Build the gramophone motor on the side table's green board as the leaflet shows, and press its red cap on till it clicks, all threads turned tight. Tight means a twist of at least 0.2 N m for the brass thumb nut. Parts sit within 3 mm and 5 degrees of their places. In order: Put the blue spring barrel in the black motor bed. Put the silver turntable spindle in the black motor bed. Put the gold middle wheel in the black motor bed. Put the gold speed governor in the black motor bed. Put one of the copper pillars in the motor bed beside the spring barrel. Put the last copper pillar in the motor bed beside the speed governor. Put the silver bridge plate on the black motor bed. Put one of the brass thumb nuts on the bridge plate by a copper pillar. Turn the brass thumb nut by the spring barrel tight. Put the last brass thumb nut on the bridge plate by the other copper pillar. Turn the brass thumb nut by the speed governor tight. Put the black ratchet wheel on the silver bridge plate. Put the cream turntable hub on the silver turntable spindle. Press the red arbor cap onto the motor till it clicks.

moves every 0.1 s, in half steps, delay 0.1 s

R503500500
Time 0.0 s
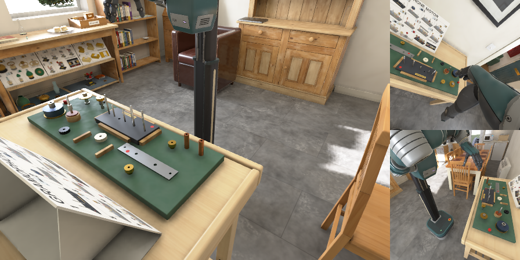C535 R439532471501600501426501433096t515488623i521606624m504606625r487607622l472604602e394492541

B501503501
B504510504
B507521507
B511532511
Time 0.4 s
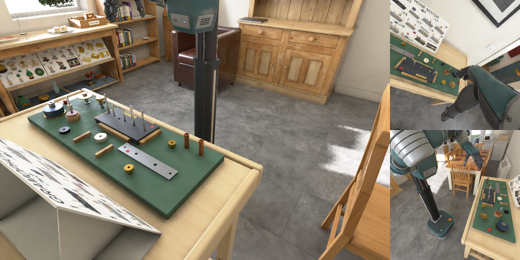C535 R440532469501600500426501432096t515488623i521606624m504606625r487607622l472604602e394492539

B514541515
B517549518
B518555519
B519560520
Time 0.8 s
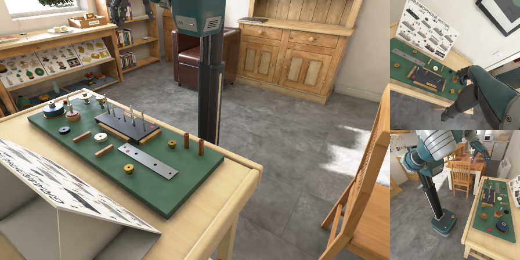C535 R453532447501600501430501429096t515488623i521606624m504606625r487607622l472604602e403492519

B520562522
B521563523
B521562522
B519559521
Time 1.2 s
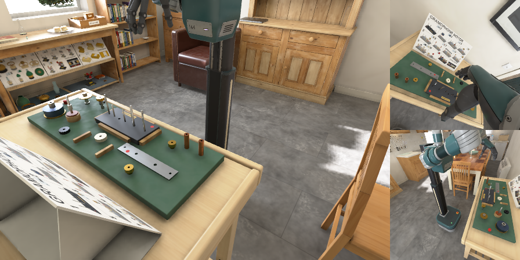C535 R472532420501600501434501425096t515488623i521606624m504606625r487607622l472604602e417492489

B518555519
B516548517
B514540514
B510531512
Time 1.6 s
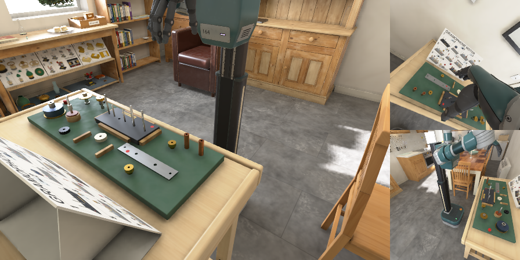C535 R490532397500600501439501421096t515488623i521606624m504606625r487607622l472604602e432492462

B507522508
B504511504
hold
hold
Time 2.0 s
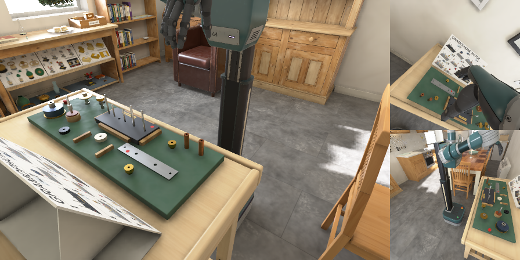C535 R497532389500600501440501420096t515488623i521606624m504606625r487607622l472604602e439492450

hold
hold
hold
hold
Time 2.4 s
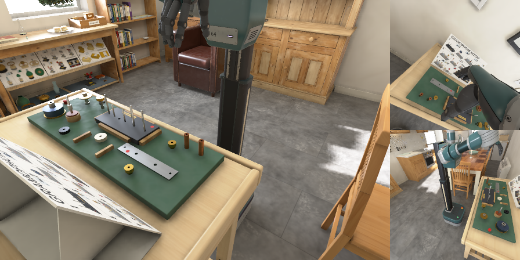C535 R496532390501600501440501420096t515488623i521606624m504606625r487607622l472604602e439492451

Rr500498500
Ri501500500m501500500r500475500l501490505
Ri502500500m502500500r501445484l504460505
Rr502441459l507438484
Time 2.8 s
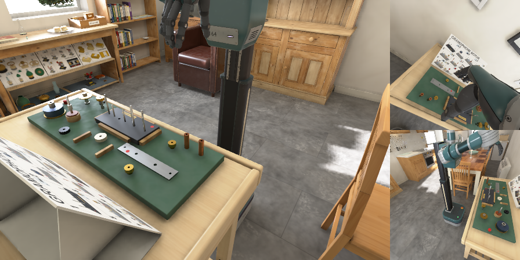C535 R496532390501600501440501420096t515488623i522605624m504606625r487591622l472599605e439492450

Ri502500500r502462446l506448457
Rr502487462l503475456
Rl500497475
Rr500500496l500500493
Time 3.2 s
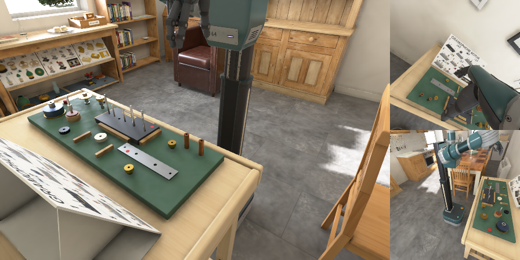C535 R496532389501600501440501420096t515488623i524605624m506606625r490540569l479538566e439492450

Rr500500498l501500498
Rl501500498
R504502502502498496500
R504506502502498493500l500500498e492504506
R505510503504496489500
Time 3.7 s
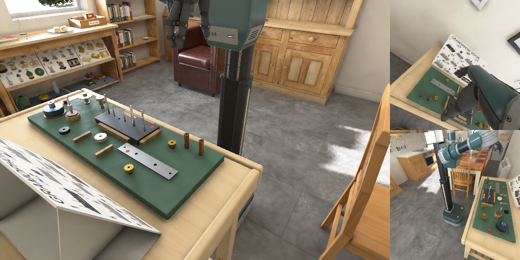C535 R497532390502600501441502420096t515488623i524605624m506606625r490540566l479538562e438493451

R508512504504494486500l500500499e486506511
R510514503506494482500l500501499e483506514
R511516504506492478500e480508516
R512516506506492472500e475514520
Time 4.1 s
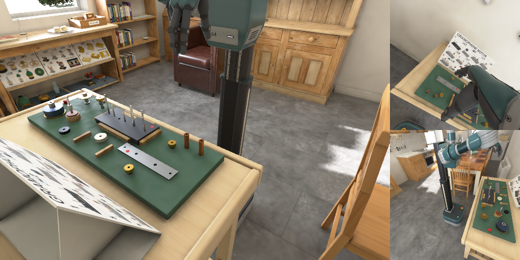C535 R498535390512599505444511418096t515488623i524605624m506606625r490540566l479539560e436493453

R515516509507492469500e472516522
R516512508506492465500e471516525
R521508507505492461500e469518529
R519502505504494456500e468520533
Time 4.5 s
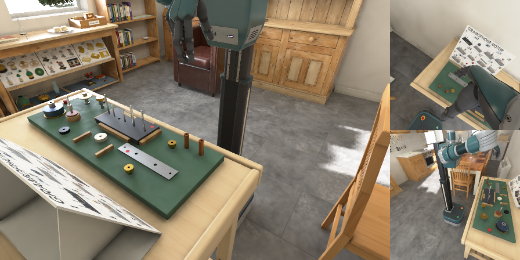C535 R501538392533594511453526415096t515488623i524605624m506606625r490540566l479539560e430496457

R518496504503496452500e466522537
R516486500499498447500e464524541
R512476499497502444500e463526544
R503466495494506441500e464528548
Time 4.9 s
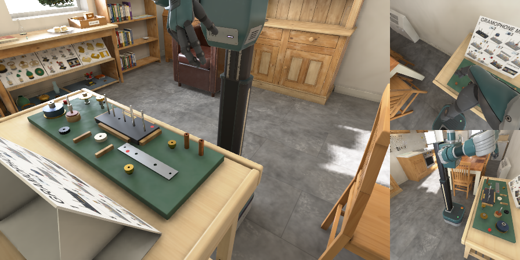C535 R506537393562577514468541415096t515488623i524605624m506606625r490540566l479539560e424500465

R494458489492510438500e465528553
R481448482488516436500e466530557
R463440476484524434500e467532562
R441436470484530434500e468534566
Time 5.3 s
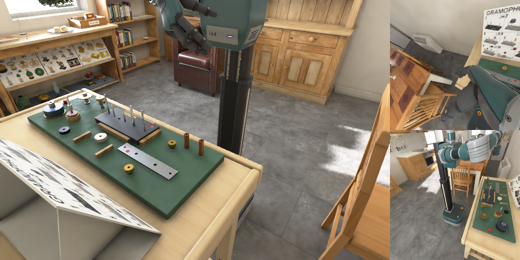C535 R505526390590543505482547414096t515488623i524605624m506606625r490540566l479539560e416505476

R418434467481538434500e472534568
R392436466481546436500e476532570
R364444469480554439500e480532572
R336456476480562439500e484532574
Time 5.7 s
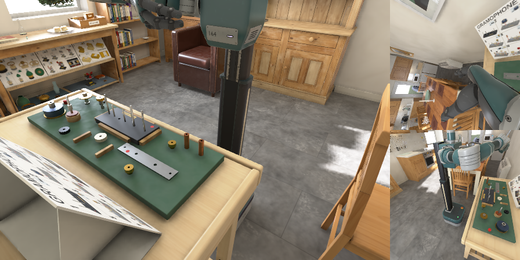C535 R488511382597495476481545413096t515488623i524605624m506606625r490540566l479539560e411511489

R312472487483568442500
R290492505486576447500e492532577
R275514527490582452500e496530579
R266540554497588454500e502524580
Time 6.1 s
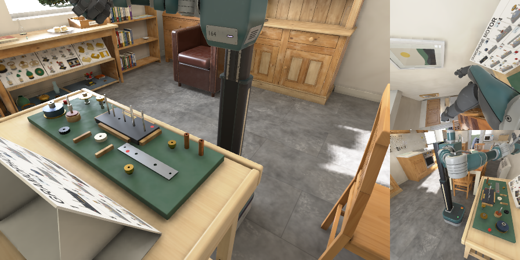C535 R447503377565455438458547422096t515488623i524605624m506606625r490540566l479539560e408517506

R266560584501592456500e505524580
R277578611507590457500
R322558597496570440500
R378522558473544417500
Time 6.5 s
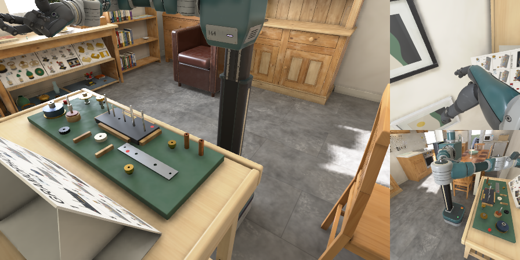C535 R394515392498445416436565459096t515488623i524605624m506606625r490540566l479539560e409522523

R416492525454530406500
R432488517447526404500
R439492523444526406500
R447498524444526409500
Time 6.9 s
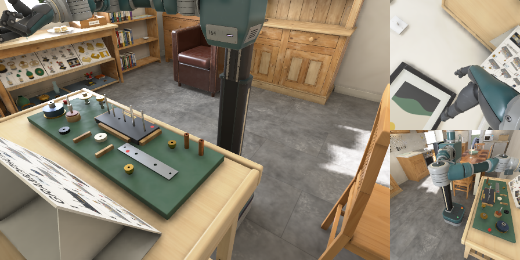C535 R370517402442447438475584452096t515488623i524605624m506606625r490540566l479539560e409523523

R458502521445526414500
R468502518446526418500
R478504514445526421500
R484508518447530422500
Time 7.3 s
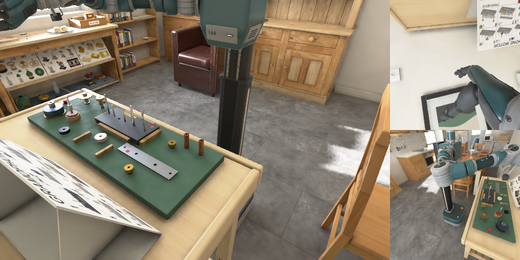C535 R358519408407479469512562422096t515488623i524605624m506606625r490540566l479539560e409524520

R477522539451538419500
R473540559456546415500
R478544569460550417500
R489540564462548423500
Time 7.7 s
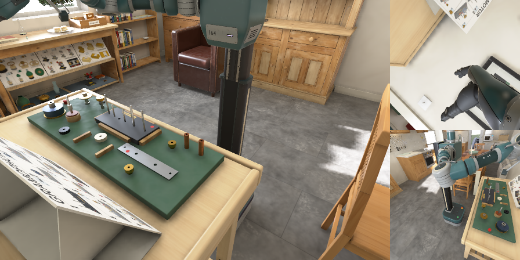C535 R352526417405532495512521403096t515488623i524605624m506606625r490540566l479539560e409526520

R500534556465546426500
R509528547467544432500
R512520539472542438500
R516514533476538443500
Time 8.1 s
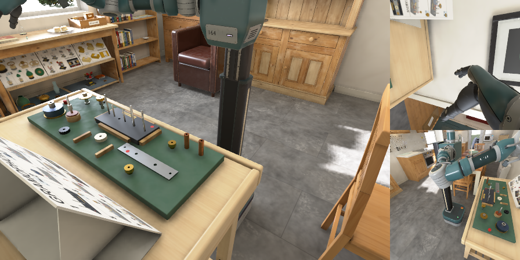C535 R352536429437577508483496402096t515488623i524605624m506606625r490540566l479539560e409527523

R518508529478534449500
R518508529483532455500
R518508529486528460500
R515508526488522466500
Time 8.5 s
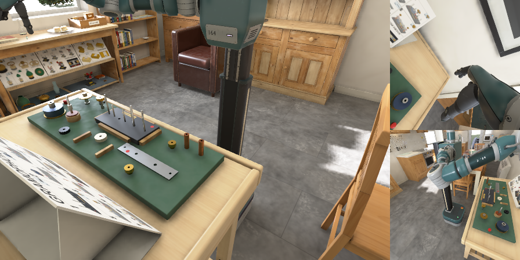C535 R356540436473596505455493411096t515488623i524605624m506606625r490540566l479539560e409527525

R513506523491518472500
R514502517494514477500
R511500511496510482500
R508498507498506491500
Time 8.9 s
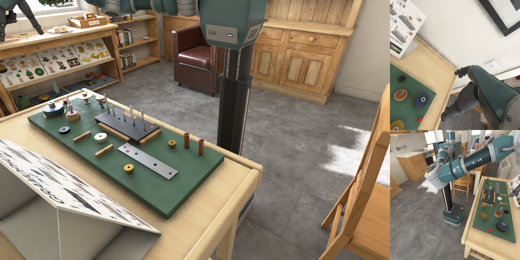C535 R360541441496600501442498418096t515488623i524605624m506606625r490540566l479539560e410527527

R505498503499504496500
hold
hold
hold
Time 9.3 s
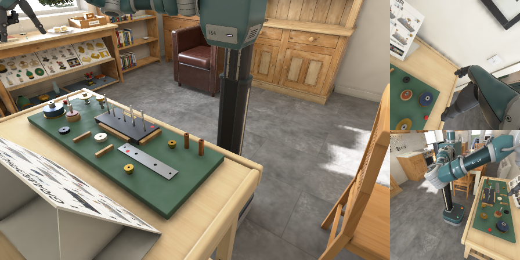C535 R360541441501600500439500420096t515488623i524605624m506606625r490540566l479539560e410527528

hold
R504496502
R507494502
hold
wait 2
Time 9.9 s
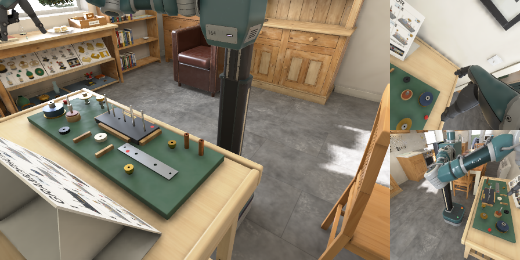C535 R361541442501600500439500420096t515488623i524605624m506606625r490540566l479539560e410527528

R503512500t500504501i500493501m500496500
R503528500i500492501m500495500
R503554500t500504501i500493501m500495500
R501574502t500506501i500497500m500495500
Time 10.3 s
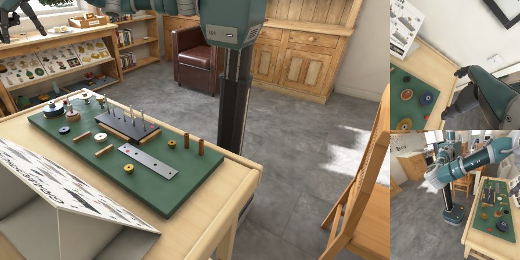C535 R361544441501600500439500420096t515491624i524599625m506603625r490540566l479539560e410527529

R503586500500498503500m500495500
R504590502t500505501i500498500m500498500
R504590502t500514502i499493501m500494501r500500498l500500498
R503590500t500501500i500499500m500498500r500501500l501500500
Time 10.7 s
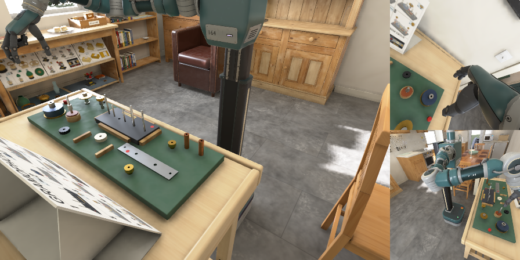C535 R360561442500600500440500420085t515497625i524596625m506598625r490540566l479539560e412531533

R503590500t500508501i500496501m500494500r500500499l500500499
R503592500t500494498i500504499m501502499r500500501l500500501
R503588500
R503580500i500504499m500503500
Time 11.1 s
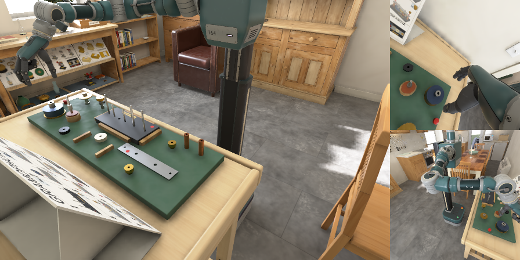C535 R360581442500600500440500420075t515503626i524592626m506593625r490540565l479539559e413536535

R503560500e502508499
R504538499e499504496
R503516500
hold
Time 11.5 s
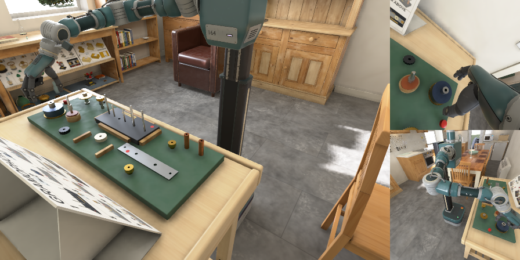C535 R360594442500600500440500420084t515498624i524596625m506596625r490540566l478539560e413538535

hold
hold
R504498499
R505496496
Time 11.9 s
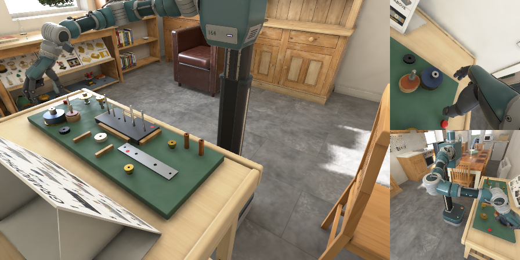C535 R360595442500600500440500420084t515498624i524596625m506596625r490540566l478539560e414538535

R507490492
R512484480
R519486462
R522494447
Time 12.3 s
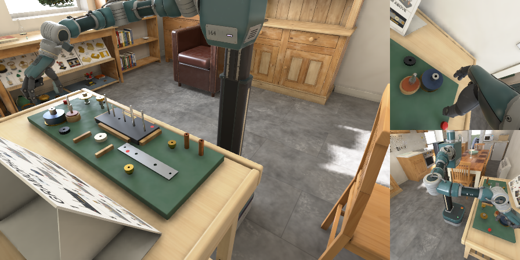C535 R361594440500600500440500420084t515498624i524596625m506596625r490540566l478539560e413539534

R526502442
R521506453
R515510473
R508508491
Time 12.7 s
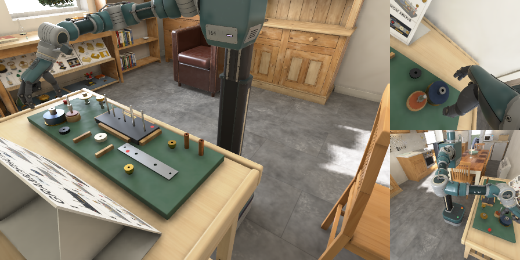C535 R366594429500600500440500420084t515498624i524596625m506596625r490540566l478539560e412542526

R506504498
R504500499
hold
hold
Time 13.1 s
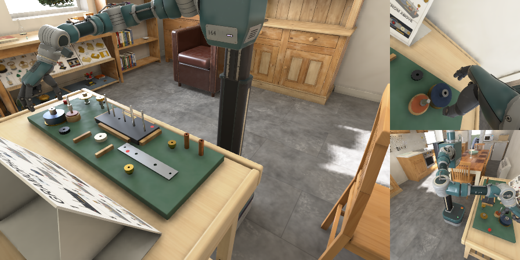C535 R366596427500600500440500420084t515498624i524596625m506596625r490540566l478539560e412543525

hold
R503500500
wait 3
R508508501
R511516501
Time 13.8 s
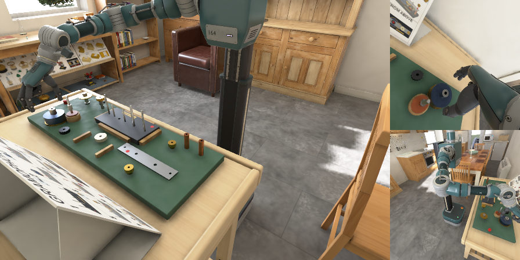C535 R366596427500600500440500420084t515498624i524596625m506596625r490540566l478539560e412543524

R514528502501500502500
R511534501
R508540501
R503538500t500504500i500497500m500497500
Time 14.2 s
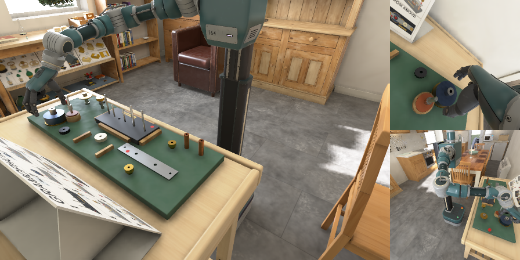C535 R368601427499600500440500420084t515498624i524596625m506596625r490540566l478539560e412545525

R504530499t500506500i500494500m500495500
R504522499t500506500
R503512500t500506500i500494500m500495500
Rt500506500i500494500m500495500
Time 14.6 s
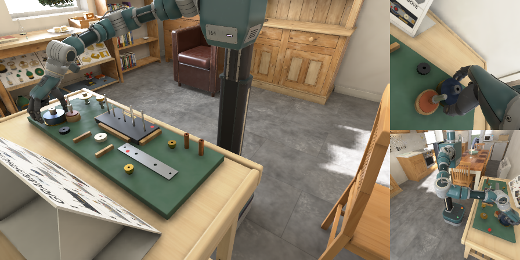C535 R368608427500600500440500420074t515503624i523591625m506592625r490540566l478539560e413547524

Rt500506500i500494500m500495500
Rt499500500i500494500m500495500
Ri500495500m500495500
Rt500499500i500495500m500495500
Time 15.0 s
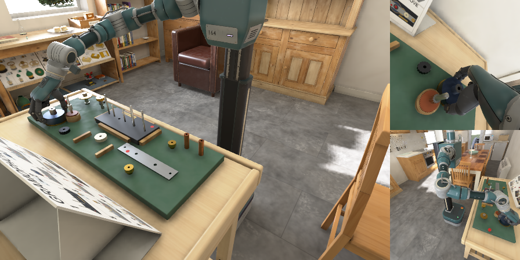C535 R368609427499600500440500420064t515506624i523584625m506586625r490540566l478539560e413547524

Ri500501500m500495500
Ri500501500m500495500
Rt500503500i500499500m501500500
Rt500513500i500494500m500496499r500500499l501500499
Rt501522499i499489499m500491498r500500497l501500497
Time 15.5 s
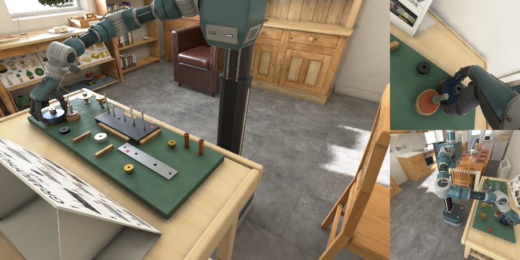C535 R368609427499600500440500420063t515505624i524583625m506582626r490540566l478539560e413547524

Rt501529497i499486499m500486497
Rt501527497r500500497
Rt501528496i499485498m500486496r500500497l500500498
R503496500l501500498
R503486500m499486497r500500497l501501498
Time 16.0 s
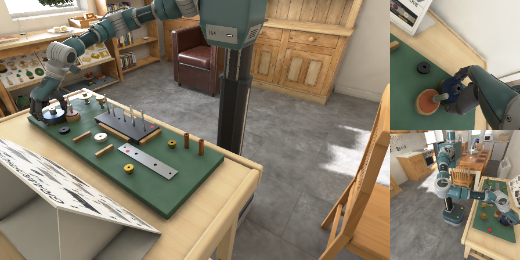C535 R368609427499600500440500420059t515507624i524582625m507581625r490540562l479539556e413547524

R503470500r500500497l500501498
R503440500
R504414499r500501498l500500498
R509394498
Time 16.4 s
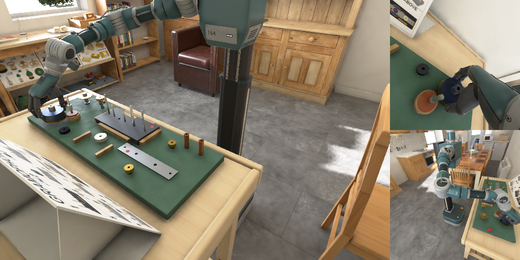C535 R368604428500600501440500420059t515507624i524581625m506581625r490540559l479540554e412546525

R519392498r499501498l500501498e492464503
R545406493
R573428486
R595460481t502528496r500502499l500501499
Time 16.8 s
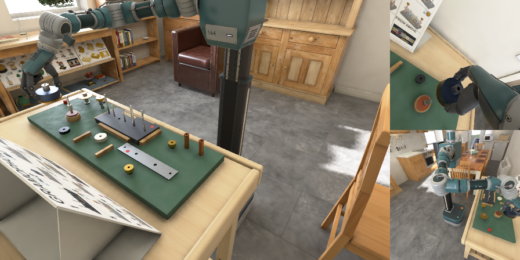C535 R372583427499600500440500420059t515507624i524581625m506581625r490541557l478541552e411539526

R604482480
R608494479
R610496478
R610498478
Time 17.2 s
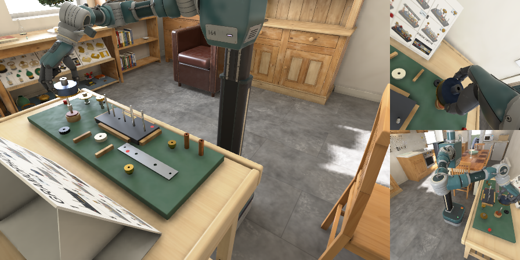C535 R393579423499600500440500420059t515507624i524581625m506581625r490543556l478542551e411539526

R608496479e497512467
R608496479e496510460
R608496479e497514451
R611496479e500520442
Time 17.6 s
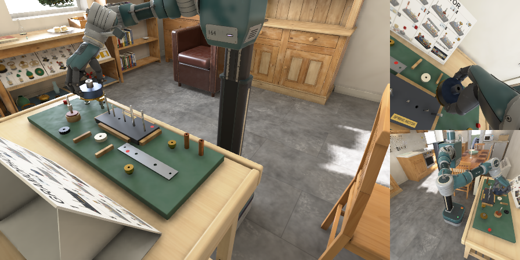C535 R415579418499600500440500420059t515507624i524581625m506581625r490543556l478542551e411542518

R608496479e502522435
R599498481e505522435
R586502483e507520441
R557508491
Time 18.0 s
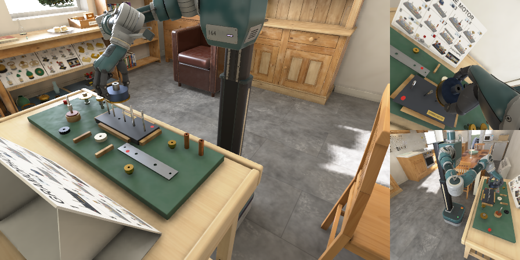C535 R437579414499600500440500420059t515507624i524581625m506581625r490543556l478542551e411547505

R530512497
R510510500
hold
R503498500
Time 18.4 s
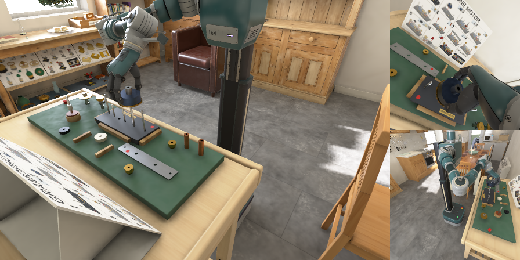C535 R445581413500600501440500420059t515507624i524581625m506581625r490543556l478542551e412550499

hold
hold
R504498499
R503502498499500498500
R503504495498500497500
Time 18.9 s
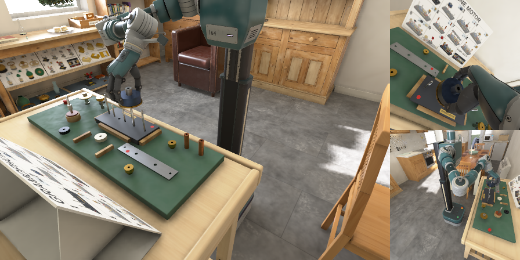C535 R445582412500600501440500420059t515507624i524581625m506581625r490543556l478542551e413550499

R502504493
R503506495497500500500
R504508499
R504508502
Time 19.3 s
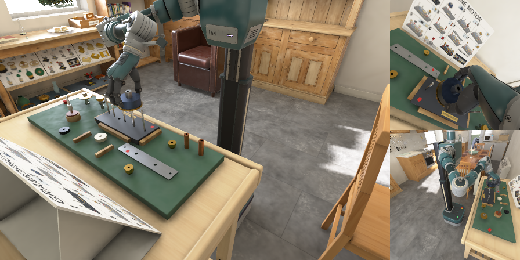C535 R445584411501600499440500420059t515507624i524581625m506581625r490543556l478542551e413551499

R503506500
R503502500
R503498500
hold
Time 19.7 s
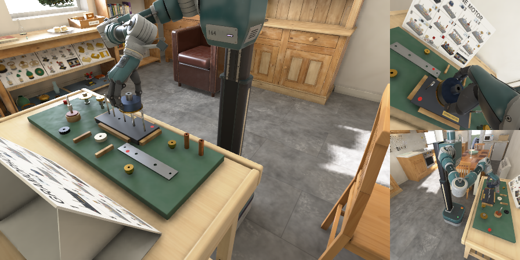C535 R445586411501600499440500420059t515507624i524581625m506581625r490543556l478542551e413552500

hold
R503506500
R503518500
R504530502
R504538502
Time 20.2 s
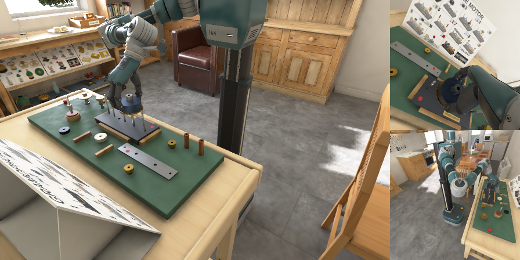C535 R445588411501600499440500420059t515507624i524581625m506581625r490543556l478542551e414553501

R504542499
R506542501
R504538502
R504536502
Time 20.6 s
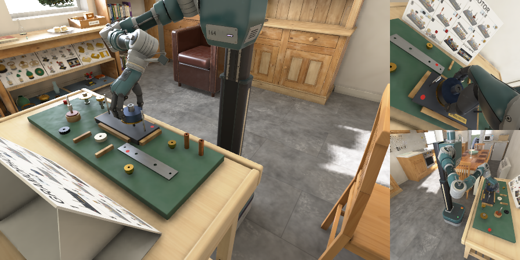C535 R445597411501600499440500420059t515507624i524581625m506581625r490543556l478542551e415557502

R504526502e502504506
R503518500t502521498i499489499m500489498
R503508500t501507500i500496500m500496500
Rt500499500i500501500m500501500
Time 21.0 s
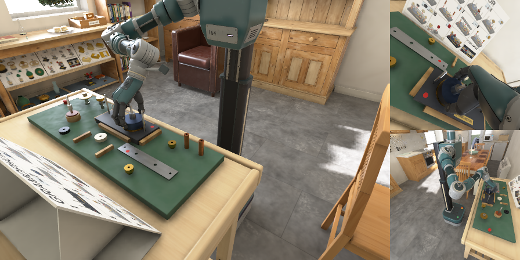C535 R445604411501600499440500420059t515507624i524582625m506581625r490543556l478542551e416559504

Rt500499500i500501500m500501500
Rt500498500i500502500m500502500
Rt500498500i500502500m500502500
Rt500495500i500506500m500507500r500499501l500499501
Rt500491500i500511500m500512500r500499502
Rt500493500i500510500r500498506l501498505
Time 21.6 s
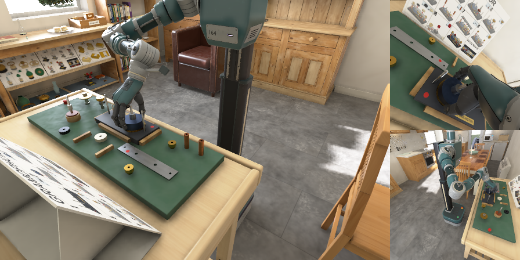C535 R445604411501600499440500420068t515503624i524586626m506586626r490543556l478542551e416559504

Rt500497500r500499504l501499503
Rl501499506
Ri500501500r500498503l500499504
Rr500498503l500499504
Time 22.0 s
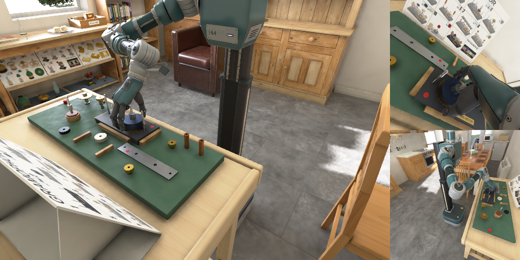C535 R445604411501600499440500420084t515497624i524596626m506596626r490541561l479540555e416559504

Rr500499503l500500502
hold
Rr500501501
Rr500501501
Rr500501501
Rr500500501
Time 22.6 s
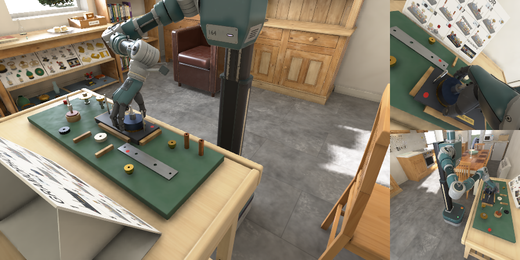C535 R445604411501600499440500420084t515497624i524596626m506596626r490540565l478539559e416559504

R503496500r500500501
R503488500
R503474500
R504450499
R503428500
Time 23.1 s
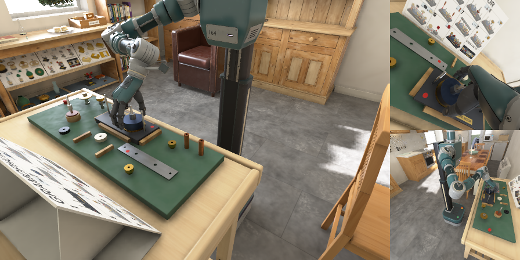C535 R445601411501600499440500420084t515497624i524596626m506596626r490540566l478539559e416558503

R498412501
R487408505t500503500i500498500m500498500e482454499
R457432516t500509500i500492500m500493500
R425462528t500512500i500489500m500489500
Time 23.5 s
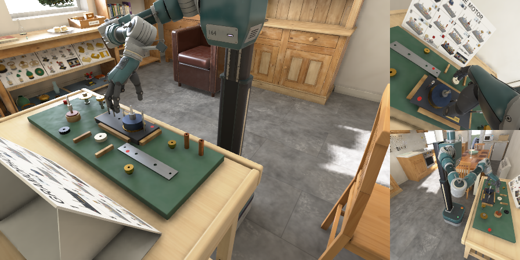C535 R444585412501600498440499420083t515498624i524596626m506596626r490540566l478539559e413551501

R408486534t500512500i500489500m500489500
R403496535t500511500i500489500m500488500
R405500534t500511500i500489500m500488500
R405498531501500502500t500510500i500488500m500487500
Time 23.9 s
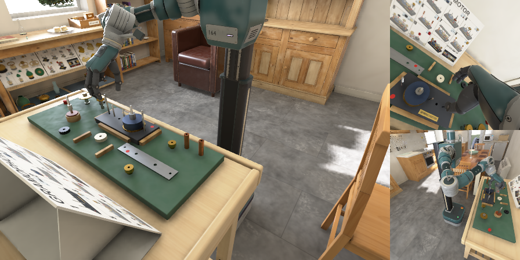C535 R425580418501600499440500420056t515512624i524583626m506582626r490540566l478539559e411544516

R405498531t500509500i500488500m500492500
R405498534t500508500i500494500m500494500
R406498536t500503500i500496500m500496500
R409500533501502502500t500503500e504476535
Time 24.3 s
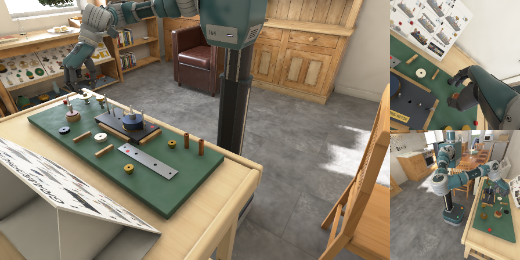C535 R404580425501600499440500420032t515523624i524569626m506570626r490540566l478539559e412540528

R420508527t501504499i500496499m500496499
R435518523t500502500i500499500m500500499
R461522515
R485520507
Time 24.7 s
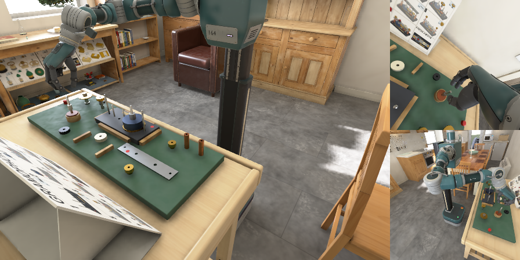C535 R387582431501600500440500420024t515527624i524566625m506566625r490540566l478539559e413536533

R498512501i500501500
R503506500
hold
hold
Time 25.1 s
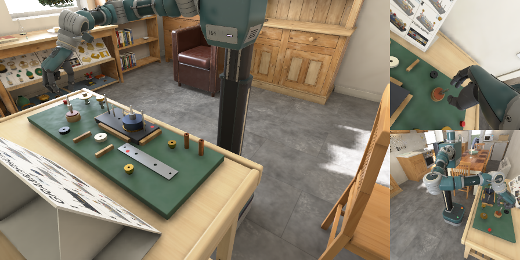C535 R384585432500600500440500420026t515526624i524567626m506567625r490540566l478539559e413537534

R503498500
hold
R502500499
R503510495
R503522490
R504532492
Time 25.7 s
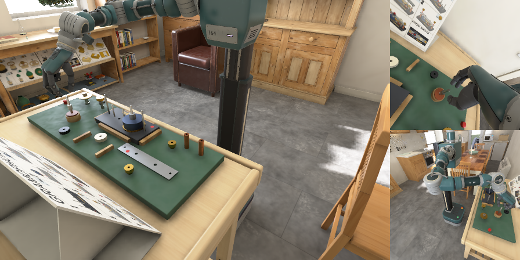C535 R384587431500600500439500420026t515526625i524567626m506568625r490540566l478539559e413537533

R502540496
R504544499
R503544500t500503500i500497500m500498500
R503538500t500506500i500494500m500496500
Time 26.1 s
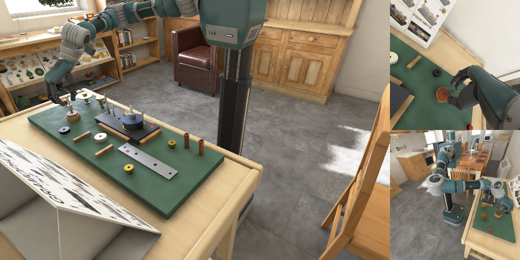C535 R384596430500600500439500420026t515526625i524567626m506567625r490540566l478539559e413540532

R503528500
R503514500t500505500i500494500m500496500
R503504500t500505500i500494500m500496500
Rt500505500i500494500m500496501
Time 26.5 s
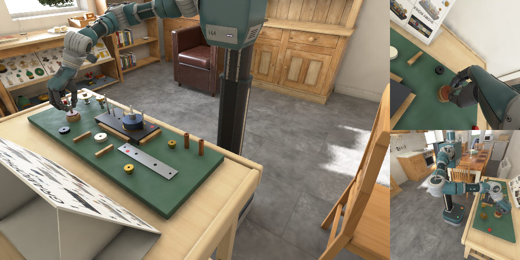C535 R384601430500600500439500420014t515532625i524560626m506563625r490540566l478539559e413542532

R503498500500498500500t500500499i500494500m500496501
R503498500i500494500m500495500
Ri500499499m500494499
Rm500494499
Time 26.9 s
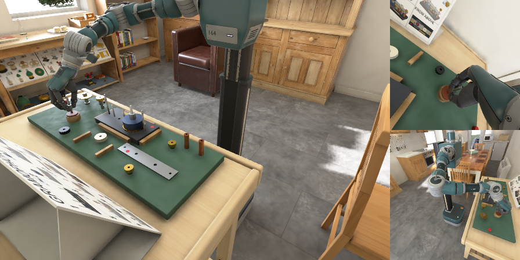C535 R384601430500600500440500420009t515532624i524555626m506557626r490540566l478539559e413542532

Rt501500500m500495500
Rt501501500i499497500m501500500
Rt501507499i499494499m500499499r500500499l501500499
Rt500508498m500499498r500500497l501500497
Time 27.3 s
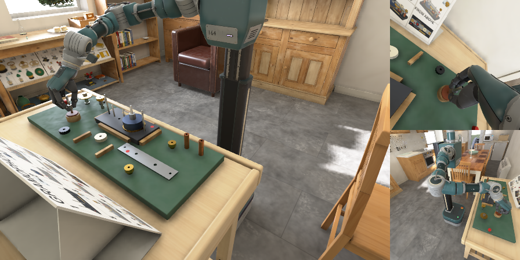C535 R384601430500600500440500420008t515532624i524555626m506553625r490540566l478539559e413542532

Rt500509498i499495498m499497498
R503496500t501509497r500500497
R503486500t501510497i498493498m500497499r500500497l500500498
R503468500l500500498
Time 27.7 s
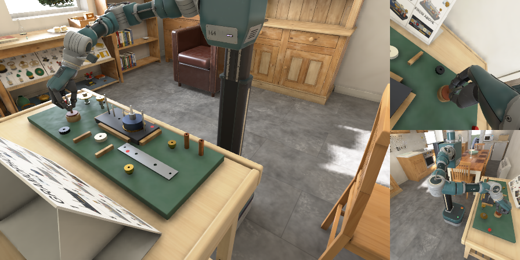C535 R384601430500600500440500420004t514534624i524555626m506552624r490540562l479540557e413542532

R503440500t501508498r500500497l500501498
R504414499
R513396500t502509498i498492497r500501497l500501498
R526394497t502511497m500497499l500501498
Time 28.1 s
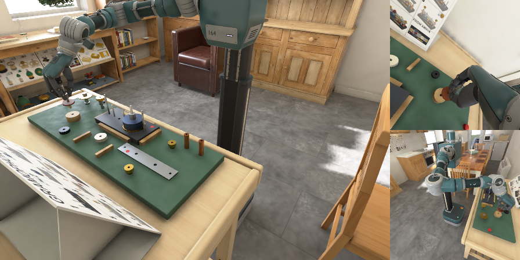C535 R384587430500600500440500420004t514534624i524554626m506552624r490540559l479540554e413539532

R557414491t502512496i498491496m500496498l500501498
R586442486t503513496r499501498l500501498e495486487
R606472483m499496498
R613490482r500501499
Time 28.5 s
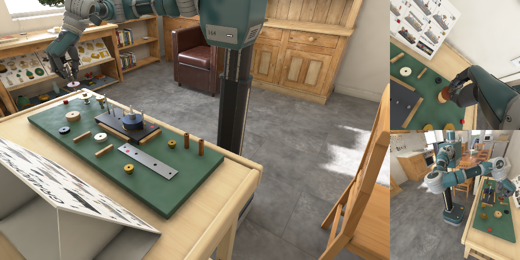C535 R397571428500600500440500420003t514535624i525554626m507552624r490541557l478542552e412535531

R616500483500500500500r500502499
R613502482
R603510485i497489496m500499500
R585522489
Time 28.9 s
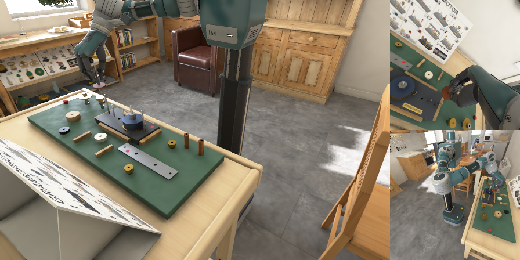C535 R421571425500600499440499420002t514535624i525554626m506550624r490543556l478542551e411538524

R551546493
R520566497
R506576501e507520512
R503574500e507518512
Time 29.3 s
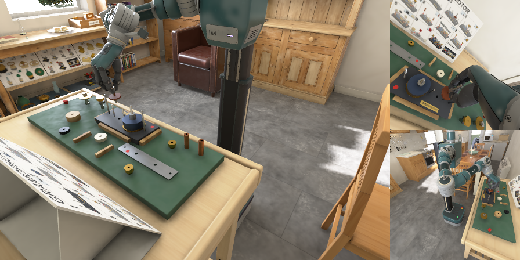C535 R430582423500600500440500420002t514535624i525554626m506551624r490543556l478542551e411544519

R503556500
R503536500
R503518500
hold
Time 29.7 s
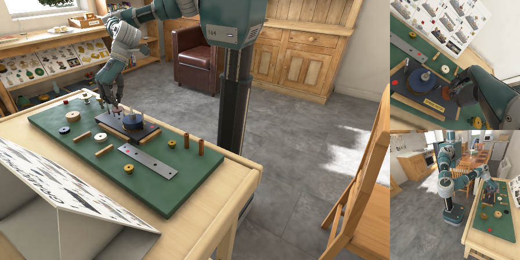C535 R429593423500600500440500420002t514535624i525554626m506551624r490543556l478542551e412547521

R503500500
hold
Ri496488495
hold
R503500500
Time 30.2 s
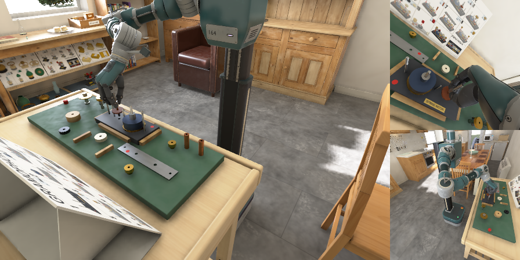C535 R429593423500600500440500420002t514535624i525554626m506551624r490543556l478542551e412547521

R502502503497500502500
R502506503492500503500
R504508505490500503500
R505510503490500503500
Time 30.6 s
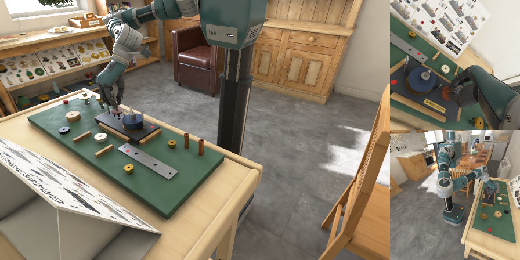C535 R429594424499600496440496420002t514535624i525554626m506551624r490543556l478542551e413548522

R504510502
R503510500
R502510499
R503498500500500500500t504512496m501500500
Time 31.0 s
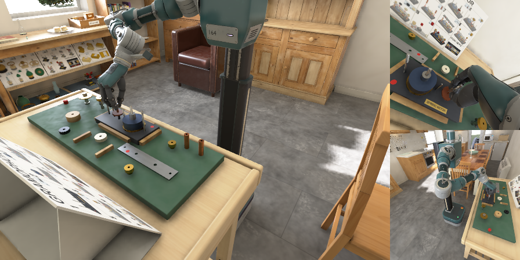C535 R429596424498600492440492420002t514535624i524554626m506551624r490543556l478542551e413548525

hold
R501500502
hold
hold
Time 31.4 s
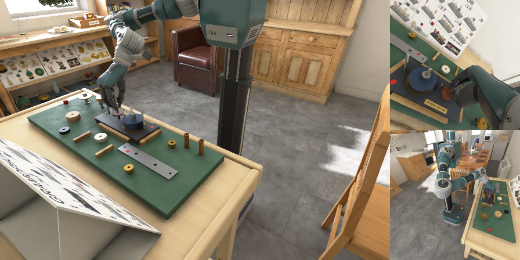C535 R429596424498600493440493420003t514535624i525554626m507551624r490543556l478542551e413548525

hold
Rt504510497i497489495
R503500500t504507498i497490496m500501500
R503504500
R503506500
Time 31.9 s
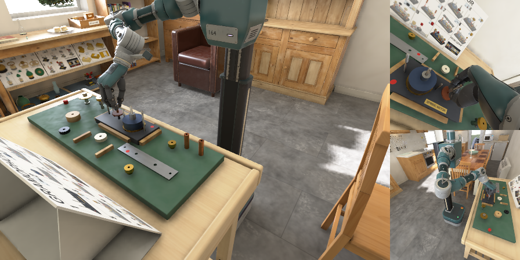C535 R429596424498600493440493420003t515535624i525555626m507551624r490543556l478542551e413548525

R503506500
R503504500
hold
Rt503509498i497489496
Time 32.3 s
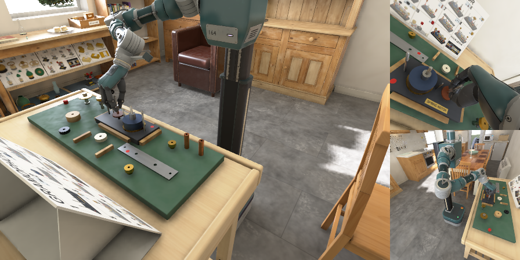C535 R429597424498600493440493420003t515535624i525555626m506552624r490543556l478542551e414549525

hold
Rt503509497
Ri497488495
Rt503510497
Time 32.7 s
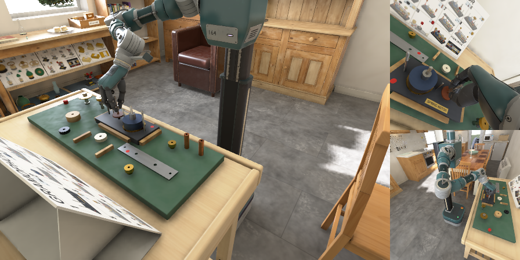C535 R429598424498600493440493420003t515535624i525555626m506552624r490543556l478542551e414549525

R503498498i496488495m500499500
hold
hold
Rt504512496i497488495
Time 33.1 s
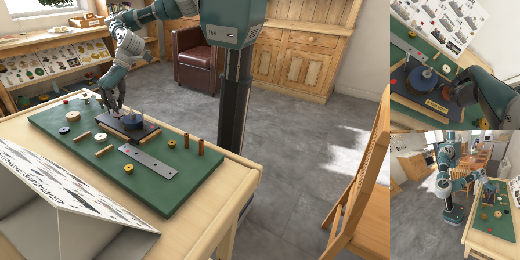C535 R429597423498600493440493420003t515535624i524554626m506551624r490543556l478542551e414549525

hold
R503500500t504508498i498490497m500501501
R503504500
R503508500i497490496
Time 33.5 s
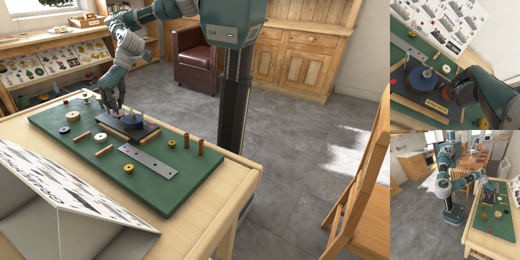C535 R429598423498600493440493420003t515535624i525555626m506552625r490543556l478542551e414549525

R503508500
R503508500t502506499i498494498
Rt501502500i500499500
Rt500499500i500501500m500501500
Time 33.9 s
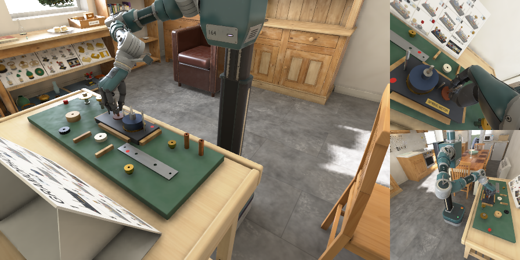C535 R429599423498600492440492420004t515534624i525555626m506551625r490543556l478542551e414550525

Rt500498500i500501500m500502500
Rt500498500i500502500m500503500
Rt500497500i500502500m500504501
Rt500494500i499509499m500510500r500499502l500499501
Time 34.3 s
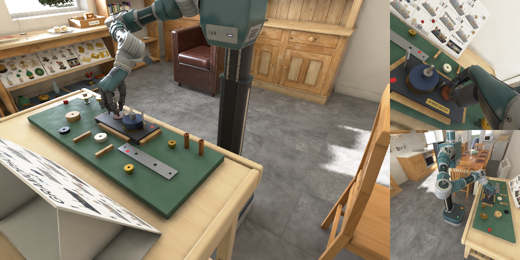C535 R429600423498600493440493420008t515532624i525557627m506554625r490543556l478542551e414550525

Rt500491500i499512499m500513500r500497503l500500503
Rt500494500i499509499r500498506l500499503
Rt500499500r500499504l501498506
hold
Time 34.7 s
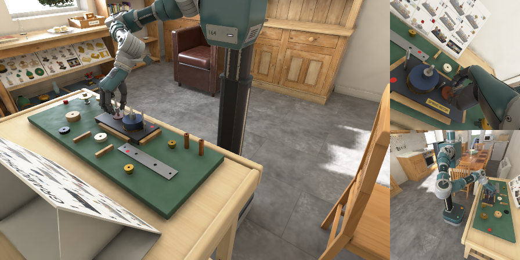C535 R429600423498600493440493420028t515524624i524568625m506566625r490540560l478541554e414550525

Rr500500502l500500503
Rr500500502l500500502
Ri500499500r500500502
Rr500500502
Rr500500502
Rr500500502l501500501
hold
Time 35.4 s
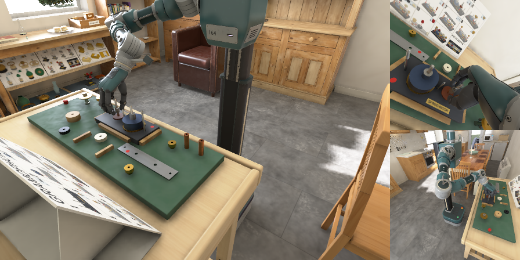C535 R429600423498600493440493420026t515526624i524567625m506567625r490540565l479539559e414550525

Rr500500501
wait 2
R503488500
R504472502
R503448500
R501428502t500499500i500502500m500502500
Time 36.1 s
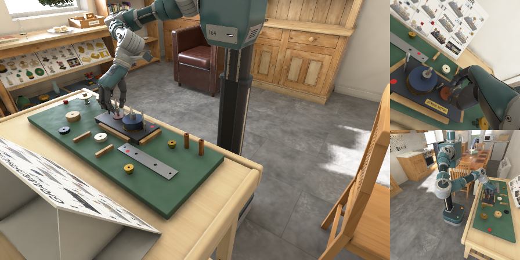C535 R429596424498600492440493420026t515526625i524567625m506567625r490540566l479539560e414549525

R487420513
R469424529503500500500m500501500
R447452549504500499500
R431480562504500499500
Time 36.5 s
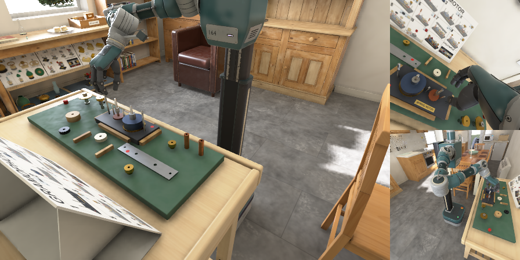C535 R424580427497600493440493420029t515525625i524569625m506569625r490540566l479539560e412542528

R423496568504500499500
R422500569503500498500
R423498568503500498500
R423498568504502499500
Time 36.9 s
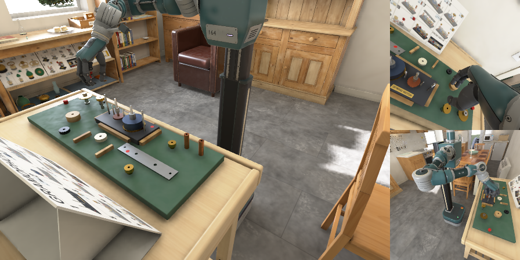C535 R408580442499600496440496420029t515525625i524569625m506569625r490540566l479539560e417531545

R423500568504502499500
R425504566504500499500
R436520558504500499500
R451542544
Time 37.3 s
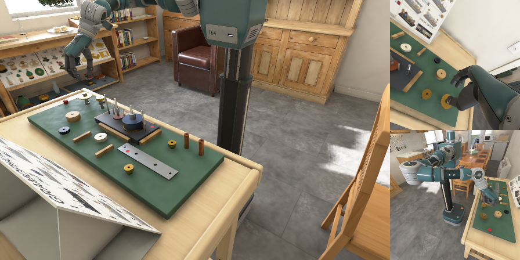C535 R391580456500600499440499420029t515525625i524569625m506569625r490540566l479539560e423523556

R473560524
R490566510
R500554503
R504534502
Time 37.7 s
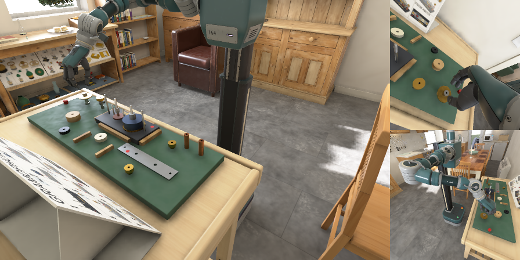C535 R385593461500600500439500420029t515525625i524569625m506569625r490540566l479539560e423522557

R506514501
R504504499
hold
R503500500
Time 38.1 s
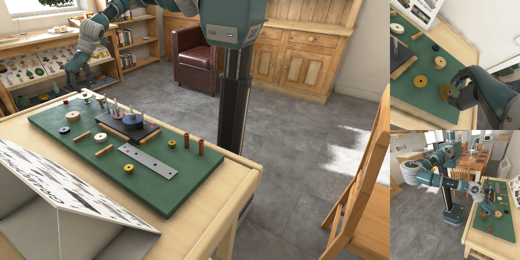C535 R386596461500600500439500420029t515525625i524569625m506569625r490540566l479539560e423523557

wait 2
R503500500
R503504500
R503508500
R501510502
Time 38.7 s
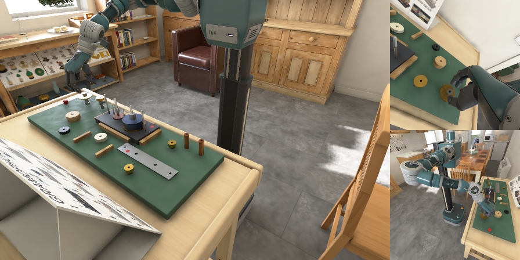C535 R385597461500600500439500421029t515525625i524569625m506569625r490540566l479539560e423523557

R500510500
R500510500
R502510499500498500500
R503510500
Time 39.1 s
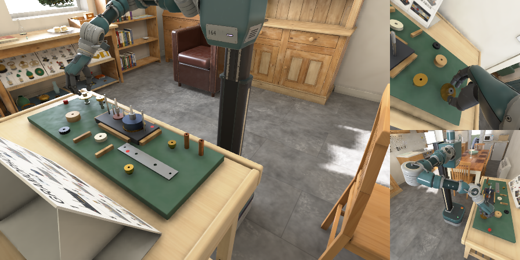C535 R385600461500600500439500420029t515525625i524569625m506569625r490540566l479539560e422524556

R503510500
R503508500
R503508500
R503510500
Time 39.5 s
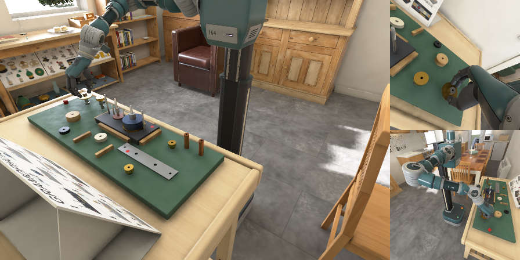C535 R385602461500600500440500420029t515525625i524569625m506569625r490540566l479539560e422525556

R503498500
hold
hold
hold
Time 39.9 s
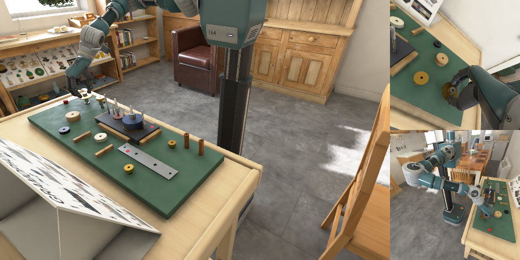C535 R385602461500600500440500420029t515525624i524569625m506569625r490540566l479539560e422525555

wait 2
Rt500501500
R506498501t500506500i500495500m500495500
R507496499500500503500
Rt500505500i500495500m500495500
Rt500505500i500495500m500495500
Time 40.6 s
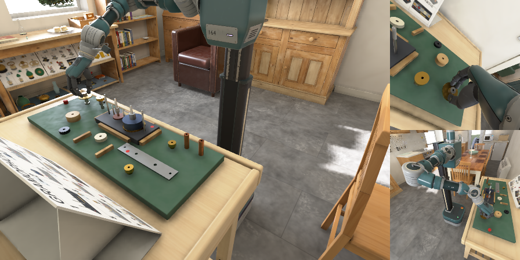C535 R385602461499600500440500420020t515530625i524565625m506565625r490540566l479539560e422525556

Rt500504500i500495500m500495500
Rt500505500i500495500m500495500
Rt500500499i500494500m500495500
Rt500503499i499498500m500499500
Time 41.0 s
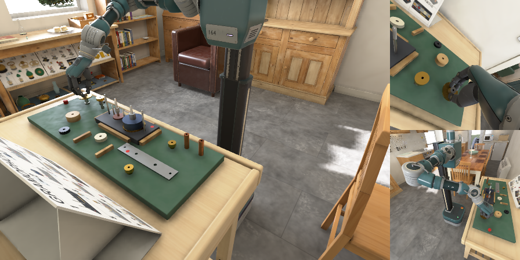C535 R385602461499600500440500420012t515533625i524560626m506560626r490540566l479539560e422525556

Rt501510497i499497498m500498498r500500499l500500499
Rt502516495i499496497m500496497r500500497l500500497
Rt502517495i499494497m500494497
Rt502514496i498493498r500500497
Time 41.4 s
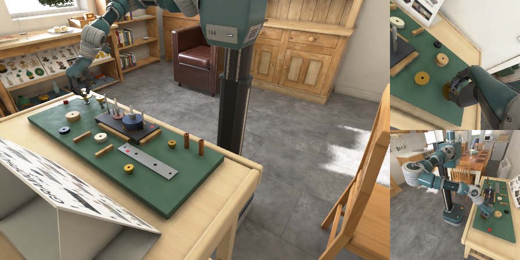C535 R385602461499600500440500420010t515535624i524560625m506559625r490540564l479540558e422525556

Ri498492498r500500497l501500498
Rt501511497i498492498m499495498l501501498
R503496500t501509497i499493498m499496498r500500497l501501498
R503488500i499494498r500500497l500500498
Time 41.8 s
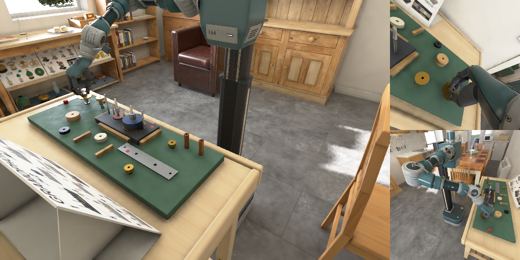C535 R385602461499600500440500420010t515535624i524560626m506559625r490540561l479540555e422525556

R503472500l500500498
R504446499m500497499r500501497l500500498
R504424499
R508406497500502500500t501511497i499493498m500496499l500501498
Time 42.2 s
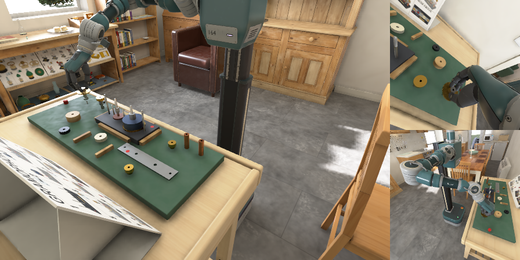C535 R385594461499600500440499420010t515534624i524560626m506559625r491541558l479540553e423523557

R515402490t501512496m500495498r499501499
R535414473t501514495i498492497
R557434456t501513496r499502499l500501499
R573462440
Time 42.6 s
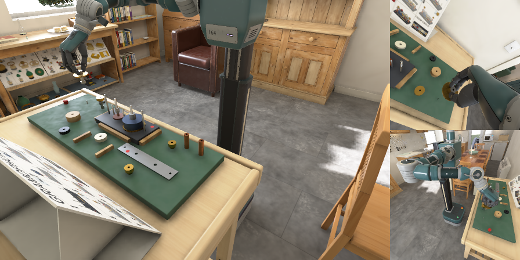C535 R390575457499600500439499420009t515535624i524560626m506559625r490542556l478541551e424520558

R581486434i499491497m500495497
R584498432
R584498432
R584498432e469546422
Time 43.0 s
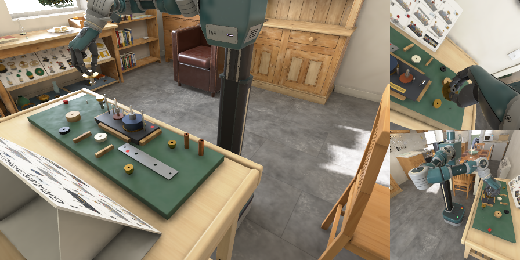C535 R406572443499600500439500420009t514535624i524560625m506558624r490543556l478542551e418529548

R584498432
R584498432
R585500433
R580500437
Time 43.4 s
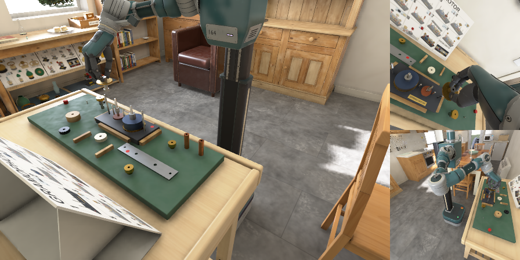C535 R424572429499600500439500421009t514535624i525560625m506558624r490543556l478542551e412540528

R571506444
R547528463e502522448
R525550483
R510546497
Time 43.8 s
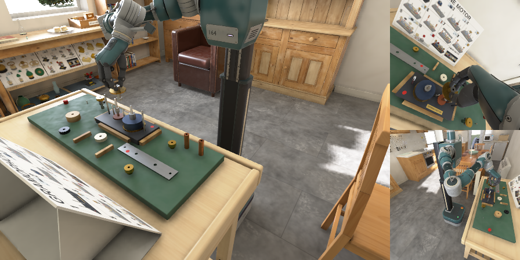C535 R436577419499600501439500420009t514535624i525560625m506558624r490543556l478542551e411547510

R506530501t503513496m500496499
R504514499
R504506499
R503502500
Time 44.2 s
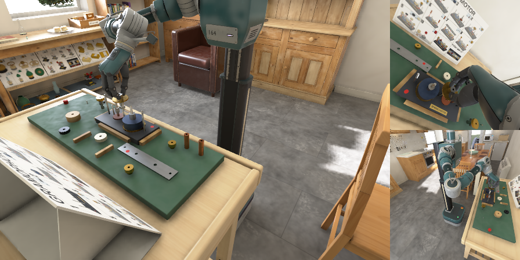C535 R437583418500600500439500420009t515535624i525560625m506558625r490543556l478542551e412550510

hold
hold
hold
R503498500498500501500
R502500503497500502500
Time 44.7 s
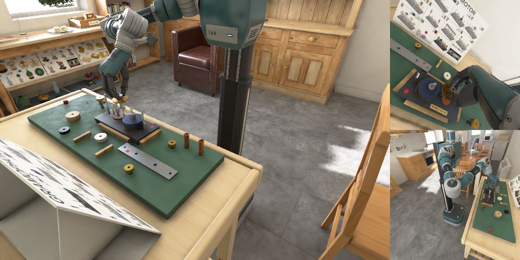C535 R436583418500600500439500420009t515535624i525560625m506558625r490543556l478542551e412550510

R504504505494500502500
R504508502
R504510502498500501500
R503510500
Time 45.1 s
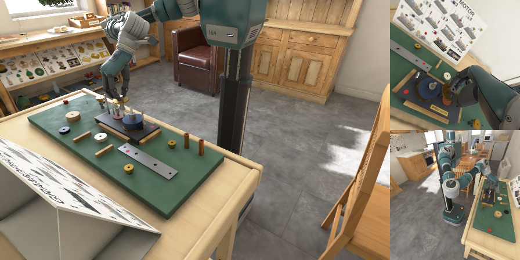C535 R436584419499600497439497421009t515535624i525560625m506558625r490543556l478542551e412551512

R503508500
R503504500
Ri497490497
hold
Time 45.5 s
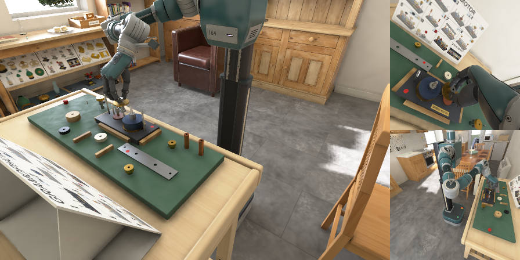C535 R436586419498600498439497421009t515535624i525560625m506558625r490543556l478542551e413551513

hold
R503506500
R503514500
R503526500
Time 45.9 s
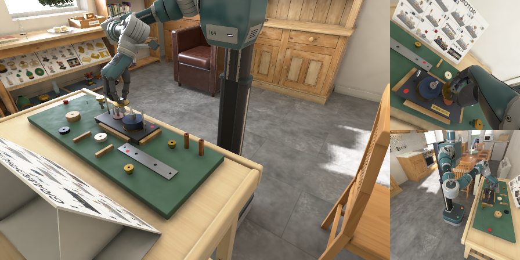C535 R436587419498600497439497421009t515535624i524560626m506558625r490543556l478542551e413552513

R503532500
R503534500
R504530502
R504522502
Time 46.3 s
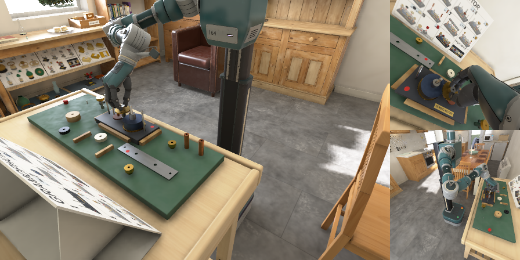C535 R436594419498600498439497421009t515535624i524560626m506558625r490543556l478542551e414554514

R503514500t502510497i499492497m500498499
R503506500t501503499i500497499m500499500
Rt500499500i500501500m500501500
Rt500499500i499502500
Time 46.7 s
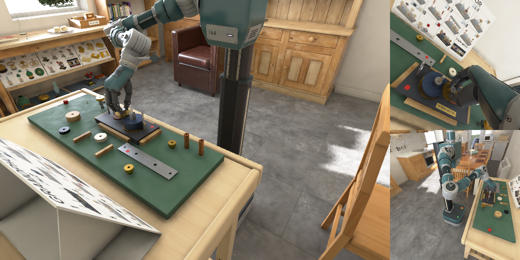C535 R436597419498600497439497421010t515534624i524560626m506558625r490543556l478542551e415556515

Rt500498500i499502500m500502500
Rt500498500i500502500m500503500
Rt500494500i500505500m500507500r500499501l500499501
Rt500491500i500507500m500509500r500499502
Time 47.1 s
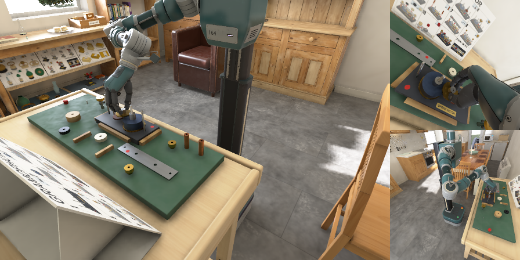C535 R436597419498600497439497421015t515532624i524563626m506561625r490543556l478542551e415556515

Rt500491500i500505500r500498506l501498505
Rt500492500r500499504l501499503
Rt500498500l501499506
Rt500501500r500498503
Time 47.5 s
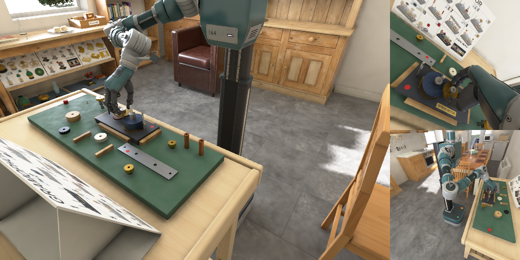C535 R436597419498600497439497421032t515522624i524569626m506569625r490541561l478540555e415556515

Rt500503500r500498504l500499504
Rl500500502
Rr500500502l500500501
hold
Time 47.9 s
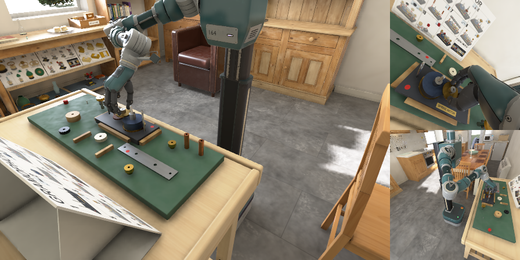C535 R436597419498600497439497421030t515525624i524569626m506569625r490539564l478539559e415556515

Rr500501502
hold
Rr500501502
Rr500501500
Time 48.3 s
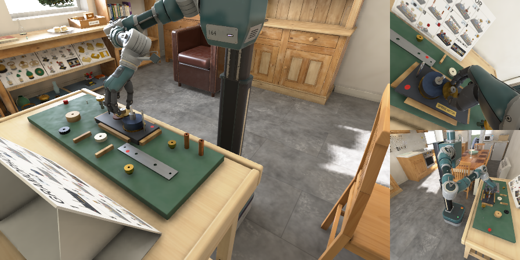C535 R436597419498600497439497421029t515525624i524569626m506569625r490540566l478539559e415556515

hold
R503496500
R503486500
R503470500
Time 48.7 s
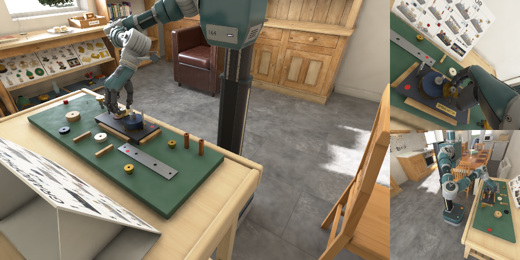C535 R436596419498600497439497421029t515525624i524569626m506569625r490541566l478539559e415556515

R503442500
R497422505t500497500i500503499m500503500
R474428528t500494500i500505499m500505500e486450537
R448448556t500495500i500505500
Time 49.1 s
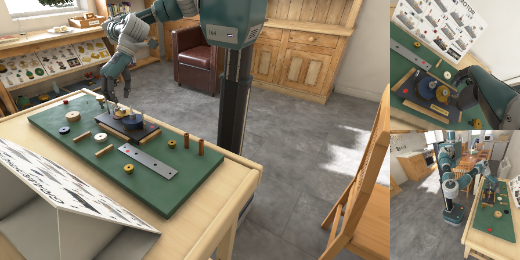C535 R435584420498600497439497420032t515523624i524570625m506571625r490541566l478539559e413552513

R431472574502500499500
R426490581
R423498581503498498500
R425502579
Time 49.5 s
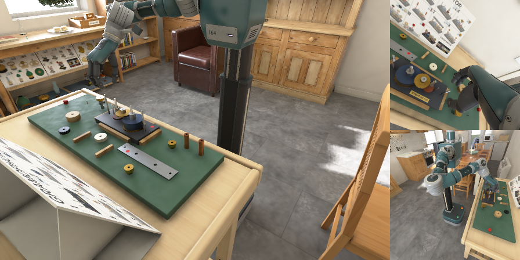C535 R420579436499600498440498420040t515520624i524574626m506574625r490541566l478539559e413539534

R433514570502500499500
R443532560
R464558538
R485572520
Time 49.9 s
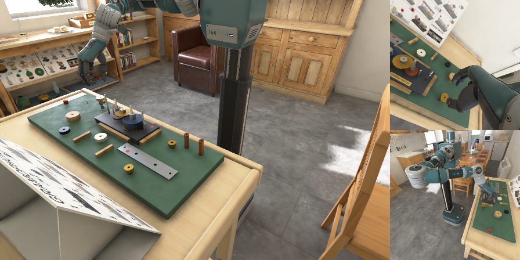C535 R406584450500600499440499420040t515520624i524574626m506574625r490541566l478539559e420527552

R498560507
R501538502
R503518500
hold
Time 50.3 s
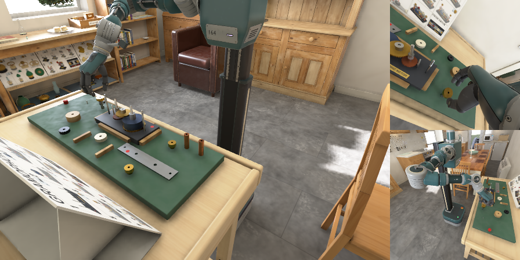C535 R405595451500600499440499420040t515520624i524574626m506574625r490541566l478539559e420528553

R503500500
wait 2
R503506500
R503512500
R503522500503500500500
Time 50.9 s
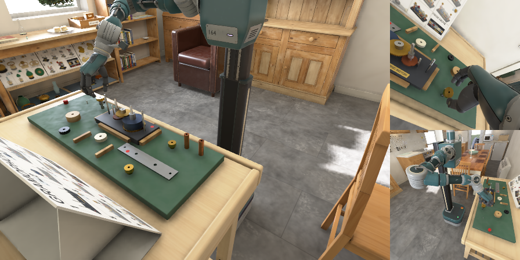C535 R405596451500600499440499420040t515520624i524574626m506574625r490541566l478539559e420528552

R503528500t500503500i500497500m500498500
R503526500t500505500i500494500m500496500
R501516502
R503508500t500504500i500494500m500496500
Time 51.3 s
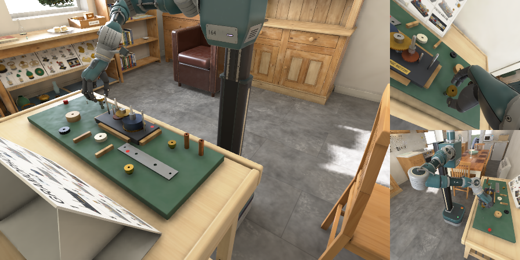C535 R405601451500600501440500420035t515522624i524572626m506572625r490541566l478539559e420530551

R503502500t500504500i500494500m500496500
Ri500494500m500496500
Rt500499500i500499499m500496500
Ri500500499m500496500
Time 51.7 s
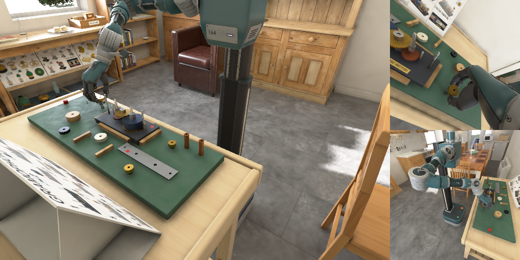C535 R405602451500600500440500420026t515525624i524566626m506567625r490541566l478539559e420531551

Rm500496501
Rm500499500
Rt501506499i499498500
Rt501510498i499497499m500498498r500500497l501500497
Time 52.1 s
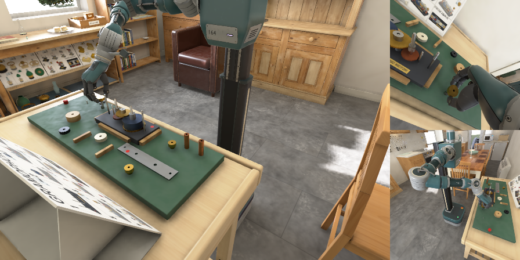C535 R405602451500600500440500420027t515523624i524566625m506564626r490541566l478539559e420531551

Rt501508499m500498499
R503496500t500508498i500496499m500496498r500500497
R503486500t500508498i500495499r500500497l501500498
R503468500t500509498l501500498
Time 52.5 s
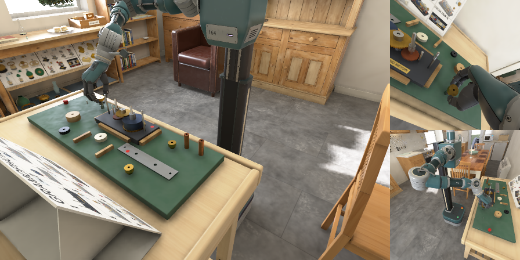C535 R405602451500600501440500420024t515526624i524566625m506565625r490540563l479539557e420531551

R503440500i499494499m500496499r500500497l500500498
R503414498r500500497l500500498
R509400493t500511498m500495499l500500498
R516398485500498500500t501512497i499493498m500494498r500501497l500501498
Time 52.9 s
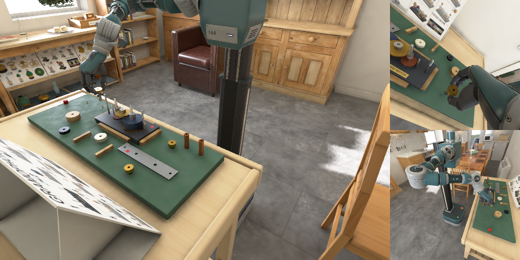C535 R405591451499600500440500420024t515526624i524565625m506564625r490540560l479540554e421527553

R525418473500488500500t501513497l500501498
R533446464500474500500t501514497i499492498m500493497
R540472454502466499500r500501499l500501499
R543486448502462499500e479520458
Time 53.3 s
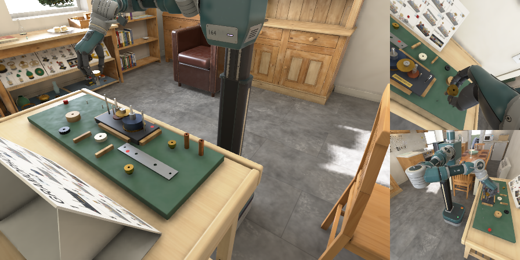C535 R409574446499600500447500415023t515527624i524565625m506564625r490541557l478541552e419528550

R550494443500460500500e480524452
R551496442498462501500r499501499
R546502449499462498500
R536506459499466498500
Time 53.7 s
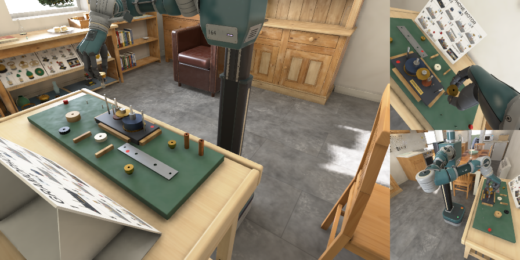C535 R418572434499600500473500404023t515527624i524565625m507564625r490542557l478541551e414534539

R526526472500478500500
R520548480
R513548490
R508534497
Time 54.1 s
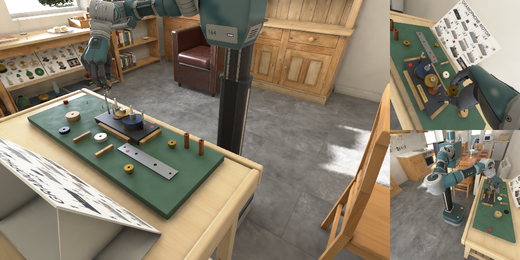C535 R424578427500600500490500401023t515527624i524565625m507564625r490542556l478541551e413539532

R503516500
R503506500
hold
hold
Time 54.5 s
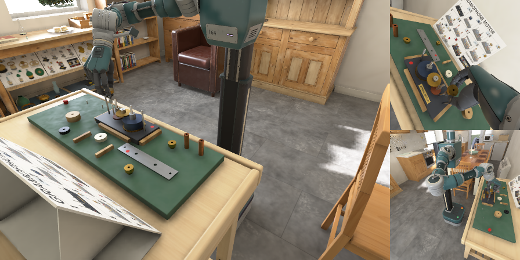C535 R424583427500600500490500401023t515527624i524565625m507564625r490542556l478541551e413541532

hold
R501502502500500497500
R501506502499500493500
R500508503499500493500
R500510500
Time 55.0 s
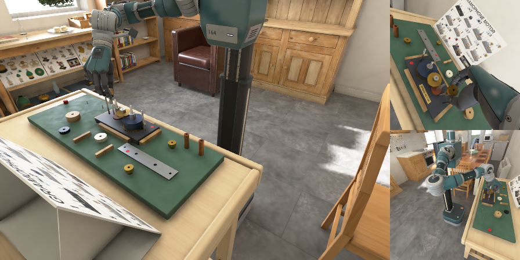C535 R424584427502600500490500401023t515527624i524565625m507564625r490542556l478541551e413541533

R503510500500500497500
R504510499
R503508500
hold
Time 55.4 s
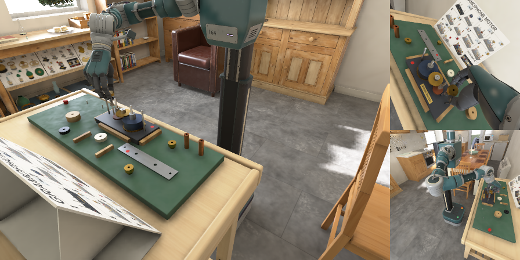C535 R424586427505600500490501401023t515527624i524565625m507564625r490542556l478541551e414541533

hold
hold
R503506500
R503516500
R503526500
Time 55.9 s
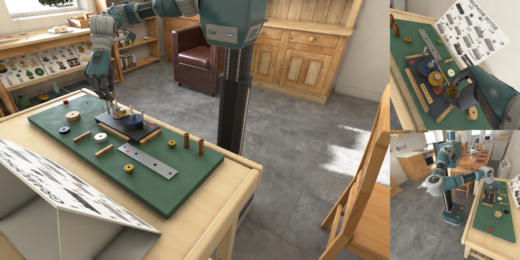C535 R424587427505600500489501401023t515527624i524565625m507564625r490542556l478541551e414542533

R503532500
R504532502
R504530502
R503522500
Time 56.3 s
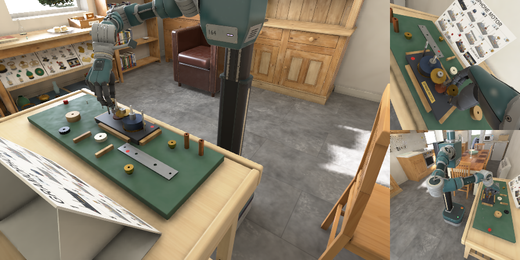C535 R424594427505600500489501401023t515527624i524565625m507564625r490542556l478541551e414544533

R503514500t501511497i499494498m499495498
R503506500t500504499i500498499m500498499
Rt500499500i500501500m500501500
Rt500499500i500501500
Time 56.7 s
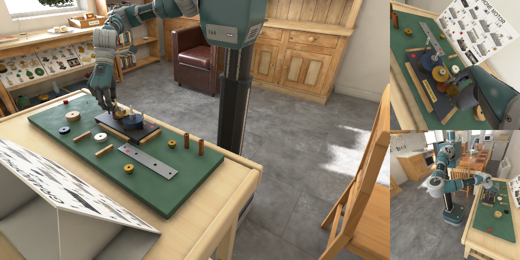C535 R424597427505600500489501401024t514526624i524565625m506564625r490542556l478541551e415545533

Rt500498500i500502500m500502500
Rt500498500i500503500m500503500
Rt500495500i500506500m500507500r500499501l500499501
Rt501495500i500507500m500508500r501497503l500499504
Rr500498506l500499503
Rl501499506
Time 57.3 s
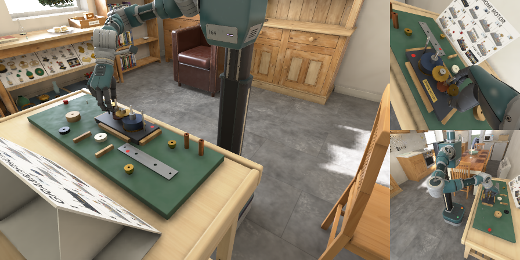C535 R424598427505600500489501401036t514521624i524572625m506571625r490541557l478541552e415545533

Rr500500503
Rr500500502l501499504
Rr500500502
Rr500500502
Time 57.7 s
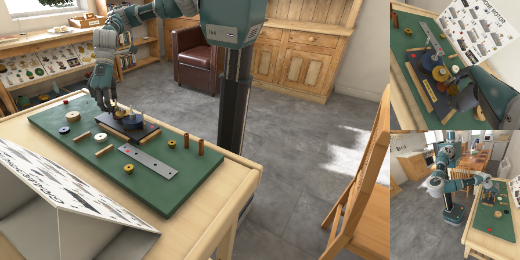C535 R424598427505600500489501401040t515519624i524574625m506574625r490540563l479539559e415545533

Rr500500502
Rr500500502
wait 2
R503486500
R503468500
R504440499
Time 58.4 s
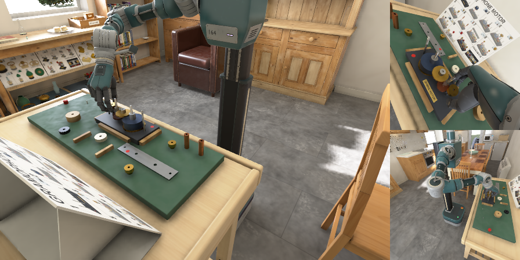C535 R424597427505600500489501401040t515519624i524574625m506574625r490540566l479539559e415545533

R510420497t500503500i499497500m500498500
R535424480t500505500i499495500m500496500e488484471
R564442462501502502500t500505500m500496500e486504443
R586468448500504503500t500504500i500496500m500496500
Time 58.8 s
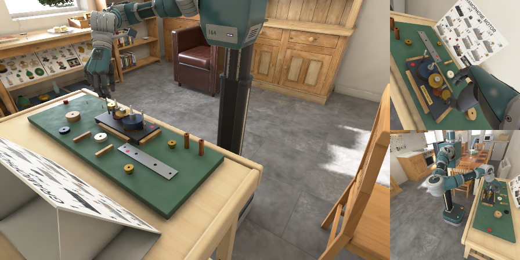C535 R427583426505600500489500401036t515521624i524572625m506572625r490540566l479539559e413541531

R597488442500504503500t500504499i500498500m500498500
R601498441500504503500t501514496i500493498m500494498r500501498l500500498
R601500441498504501500t500502500i500499500m500499500r500501500l500500501
R600500442498504501500t500508498i500496499m500496499r500500499l500500499
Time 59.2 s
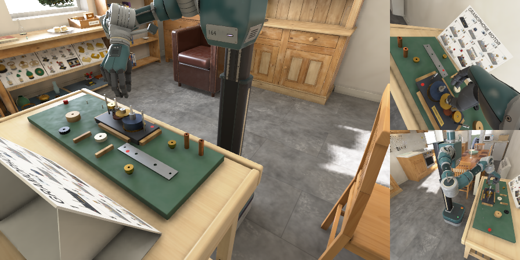C535 R446579414503600500487501401024t516529623i523567625m506568624r490540566l479539559e412548511

R600500442501504502500t499493502i500503501m500502501r500500501l500500501e524524385
R601500441500504503500e531518384
R601498441500504503500m500502501e539514385
R600498442
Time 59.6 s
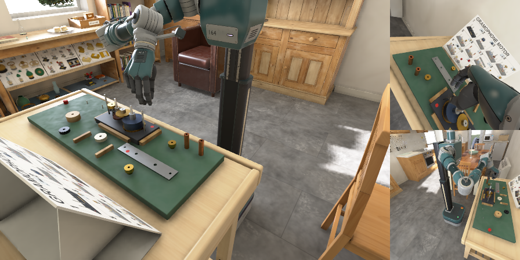C535 R466579401502600500484501401024t515528624i523567625m506567625r490540565l478539559e417554486

R600498442498504501500
R600500442498504501500
R598502443500504503500
R589516448500504503500
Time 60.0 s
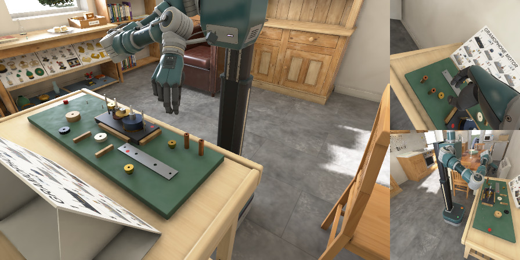C535 R487579389501600500481500402027t515526624i523568625m506568625r490540566l478539559e429556463

R575532456e556508446
R549556475e537522479
R524570489e518530504
R507560499
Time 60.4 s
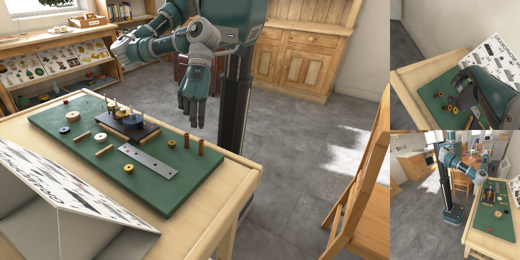C535 R502585380500600501479501402027t515526624i523568625m506568625r490540566l478539559e441559451

R501538502
R501520502
hold
hold
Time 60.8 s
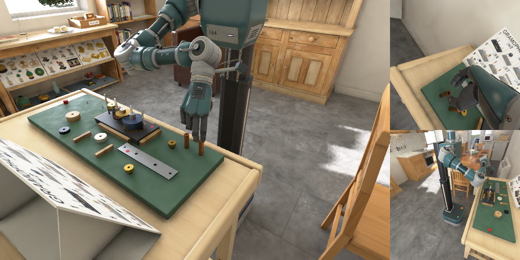C535 R503595379500600500479500402027t515526624i523568625m506568625r490540566l478539559e442563453

hold
R502508503
R501518504
R501530504
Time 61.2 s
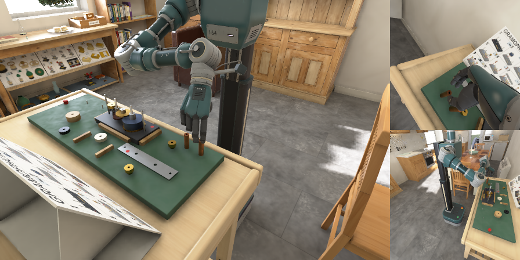C535 R503596380500600500479500402027t515526624i523568625m506568625r490540566l478539559e442563453

R501536504498500501500t500503500i500498500m500498500
R502532503t500505500i500496500m500495500
R502524503t500505500i500496500
R503512500t500504500i500496500m500495500
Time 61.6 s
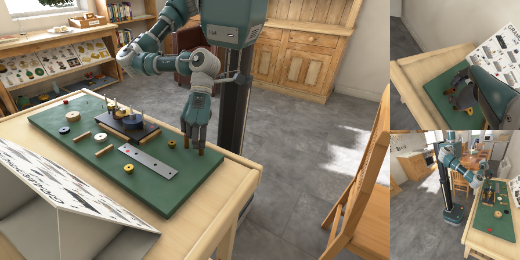C535 R503603380500600499479499402021t515529624i523565625m506565625r490540566l478539559e442567456

Rt500504500i500496500m500495500
Rt500504500i500496500m500495500
Rt500504500i500495500m500495500
Rt500504500i500495500m500495500
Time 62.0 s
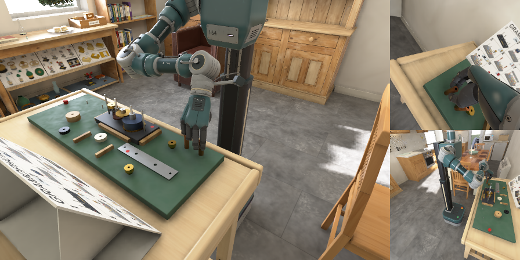C535 R503604380500600499479499402011t515533624i523560625m506559625r490540566l478539559e442567456

Rt500499500i500497500m500495500
Rt500505498m500499499
Rt501513496i499496498m500497497r500500498l501500498
Rt502520493i499493497m499494496r500500497
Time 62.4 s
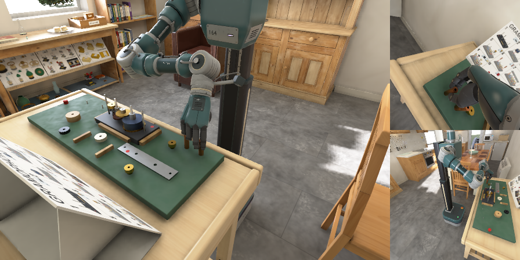C535 R503604380500600499479499402009t515533624i524558626m506556625r490540566l478539559e442567456

Rt502519493i498492496m499492496l501501497
Rt502517494i498491497r500500497
Rm500491496r500500497l501500498
Rl500500498
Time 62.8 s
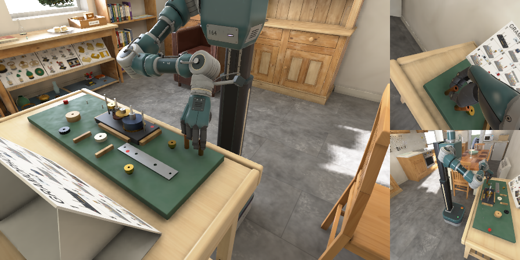C535 R503604380500600499479499402006t515537624i524559625m506556625r490540562l479540556e442567456

R503488500i498490496r500500497l500500498
R503472500
R503446500m499492496r500501497l500501498e494472482
R501424502e493458475
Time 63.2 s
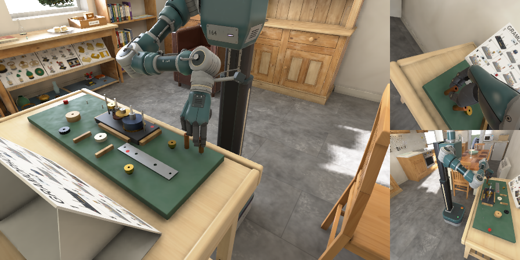C535 R503600380500600500479500402006t515536624i524558625m507556625r490540559l479540554e442567455

R497404502
R491400507501502502500r500501498l500501498
R468412518501508502500
R444434529500514500500e458458518
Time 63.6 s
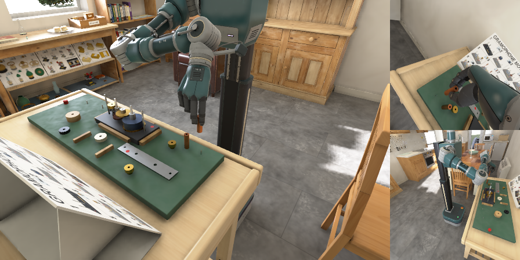C535 R501581381499600500478499402006t515536624i524558625m506556625r490542557l478541552e440558451

R422464541500522500500t501517494r499502499e440456540
R412484546500528500500e440470553
R407496547500528500500
R407498547500526500500
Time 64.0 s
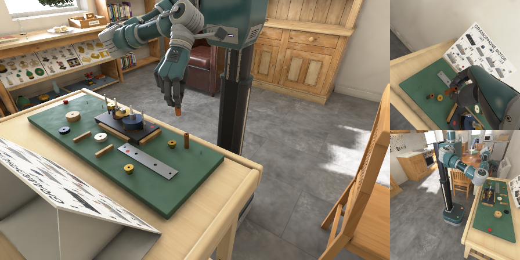C535 R484574390500600499462499408006t515536624i523558625m506556625r490543556l478542551e430550458

R406500548503526500500
R410500548503526500500
R422500541500524500500
R439502533498520501500
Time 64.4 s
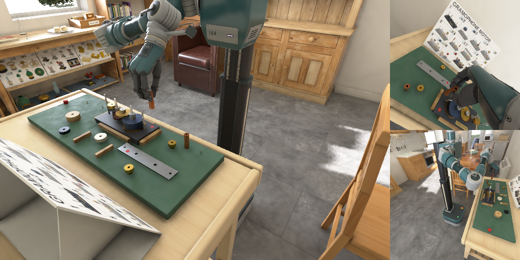C535 R464574400500600500445500416006t515536624i523558625m506556625r490543556l478542551e420550473

R464508518501512502500e484496535
R483514508
R495512504
R500506503
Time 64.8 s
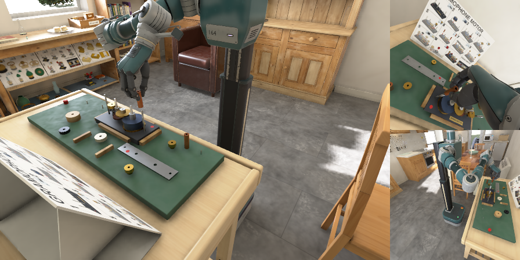C535 R456576403500600500439500421006t515536624i523558625m506556625r490543556l478542551e417550481

hold
hold
R504500502498500501500
R507504505495500504500
R508508507492500503500
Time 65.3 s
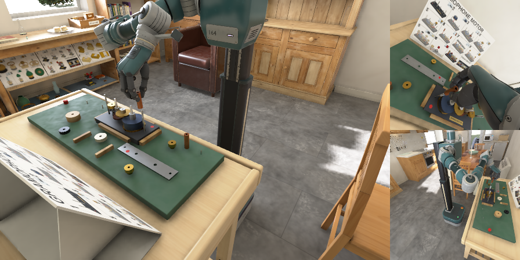C535 R456577403500600500439500421006t515536624i523558625m506556625r490543556l478542551e417551482

R508510504494500502500
R507510502497500502500
R506510501
R503512500
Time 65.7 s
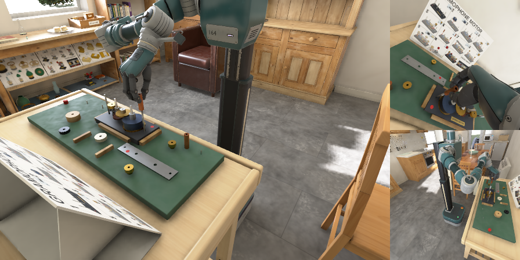C535 R457579404498600496439495421006t515536624i523558625m506556625r490543556l478542551e417552484

R503512500
R503510500
R503510500
R503510500
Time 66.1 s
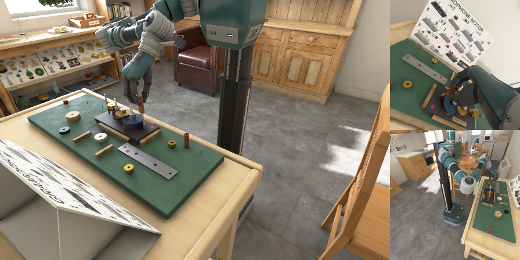C535 R457581404497600496439495421006t515536624i523558625m506556625r490543556l478542551e417554485

R503512500
R503510500
R504510502
R504510502
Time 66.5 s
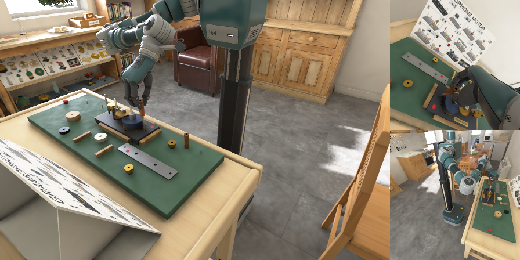C535 R457584404497600496439495421006t515536624i523558625m506556625r490543556l478542551e417555485

R503512500
R503512500
R503510500
hold
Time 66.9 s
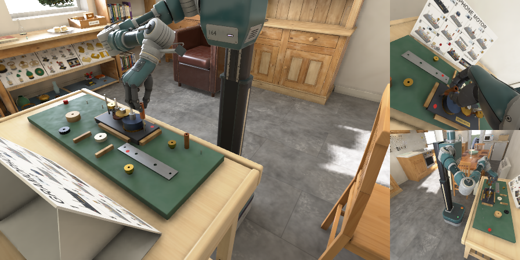C535 R457587404497600496439495421006t515536624i523558625m506556625r490543556l478542551e418556486

hold
R503500500
R503508500
R503516500
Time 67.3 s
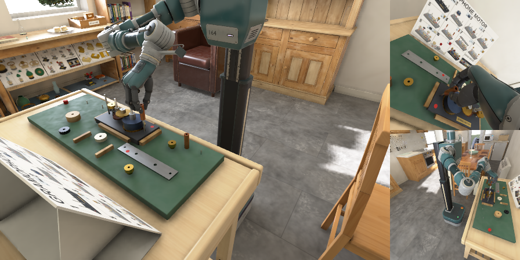C535 R457587404497600496439495421006t515536624i523558625m506556625r490543556l478542551e418557486

R504528502
R504536502
R503538500e500510513
R503534500
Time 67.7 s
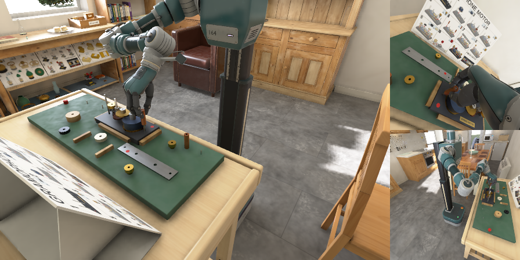C535 R457593404497600496439495421006t515536624i524558625m506556625r490543556l478542551e419559488

R503526500
R504516502t500512496i499492498m500494498
R503506500t500504499i500497499m500498499
Rt500499500i500501500m500501500
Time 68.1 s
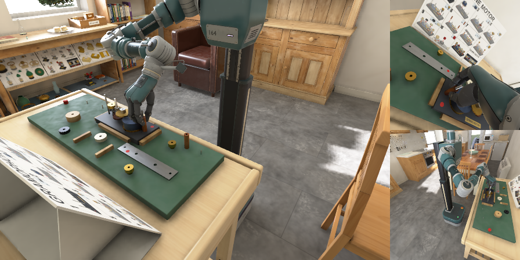C535 R457599404497600496439495421006t515536624i524558625m506556625r490543556l478542551e419561489

Rt500499500
Rt500498500i499502500m500502500
Rt500498500i500502500m500502500
Rt500494500i500506500m500507500r500499501l500499501
Rt500493500i500508500m500510500r500499502
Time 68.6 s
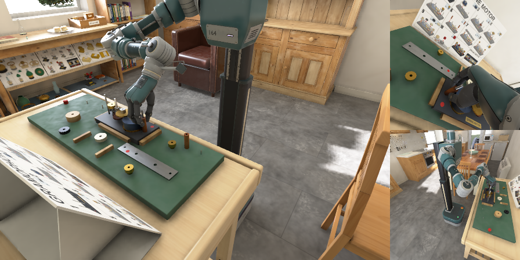C535 R457599404497600496439495421013t515533624i524561625m506559625r490543556l478542551e419561489

Ri500505500m500507500r500498506l501498505
Rr500499504l501499504
Rt501498500r500499507
Rr500499505l501499503
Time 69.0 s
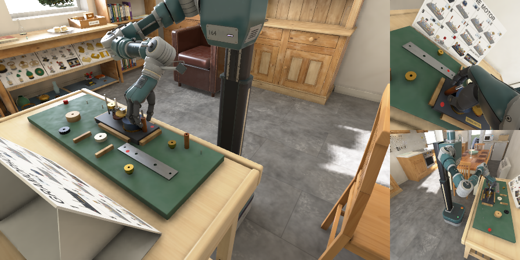C535 R457599404497600496439495421026t514527624i524568625m506567625r490541561l478540555e419561489

Rr500498503
Rr500500502l501499503
Rr500500501l500500502
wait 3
R503486500
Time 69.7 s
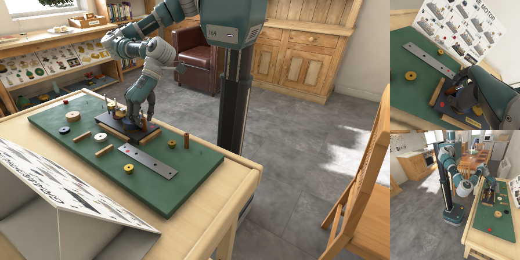C535 R457599404497600496439495421027t515526624i524567625m506567625r490540566l479539559e419561489

R503468500
R503440500
R507418499500498500500
R527418489500492500500e496464462
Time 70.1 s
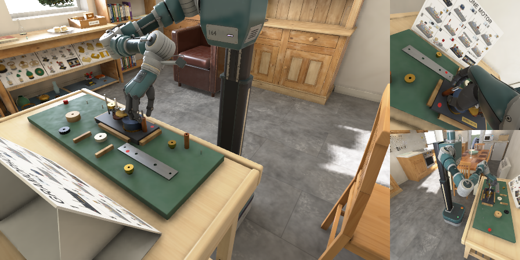C535 R457592404497600496439495421027t515526624i524567625m506567625r490540566l479539559e418559488

R551434478502486499500e507470444
R578462464504476499500e520484428
R595488456504470499500e534498423
R603498453504468499500e540504425
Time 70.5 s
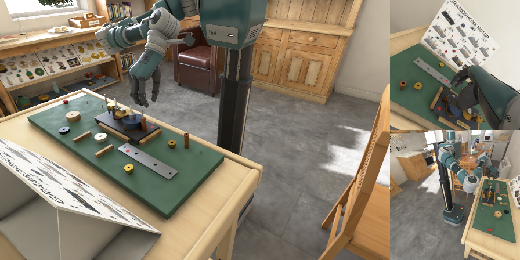C535 R466579400498600496448496415027t515526624i524567625m506567625r490540566l479539559e420553476

R599502455504468499500e542502431
R586514460502470499500e538504448
R566530471502476499500
R542554482
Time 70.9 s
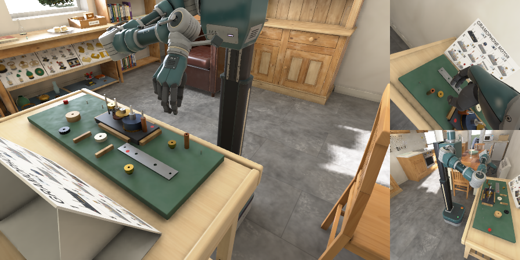C535 R486580390499600499469499405027t515526624i524567625m506567625r490540566l479539559e429553462

R524570491
R510560497
R506538501
R503520500
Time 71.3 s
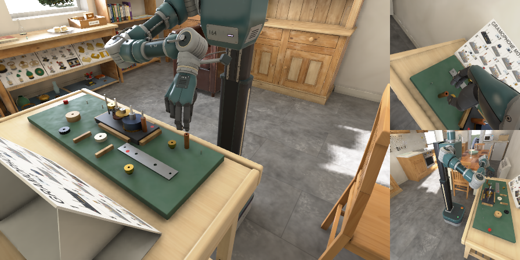C535 R492592388500600500474500404027t515526624i524567625m506567625r490540566l479539559e433560461

hold
R503502500
hold
hold
hold
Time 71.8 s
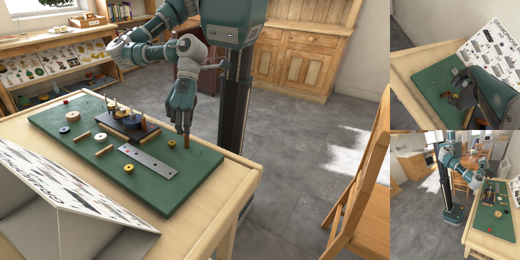C535 R492595388500600500473500404027t515526624i524567625m506567625r490540566l479539559e433561462

R502508503500498500500
R501518504
R501530504
R501536504t500502500i500497500m500497500e500510510
R502532503t500504500i500495500m500495500
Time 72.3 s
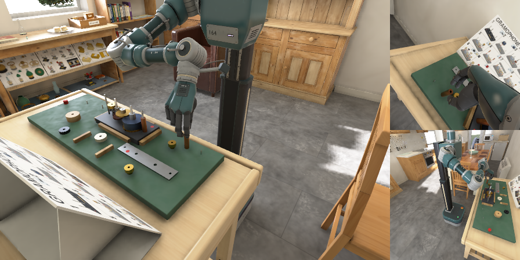C535 R492598388500600500474500403027t515526624i524567625m506567625r490540566l479539559e433563463

R503524500t500504500i500495500
R503514500t500504500i500495500m500495500
R503504500501500502500t500504500i500495500m500495500
Ri500495500m500495500
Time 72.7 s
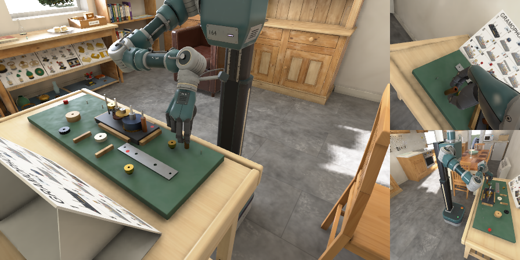C535 R492604389500600500474500403017t515530624i524562626m506562625r490540566l479539559e433565465

Rt499504500i500494500m500495500
Rt499504500i500494500m500495500
Rt500499500i500499500m500495500
Rt501506498i499497498m500497498
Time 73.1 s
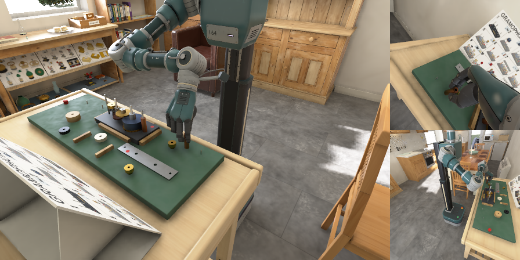C535 R492604388500600500474500403009t515533625i524556626m506557626r490540566l479539559e433564464

Rt502514495i498494497m500495496r500500497l501501498
Rt502518494i498493497
Rt501513496i499494498m500496498r500500497l501501497
Rr500500497
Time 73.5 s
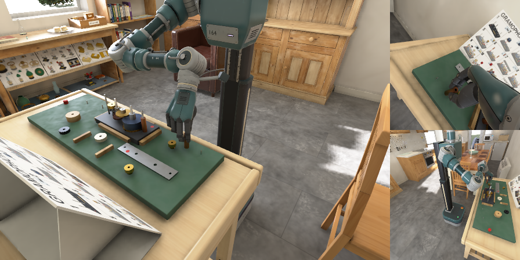C535 R492604389500600500474500403007t516534624i524556625m506556625r490540564l479539558e433565464

Rm500494498l500500498
R503498500t501512496i498493497r500500497l500500498
R503486500m499494497r500500497l500500498
R503468500t501513496l500501498
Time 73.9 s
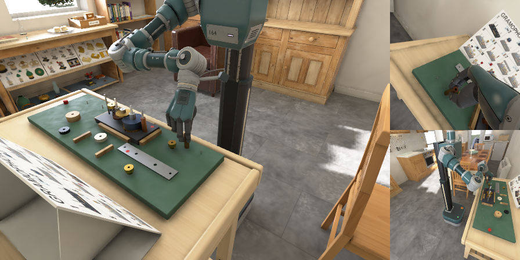C535 R492604389500600500474500403007t516535624i524556625m507556625r490540561l479540555e433565464

R503440500m499493497r500501497l500501498
R501414502t501514496i498492498m500494497l500501498
R495398504t501515495i498491497m500493497l500501498e486450478
R481396512500502500500t501516494m500493496r500501499e479444489
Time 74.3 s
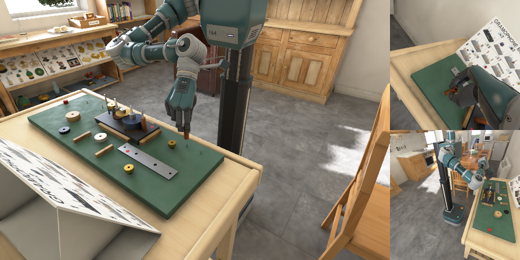C535 R492592389500600500474500403006t516535624i524556625m506556625r490541558l478541552e432560462

R452418530500508500500e465456520
R427446547500512500500r500501499e452474553
R411474555500514500500e447486578
R406490558500514500500e447492595
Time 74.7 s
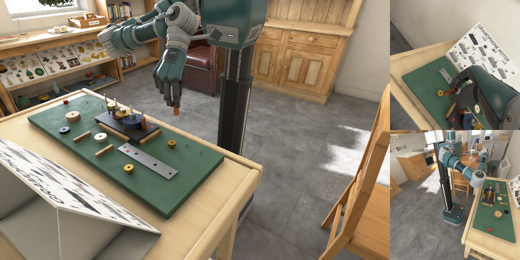C535 R482575394500600500470500405006t515535624i524556626m506556625r490542557l478542551e425551465

R404500560503516500500e452490601
R404500560503516500500
R406498558500514500500
R406498558500514500500
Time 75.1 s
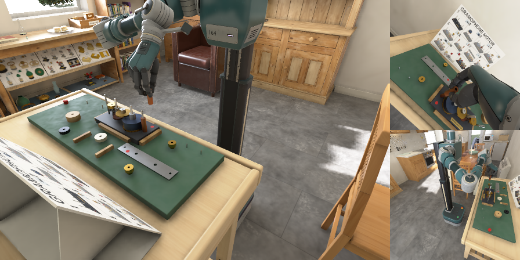C535 R461574407500600500459500409006t515535624i524556626m506556625r490542556l478542551e415549486

R405500557501514502500
R405500557501516502500
R404498560500516500500
R406498558500514500500
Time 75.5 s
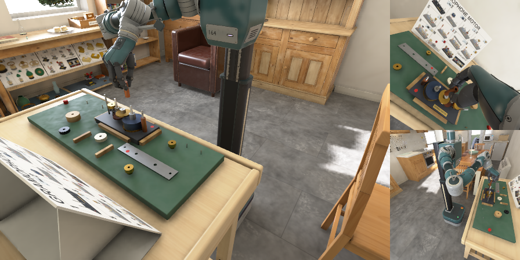C535 R440574419500600500450500414006t515535624i524556626m506556625r490542556l478542551e411545510

R414500552501514502500
R428502544501514502500
R454508529
R478514514
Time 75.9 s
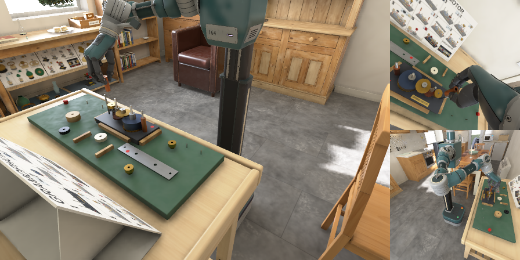C535 R421574430500600500441500419006t515535624i524556626m506556625r490542556l478542551e412539529

R495512504
R501506502
hold
hold
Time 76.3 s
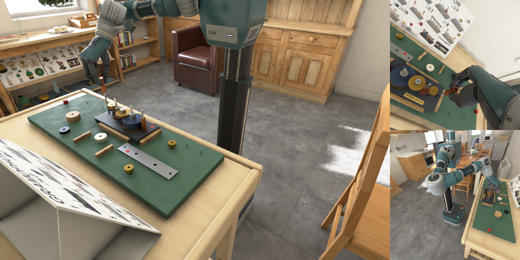C535 R418577432500600501440500420006t515535624i524556626m506556625r490542556l478542551e413539532

hold
R503502500497500500500
R504506502494500502500
R504508502492500503500
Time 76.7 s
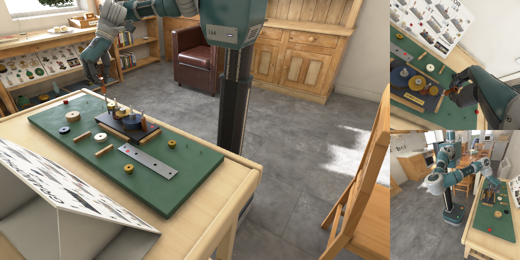C535 R418577432500600499440499420006t515535624i524556626m506556625r490542556l478542551e413539532

R506510501494500502500
R503510500496500501500
R503510500
R503510500
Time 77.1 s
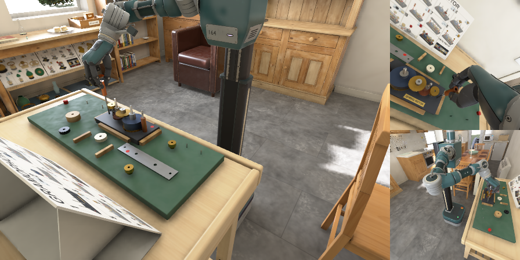C535 R418580432499600495440495420006t515535624i524556626m506556625r490542556l478542551e414539535

R504510499
R504510499e500494503
R504510502
R503508500
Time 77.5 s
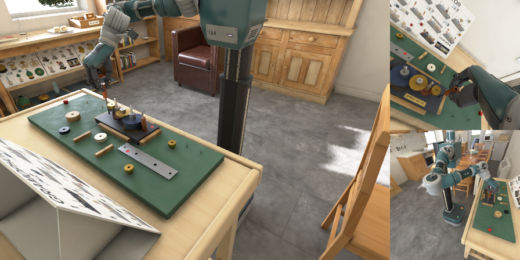C535 R418582432499600495440495420006t515535624i524556626m506556625r490542556l478542551e414539535

R504510502
R503510500
R503510500
R503510500
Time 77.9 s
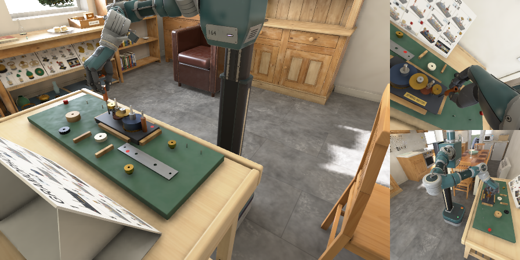C535 R418585432499600495440495420006t515535624i524556626m506556625r490542556l478542551e414539535

R503510500
R503510500
R503508500
hold
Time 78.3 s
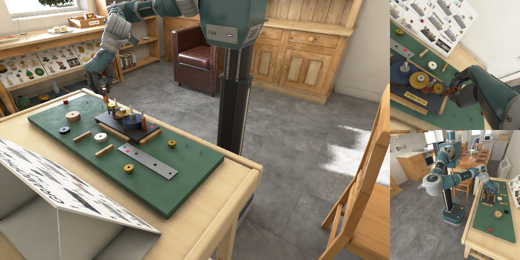C535 R418587432499600495440495420006t515535624i524556626m506556625r490542556l478542551e414540536

hold
hold
R504506499
R504516499
R503530500
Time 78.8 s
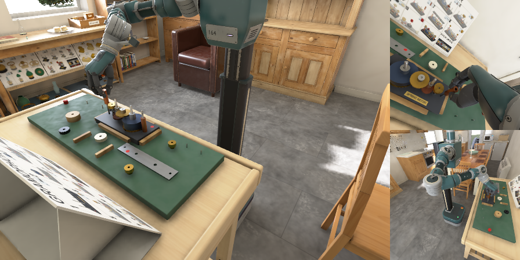C535 R419589432499600495440495420006t515535624i524556626m506556625r490542556l478542551e414540536

R503536500
R504538502
R504532502
R503524500
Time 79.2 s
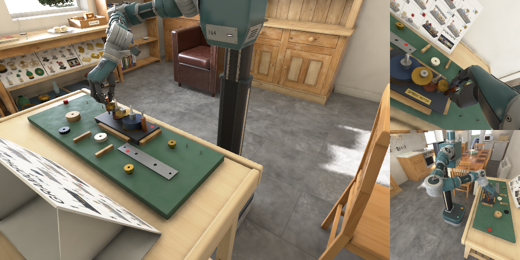C535 R419596432499600495440495420006t515535623i524556626m506556625r490542556l478542551e415543535

R503516500t501511496i498492497m500494497r500501500
R503508500t500504499i499497499m500498499
Rt500499500i500501500m500501500r500499500
Rt500499500i500502500m500502500r500499500
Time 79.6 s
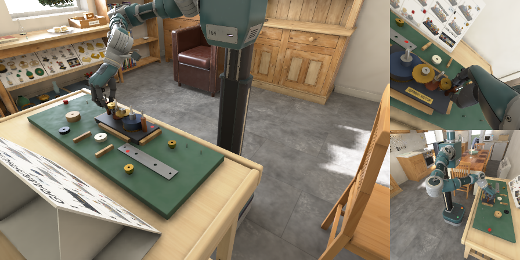C535 R419599432499600495440495420008t515534624i524557626m506557625r490542556l478542551e415544535

Rt500499500i500502500m500502500
Rt500498500i500502500m500502500
Rt500494500i500507500m500507500r500500501l500499501
Rt500491500i500510499m500509500r500498503
Rt500494500r500499506l501498505
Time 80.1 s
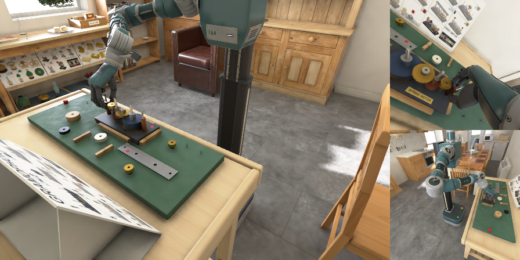C535 R419599432499600495440495420018t515530624i524562626m506562625r490541557l478541551e415544535

Ri500504500l501499504
Rr500500503l501498504
Rr500500502l500500504
Rt500501501r500500502
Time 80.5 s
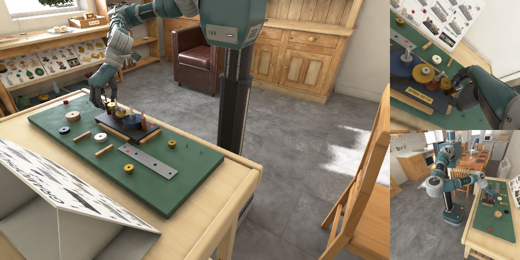C535 R419599432499600495440495420028t515525624i524568625m506568625r490540562l479539556e415544535

hold
Rr500500502l500500501
Rr500500502
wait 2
R503486500
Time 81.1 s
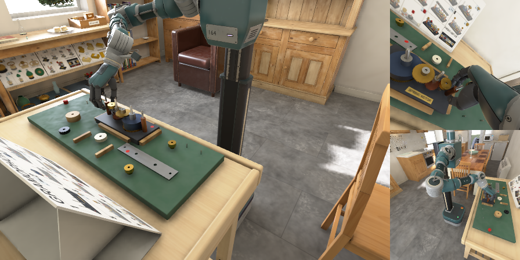C535 R419599432499600495440495420027t515526625i524568625m506568625r490540566l478539559e415544535

R503470500
R503442500
R506420498t500497500i500502500m500502500
R518416478499500498500t500492500i500508500m500508500
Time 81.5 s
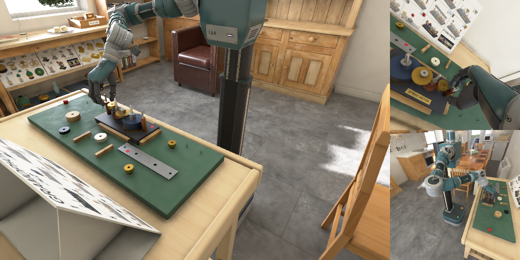C535 R419593432499600495440495420027t515526625i524568625m506568625r490540566l478539559e415542536

R536430452499500496500t500489500i500510500m500511500
R550458428499500496500e484524408
R559484413498500494500m500504500e490532393
R565498408498500494500e498534387
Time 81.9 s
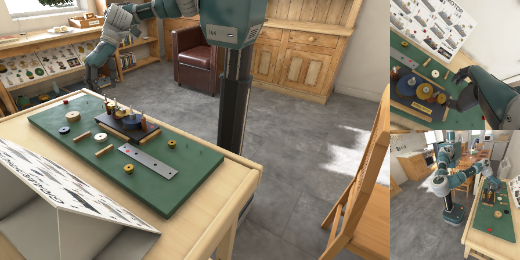C535 R425579423501600494440496420046t515517625i524577625m506578625r490540566l478539559e412543524

R565500408498500494500e506532388
R565498408498500494500e513528390
R566500410497500492500e521524394
R566500410495500494500e527518398
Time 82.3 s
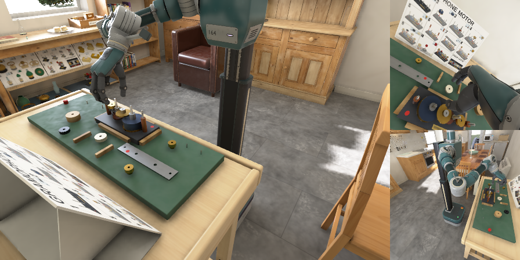C535 R438579403506600493440498420049t515515625i524578625m506579625r490540566l478539559e413550499

R564500409496500495500
R559512416496500495500
R550528428496500495500
R535554454498500497500
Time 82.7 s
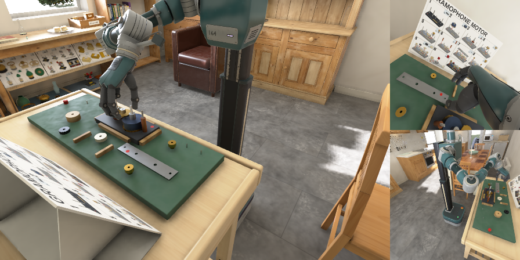C535 R451580384511599491440499420049t515515625i524578625m506579625r490540566l478539559e419554478

R520576477
R508586494e514536512
R503582500e510530515
R501560502
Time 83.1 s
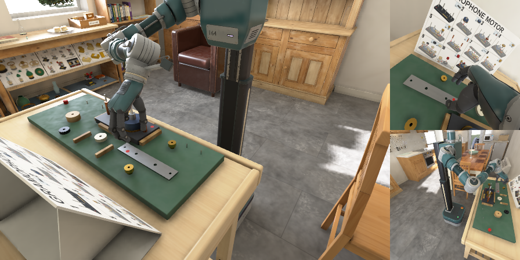C535 R456594377512599491440500420049t515515625i524578625m506579625r490540566l478539559e425561474

R503538500
R503518500
R503508500
hold
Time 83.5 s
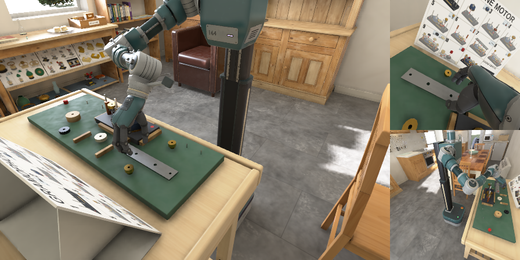C535 R456604377512599490440500420049t515515625i524578625m506579625r490540566l478539559e426564476

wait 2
Rt500499500i499502500m500499500
Rt500493500i498509501m499490497
Rt500484501i495518501m499472479
Rt500477499i494520499m499467459
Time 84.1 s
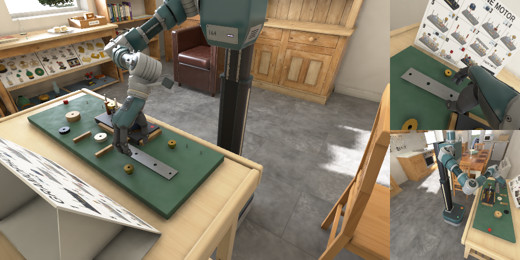C535 R456604377512599490440499420051t515513625i523581626m506576624r490540566l478539559e426565476

Rt500480498i494518497m500479460
Rm501492472
Ri497505499m501499488
Rm500499494
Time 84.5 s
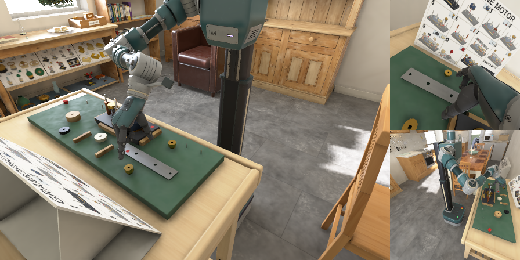C535 R456604377512599490440499420071t515489624i516605624m506544580r490540566l478539559e426565476

hold
R503504500t500504501i500496501m500500499
R506514501t500510501i500491501
R507522499502498499500t500512501i500488501
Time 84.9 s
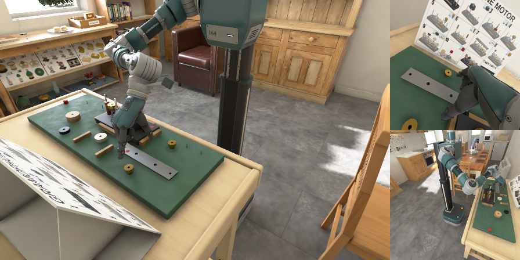C535 R456604377512599490440499420069t515489623i515603625m506544574r490540566l478539559e426565476

R507520499t500511499i500491500
R506514501t500510494i500491492
R503512500t500511487i500490486
R501508502t501511484i501489483
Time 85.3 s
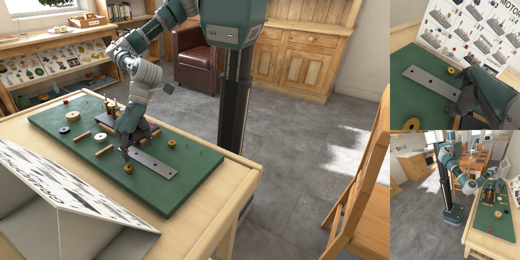C535 R457608377513599491440500420047t515504623i515588625m506544574r490540566l478539559e427566476

Rt500505491i500497493
R503500500t500503495i500498497
Rt500505498i500497500m500500499r500500499
R503500500t500501498i500499497m501500500r499500500
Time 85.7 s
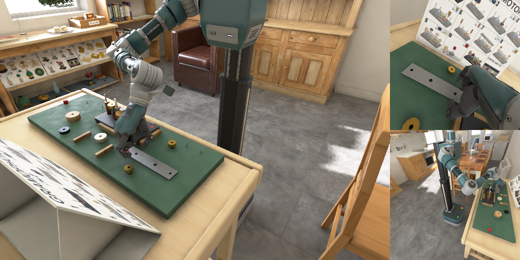C535 R457609377513599491440500420033t516514609i515580611m506544574r490540566l478539559e427567477

Rt500504499i500497499m500500499
R503504500t500508499i501492498m500500497r500500498l501500498
R503510500t500501500i500499500m499500500r500500501l501500500
R503516500t500497499i500503499m500500501r500500501
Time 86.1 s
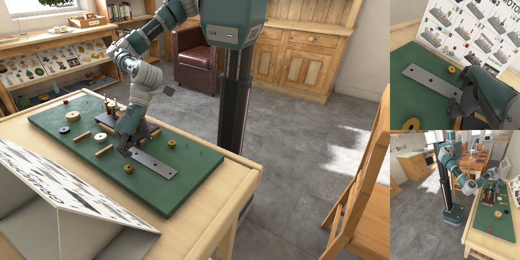C535 R457610377513599491440500420025t516519607i516575609m506544573r490540565l478539559e427567477

R503520500
R503520500
R503514500t500499500
R501510502
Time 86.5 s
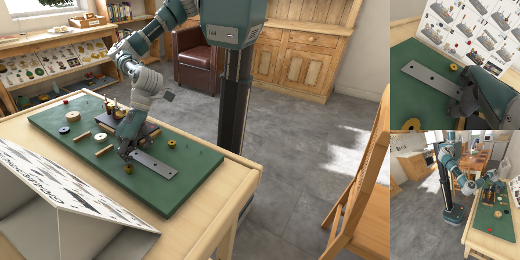C535 R457614377513599491440500420029t516517607i516577608m506544574r490540566l479539559e428569477

R503510500
R503508500
R503504500
Rt500502500i500497500
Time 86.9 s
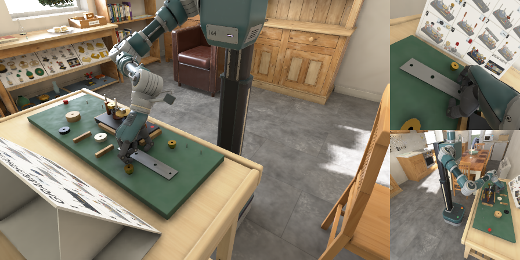C535 R457615377513599491440500420029t516517607i516578608m506544574r490540566l479539559e429570478

Rt501505500i501495500
hold
Rt501505500i501495500
Ri500495500
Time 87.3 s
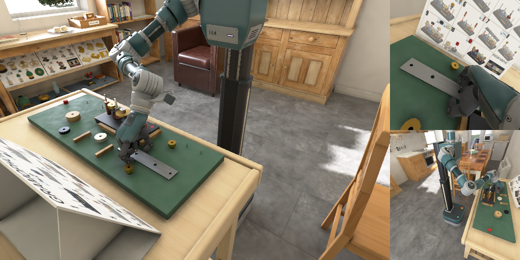C535 R457616377513599491440500420024t516520606i517573608m506544574r490540566l479539559e429570478

Ri500495500
Rt500501500i500501500
Rt500502499i501496498m500500499r500500499
Rm500500498r500500498l500500499
Rt500503500i501494499m500500497r500500497l500500498
hold
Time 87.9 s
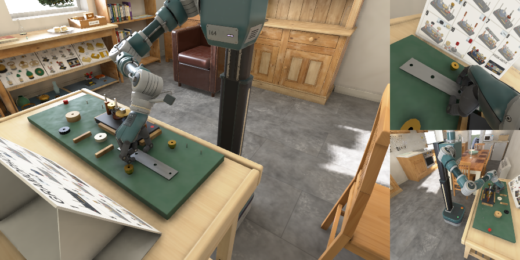C535 R457616377513599491440500420021t517522606i517571607m506544573r490540565l479539559e429570478

Rt500504499m500500498r500501498l500501498
Ri501494498m500500498r500501498
Rt500505498i501493497l500501498
hold
Rt500506498i501492497m500500498r500500498
hold
Rt500508498i501490497l501500499
hold
Rt500509497i501489496m500500499r500501499l500500499
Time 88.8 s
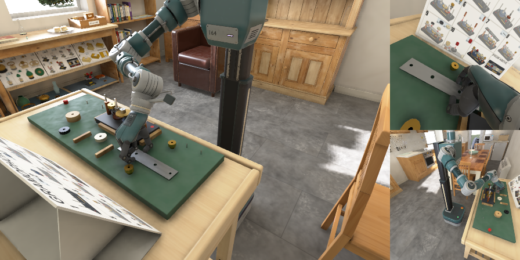C535 R457616377513599491440500420020t517522607i517570608m506544568r490541560l479540555e429570478

hold
Rt500510496i502488495m500500498r500501498l500500499
R502498503
R502492503t501512496i503487494l500501499
R503484500
R502478499t500513496i502486494m500501499r500501499l500501499e493486495
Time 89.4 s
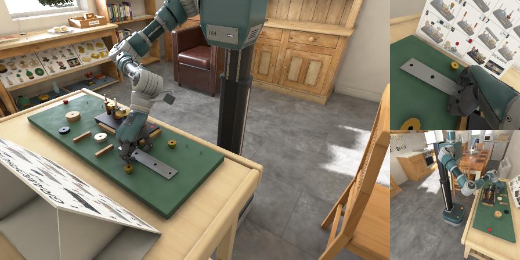C535 R457615377513599491440501420020t517522607i517570608m506544566r490542558l478541553e428570478

R502480496500496500500t501515495i502484493m500501498
R497482492500492500500
R491488482500484500500t501516494i503483493r500500499l501500499
R483494475500476500500
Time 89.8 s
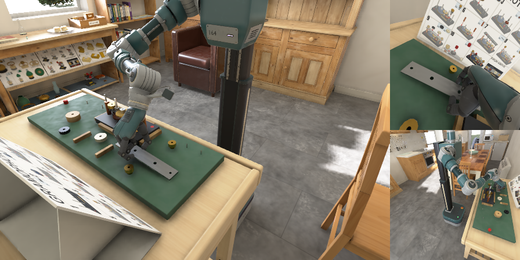C535 R456612376514599492444501417021t517522607i517570608m506545564r490543557l478542552e427567477

R477496480498476501500
R469496493498482501500
R468496508
R468496515
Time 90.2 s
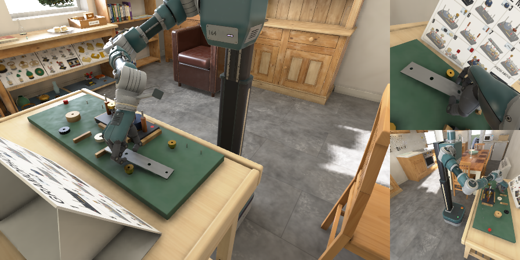C535 R450611373514599493457500410021t517522607i517570609m506545564r490543557l479542552e425564477

R470498516500500500500
R471498515
R477498513
R485500510
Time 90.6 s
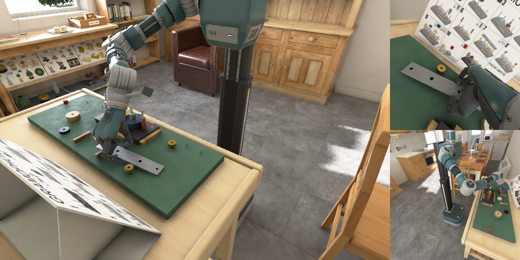C535 R443611376514599493457500410021t517522607i517569609m506545564r490543557l479542552e422563482

R494504505
R501508502t501513495i502487494m500500499r500501499
Rt500505499i500495499r500500499
Rt500499500i500501500m500500501r500499500
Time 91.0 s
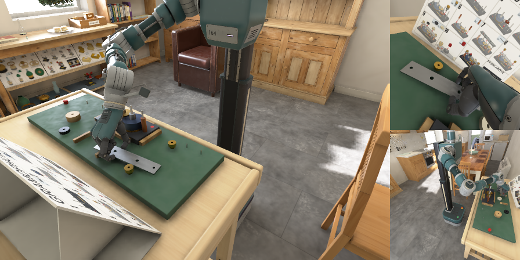C535 R442613377514599493457500410021t517522607i517570609m506545563r490543556l479542552e422563483

Rt500498500m500500501r500500501
Rt500497500i500502500
Rt500497500i500503500
Rt499495500i499507499m500500501r500499501l500499501
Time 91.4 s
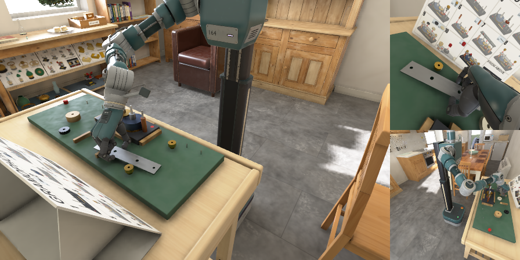C535 R442613377514599493457500410024t517519607i517571609m506545564r490543557l479542551e422563483

Rt499497500m500499505r500498503l500498504
Rm500500506r500499503l500499503
Rm500500506l501498503
Rm500500505r500498504l501498503
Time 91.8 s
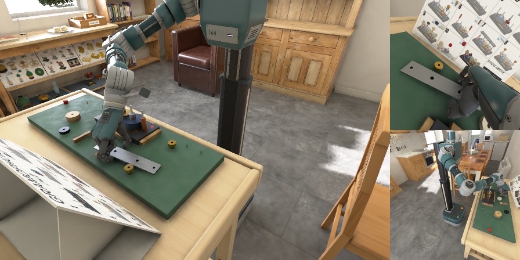C535 R442613377514599493457500410030t516516607i516578608m506544569r491541560l478540555e422563483

Rm500499504
Rr500498503l500500502
Rr500500502
Rm500500501l500500501
Rl500500501
Rr499501501l500500501
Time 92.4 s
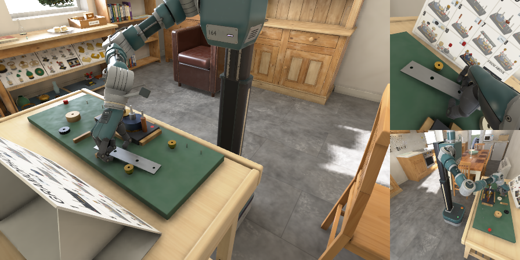C535 R442613377514599493457500410030t516516607i516578608m506543574r491540565l479538559e422563483

hold
Rl500501501
R503498500r500500501
R503488500e494488499
R504478499
R510466497502500506500
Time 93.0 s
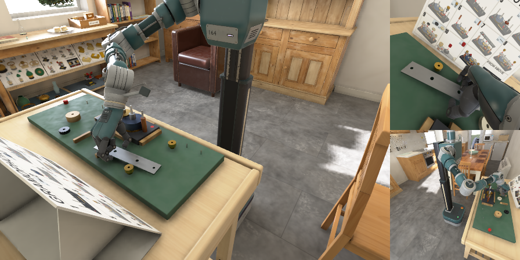C535 R442611377514599493457500410030t516516607i516578608m506543574r490540566l478539560e422562483

R519462492506500511500
R530466487510500520500
R534476486514500527500
R530486489511500524500
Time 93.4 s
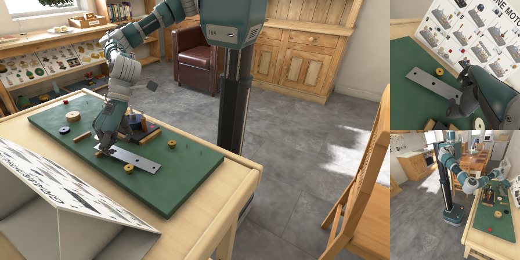C535 R446605375504600498457500410030t516516607i516578608m506544574r490540566l478539560e422559478

R519490492508500517500
R510494497
hold
hold
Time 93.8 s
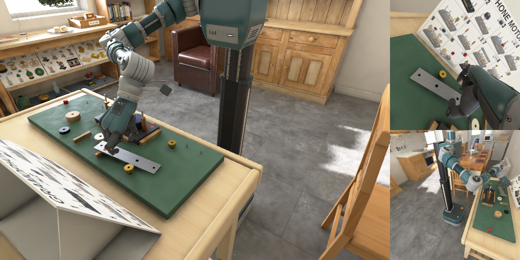C535 R448603374494600503457500410030t516516607i516578608m506544574r490540566l478539560e425557470

hold
Rt501499503i500503505m500500504
Rt502492512i501512514m499505522
Rt501482516i502522516m498522542
Rt497476511i504523509m499554544
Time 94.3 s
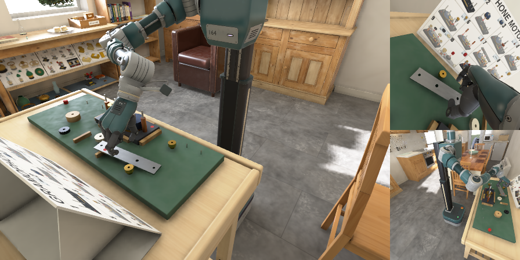C535 R448603374494600503457500410034t517514612i516583615m506543581r490540566l478539560e425557470

Rt499481504i506511503m500553527
Rt500489500i506504500m502540508
Rt500496500i504502500m502518500
Rt499498500
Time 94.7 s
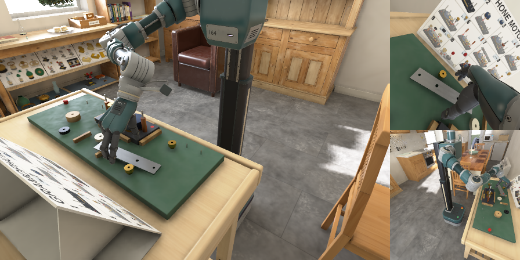C535 R448603374494600503457500410096t516489623i522604625m505599625r490540566l478539560e425557470

hold
Rt500502501i500494501m500497500
R503502500t500508501i500488501m500490500
R503506500t500513501i500487501m500488500
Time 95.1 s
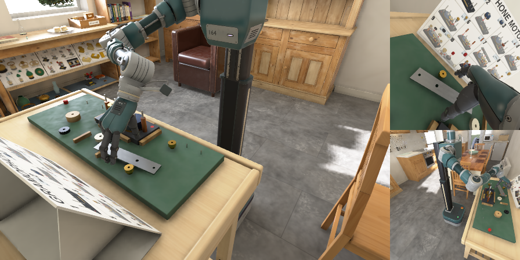C535 R448603374494600503457500410096t515489623i524602625m506604625r490540566l478539560e425557470

R503508500501500502500t500513501i500488500m500488500
R504506502i500488500m500488500
R504506502t500504499i500489500m500488500
R503508500t500503498i500495500m500488500
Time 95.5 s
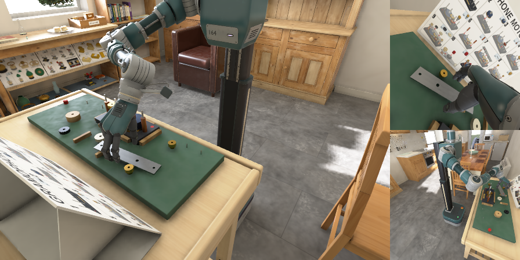C535 R449605374494600504457501410069t515504626i524585625m506588625r490540566l478539560e425558470

R503508500t500508499i500495500m500495500
R503508500t500510500m500496500
R503510500t500503500i500496500m500498500
R503514500t500508500i500493499m500492499r500500498l500500498
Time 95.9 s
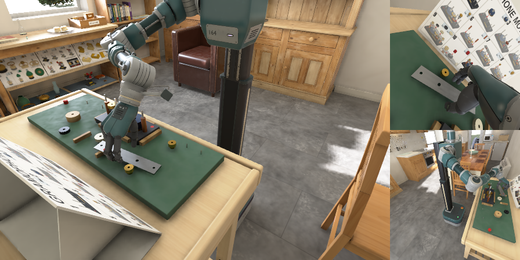C535 R448607374494600504457501410053t515511624i524579625m506580625r490540566l478539560e426559470

R501518502t500503500i500496500m500496500r500501500l501500500
R501520502t500504500i500495500m500495500
R501512502t500504500i500496501m500496501r500500501l500500501
Ri500495500m500495500
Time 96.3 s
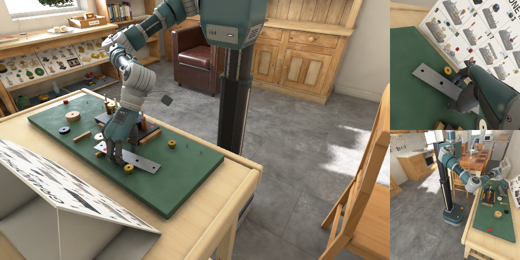C535 R448611374494600504457501410044t515515625i524573625m506574625r490541566l479539559e426560471

Rt500505500i500499500m500495500
Rt500505500m500500499
Rt500505500m500502500
Rt500505499i500496499m500496499
Rt501514497i499491498m500491498r500500497l501500498
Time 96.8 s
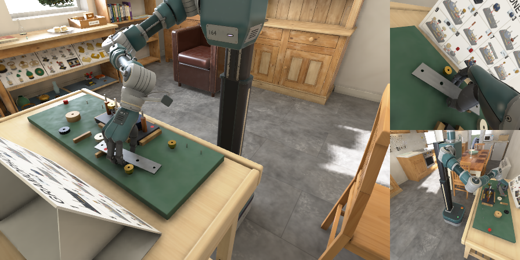C535 R448611374494600504457501410036t515521625i524572625m506572625r490540566l478539560e426560471

Rt502523494i499487497m499486496
Rt502525493i498487497r500500497l501500497
Rt502526493i499487497m499487496r500500497
Rr500500497l501500498
Ri499487497r500500497l501500498
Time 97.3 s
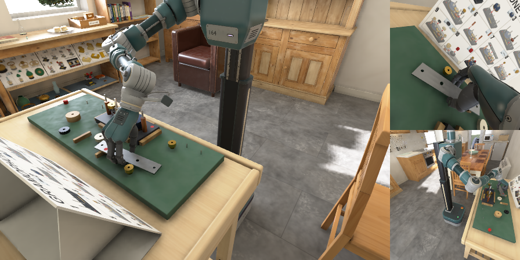C535 R448611374494600504457501410033t515522624i524569625m506569625r490540562l479539556e426561471

Rt502526492r500500497l500500498
R503488500
R503472500r500501497l500500498e493484495
R503442500e488470491
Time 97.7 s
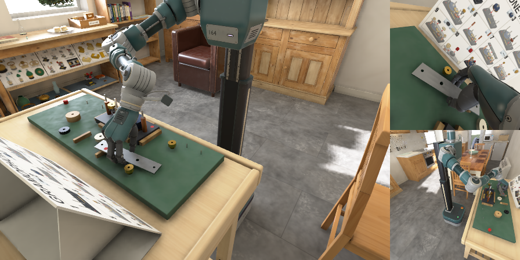C535 R448610374494600504457501410032t515522624i524570625m506569626r490540559l479539554e426560471

R503418500e487462490
R504398499r499501499l500501499e487456487
R504392502e487454487
R500392513e485454494
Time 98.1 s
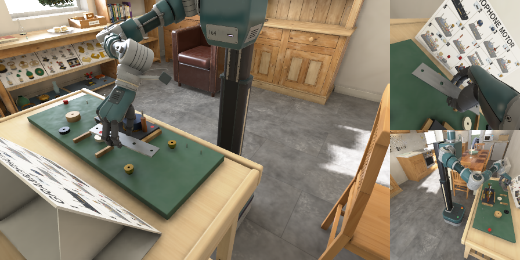C535 R448592374493600504457500410032t515522624i524570625m506569626r490541557l479540552e423553469

R499400524502496499500m500486495r500501499l500501499e479454509
R496426531502470499500
R496458534502442499500
R496480534503424498500
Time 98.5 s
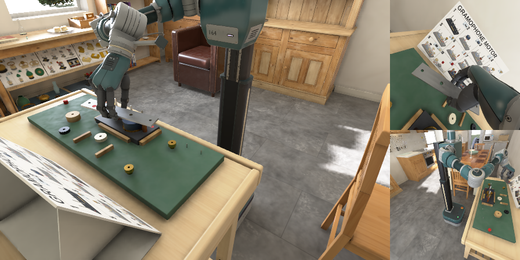C535 R447575379493600503471501404032t516522624i524570625m506569626r490542556l478541551e419544471

R496486531503418498500
R496490531503416498500
R494494535503414498500
R495496539502414496500
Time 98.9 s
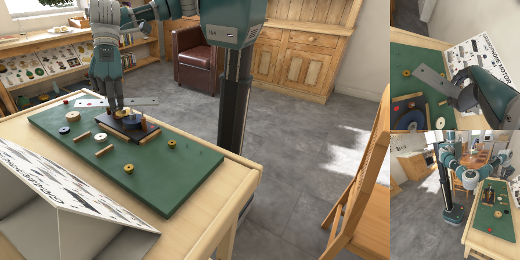C535 R446572386493600501529503404032t516522624i524570625m507569626r490542556l478541551e414542483

R493498543502414496500
R492500545502414496500
R493500543503414498500
R493500543503414498500
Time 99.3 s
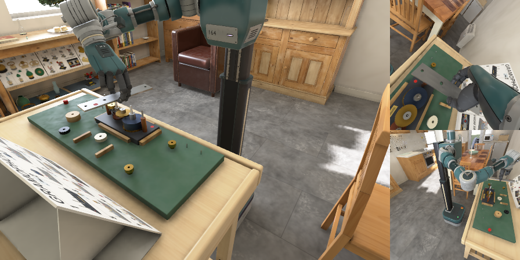C535 R444572395495600498580502439032t516522624i524570625m507569626r490542556l478541551e413543486

R495498545505414496500
R495498545505414496500
R493498543503414498500e508488468
R492500545503414498500e503470472
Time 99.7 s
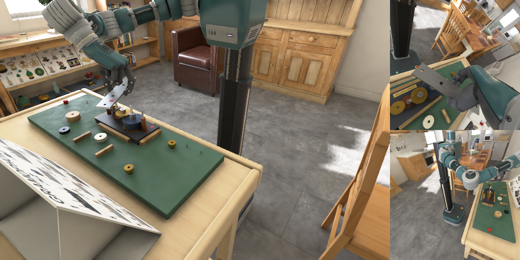C535 R442572404499600497600501497032t516522624i524570625m507569626r490542556l478541551e414543482

R492498545504414499500e499448476
R492498545504416499500e497434480
R495498542504418499500e498428481
R496498534504428499500e502436480
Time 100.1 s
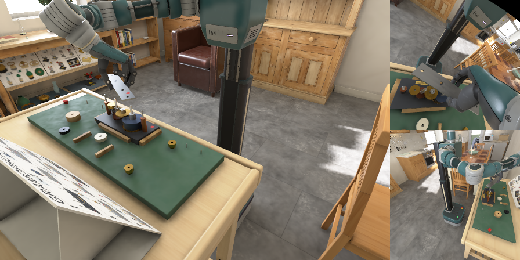C535 R440572413501600498583500556032t516522624i524570625m507569626r490542556l478541551e414533477

R497500522504442499500e505450481
R498508514504468499500e503472488
R500514513503488500500e498490501
R500510510
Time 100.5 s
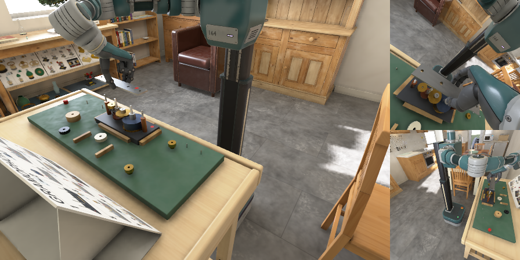C535 R439573418503600500559498581032t516522624i524570625m507569626r490542556l478541551e415523475

R502504506
hold
hold
hold
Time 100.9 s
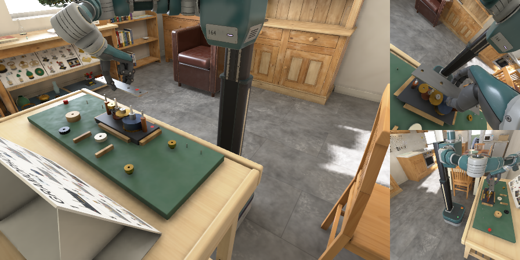C535 R438574419503600500559498581032t516522624i524570625m507569626r490542556l478541551e414523476

hold
R502510499
R502522496
R501536494
R499540493
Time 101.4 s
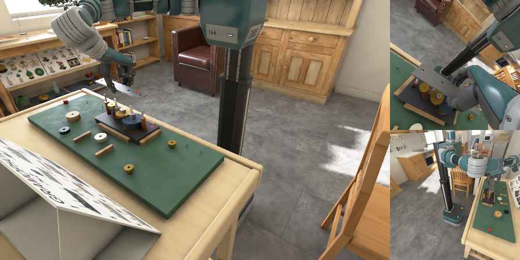C535 R438577418502600500559498581032t516522624i524570625m507569626r490542556l478541551e414524475

R502536496e504480486
R504524499500502500500e503470490
R503510500
R504506502
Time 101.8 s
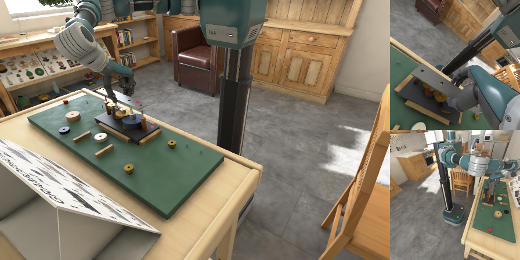C535 R438585417502600501559498581032t516522624i524570625m507569626r490542556l478541551e415523473

hold
R503498500
hold
hold
hold
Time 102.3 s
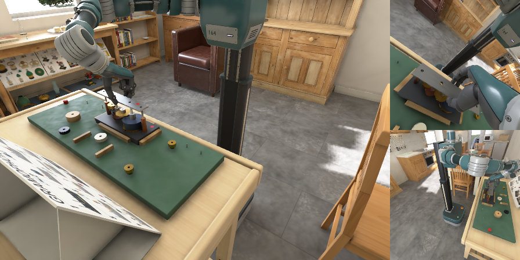C535 R438586417503600500560498580032t516522624i524570625m507569626r490542556l478541551e415523473

R504502502502498499500
R504506502
R504508502
R503508500
R503508500
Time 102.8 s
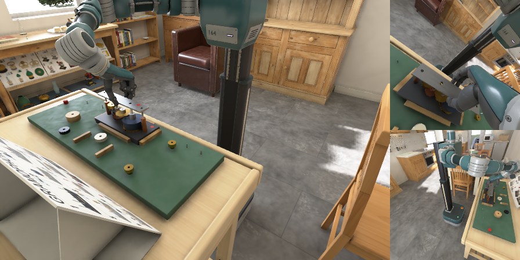C535 R438587417503600501559497581032t516522624i524570625m507569626r490542556l478541551e415524473

R503508500
R503506500
hold
Rt502525493m499485494r500501500
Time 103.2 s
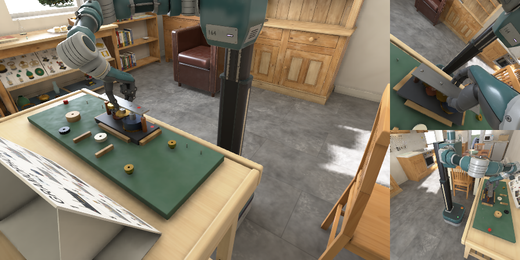C535 R438590417503600501559497581032t516522624i524570625m507569626r490542556l478541551e416525472

hold
hold
R503502500
R503508500
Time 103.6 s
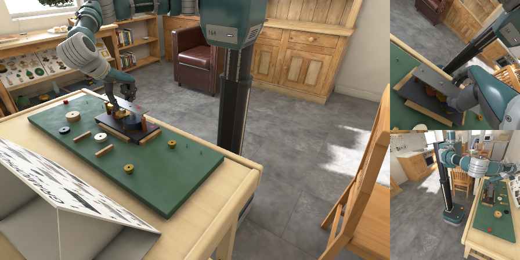C535 R438590417503600501559497581032t516522624i524569625m506569625r490543556l478541551e416525472

R504514502
R504516502
R503514500
R503512500t502523494i498488497m500487495
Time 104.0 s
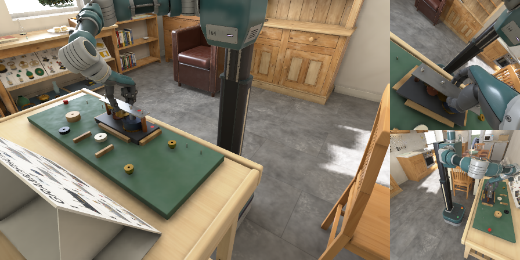C535 R438593417504600501559497581032t516522624i524569625m506569625r490543556l478541551e416527472

R503506500t501510498i499495499m500494498
Rt500499500i500501500m499500500
Rm499501500
Rt500499500i500502500m500502500
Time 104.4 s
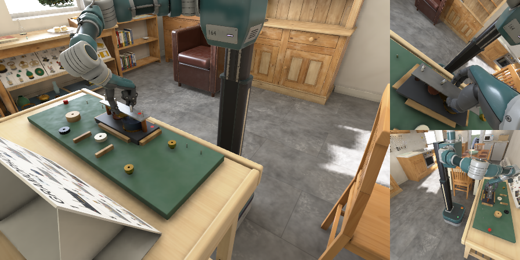C535 R438595417503600501559497581034t516521624i524570626m506570625r490543556l478541551e416528472

Rt500499500i500502500m500502500
Rt500497500i500504500m500504500
Rt500494500i500507500m500507500r500499502l500499501
Rt500495500r500498506l501498505
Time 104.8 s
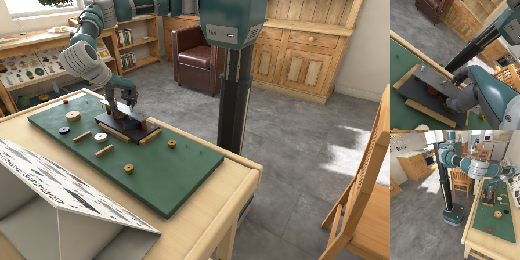C535 R438595417503600501559497581041t516518625i524574626m506574626r490543556l478541551e416528472

Rt500497500r500499504l500499504
Rr500499503
Rr500500502l500500502
Rt500501500
Rr500500502
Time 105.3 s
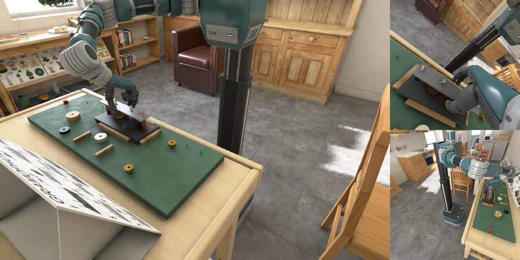C535 R438595417503600501559497581050t515514625i524579626m506579626r490541562l478540556e416528472

Rr500500502l501500502
Rr500500502
Rr500500502
Rl500500501
Rr500499501
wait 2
R503488500
R503472500
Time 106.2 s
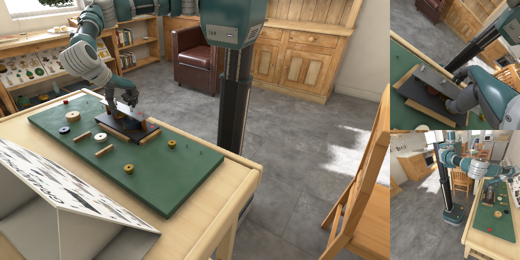C535 R438594417503600501559497581049t516515625i524579626m506579626r490540566l479539559e416528472

R507444499
R510428497500502500500t499503500i500497500m500497500e497464500
R521436488501518502500t499505500i500495500m500494500
R532456480501540502500t500505500i500494500
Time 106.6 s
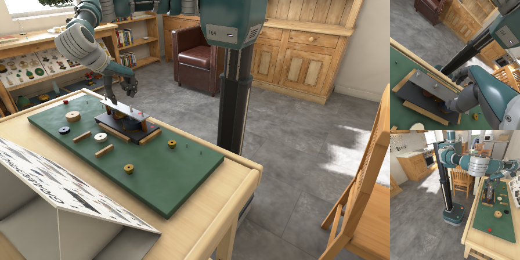C535 R439583417503600501560497580046t515516625i524577626m506577626r490540566l479539559e415523473

R536478477500562500500t500505500i500495500m500496500
R531492481500576500500t500504499m500497499
R535500480500584500500t501513498i499493499m500493498r500501498l500500498
R543500474500586500500t500501500i500499500m500499500r500500501l500500501
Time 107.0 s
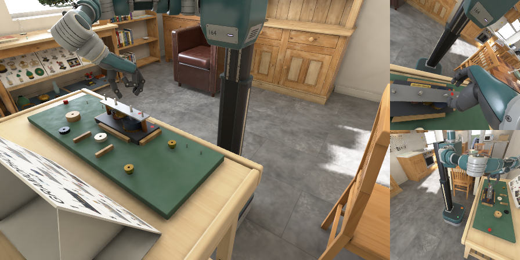C535 R446579412503600501590497544034t515522624i524572626m506571625r490540566l479539559e414522476

R548500470500586500500i500501500r500500501
R548500470500586500500m500503501
R548500470498586501500
R548500470498586501500
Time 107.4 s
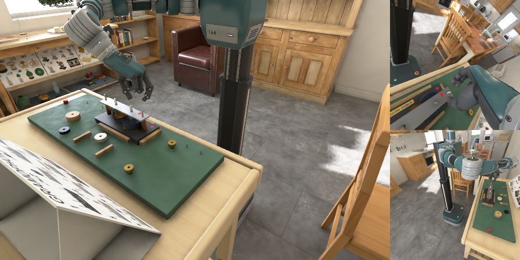C535 R455579406503600501598498483033t515523624i524571625m506571625r490540566l478539560e411524484

R548500470498586501500e498436520
R546500471498584501500e507404502
R539498475498572501500e514410489
R534500478497558500500e518430481
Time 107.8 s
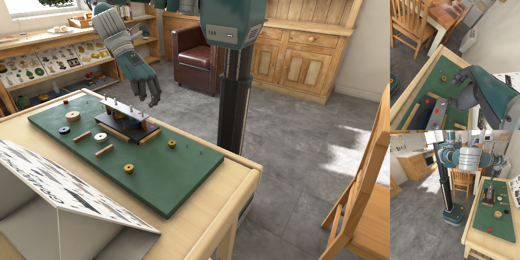C535 R464579400501600500571499430034t515522624i524571625m506571625r490540566l478539560e411512488

R529500482497552500500
R529500485498550501500e522454470
R529498485500550500500e512492473
R529500482500552500500e502532470
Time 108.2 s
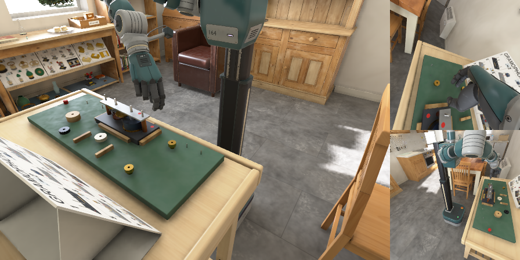C535 R470579396501600499540499408034t515522624i524571625m506571625r490540566l478539560e415499482

R526500482500558500500e501546466
R526500482498570501500
R529504482498576501500
R534514478498568501500
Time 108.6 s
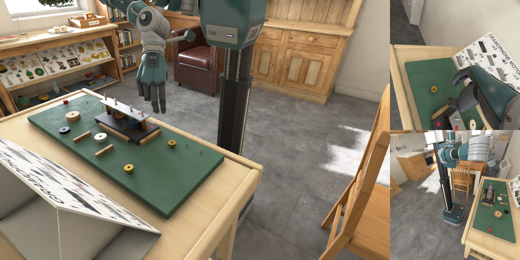C535 R475579392501600499496499400034t515522624i524571625m506571625r490540566l478539560e417505474

R534532478501548502500
R526558485501524502500e528536445
R517576492e519544462
R506584498e510548477
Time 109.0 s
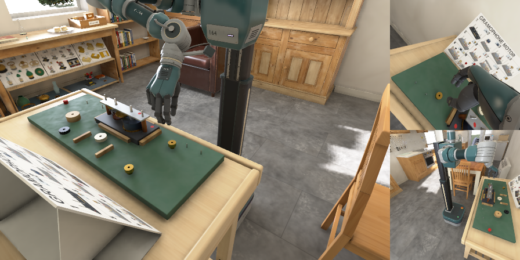C535 R481588388500600500467500406034t515523624i524571625m506571625r490540566l478539560e424511460

R503574500
R504552502
R503528500
R503512500
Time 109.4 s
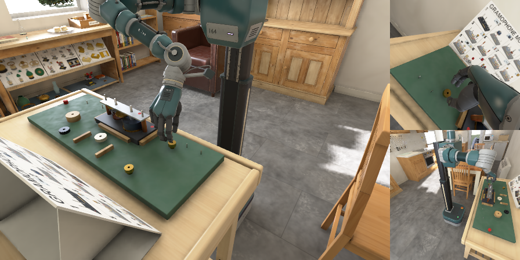C535 R481601388500600500467500406034t515523624i524571625m506571625r490540566l478539560e425520456

R503506500
hold
hold
hold
R501504502
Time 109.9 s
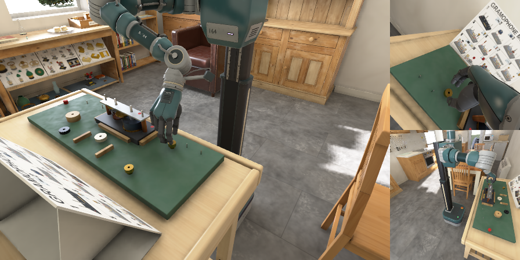C535 R481603388500600500467500406034t515523624i524571625m506571625r490540566l478539560e425522456

R502512503
R502524503500502500500
R502528503t500504500i500497500m500497500
R501526502t500506500i500495500m500495500
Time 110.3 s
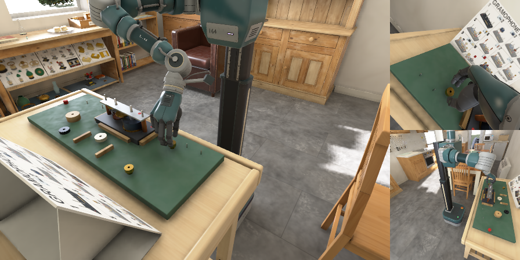C535 R481606389500600500466500406034t515523624i524571625m506571625r490540566l478539560e425524456

R503518500501500502500i500495500m500495500
Rt500505500i500495500m500495500
Rt500504500i500495500m500495500
R503500500t500504500i500494500m500495500
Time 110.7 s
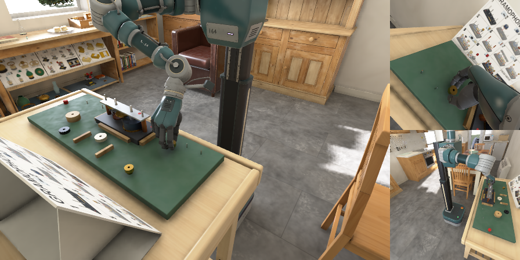C535 R481609389500600500466500406022t515529624i524565626m506565625r490540566l478539560e426527456

Rt500500499i500499500m500499500
Rt501507498i499497499m500497499r500500499l501500499
Rt501514496i499495498m500495497r500500497l501500497
Rt502518494i499492497m500492496
Rt501517495r500500497l501500497
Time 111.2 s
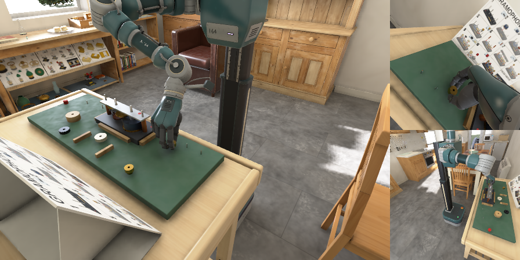C535 R481610389500600500466500406018t515530624i524563626m506563625r490540565l479539559e426527456

Ri498491497m500492497r500500497l501500497
Rr500500497
R503496500r500500497l500500498
R503486500500498500500r500500497l500500498
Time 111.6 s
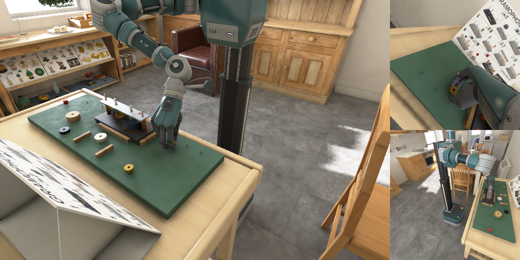C535 R481610389500600500466500406017t515531624i524563625m506563625r490540561l480539555e426527456

R503472500500494500500e495472504
R503446500500488500500t502516495r500501498l500501498
R501422502500484500500
R497402502500480500500e479430534
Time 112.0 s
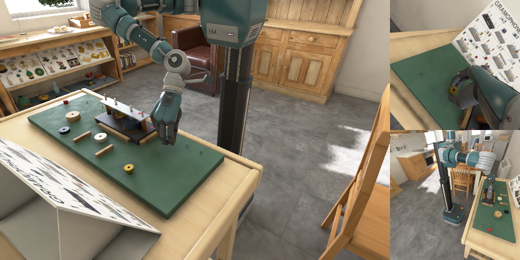C535 R481604389500600500471500404017t515531624i524563625m506563625r491540558l479540553e425522457

R493400508500472500500r499501499l500501499e479424544
R486424511500456500500e476438554
R483454514503438500500e473452562
R483476511503434500500r500501499l500501499e481462550
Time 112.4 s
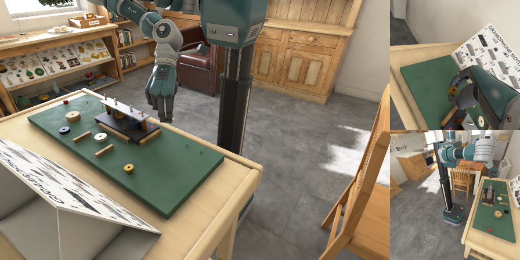C535 R479585390500600500492500400017t515531624i524563625m506563625r490541557l479541552e420507466

R489488509502436499500e495458532
R492492506502440499500e500462520
R491492505500444500500
R492496506500446500500e480534520
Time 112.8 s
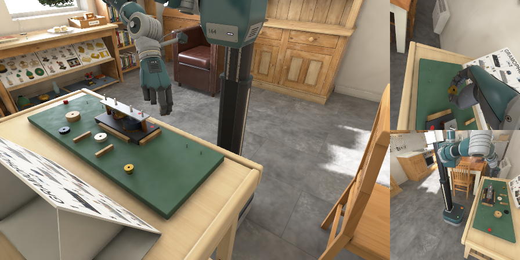C535 R476581392500600501538501408017t515531624i524563625m506563625r490542556l478542551e419499473

R492498509500446500500e472578522
R489498511500438500500e472604522
R484496512500428500500e485596507
R483496514502420499500e500568487
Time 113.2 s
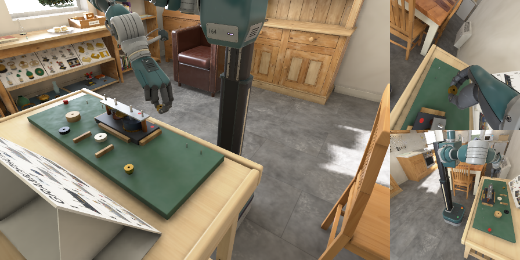C535 R473580393500600500572500430017t515531624i524563625m506563625r490542556l478542551e414511477

R483498514502416499500e509546470
R483498514500412500500e518530458
R480498513501412502500e523516451
R480500513501414502500
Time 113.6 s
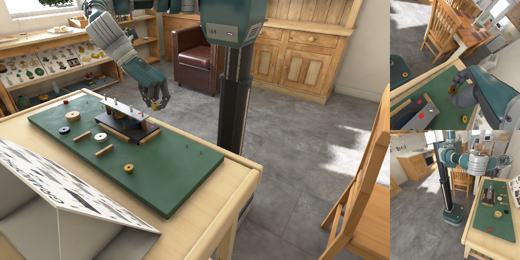C535 R468580396501600500598499483017t515531624i524563625m506563625r490542556l478542551e415522473

R478500514501414502500
R480498516501414502500e532490444
R480498516502414503500e534478446
R481498512501412504500e535484450
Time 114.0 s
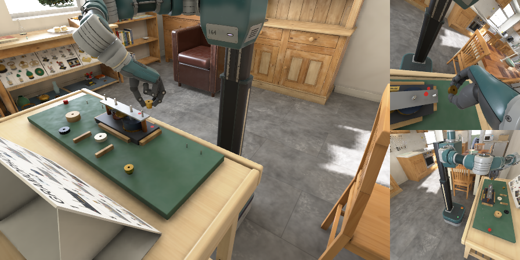C535 R463580399502600500590499544017t515531624i524563625m506563625r490542556l478542551e421523463

R485500510500412503500e532494457
R486500508502420503500
R488500507501432504500
R491506507501454504500
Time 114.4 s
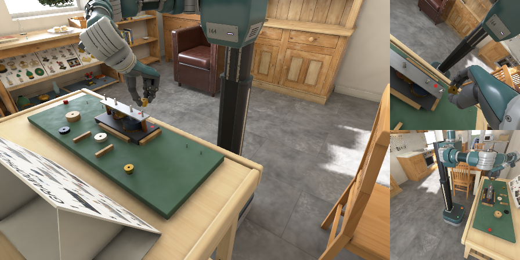C535 R460580401502600500548499587017t515531624i524563625m506563625r490542556l478542551e427521454

R490512510
R492514506
R495508504
hold
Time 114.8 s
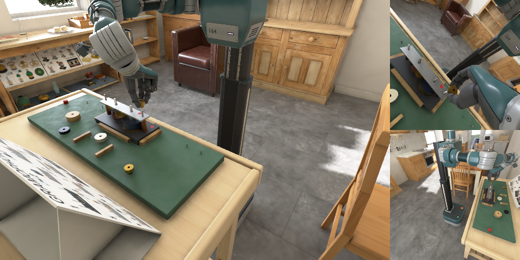C535 R457582403501600500530500595017t515531624i524563625m506563625r490542556l478542551e428522453

hold
hold
R503502500
R503508500499500498500e502496496
R504510502e500492500
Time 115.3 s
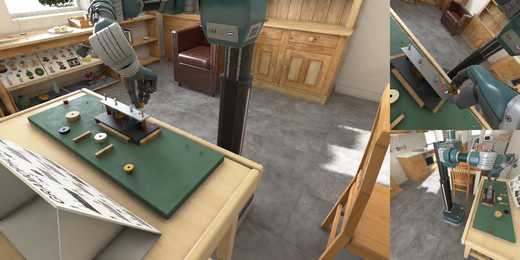C535 R457582403500600500530500595017t515531624i524563625m506563625r490542556l478542551e428522453

R506510501499500498500e502494496
R504510502e502500496
R503510500499500498500e502504496
R503510500e502504496
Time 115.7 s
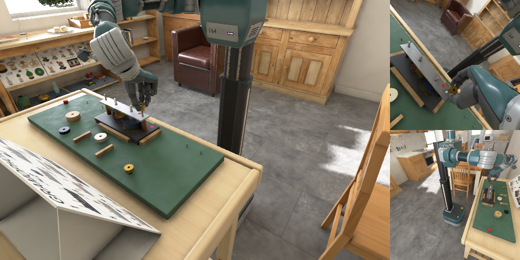C535 R457585403502600500530500595017t515531624i524563625m506563625r490542556l478542551e428521453

R503510500
R503510500
R503510500
R503510500
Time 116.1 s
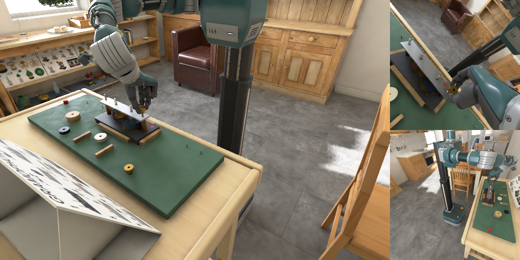C535 R457587403502600499530500595017t515531624i524563625m506563625r490542556l478542551e428522453

R503510500
R504510502
R504506502
R503502500
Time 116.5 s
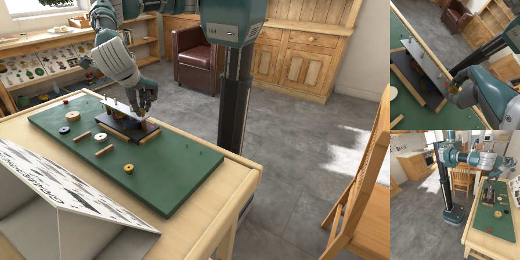C535 R457590403502600499530500595017t515531624i524563625m506563625r490542556l478542551e428523453

hold
hold
R504502499500522503500t500514496i499492498r500501499
R504502499501550504500t500512497i499493498m500494498
R503502500501578504500t500510497i499494498m500495498e475510533
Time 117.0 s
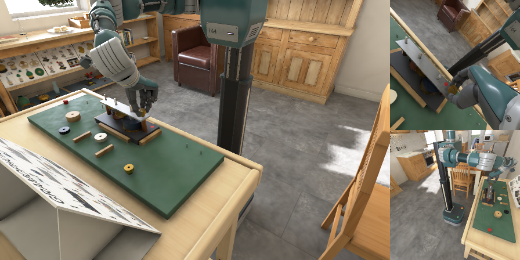C535 R457590403501600499540500592017t515531624i524563625m506563625r490542556l478542551e428524453

R503502500500600503500t500509498i499495499e461506554
R503504500497612500500t500508498m500496499
R503504500499616498500e450506585
R503504500499616498500t501507498i499496499m500497499
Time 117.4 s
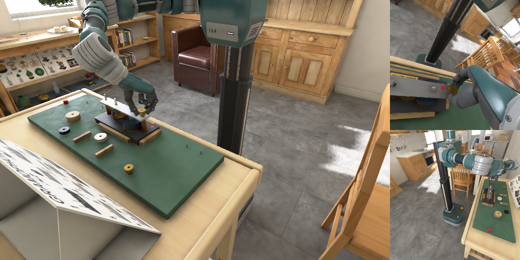C535 R457590403499600500590501543018t514531624i524563625m506563625r490543555l478542551e420525464

R503504500497616500500i499497499r500500501e459490593
R503504500497616500500t501506499m500498499l500499501
R503504500497612500500r500500502
R503502500499594498500t501509498i499496499m500497499r499500501
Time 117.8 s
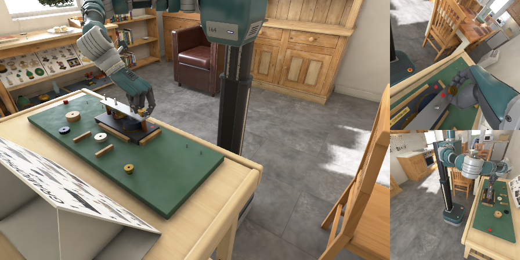C535 R457590403499600501592501462018t514530624i524563625m506562625r490543556l478542551e412523483

R503502500499576498500t502511497r499500500e495442532
R503502500498568501500t502510497
R503502500498564501500t502509498r500501499
R503502500499560498500e502472509
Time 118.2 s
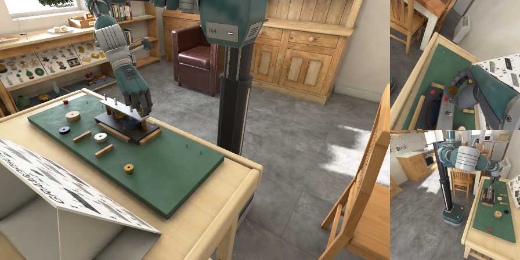C535 R457590403499600501558501419018t514530624i524563625m506562625r489543557l478541552e410512491

R504502502499558498500e497502512
R502502503498556501500
R503502500500562503500
R503502500500574500500
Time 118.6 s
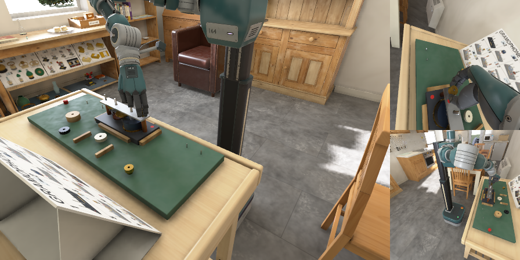C535 R457590404500600501521501402018t514530624i524563625m506563625r490543556l478541552e410510492

R503502500498586501500t503508498l501501499
R503502500498598501500t504507498l501501500e511526446
R503502500498608501500r500499500l501500500
R503500500498614501500e531524407
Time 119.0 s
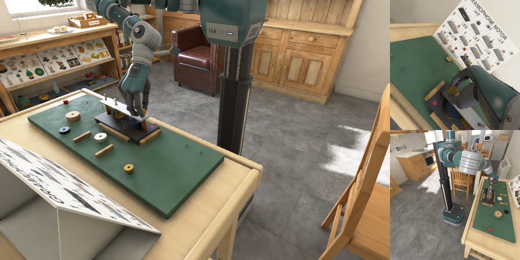C535 R457590404501600500458501409018t515530624i524563625m506563625r490543556l478542551e411516486

R504500499498616501500t502509498
R504500499500614503500t502511497i499495498m499496499e547526402
R504500499501614502500i499495499
R504500499501614502500t503512497r500501499
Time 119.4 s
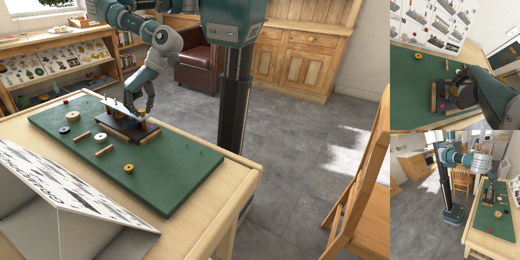C535 R457590404501600499405501469018t515530624i524563625m506562625r490543557l479541551e418522467

R503500500501614502500t503510498
R503500500501596502500t501504499i500498499m500498499r500500499
R503500500500572500500t500499500i500500499m501500500r500499500
R503498500498542501500t500498500i500501500m500501500
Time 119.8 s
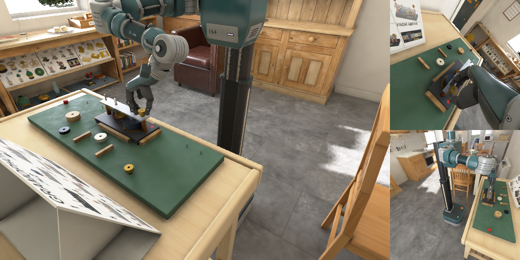C535 R457590403501600500409501541018t514530624i524563625m505563625r490543556l479541551e427529455

R503498500501518502500t500498500i500502500m500502500
Rt501497500i500502500m500502500
Rt500497500i500503500m500503500
hold
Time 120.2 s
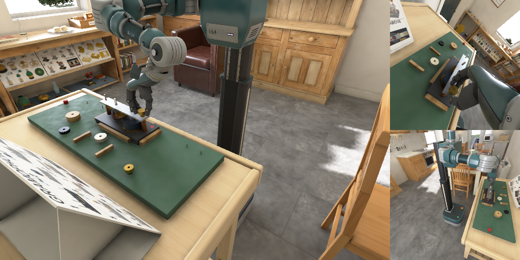C535 R457590403500600500415500553023t514527624i524566625m506565625r490542556l479541551e429527452

Rm500503500r500499502l500499501
Rt501499500i499501500l501497503
R503500500i499501500r500499506l500498505e498490501
R503500500500482500500r500499504
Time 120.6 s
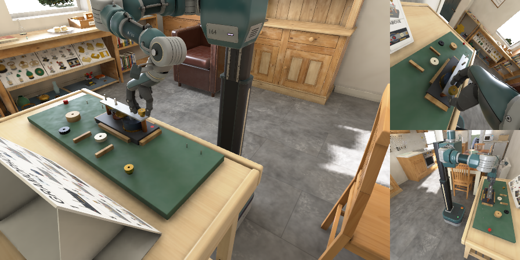C535 R457590403500600500415500553028t515526624i524568625m506569625r490541558l479539553e429527452

R503500500500456500500t500499500i500501500l500500503e489468509
R502500503500426500500r500500502
R501498502500402500500r500500502l501500502e471458538
R501498502500390500500r500500502
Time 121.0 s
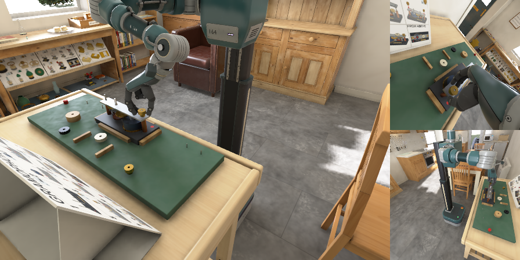C535 R457590403501600500401501516029t515525624i524569625m506569625r490541563l478539557e427521455

R503498500500386500500r500500502l500500502e456464570
R503500500500384500500r500500502
R503500500502384499500e456476593
R503500500502386499500
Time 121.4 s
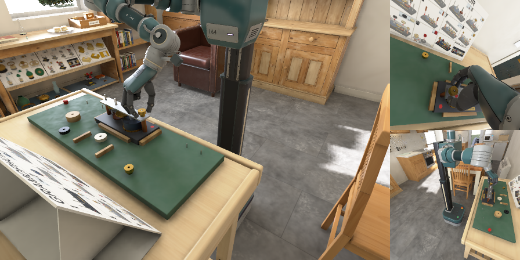C535 R457590404500600501422501437029t515525624i524569625m506569625r490541565l478539559e418514468

R503498500500386500500e467480597
R501500502499396498500
R502498499499408498500e493470549
R502500499500418497500
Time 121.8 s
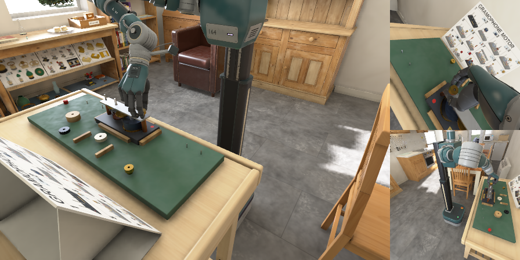C535 R457590404500600501490501401029t515525624i524569625m506569625r490541566l478539559e412509487

R502498496499430498500e503476510
R500498497499442498500e499498508
R502498499499466498500
R502498499
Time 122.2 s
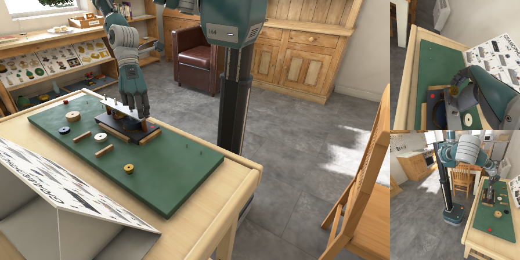C535 R457590403500600501537501407029t515525624i524569625m506569625r490541566l478539559e412504490

R503500500500498500500
R503500500
hold
R503500500500498500500
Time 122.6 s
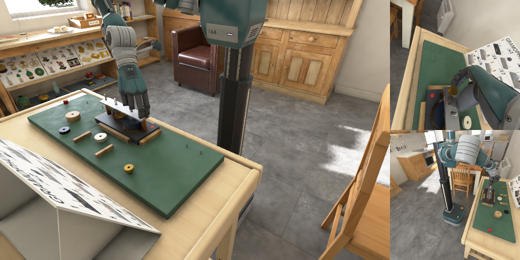C535 R457590403500600501539500408029t515525624i524569625m506569625r490541566l478539559e412504490

R503500500501480502500e495520504
R503500500501462502500e489548511
R503500500500452500500e487568513
R503500500500442500500e491582505
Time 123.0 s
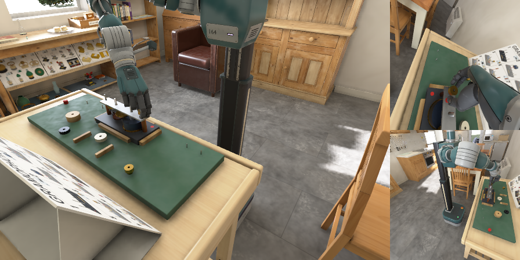C535 R457590403500600501555501416029t515525624i524569625m506569625r490541566l478539559e411508491

R503500500500426500500
R503500500500416500500
R504498499500402500500e516576446
R504500499503390500500
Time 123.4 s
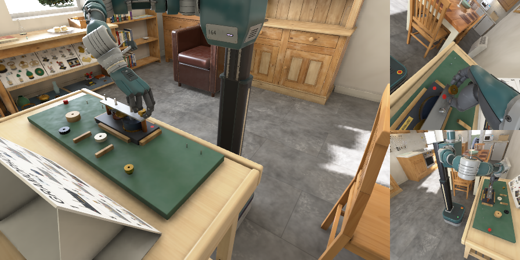C535 R456590403499600500590501457029t515525624i524569625m506569625r490541566l478539559e410523488

R503502500503382500500e537526405
R505498496500378500500
R504498499501378502500t500504500i500495500m501495500e552498398
R503498500501378502500
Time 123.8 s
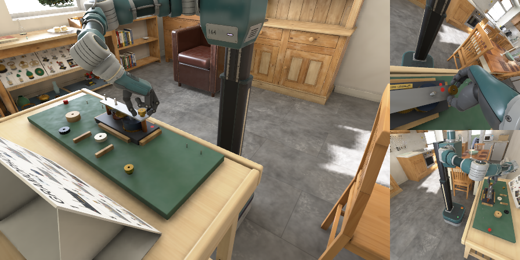C535 R457590403501600499591500540029t515525624i524569625m506569625r490541566l478539559e417531470

R503498500501386502500i500495500m500495500e551482422
R503498500501398504500t500503500e543470438
R500498500501448504500t500503499i500498499m500498499
R500498500501516504500t501509498i499494498m500496498r500500498l501501498
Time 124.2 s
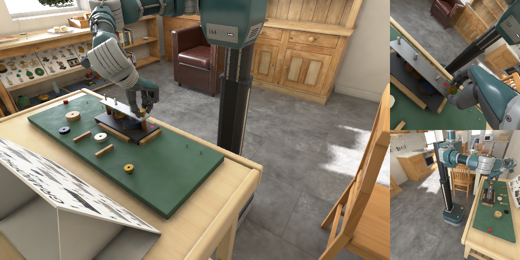C535 R458590403501600499538500593021t515529624i524565626m506563625r490541566l478539559e427528455

R498500501500572503500t501515496i498490497m500493497r500500497e474508535
R498500501498604501500t502514496l501501497
R500500503498618501500t503514496i499490498m500494498r500500497e449506578
R501500502498622501500t504514496m500494498r500500497l500500498
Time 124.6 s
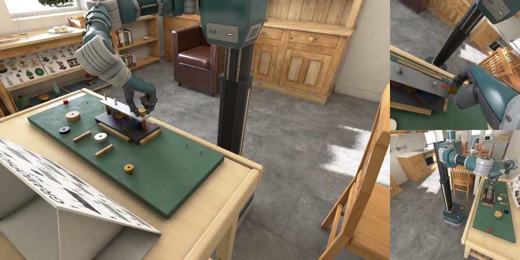C535 R457590403500600500580500559016t513531623i523564625m506561624r490541563l479540557e423529461

R501500502498622501500t505514496l500500498e453498595
R501502502498622501500t505513496i498492497r500500497l500500498
R502502503497616500500t505510497i498494498m499496499l500501498e468484592
R502502503497604500500t505508498i499495498m499497499r500501497l500501498
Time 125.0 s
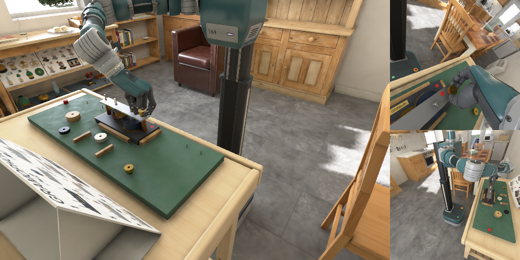C535 R457590403499600501597501476016t513531624i524563625m507561624r490541559l479540554e413528480

R502500503497594500500t505507499i499495499l500501498
R504500502497582500500l500501498e489466541
R504500502497572500500t505508498r499501498
R504502502500566500500t504508498m500498499e499456511
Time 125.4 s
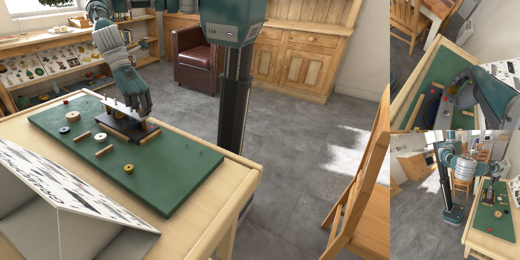C535 R456590403500600501563501422017t514530624i524564626m506561624r490542557l478541552e409522493

R505502503500564500500t504506499i499495499m500499500r499501499
R507502502498564501500t503505499r500501500
R507502502498566501500l500500501
R507500502498568501500t503505499i499496499m500499500r500500501
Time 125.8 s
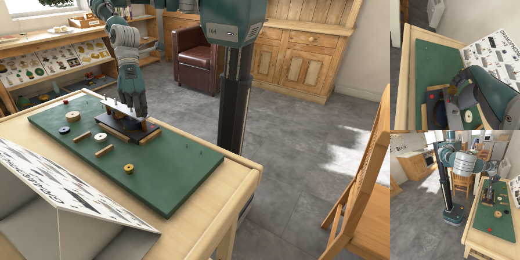C535 R456590403500600501521501402018t515530624i524564626m506561625r490543556l478542551e409516494

R506500501498578501500t503504499r500499502l501499502
R506500501498592501500t503503499i500497499m501500500r500499502e510524449
R507500499498604501500r500499502l501499502
R507500499498614501500t502503500r500500502e532520401
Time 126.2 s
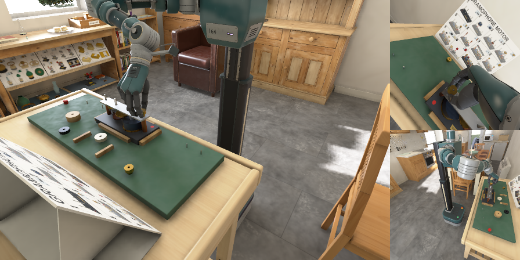C535 R456590404501600501461501408018t515529624i524564626m506561625r490542558l479541553e410522489

R507500499498620501500t503505499i499497499m500499499
R506498498500622503500t503508498i499496499m499497499r500501500e552516391
R506498498501620502500m499498499r500501498l500501499e558476393
R506498498500620503500m500497499l500501498
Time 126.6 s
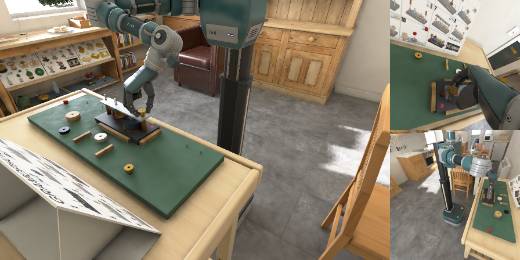C535 R457590404502600500405502470018t515529624i524563625m506561625r490542560l479540554e418526468

R506498498500614503500t502505499i500498499m500498499r500500499l500500499
R503498498501598502500t501501500i500499500m500499500r500499501l500499501
R503498498500572503500t500499500i500501500m500501500
R503496498498538501500t501498500r500500501
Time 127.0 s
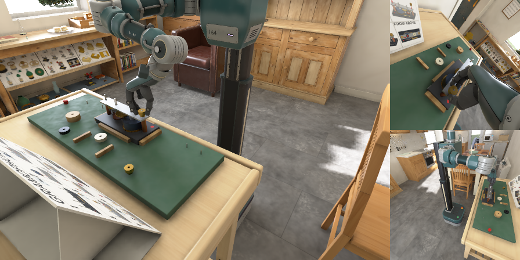C535 R457590404501600500410501544019t514529624i524564626m506562625r490542559l478540553e427528455

Rt501498500i500502500m500502500
R503498500500502500500t501497500i500503500m500502499
Rt500497500i500504500m500503499
Rr500500501
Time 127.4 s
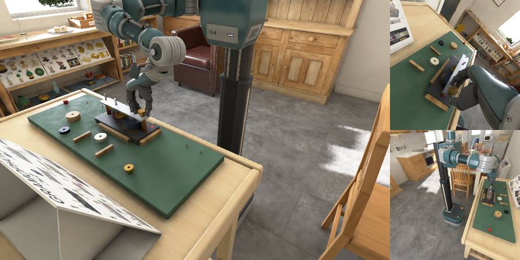C535 R457590403501600500415501553025t515526624i524566626m506565625r490542559l478540554e428527453

Rm500503501r500500502l501499502
Rr500500503l501499504
R503500500500488500500r500500503e499474498
R501500502500460500500l500500503
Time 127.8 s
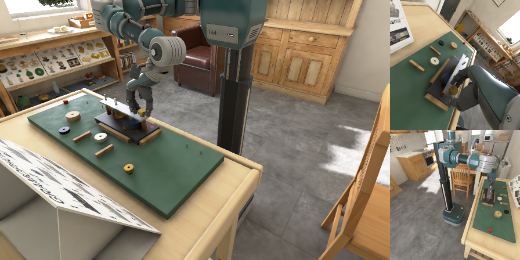C535 R457590403501600500415501552029t515525624i524569626m506568625r490542562l479539557e429527453

R501498502500428500500r500500502e482462522
R501498502500402500500
R503498500500388500500l500500501e462460555
R503500500500382500500r500499501
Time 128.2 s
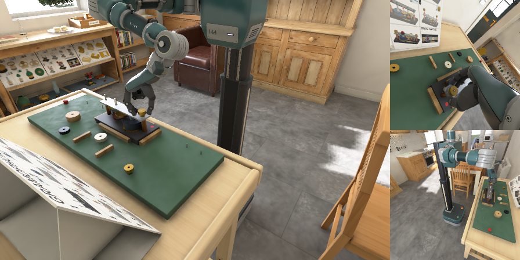C535 R457590403501600500400501498029t515525624i524569626m506569625r490542564l478539559e425519457

R501498502500380500500e451468590
R501498502500378500500r500499501
R503500500500380500500r500499501e459480601
R503502500500386500500
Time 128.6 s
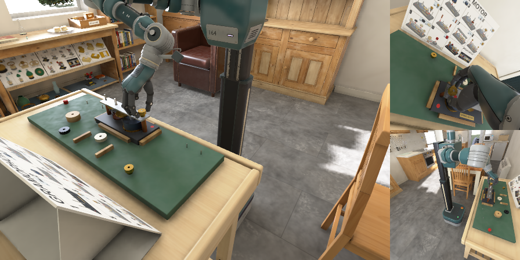C535 R457590404501600501438501421029t515525624i524569626m506569625r490541565l478539559e415513474

R502498499499394498500e481476576
R502500499499414498500
R503498498499432498500
R504500499500442497500
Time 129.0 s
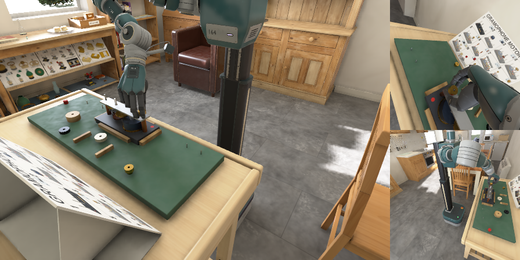C535 R457590404500600501504501400029t515525624i524569626m506569625r490540566l478539559e411508489

R502498499500446500500
R500498500500448500500e506478495
R502498499500452500500e495518504
R502500499500454500500e484560515
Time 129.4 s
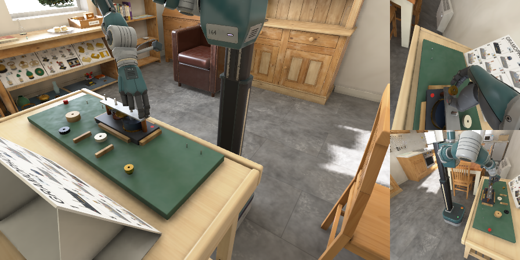C535 R457590403500600501542501409029t515525624i524569626m506569625r490540566l478539559e413501489

R504502502500452500500e482578516
R504500502500452500500e487578510
R504498499500438500500e493590498
R503500500500418500500e505596473
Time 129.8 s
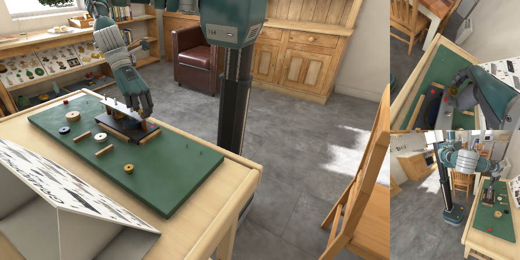C535 R456590403499600501570501429029t515525624i524569626m506569625r490540566l478539559e410515491

R503502500502402499500
R503500500500390500500
R504498499501382502500
R504498499501378502500e544504397
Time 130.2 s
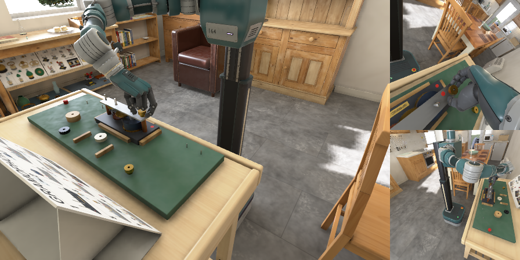C535 R456590403500600500600500494029t515525624i524569626m506569625r490540566l478539559e412529482

R504498499501378502500t500503500i500495500m500496500
R504498499501378502500t500504500i500494500m500495500e554490407
R503498500502384503500t500504500m500495500
R502498499501400504500t500504501e545466437
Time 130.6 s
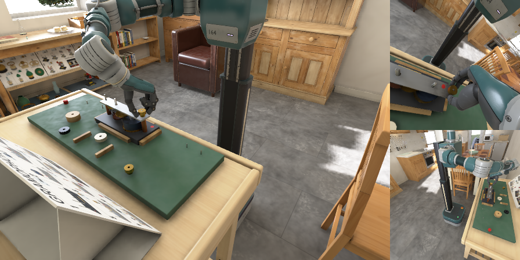C535 R457590403501600499568500573023t515527624i524565626m506565625r490540566l478539559e422530462

R500498500501434504500t500502499i499497499m500498499
R500498500501496504500t501508498i499494498m500496498r500500498l501500498e507484489
R500500500500554503500t501511496i499491497m500495497r500500497e483498521
R497500500498594501500t501509498i499494499m500497499l501500497
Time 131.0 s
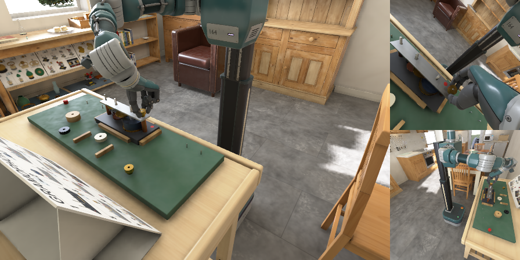C535 R457590403500600500546500589018t515530624i524564625m506562624r490540565l479539559e427525454

R500500500498614501500t502511497i499492498m500495498r500500497
R501500502498622501500t503512496i498491497m500494498r500500497l501500498
R501500502498622501500t503511497i499492497m500495498r500500497l501500498e450508595
R500500503498622501500t504512497i498491498m500494498r500500497l500500498
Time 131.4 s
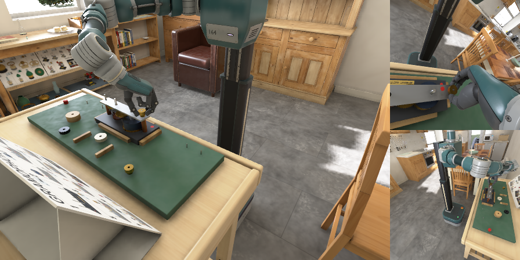C535 R457590403499600500596501528017t513531623i524563625m506561624r490540561l479539556e418528468

R501500502497620500500i499492498l500500498e463484598
R502500503497610500500r500501497l500500498
R502500503497600500500t504510498i499493498m499496499l500501498
R502500503499586498500t504508498i499494498e490464546
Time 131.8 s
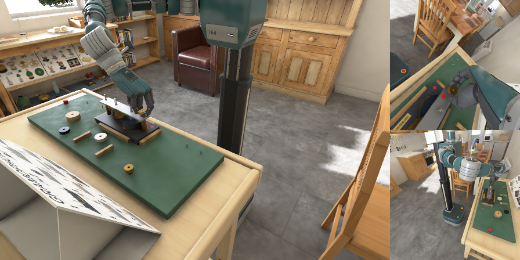C535 R456590403499600501586501449017t514530624i524563626m507561624r491540558l479539553e410525487

R504500502499574498500t503506499m500497500r499501499l500501499
R504500502498566501500t503505499i499495499m500498499l500501499e500454513
R505500503498564501500t503504499i499496499r499502500l500501500
R505500503498562501500t503503499m500499499r500501501
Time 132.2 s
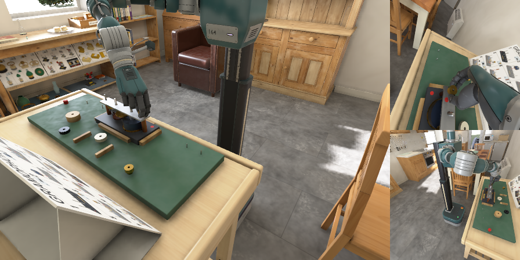C535 R456590403500600501548501412018t515530624i524563626m506561625r490541557l478541552e409516493

R505500503498564501500m500499500r500500502l500500502
R507500502498566501500t503504499e499512493
R506500501498570501500t503507499i499495499m500497499
R506500501498582501500t503508499i499494499r500501499l501500499
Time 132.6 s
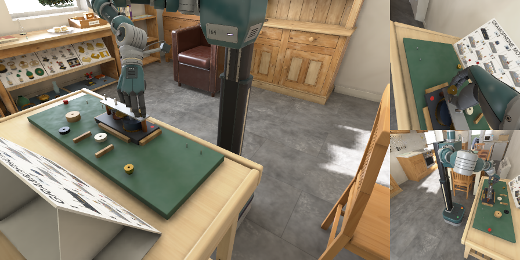C535 R456590403500600501503501400018t515529624i524563626m506561625r490542559l478541553e409516493

R506500501498596501500r500501498e513526442
R507500499497608500500t502506499i499495499
R507498499498616501500t502504499i499496499m500499500e535524399
R506498498498622501500t502503499i499497499r500500501l500500501e544524394
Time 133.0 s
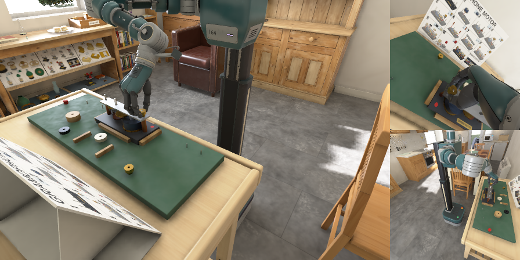C535 R456590404502600500437501422018t514529624i524562626m506561625r490542557l479541552e412521482

R508500497500622503500t502502499r500499502l500499502
R509500498500622503500r500499503l500499503
R506498498500620503500t502502500i500498500m500499500l500500502
R506498498498608501500t501501500i500499500m500499500r500501500l501500500
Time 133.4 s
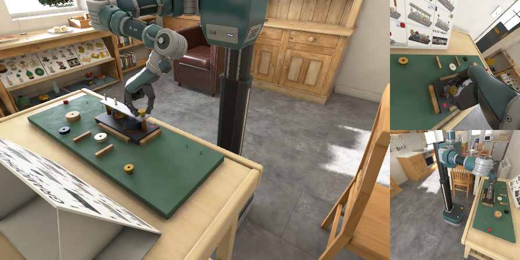C535 R457591404501600500400501500019t514528624i524562626m506562625r490541560l478540555e422528462

R506498498498590501500t500500501i500500499m500499500r500500498l500501498
R504496499500558503500t499499500i500501500m500500499r500500498
R506498501500526500500t499498500i500502500m500500499r500500499
Rt500497499i500503500m500500499
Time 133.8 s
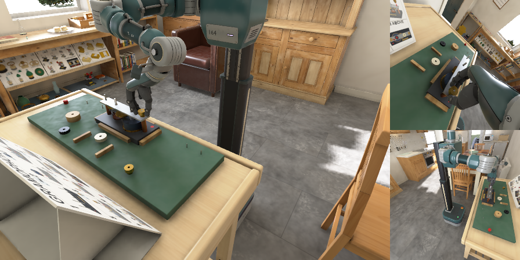C535 R457590403500600500415501552022t514527625i524563626m506564626r490542559l478541553e428527453

Rt500496500i500504500m500502499
Rt501497500i499507499m500504499r500500502l500500502
Rt501499500i500504499m500505499l500500503
Ri500502500m500503500l501498505
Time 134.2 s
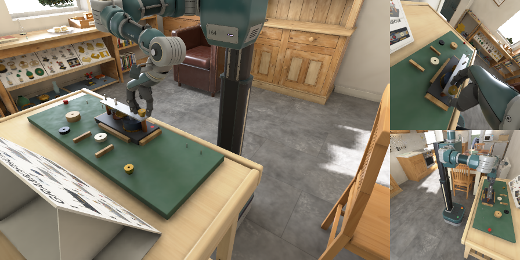C535 R457590403501600499415501553030t514524624i524569625m506568625r490542559l478541554e428527453

Rt501501500r500500502l501498503e524388476
Rl500500502
R500492500500492503500m500499500r500500502l500500502
R502502503502464499500r500500502e493484511
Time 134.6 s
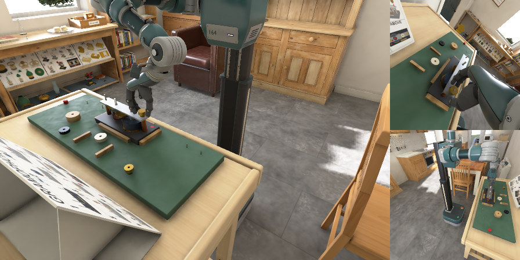C535 R458590403500600499415501552031t515524624i524569626m507570625r490542562l478540558e431513450

R498498501500432500500
R500498500500404500500r500500502
R501498502500388500500e467464552
R501498502500382500500
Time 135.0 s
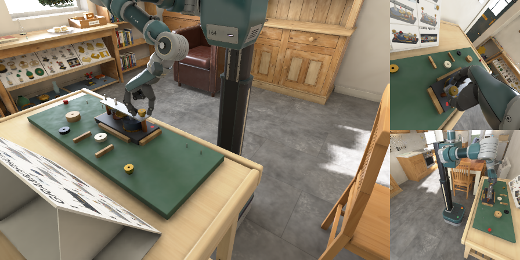C535 R457591403501600500400501500030t515524624i524569626m506569625r490542564l478539559e428509454

R503498500500380500500r500499501e453472580
R503500500500380500500
R503500500500378500500e455484599
R503500500500378500500r500499501
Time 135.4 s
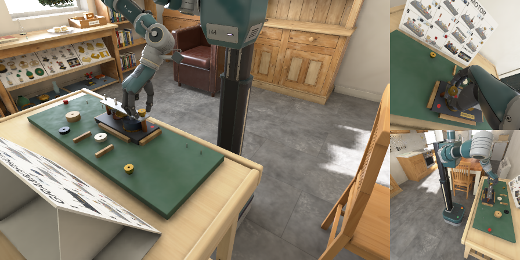C535 R457591404501600501436501423030t515524624i524569626m506569625r490541565l478539559e419502470

R502498499500390500500e480472574
R502496499497422500500
R503496498499452498500
R502500499499466498500
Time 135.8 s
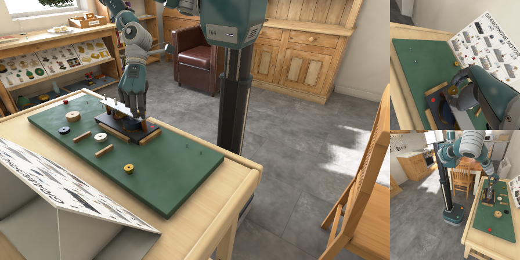C535 R457590404500600501500501400030t515524624i524569626m506569625r490540566l478539559e415498484

R502500499499470498500
R503500500500470500500e520458484
R503498500500468500500
R503498500502468499500e530454474
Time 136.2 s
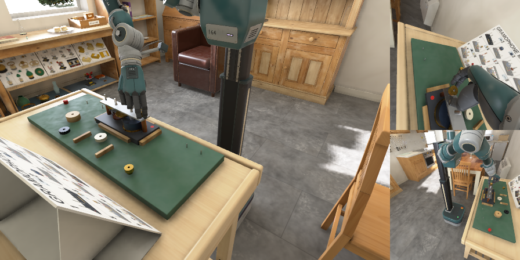C535 R457590404500600501523501403030t515524624i524569626m506569625r490540566l478539559e417492484

R500498500502472499500e513482490
R502500499500476500500
R504502502498476501500
R507502502500476500500
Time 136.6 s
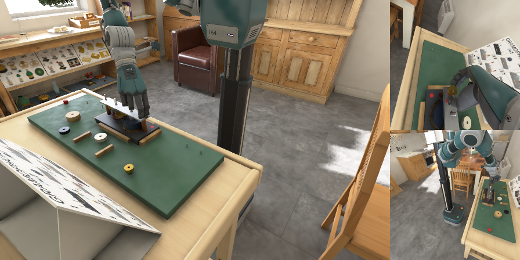C535 R456590403500600501542501409030t515524624i524569626m506569625r490540566l478539559e421487481

R504500502500476500500
R503500500501476502500e469566529
R504500502501476502500
R503500500500476500500e482556516
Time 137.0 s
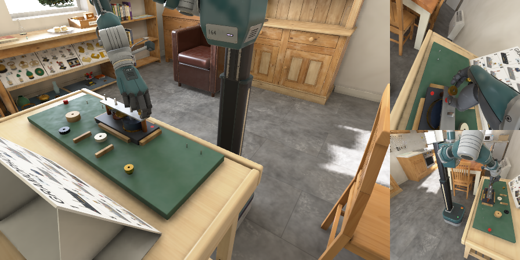C535 R456590403500600501557501418030t515524624i524569626m506569625r490540566l478539559e414500487

R503498500500476500500e486554514
R503500500500478500500
R503500500500466500500e491560505
R504500499500438500500e494594489
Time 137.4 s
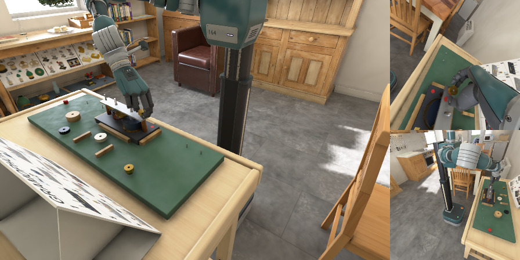C535 R456590403500600501570501429030t515524624i524569626m506569625r490540566l478539559e411510489

R503502500501414502500
R503502500501398502500e519562434
R504498499502386499500
R504498499502380499500e540516402
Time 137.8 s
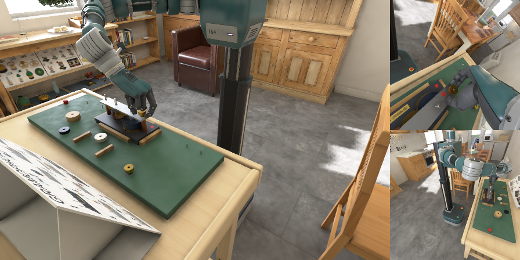C535 R456591403499600500599501486030t515524624i524569626m506569625r490540566l478539559e412525483

R504496499501378502500t500502500i500498500
R504496499501378502500t500505500i500494500m500496501
R504498499501380502500e554490417
R503498500502394503500t500504500i500495500m500495500
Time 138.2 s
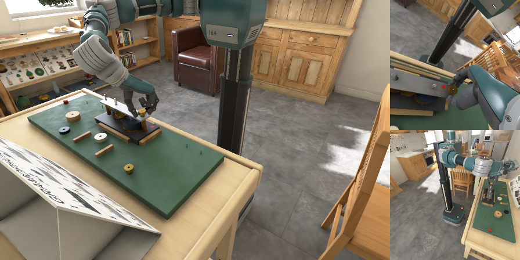C535 R457591403501600499574500567024t515527624i524566626m507567625r490540566l478539559e421528463

R503496500501414504500t500502499i500498499m500499499e537478450
R500498500501470504500t501508498i499495498m500497498r500501498l501500499e517470476
R500498500500532503500t501514496i499493498m499495498r500500497l501500497
R500498500500582503500t501514496e471498538
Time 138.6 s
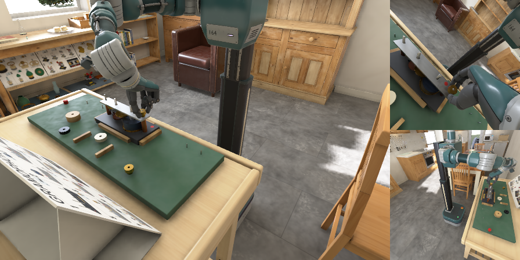C535 R457591403500600500541500591020t515530624i524565625m506564624r490540565l479539559e428524453

R501500502498608501500t501511497r500500497
R501500502498618501500t502511497i498493498r500500497l500500498
R502500503498622501500t503512496i498492497l500500498
R504500502498622501500r500500497l500500498e453502598
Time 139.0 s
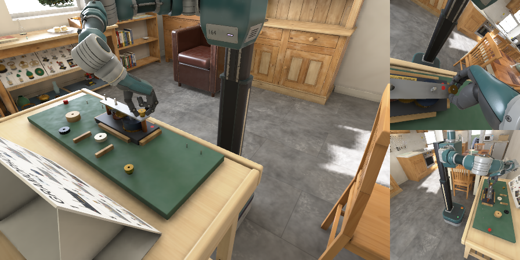C535 R457590403499600500593501537017t513531624i524564625m505563624r490540562l479540556e419525465

R503500500497622500500l500501498e460486598
R503500500497614500500t504513496m501496498r500500497l500501498
R503500500497602500500e480468572
R506500501497590500500r499501498l500501498
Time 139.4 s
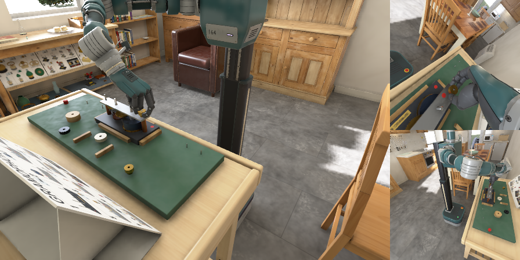C535 R456591403499600501589501455017t514531623i524564625m506562624r491540559l479541553e411523485

R506498501497576500500
R504498499497562500500e499454518
R504498499498556501500t504514496r500501499l500501499
R506498501498554501500e509450493
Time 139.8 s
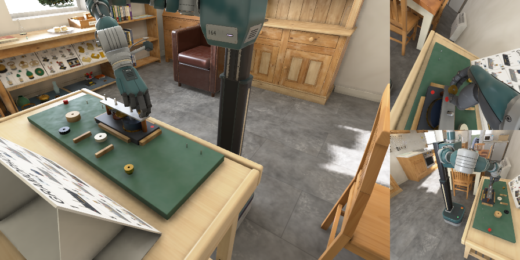C535 R456591403500600501554501416017t514531623i524564625m506562624r490541557l478541552e410514492

R506498501500556500500
R506498501500558500500r500502499
R504498499498558501500
R504498499498560501500
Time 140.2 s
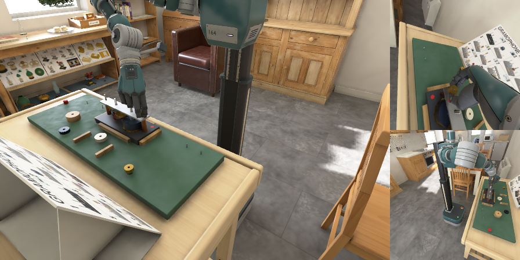C535 R456591404501600501516501401017t514531623i524563625m506562624r490542556l478542551e411508491

R504498499498574501500
R504498499498590501500e509526453
R505498496498604501500
R505498496500614503500e533520400
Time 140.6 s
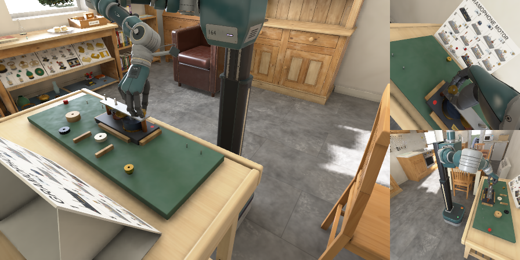C535 R457591404501600500460501408017t514531623i524563625m506562624r490543556l478542551e411515486

R503496498500620503500
R503496498500622503500e549528400
R503498498501622502500
R503496498501622502500t506515496
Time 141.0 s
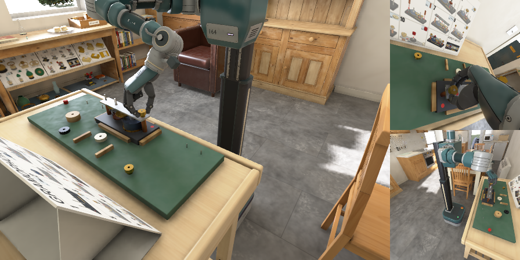C535 R457591404501600499404501471017t513531623i524563625m506562624r490543556l478542551e419520466

R503496498501614502500t504508498i499496499m500498499
R503496498501596502500t501501500i500499500m500499500
R502496499501570502500t500499500i500501500m500501500
R503496500501536502500t500498500i500502500
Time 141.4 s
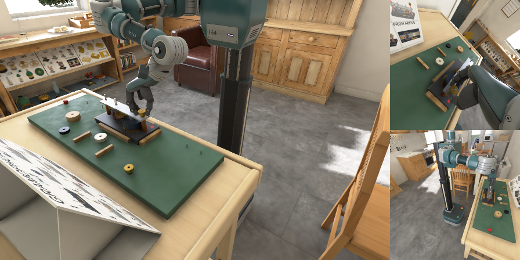C535 R457591403501600499411501545019t513530624i524564625m506564624r490543556l478542551e427529454

Rt500498500i500502500m500501500
Rt501497500i500503500m500502500
Rm500502499
Ri500501500
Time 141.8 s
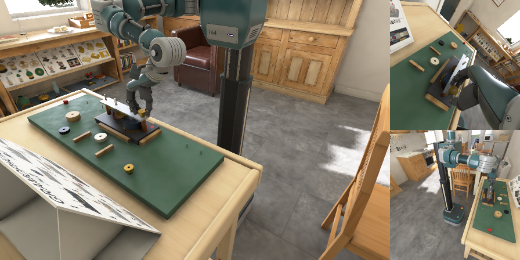C535 R457590403500600500415501553024t513527624i524566625m506566625r490543556l478542551e429527453

Rt501498500i500501500m500501500r500499502l500500503
Rm500502501r500498506l500499504
Ri500502500r500498505l501497506
Rt501499501r500497504l500498503
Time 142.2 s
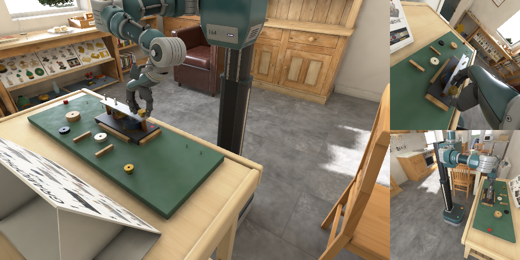C535 R457590403501600500415501553028t514525624i524568625m506568624r490541559l478541554e429527452

Rm500501501r500498504
R503500500l500500502
Re524384481
Rr500501501e524384481
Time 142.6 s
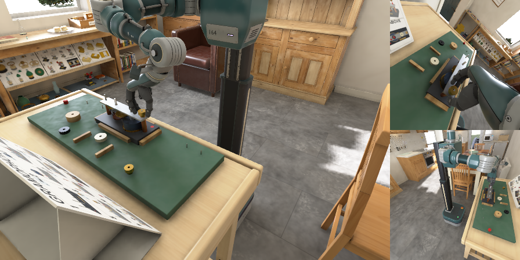C535 R457591403501600500415501553030t515524625i524569625m506569625r490539564l478540557e429527452

Rr500501501l501500501
Rr500501501
Rr500501501
Rr500500501l500499501
R503500500500496500500e498488501
R503500500500472500500e495468504
R503498500500442500500
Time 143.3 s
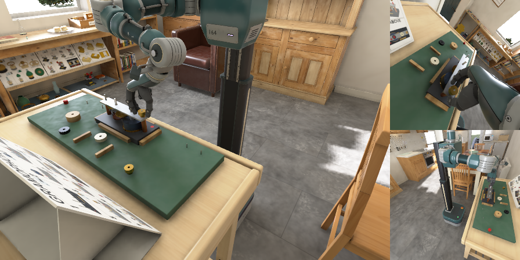C535 R457591403501600500415501552030t515524625i524569625m506569626r490540566l479539559e429526452

R502498503500412500500
R501498502500390500500e464458548
R501500502500382500500
R503500500500380500500
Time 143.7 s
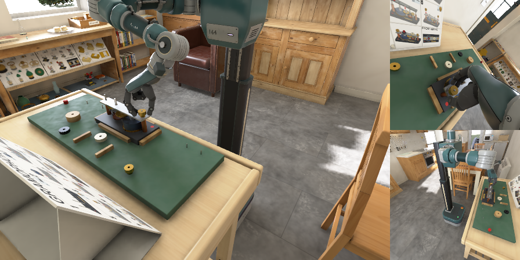C535 R457591403501600500400501496030t515524625i524569625m506569626r490540566l479539560e424518459

R503500500500380500500e451474597
R501498502500380500500
R503498500502382499500e462480604
R503498500502384499500e475474585
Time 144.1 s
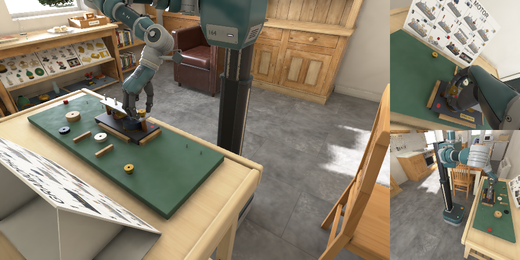C535 R457591404500600501440501420030t515524625i524569625m506569626r490540566l479539560e414513477

R502498499499404498500
R500498497499428498500
R503500498499442498500e506462508
R503500498500444497500
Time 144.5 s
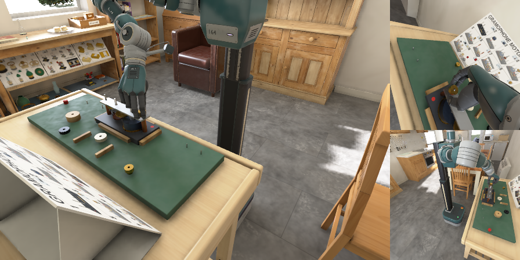C535 R457591404499600502506502400030t515524625i524569625m506569626r490540566l479539560e411507489

R502498499499446498500e509470495
R500496497500452500500e495514507
R500500500500454500500e484554515
R501500502500452500500e480574520
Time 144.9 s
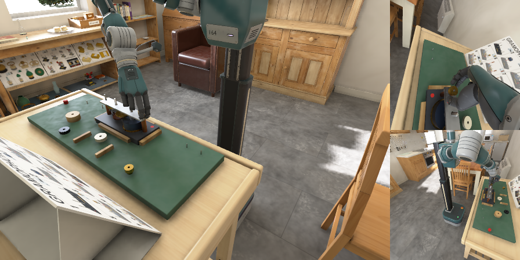C535 R457591403500600501543501410030t515524625i524569625m506569626r490540566l479539560e413502489

R504500502500452500500e486582511
R506500501500444500500e491586502
R504500499500424500500
R503502500501406502500e511578459
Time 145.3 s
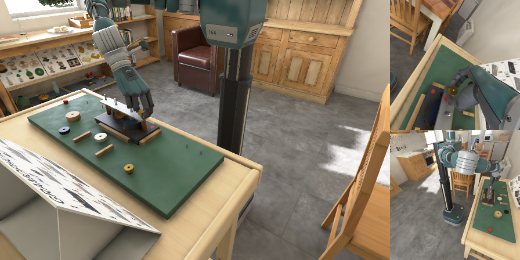C535 R457590403500600501572501431030t515524625i524569625m506569626r490540566l479539560e410518491

R503500500501392502500
R503500500502384499500
R503496498502380499500e542506395
R504500499501378502500t500503500i499499501m500497500
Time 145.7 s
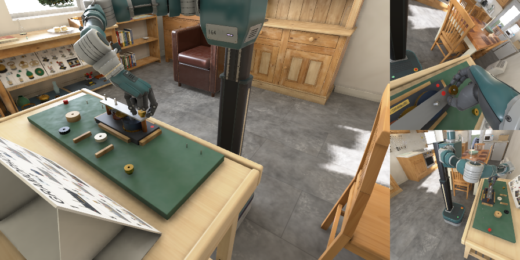C535 R456591403500600500600500499030t515524625i524569625m506569626r490540566l479539560e414530478

R504498499500378503500t500506500i499496501m500494500e553492405
R503498500502380503500i500495500
R503498500502394503500t500502499i500498499m500499499e546482436
R503498500501418504500t500506498i500497499m500498499r500500499l500500499e536464452
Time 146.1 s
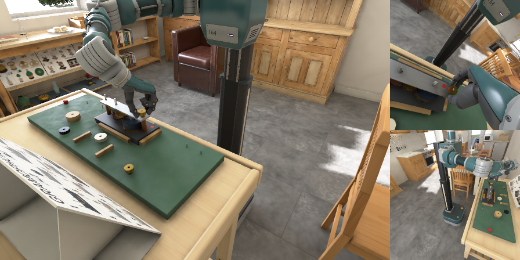C535 R457591403501600499565500576022t515528625i524566626m506564626r490540566l479539560e424529459

R500498500501478504500t501511497i499496499m500497498r500500497l501500497
R500498500500540503500t501515496i499492498m500494498e490492510
R500502503498586501500t501514496i499491498m500494498r500500497l501501497
R500500503498608501500t502515495i499491497m500494498r500500497l501501497
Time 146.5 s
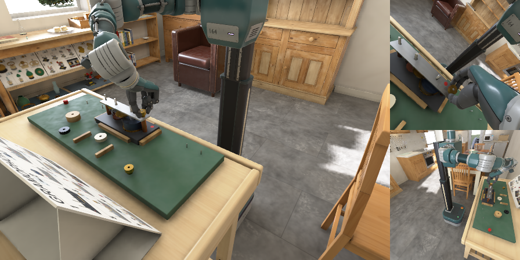C535 R457591403500600499548500587017t514532624i524565625m506563624r490540564l479539557e426525455

R501500502500620500500t504515496r500500497
R501502502500622500500t505514496r500500497l500500498e450510592
R502502503498622501500m499494498r500500497l500500498
R502502503498622501500e459490601
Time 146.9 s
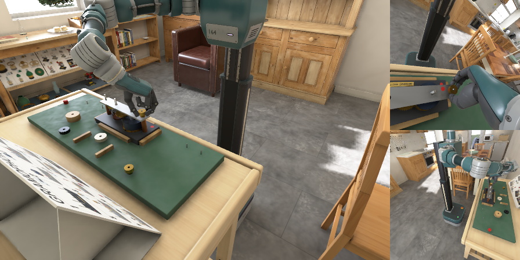C535 R457591403499600500597501524016t513532624i524564625m507562624r491540560l479540554e416528471

R502500503497614500500t506513496i498493498m499495498r500501498l500501498
R504500502497602500500e479468570
R504500502497590500500
R504500502499578498500i499492498m500496499r499501499l500501499
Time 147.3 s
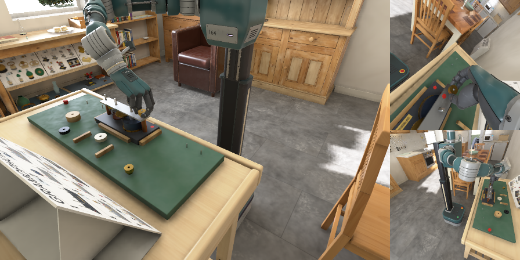C535 R456591403499600501584502446016t514532624i523564625m506562624r491540558l479541552e410523489

R506502501499568498500
R506502501498562501500e502458503
R507500502498560501500t504514496r500502499
R507500502498562501500
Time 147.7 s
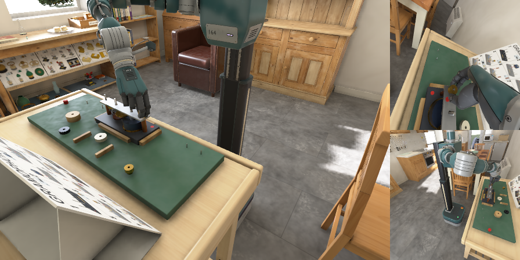C535 R456591403500600501547501412016t515532624i524564625m506561624r490541557l478541551e409515493

R506500501497566500500
R506500501497568500500t504512497
R506500501498576501500e505520471
R506500498498592501500t504511497m500497499
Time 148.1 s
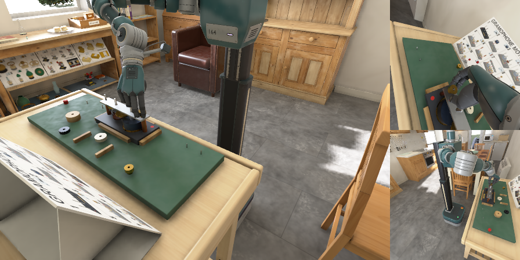C535 R456591404500600501502501400016t515532624i524564625m506561624r490543556l478542551e409517493

R506500498498604501500t504510497i499493498
R506500498498614501500m500498499e528526407
R506500498498620501500i499494498e543520393
R506498498498622501500e548522399
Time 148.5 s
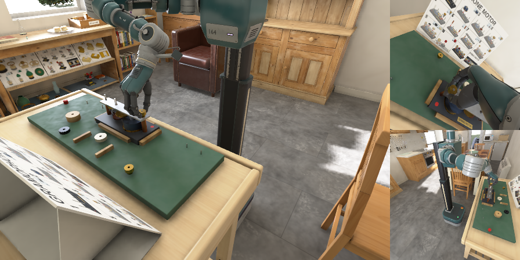C535 R456591404501600501435502424017t515531624i524564625m506561624r490543556l478542551e413522479

R505498496498622501500t504512497e555492401
R505500496500622503500t504514496i499493498m500497499
R505498496500614503500t503508498i499496499m500498499
R502498496500598503500t501501500i500499500m500499500
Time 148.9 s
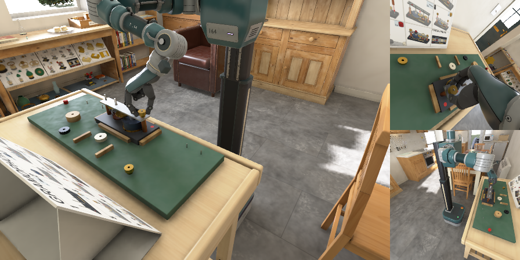C535 R457591404502600500400502502017t514531624i524564625m506561624r490543556l478542551e423524459

R500498497500574503500t501499500i500501500m500501500
R503498498500540503500t501498500i500502500
R503496498498512501500t502498500i500503500m500502500
R503498500t501498500i500503500m500502500
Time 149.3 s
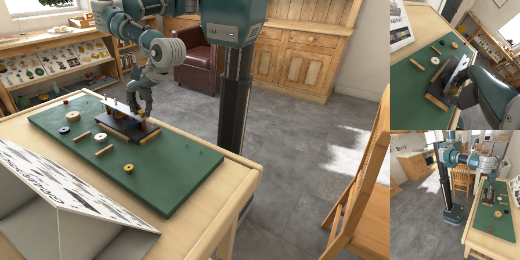C535 R457591403501600500415501552021t513529624i524565625m506563625r490543556l478542551e429528453

Rt501497500m500502499
Rt500498500i500501500
Rt500498500m500503500r500498503l501498502
Rr500498506l500498505
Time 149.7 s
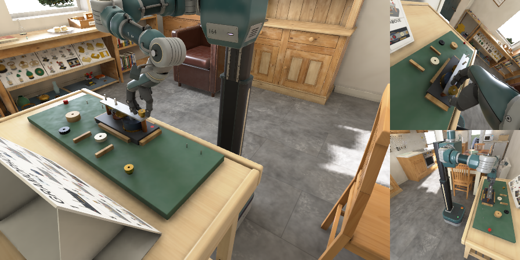C535 R457591403501600499415501553026t514526624i524568625m506566624r490543556l478541551e428527453

R503498500500492500500i500501500m501502501r500500505l501498505e502478496
R503498500500470500500t501499500r500500503l500499503e494464505
R503498500500444500500r500500502l500500502
R501500502500414500500m500501500r500500502l500500502
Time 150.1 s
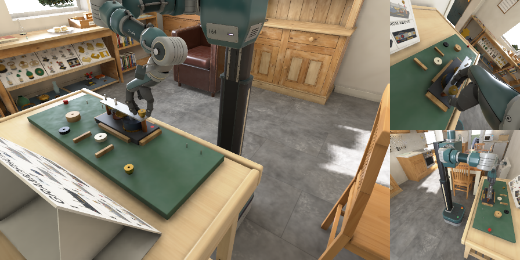C535 R457591403501600500408501540029t515525624i524569625m506568625r490541562l479539556e428524453

R501500502500394500500r500500502e464464548
R501498502500388500500r500500502l500500502
R501498502501386502500e455464576
R503498500500386500500r500500502l500500502
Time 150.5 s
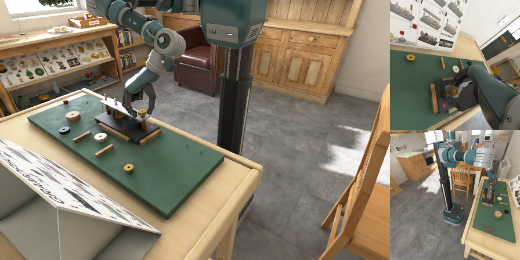C535 R457591404501600500406501466029t515525624i524569625m506569625r490541564l478539558e421517462

R503498500500386500500r500499501e455476599
R503500500500386500500r500499501
R503500500500390500500e474478584
R502500499500400497500
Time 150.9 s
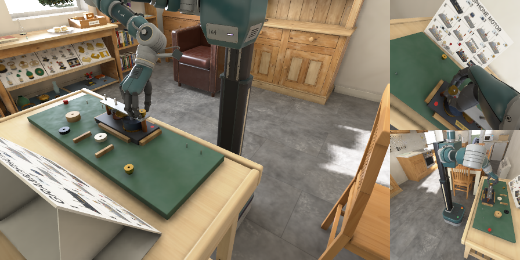C535 R457591404500600501463501407029t515525624i524569625m506569625r490540566l478539560e413512481

R502498499500410497500
R502498499499426498500e507454512
R502498496499444498500
R502498496499454498500e513462487
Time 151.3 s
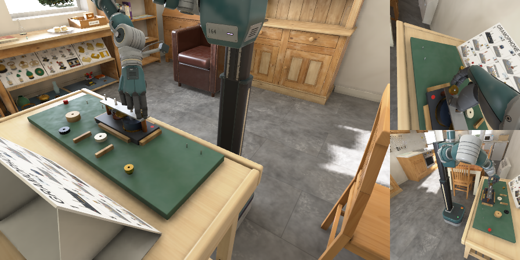C535 R457591404499600501523501403029t515525624i524569625m506569625r490540566l478539560e412504489

R502498499500456500500e502496499
R500498500500456500500
R501500502500452500500
R503500500500444500500
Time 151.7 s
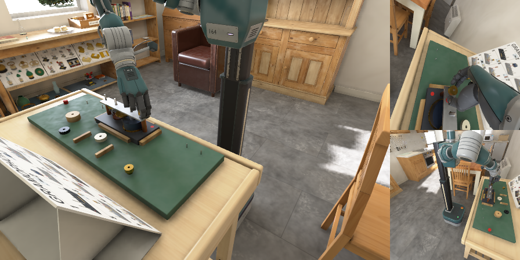C535 R456591403499600501552501415029t515525624i524569625m506569625r490540566l478539560e413501488

R503500500502438499500
R504500499502432499500
R504500499500414500500e506552462
R506500501500396500500
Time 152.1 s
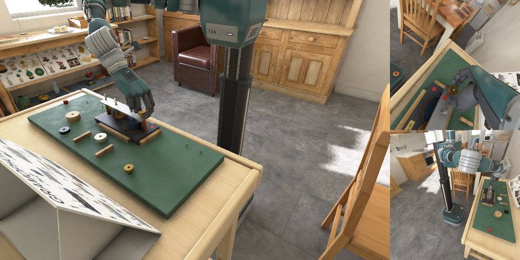C535 R456591403500600501585501448029t515525624i524569625m506569625r490540566l478539560e411515488

R504498499500388500500e529528417
R504500499501386502500
R504498499501384502500e547508405
R503500500501384502500
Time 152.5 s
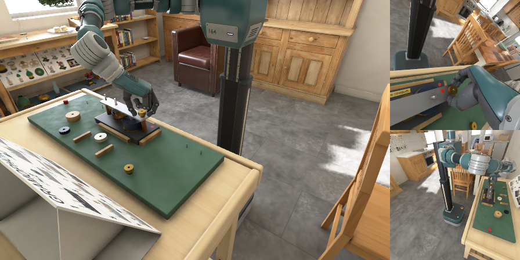C535 R457591403500600500597500526029t515525624i524569625m506569625r490540566l478539560e416522472

R503498500501384502500e554496417
R501500502502388503500
R501498502501406504500
R503498500501430504500e530492464
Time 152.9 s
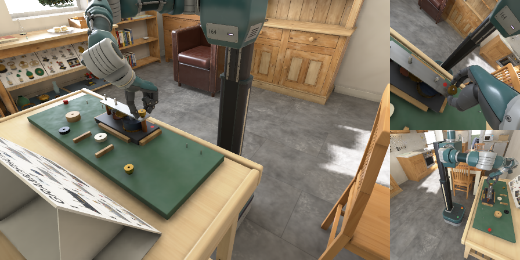C535 R457591403501600499547500588029t515525624i524569625m506569625r490540566l478539560e426522456

R500498500500460503500
hold
hold
R503500500
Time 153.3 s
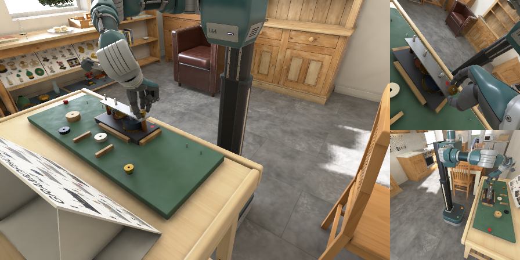C535 R457591403501600499524501597029t515525624i524569625m506569625r490540566l478539560e429521452

R504500499501500502500t500501500i500499500m500499500
Rt500504500i500496500m500496500
R504500502501500502500
R502500503i500496500m500496500
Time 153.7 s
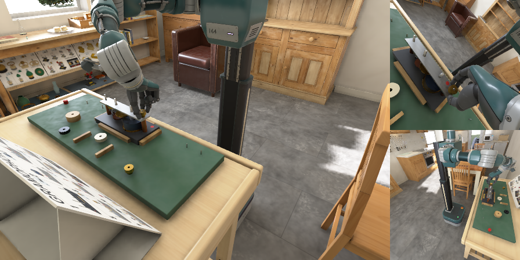C535 R457591403500600500524500597025t515527624i524567625m506567625r490540566l478539560e430521451

Rt500503500i500501500m500496500
Rt500503500m500496500
R503500500501504502500t500503500m500501500
R503500500500532500500t500504499i500497500m500498499l501500499
R503500500500566500500t501508498i499494499m500496498r500500497l501500497e477508526
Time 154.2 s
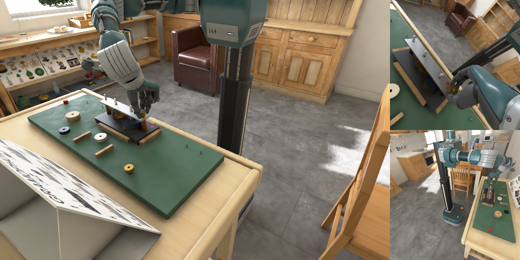C535 R457591403499600500525500597021t515530624i524567625m506564625r490540566l478539560e430521451

R500500503500586500500t501509498i499494499
R500498503498590501500t502510497i499495499m500495499r500500497l501500497e461504548
R501500502498590501500t503512496i499494498m499495498r500500497l501500497
R502500503500590500500t503514495i499493498m499494497e459502565
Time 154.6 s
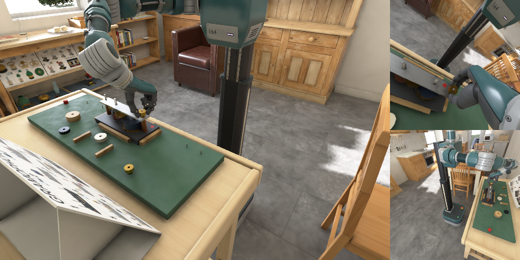C535 R457591403499600501572500569018t514531624i523564625m506563625r490540563l479539557e424522459

R502500503499590498500t504516495i499492498m500493497r500500497l500500498
R502500503497590500500t504518494i499492498r500500497l500500498e461494574
R502500503497590500500l500500498
R502500503499590498500t504519494i499491497m499492497r499501498l500501498
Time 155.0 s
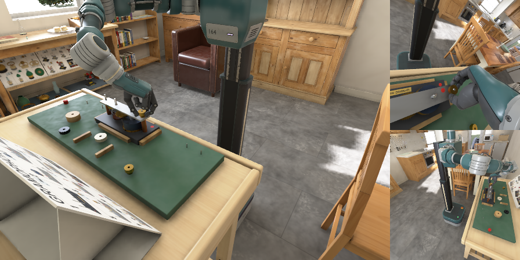C535 R457591403500600501599500511017t514532623i523564625m506562624r491540560l479539554e415522473

R504500502499590498500r499501498e478478569
R505500503498590501500
R505500503498582501500e492454542
R504500502498574501500t505519493r500501499l500501499
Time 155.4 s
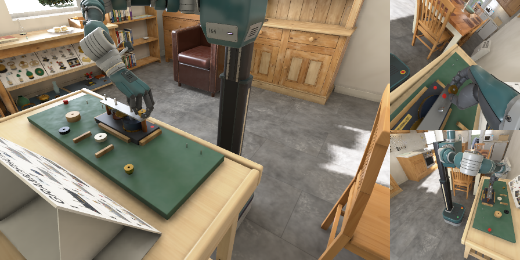C535 R456591403500600501585501448016t514532623i524564625m506562624r490541557l479540552e411517487

R506500501500566500500e508434507
R506498501499556498500
R506498501497546500500i498490497r500502499l500501499
R507500502498542501500e508474497
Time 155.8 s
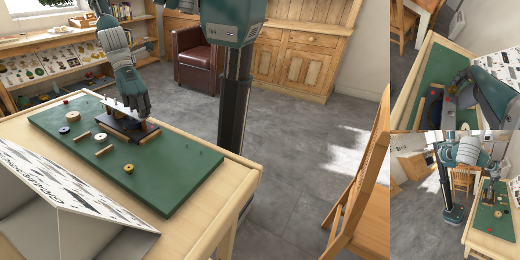C535 R456591403501600501551500414016t514532623i524564625m506561624r490541556l478541551e412504489

R506498501500538500500e495514509
R506498501500524500500
hold
Rt504516495i499492498m500494498
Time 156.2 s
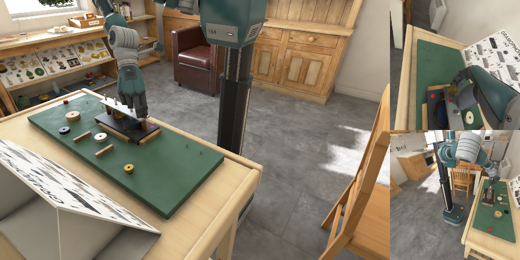C535 R456591404502600501528500404016t514532623i523564625m506561624r490543556l478542550e412502489

Rt505518494i499491497
R507500499498508501500t505519493i499490497m500493497
R507500499501536502500t505519494e487548513
R506498501500562500500
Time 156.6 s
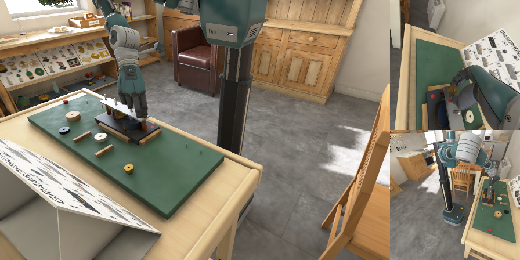C535 R456591404501600500525500403016t515532623i523564625m506561624r490543556l478542550e412503490

R506498501498576501500
R506498501498580501500
R506498498498582501500e512524447
R506498498498580501500
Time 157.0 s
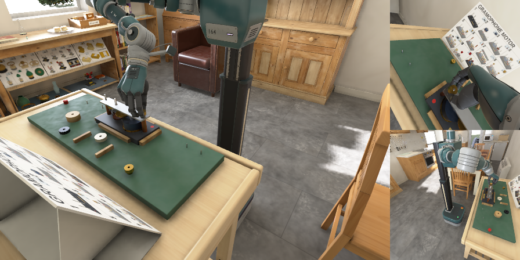C535 R456591404502600500476501403016t515532624i524564625m506561624r490543556l478542550e411514488

R506498498500580503500e523514429
R504498499500580503500
R503498498500580503500e533512428
R503498498498580501500e534506433
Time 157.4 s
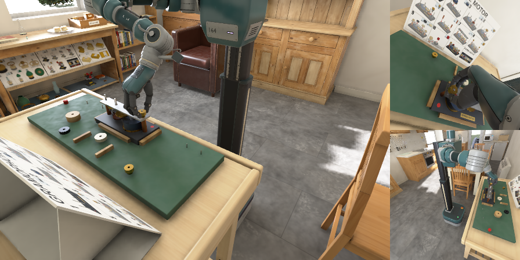C535 R457591404501600499426501432016t513531624i524563625m506561624r490543556l478542550e415517474

R503496498498580501500
R503498498501574502500t509520493m500492497e531516445
R503498500501546502500
hold
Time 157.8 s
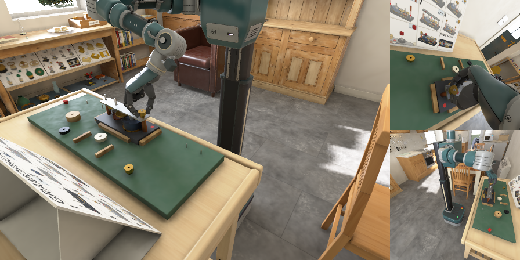C535 R457591404501600499402501482016t510532623i524562625m506563625r490543556l478542550e422520462

Rt512520493m500490496
hold
hold
R502498499500504500500t513520493m499490496
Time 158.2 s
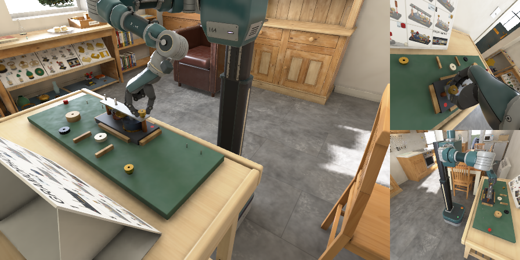C535 R457591404500600499401500489016t511532623i524562625m507563625r490543556l478542550e423521460

R502498499500514500500t513527489i497488496m498487494
R503498498500524500500t514529488i497487496m499486494
R503498498501530502500i497487495m499486494
R502496499500532500500
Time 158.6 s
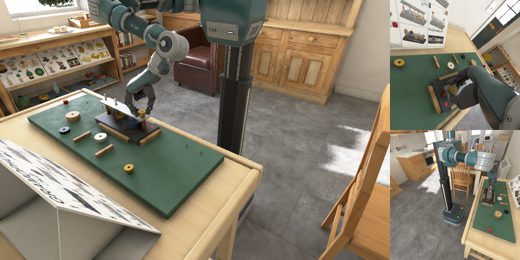C535 R457591404500600499400500499015t511532623i524563625m506562624r490543556l478542550e423522459

R502498499498532501500
R502498499498532501500t515529487i497486495m500488495
R502496496500522500500
hold
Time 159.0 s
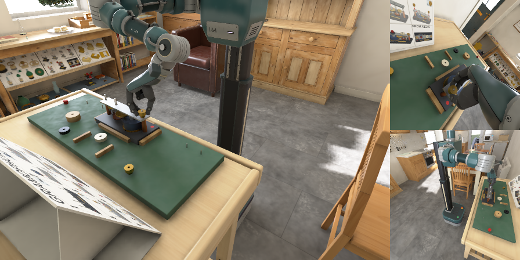C535 R457591404500600499402500521014t511532623i524563625m505560624r490543556l478542550e426525456

hold
R500498497498510501500e503490495
R500498497498520501500e509478488
R500496497498524501500t517529487i497485494e512470483
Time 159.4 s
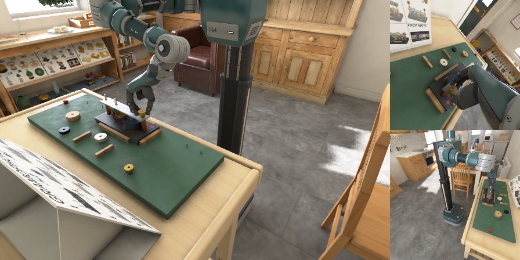C535 R457591404500600499403500525014t511532623i523563625m506560624r490543556l478542550e426524455

R500496497500524500500e510474484
R500496497500516500500
hold
R500496497498504501500
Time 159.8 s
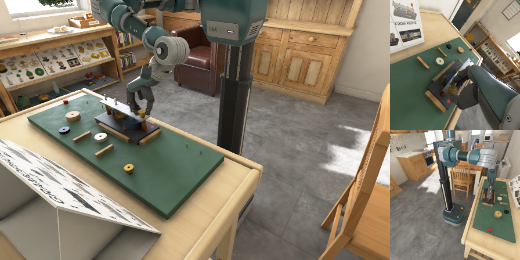C535 R457591404500600500407500537015t511532623i523563625m506560624r490543556l478542550e428520453

hold
Rt519529487
R500496497500500500500t514523491i498488496m500492496
R500494497500490500500t505508498i499496499m500497499e503478498
R500492497498482501500t500499500i500501500m500501500e501458502
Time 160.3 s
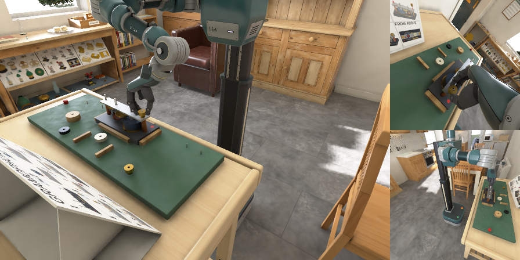C535 R457591404500600500407500536015t511532623i524563625m506560624r490543556l478542550e428520453

R500494497498488501500t500499500m500501500e501466502
R500494497500496500500t501499500i500502500m500502500
Rt501499500i500503500m500502500
Rt502495500i500506500m500506500r500499501l500499501
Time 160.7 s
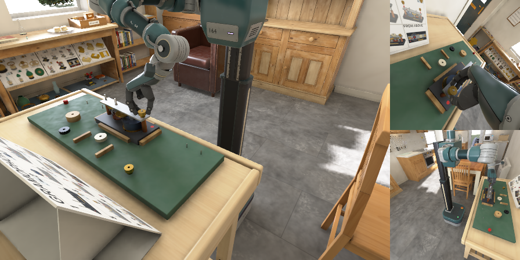C535 R457590404500600499404500529021t510529624i524565625m506563625r490543556l478542550e429514453

Rt504492500i500507500m500509500r500499502l501497503
Rt505492500i500504500m501508500r500498506l500499504
Rt503496500m501504500r500499504l501498504
Rt501500500l501499505
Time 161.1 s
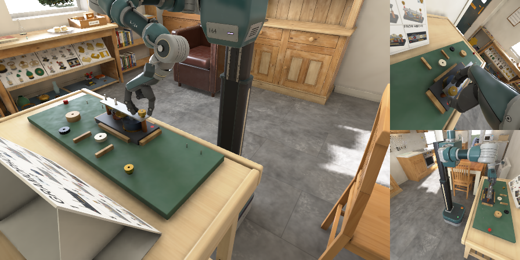C535 R457590403500600499404500529036t514521624i524572625m506572625r490541560l478540554e429514453

Rr500498503
Rr500498503l500501503
R503498500r500499503l500500502
R503488500r500500502
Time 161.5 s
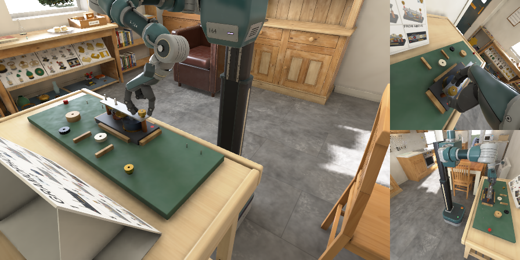C535 R457590404500600499404500529036t515522624i524572625m507572625r490539563l479539558e429514453

R503474498e503470500
R502454486r500501501e515442493
R503442472500494500500t500499500i500501500r500501501e524424491
R502456460500468500500t501504500i500499500m500498500e518446496
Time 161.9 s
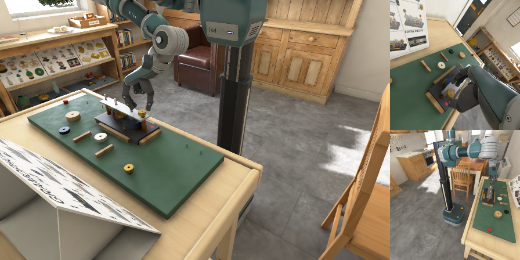C535 R457584401500600499404500528035t515522624i524572625m507572625r490540565l479539559e430508452

R499478453500440500500t500500501i500499500m500499500e502470509
R495494438500424500500t500504500i500498500m500498500e496490508
R495498422500418500500t500499500i500500501m500501500e497496505
R495500412500416500500t500499500i500501500e493500508
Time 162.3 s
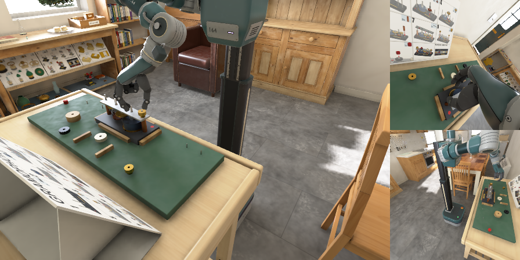C535 R456579390501600499401501485032t515524624i524571625m507571625r490540566l479539559e431499453

R495500412498416501500e490504510
R496500417498416501500
R496502424498418501500
R495514432498428501500
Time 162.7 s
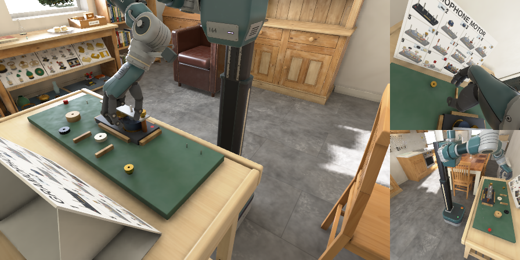C535 R455580372501600500428501431035t515522624i524572625m507572625r490540566l479539559e430500455

R497528444497444500500
R500552462499468498500e503538485
R501572479
R504582492
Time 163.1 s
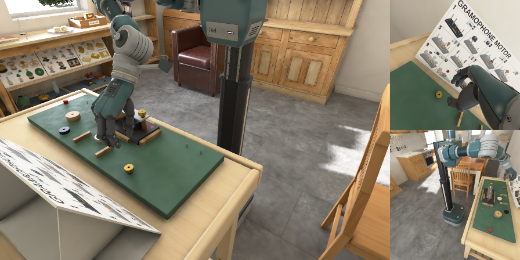C535 R454587361501600500455501411035t515522624i524572625m507572625r490540566l479539559e429506454

R502580499
R503556500
R504534502e505518493
R503516500
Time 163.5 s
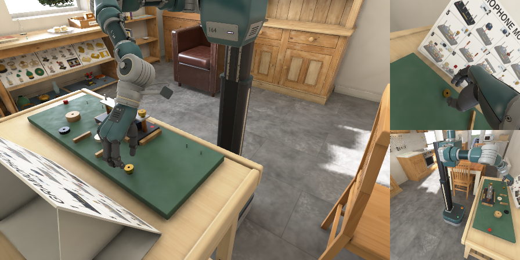C535 R454601360501600500454500411035t515522624i524572625m507572625r490540566l479539559e430516451

hold
hold
hold
R502506503
R505514503501500502500
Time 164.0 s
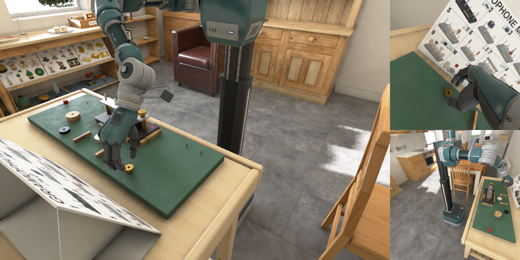C535 R454603360501600500454500411035t515522624i524572625m507572625r490540566l479539559e430517450

R505524503
R504528502500500503500t500503500i500498500m500497500
R501524502t500505500i500496500m500495500
R503518500e502524499
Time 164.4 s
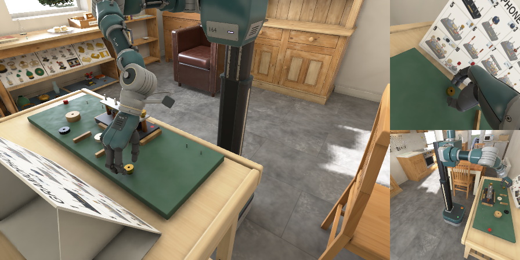C535 R454608361500600500454500411034t515523624i524571625m507572625r490540566l479539559e431520450

R503508500t500504500i500496500m500495500e500518500
Rt500504500i500496500m500495500
Rt500504500i500496500m500495500
Rt500504500i500496500m500495500
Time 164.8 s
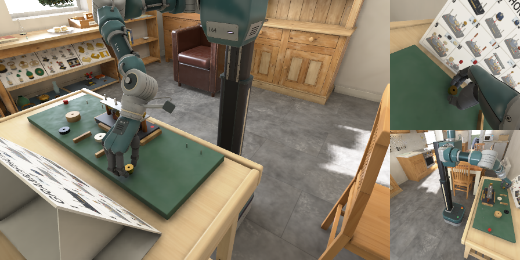C535 R454610361500600500454500411023t515528624i524566625m507565625r490540566l479539559e431523450

Rt500499500i500496500m499500500
Rt500504499i500499500m500498499
Rt501511497i499497499m500495498r500500498l500501499
Rt501514496i499496499m500494498r500500497l501500497
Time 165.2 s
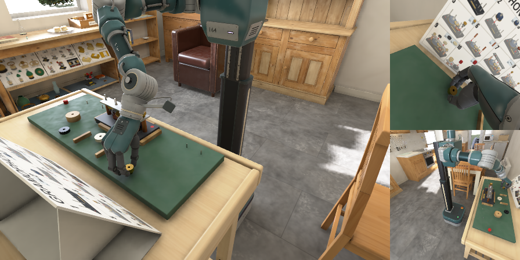C535 R454610361500600500454500411021t515528625i524564626m506563625r490540566l479539559e431523450

Rt501511497m500495498l501501497
Rt501511497i499495498m499494498r500500497
R503498500500498500500r500500497l501500498
R503486500500494500500l500500498
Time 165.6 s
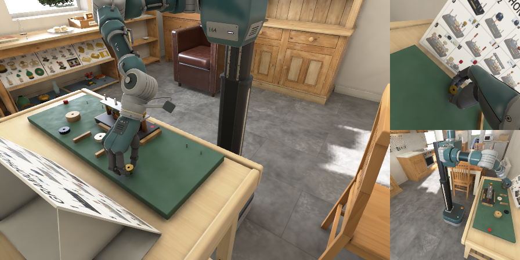C535 R454610361500600500454500411018t515531624i524564626m506563625r490540562l479540556e431523450

R503470500500490500500r500500497l500500498
R503442500501482502500
R502416503501474502500r500501497l500501498
R500398510500468500500t501512497l500501498e478436533
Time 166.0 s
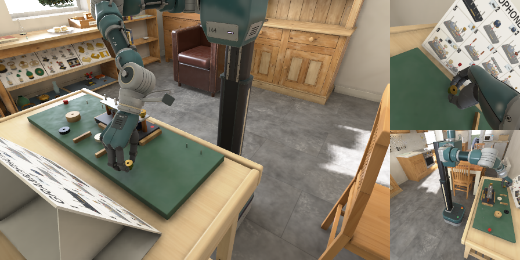C535 R454604361500600500461500408018t515531624i523564625m506562625r491540559l479540554e429519452

R493398521500464500500i499494498e473432547
R484418535502456499500t501514496i499493498m500493497r499501499l500501499e466450560
R481448548502446499500t501516495i499492498l500501499e461478566
R482474545502438499500r499501499e464502558
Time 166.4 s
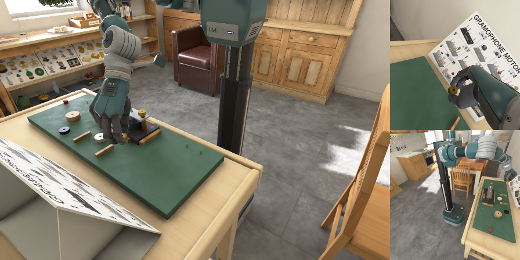C535 R452584365499600500487500401017t515531624i523564625m506562625r490541557l479541552e423506461

R488490533502436499500i499492498m500492497r500501499e470528546
R489498529502436499500r500502499e471566538
R484502541502432499500e471590543
R475502555500426500500
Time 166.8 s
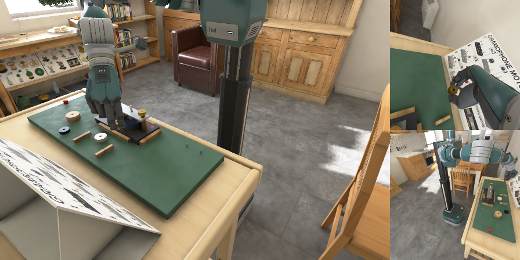C535 R448580373500600500532500405017t515531624i524564625m506562625r490542556l478542551e416511472

R471502566500420500500
R470500569502414499500
R468500573503412500500
R468500573503410500500e503516498
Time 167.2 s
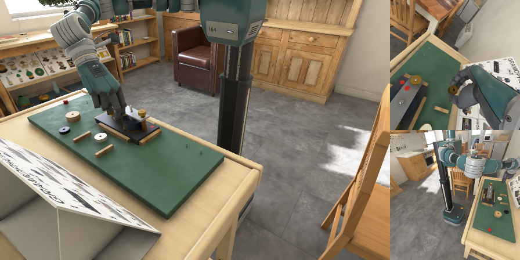C535 R442580385500600499578500437017t515531624i524564625m506562625r490543556l478542551e413524479

R467500574503410500500e504504486
R467500574503410500500e506500488
R467500574503410500500e506498488
R467498574503410500500e504494486
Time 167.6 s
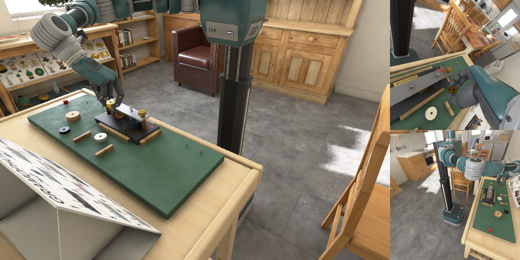C535 R434580401500600499600500497017t515531624i524564625m506562625r490543556l478542551e413526479

R467500574504412502500e502492493
R466498573502412503500e499484496
R467498574502410503500e495460504
R467498574504410502500
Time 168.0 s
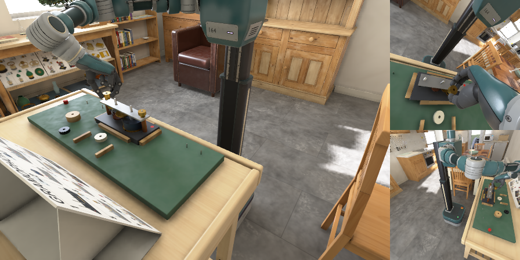C535 R427580416501600498582500558017t515531624i524564625m506562625r490543556l478542551e413524479

R471500563504420502500
R479504547502434503500
R486508531502458503500
R492516519502482503500
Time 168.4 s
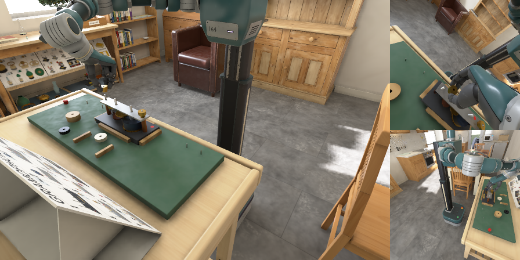C535 R420581429502600499537501593017t515531624i524564625m506562625r490543556l478542551e411519484

R497514510
R499508506
Re506448485
hold
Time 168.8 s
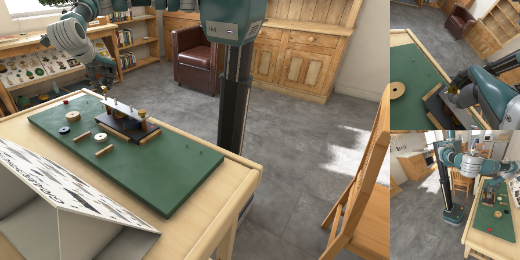C535 R419583431501600500529500596017t515531624i524564625m506562625r490543556l478542551e411520485

hold
hold
hold
R503498500
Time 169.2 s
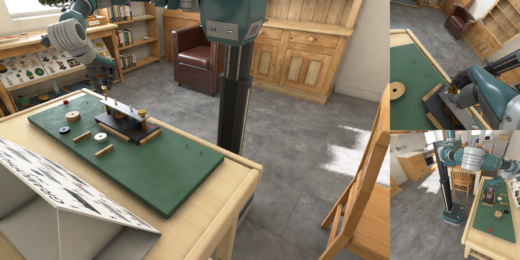C535 R419584432500600500529500596017t515531624i524564625m506562625r490543556l478542551e412513484

hold
R504496499
hold
hold
hold
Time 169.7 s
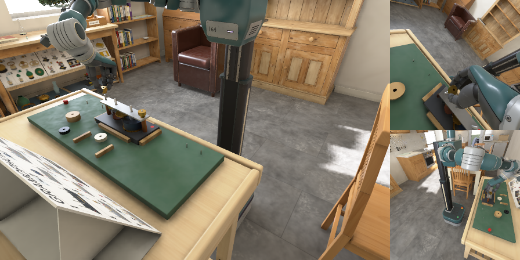C535 R419583431500600500529500596017t515531624i524564625m506562625r490543556l478542551e412513484

R503500500
R502504499500500497500
R502508499502500496500
R503510500
R503510500
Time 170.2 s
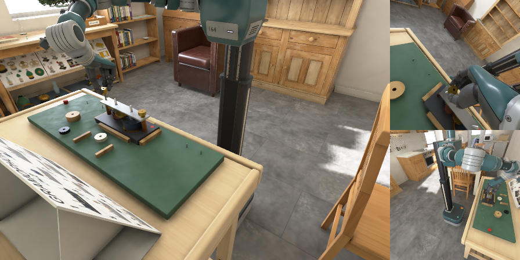C535 R419585431502600501529499596017t515531624i524564625m506562625r490543556l478542551e412514483

R503510500500500500500
R503512500t500516495i499491497
R503512500
R503510500
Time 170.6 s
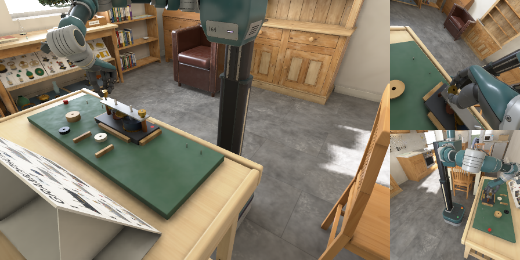C535 R419587431503600501529498596017t515531624i524563625m506562625r490543556l478542551e412515482

R503508500
R504510502
hold
R503502500
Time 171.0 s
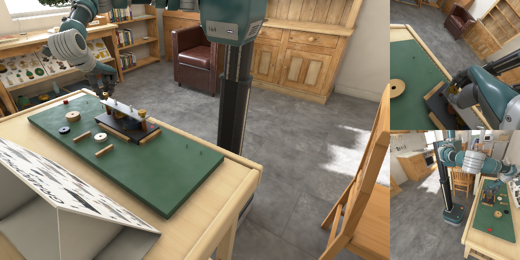C535 R419590431503600501529499596016t514531624i524563625m506562625r490543556l478542551e412517482

Rt502512496i498494498m501494497
Rt502511497i498494499m501495498
Rt501510498i498495499
R503498500500516503500t500505499i500497499m499498499
R503500500499540506500t500501500i501499500m499499500
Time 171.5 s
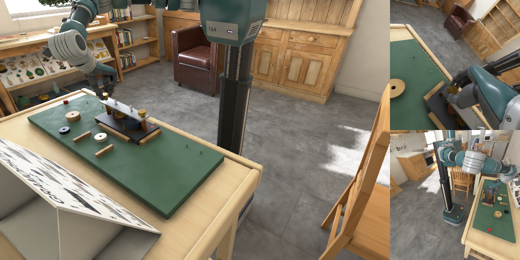C535 R419590431502600501530498595018t515531624i524564625m507562625r490543556l478542551e412517482

R503500500499568506500
R503500500500594503500
R501500502498610501500i499498499
R500500503497614500500
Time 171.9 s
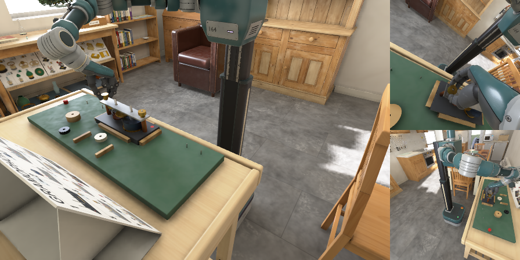C535 R419590431500600501576500565019t513530624i525564626m506562626r490543556l478542551e410519487

R500500503497614500500
R502500503500614500500t501502499
R502500503500614500500t502503499i500498499m500498499
R502500503498612501500
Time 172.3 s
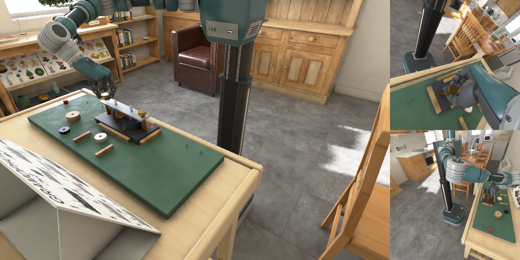C535 R418590431500600501599500487019t513529624i524564625m506562625r490543556l478542551e408522505

R502500503498612501500t503502500i499500500r500499502l500499502
R504500505497610500500t503505499i499499500m500497499r500497510l501498508
R504500505497598500500t503510497i499496499m500495498r500498507l501498506
R505500503498582501500t503516495i499493498m500492497r500500501l501500501
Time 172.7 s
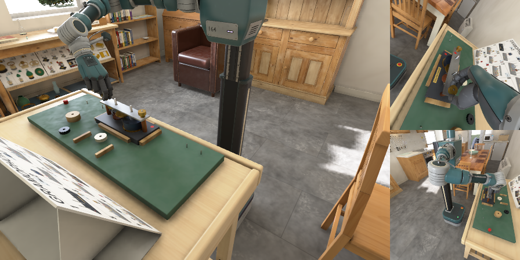C535 R418590431501600501560500420018t513530624i524564625m506562625r490541562l479540556e410522526

R507500502500570503500t502514496r500500497
R507500502498566501500r500500497
R507500502498566501500r500500497l500500498
R507500502498564501500l500500498
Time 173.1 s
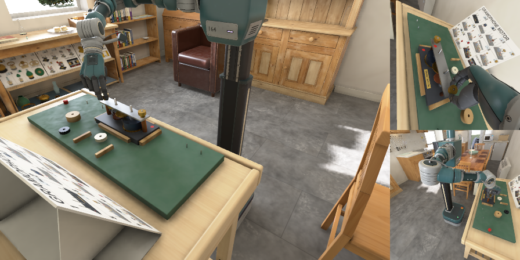C535 R418590432501600500512500401016t513532624i524564625m506562625r490541560l479540555e412521535

R506500501500564503500
R506500501501570502500t503512497i499494499m500493498r500501498l500501498
R506498501501576502500t502511497
R506498501500582503500i499495499m500494498
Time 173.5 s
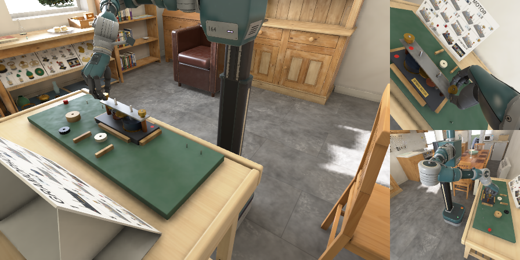C535 R418590432501600500463501407017t513531624i524564625m506562625r490542557l478541552e412522535

R507498499500594503500t502509498i499496499m500495498r499501499l500501499
R507498499500606503500t502507498i499497499m500496498
R506498498500612503500t501505499i499498499
R504498499500612503500t501504499m500497498e486460371
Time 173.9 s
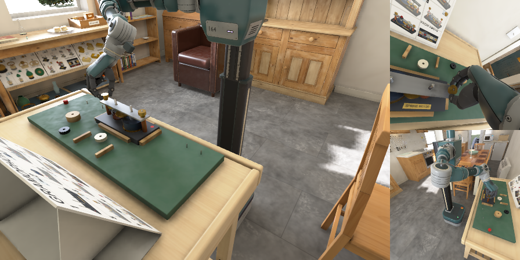C535 R418590432501600499412501453017t513531624i524564625m506562625r490543556l478542551e409525523

R504498499501612502500t501506499r500500501l501499501
R504494499502612503500t502505499m500496499e504468385
R506498498501594502500t501503499i500499500m500499500r501500500l501500500
R504496499501570502500t501500500i500501500m500501500r500500499l500501499e507494444
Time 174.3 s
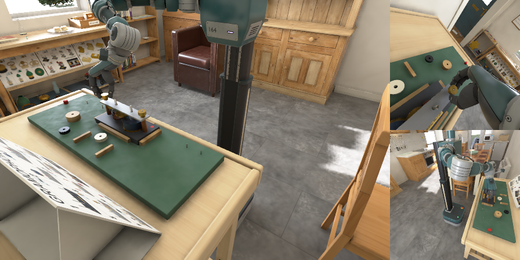C535 R419590432500600499405501531018t512531624i524564625m506563625r490542557l478541552e408521499

R503496500503538500500t501499500i500501500m500501500
R503496500503514500500t501498500i500502500m500502500
R503498500t501498500i500503500m500502500
Rt501497500i500504500m500503500
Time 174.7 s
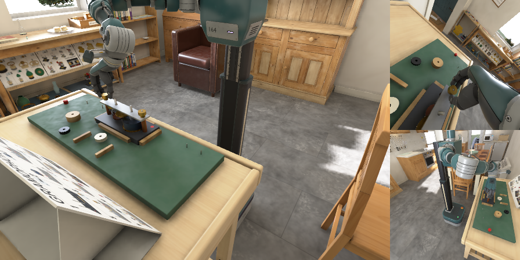C535 R419590432500600500415500553022t512528624i524566625m506565625r490542556l478542551e409520491

Ri500502500
Rt501498500m500503500r500499502l500499502
R503500500500490500500r500497503l500499503
R502500499500468500500t502499500r500499506l501498505
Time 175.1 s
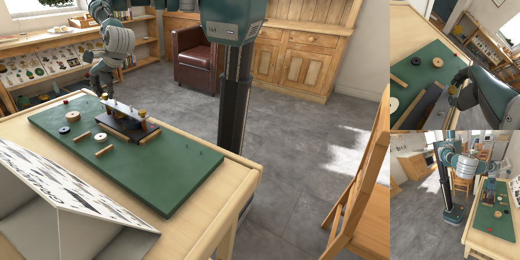C535 R419590432500600500415500552028t513526624i524569625m506568625r490542557l478542552e409520491

R502498499500440500500r500499504l500499503e492480542
R501498502500410500500r500500503l501498503
R502498503500392500500r500500502l501499503
R502500503500386500500r500500502l501499503e498492614
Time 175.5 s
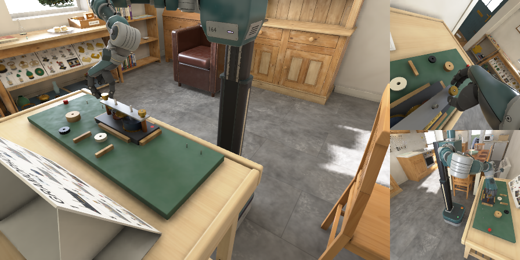C535 R419590432500600500400500504029t515525624i524569625m506569625r490540562l478539556e408517499

R503500500500384500500r500500502
R504500499500384500500r500500502
R503498500499392498500r500500502l500500501e519502605
R503498500497406500500e518490575
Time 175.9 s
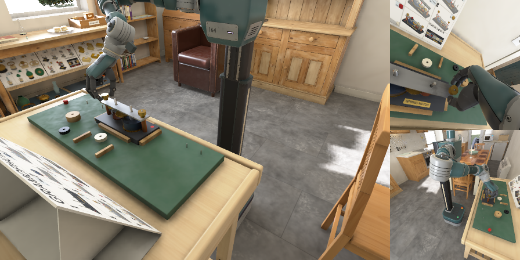C535 R419590432500600501430501429029t515525624i524569625m506569625r490540565l479539559e409517522

R503500500497418500500
R502500499499426498500
R500500500500432497500
R500498500499438498500
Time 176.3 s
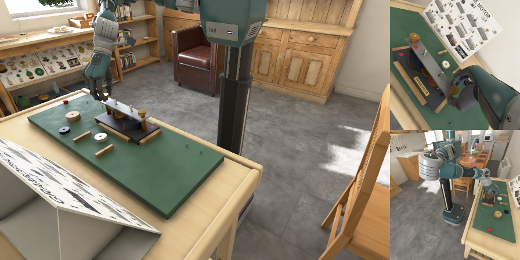C535 R418590432500600501482501402029t515525624i524569625m506569625r490540566l478539560e412515533

R502498499499440498500
R502496499500440500500e496514495
R504498499498440501500
R504500502499456498500
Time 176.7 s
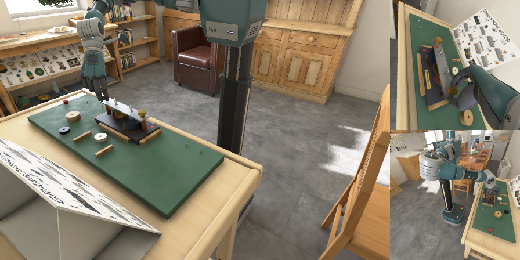C535 R418590432500600500525500403029t515525624i524569625m506569625r490540566l478539560e411515533

R504498499499478498500
R504498499500494500500
hold
hold
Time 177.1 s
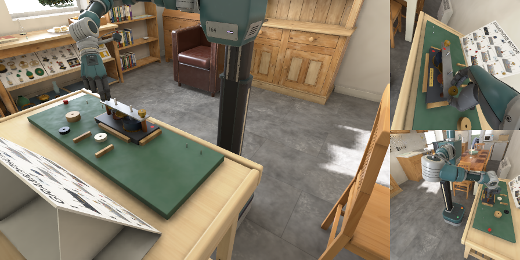C535 R418590431501600500539500408029t515525624i524569625m506569625r490540566l478539560e411517531

R501500502501478502500
R501500502501440502500
R500500500500408500500
R503498498502390499500
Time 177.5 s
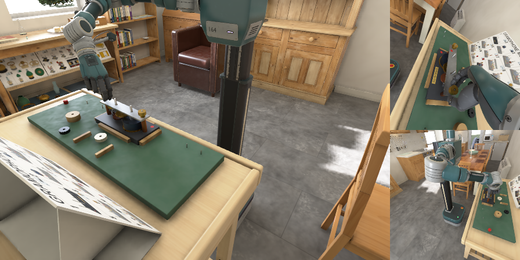C535 R418590432500600500563500423029t515525624i524569625m506569625r490540566l479539560e410518528

R503498498502382499500
R506498498500378500500
R504498499500378500500e501502388
R504498502503378500500i500501501m500499500e509490391
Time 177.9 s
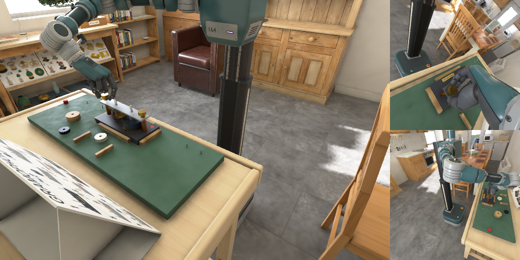C535 R418590431500600499600500497029t515525624i524569625m506569625r490540566l479539560e408521508

R503496500504378502500t500504501i500497501m500495500e515486402
R503496500502380503500t500504500i500496500
R503498500501386502500t500505500i500494500m500495500e516484436
R502498503501398502500t500503499i500497499m500498499
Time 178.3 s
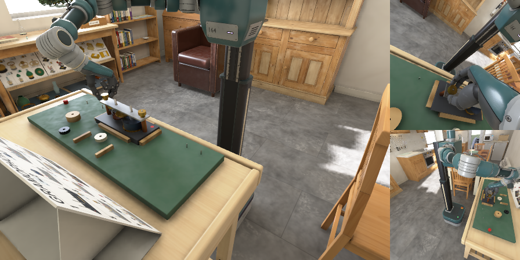C535 R419590431501600499566500575022t515528624i524566626m506565626r490540566l479539560e410519489

R501498502502448503500t501508498i499495499m500496498r500500498l500500498
R501498502502516503500t501515496i499493498m500494497r500500497l501500497
R500500500501572502500t501516495i499492497m500494497
R500500503500604500500t502511497i499494498m500495498r500500497l501501497
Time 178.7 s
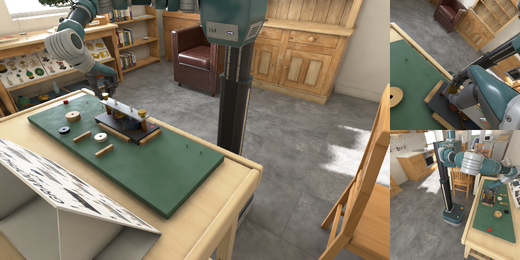C535 R419590431500600500551500586018t514531624i524564625m506563624r490540564l479539557e411518484

R500500503498618501500t503511497r500500497e484508564
R501500502498622501500t503513496i499493498m499494498l501501498
R502500503498622501500t503515495i499492498m499493498r500500497l500500498e487500594
R502500503500622500500l500500498
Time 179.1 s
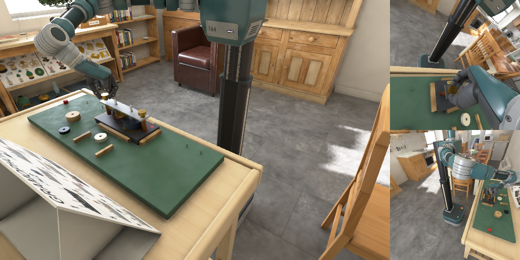C535 R418590431500600500598500520017t514531624i524564625m506562624r490540561l479540555e409520497

R502500503500622500500m500494498r500501497l500500498
R502500503498624501500l500501498
R505500503497614500500
R505500503497596500500t503514496r500501499
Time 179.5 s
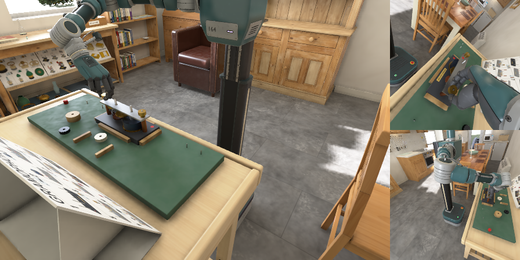C535 R418590431500600501578501437017t514531624i524564625m506562624r490541557l479540552e408520519

R504500502498586501500t504513496i499493498m500495498l500501499
R504502502498578501500r500501499
R507500502498572501500r499501499
R507500502500568500500r499501499
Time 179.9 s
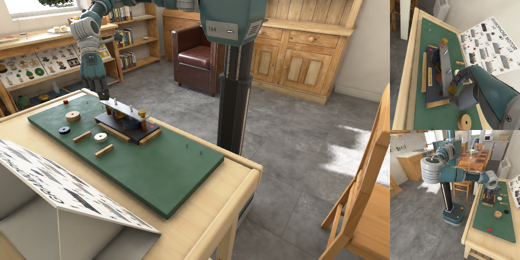C535 R418590432500600500528500404017t515531624i524564625m506562624r490542556l478542551e411519532

R507500502500566500500e506486511
R507500502498566501500
R507500499498568501500
R507500499498570501500
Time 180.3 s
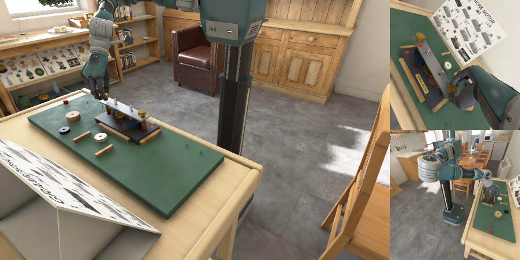C535 R418590432500600501481501402017t515531624i524564625m506562624r490542556l478542551e412517535

R507500499498578501500e491502466
R506500498498590501500
R506498498498602501500
R506498498498612501500e483498394
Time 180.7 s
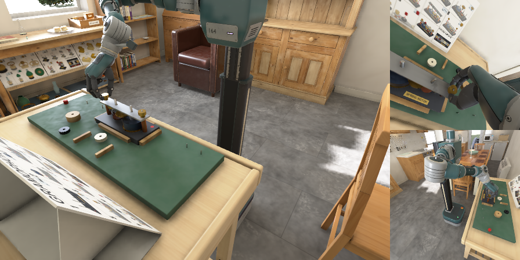C535 R418590432501600500428500430017t515531624i524564625m506562624r490542556l478542551e410518528

R505498496498620501500
R505498496501622502500
R503498498501618502500t502510498i499495499m500496499e503516391
R503498498500602503500t501503500i500499500m500499500
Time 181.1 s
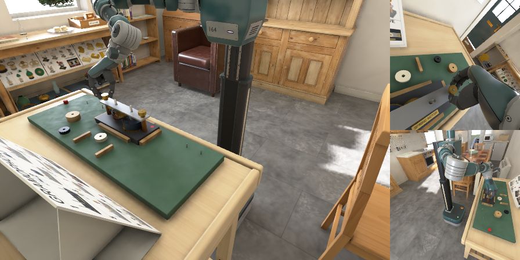C535 R419590432501600500400501508017t514531624i524563625m506562624r490542556l478542551e408520505

R503496498500580503500t501500500i500501500m500501500e509504440
R503498498501544502500t501499500i500502500m500502500
R502498499501516502500t501499500i500503500m500502500
R503498500t501498500i500503500m500502500
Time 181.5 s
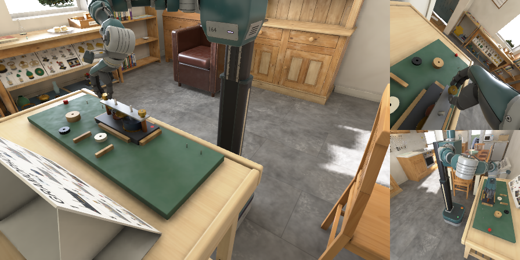C535 R419590432500600500415500552021t514528624i524565625m506564625r490542556l478542551e409521492

Rt501498500i500503500m500502500
Rt501498499
R503498500500492500500m500502500r500499501l500499501
R503500500500466500500t500499500m500502500r501497503
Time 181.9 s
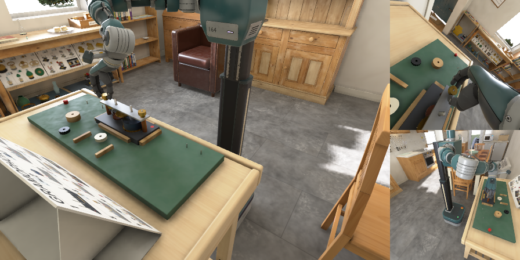C535 R419590432500600500415500553026t515526624i524568625m506566625r490542556l478542551e409521491

R501500502500436500500m500502500r500499506l501498505e493484543
R502498503500406500500t500499501i500501500m500502500r500499505l501499503
R502498503499388498500l501499505
R502500503499382498500r500500502l500499504e500490620
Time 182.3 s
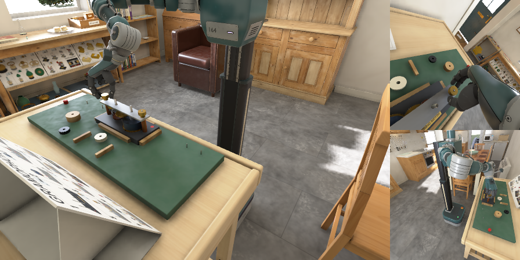C535 R418590432500600500400500502029t515525624i524569625m506568625r490540562l479540555e408518500

R503500500500380500500r500500502
R503498498500382500500r500500502
R502498499500390500500r500500502l501500501e520494596
R500498500497406500500r500500502
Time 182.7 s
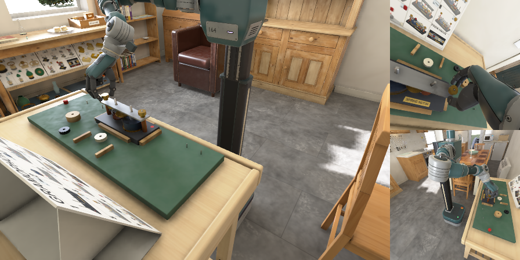C535 R418590432500600501433501426030t515525624i524569625m506569625r490540564l478539559e409517524

R502498499497422500500
R503500500499430498500e508488527
R502500499499434498500
R502498499499436498500
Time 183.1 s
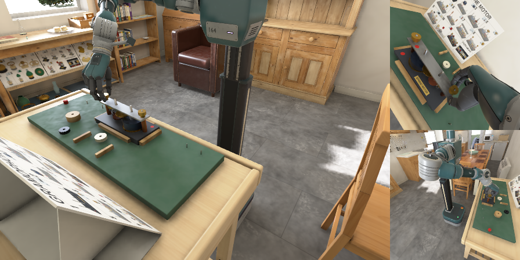C535 R418590432500600501484501401030t515525624i524569625m506569625r490540566l479539559e412515533

R502498499500438500500e498512501
R502498499500438500500e495530491
R501500502500434500500
R503498500499424498500e489524470
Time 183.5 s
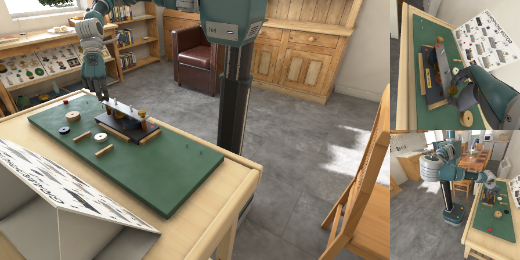C535 R418590432500600501529501404030t515525624i524569625m506569625r490540566l479539559e411517533

R504498499499416498500
R504500499500404500500
R503498498500390500500
R506498498502380499500e489506389
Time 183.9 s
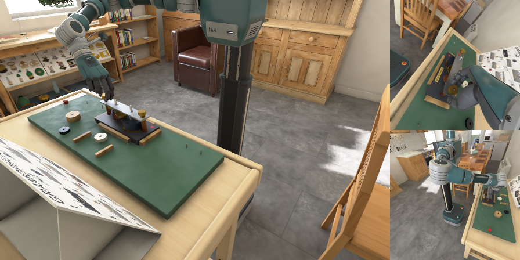C535 R418590432500600500581500441030t515525624i524569625m506569625r490540566l479539559e409521523

R506498498503378500500
R504496499501378502500
R504498502501378502500t500501500e509498399
R502498503501378502500t500505500i500495500m500496500
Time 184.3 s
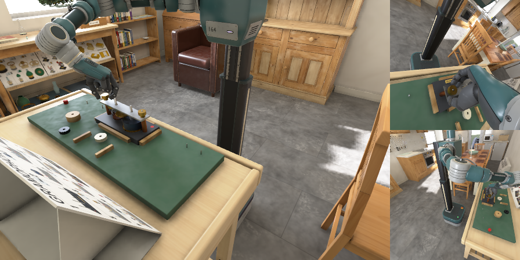C535 R419590431501600499597499525030t515525624i524569625m506569625r490540566l479539559e408523501

R501498502502380503500e515488419
R501498502502390503500t500505500i500495500m500496500
R501498502502408503500t500501500i500499500m500501500
R501498502502458503500t501507498i499497499m500498499r500500499l500500499
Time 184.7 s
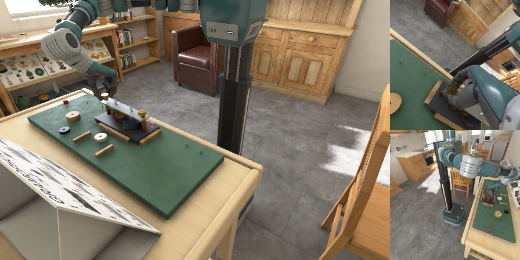C535 R419590431501600500547500588022t515529625i524565626m506565625r490540566l479539559e411521486

R501498502502522503500t501513496i499494498m500495498r500500497l500500497e498498501
R500500500500574503500t502516495i499493498m500493498l501500497
R501500502498604501500i499493498r500500497
R501498504498618501500t503515496i499491498m500495499r500500497l501501497e485510568
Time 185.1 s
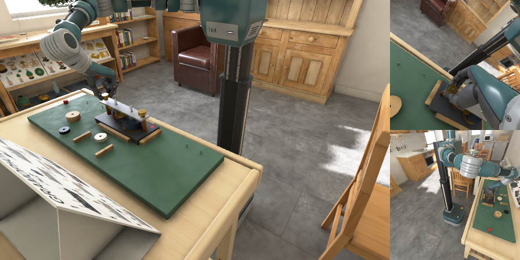C535 R419590431500600500566500575017t514531624i524564625m506563624r490540563l479539557e411521486

R501500504500622500500
R502500503500622500500r500500497e490502597
R502500503498622501500i498493498r500501497l500500498
R502500503500622503500t504513496i499495498m500497498l500500498e501494611
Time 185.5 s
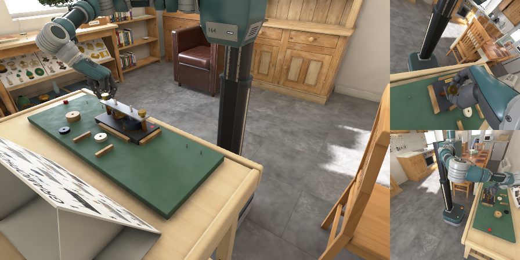C535 R418590431500600500600500498017t514531624i524563625m506562624r490540560l479540554e408522502

R502502503500622500500t504510497m500498499r500501498
R504502502497614500500t504509498i499496499l500501499
R505500503497598500500i499495499r500501499l500501499
R505500503498586501500t503513496i499493498m500496499
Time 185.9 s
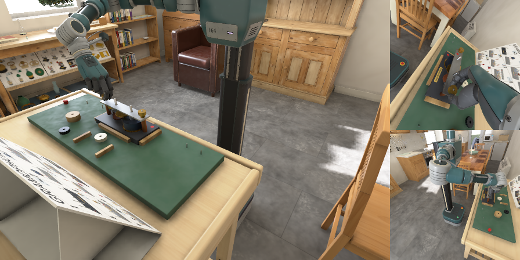C535 R418590431500600500565500424018t514531624i524564625m506563624r490541557l479540552e409521524

R506502501500578500500r499501499l500501499
R506502501500570500500t503512497r499501499
R507500502498566501500m500497499
R507500502498564501500
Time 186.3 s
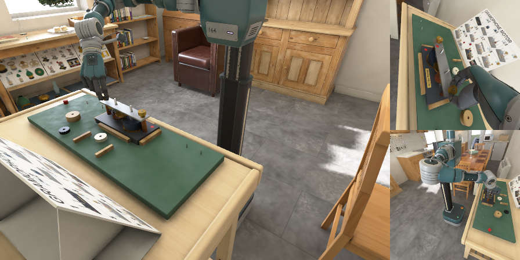C535 R418590432501600501517501401017t514531624i524563625m506562624r490542556l478541551e412520534

R506500501498566501500
R506500501500568500500t504510497i499495499r500501499
R507500499498570501500
R507500499498576501500t504509497m499498499
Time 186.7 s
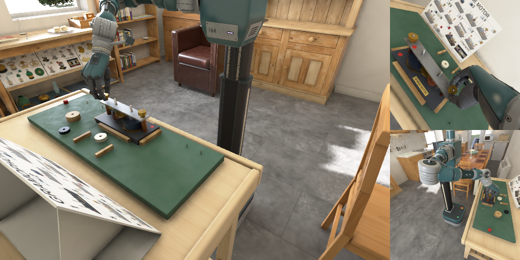C535 R418590432501600501470501405017t515531624i524564625m506562624r490543556l478542551e412521535

R506500498498590501500
R506500498498602501500m500497499
R506498498500612503500t503513497i498493498m500496499
R505498496500618503500t503515496i498492498
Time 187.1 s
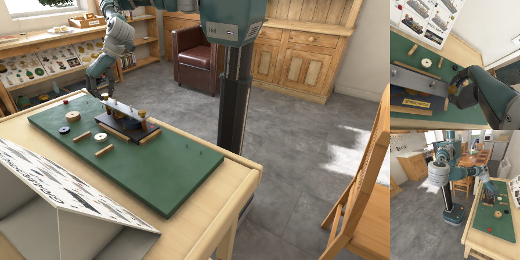C535 R418590432501600500417501444017t515531624i524564625m506562624r490543556l478542551e410523525

R503498498500622503500e493466365
R503498498500618503500t503511497i499494498m500497499e502460376
R503496498500604503500t501503499i500498499m500499499
R503498498501584502500t501500500i500501500m500501500
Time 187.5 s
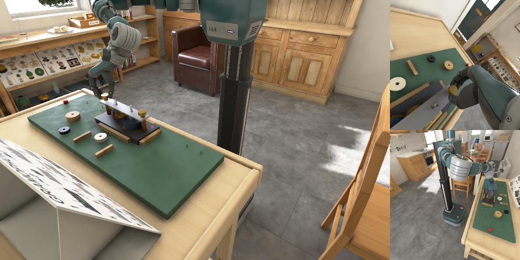C535 R419590432500600500403500526017t514531624i523564625m506562624r490543556l478542551e408520500

R502498499501548502500t501498500i500501500m500501500e506496462
Rt501498500i500502500m500502500
R503496500498504501500t501498500i500503500m500502500
Rt501498500i500504500m500503500
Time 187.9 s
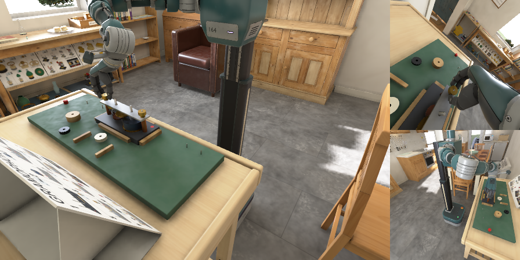C535 R419590432500600500415500552022t514528624i524565625m506564624r490543556l478542551e409521491

hold
R503500500500494500500t501498500m500502500r500498502l500499502
R503500500500468500500m500502501r500499503l500499503
R503498500500438500500t500499500r500498507l501497504
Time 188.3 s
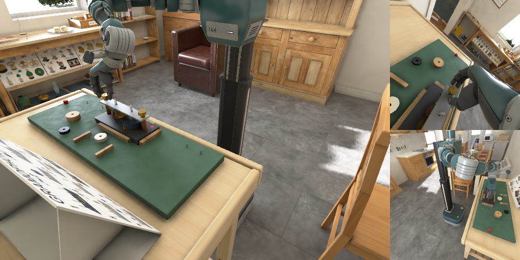C535 R419590432500600500413500550027t515526624i523569625m506567624r490542557l478541552e409521492

R501498502500410500500t500499500m500502501l501499505e492482567
R501500502500390500500
R502500503500380500500r500500502l500500503
R502500503500380500500r500500502e508494623
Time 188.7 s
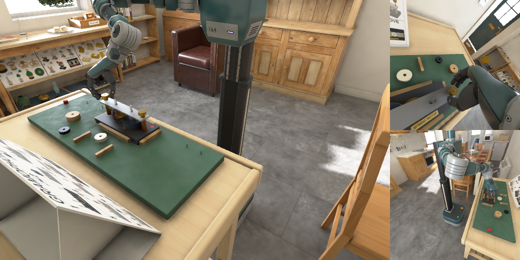C535 R418591432501600500401501483029t515525624i523569625m506569625r490540563l479539557e408518505

R503498500500384500500r500500502l500500502
R503498498499388498500r500500502e519492602
R502498499497404500500
R502498499497420500500r500500501
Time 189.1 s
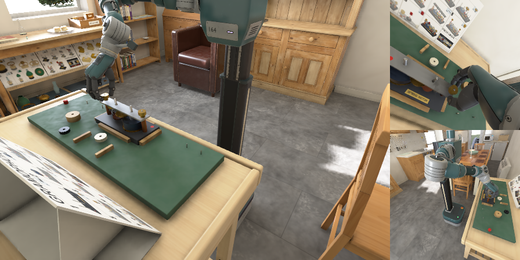C535 R418590432500600501446501416029t515525624i523569625m506569625r490540565l478539559e410517528

R503500500499430498500
R502500499499434498500e505488513
R500500500499436498500
R499496498500438500500e498506494
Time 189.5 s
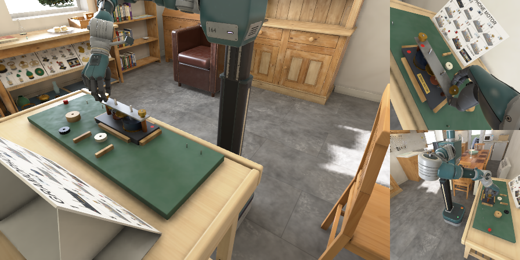C535 R418591432500600501494501400029t515525624i523569625m506569625r490540566l478539559e412515534

R502498499500438500500e495524491
R504500502500434500500e493532485
R504500502500424500500
R504498499499416498500
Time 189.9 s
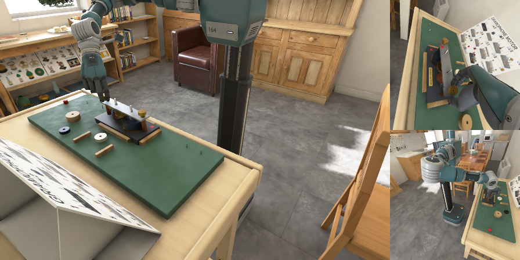C535 R418590432500600501540501408029t515525624i523569625m506569625r490540566l478539559e411518532

R505498496499406498500
R503498498500392500500
R504498499500382500500e489508399
R504498499503378500500
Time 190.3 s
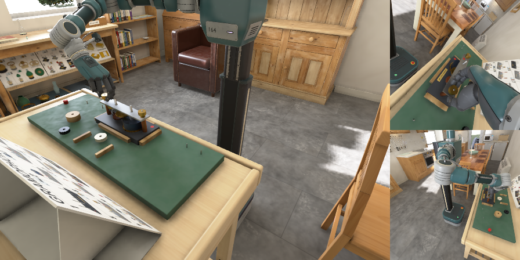C535 R418590431500600500591500458029t515525624i523569625m506569625r490540566l478539559e408522519

R504496499503378500500
R503498500501378502500e508498394
R504498502501378502500t500504500i500496500m501495500
R502498503502378503500e516488416
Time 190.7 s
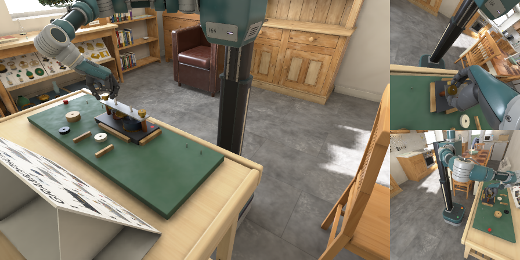C535 R418590431501600499590500544029t515525624i523569625m506569625r490540566l478539559e408523497

R501498502502388503500t500504500i500495500m500495500
R501498502502406503500t500501500i500499500m500499500
R501498502502452503500t500505499i500498499m500498499r500500499
R500498500500516503500t501511497i499495499m500495498r500500497l501500497
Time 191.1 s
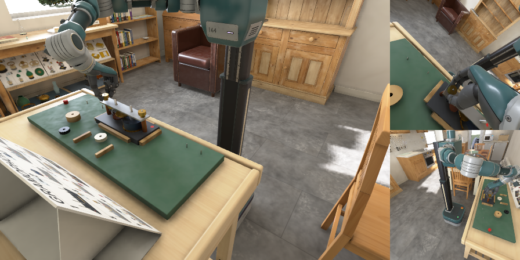C535 R419590431501600500537500593021t515528624i524565625m506564625r490540566l478539559e411521484

R500500500500570503500t501516495i499493498m499493497e493504521
R501500502500602503500t502514496i499493498r500500497
R501500502500616500500t502515496i499491498m500493498r500500497l501500498e487508564
R501500502498620501500t503514496m500493498l501501498
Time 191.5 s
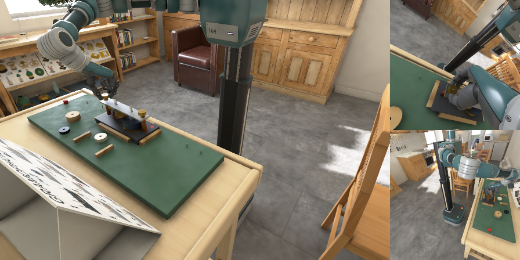C535 R419590431500600500579500561017t514531624i524564625m506562624r490540562l479539556e410522489

R502500503498622501500t503515496r500500497l500500498
R502500503498622501500t503513496i499492497l500500498e494502609
R502502503497622500500t503512497i499494498m500496498r500501497l500500498
R502502503498622501500t503510498i499496499m500497499l500501498e507490609
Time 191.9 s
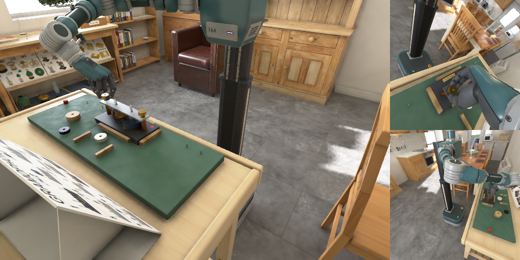C535 R418590431500600501598500478017t514531624i524563625m506561625r490540559l479540554e408523507

R502502503498614501500t503509498r500501498l500501498
R504502502497598500500t503508498r500501498e512488577
R505502503497586500500t502507498m500497499l500501499
R505502503498578501500t502506498i499496499m500498499r499501499
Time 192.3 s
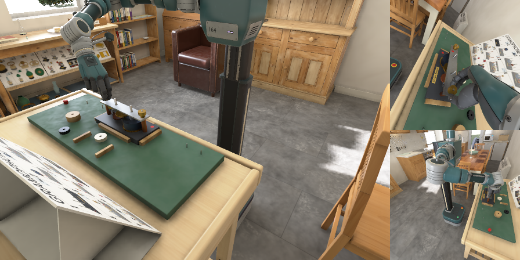C535 R418590431500600500554500416018t515530624i524564625m506562625r490541557l478541552e410520527

R505502503500570500500r499501500
R506502501500566500500e508490519
R506502501498564501500t503509498i499495499m500496499r500501500
R507502502500564503500t503512497i499493498m500495498e502492503
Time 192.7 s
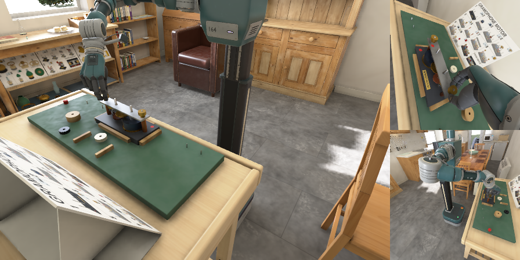C535 R418590432501600501506500400018t515530624i523564625m506562624r490542557l478542551e412518534

R507502502500566503500t503513497
R506500501498570501500t503511497
R506500501498574501500m500496499
R506500501501586502500t502510497i499494498
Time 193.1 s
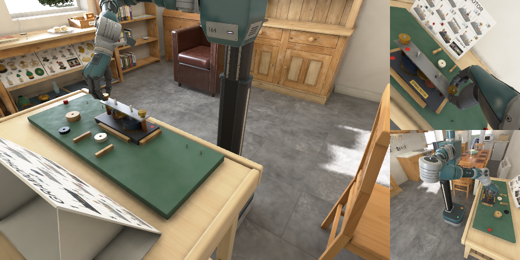C535 R418590432501600500458500409017t515531624i523564625m506561624r490543556l478542551e412518534

R506500498501600502500e481504421
R506500498498612501500
R504498499500618503500t502510498m500497499e489502382
R504498499500620503500i500495499
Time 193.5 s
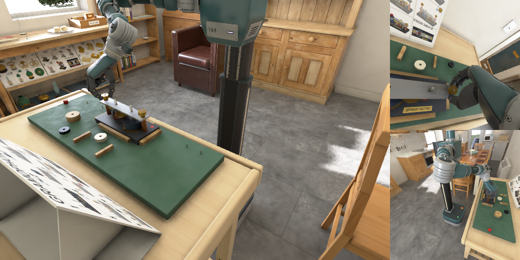C535 R418591432501600499408501462017t515530624i523563625m506561625r490543556l478542551e408519519

R503498498501618502500t502508498i500496499e504512388
R504498499501604502500t501504499i500499500m500499500
R503498498501586502500t501500500i499501500m500501500e510508431
R504498499501552502500t501499500i499502500
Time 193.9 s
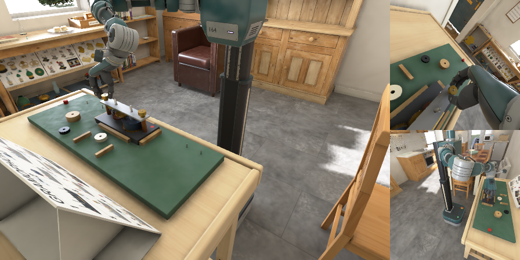C535 R419591432501600499408501539018t514529624i524563625m507562625r490543556l478542551e409522497

Rt501498500i500502500m500502500
Rt501498500i500503500m500502500
Rt501497500i500503500m500503500
hold
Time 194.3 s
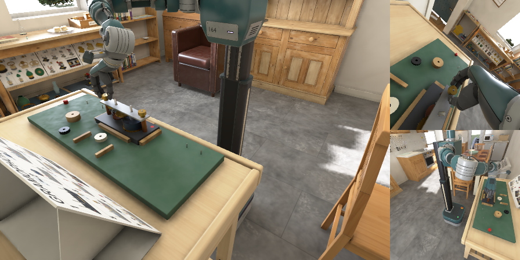C535 R419590432500600500415500553024t514527624i523566625m507564625r490543556l478542551e409522492

R502498499501498502500m500504500r500499504l500499503
R502500499500472500500
R503500500500442500500i501501500r500497505l501498506e491486540
R502500503500412500500r500498504
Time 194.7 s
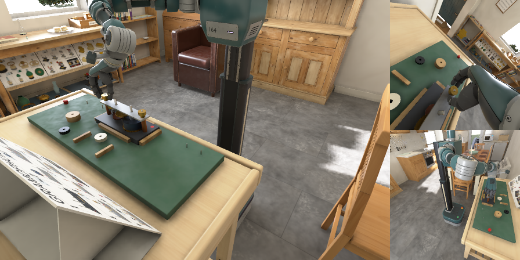C535 R419591431500600500409500541028t515525624i523568625m507569625r490542560l478540554e409522493

R502498503500392500500r500498504l500500503e491478596
R502498503500382500500r500500502l500500502
R503498500500378500500r500500502l500500502
R503500500500382500500
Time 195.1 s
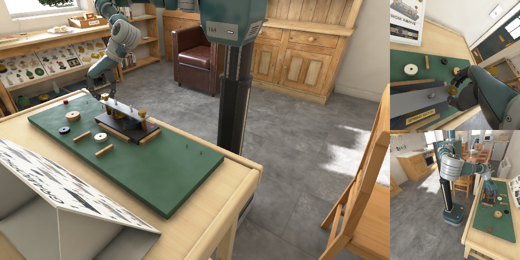C535 R418591432500600501407501464029t515525624i524569625m507569625r490540564l478540558e408518510

R503500500499388498500r500500502e520492604
R503500500499402498500r500501501
R502498499497418500500
R502500499499430498500
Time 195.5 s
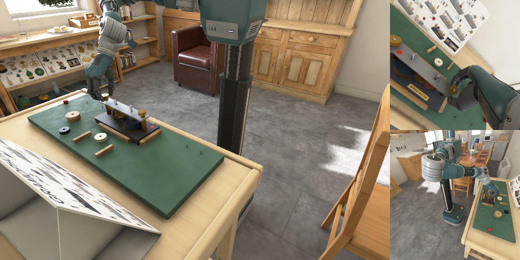C535 R418591432500600501458501409029t515525624i524569625m507569625r490540566l478539559e411517531

R502498499499434498500e506486511
R502498499499436498500
R500498497499436498500
R502498499500438500500e496520495
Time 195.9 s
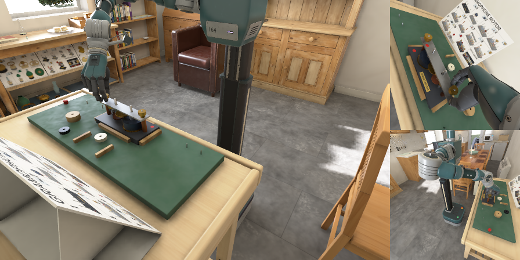C535 R418591432500600501504501400029t515525624i524569625m507569625r490540566l478539559e412515533

R503498500500436500500
R504500502500426500500
R504498499499418498500
R504498499500410500500
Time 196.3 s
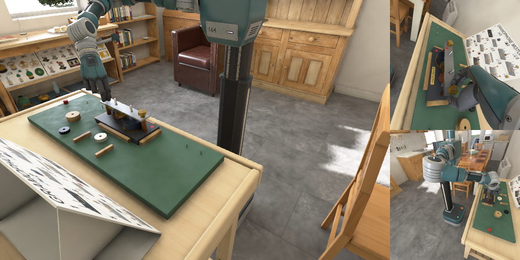C535 R418591432500600500552500415029t515525624i524569625m507569625r490540566l478539559e411518530

R503498498500396500500
R504498499500384500500
R504498499502380499500e494504388
R504498499503380500500
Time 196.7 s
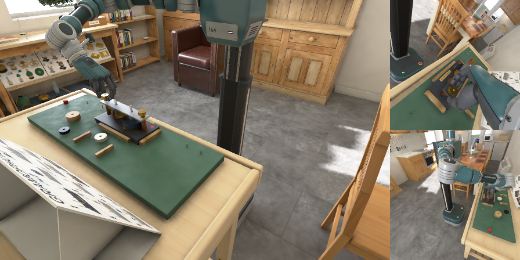C535 R418590431500600500597500475029t515525624i524569625m507569625r490540566l478539559e408521514

R503498500501378502500
R504498502501378502500t500504500i500496500m500496500e513498406
R502498503501378502500t500505500i500495500m500495500
R503498500502386503500i500495500m500495500e517484434
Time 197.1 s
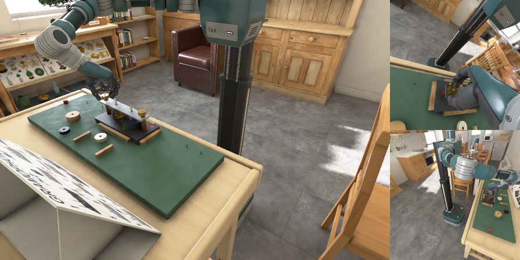C535 R419590431501600499581500559026t515527624i524567625m507567625r490540566l478539559e409521493

R501498502502402503500t500501500i500499500m500499500
R501498502502438503500t501507498i499497499m500498499r500500499l501500499
R501498502502502503500t501513496i499494498m499495498r500500497l501500497
R500500500500560503500t501516495i499493497m499494497
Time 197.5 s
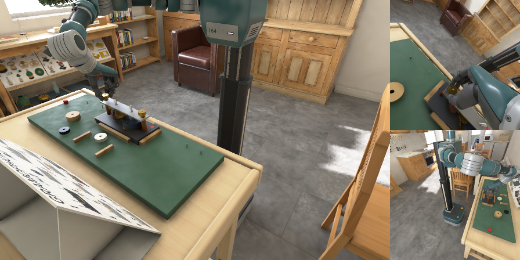C535 R419590431501600500537500593019t515530624i524564625m507563625r490540565l479539559e411519484

R500500503498598501500t501514496i499493498r500500497e488510540
R501500502498614501500t503514496i498491498m500494498r500500497l500500498
R501500502500620500500l500500498e485506575
R502500503500622500500r500500497l501501498
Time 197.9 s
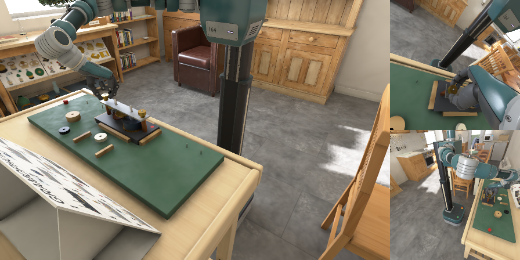C535 R418591431500600500589500547017t514531623i524564625m506562624r490540562l479540556e409521491

R502500503498622501500r500500497l501501498e492504603
R502500503498622501500
R502502503498622501500t503513497i499493498m500496499r500501497l500500498e505494610
R504502502497616500500l500500498
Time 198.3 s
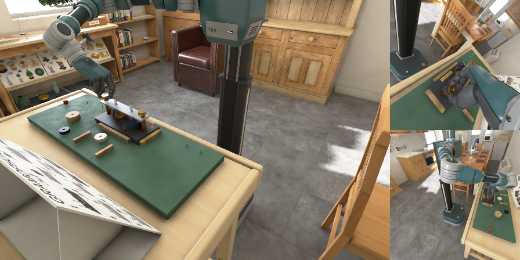C535 R418590431500600501592500461017t514531624i523563625m506562624r490540559l479540553e408521512

R504500502497600500500t503512497
R504502502498588501500t503511497i499494498r499501499l500501499
R504502502498580501500t503509498i499495499m500497499
R505502503498572501500t503508498i500496499m500498499r500501499
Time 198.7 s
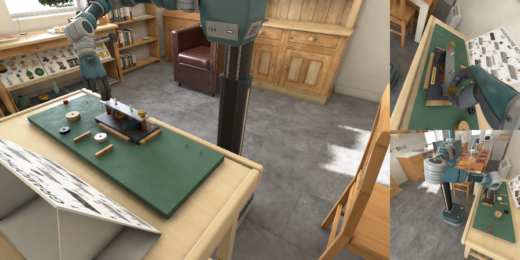C535 R418590431500600501544500410017t514531624i523564625m506562625r490541557l479541551e410520529

R506502501498566501500t502507498r500502499
R506502501500564500500
R506502501500564500500t502506498e504480502
R506502501500566503500t503509498i499495499
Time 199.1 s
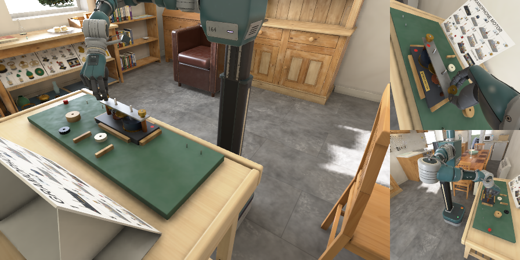C535 R418590432501600500497500400018t514531624i524564625m506562624r490543556l478541551e412519535

R506500501500566503500t503511497i499494498m500496499
R506500501498568501500t503513497e494502477
R506500501498582501500t503512497
R504500499501596502500
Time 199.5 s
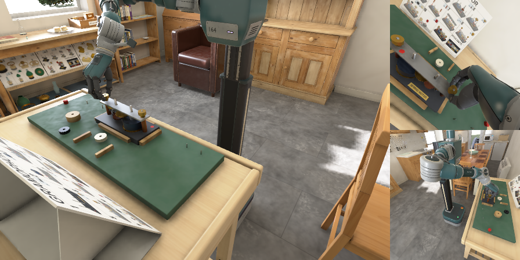C535 R418591432501600500449500414017t514531624i524563625m506562624r490543556l478541551e411517532

R506500498501608502500t503511497e482500400
R505498496501616502500
R503498498500620503500t503510497e493504381
R503498498500620503500t503509498i499495499m500497499
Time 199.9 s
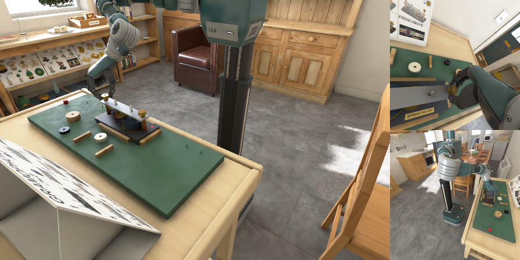C535 R418591432501600499403501476017t514531624i524563625m506562625r490543556l478541551e408517514

R503498498501608502500t502505499i499498500m500499500e509514401
R503498498503592500500t500501500i500501500m500501500
R504498499501562502500t501500500i500501500m500501500
R504498499501528502500t501499500i500502500m500502500
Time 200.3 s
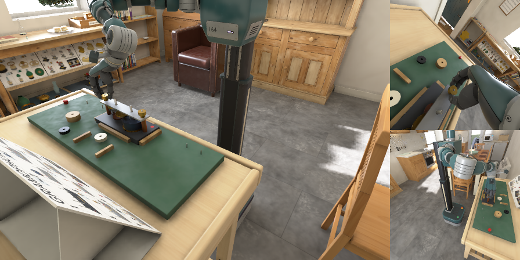C535 R419591432500600499412501548019t512529624i524564625m506563625r490543556l478541551e409520494

R503498500t502498500i500503500m500502500
Rt502497500i500504500m500503500
Rt501497500i500502500
hold
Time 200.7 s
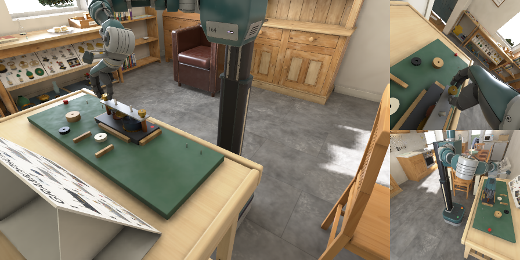C535 R419591432500600500415500553025t514526624i524567625m506566625r490543556l478541551e409521491

R503498500500486500500i500501500m500502500r500498504l500499502
R503498500500462500500t501499500m500502500r500499503l500498505
R502500503500432500500r500498507l500499504e493484549
R502500503500406500500r500500504
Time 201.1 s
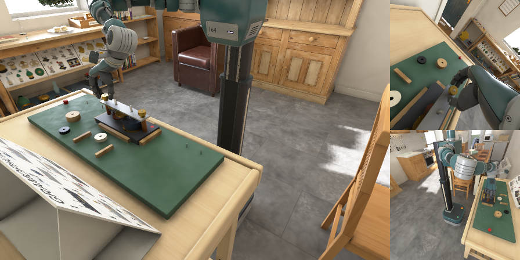C535 R419591431500600500407500536029t514525624i524568625m506568625r490542559l478540554e409521494

R501498502500392500500r500500504l500500502e494484596
R501498502500388500500r500500502
R503500500500386500500r500500502
R503500500500384500500r500500502l501500502e516498617
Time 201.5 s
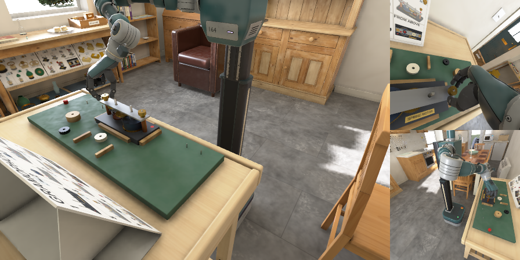C535 R418591432500600500408501460029t515525624i524569625m506569625r490541564l478540557e408517512

R503498500500394500500r500500502
R503498500499408498500r500499501e517492568
R502500499499418498500r500499501l500499501
R500498497499426498500
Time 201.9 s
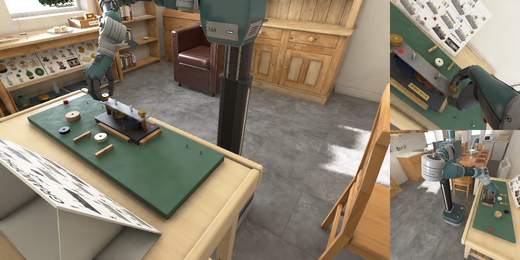C535 R418591432500600501459501409029t515525624i524569625m506569625r490541566l479540559e411516531

R502500499499434498500
R500500500499438498500
R500498500499438498500
R502498499500436500500
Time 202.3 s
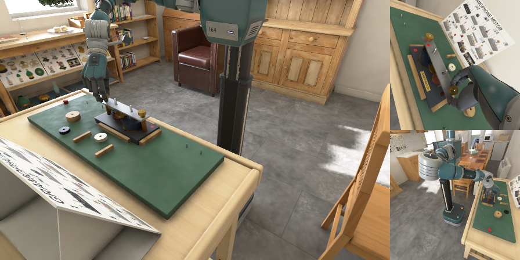C535 R418591432500600501506501400029t515525624i524569625m506569625r490540566l478539559e412515533

R504498499500432500500
R504498499500430500500
R504498499499422498500
R504498499499406498500
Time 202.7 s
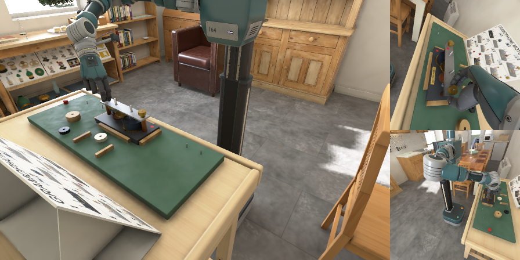C535 R418591432500600501553501415029t515525624i524569625m506569625r490540566l478539559e410516529

R504498499500392500500
R504498499500386500500e491508401
R504498499500386500500
R503498500501386502500e503500396
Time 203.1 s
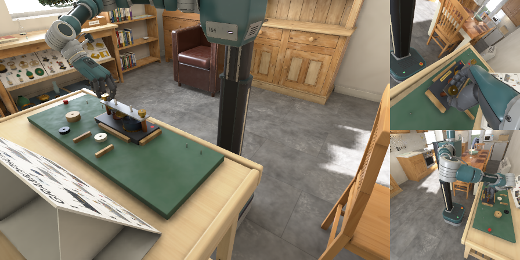C535 R418591431500600500597499477029t515525624i524569625m506569625r490540566l478539559e408519513

R503498500503384500500
R503498500503384500500e514494405
R503500500502384503500
R501498502501384504500e517486434
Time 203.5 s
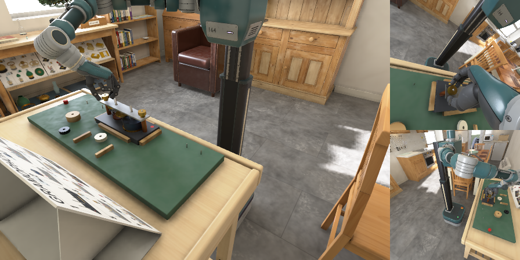C535 R419591431501600499583499556029t515525624i524569625m506569625r490540566l478539559e409519492

R502498503502398503500
R502498503502420503500
R501498502501448502500
R500498500501476502500
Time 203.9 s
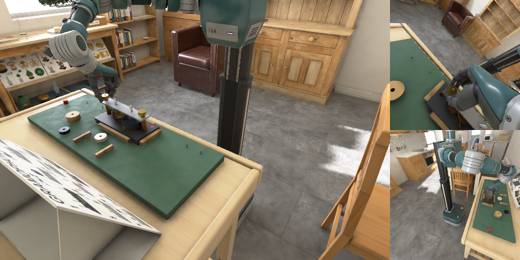C535 R419591431501600500529500596029t515525624i524569625m506569625r490540566l478539559e412517483

hold
hold
hold
Rt500505500i500496500m500496500
R504500502498502501500
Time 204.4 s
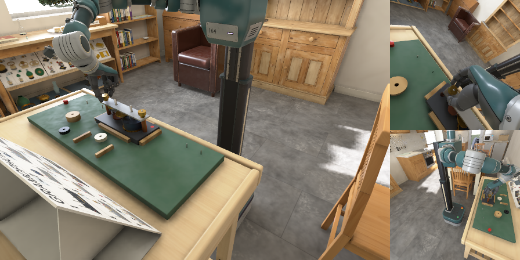C535 R419591431500600500524500597029t515525624i524568625m506569625r490540566l478539559e412517482

Ri500495500m500496500
Rt500504500i500495500m500495500
Rt500499500i500498500
R503500500500506500500i499501500m500495500
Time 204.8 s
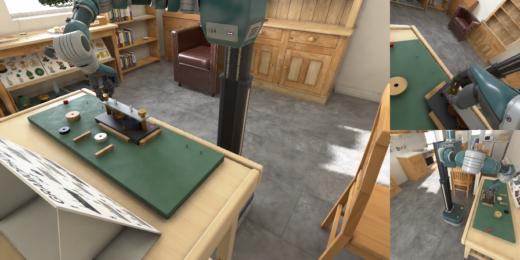C535 R419591431500600500525500597020t515529625i524564626m506563625r490540566l478539559e412517482

R502500499500536500500t500505499i499497499m500499499e498504504
R502500499500570500500t501514496i499493498m500495497r500500497l501501498
R500500500498586501500t502517495i499490497m499493496
R501500502498588501500r500500497l501501497
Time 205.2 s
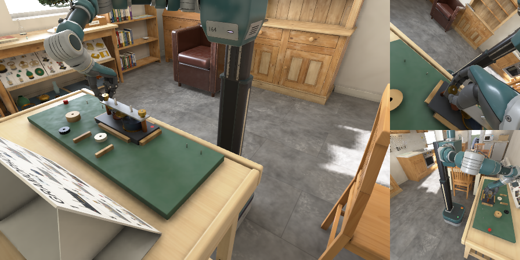C535 R419591431500600500556500583018t514531624i524563625m507563625r490540565l479539558e411517484

R501500502500590500500t503516495i498490497m499491496r500500497
R501500502500590500500t504518494i498489497m500491496r500500497l500500498
R501498502498590501500t504519494r500500497l500500498
R503500500498590501500r500500497l500500498
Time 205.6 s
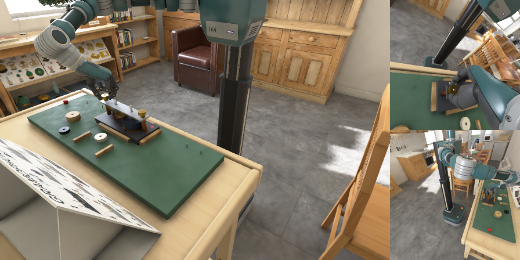C535 R418591431499600501595500532016t514531624i524563625m506562624r490540561l479540555e409521494

R502500503497588500500l500501498
R502500503497588500500r500501497l500501498
R504500502498590501500
R504500502498590501500i498489496l500501498
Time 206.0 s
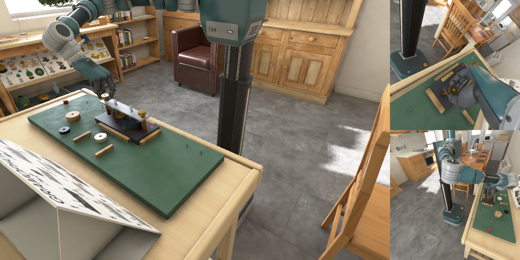C535 R418591431500600501595500468016t514531624i524563625m506562624r490541558l478541553e408522510

R504500502498590501500r499501499
R504500502498588501500
R504500502498582501500
R504502502498578501500r500501499
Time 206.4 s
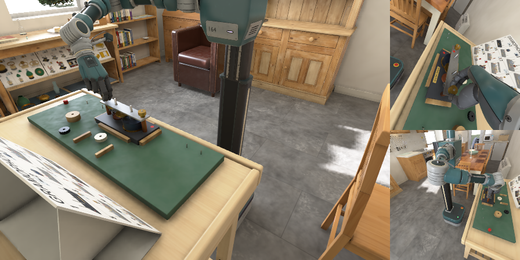C535 R418591431500600501556501417016t514531624i524563625m506562624r490542557l478542551e410522526

R504500502498556501500
R506500501497526500500
hold
R504500499500500500500t506517494i498490497m499492497r500501499
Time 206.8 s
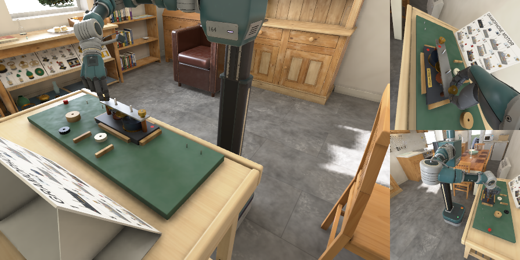C535 R418591432501600500527500404016t513531624i524562625m506562624r490542556l478542551e412521533

Rt506519494i498489497
R503500500501518502500r500501500
R504500502501544502500t506520493
R504502502500562500500i498489496
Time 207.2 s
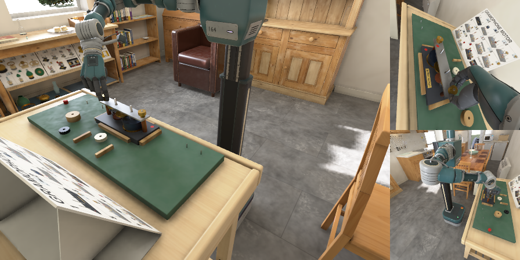C535 R418591432501600501518500402016t514531624i524563625m506561624r490543556l478542551e412521534

R504502502500568500500
R504500502500570500500
R504500502498574501500
R503500500500578503500
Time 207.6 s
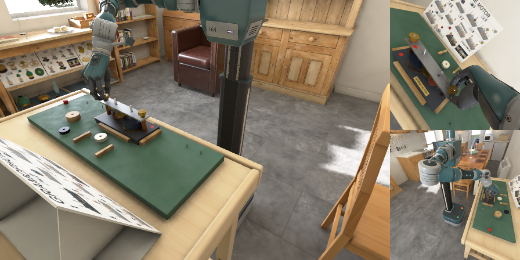C535 R418591432502600500470501405016t513531624i524562625m505562625r490543556l478542551e412521535

R503500500500582503500
R504498499500582500500
R503498500500582500500t510519494m500491497
R502498499501582502500
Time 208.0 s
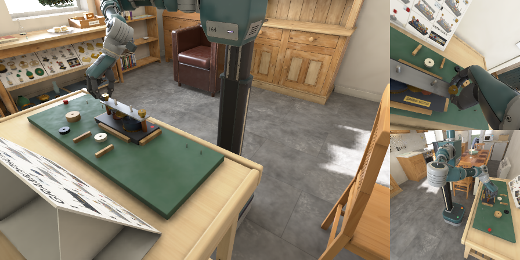C535 R419591432502600499423501437016t510532623i525562625m505562625r490543556l478542551e410524527

R501498502501582502500
R501498502501578502500e494506424
R502498503501552502500t511519494m500489496
hold
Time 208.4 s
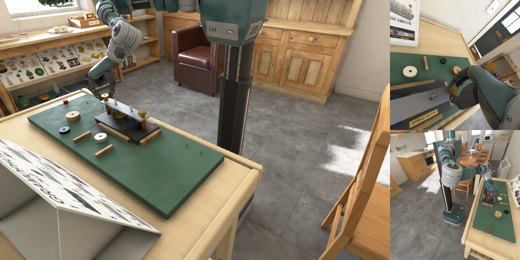C535 R419591431500600499401500486015t512532623i525560625m506563626r490543556l478542551e408527511

R501498504
R502498503500498500500
Rt512520493m500489495
hold
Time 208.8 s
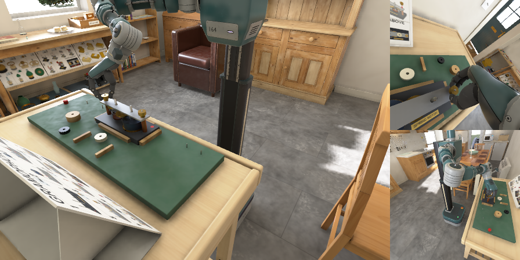C535 R419591431500600499401500489016t512532624i525560625m506563626r490543556l478542551e408527509

hold
R502498503500502500500
R502498503500498500500t508512497i498494498m500493497
R502496503500486500500t501502500i500499500m500499500
R502494503500482500500t500499500i500501500m500501500
R502494503500488500500t500499500i500502500m500501500
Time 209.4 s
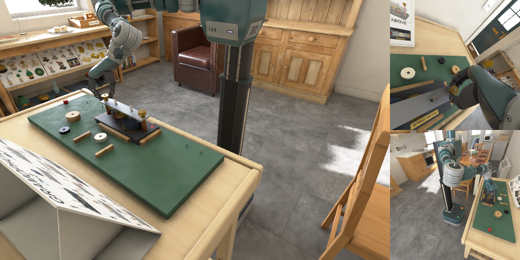C535 R419591431500600499401500485017t512531624i525561625m506564626r490543556l478542551e408527510

Rt500498500i499502500m500502500
R504498499t500498500i499501500m500503500
Rt501493500i499507500m500507500r500498502l500499502
Ri499508499r500498504l501498503
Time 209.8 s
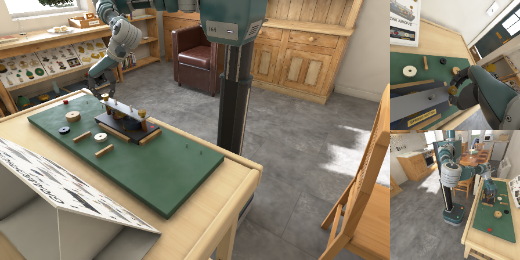C535 R419590432500600499402500480022t512528624i525565625m506566626r490543556l478542551e408527512

Rt502495500i499507500r500498507l501498505
Ri500503500l500499504
hold
Ri500499500r500500502l500500502
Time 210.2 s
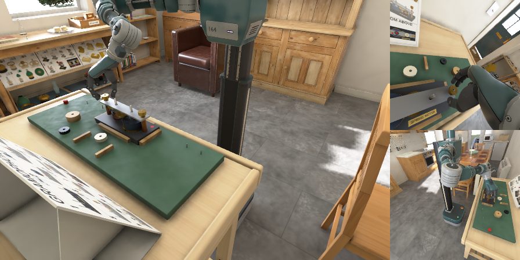C535 R419590432500600499402500480035t514522624i524572625m506572626r490541562l479539556e408527512

Rr500500502
R503494500r500500502l501500502
R503484500
R499468498
R489446493r500499501l500500501
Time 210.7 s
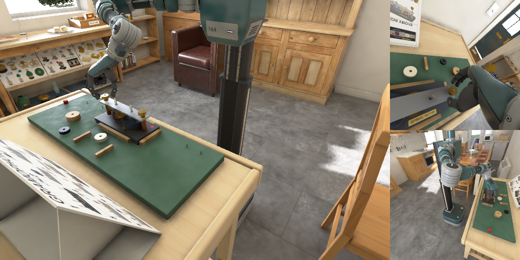C535 R419589432500600499402500479035t514522624i524572625m506572626r490541565l479539559e408526512

R482440486500494500500t501496500i500504500m500504499
R475460481501484502500
R468482479501472502500
R458494472500466500500m500501500e501488524
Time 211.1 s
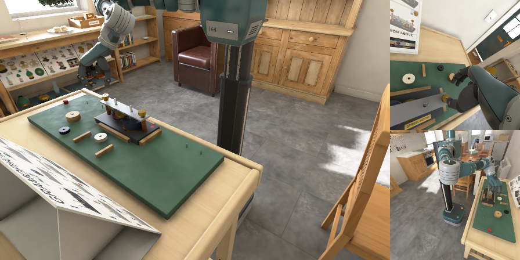C535 R415579429500600499403500474040t515519624i524574625m506575625r490540566l479539560e408523513

R448498467500464500500
R445498462500464500500
R443500463500462500500
R443500463498462501500
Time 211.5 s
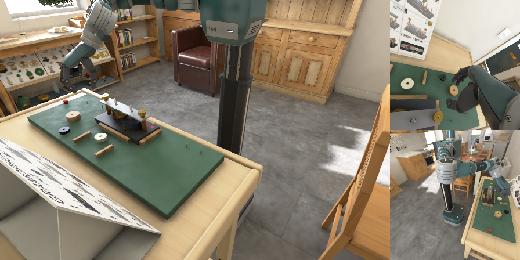C535 R404579422501600500413501451043t515518624i524575625m506576625r490540566l479539560e408521516

R446500466498464501500
R452504469500464500500
R461514472501466502500
R466530476498476501500
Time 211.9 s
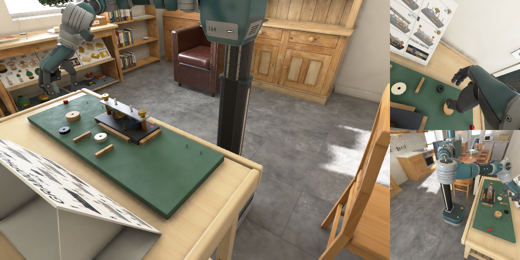C535 R392579415501600500430501429043t515518624i524575625m506576625r490540566l479539560e408521516

R472550481498486501500e499512483
R484568490
R496578495
R503582500
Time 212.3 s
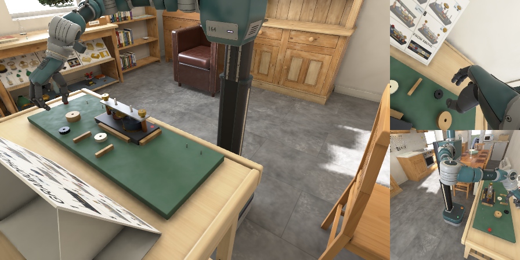C535 R386589410500600500439500421043t515518624i524576625m506576625r490540566l479539560e408524512

R502570503
R501548502
R503526500
R504512499
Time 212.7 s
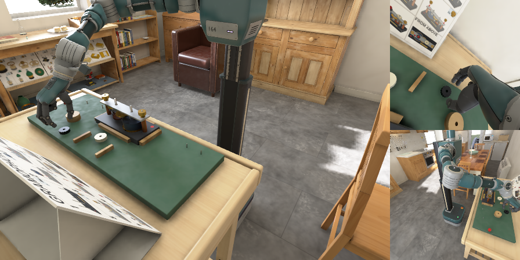C535 R386604410500600500439500421043t515518624i524576625m506576625r490540566l479539560e408530510

hold
R503500500
hold
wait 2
R503508498500498500500
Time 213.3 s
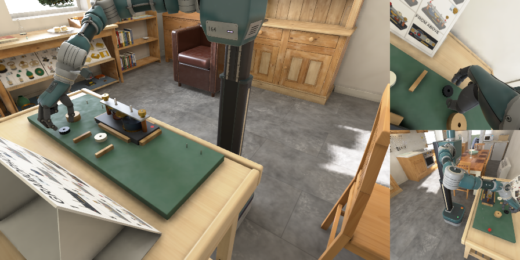C535 R386606410500600500439500421043t515518624i524576625m506576625r490540566l479539560e408531509

R503520495500496500500t500502500i500498500m500498500
R505528496t500505500i500496500m500496500
R503526498i500496500m500496500
R503514500t500504500i500496500m500496500
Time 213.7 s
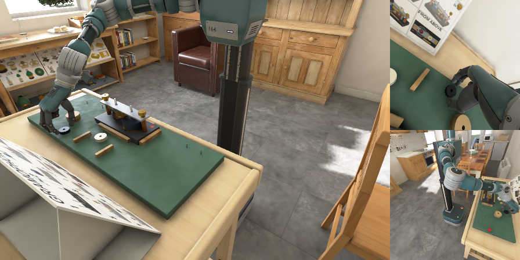C535 R386610409500600500440500420037t515521624i524573625m506573625r490540566l479539560e409533508

Rt500503500i500496500m500496500
Rt500503500i500496500m500496500
Rt500503500i500496500m500496500
Rt500504500i500496500m500496500
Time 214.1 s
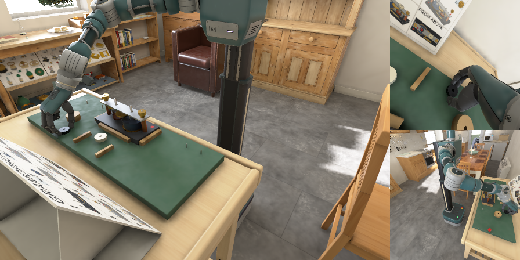C535 R386611409500600500440500420030t515524624i524569625m506568625r490540566l479539560e409533508

Rt500499500i500501500m500495500
Rt500504499i499499499m500499499r500500499
Rt500510498i499496499m500497499r500500497l500500498
Rt501514497i499494499m500497498l501500497
Rt500510498i500496500r500500497
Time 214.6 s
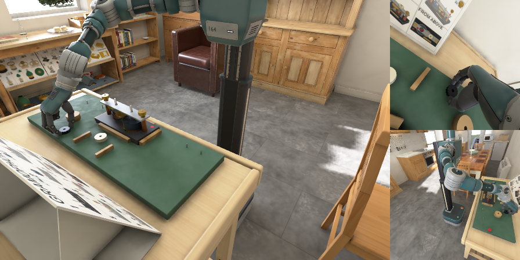C535 R386611409500600500440500420028t515524624i523567625m507567625r490540565l479539559e409533508

R503498500i500495499m500496499r500500497l501501497
R503486500r500500497e498486497
R503470500t501509498i499495499r500500497l500500498e497482502
R502438499t501510498m499495498r500500497l500500498e497476512
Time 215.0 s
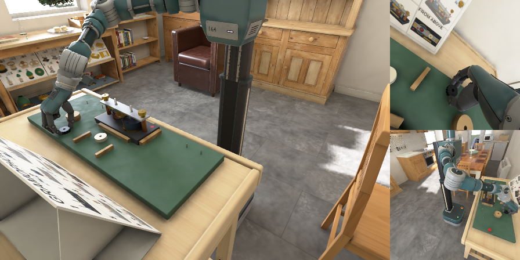C535 R386611410500600500440500420027t515525624i524567625m507567625r490540561l479540555e409532508

R506414501e497470515
R513396500t501511497i499494498r500501498l500501498e497462515
R524396501t501513497i499493498m500494498r500501498l500501498e498462517
R554412501t501514497
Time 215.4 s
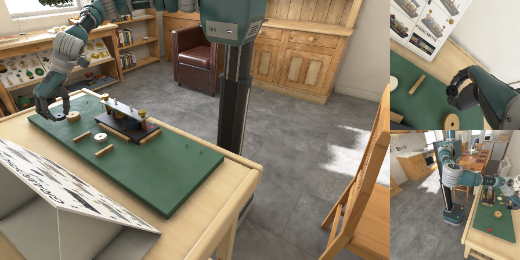C535 R386595410500600500440500420027t515525624i523567625m506566625r490540558l479540553e408526511

R584440500r499501499l500501498
R605468501
R614488502r500502499
R616498503
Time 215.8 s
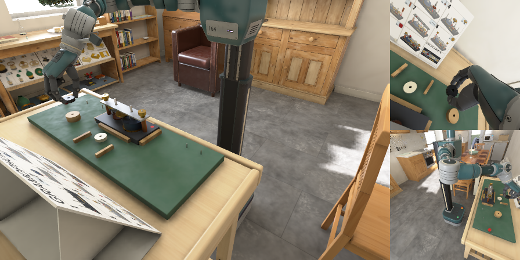C535 R401581410500600500440500420026t515526624i523567625m506566625r490541557l478542551e408522513

R616500503e499498473
R616500503
R615498501500500500500
R608500502
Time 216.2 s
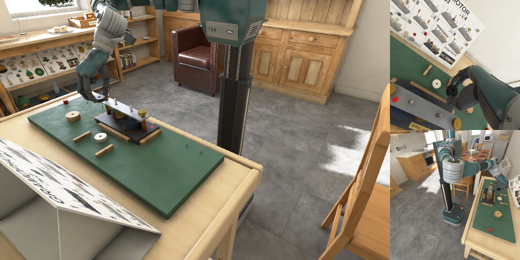C535 R426581411500600500440500420026t515526624i523567625m506566625r490543556l478542551e408522508

R594504503
R564510503
R534516501
R514514502
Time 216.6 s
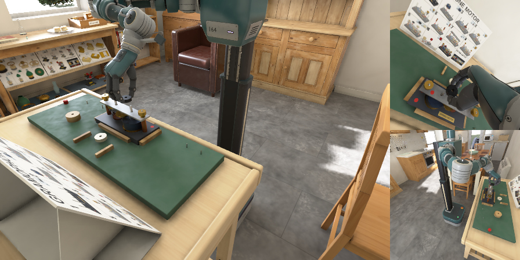C535 R444582411500600500440499420026t515526624i523567625m506566625r490543556l478542551e408524498

Re502498496
hold
hold
R503500500
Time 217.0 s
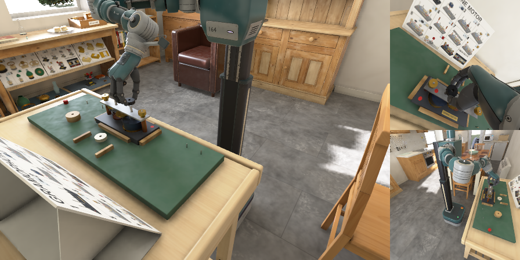C535 R446584411500600500440500420026t515526624i523567625m506566625r490543556l478542551e409525496

hold
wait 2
R503500500
R503504500499500498500
R503508500
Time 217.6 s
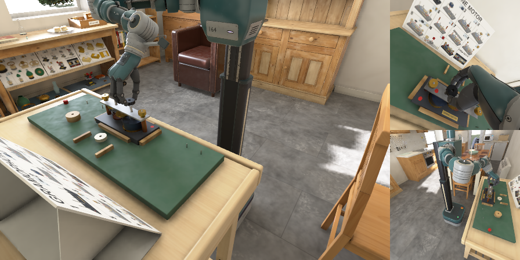C535 R446584411500600500440500420026t515526624i523567625m506566625r490543556l478542551e409525496

R501510502500500497500
R503510500500500497500
R503510500
R504510502
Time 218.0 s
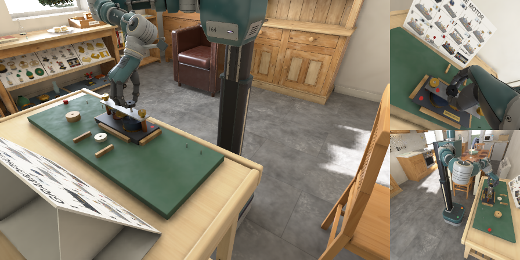C535 R446586411502600500440501420026t515526624i523567625m506566625r490543556l478542551e409526497

R504510502
R503506500
hold
hold
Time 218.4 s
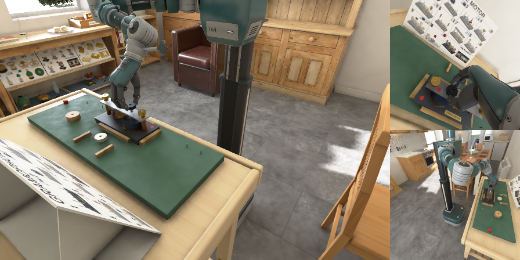C535 R446588411502600500440501420026t515526624i523567625m506566625r490543556l478542551e409527497

hold
R503508500
R503516500
R503518500
R503514500t501510498i500494499m500496499
R503508500t500503500i500498500m500499500
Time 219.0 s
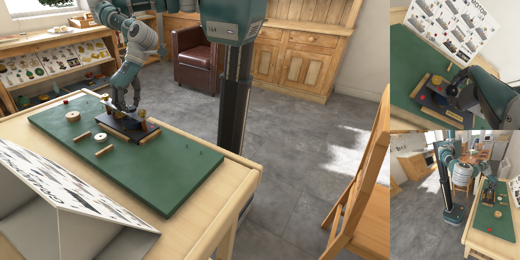C535 R446591411502600500440501420026t515526624i523567625m506566625r490543556l478542551e409529497

Rt500499500i500501500m500501500
Rt500499500m500501500
Rt500499500i500502500m500502500
Rt500498500i500503500m500503500
Rt500495500i500506500m500507500r500499501l500499501
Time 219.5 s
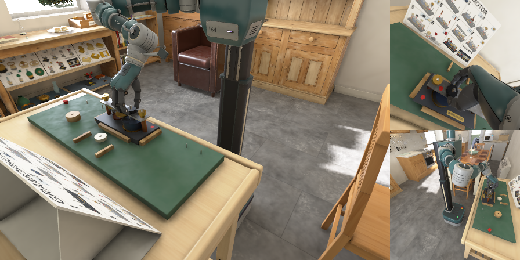C535 R446592411502600500440501420030t515523625i524569625m506568625r490543556l478542551e409529497

Rt500494500i500506500m500508500r500497503l501497503
Rt500496500m500505500r500498506l500499504
Rl500499503
Rr500500503l500499505
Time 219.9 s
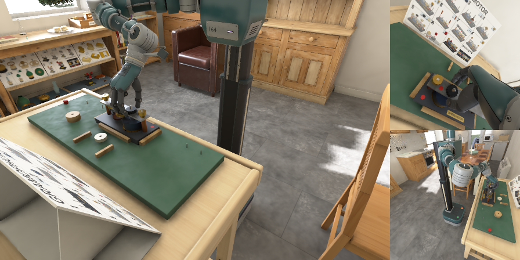C535 R446592411502600500440501420043t515518625i524575625m506576625r491540560l478540554e409529497

Rr500500502
Rr500500502l501500504
Rr500500502l501500502
Rr500500502
Rr500500502l500500501
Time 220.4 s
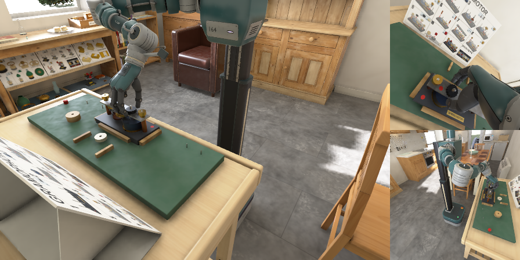C535 R446592411502600500440501420043t515518625i524575625m506576625r491540565l479539559e409529497

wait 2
R503488500
R503474500
R498450497e497470505
R489434493500496500500t500498500i500502500m500502500e496460511
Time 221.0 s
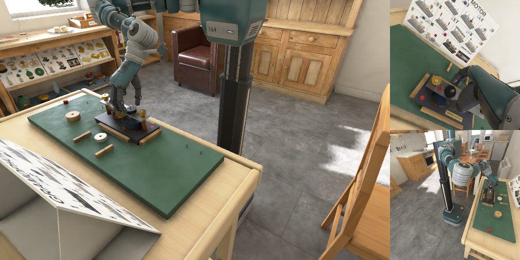C535 R446588411502600500440501420043t515518625i524575625m506576625r491540566l479539560e409528497

R476446486500472500500e496468531
R465470482501446502500i500502500e494476551
R454488477501432502500
R449496474500428500500e496482534
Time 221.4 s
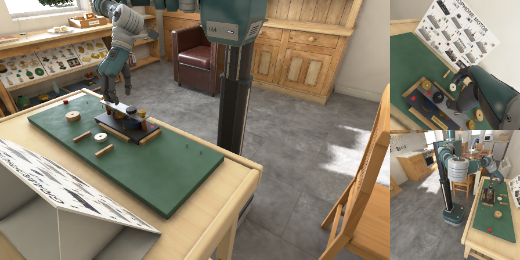C535 R440579408501600501463501407047t515516625i524577625m506578625r491540566l479539560e408521503

R448500472498430501500
R451502473498434501500
R456508476498436501500
R459520477498442501500
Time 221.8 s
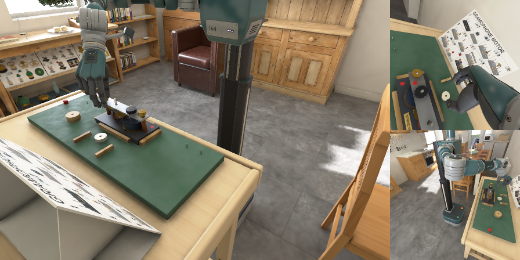C535 R428579402501600501511501401047t515516625i524578625m506578625r491540566l479539560e408519506

R464538480498452501500
R479562489498472501500
R491576495498490501500
R500580500e503532485
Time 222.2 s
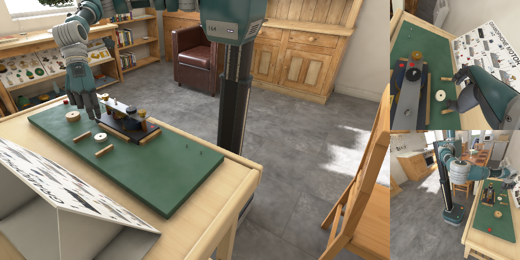C535 R422589399500600500539500408047t515516625i524578625m506578625r491540566l479539560e408525501

R503574500
R503552500
R503530500
R504514502
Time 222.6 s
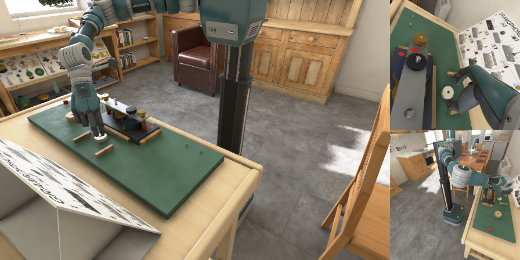C535 R421603398500600500539500408047t515516625i524578625m506578625r491540566l479539560e409531499

R504506502
hold
hold
R503500500
R502510499500498500500
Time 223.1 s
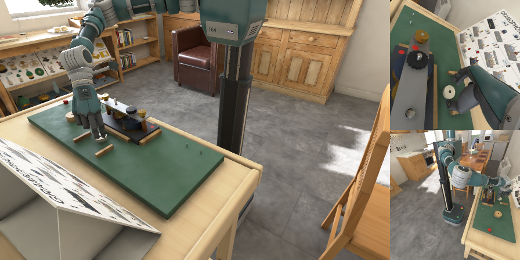C535 R421604399500600500539500408047t515516625i524578625m506578625r491540566l479539560e409532499

R499522496t500504500i500497500m500498500
R499528496t500506500i500495500m500495500
R503526498i500495500
R504516502t500505500i500495500m500495500
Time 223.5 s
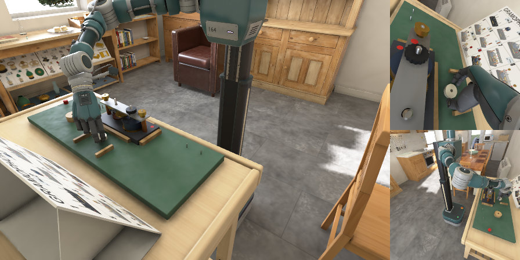C535 R421609398500600500539500408039t515520625i524574625m506574625r491540566l479539560e410534497

R504504502t500505500i500495500m500495500
Ri500495500m500495500
R503500500t500499500i500499500m500495500
Rt500503499i500498500m500499500
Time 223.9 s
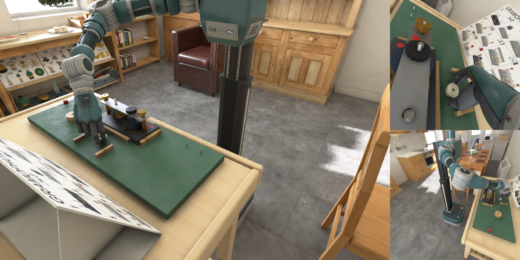C535 R421611398500600500539500408032t515523625i524570626m506569625r491540566l479539560e410535497

Rt501510498i499496499m500498499r500500499l500500499
Rt501516496i499494498m500497498r500500497l501500497
Rt501512498i499495499
Ri499494499m500496499r500500497
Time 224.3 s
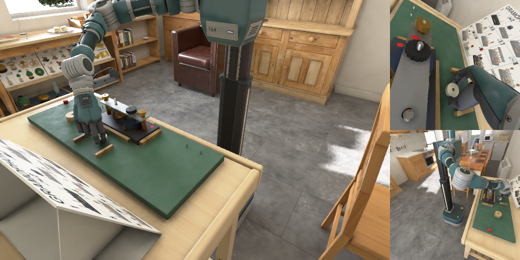C535 R421611398500600500539500408030t515525624i524570625m506569625r491540564l479539558e410535497

Ri499493499r500500497l500500497
R503496500
R503486500r499500497
R503472500r499500497l500501498
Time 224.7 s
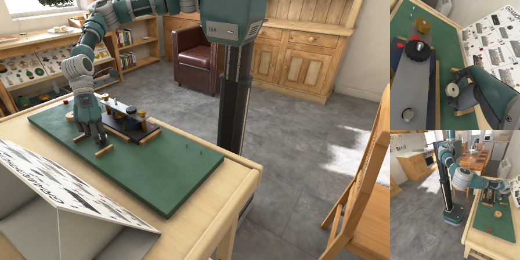C535 R421610398500600500539500408030t515525624i524570626m506569625r491540561l479539555e410535497

R503446500t501511497l500501498e495472507
R504424502r500501498l500501498e493460508
R507406505t501512497i499492498m500495498l500501498
R507402512500504500500r500501499
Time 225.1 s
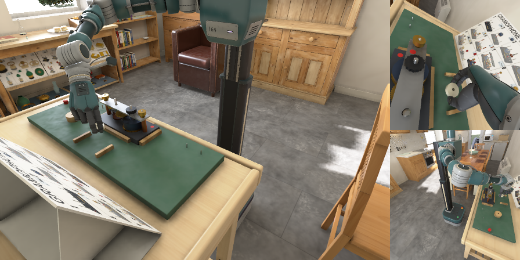C535 R421598398500600500539500408030t515525624i524570626m506569625r490540558l478540553e409530499

R513416526500524500500t501513497r500501499l500501499
R516440540500548500500r500501499l500501499
R521466550500562500500t501514497r500501499
R522482551502568499500i499492498m500494498r500502499
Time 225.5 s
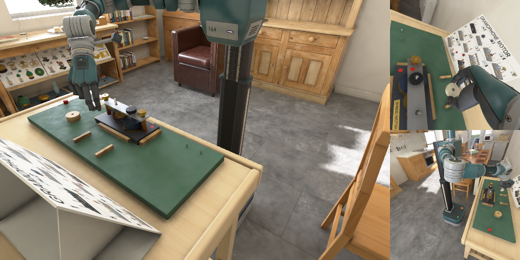C535 R423582404499600500517500401029t515525624i524570625m506568625r490542556l478542551e408521507

R525492554502574499500
R525496561500580500500
R523498558498576501500
R519500546498568501500
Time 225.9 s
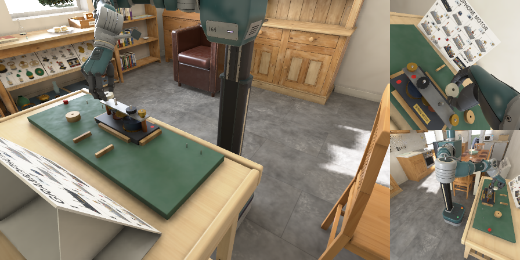C535 R428581417500600500464500407029t515525624i524569625m506568625r490543556l478542551e408520517

R513506530500546500500e502534499
R509514518502522499500
R507516512
R505508506501500502500
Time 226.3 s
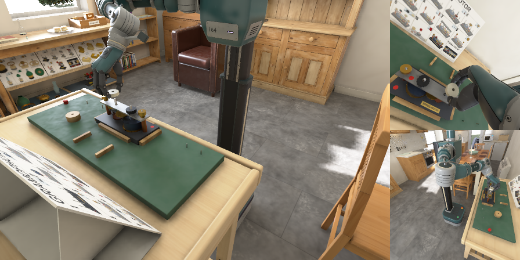C535 R429583423500600500440500420029t515525624i524569625m506568625r490543556l478542551e408525518

hold
hold
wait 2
R503500500
R503504500499500498500
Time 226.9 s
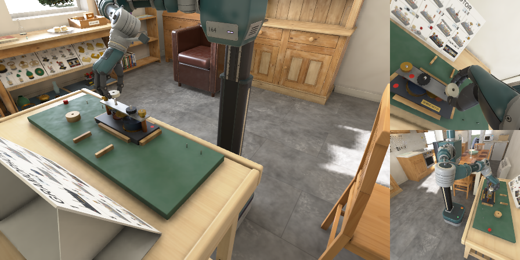C535 R430584423500600500440500420029t515525624i524569625m506568625r490543556l478542551e409525519

R502508503498500497500
R502510503
R504512502497500500500
R503512500
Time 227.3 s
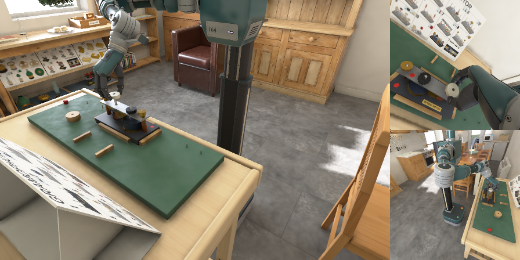C535 R430585424501600499440500420029t515525624i524569625m506568625r490543556l478542551e409526520

R503510500
R503506500
hold
R503500500
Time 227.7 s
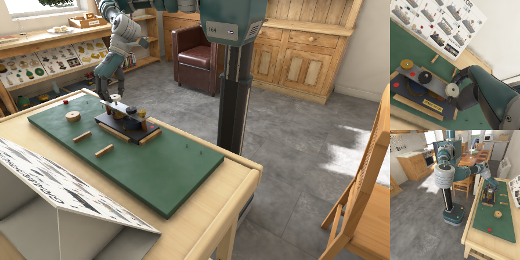C535 R430587424501600498440499420029t515525624i524569625m506568625r490543556l478542551e409527520

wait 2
R503508500
R503518500
R503522500
R503516500t501511498i499494499m500496499
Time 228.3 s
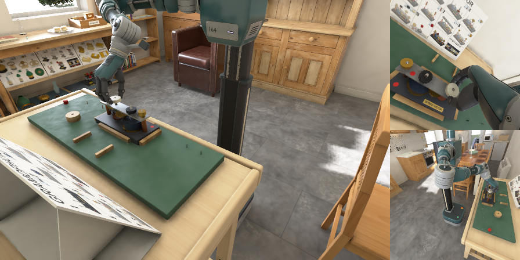C535 R430589424501600498440499420029t515525624i524569625m506568625r490543556l478542551e409528520

R504508502t500504500i500498500m500499500
Rt500499500i500501500m500501500
Rt500499500i500501500m500501500
R503502500t500498500i500502500m500502500
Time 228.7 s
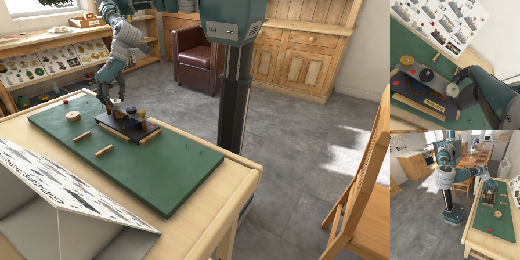C535 R430592424501600498440499420031t515524625i524571626m506569625r490543556l478542551e409529520

Rt500498500i500502500m500502500
Rt500494500i500505500m500506500r500499501l500499501
Rt500493500i500506500m500507500r500499502
Rr500498506l501498505
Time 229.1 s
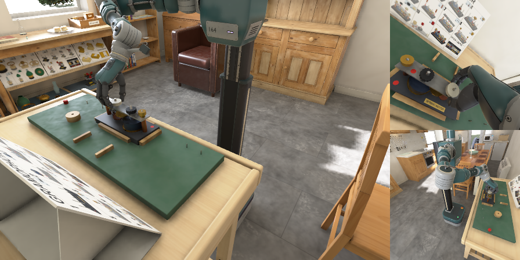C535 R430592424501600498440499420037t514521625i524573626m506572625r490543556l478542551e409529520

Rr500499504l501499504
Rr500499507l500500504
Rl500499504
Rr500499504l501499504
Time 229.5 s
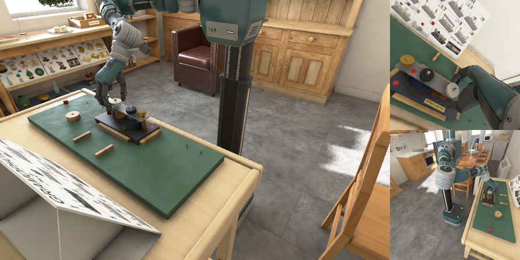C535 R430592424501600498440499420048t514516625i524578626m507578625r490541562l478540555e409529520

hold
hold
hold
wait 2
R503486500
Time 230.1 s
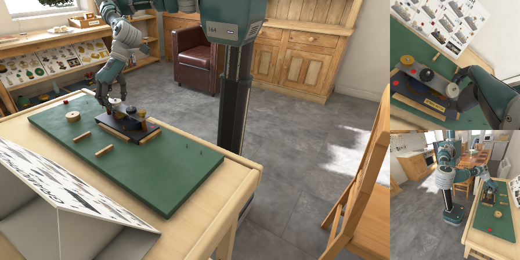C535 R430592424501600498440499420048t514515625i524578626m507578625r490540566l479539559e409529519

R503472500
R498450504
R486436511t501503500i500496500m500498500
R457446526t501506500i500494500m500492500
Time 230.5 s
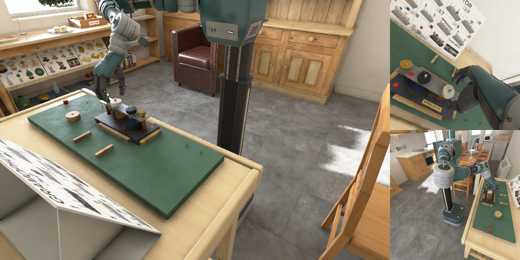C535 R429584424501600498440499420048t514515625i524578626m507578625r490540566l479539559e409527521

R429468543m500494501
R415488554502500499500t500505500i500494500m500495500
R412496554t500505500i500495500m500496500
R412500554501500502500
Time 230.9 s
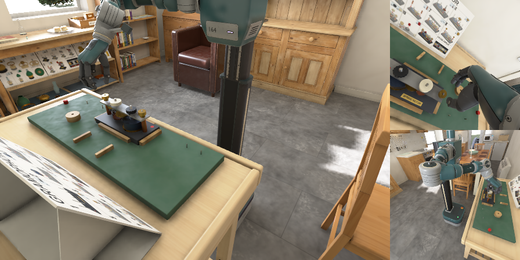C535 R413579433502600499440500420034t515521625i524571626m507571625r490540566l479539559e412523534

R412500554t500504499i499497499m500497499
R412498554t500511497i499494498m500494498r500501498l500501498
R412498554t500501500i500500499m499500500r500500501l500500501
R412498554i500502501m500501501l500500501
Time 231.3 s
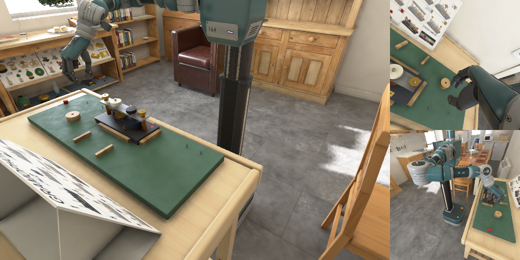C535 R394579444501600499440500420021t515530623i523565624m506565624r490541565l479539558e417522546

R412500554501500502500
R412500554
R416502551
R425518546
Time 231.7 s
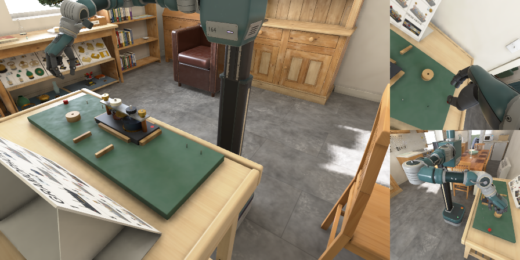C535 R374579455501600499440500420027t515526624i523568626m506567625r490540566l479539560e420521552

R441538539501502502500
R466560524
R487574510
R498580501e488506481
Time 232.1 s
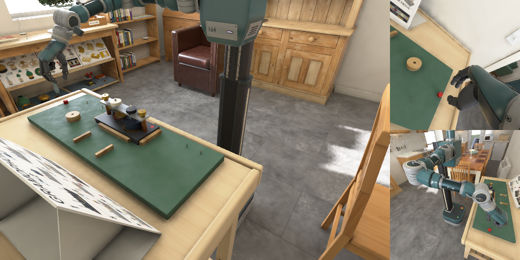C535 R363589462500600500440500420027t515526624i523568626m506567625r490540566l479539560e420522552

R503574500e487506480
R503552500e492508483
R506532501e493504491
R506514501500500500500e497502492
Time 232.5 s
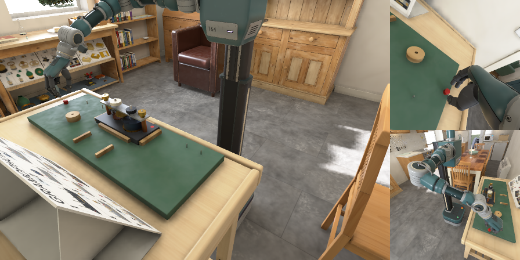C535 R363603462500600500439500420027t515526624i523568626m506567625r490540567l479539560e418524548

R503504500
R503502500
hold
hold
hold
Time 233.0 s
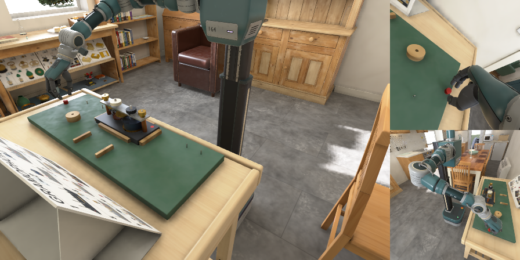C535 R363604462500600500440500420027t515526624i523568626m506567625r490540567l479539560e417524547

hold
hold
R504498499
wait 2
R502510496
R501522494t500503500i500496500m500497500
R501528494t500505500i500494500m500495500
R503524498t500505500i500494500m500495500
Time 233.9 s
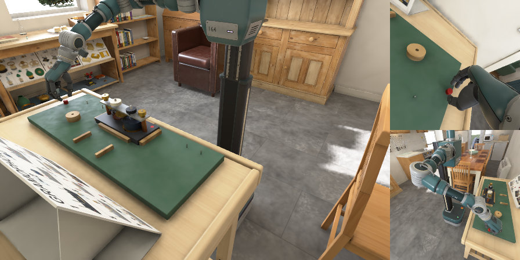C535 R363607462500600500440500420026t515526624i523567626m506567625r490540567l479539560e417524546

R504514499t500505500i500494500m500495500
R504504502t500504500i500494500m500495500
Rt500504500i500493500m500495500
Rt500501499i500498499m500499499
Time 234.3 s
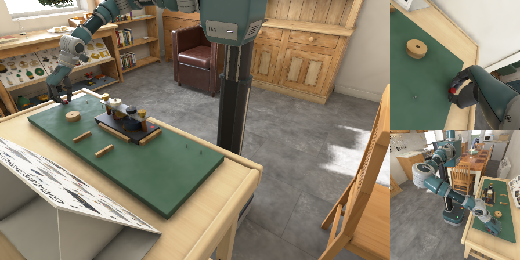C535 R362610461500600500440500420014t516532625i523560626m506561626r490540567l479539560e416525545

Rt500509497i499496498m500497498r500500498l500500499
Rt501517495i499493497m499494497r500500497l500500497
Rt502521492i498490496m499491496l501500497
Rt502519493r500500497
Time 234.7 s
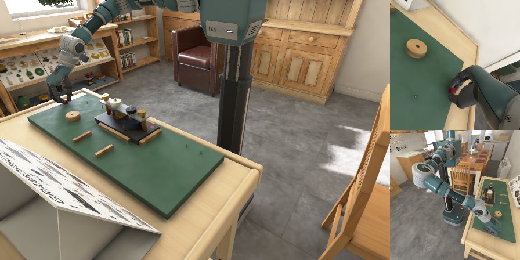C535 R362610461500600500440500420011t515533624i524558626m506560625r491540565l479539559e416525545

Rt502519493i498489496m500490496r500500497l501501497
Rt502518494
Rr500500497
R504486499r499500497l500500498
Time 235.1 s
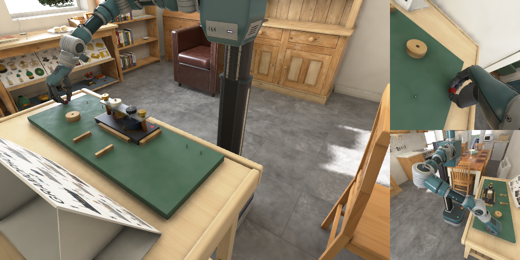C535 R362610461500600500440500420009t515534624i524558625m506559625r491540561l479540555e416525545

R504468499
R503440500t502519493r500501497l500500498
R504414499
R512396496
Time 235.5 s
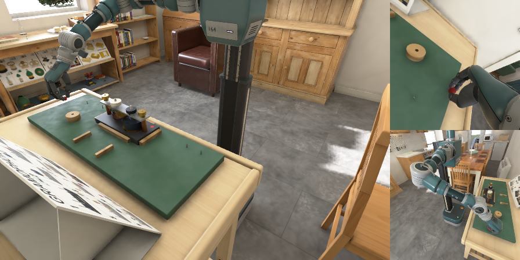C535 R362604461500600500439500420009t515534624i524557625m506559625r490540558l479540553e417524547

R524396489r499501499l500501499
R549416472
R574442455
R591470444t503519493r500502499l500501499
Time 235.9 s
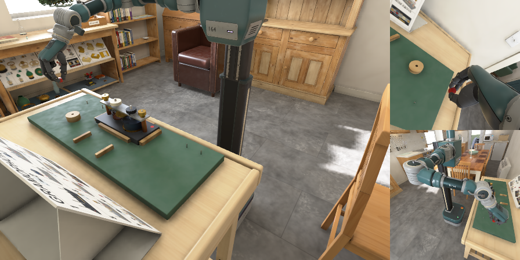C535 R367584459500600500440500420009t515534624i524557625m506559625r490541557l479541552e419521551

R598490441
R601500441
R601500441
R601498441e479500458
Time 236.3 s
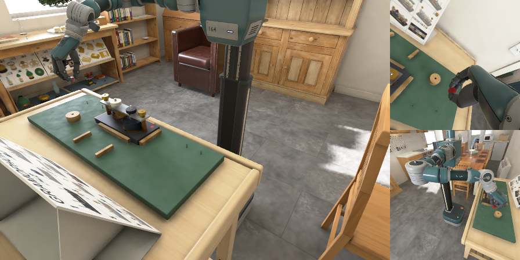C535 R387580447500600500440500420009t516534624i524557625m506559625r490543556l478542551e417522548

R601498441e476498450
R601498441
R600500439
R600500439
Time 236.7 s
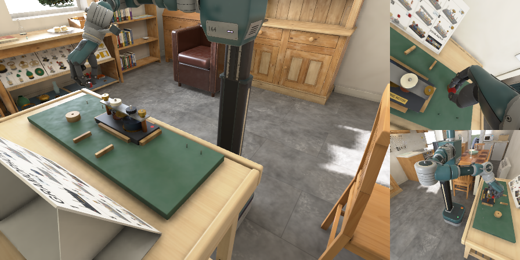C535 R408580434500600500440500420009t516534624i524557625m506559625r490543556l478542551e413522537

R601498441
R601498441e485506403
R600498442498498501500e491504398
R594500444e498506397
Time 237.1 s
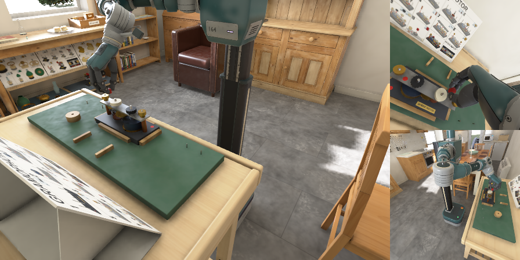C535 R429580422501600500440501420009t516534624i524557625m506559625r490543556l478542551e408524517

R583504453
R557510468
R529516485
R510512497
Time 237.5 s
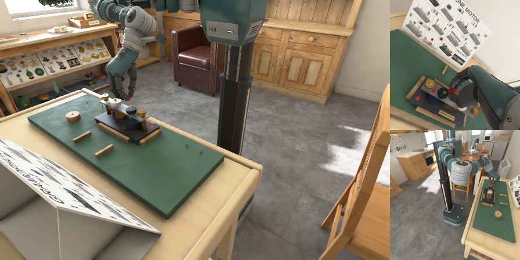C535 R445581411500600500440500420009t516534624i524557625m506559625r490543556l478542551e409526498

R506506501
hold
hold
hold
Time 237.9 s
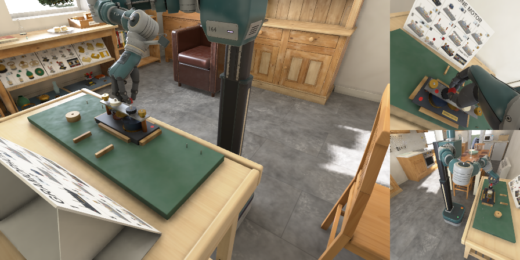C535 R446583411500600500440500420009t516534624i524557625m506559625r490543556l478542551e409527497

hold
hold
R503500500501502502500
R501500502
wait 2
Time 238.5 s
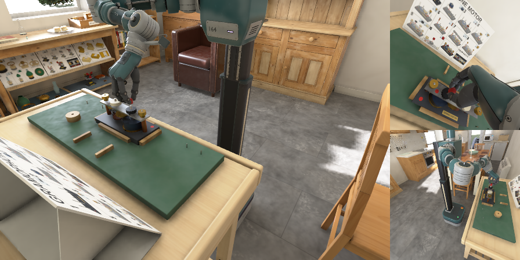C535 R446583411500600500440500420009t516534624i524557625m506559625r490543556l478542551e409527496

hold
R506500501
R508500504
R509504505499500498500
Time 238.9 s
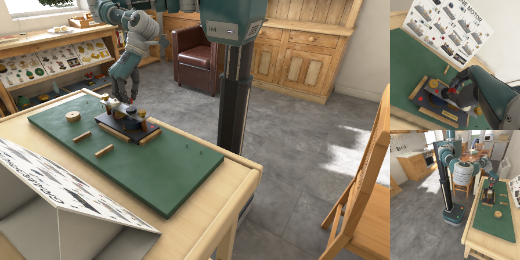C535 R446583411500600500440500420009t516534624i524557625m506559625r490543556l478542551e409527496

R508508504
R506510501
R504508499
R503506500
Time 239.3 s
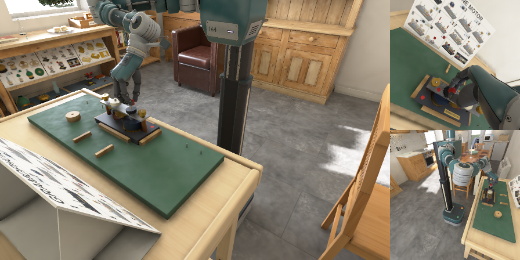C535 R447585412501600500440500420009t516534624i524557625m506559625r490543556l478542551e409529497

hold
hold
R503500500
hold
Rt503525490i497486495m499487494
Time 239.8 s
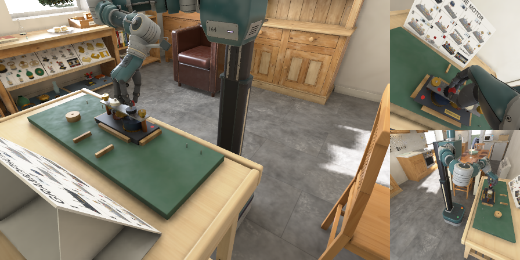C535 R447586412501600500440500420009t516534624i524557625m506559625r490543556l478542551e409529497

R503502500t504526489i496486494m499486493
Ri496486494
R503504500t503527489
R503506500
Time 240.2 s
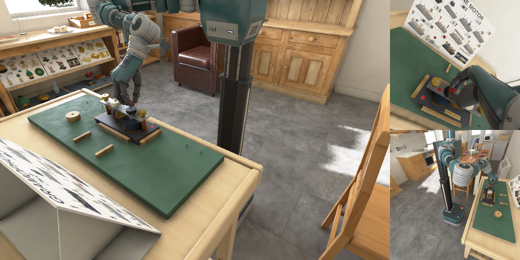C535 R447586412501600500440500420009t516534624i523557625m506558625r490543556l478542551e409529497

R504508502
R504508502
R502508503
R502510503
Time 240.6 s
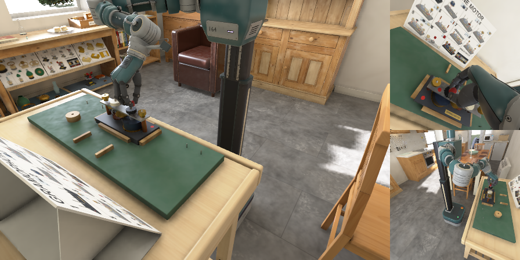C535 R447586412500600499440500420008t516534624i523557625m506558624r490543556l478542551e409530496

R502512503
hold
R502514503
R502516503
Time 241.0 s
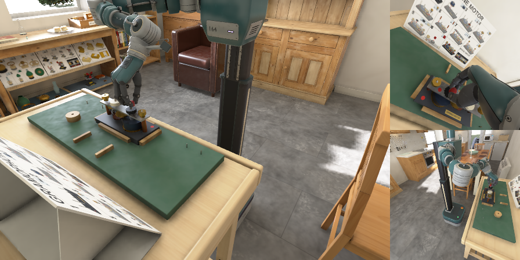C535 R447586412500600499440499420008t516534624i523556625m506558624r490543556l478542551e409530497

R503500500500500500500t502527489i498487495m499488495
R503500500502500499500
hold
hold
hold
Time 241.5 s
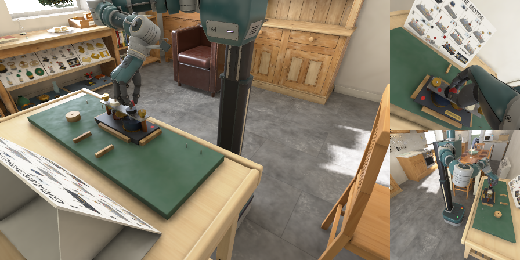C535 R447586411501600499440500420008t516535624i523557625m505558624r490543556l478542551e409530497

hold
hold
R504498502503500500500
R504496502506500501500t501526489
R503494500
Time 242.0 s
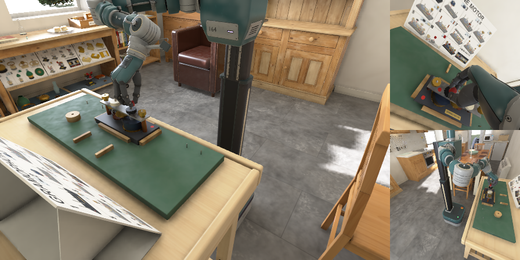C535 R447586412501600501440501420008t516535624i523557625m505558625r490543556l478542551e409530496

R503492500
hold
R503494500
hold
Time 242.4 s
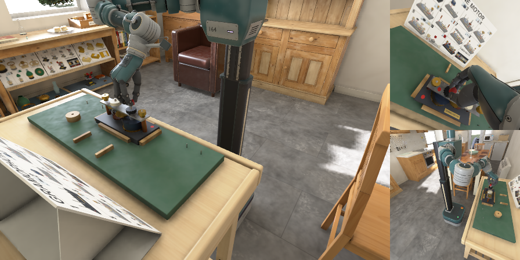C535 R448585412501600502440502420008t515535624i523557625m505559625r490543556l478542551e409529496

R503496500
R503496500
hold
R503496500
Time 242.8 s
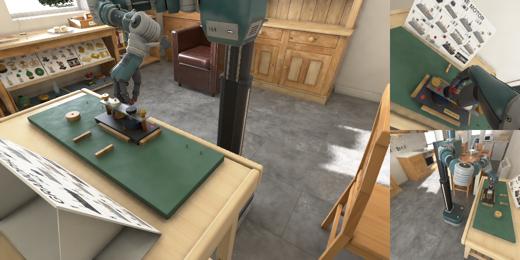C535 R447584412501600502440502420008t515535624i523557625m505559625r490543556l478542551e409529496

R503496500
R503496500
R503496500
R503496500
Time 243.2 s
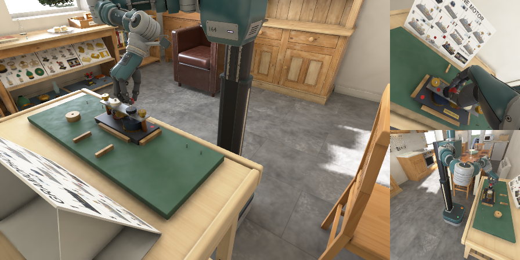C535 R447584412501600502440502420008t515535624i523557625m505559625r490543556l478542551e409528496

R503496500
R503496500
R503496500
hold
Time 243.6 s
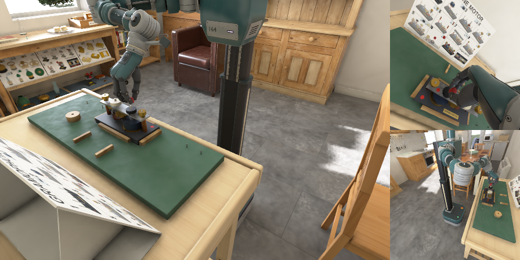C535 R447583412501600502440502420008t515535624i523557625m505559625r490543556l478542551e409528496

hold
hold
Rt501515495i499492497m500492497
Rt500501500i500499500m500499500
Rt500499500i500501500m500501500
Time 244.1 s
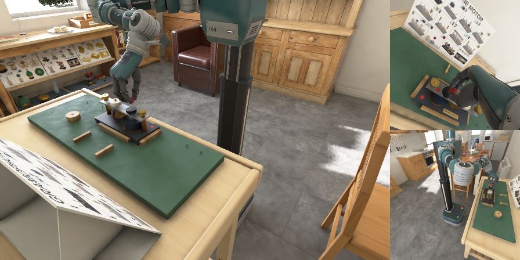C535 R447583412501600502440502420008t515535624i524557625m505559625r490543556l478542551e409528496

Rt500499500i499502500m500501500
Rt500499499i499502499m500502499
Rt500498500i500503500m500502500
Rt500493500i500510500m500508500r500499502l500499501
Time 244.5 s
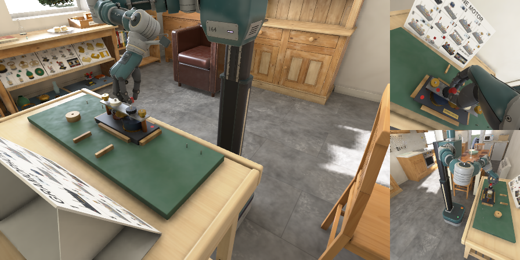C535 R447583412501600502440502420014t515532624i523559625m505561625r490543556l478542551e409528496

Rr500498506l501498505
Ri500506500m501505500r500499505l500498504
Rt500499500r500499503l501498504
Rr500498503l500499504
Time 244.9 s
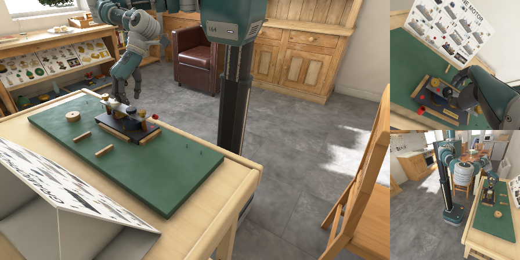C535 R447583412501600502440502420028t515526624i523568625m506568626r490541561l478540555e409528496

Ri500499500r500498504
Rr500499503
Rr500500502l501500502
R501500502
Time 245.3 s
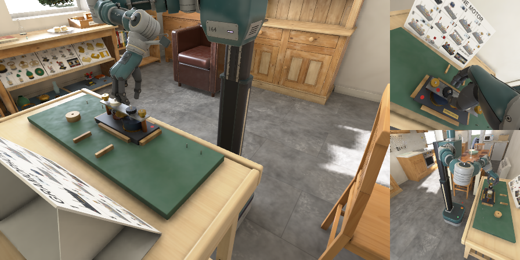C535 R447583412501600502440502420027t515526624i523568625m506568626r490539565l478539558e409528496

R498504501498500501500r500501501
R496504501t500505500i501495500m500494500
R498502501
Ri500495500m500494500
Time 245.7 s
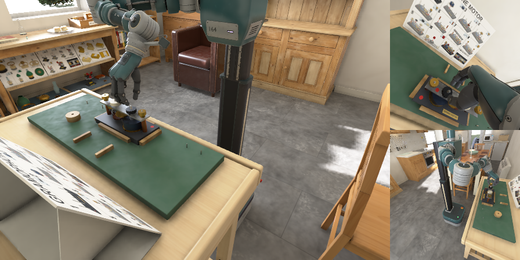C535 R446584412500600501440501420022t515528624i524565625m506566626r490540566l479539560e409528497

Rt500504500i500495500m500494500
Rt500504500i500495500m500494500
Rt500504500i500495500m500494500
Rt500504500i500494500m500494500
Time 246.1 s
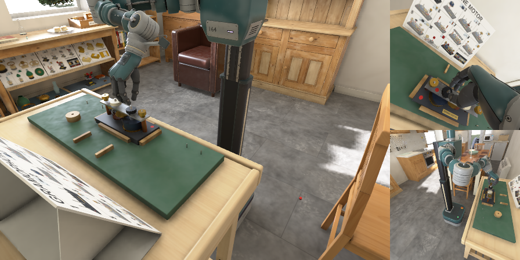C535 R446584412500600501440501420010t515533624i524559626m506558626r490540566l479539560e409528497

Rt500504500i500494500m500494500
Rt500504500i500494500m500495499
Rt500504500
Rt500504500
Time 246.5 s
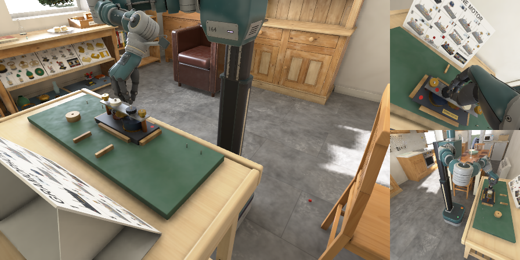C535 R446584412500600501440501420000t515538624i524552626m506551625r490540566l479539560e409528497

Rt500505500
Rt500503499i499497499m500498499
Rt501507497i499495498m499496498r500500498l500500498
Rt500505498i499496499m500497499r500500497l501500497
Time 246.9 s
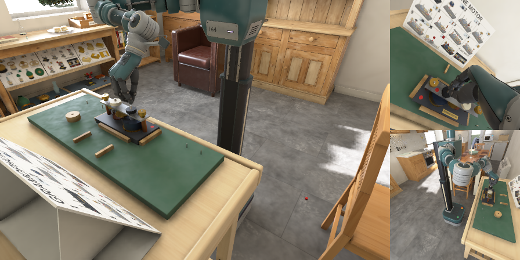C535 R446584412500600501440501420000t515541624i524551626m507551625r490540566l479539560e409528497

Rt500504499i499498500
Rt500503499r500500497l500500497
hold
Rr500501498l500501499
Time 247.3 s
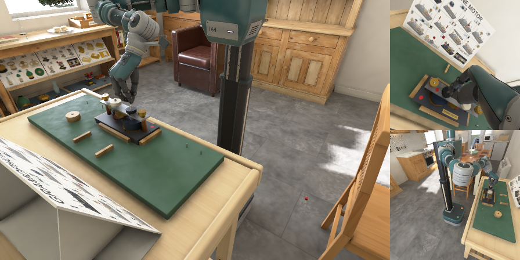C535 R446584412500600501440501420000t515540624i523549625m507550625r490540562l479539556e409528497

Rl500501499
hold
R503502500
R503504500
R503508500
R503508500
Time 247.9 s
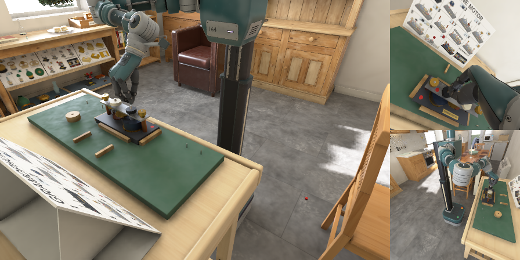C535 R446584412500600501440501420000t515540624i523549625m507550625r490541561l479540555e409529497

R503510500
R503510500
R503508500
R503508500
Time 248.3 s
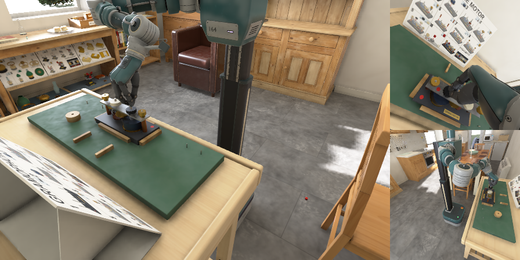C535 R446587412500600501440501420000t515540624i523549625m507550625r490541561l479540555e409530497

R503508500
R503508500
R504508502t501508498i500497499m499497499
R504508502r499501499l500501499
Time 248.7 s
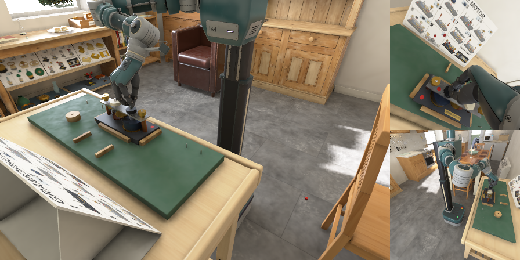C535 R446588412500600501440501420000t515540624i523548625m507549624r490541561l479540555e409531497

Rr499501498
Ri499497499l500501499
Rm500497499
R502500499r500500501l501499500
R502492499r500499502l501499502
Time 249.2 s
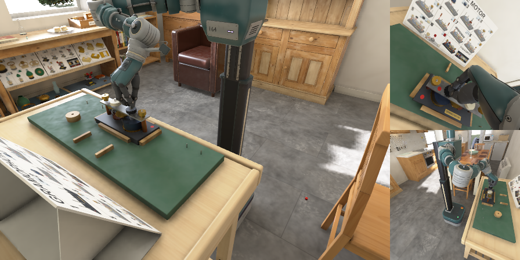C535 R446588412500600501440501420000t515541624i523547625m506548624r490542559l478541554e409531497

R502484499i499497499r500499503
R502478499
R502478499t501506498i500499500m500499499l500500501
Rt500498499i501509502m500506500r500500502l500500502
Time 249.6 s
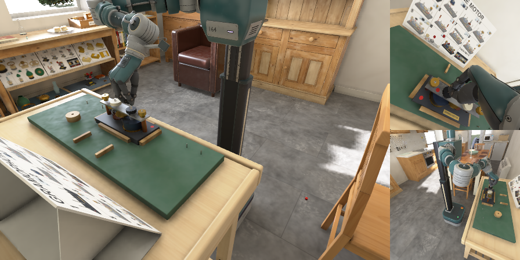C535 R446585411500600501440501420000t515541624i523547625m506548625r490541562l479540556e409530497

Rt500489500i501515502m500516501r500499503l500499503
Rt500485500i500515500m500519501
Ri500515499m500514500r500500502l501499502
Rm500506500r500500502
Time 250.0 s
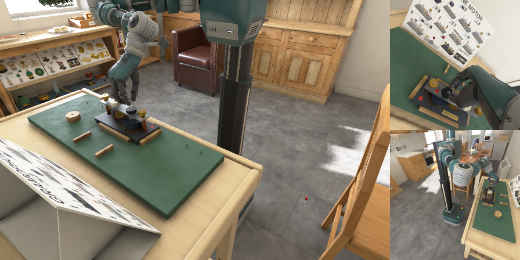C535 R446584411500600501440501420018t515530624i524560626m506565626r490540565l478539559e409529497

hold
hold
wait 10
R504508502
R504516502t500503500i500497500m500497500e500502503
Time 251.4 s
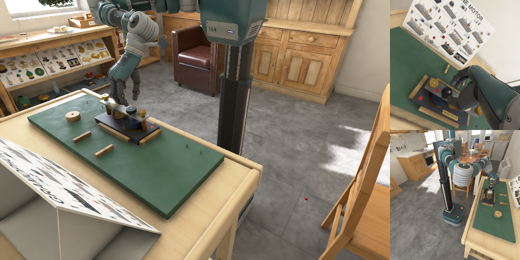C535 R446584411500600501440501420028t515526624i524568626m506568626r490540566l479539559e409529497

R503520500t500506500i500494500m500495500e502502499
R502518499m500495500
R503514500t500505500i500494500m500494500
Rt500504500i500494500m500494500
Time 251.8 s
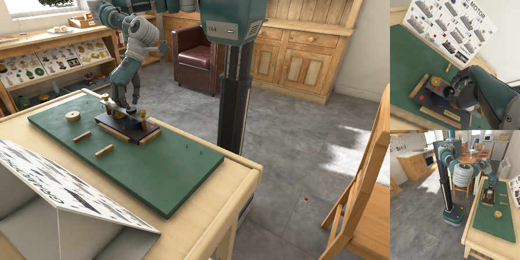C535 R446588411500600501440501420018t515530624i524563626m506564626r490540566l479539559e409530496

Rt500504500i500494500m500494500
Rt500504500i500494500m500494500
Rt500504500i500494500m500494500
Rt500504500i500494500m500494500
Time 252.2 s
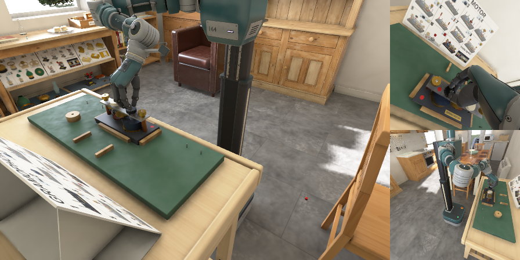C535 R446589411500600501440501420007t515535624i524556626m506557626r490540566l479539559e409530496

Rt500505500
Rt500503499i499497499m500498499
Rt501509497i498495498m500496497r500501498l500501498
Rt502515493i497492496m499493495r500500497l500500497
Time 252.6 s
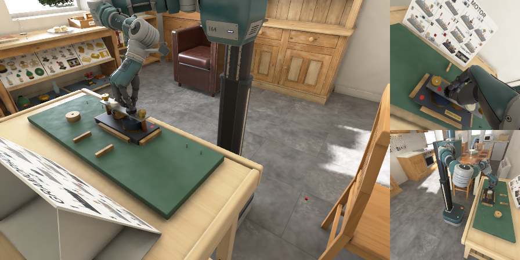C535 R446589411500600501440501420000t515537625i524551626m506552626r490540566l479539559e409530496

Rt501513495i498493497m499494497l501500497
Rt501514495i498493497m499494497r500500497l501501497
Rt502516495i498492497m500496499r500500497l501501497
R499496498t502517494i498492497m500497499
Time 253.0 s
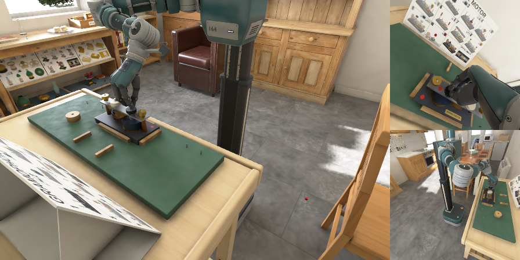C535 R447589412500600501440501420000t515540623i524550625m505546622r490540563l479539556e409530496

Rt502517493r500500497l500500498
R498496497t502517493i498494498m500496498l500500498
R498494497r500501497l500500498
Rl500501498
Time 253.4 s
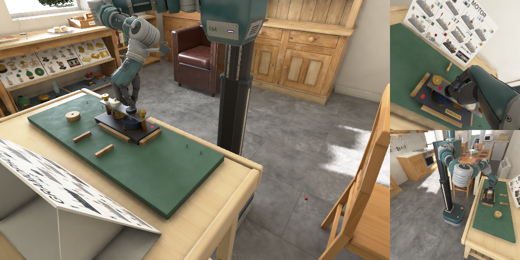C535 R447588412501600501440501420000t515541623i523546624m506545623r490540559l479540553e409530497

R499496498t501511496i498495498m500498499
R502496499t501506498i499498499m500501501r500502500l500501500
R502496499r500501502l500500502
Rt501506498l500499503
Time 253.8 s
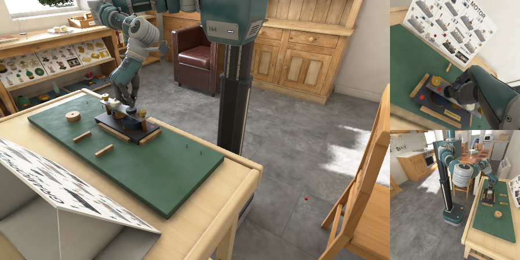C535 R446588412500600501440501420000t515541624i523547625m506546623r490541557l478541552e409530497

R503496500r500499502
hold
R503496500l501500500
Rt501508498i500500499r499501499
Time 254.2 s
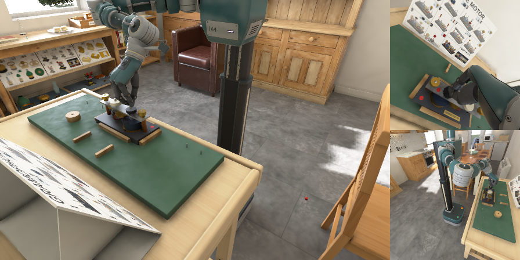C535 R446587411500600501440501420000t515540624i523547624m506546623r490541560l478540554e409530496

R503496500t501509497i500499499l500501499
Rt501510497m500499500
Rt501511496i499498499m500498499r500500499
Rt501511496
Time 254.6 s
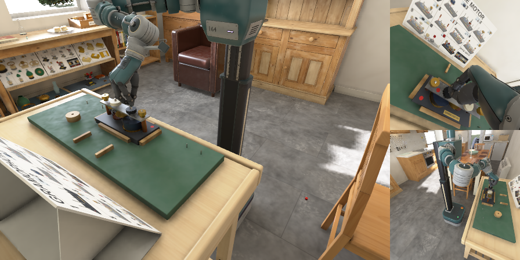C535 R446587411500600501440501420000t515541624i523547624m506546624r490542559l478541553e409529496

Rt501504499i500501500m500502501r500501498l501500498
Rt500503499i501502500r500500499l501500499
R504498502t500502499i501504501m500503501r500500501l501500500
R504488502t500498499i502509502m500507501l500500502
R503476500t499489500i502515502m500516502r500500504l501498503
R503456500t499484501i502520501m500520502r500499503l500499504
R503444500t500486501i501516500m500515501
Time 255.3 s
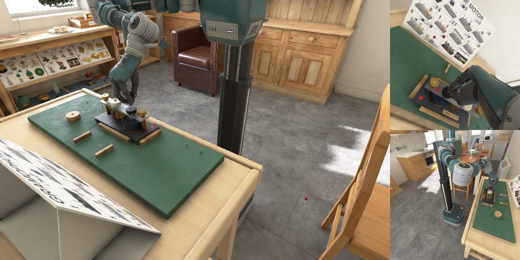C535 R446584411500600501440501420001t515538623i524553627m506554625r490542560l479540554e409529497

R503450500i499510499m500508500r500500502l500500503
R503466500r500500502
R503482500r500500502
Rt501500500i499500500m500499500r500500502l500500501
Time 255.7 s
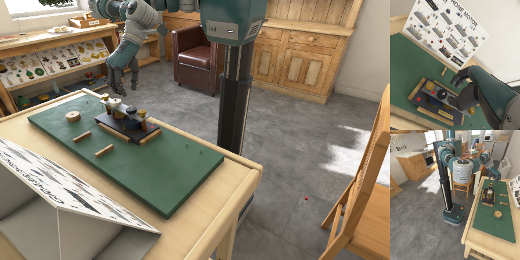C535 R446575412500600501440501420030t514524624i524569626m506569626r490541563l478540558e409524497

Rm500499500
hold
Rr500499501
B499501503
B497502509
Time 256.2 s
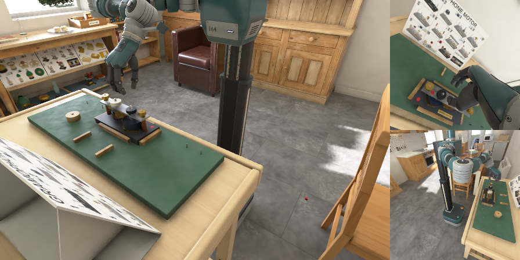C535 R446574411500600501440501420030t515524624i523569626m506569626r490541565l478540559e409524497

B494504516
B491506523
B489508529
B487510535
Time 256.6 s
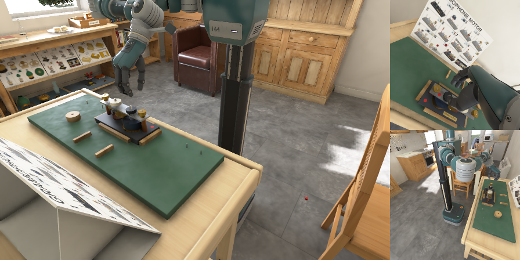C535 R454574408500600501444501417030t515524624i523569626m506569626r490540566l478540559e411524492

B485511541
B482512547
B480513553
B478514558
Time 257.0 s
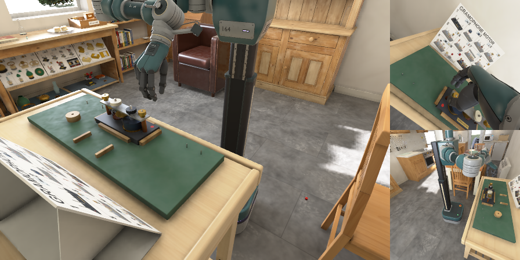C535 R473574401500600501455501411030t515524624i523569626m506569626r490540566l478540559e420524480

B477515563
B475517567
B473518571
B472518575
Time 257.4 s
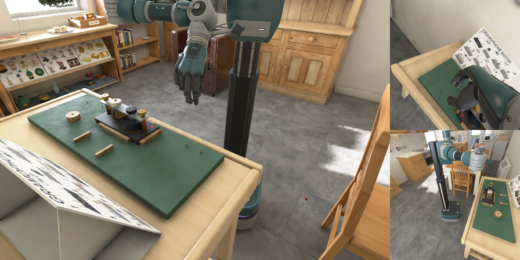C535 R503574396500600501473501404030t515524624i523569626m506569626r490540566l478540559e435524464

B470519578
B469520581
B468520583
B468520585
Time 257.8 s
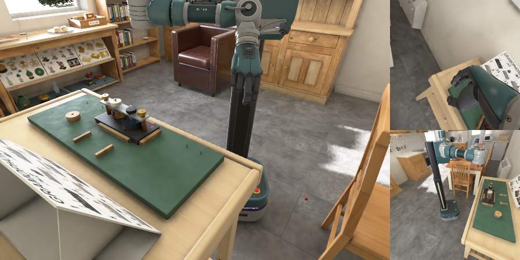C535 R541574397500600501496501400030t515524624i523569626m506569626r490540566l478540559e459524448

B468521586
B467521587
B467521587
B467521587
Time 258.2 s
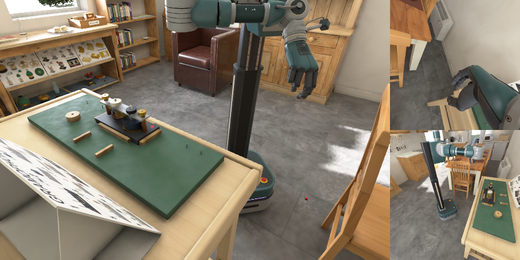C535 R581574408499600501521501402030t515524624i523569626m506569626r490540566l478540559e488524437

B467521586
B467520585
B468520583
B469519581
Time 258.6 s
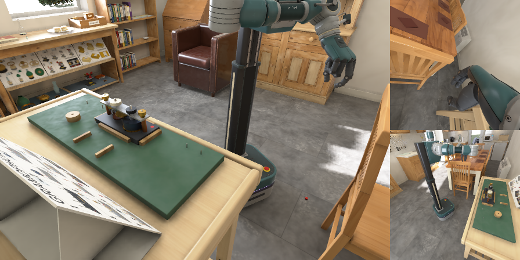C535 R617574429499600501545501411030t515524624i523569626m506569626r490540566l478540559e520524433

B471519578
B472518575
B473517571
B475516567
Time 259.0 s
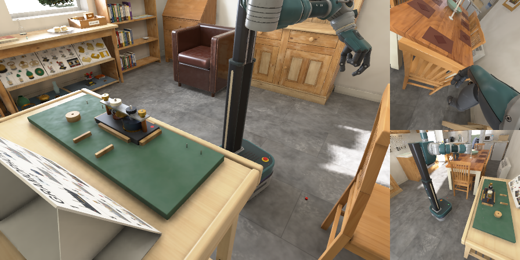C535 R643574455499600500564501423030t515524624i523569626m506569626r490540566l478540559e548524437

B477516562
B479515557
B480513552
B482512547
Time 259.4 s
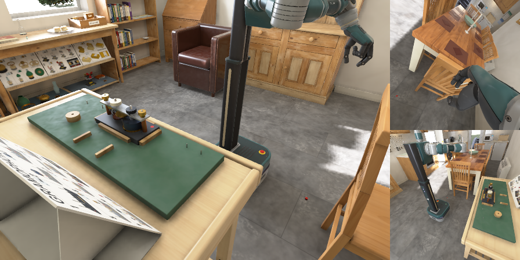C535 R659574479499600500577501436030t515524624i523569626m506569626r490540566l478540559e570524445

B485511541
B488509535
B490507529
B492506522
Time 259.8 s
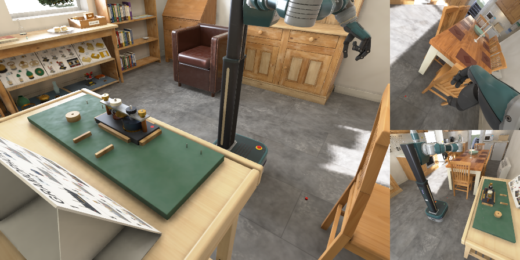C535 R667574497499600500584501445030t515524624i523569626m506569626r490540566l478540559e584524453

B494504515
B497502509
hold
hold
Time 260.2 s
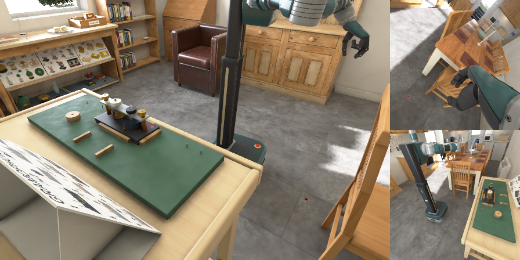C535 R670574503499600500586501449030t515524624i523569626m506569626r490540566l478540559e589524456

hold
hold
hold
R500500503
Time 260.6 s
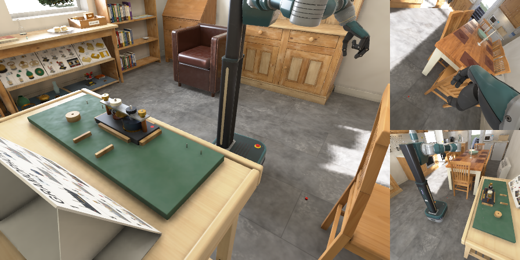C535 R670574502499600500586501449030t515524624i523569626m506569626r490540566l478540559e589524456

R500504503
R500510503e497512500
R500518503e496520498
R500524503e497528500
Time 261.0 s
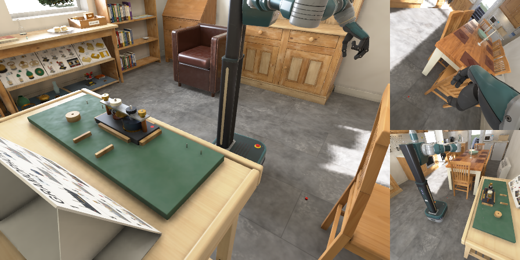C535 R670576502499600500586501449030t515524624i523569626m506569626r490540566l478540559e589525456

R498530501e497530500
R498536504e496536498
R498544504e497544500
R500546503e497546500
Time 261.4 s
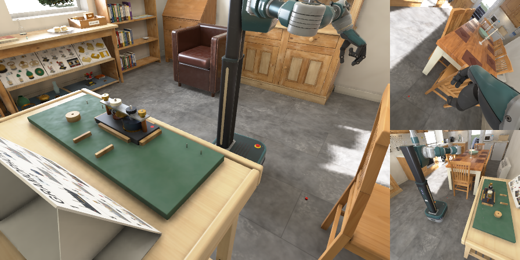C535 R670583502499600500586501449030t515524624i523569626m506569626r490540566l478540559e589532456

R500548503e497546500
R498546504e497544500
R500540503e497540500
R500534503e497536500
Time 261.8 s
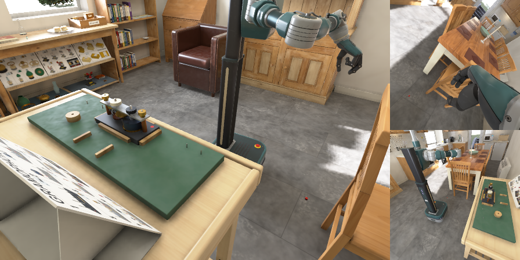C535 R670593502499600500586501449030t515524624i523569626m506569626r490540566l478540559e589541456

R500530503e496534498
R500532503e499534498
R500542503e499542498
R500546503e497548500
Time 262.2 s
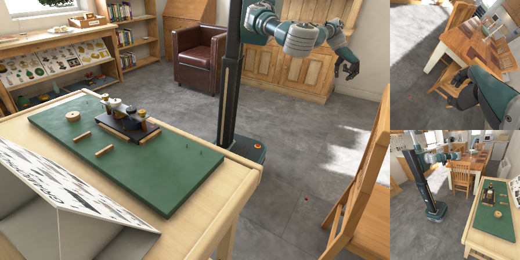C535 R670600502499600500586501449030t515524624i523569626m506569626r490540566l478540559e589549456

R498540501e497542500
R498538501e497540500
R498542504e497544500
R498542504e497544500
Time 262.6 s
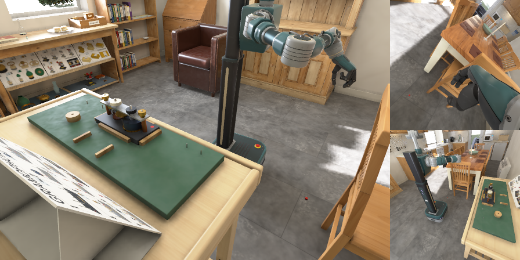C535 R670610502499600500586501449030t515524624i523569626m506569626r490540566l478540559e589558456

R500540503e497540500
R500536503e497538500
R500532503e500532500
R500534503e499536498
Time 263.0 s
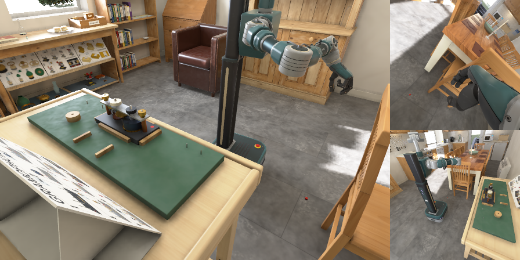C535 R670618502499600500586501449030t515524624i523569626m506569626r490540566l478540559e589567456

R500540503e497544500
R498540501e497542500
R498542501e497542500
R500542503e500544500
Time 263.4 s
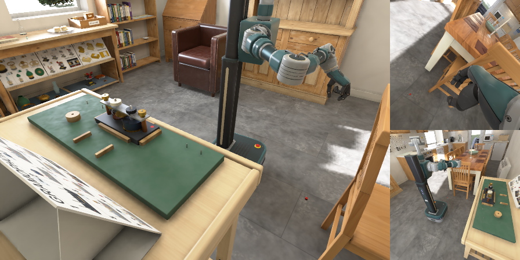C535 R670626502499600500586501449030t515524624i523569626m506569626r490540566l478540559e589575456

R500544503e500546500
R500544503e497548500
R500542503e497544500
R500536503e500536500
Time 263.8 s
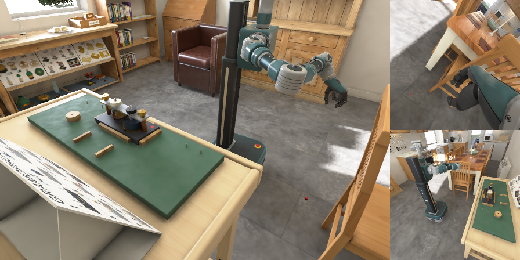C535 R670636502499600500586501449030t515524624i523569626m506569626r490540566l478540559e589584456

R500538503e500538500
R500542503e496546498
R498544501e497546500
R498542501e497544500
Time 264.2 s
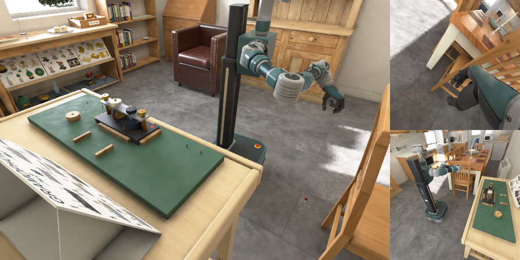C535 R670645503499600500586501449030t515524624i523569626m506569626r490540566l478540559e589593456

R500544503e500544500
R500546503e497548500
R500538503e500540500
R498538501e497540500
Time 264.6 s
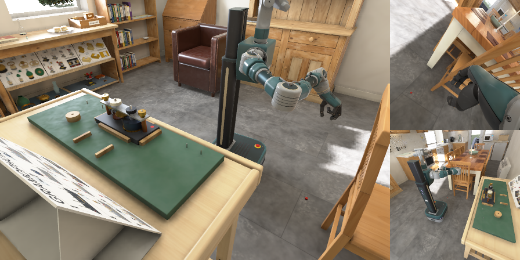C535 R670654503499600500586501449030t515524624i523569626m506569626r490540566l478540559e589602456

R500540503e500540500
R500544503e500546500
R500544503e500546500
R498544501e497548500
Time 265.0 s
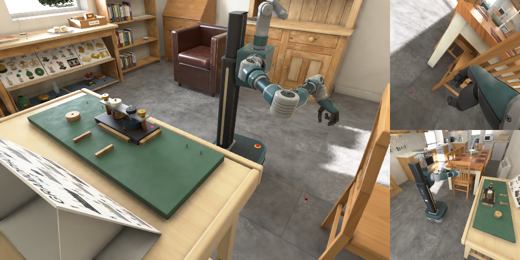C535 R670663503499600500586501449030t515524624i523569626m506569626r490540566l478540559e589611456

R498540501e497544500
R498534501e497542500
R501528502e500532500
R501520502e501524502
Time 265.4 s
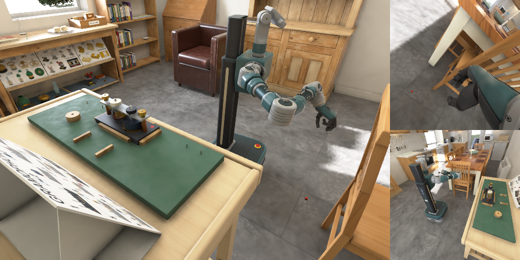C535 R669671502499600500586501449030t515524624i523569626m506569626r490540566l478540559e589620456

R501514502e496518498
R500508503
hold
hold
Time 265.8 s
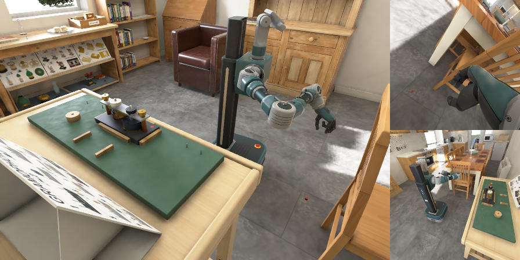C535 R670674503499600500586501449030t515524624i523569626m506569626r490540566l478540559e589624456

hold
R498502501
R498508501e497508500
R498516501e497516500
R500524503e500526500
R500530503e500534500
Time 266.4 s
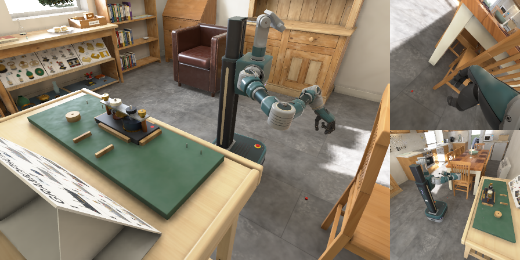C535 R670676502499600500586501449030t515524624i523569626m506569626r490540566l478540559e589626456

R500538503e500540500
R500544500e497548500
R500554500e497554500
R498560501e497556500
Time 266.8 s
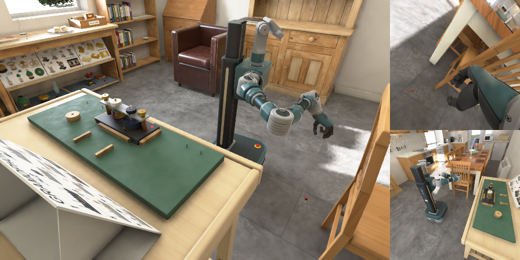C535 R670684503499600500586501449030t515524624i523569626m506569626r490540566l478540559e589634456

R500558503e500552500
R500550503e500550500
R500548503e500548500
R498546501e497548500
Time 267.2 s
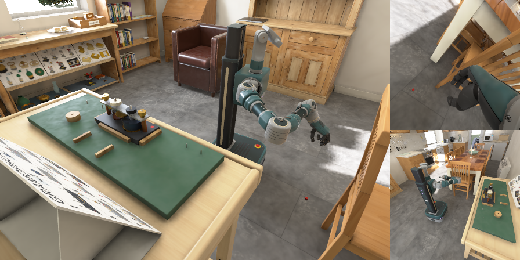C535 R670696503499600500586501449030t515524624i523569626m506569626r490540566l478540559e589645456

R498542501e497546500
R500542500e497546500
R501542502e500544500
R500544503e500544500
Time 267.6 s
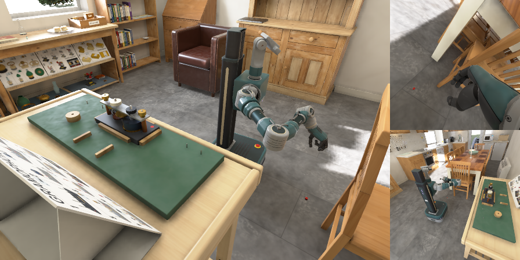C535 R670706502499600500586501449030t515524624i523569626m506569626r490540566l478540559e589655456

R500544503e500546500
R498546501e497548500
R500546500e497546500
R500542500e497542500
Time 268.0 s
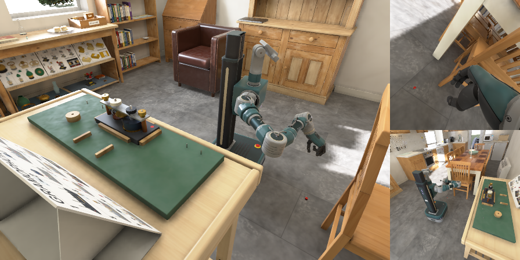C535 R670715503499600500586501449030t515524624i523569626m506569626r490540566l478540559e589665456

R500536503e500538500
R500536503e500540500
R500540503e500544500
R500546500e497546500
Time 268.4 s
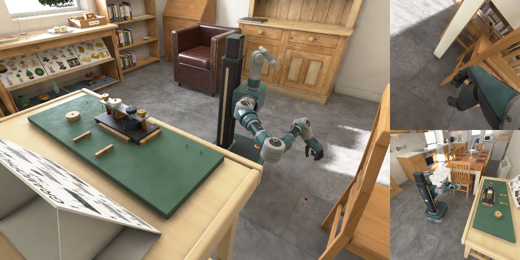C535 R670724503499600500586501449030t515524624i523569626m506569626r490540566l478540559e589673456

R500542500e497542500
R498536501e497536500
R498528501e500532500
R500534500e500538500
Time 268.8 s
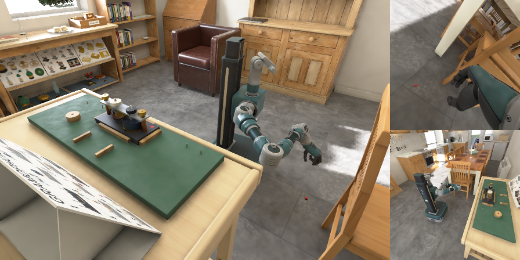C535 R670733503499600500586501449030t515524624i523569626m506569626r490540566l478540559e589682456

R501544502e500546500
R500546503e500546500
R498544501e500544500
R500538500e500542500
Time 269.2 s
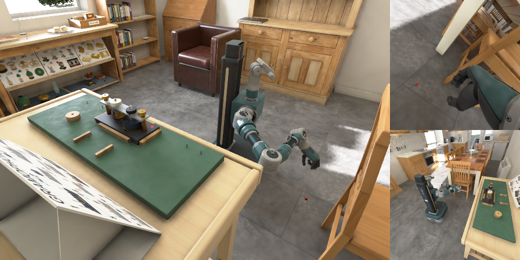C535 R670741503499600500586501449030t515524624i523569626m506569626r490540566l478540559e589691456

R500530500e499540498
R501522502e500528500
R498514501e497516500
hold
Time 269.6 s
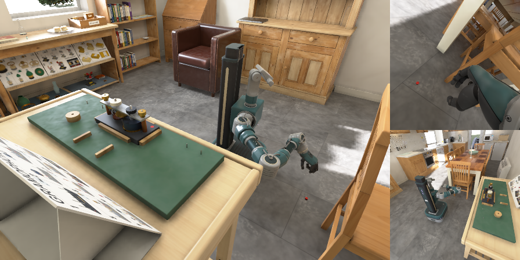C535 R670748503499600500586501449030t515524624i523569626m506569626r490540566l478540559e589698456

hold
R501500502
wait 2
R505510503
R513524507
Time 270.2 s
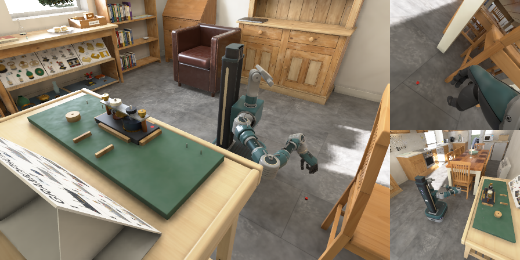C535 R670749503499600500586501449030t515524624i523569626m506569626r490540566l478540559e589699456

R525548513
R536566517
R543582522
R548588526499500498500e550546525
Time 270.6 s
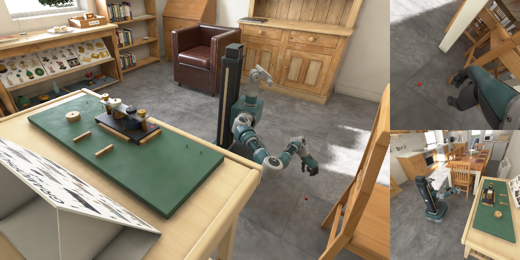C535 R675758505499600500586501449030t515524624i523569626m506569626r490540566l478540559e594704458

R551594526e551546529
R550592525e549548533
R547594524e543552535
R544594521e537554537
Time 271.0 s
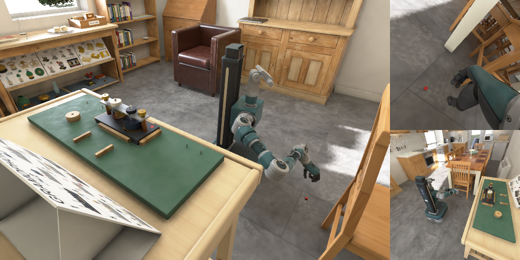C535 R685777510499600500586501449030t515524624i523569626m506569626r490540566l478540559e605714464

R538590519e530550535
R530586515e523546533
R521584511e513546530
R516586508499500498500e512544531
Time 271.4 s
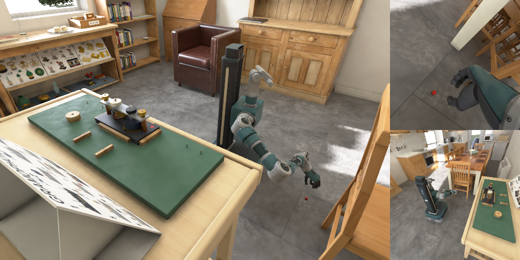C535 R693797514499600500586501449030t515524624i523569626m506569626r490540566l478540559e613724472

R511584504e508542529
R507578502e504540528
R503558500e500530520
R500536500
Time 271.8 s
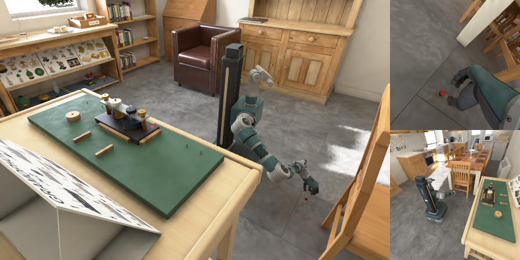C535 R696814516499600500586501449030t515524624i523569626m506569626r490540566l478540559e615733479

R500516500
R500506500
hold
hold
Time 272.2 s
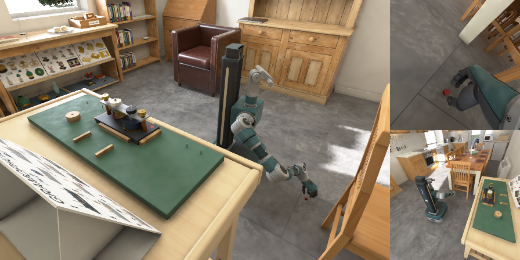C535 R696820516499600500586500449030t515524624i523569626m506569626r490540566l478540559e615736480

hold
hold
hold
R500500497
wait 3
R500508500t500501500i500499500m500499500
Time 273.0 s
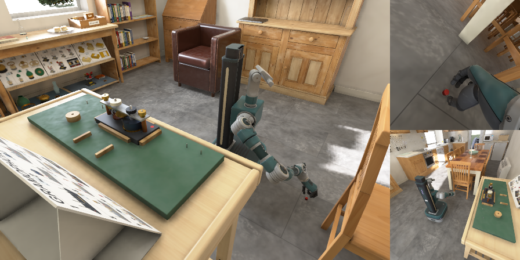C535 R696820515500600500586500449030t515524624i523569626m506569626r490540566l478540559e615736480

R500518500
R500532500500498497500
R502538499t500503500i500496500m500497500
R502534499t500505500i500493500m500494500
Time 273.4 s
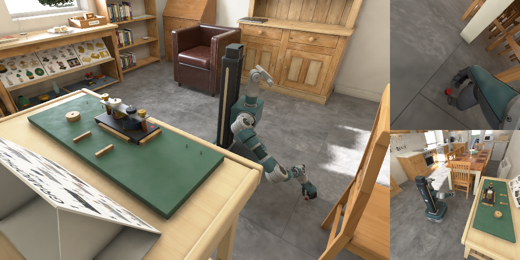C535 R696825515500600500586500449028t515525624i523568626m506568626r490540566l478540559e614738482

R500524500
R500512500t500505500i500493499m500494499
R500504500t500504500i500493500m500494500
Rt500504500i500494500m500495500
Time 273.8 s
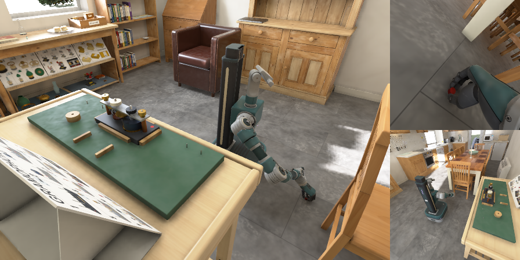C535 R696829515501600500586499449015t515531624i523560626m506561625r490540566l478540559e614741484

Rt500499500i500500499m500495500
Rt500505498i500496498m500498498
Rt501514496i499493497m500496497r500500498l501500499
Rt501517495i499492498m500496497r500500497l501500497
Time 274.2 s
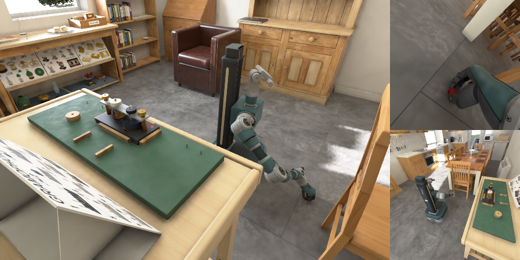C535 R696829515501600500586499449012t515531624i524558625m506557625r490540566l478540559e614741484

Rm500495498
Rt501514496r500500497
Ri498492497r500500497l501500498
R500498500t502513496m500494497l501501498
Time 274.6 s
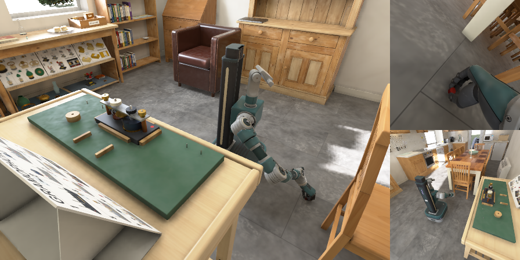C535 R696829515501600500586499449010t515533624i525558626m506558625r490540562l479540556e614741484

R500488500r500500497l500501498e506488495
R500472500
R500448500r500501497l500500498
R498430501
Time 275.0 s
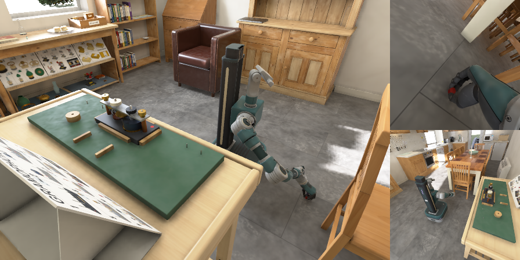C535 R696825515501600500586499449010t515533624i524558626m506558625r490540559l479541554e615739483

R496416498l500501498
R492412496t502515495i498491497m499494497r500501499e495454468
R488412494t502517494i497490496m499493497e494450467
R484414492t503519493i497489496m500492496r499501499e490454467
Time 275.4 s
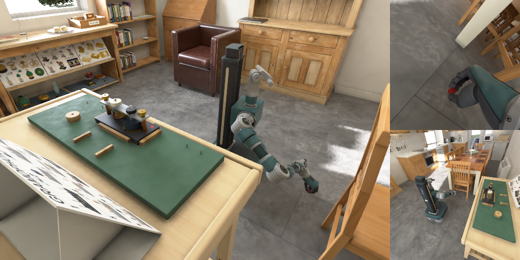C535 R695808515501600500586499449010t515533624i524558626m506557625r490541557l478541552e613732476

R477412490r499501499e481456466
R472410487l500500499e476454466
R464406483m499492497r500501499e469450463
R457406481e464448464
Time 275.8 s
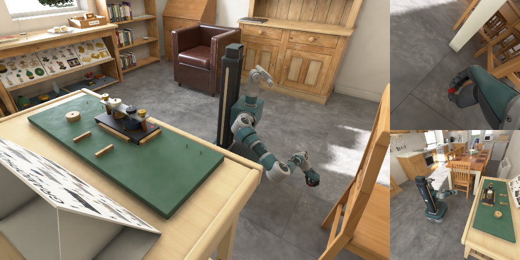C535 R690789512501600500586499449009t516534624i524558626m507557624r490542556l478542551e609722469

R456404479
R456404479501502502500
R453404479
R453406479
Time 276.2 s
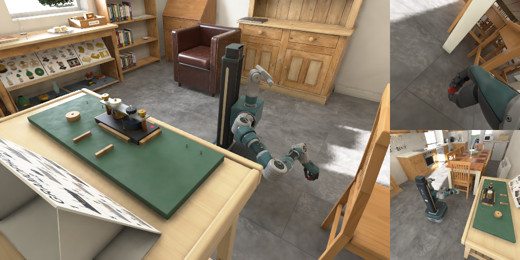C535 R680769507501600500586499449009t516534624i524558626m505557625r490543556l478542551e600711461

R457412481e454450477
R464422483t501518493i498487495e462454484
R476444489e470470488
R485468494e483486495
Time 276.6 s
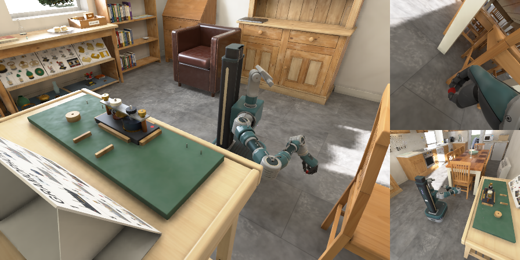C535 R672751503501600500586499449009t516534624i524558626m505557625r490543556l478542551e591701457

R493484498e494494499
R497492500e496492498
Re500494500
hold
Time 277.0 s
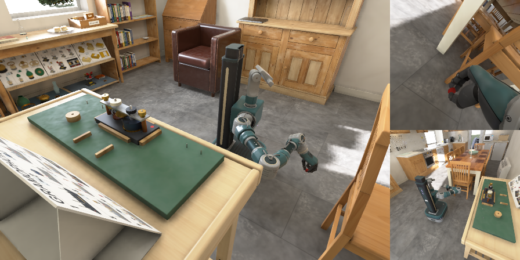C535 R670748502501600500586500449009t516534624i525558626m505557625r490543556l478542551e589699456

hold
hold
Re497504500
R500496500
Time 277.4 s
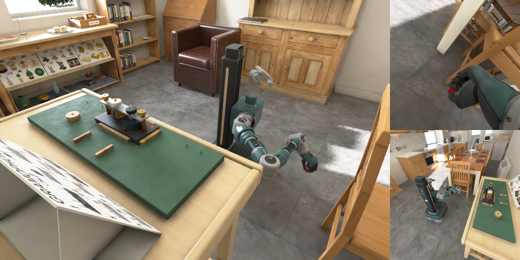C535 R670748502501600500586500449009t516534624i525558626m505557625r490543556l478542551e589698456

R500490500
R498484501e500482500
R498476501e498472501
R500470500e497470500
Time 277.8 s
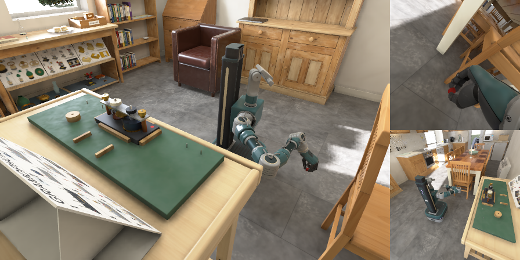C535 R670746502501600500586500449009t516534624i525558626m505557625r490543556l478542551e589697456

R501464502e500466500
R501458502e500462500
R500452503e500456500
R498446501e498450501
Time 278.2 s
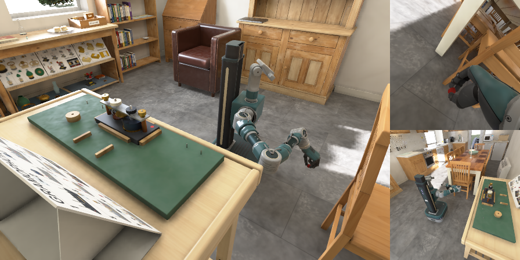C535 R670737502501600500586500449009t516534624i525558626m505557625r490543556l478542551e589690456

R498444501e498448501
R500448500e498452501
R500452500e498454501
R498454501e498454501
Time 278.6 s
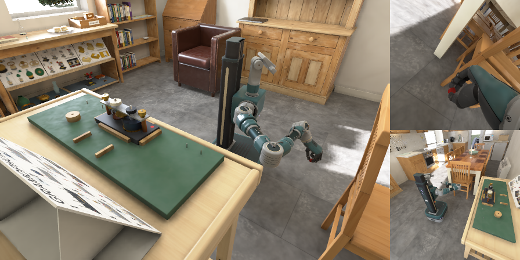C535 R670726502501600500586500449009t516534624i525558626m505557625r490543556l478542551e589679456

R500454503e500456500
R500458503e500460500
R500462500e498462501
R500458500e497460500
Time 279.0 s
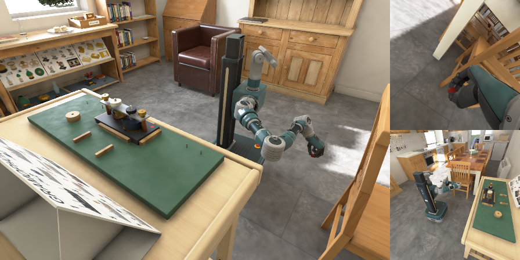C535 R670717502500600500586500449009t516534624i525558626m505557625r490543556l478542551e589670456

R498454501e497458500
R500456503e500456500
R500462503e500462500
R501466502e498466501
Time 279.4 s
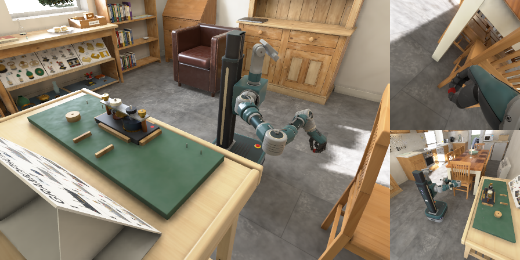C535 R670708502501600500586500449009t516534624i525558626m505557625r490543556l478542551e589660456

R500460500e497462500
R498452501t501517494i496487494e497456500
R498450501e498454501
R500454503e500454500
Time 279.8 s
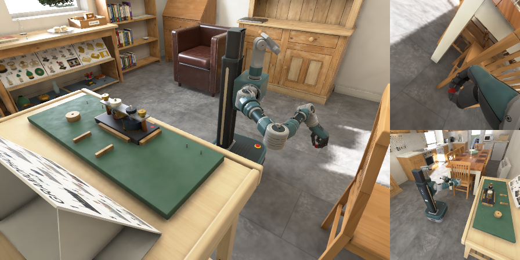C535 R670699502501600500586500449009t515533624i524557625m505557625r490543556l478542551e589652456

R501462502e500462500
R500466503t502518494i498488496e498468501
R498460501e497462500
R498456501e497458500
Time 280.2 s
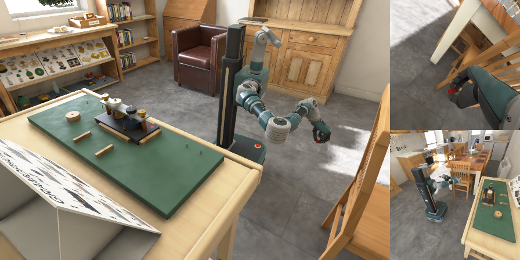C535 R670691502500600500586500449009t515533624i523558625m505557625r490543556l478542551e589644456

R500458503e498458501
R500458503e498456501
R501452502t501513496i499490496m501495497e498454501
R500450500m501496498e497454500
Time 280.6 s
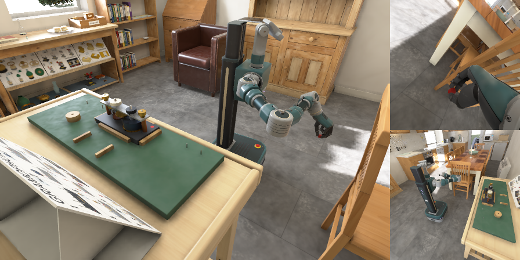C535 R670682502500600500586500449009t515533624i523557626m505557625r490543556l478542551e589634456

R498454501e497456500
R498454501e497454500
R500452503e498452501
R500450503e498452501
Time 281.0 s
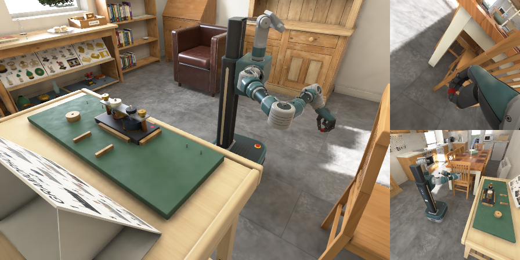C535 R670672502501600500586500449010t515532624i524557625m507557625r490543556l478542551e589625456

R500452503e498454501
R500452503e497454500
R500454503t503514496e497454500
R500452503e497454500
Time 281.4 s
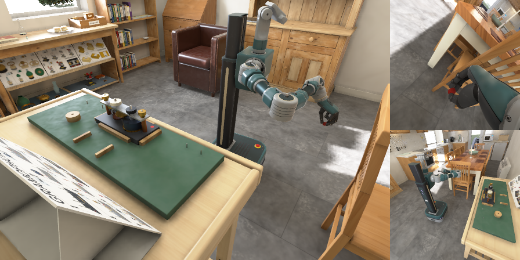C535 R670662502501600500586500449010t515532624i524557625m507557625r490543556l478542551e589614456

R500454500e497454500
R500458500e497456500
R498464501e497460500
R500470503e497468500
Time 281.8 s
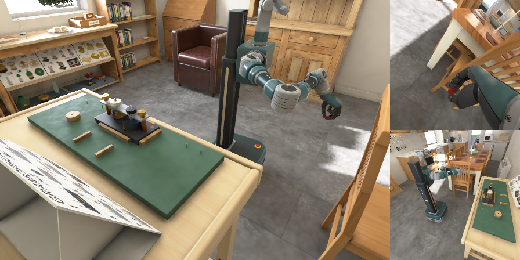C535 R670653502500600500586500449010t515532624i524557625m507557625r490543556l478542551e589605456

R500476503e501474502
R500482503t503516496i497491497m499495498
R500490503t503516495e497496500
Re497498500
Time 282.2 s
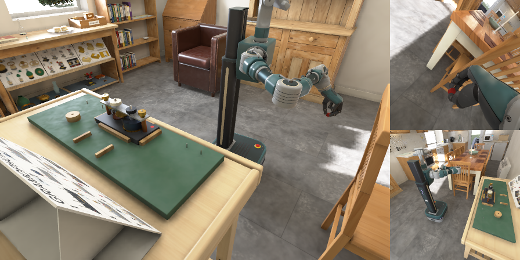C535 R670649502501600500586500449010t516533624i524557625m506557625r490543556l478542551e589599456

Ri498489496m500494497
Rt502516495i498488495
hold
Rt502516494i497488495
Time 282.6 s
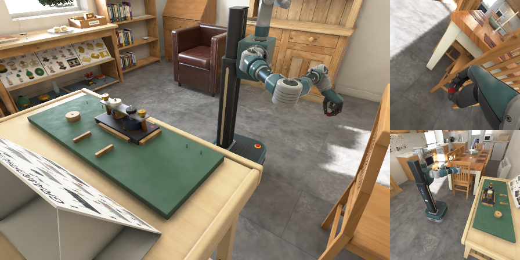C535 R670648502501600500586500449009t516533624i524557626m506557625r490543556l478542551e589599456

R500496503t502517494
R498490501
R498482501e497484500
R500474503t502518494e500472500
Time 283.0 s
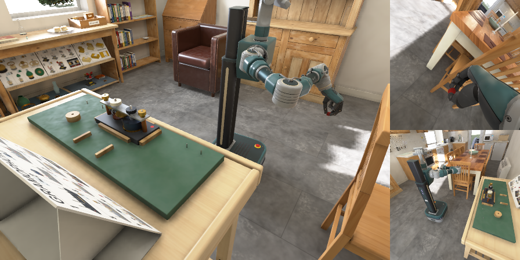C535 R670647502501600500586500449010t516533624i523557625m506557624r490543556l478542551e589598456

R500466503m500493497e498468501
R500460503t502519493i498488495e497464500
R498452501e497454500
R500452503e498456501
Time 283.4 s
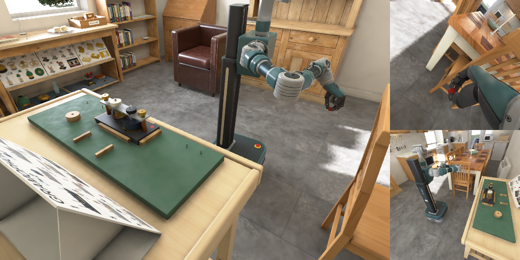C535 R670640502501600500586500449009t516533624i524557625m507557625r490543556l478542551e589592456

R500452503e497458500
R500454503e497456500
R500454503e497454500
R500452503e497454500
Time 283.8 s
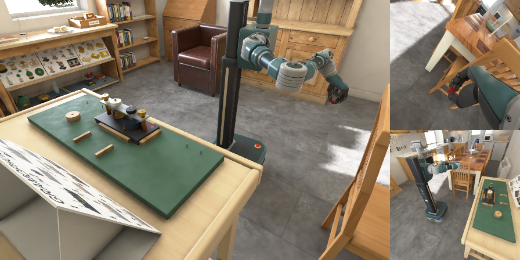C535 R670630502501600500586500449009t516533624i524558625m507557625r490543556l478542551e589582456

R500452503e497454500
R498452501e497454500
R498456501e497458500
R500462503e497464500
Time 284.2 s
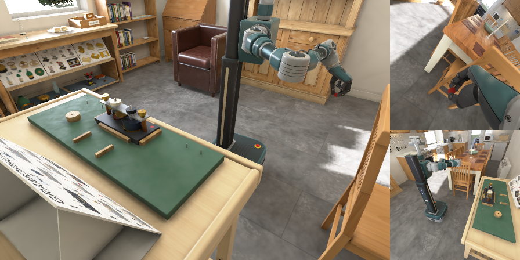C535 R670620502501600500586500449009t516533624i524558625m507557625r490543556l478542551e589572456

R500460503e497462500
R500456503e497456500
R500452503e497454500
R500452503e497454500
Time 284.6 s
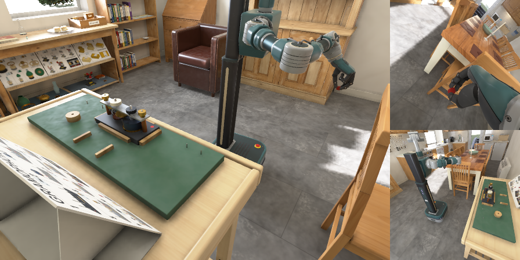C535 R670611502501600500586500449009t516533624i524558625m507557625r490543556l478542551e589563456

R500452503e497454500
R500454503e497454500
R500454503e497454500
R500450503e497452500
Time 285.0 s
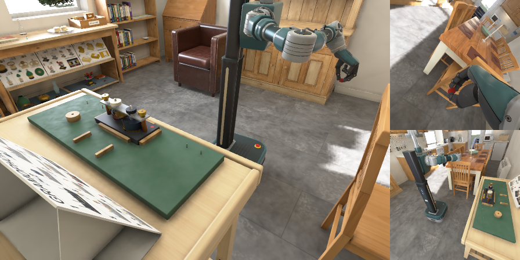C535 R670601502501600500586500449009t516533624i524558625m507557625r490543556l478542551e589553456

R500452503e497454500
R500452503e497454500
R500454503e497454500
R500450503e497452500
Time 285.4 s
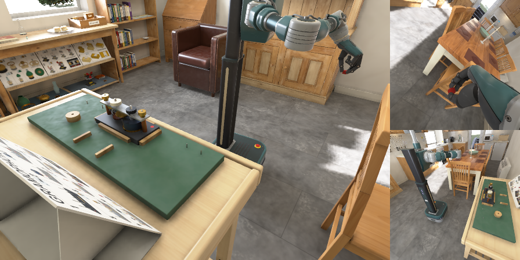C535 R670591502501600500586500449009t516533624i524558625m507557625r490543556l478542551e589544456

R498452504e497454500
R498452504e497454500
R500454503e497454500
R500458503e497456500
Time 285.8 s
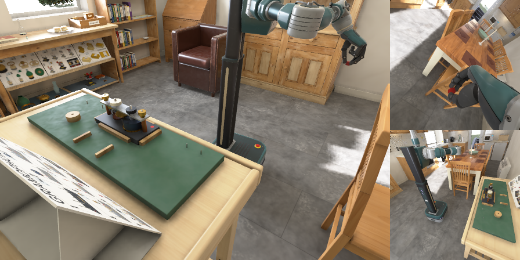C535 R670581502501600500586500449009t516533624i524558625m507557625r490543556l478542551e589533456

R500464503e497460500
R500472503e497468500
R500480503e497480500
Rt501519493i497487495m499494497
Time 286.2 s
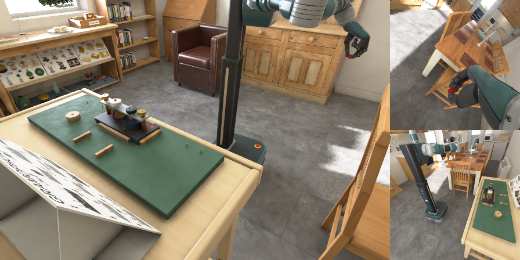C535 R670574502500600500586500449009t516533624i524558625m507557625r490543556l478542551e589525456

hold
R500496503
hold
hold
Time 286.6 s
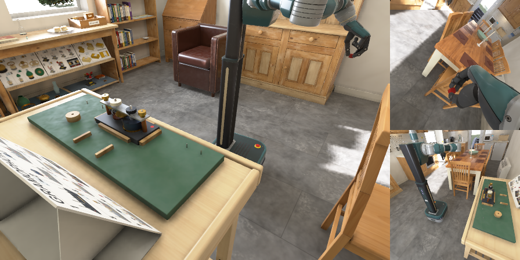C535 R670573502501600500586500449009t515534624i524557625m506557625r490543556l478542551e589524456

hold
B501499498
B502498494
B505497487
B507495480
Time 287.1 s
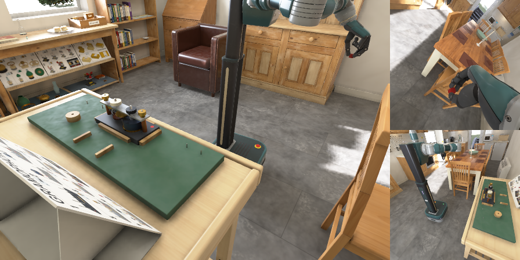C535 R670573501501600500585500448009t515534624i524557625m506557625r490543556l478542551e588524455

B510493473
B512491467
B514489461
B516487455
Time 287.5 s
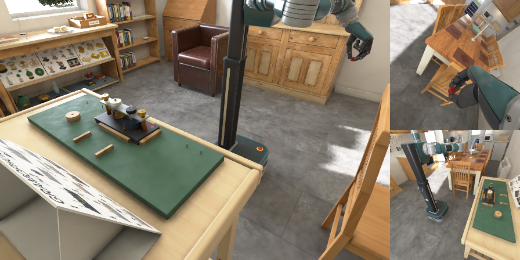C535 R665573488501600500581500441009t515534624i524557625m506557625r490543556l478542551e580524451

B518486449
B520485444
B521483439
B523482435
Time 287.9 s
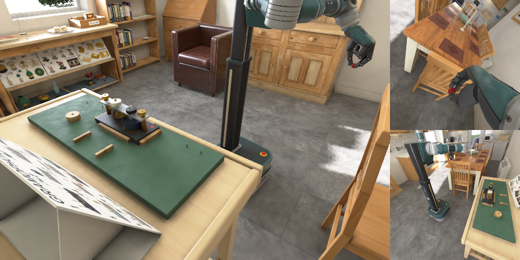C535 R653573466501600500571500429009t515534624i524557625m506557625r490543556l478542551e564524443

B524480430
B525479427
B526478423
B528478420
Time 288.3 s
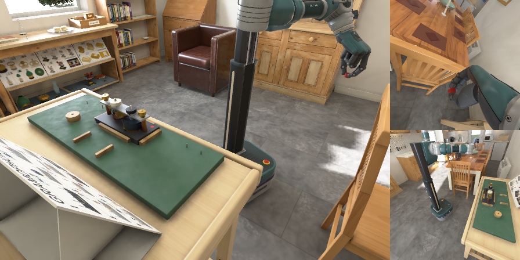C535 R631573440501600500554500416009t515534624i524557625m506557625r490543556l478542551e541524436

B529477417
B529476416
B529475414
B530475413
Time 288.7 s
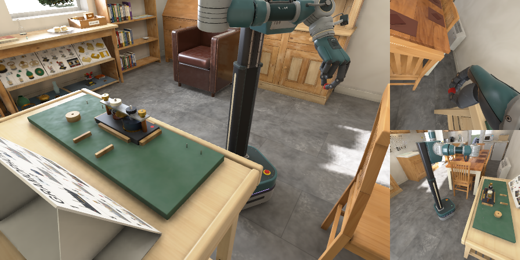C535 R600573416500600500532500405009t515534624i524557625m506557625r490543556l478542551e511524434

B530475413
B530475413
B529475413
B529475414
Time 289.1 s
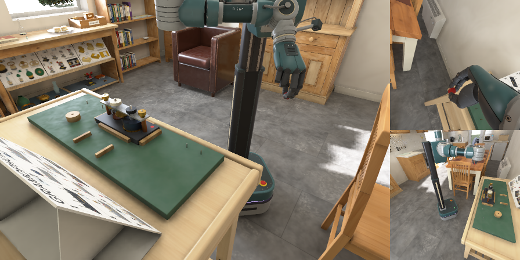C535 R561573400500600500507500400009t515534624i524557625m506557625r490543556l478542551e480524439

B529476416
B529476418
B527477421
B526478424
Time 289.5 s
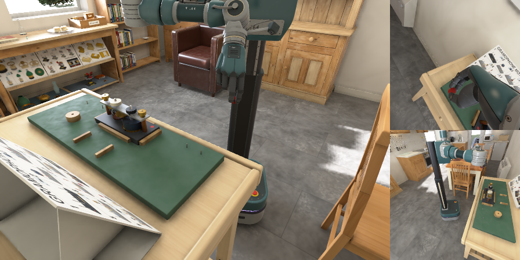C535 R522573394500600500482500402009t515534624i524557625m506557625r490543556l478542551e453524453

Rt503518493i496486494m500493497 B525480428
B524481431
B522482436
Ri498487495 B521484440
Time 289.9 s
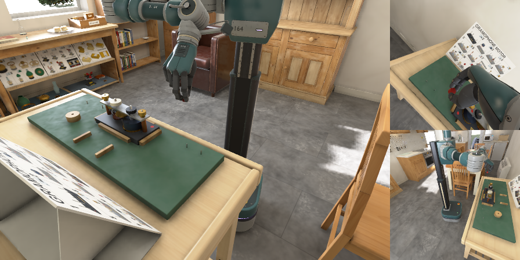C535 R488573397500600500462500407010t516533624i522558625m506557625r490543556l478542551e432524469

B519485446
B517487451
B515488457
B514490462
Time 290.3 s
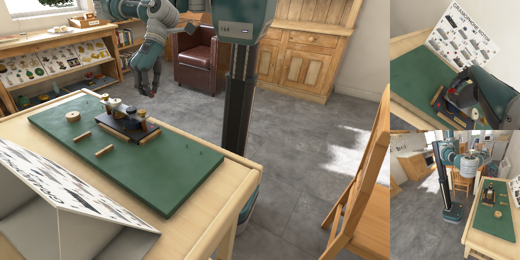C535 R463573404500600499448500415009t516533624i523558625m506557625r490543556l478542551e419524484

B512491469
R503500500 B509494475
B506495482
B504497488
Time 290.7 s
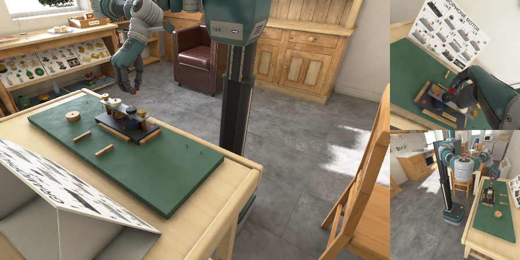C535 R450573409500600499441500419009t516533624i523558625m506557625r490543556l478542551e412524494

hold
hold
hold
hold
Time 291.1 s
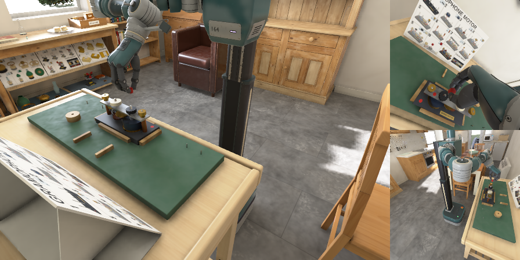C535 R448573410500600499440500420009t516533624i523558625m506557625r490543556l478542551e411524497

Rt501519494
hold
hold
hold
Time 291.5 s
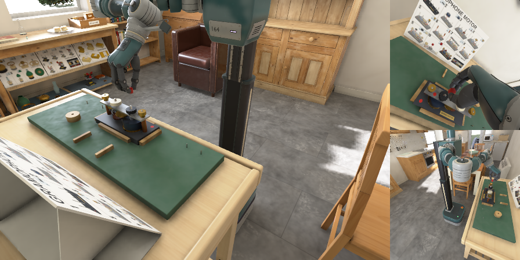C535 R448573410500600499440500420010t515533624i523558625m506557625r490543556l478542551e411524497

R501508502
R498520504
R494534505
R494540505
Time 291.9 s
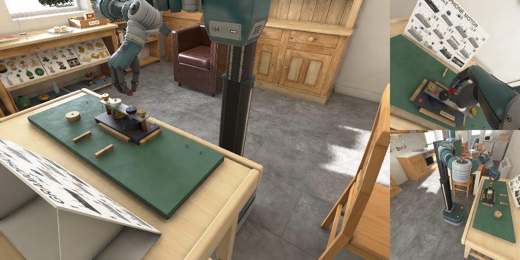C535 R447576411500600500440500420010t515533624i523558625m506557625r490543556l478542551e411525497

R495534504501500502500
R500524503
R503512500
R503506500
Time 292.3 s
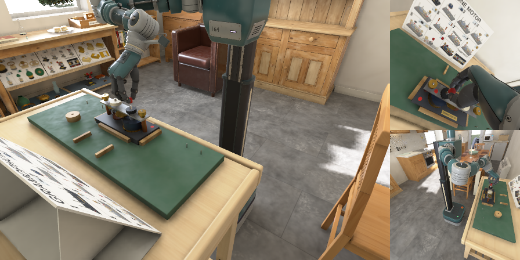C535 R446583411500600500440500420010t515533624i523558625m506557625r490543556l478542551e411528499

hold
R503500500
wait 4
R506498501
R507498499
hold
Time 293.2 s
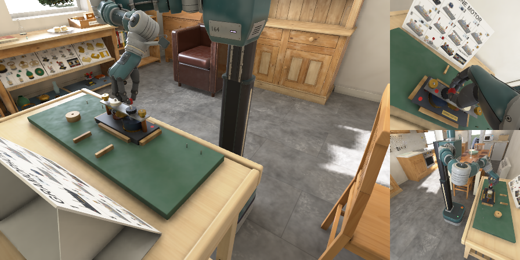C535 R446583411500600500440500420010t515533624i523558625m506557625r490543556l478542551e411529498

hold
hold
R501502502499500498500
R500506503498500497500
R500510503498500497500
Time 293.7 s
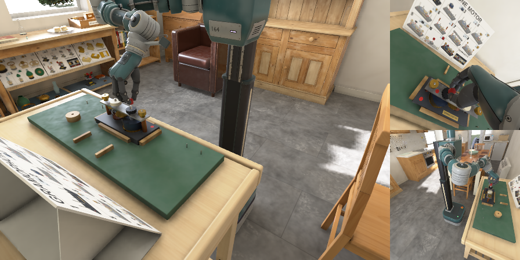C535 R447583411500600500440500420010t515533624i523558625m506557625r490543556l478542551e411529498

R501510502t500519493m500494498
R502510499497500500500
R503512500
R501512502
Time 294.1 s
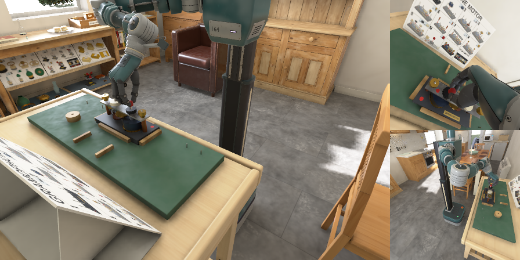C535 R446586411502600498440499420010t514533624i523558625m506558625r490543556l478542551e411530500

R501506502500500500500
R503502500
Rt503518493m500492496
hold
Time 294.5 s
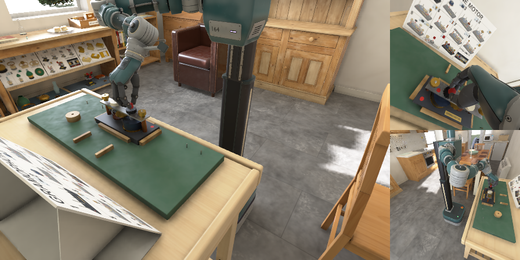C535 R446587411502600498440499420009t513534624i523558625m506558625r490543556l478542551e411531501

hold
Rt504520493i498487495
Rt504526490i498484494m500489495
R503500500
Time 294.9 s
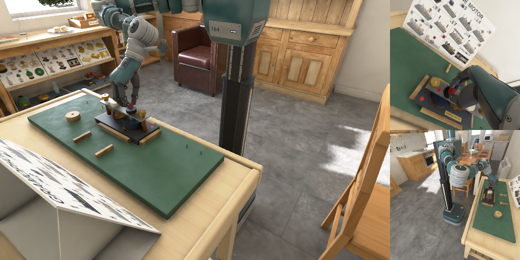C535 R446587411502600498440499420009t514533624i523557625m506558625r490543556l478542551e411531501

R503502500t504525490m499490495
R503504500t503518494i496488495m499493497r500501500
R503504500t504518494
R503506500
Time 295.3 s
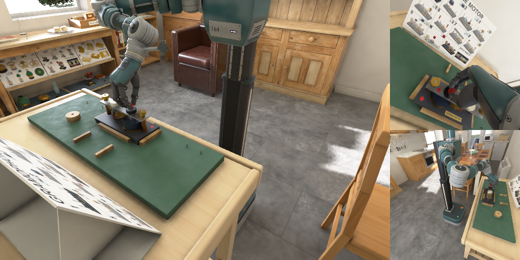C535 R446588411502600498440499420008t514534624i525556625m506558625r490543556l478542551e412532501

Rt504522492i497487494m500491496
R504508502t505525491i497485494m500490496
R503510500t505527489i497484493m499489495
R503510500
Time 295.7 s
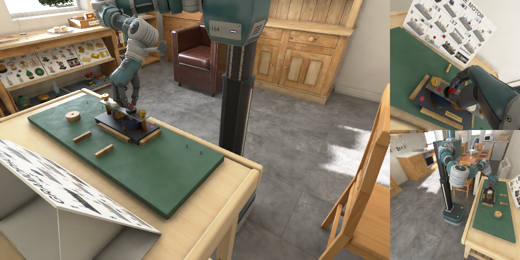C535 R446588411502600497440499420009t515533624i524557625m507557625r490543556l478542551e412532501

R504510502m499490495
R504510502
R504512502
R503512500
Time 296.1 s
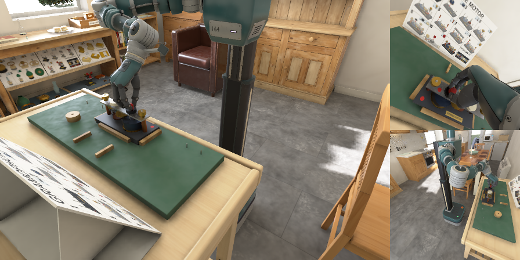C535 R446589411502600497440499420007t515534624i525556625m506556624r490543556l478542551e412532501

hold
R502500499500500500500
R503500500
hold
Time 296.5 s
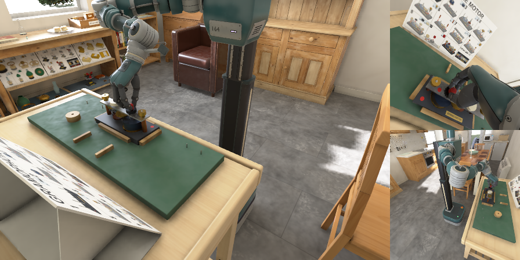C535 R446589411502600497440499420007t515534624i525556625m506556624r490543556l478542551e412532501

hold
hold
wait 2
R504500499503500500500t505527489
R504496499
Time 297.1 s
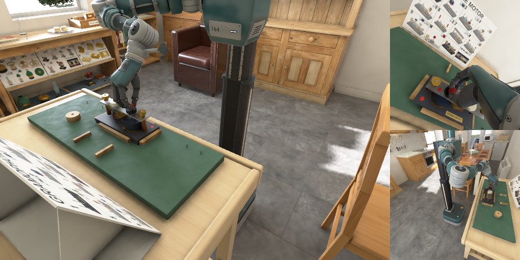C535 R446589411502600497440499420007t515534624i525556625m506556624r490543556l478542551e412533501

R504494499
R503492500502500499500
R503490500
hold
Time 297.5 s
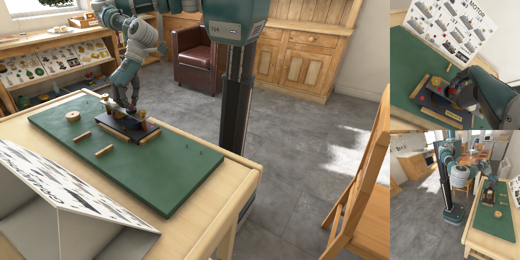C535 R446588411502600499440501420008t515534624i525556625m506557625r490543556l478542551e412532500

R504490499
R503498500
Rt506527488i495484493
hold
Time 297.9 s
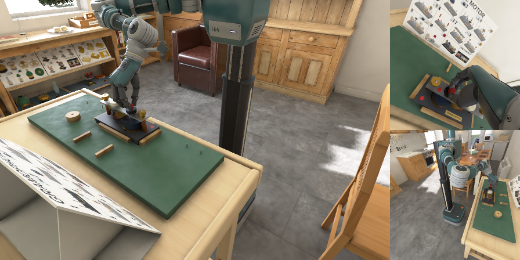C535 R446588411502600499440501420008t515533624i525556625m506557625r490543556l478542551e412532500

R503498500
hold
hold
R503498500498500501500t502516495i500490497m500495498
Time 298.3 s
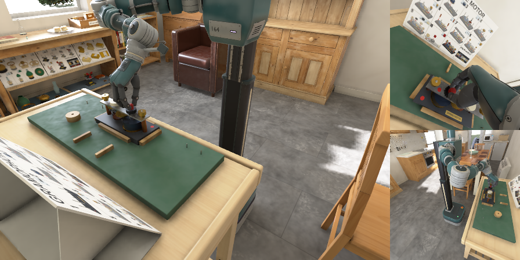C535 R446588411502600499440501420009t516533624i522558626m506557625r490543556l478542551e412532500

R503500500t500501500i500499500m500499500
R503500500498500501500t500499500i500501500m500501500
Rt500499500i499501500m500502500
Rt500499499i499502499m500502499
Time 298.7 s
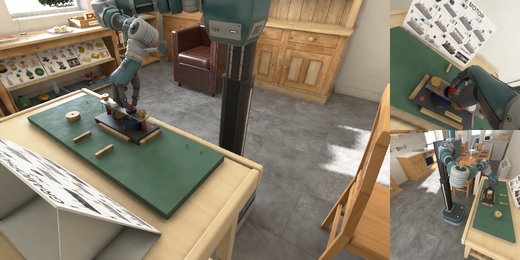C535 R446588411502600498440499420012t516531624i522559626m506558625r490543556l478542551e412532500

Rt500498500i499502500m500503500
Rt500493500i500509500m500509500r500499502l500499501
Ri501509499r500498506l501498505
Rt499497500i502506499r500498504l500499504
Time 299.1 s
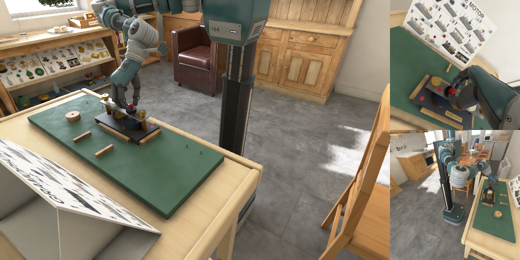C535 R446589411502600498440499420023t516527624i522565626m506564625r490543557l478541551e412532500

Ri501501500m501502500r500497504l501499506
R504496502r500498504
R504486502i500499500l501499504
R503472500l500500502
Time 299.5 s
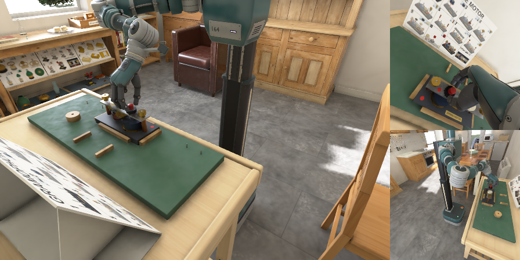C535 R446588411502600498440499420028t515525624i523568626m506568625r490539563l479539558e412532500

R504450502r500500502
R509428508t500497500i501504500m500504500
R524416524t500491500i501509500m500509500r500501501
R536418543501500502500t500488500i500512500m500512500r500501501e497456510
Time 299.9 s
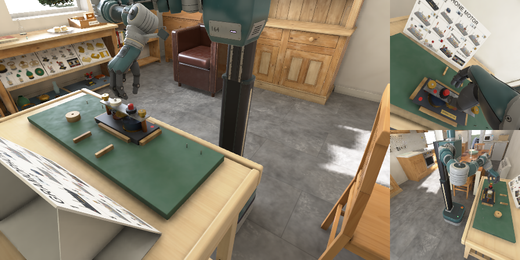C535 R447576413502600498440499420031t515524624i524570625m507570625r490539565l478539559e411528501

R544432552502500503500i500509500
R542446551504500502500
R534464540
R521478524503500500500
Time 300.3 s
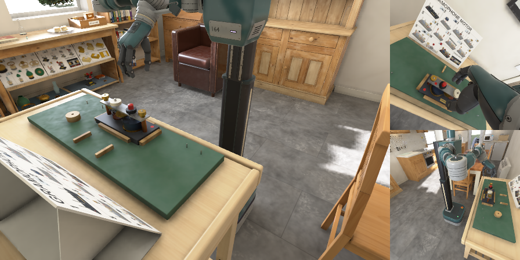C535 R455563423500600499440499420052t515514624i524580625m507580625r490540566l478539559e411521502

R511490511
hold
hold
hold
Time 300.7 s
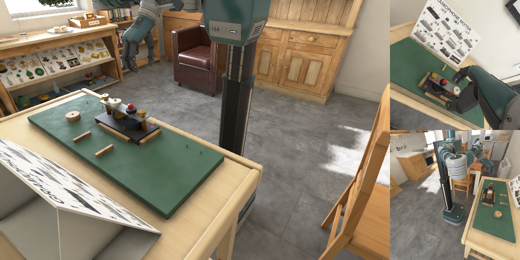C535 R456561425500600500440500420052t515513624i524580625m507580625r490540566l478539559e411519502

hold
hold
hold
hold
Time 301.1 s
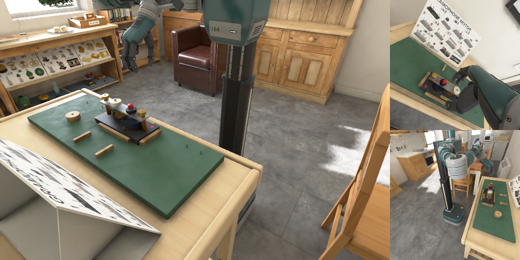C535 R456561425500600500440500420052t515513624i524580625m507580625r490540566l478539559e411519502

hold
hold
hold
hold
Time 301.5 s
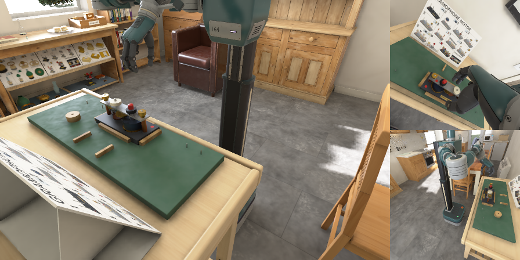C535 R456561425500600500440500420052t515513624i524580625m507580625r490540566l478539559e411519502

done
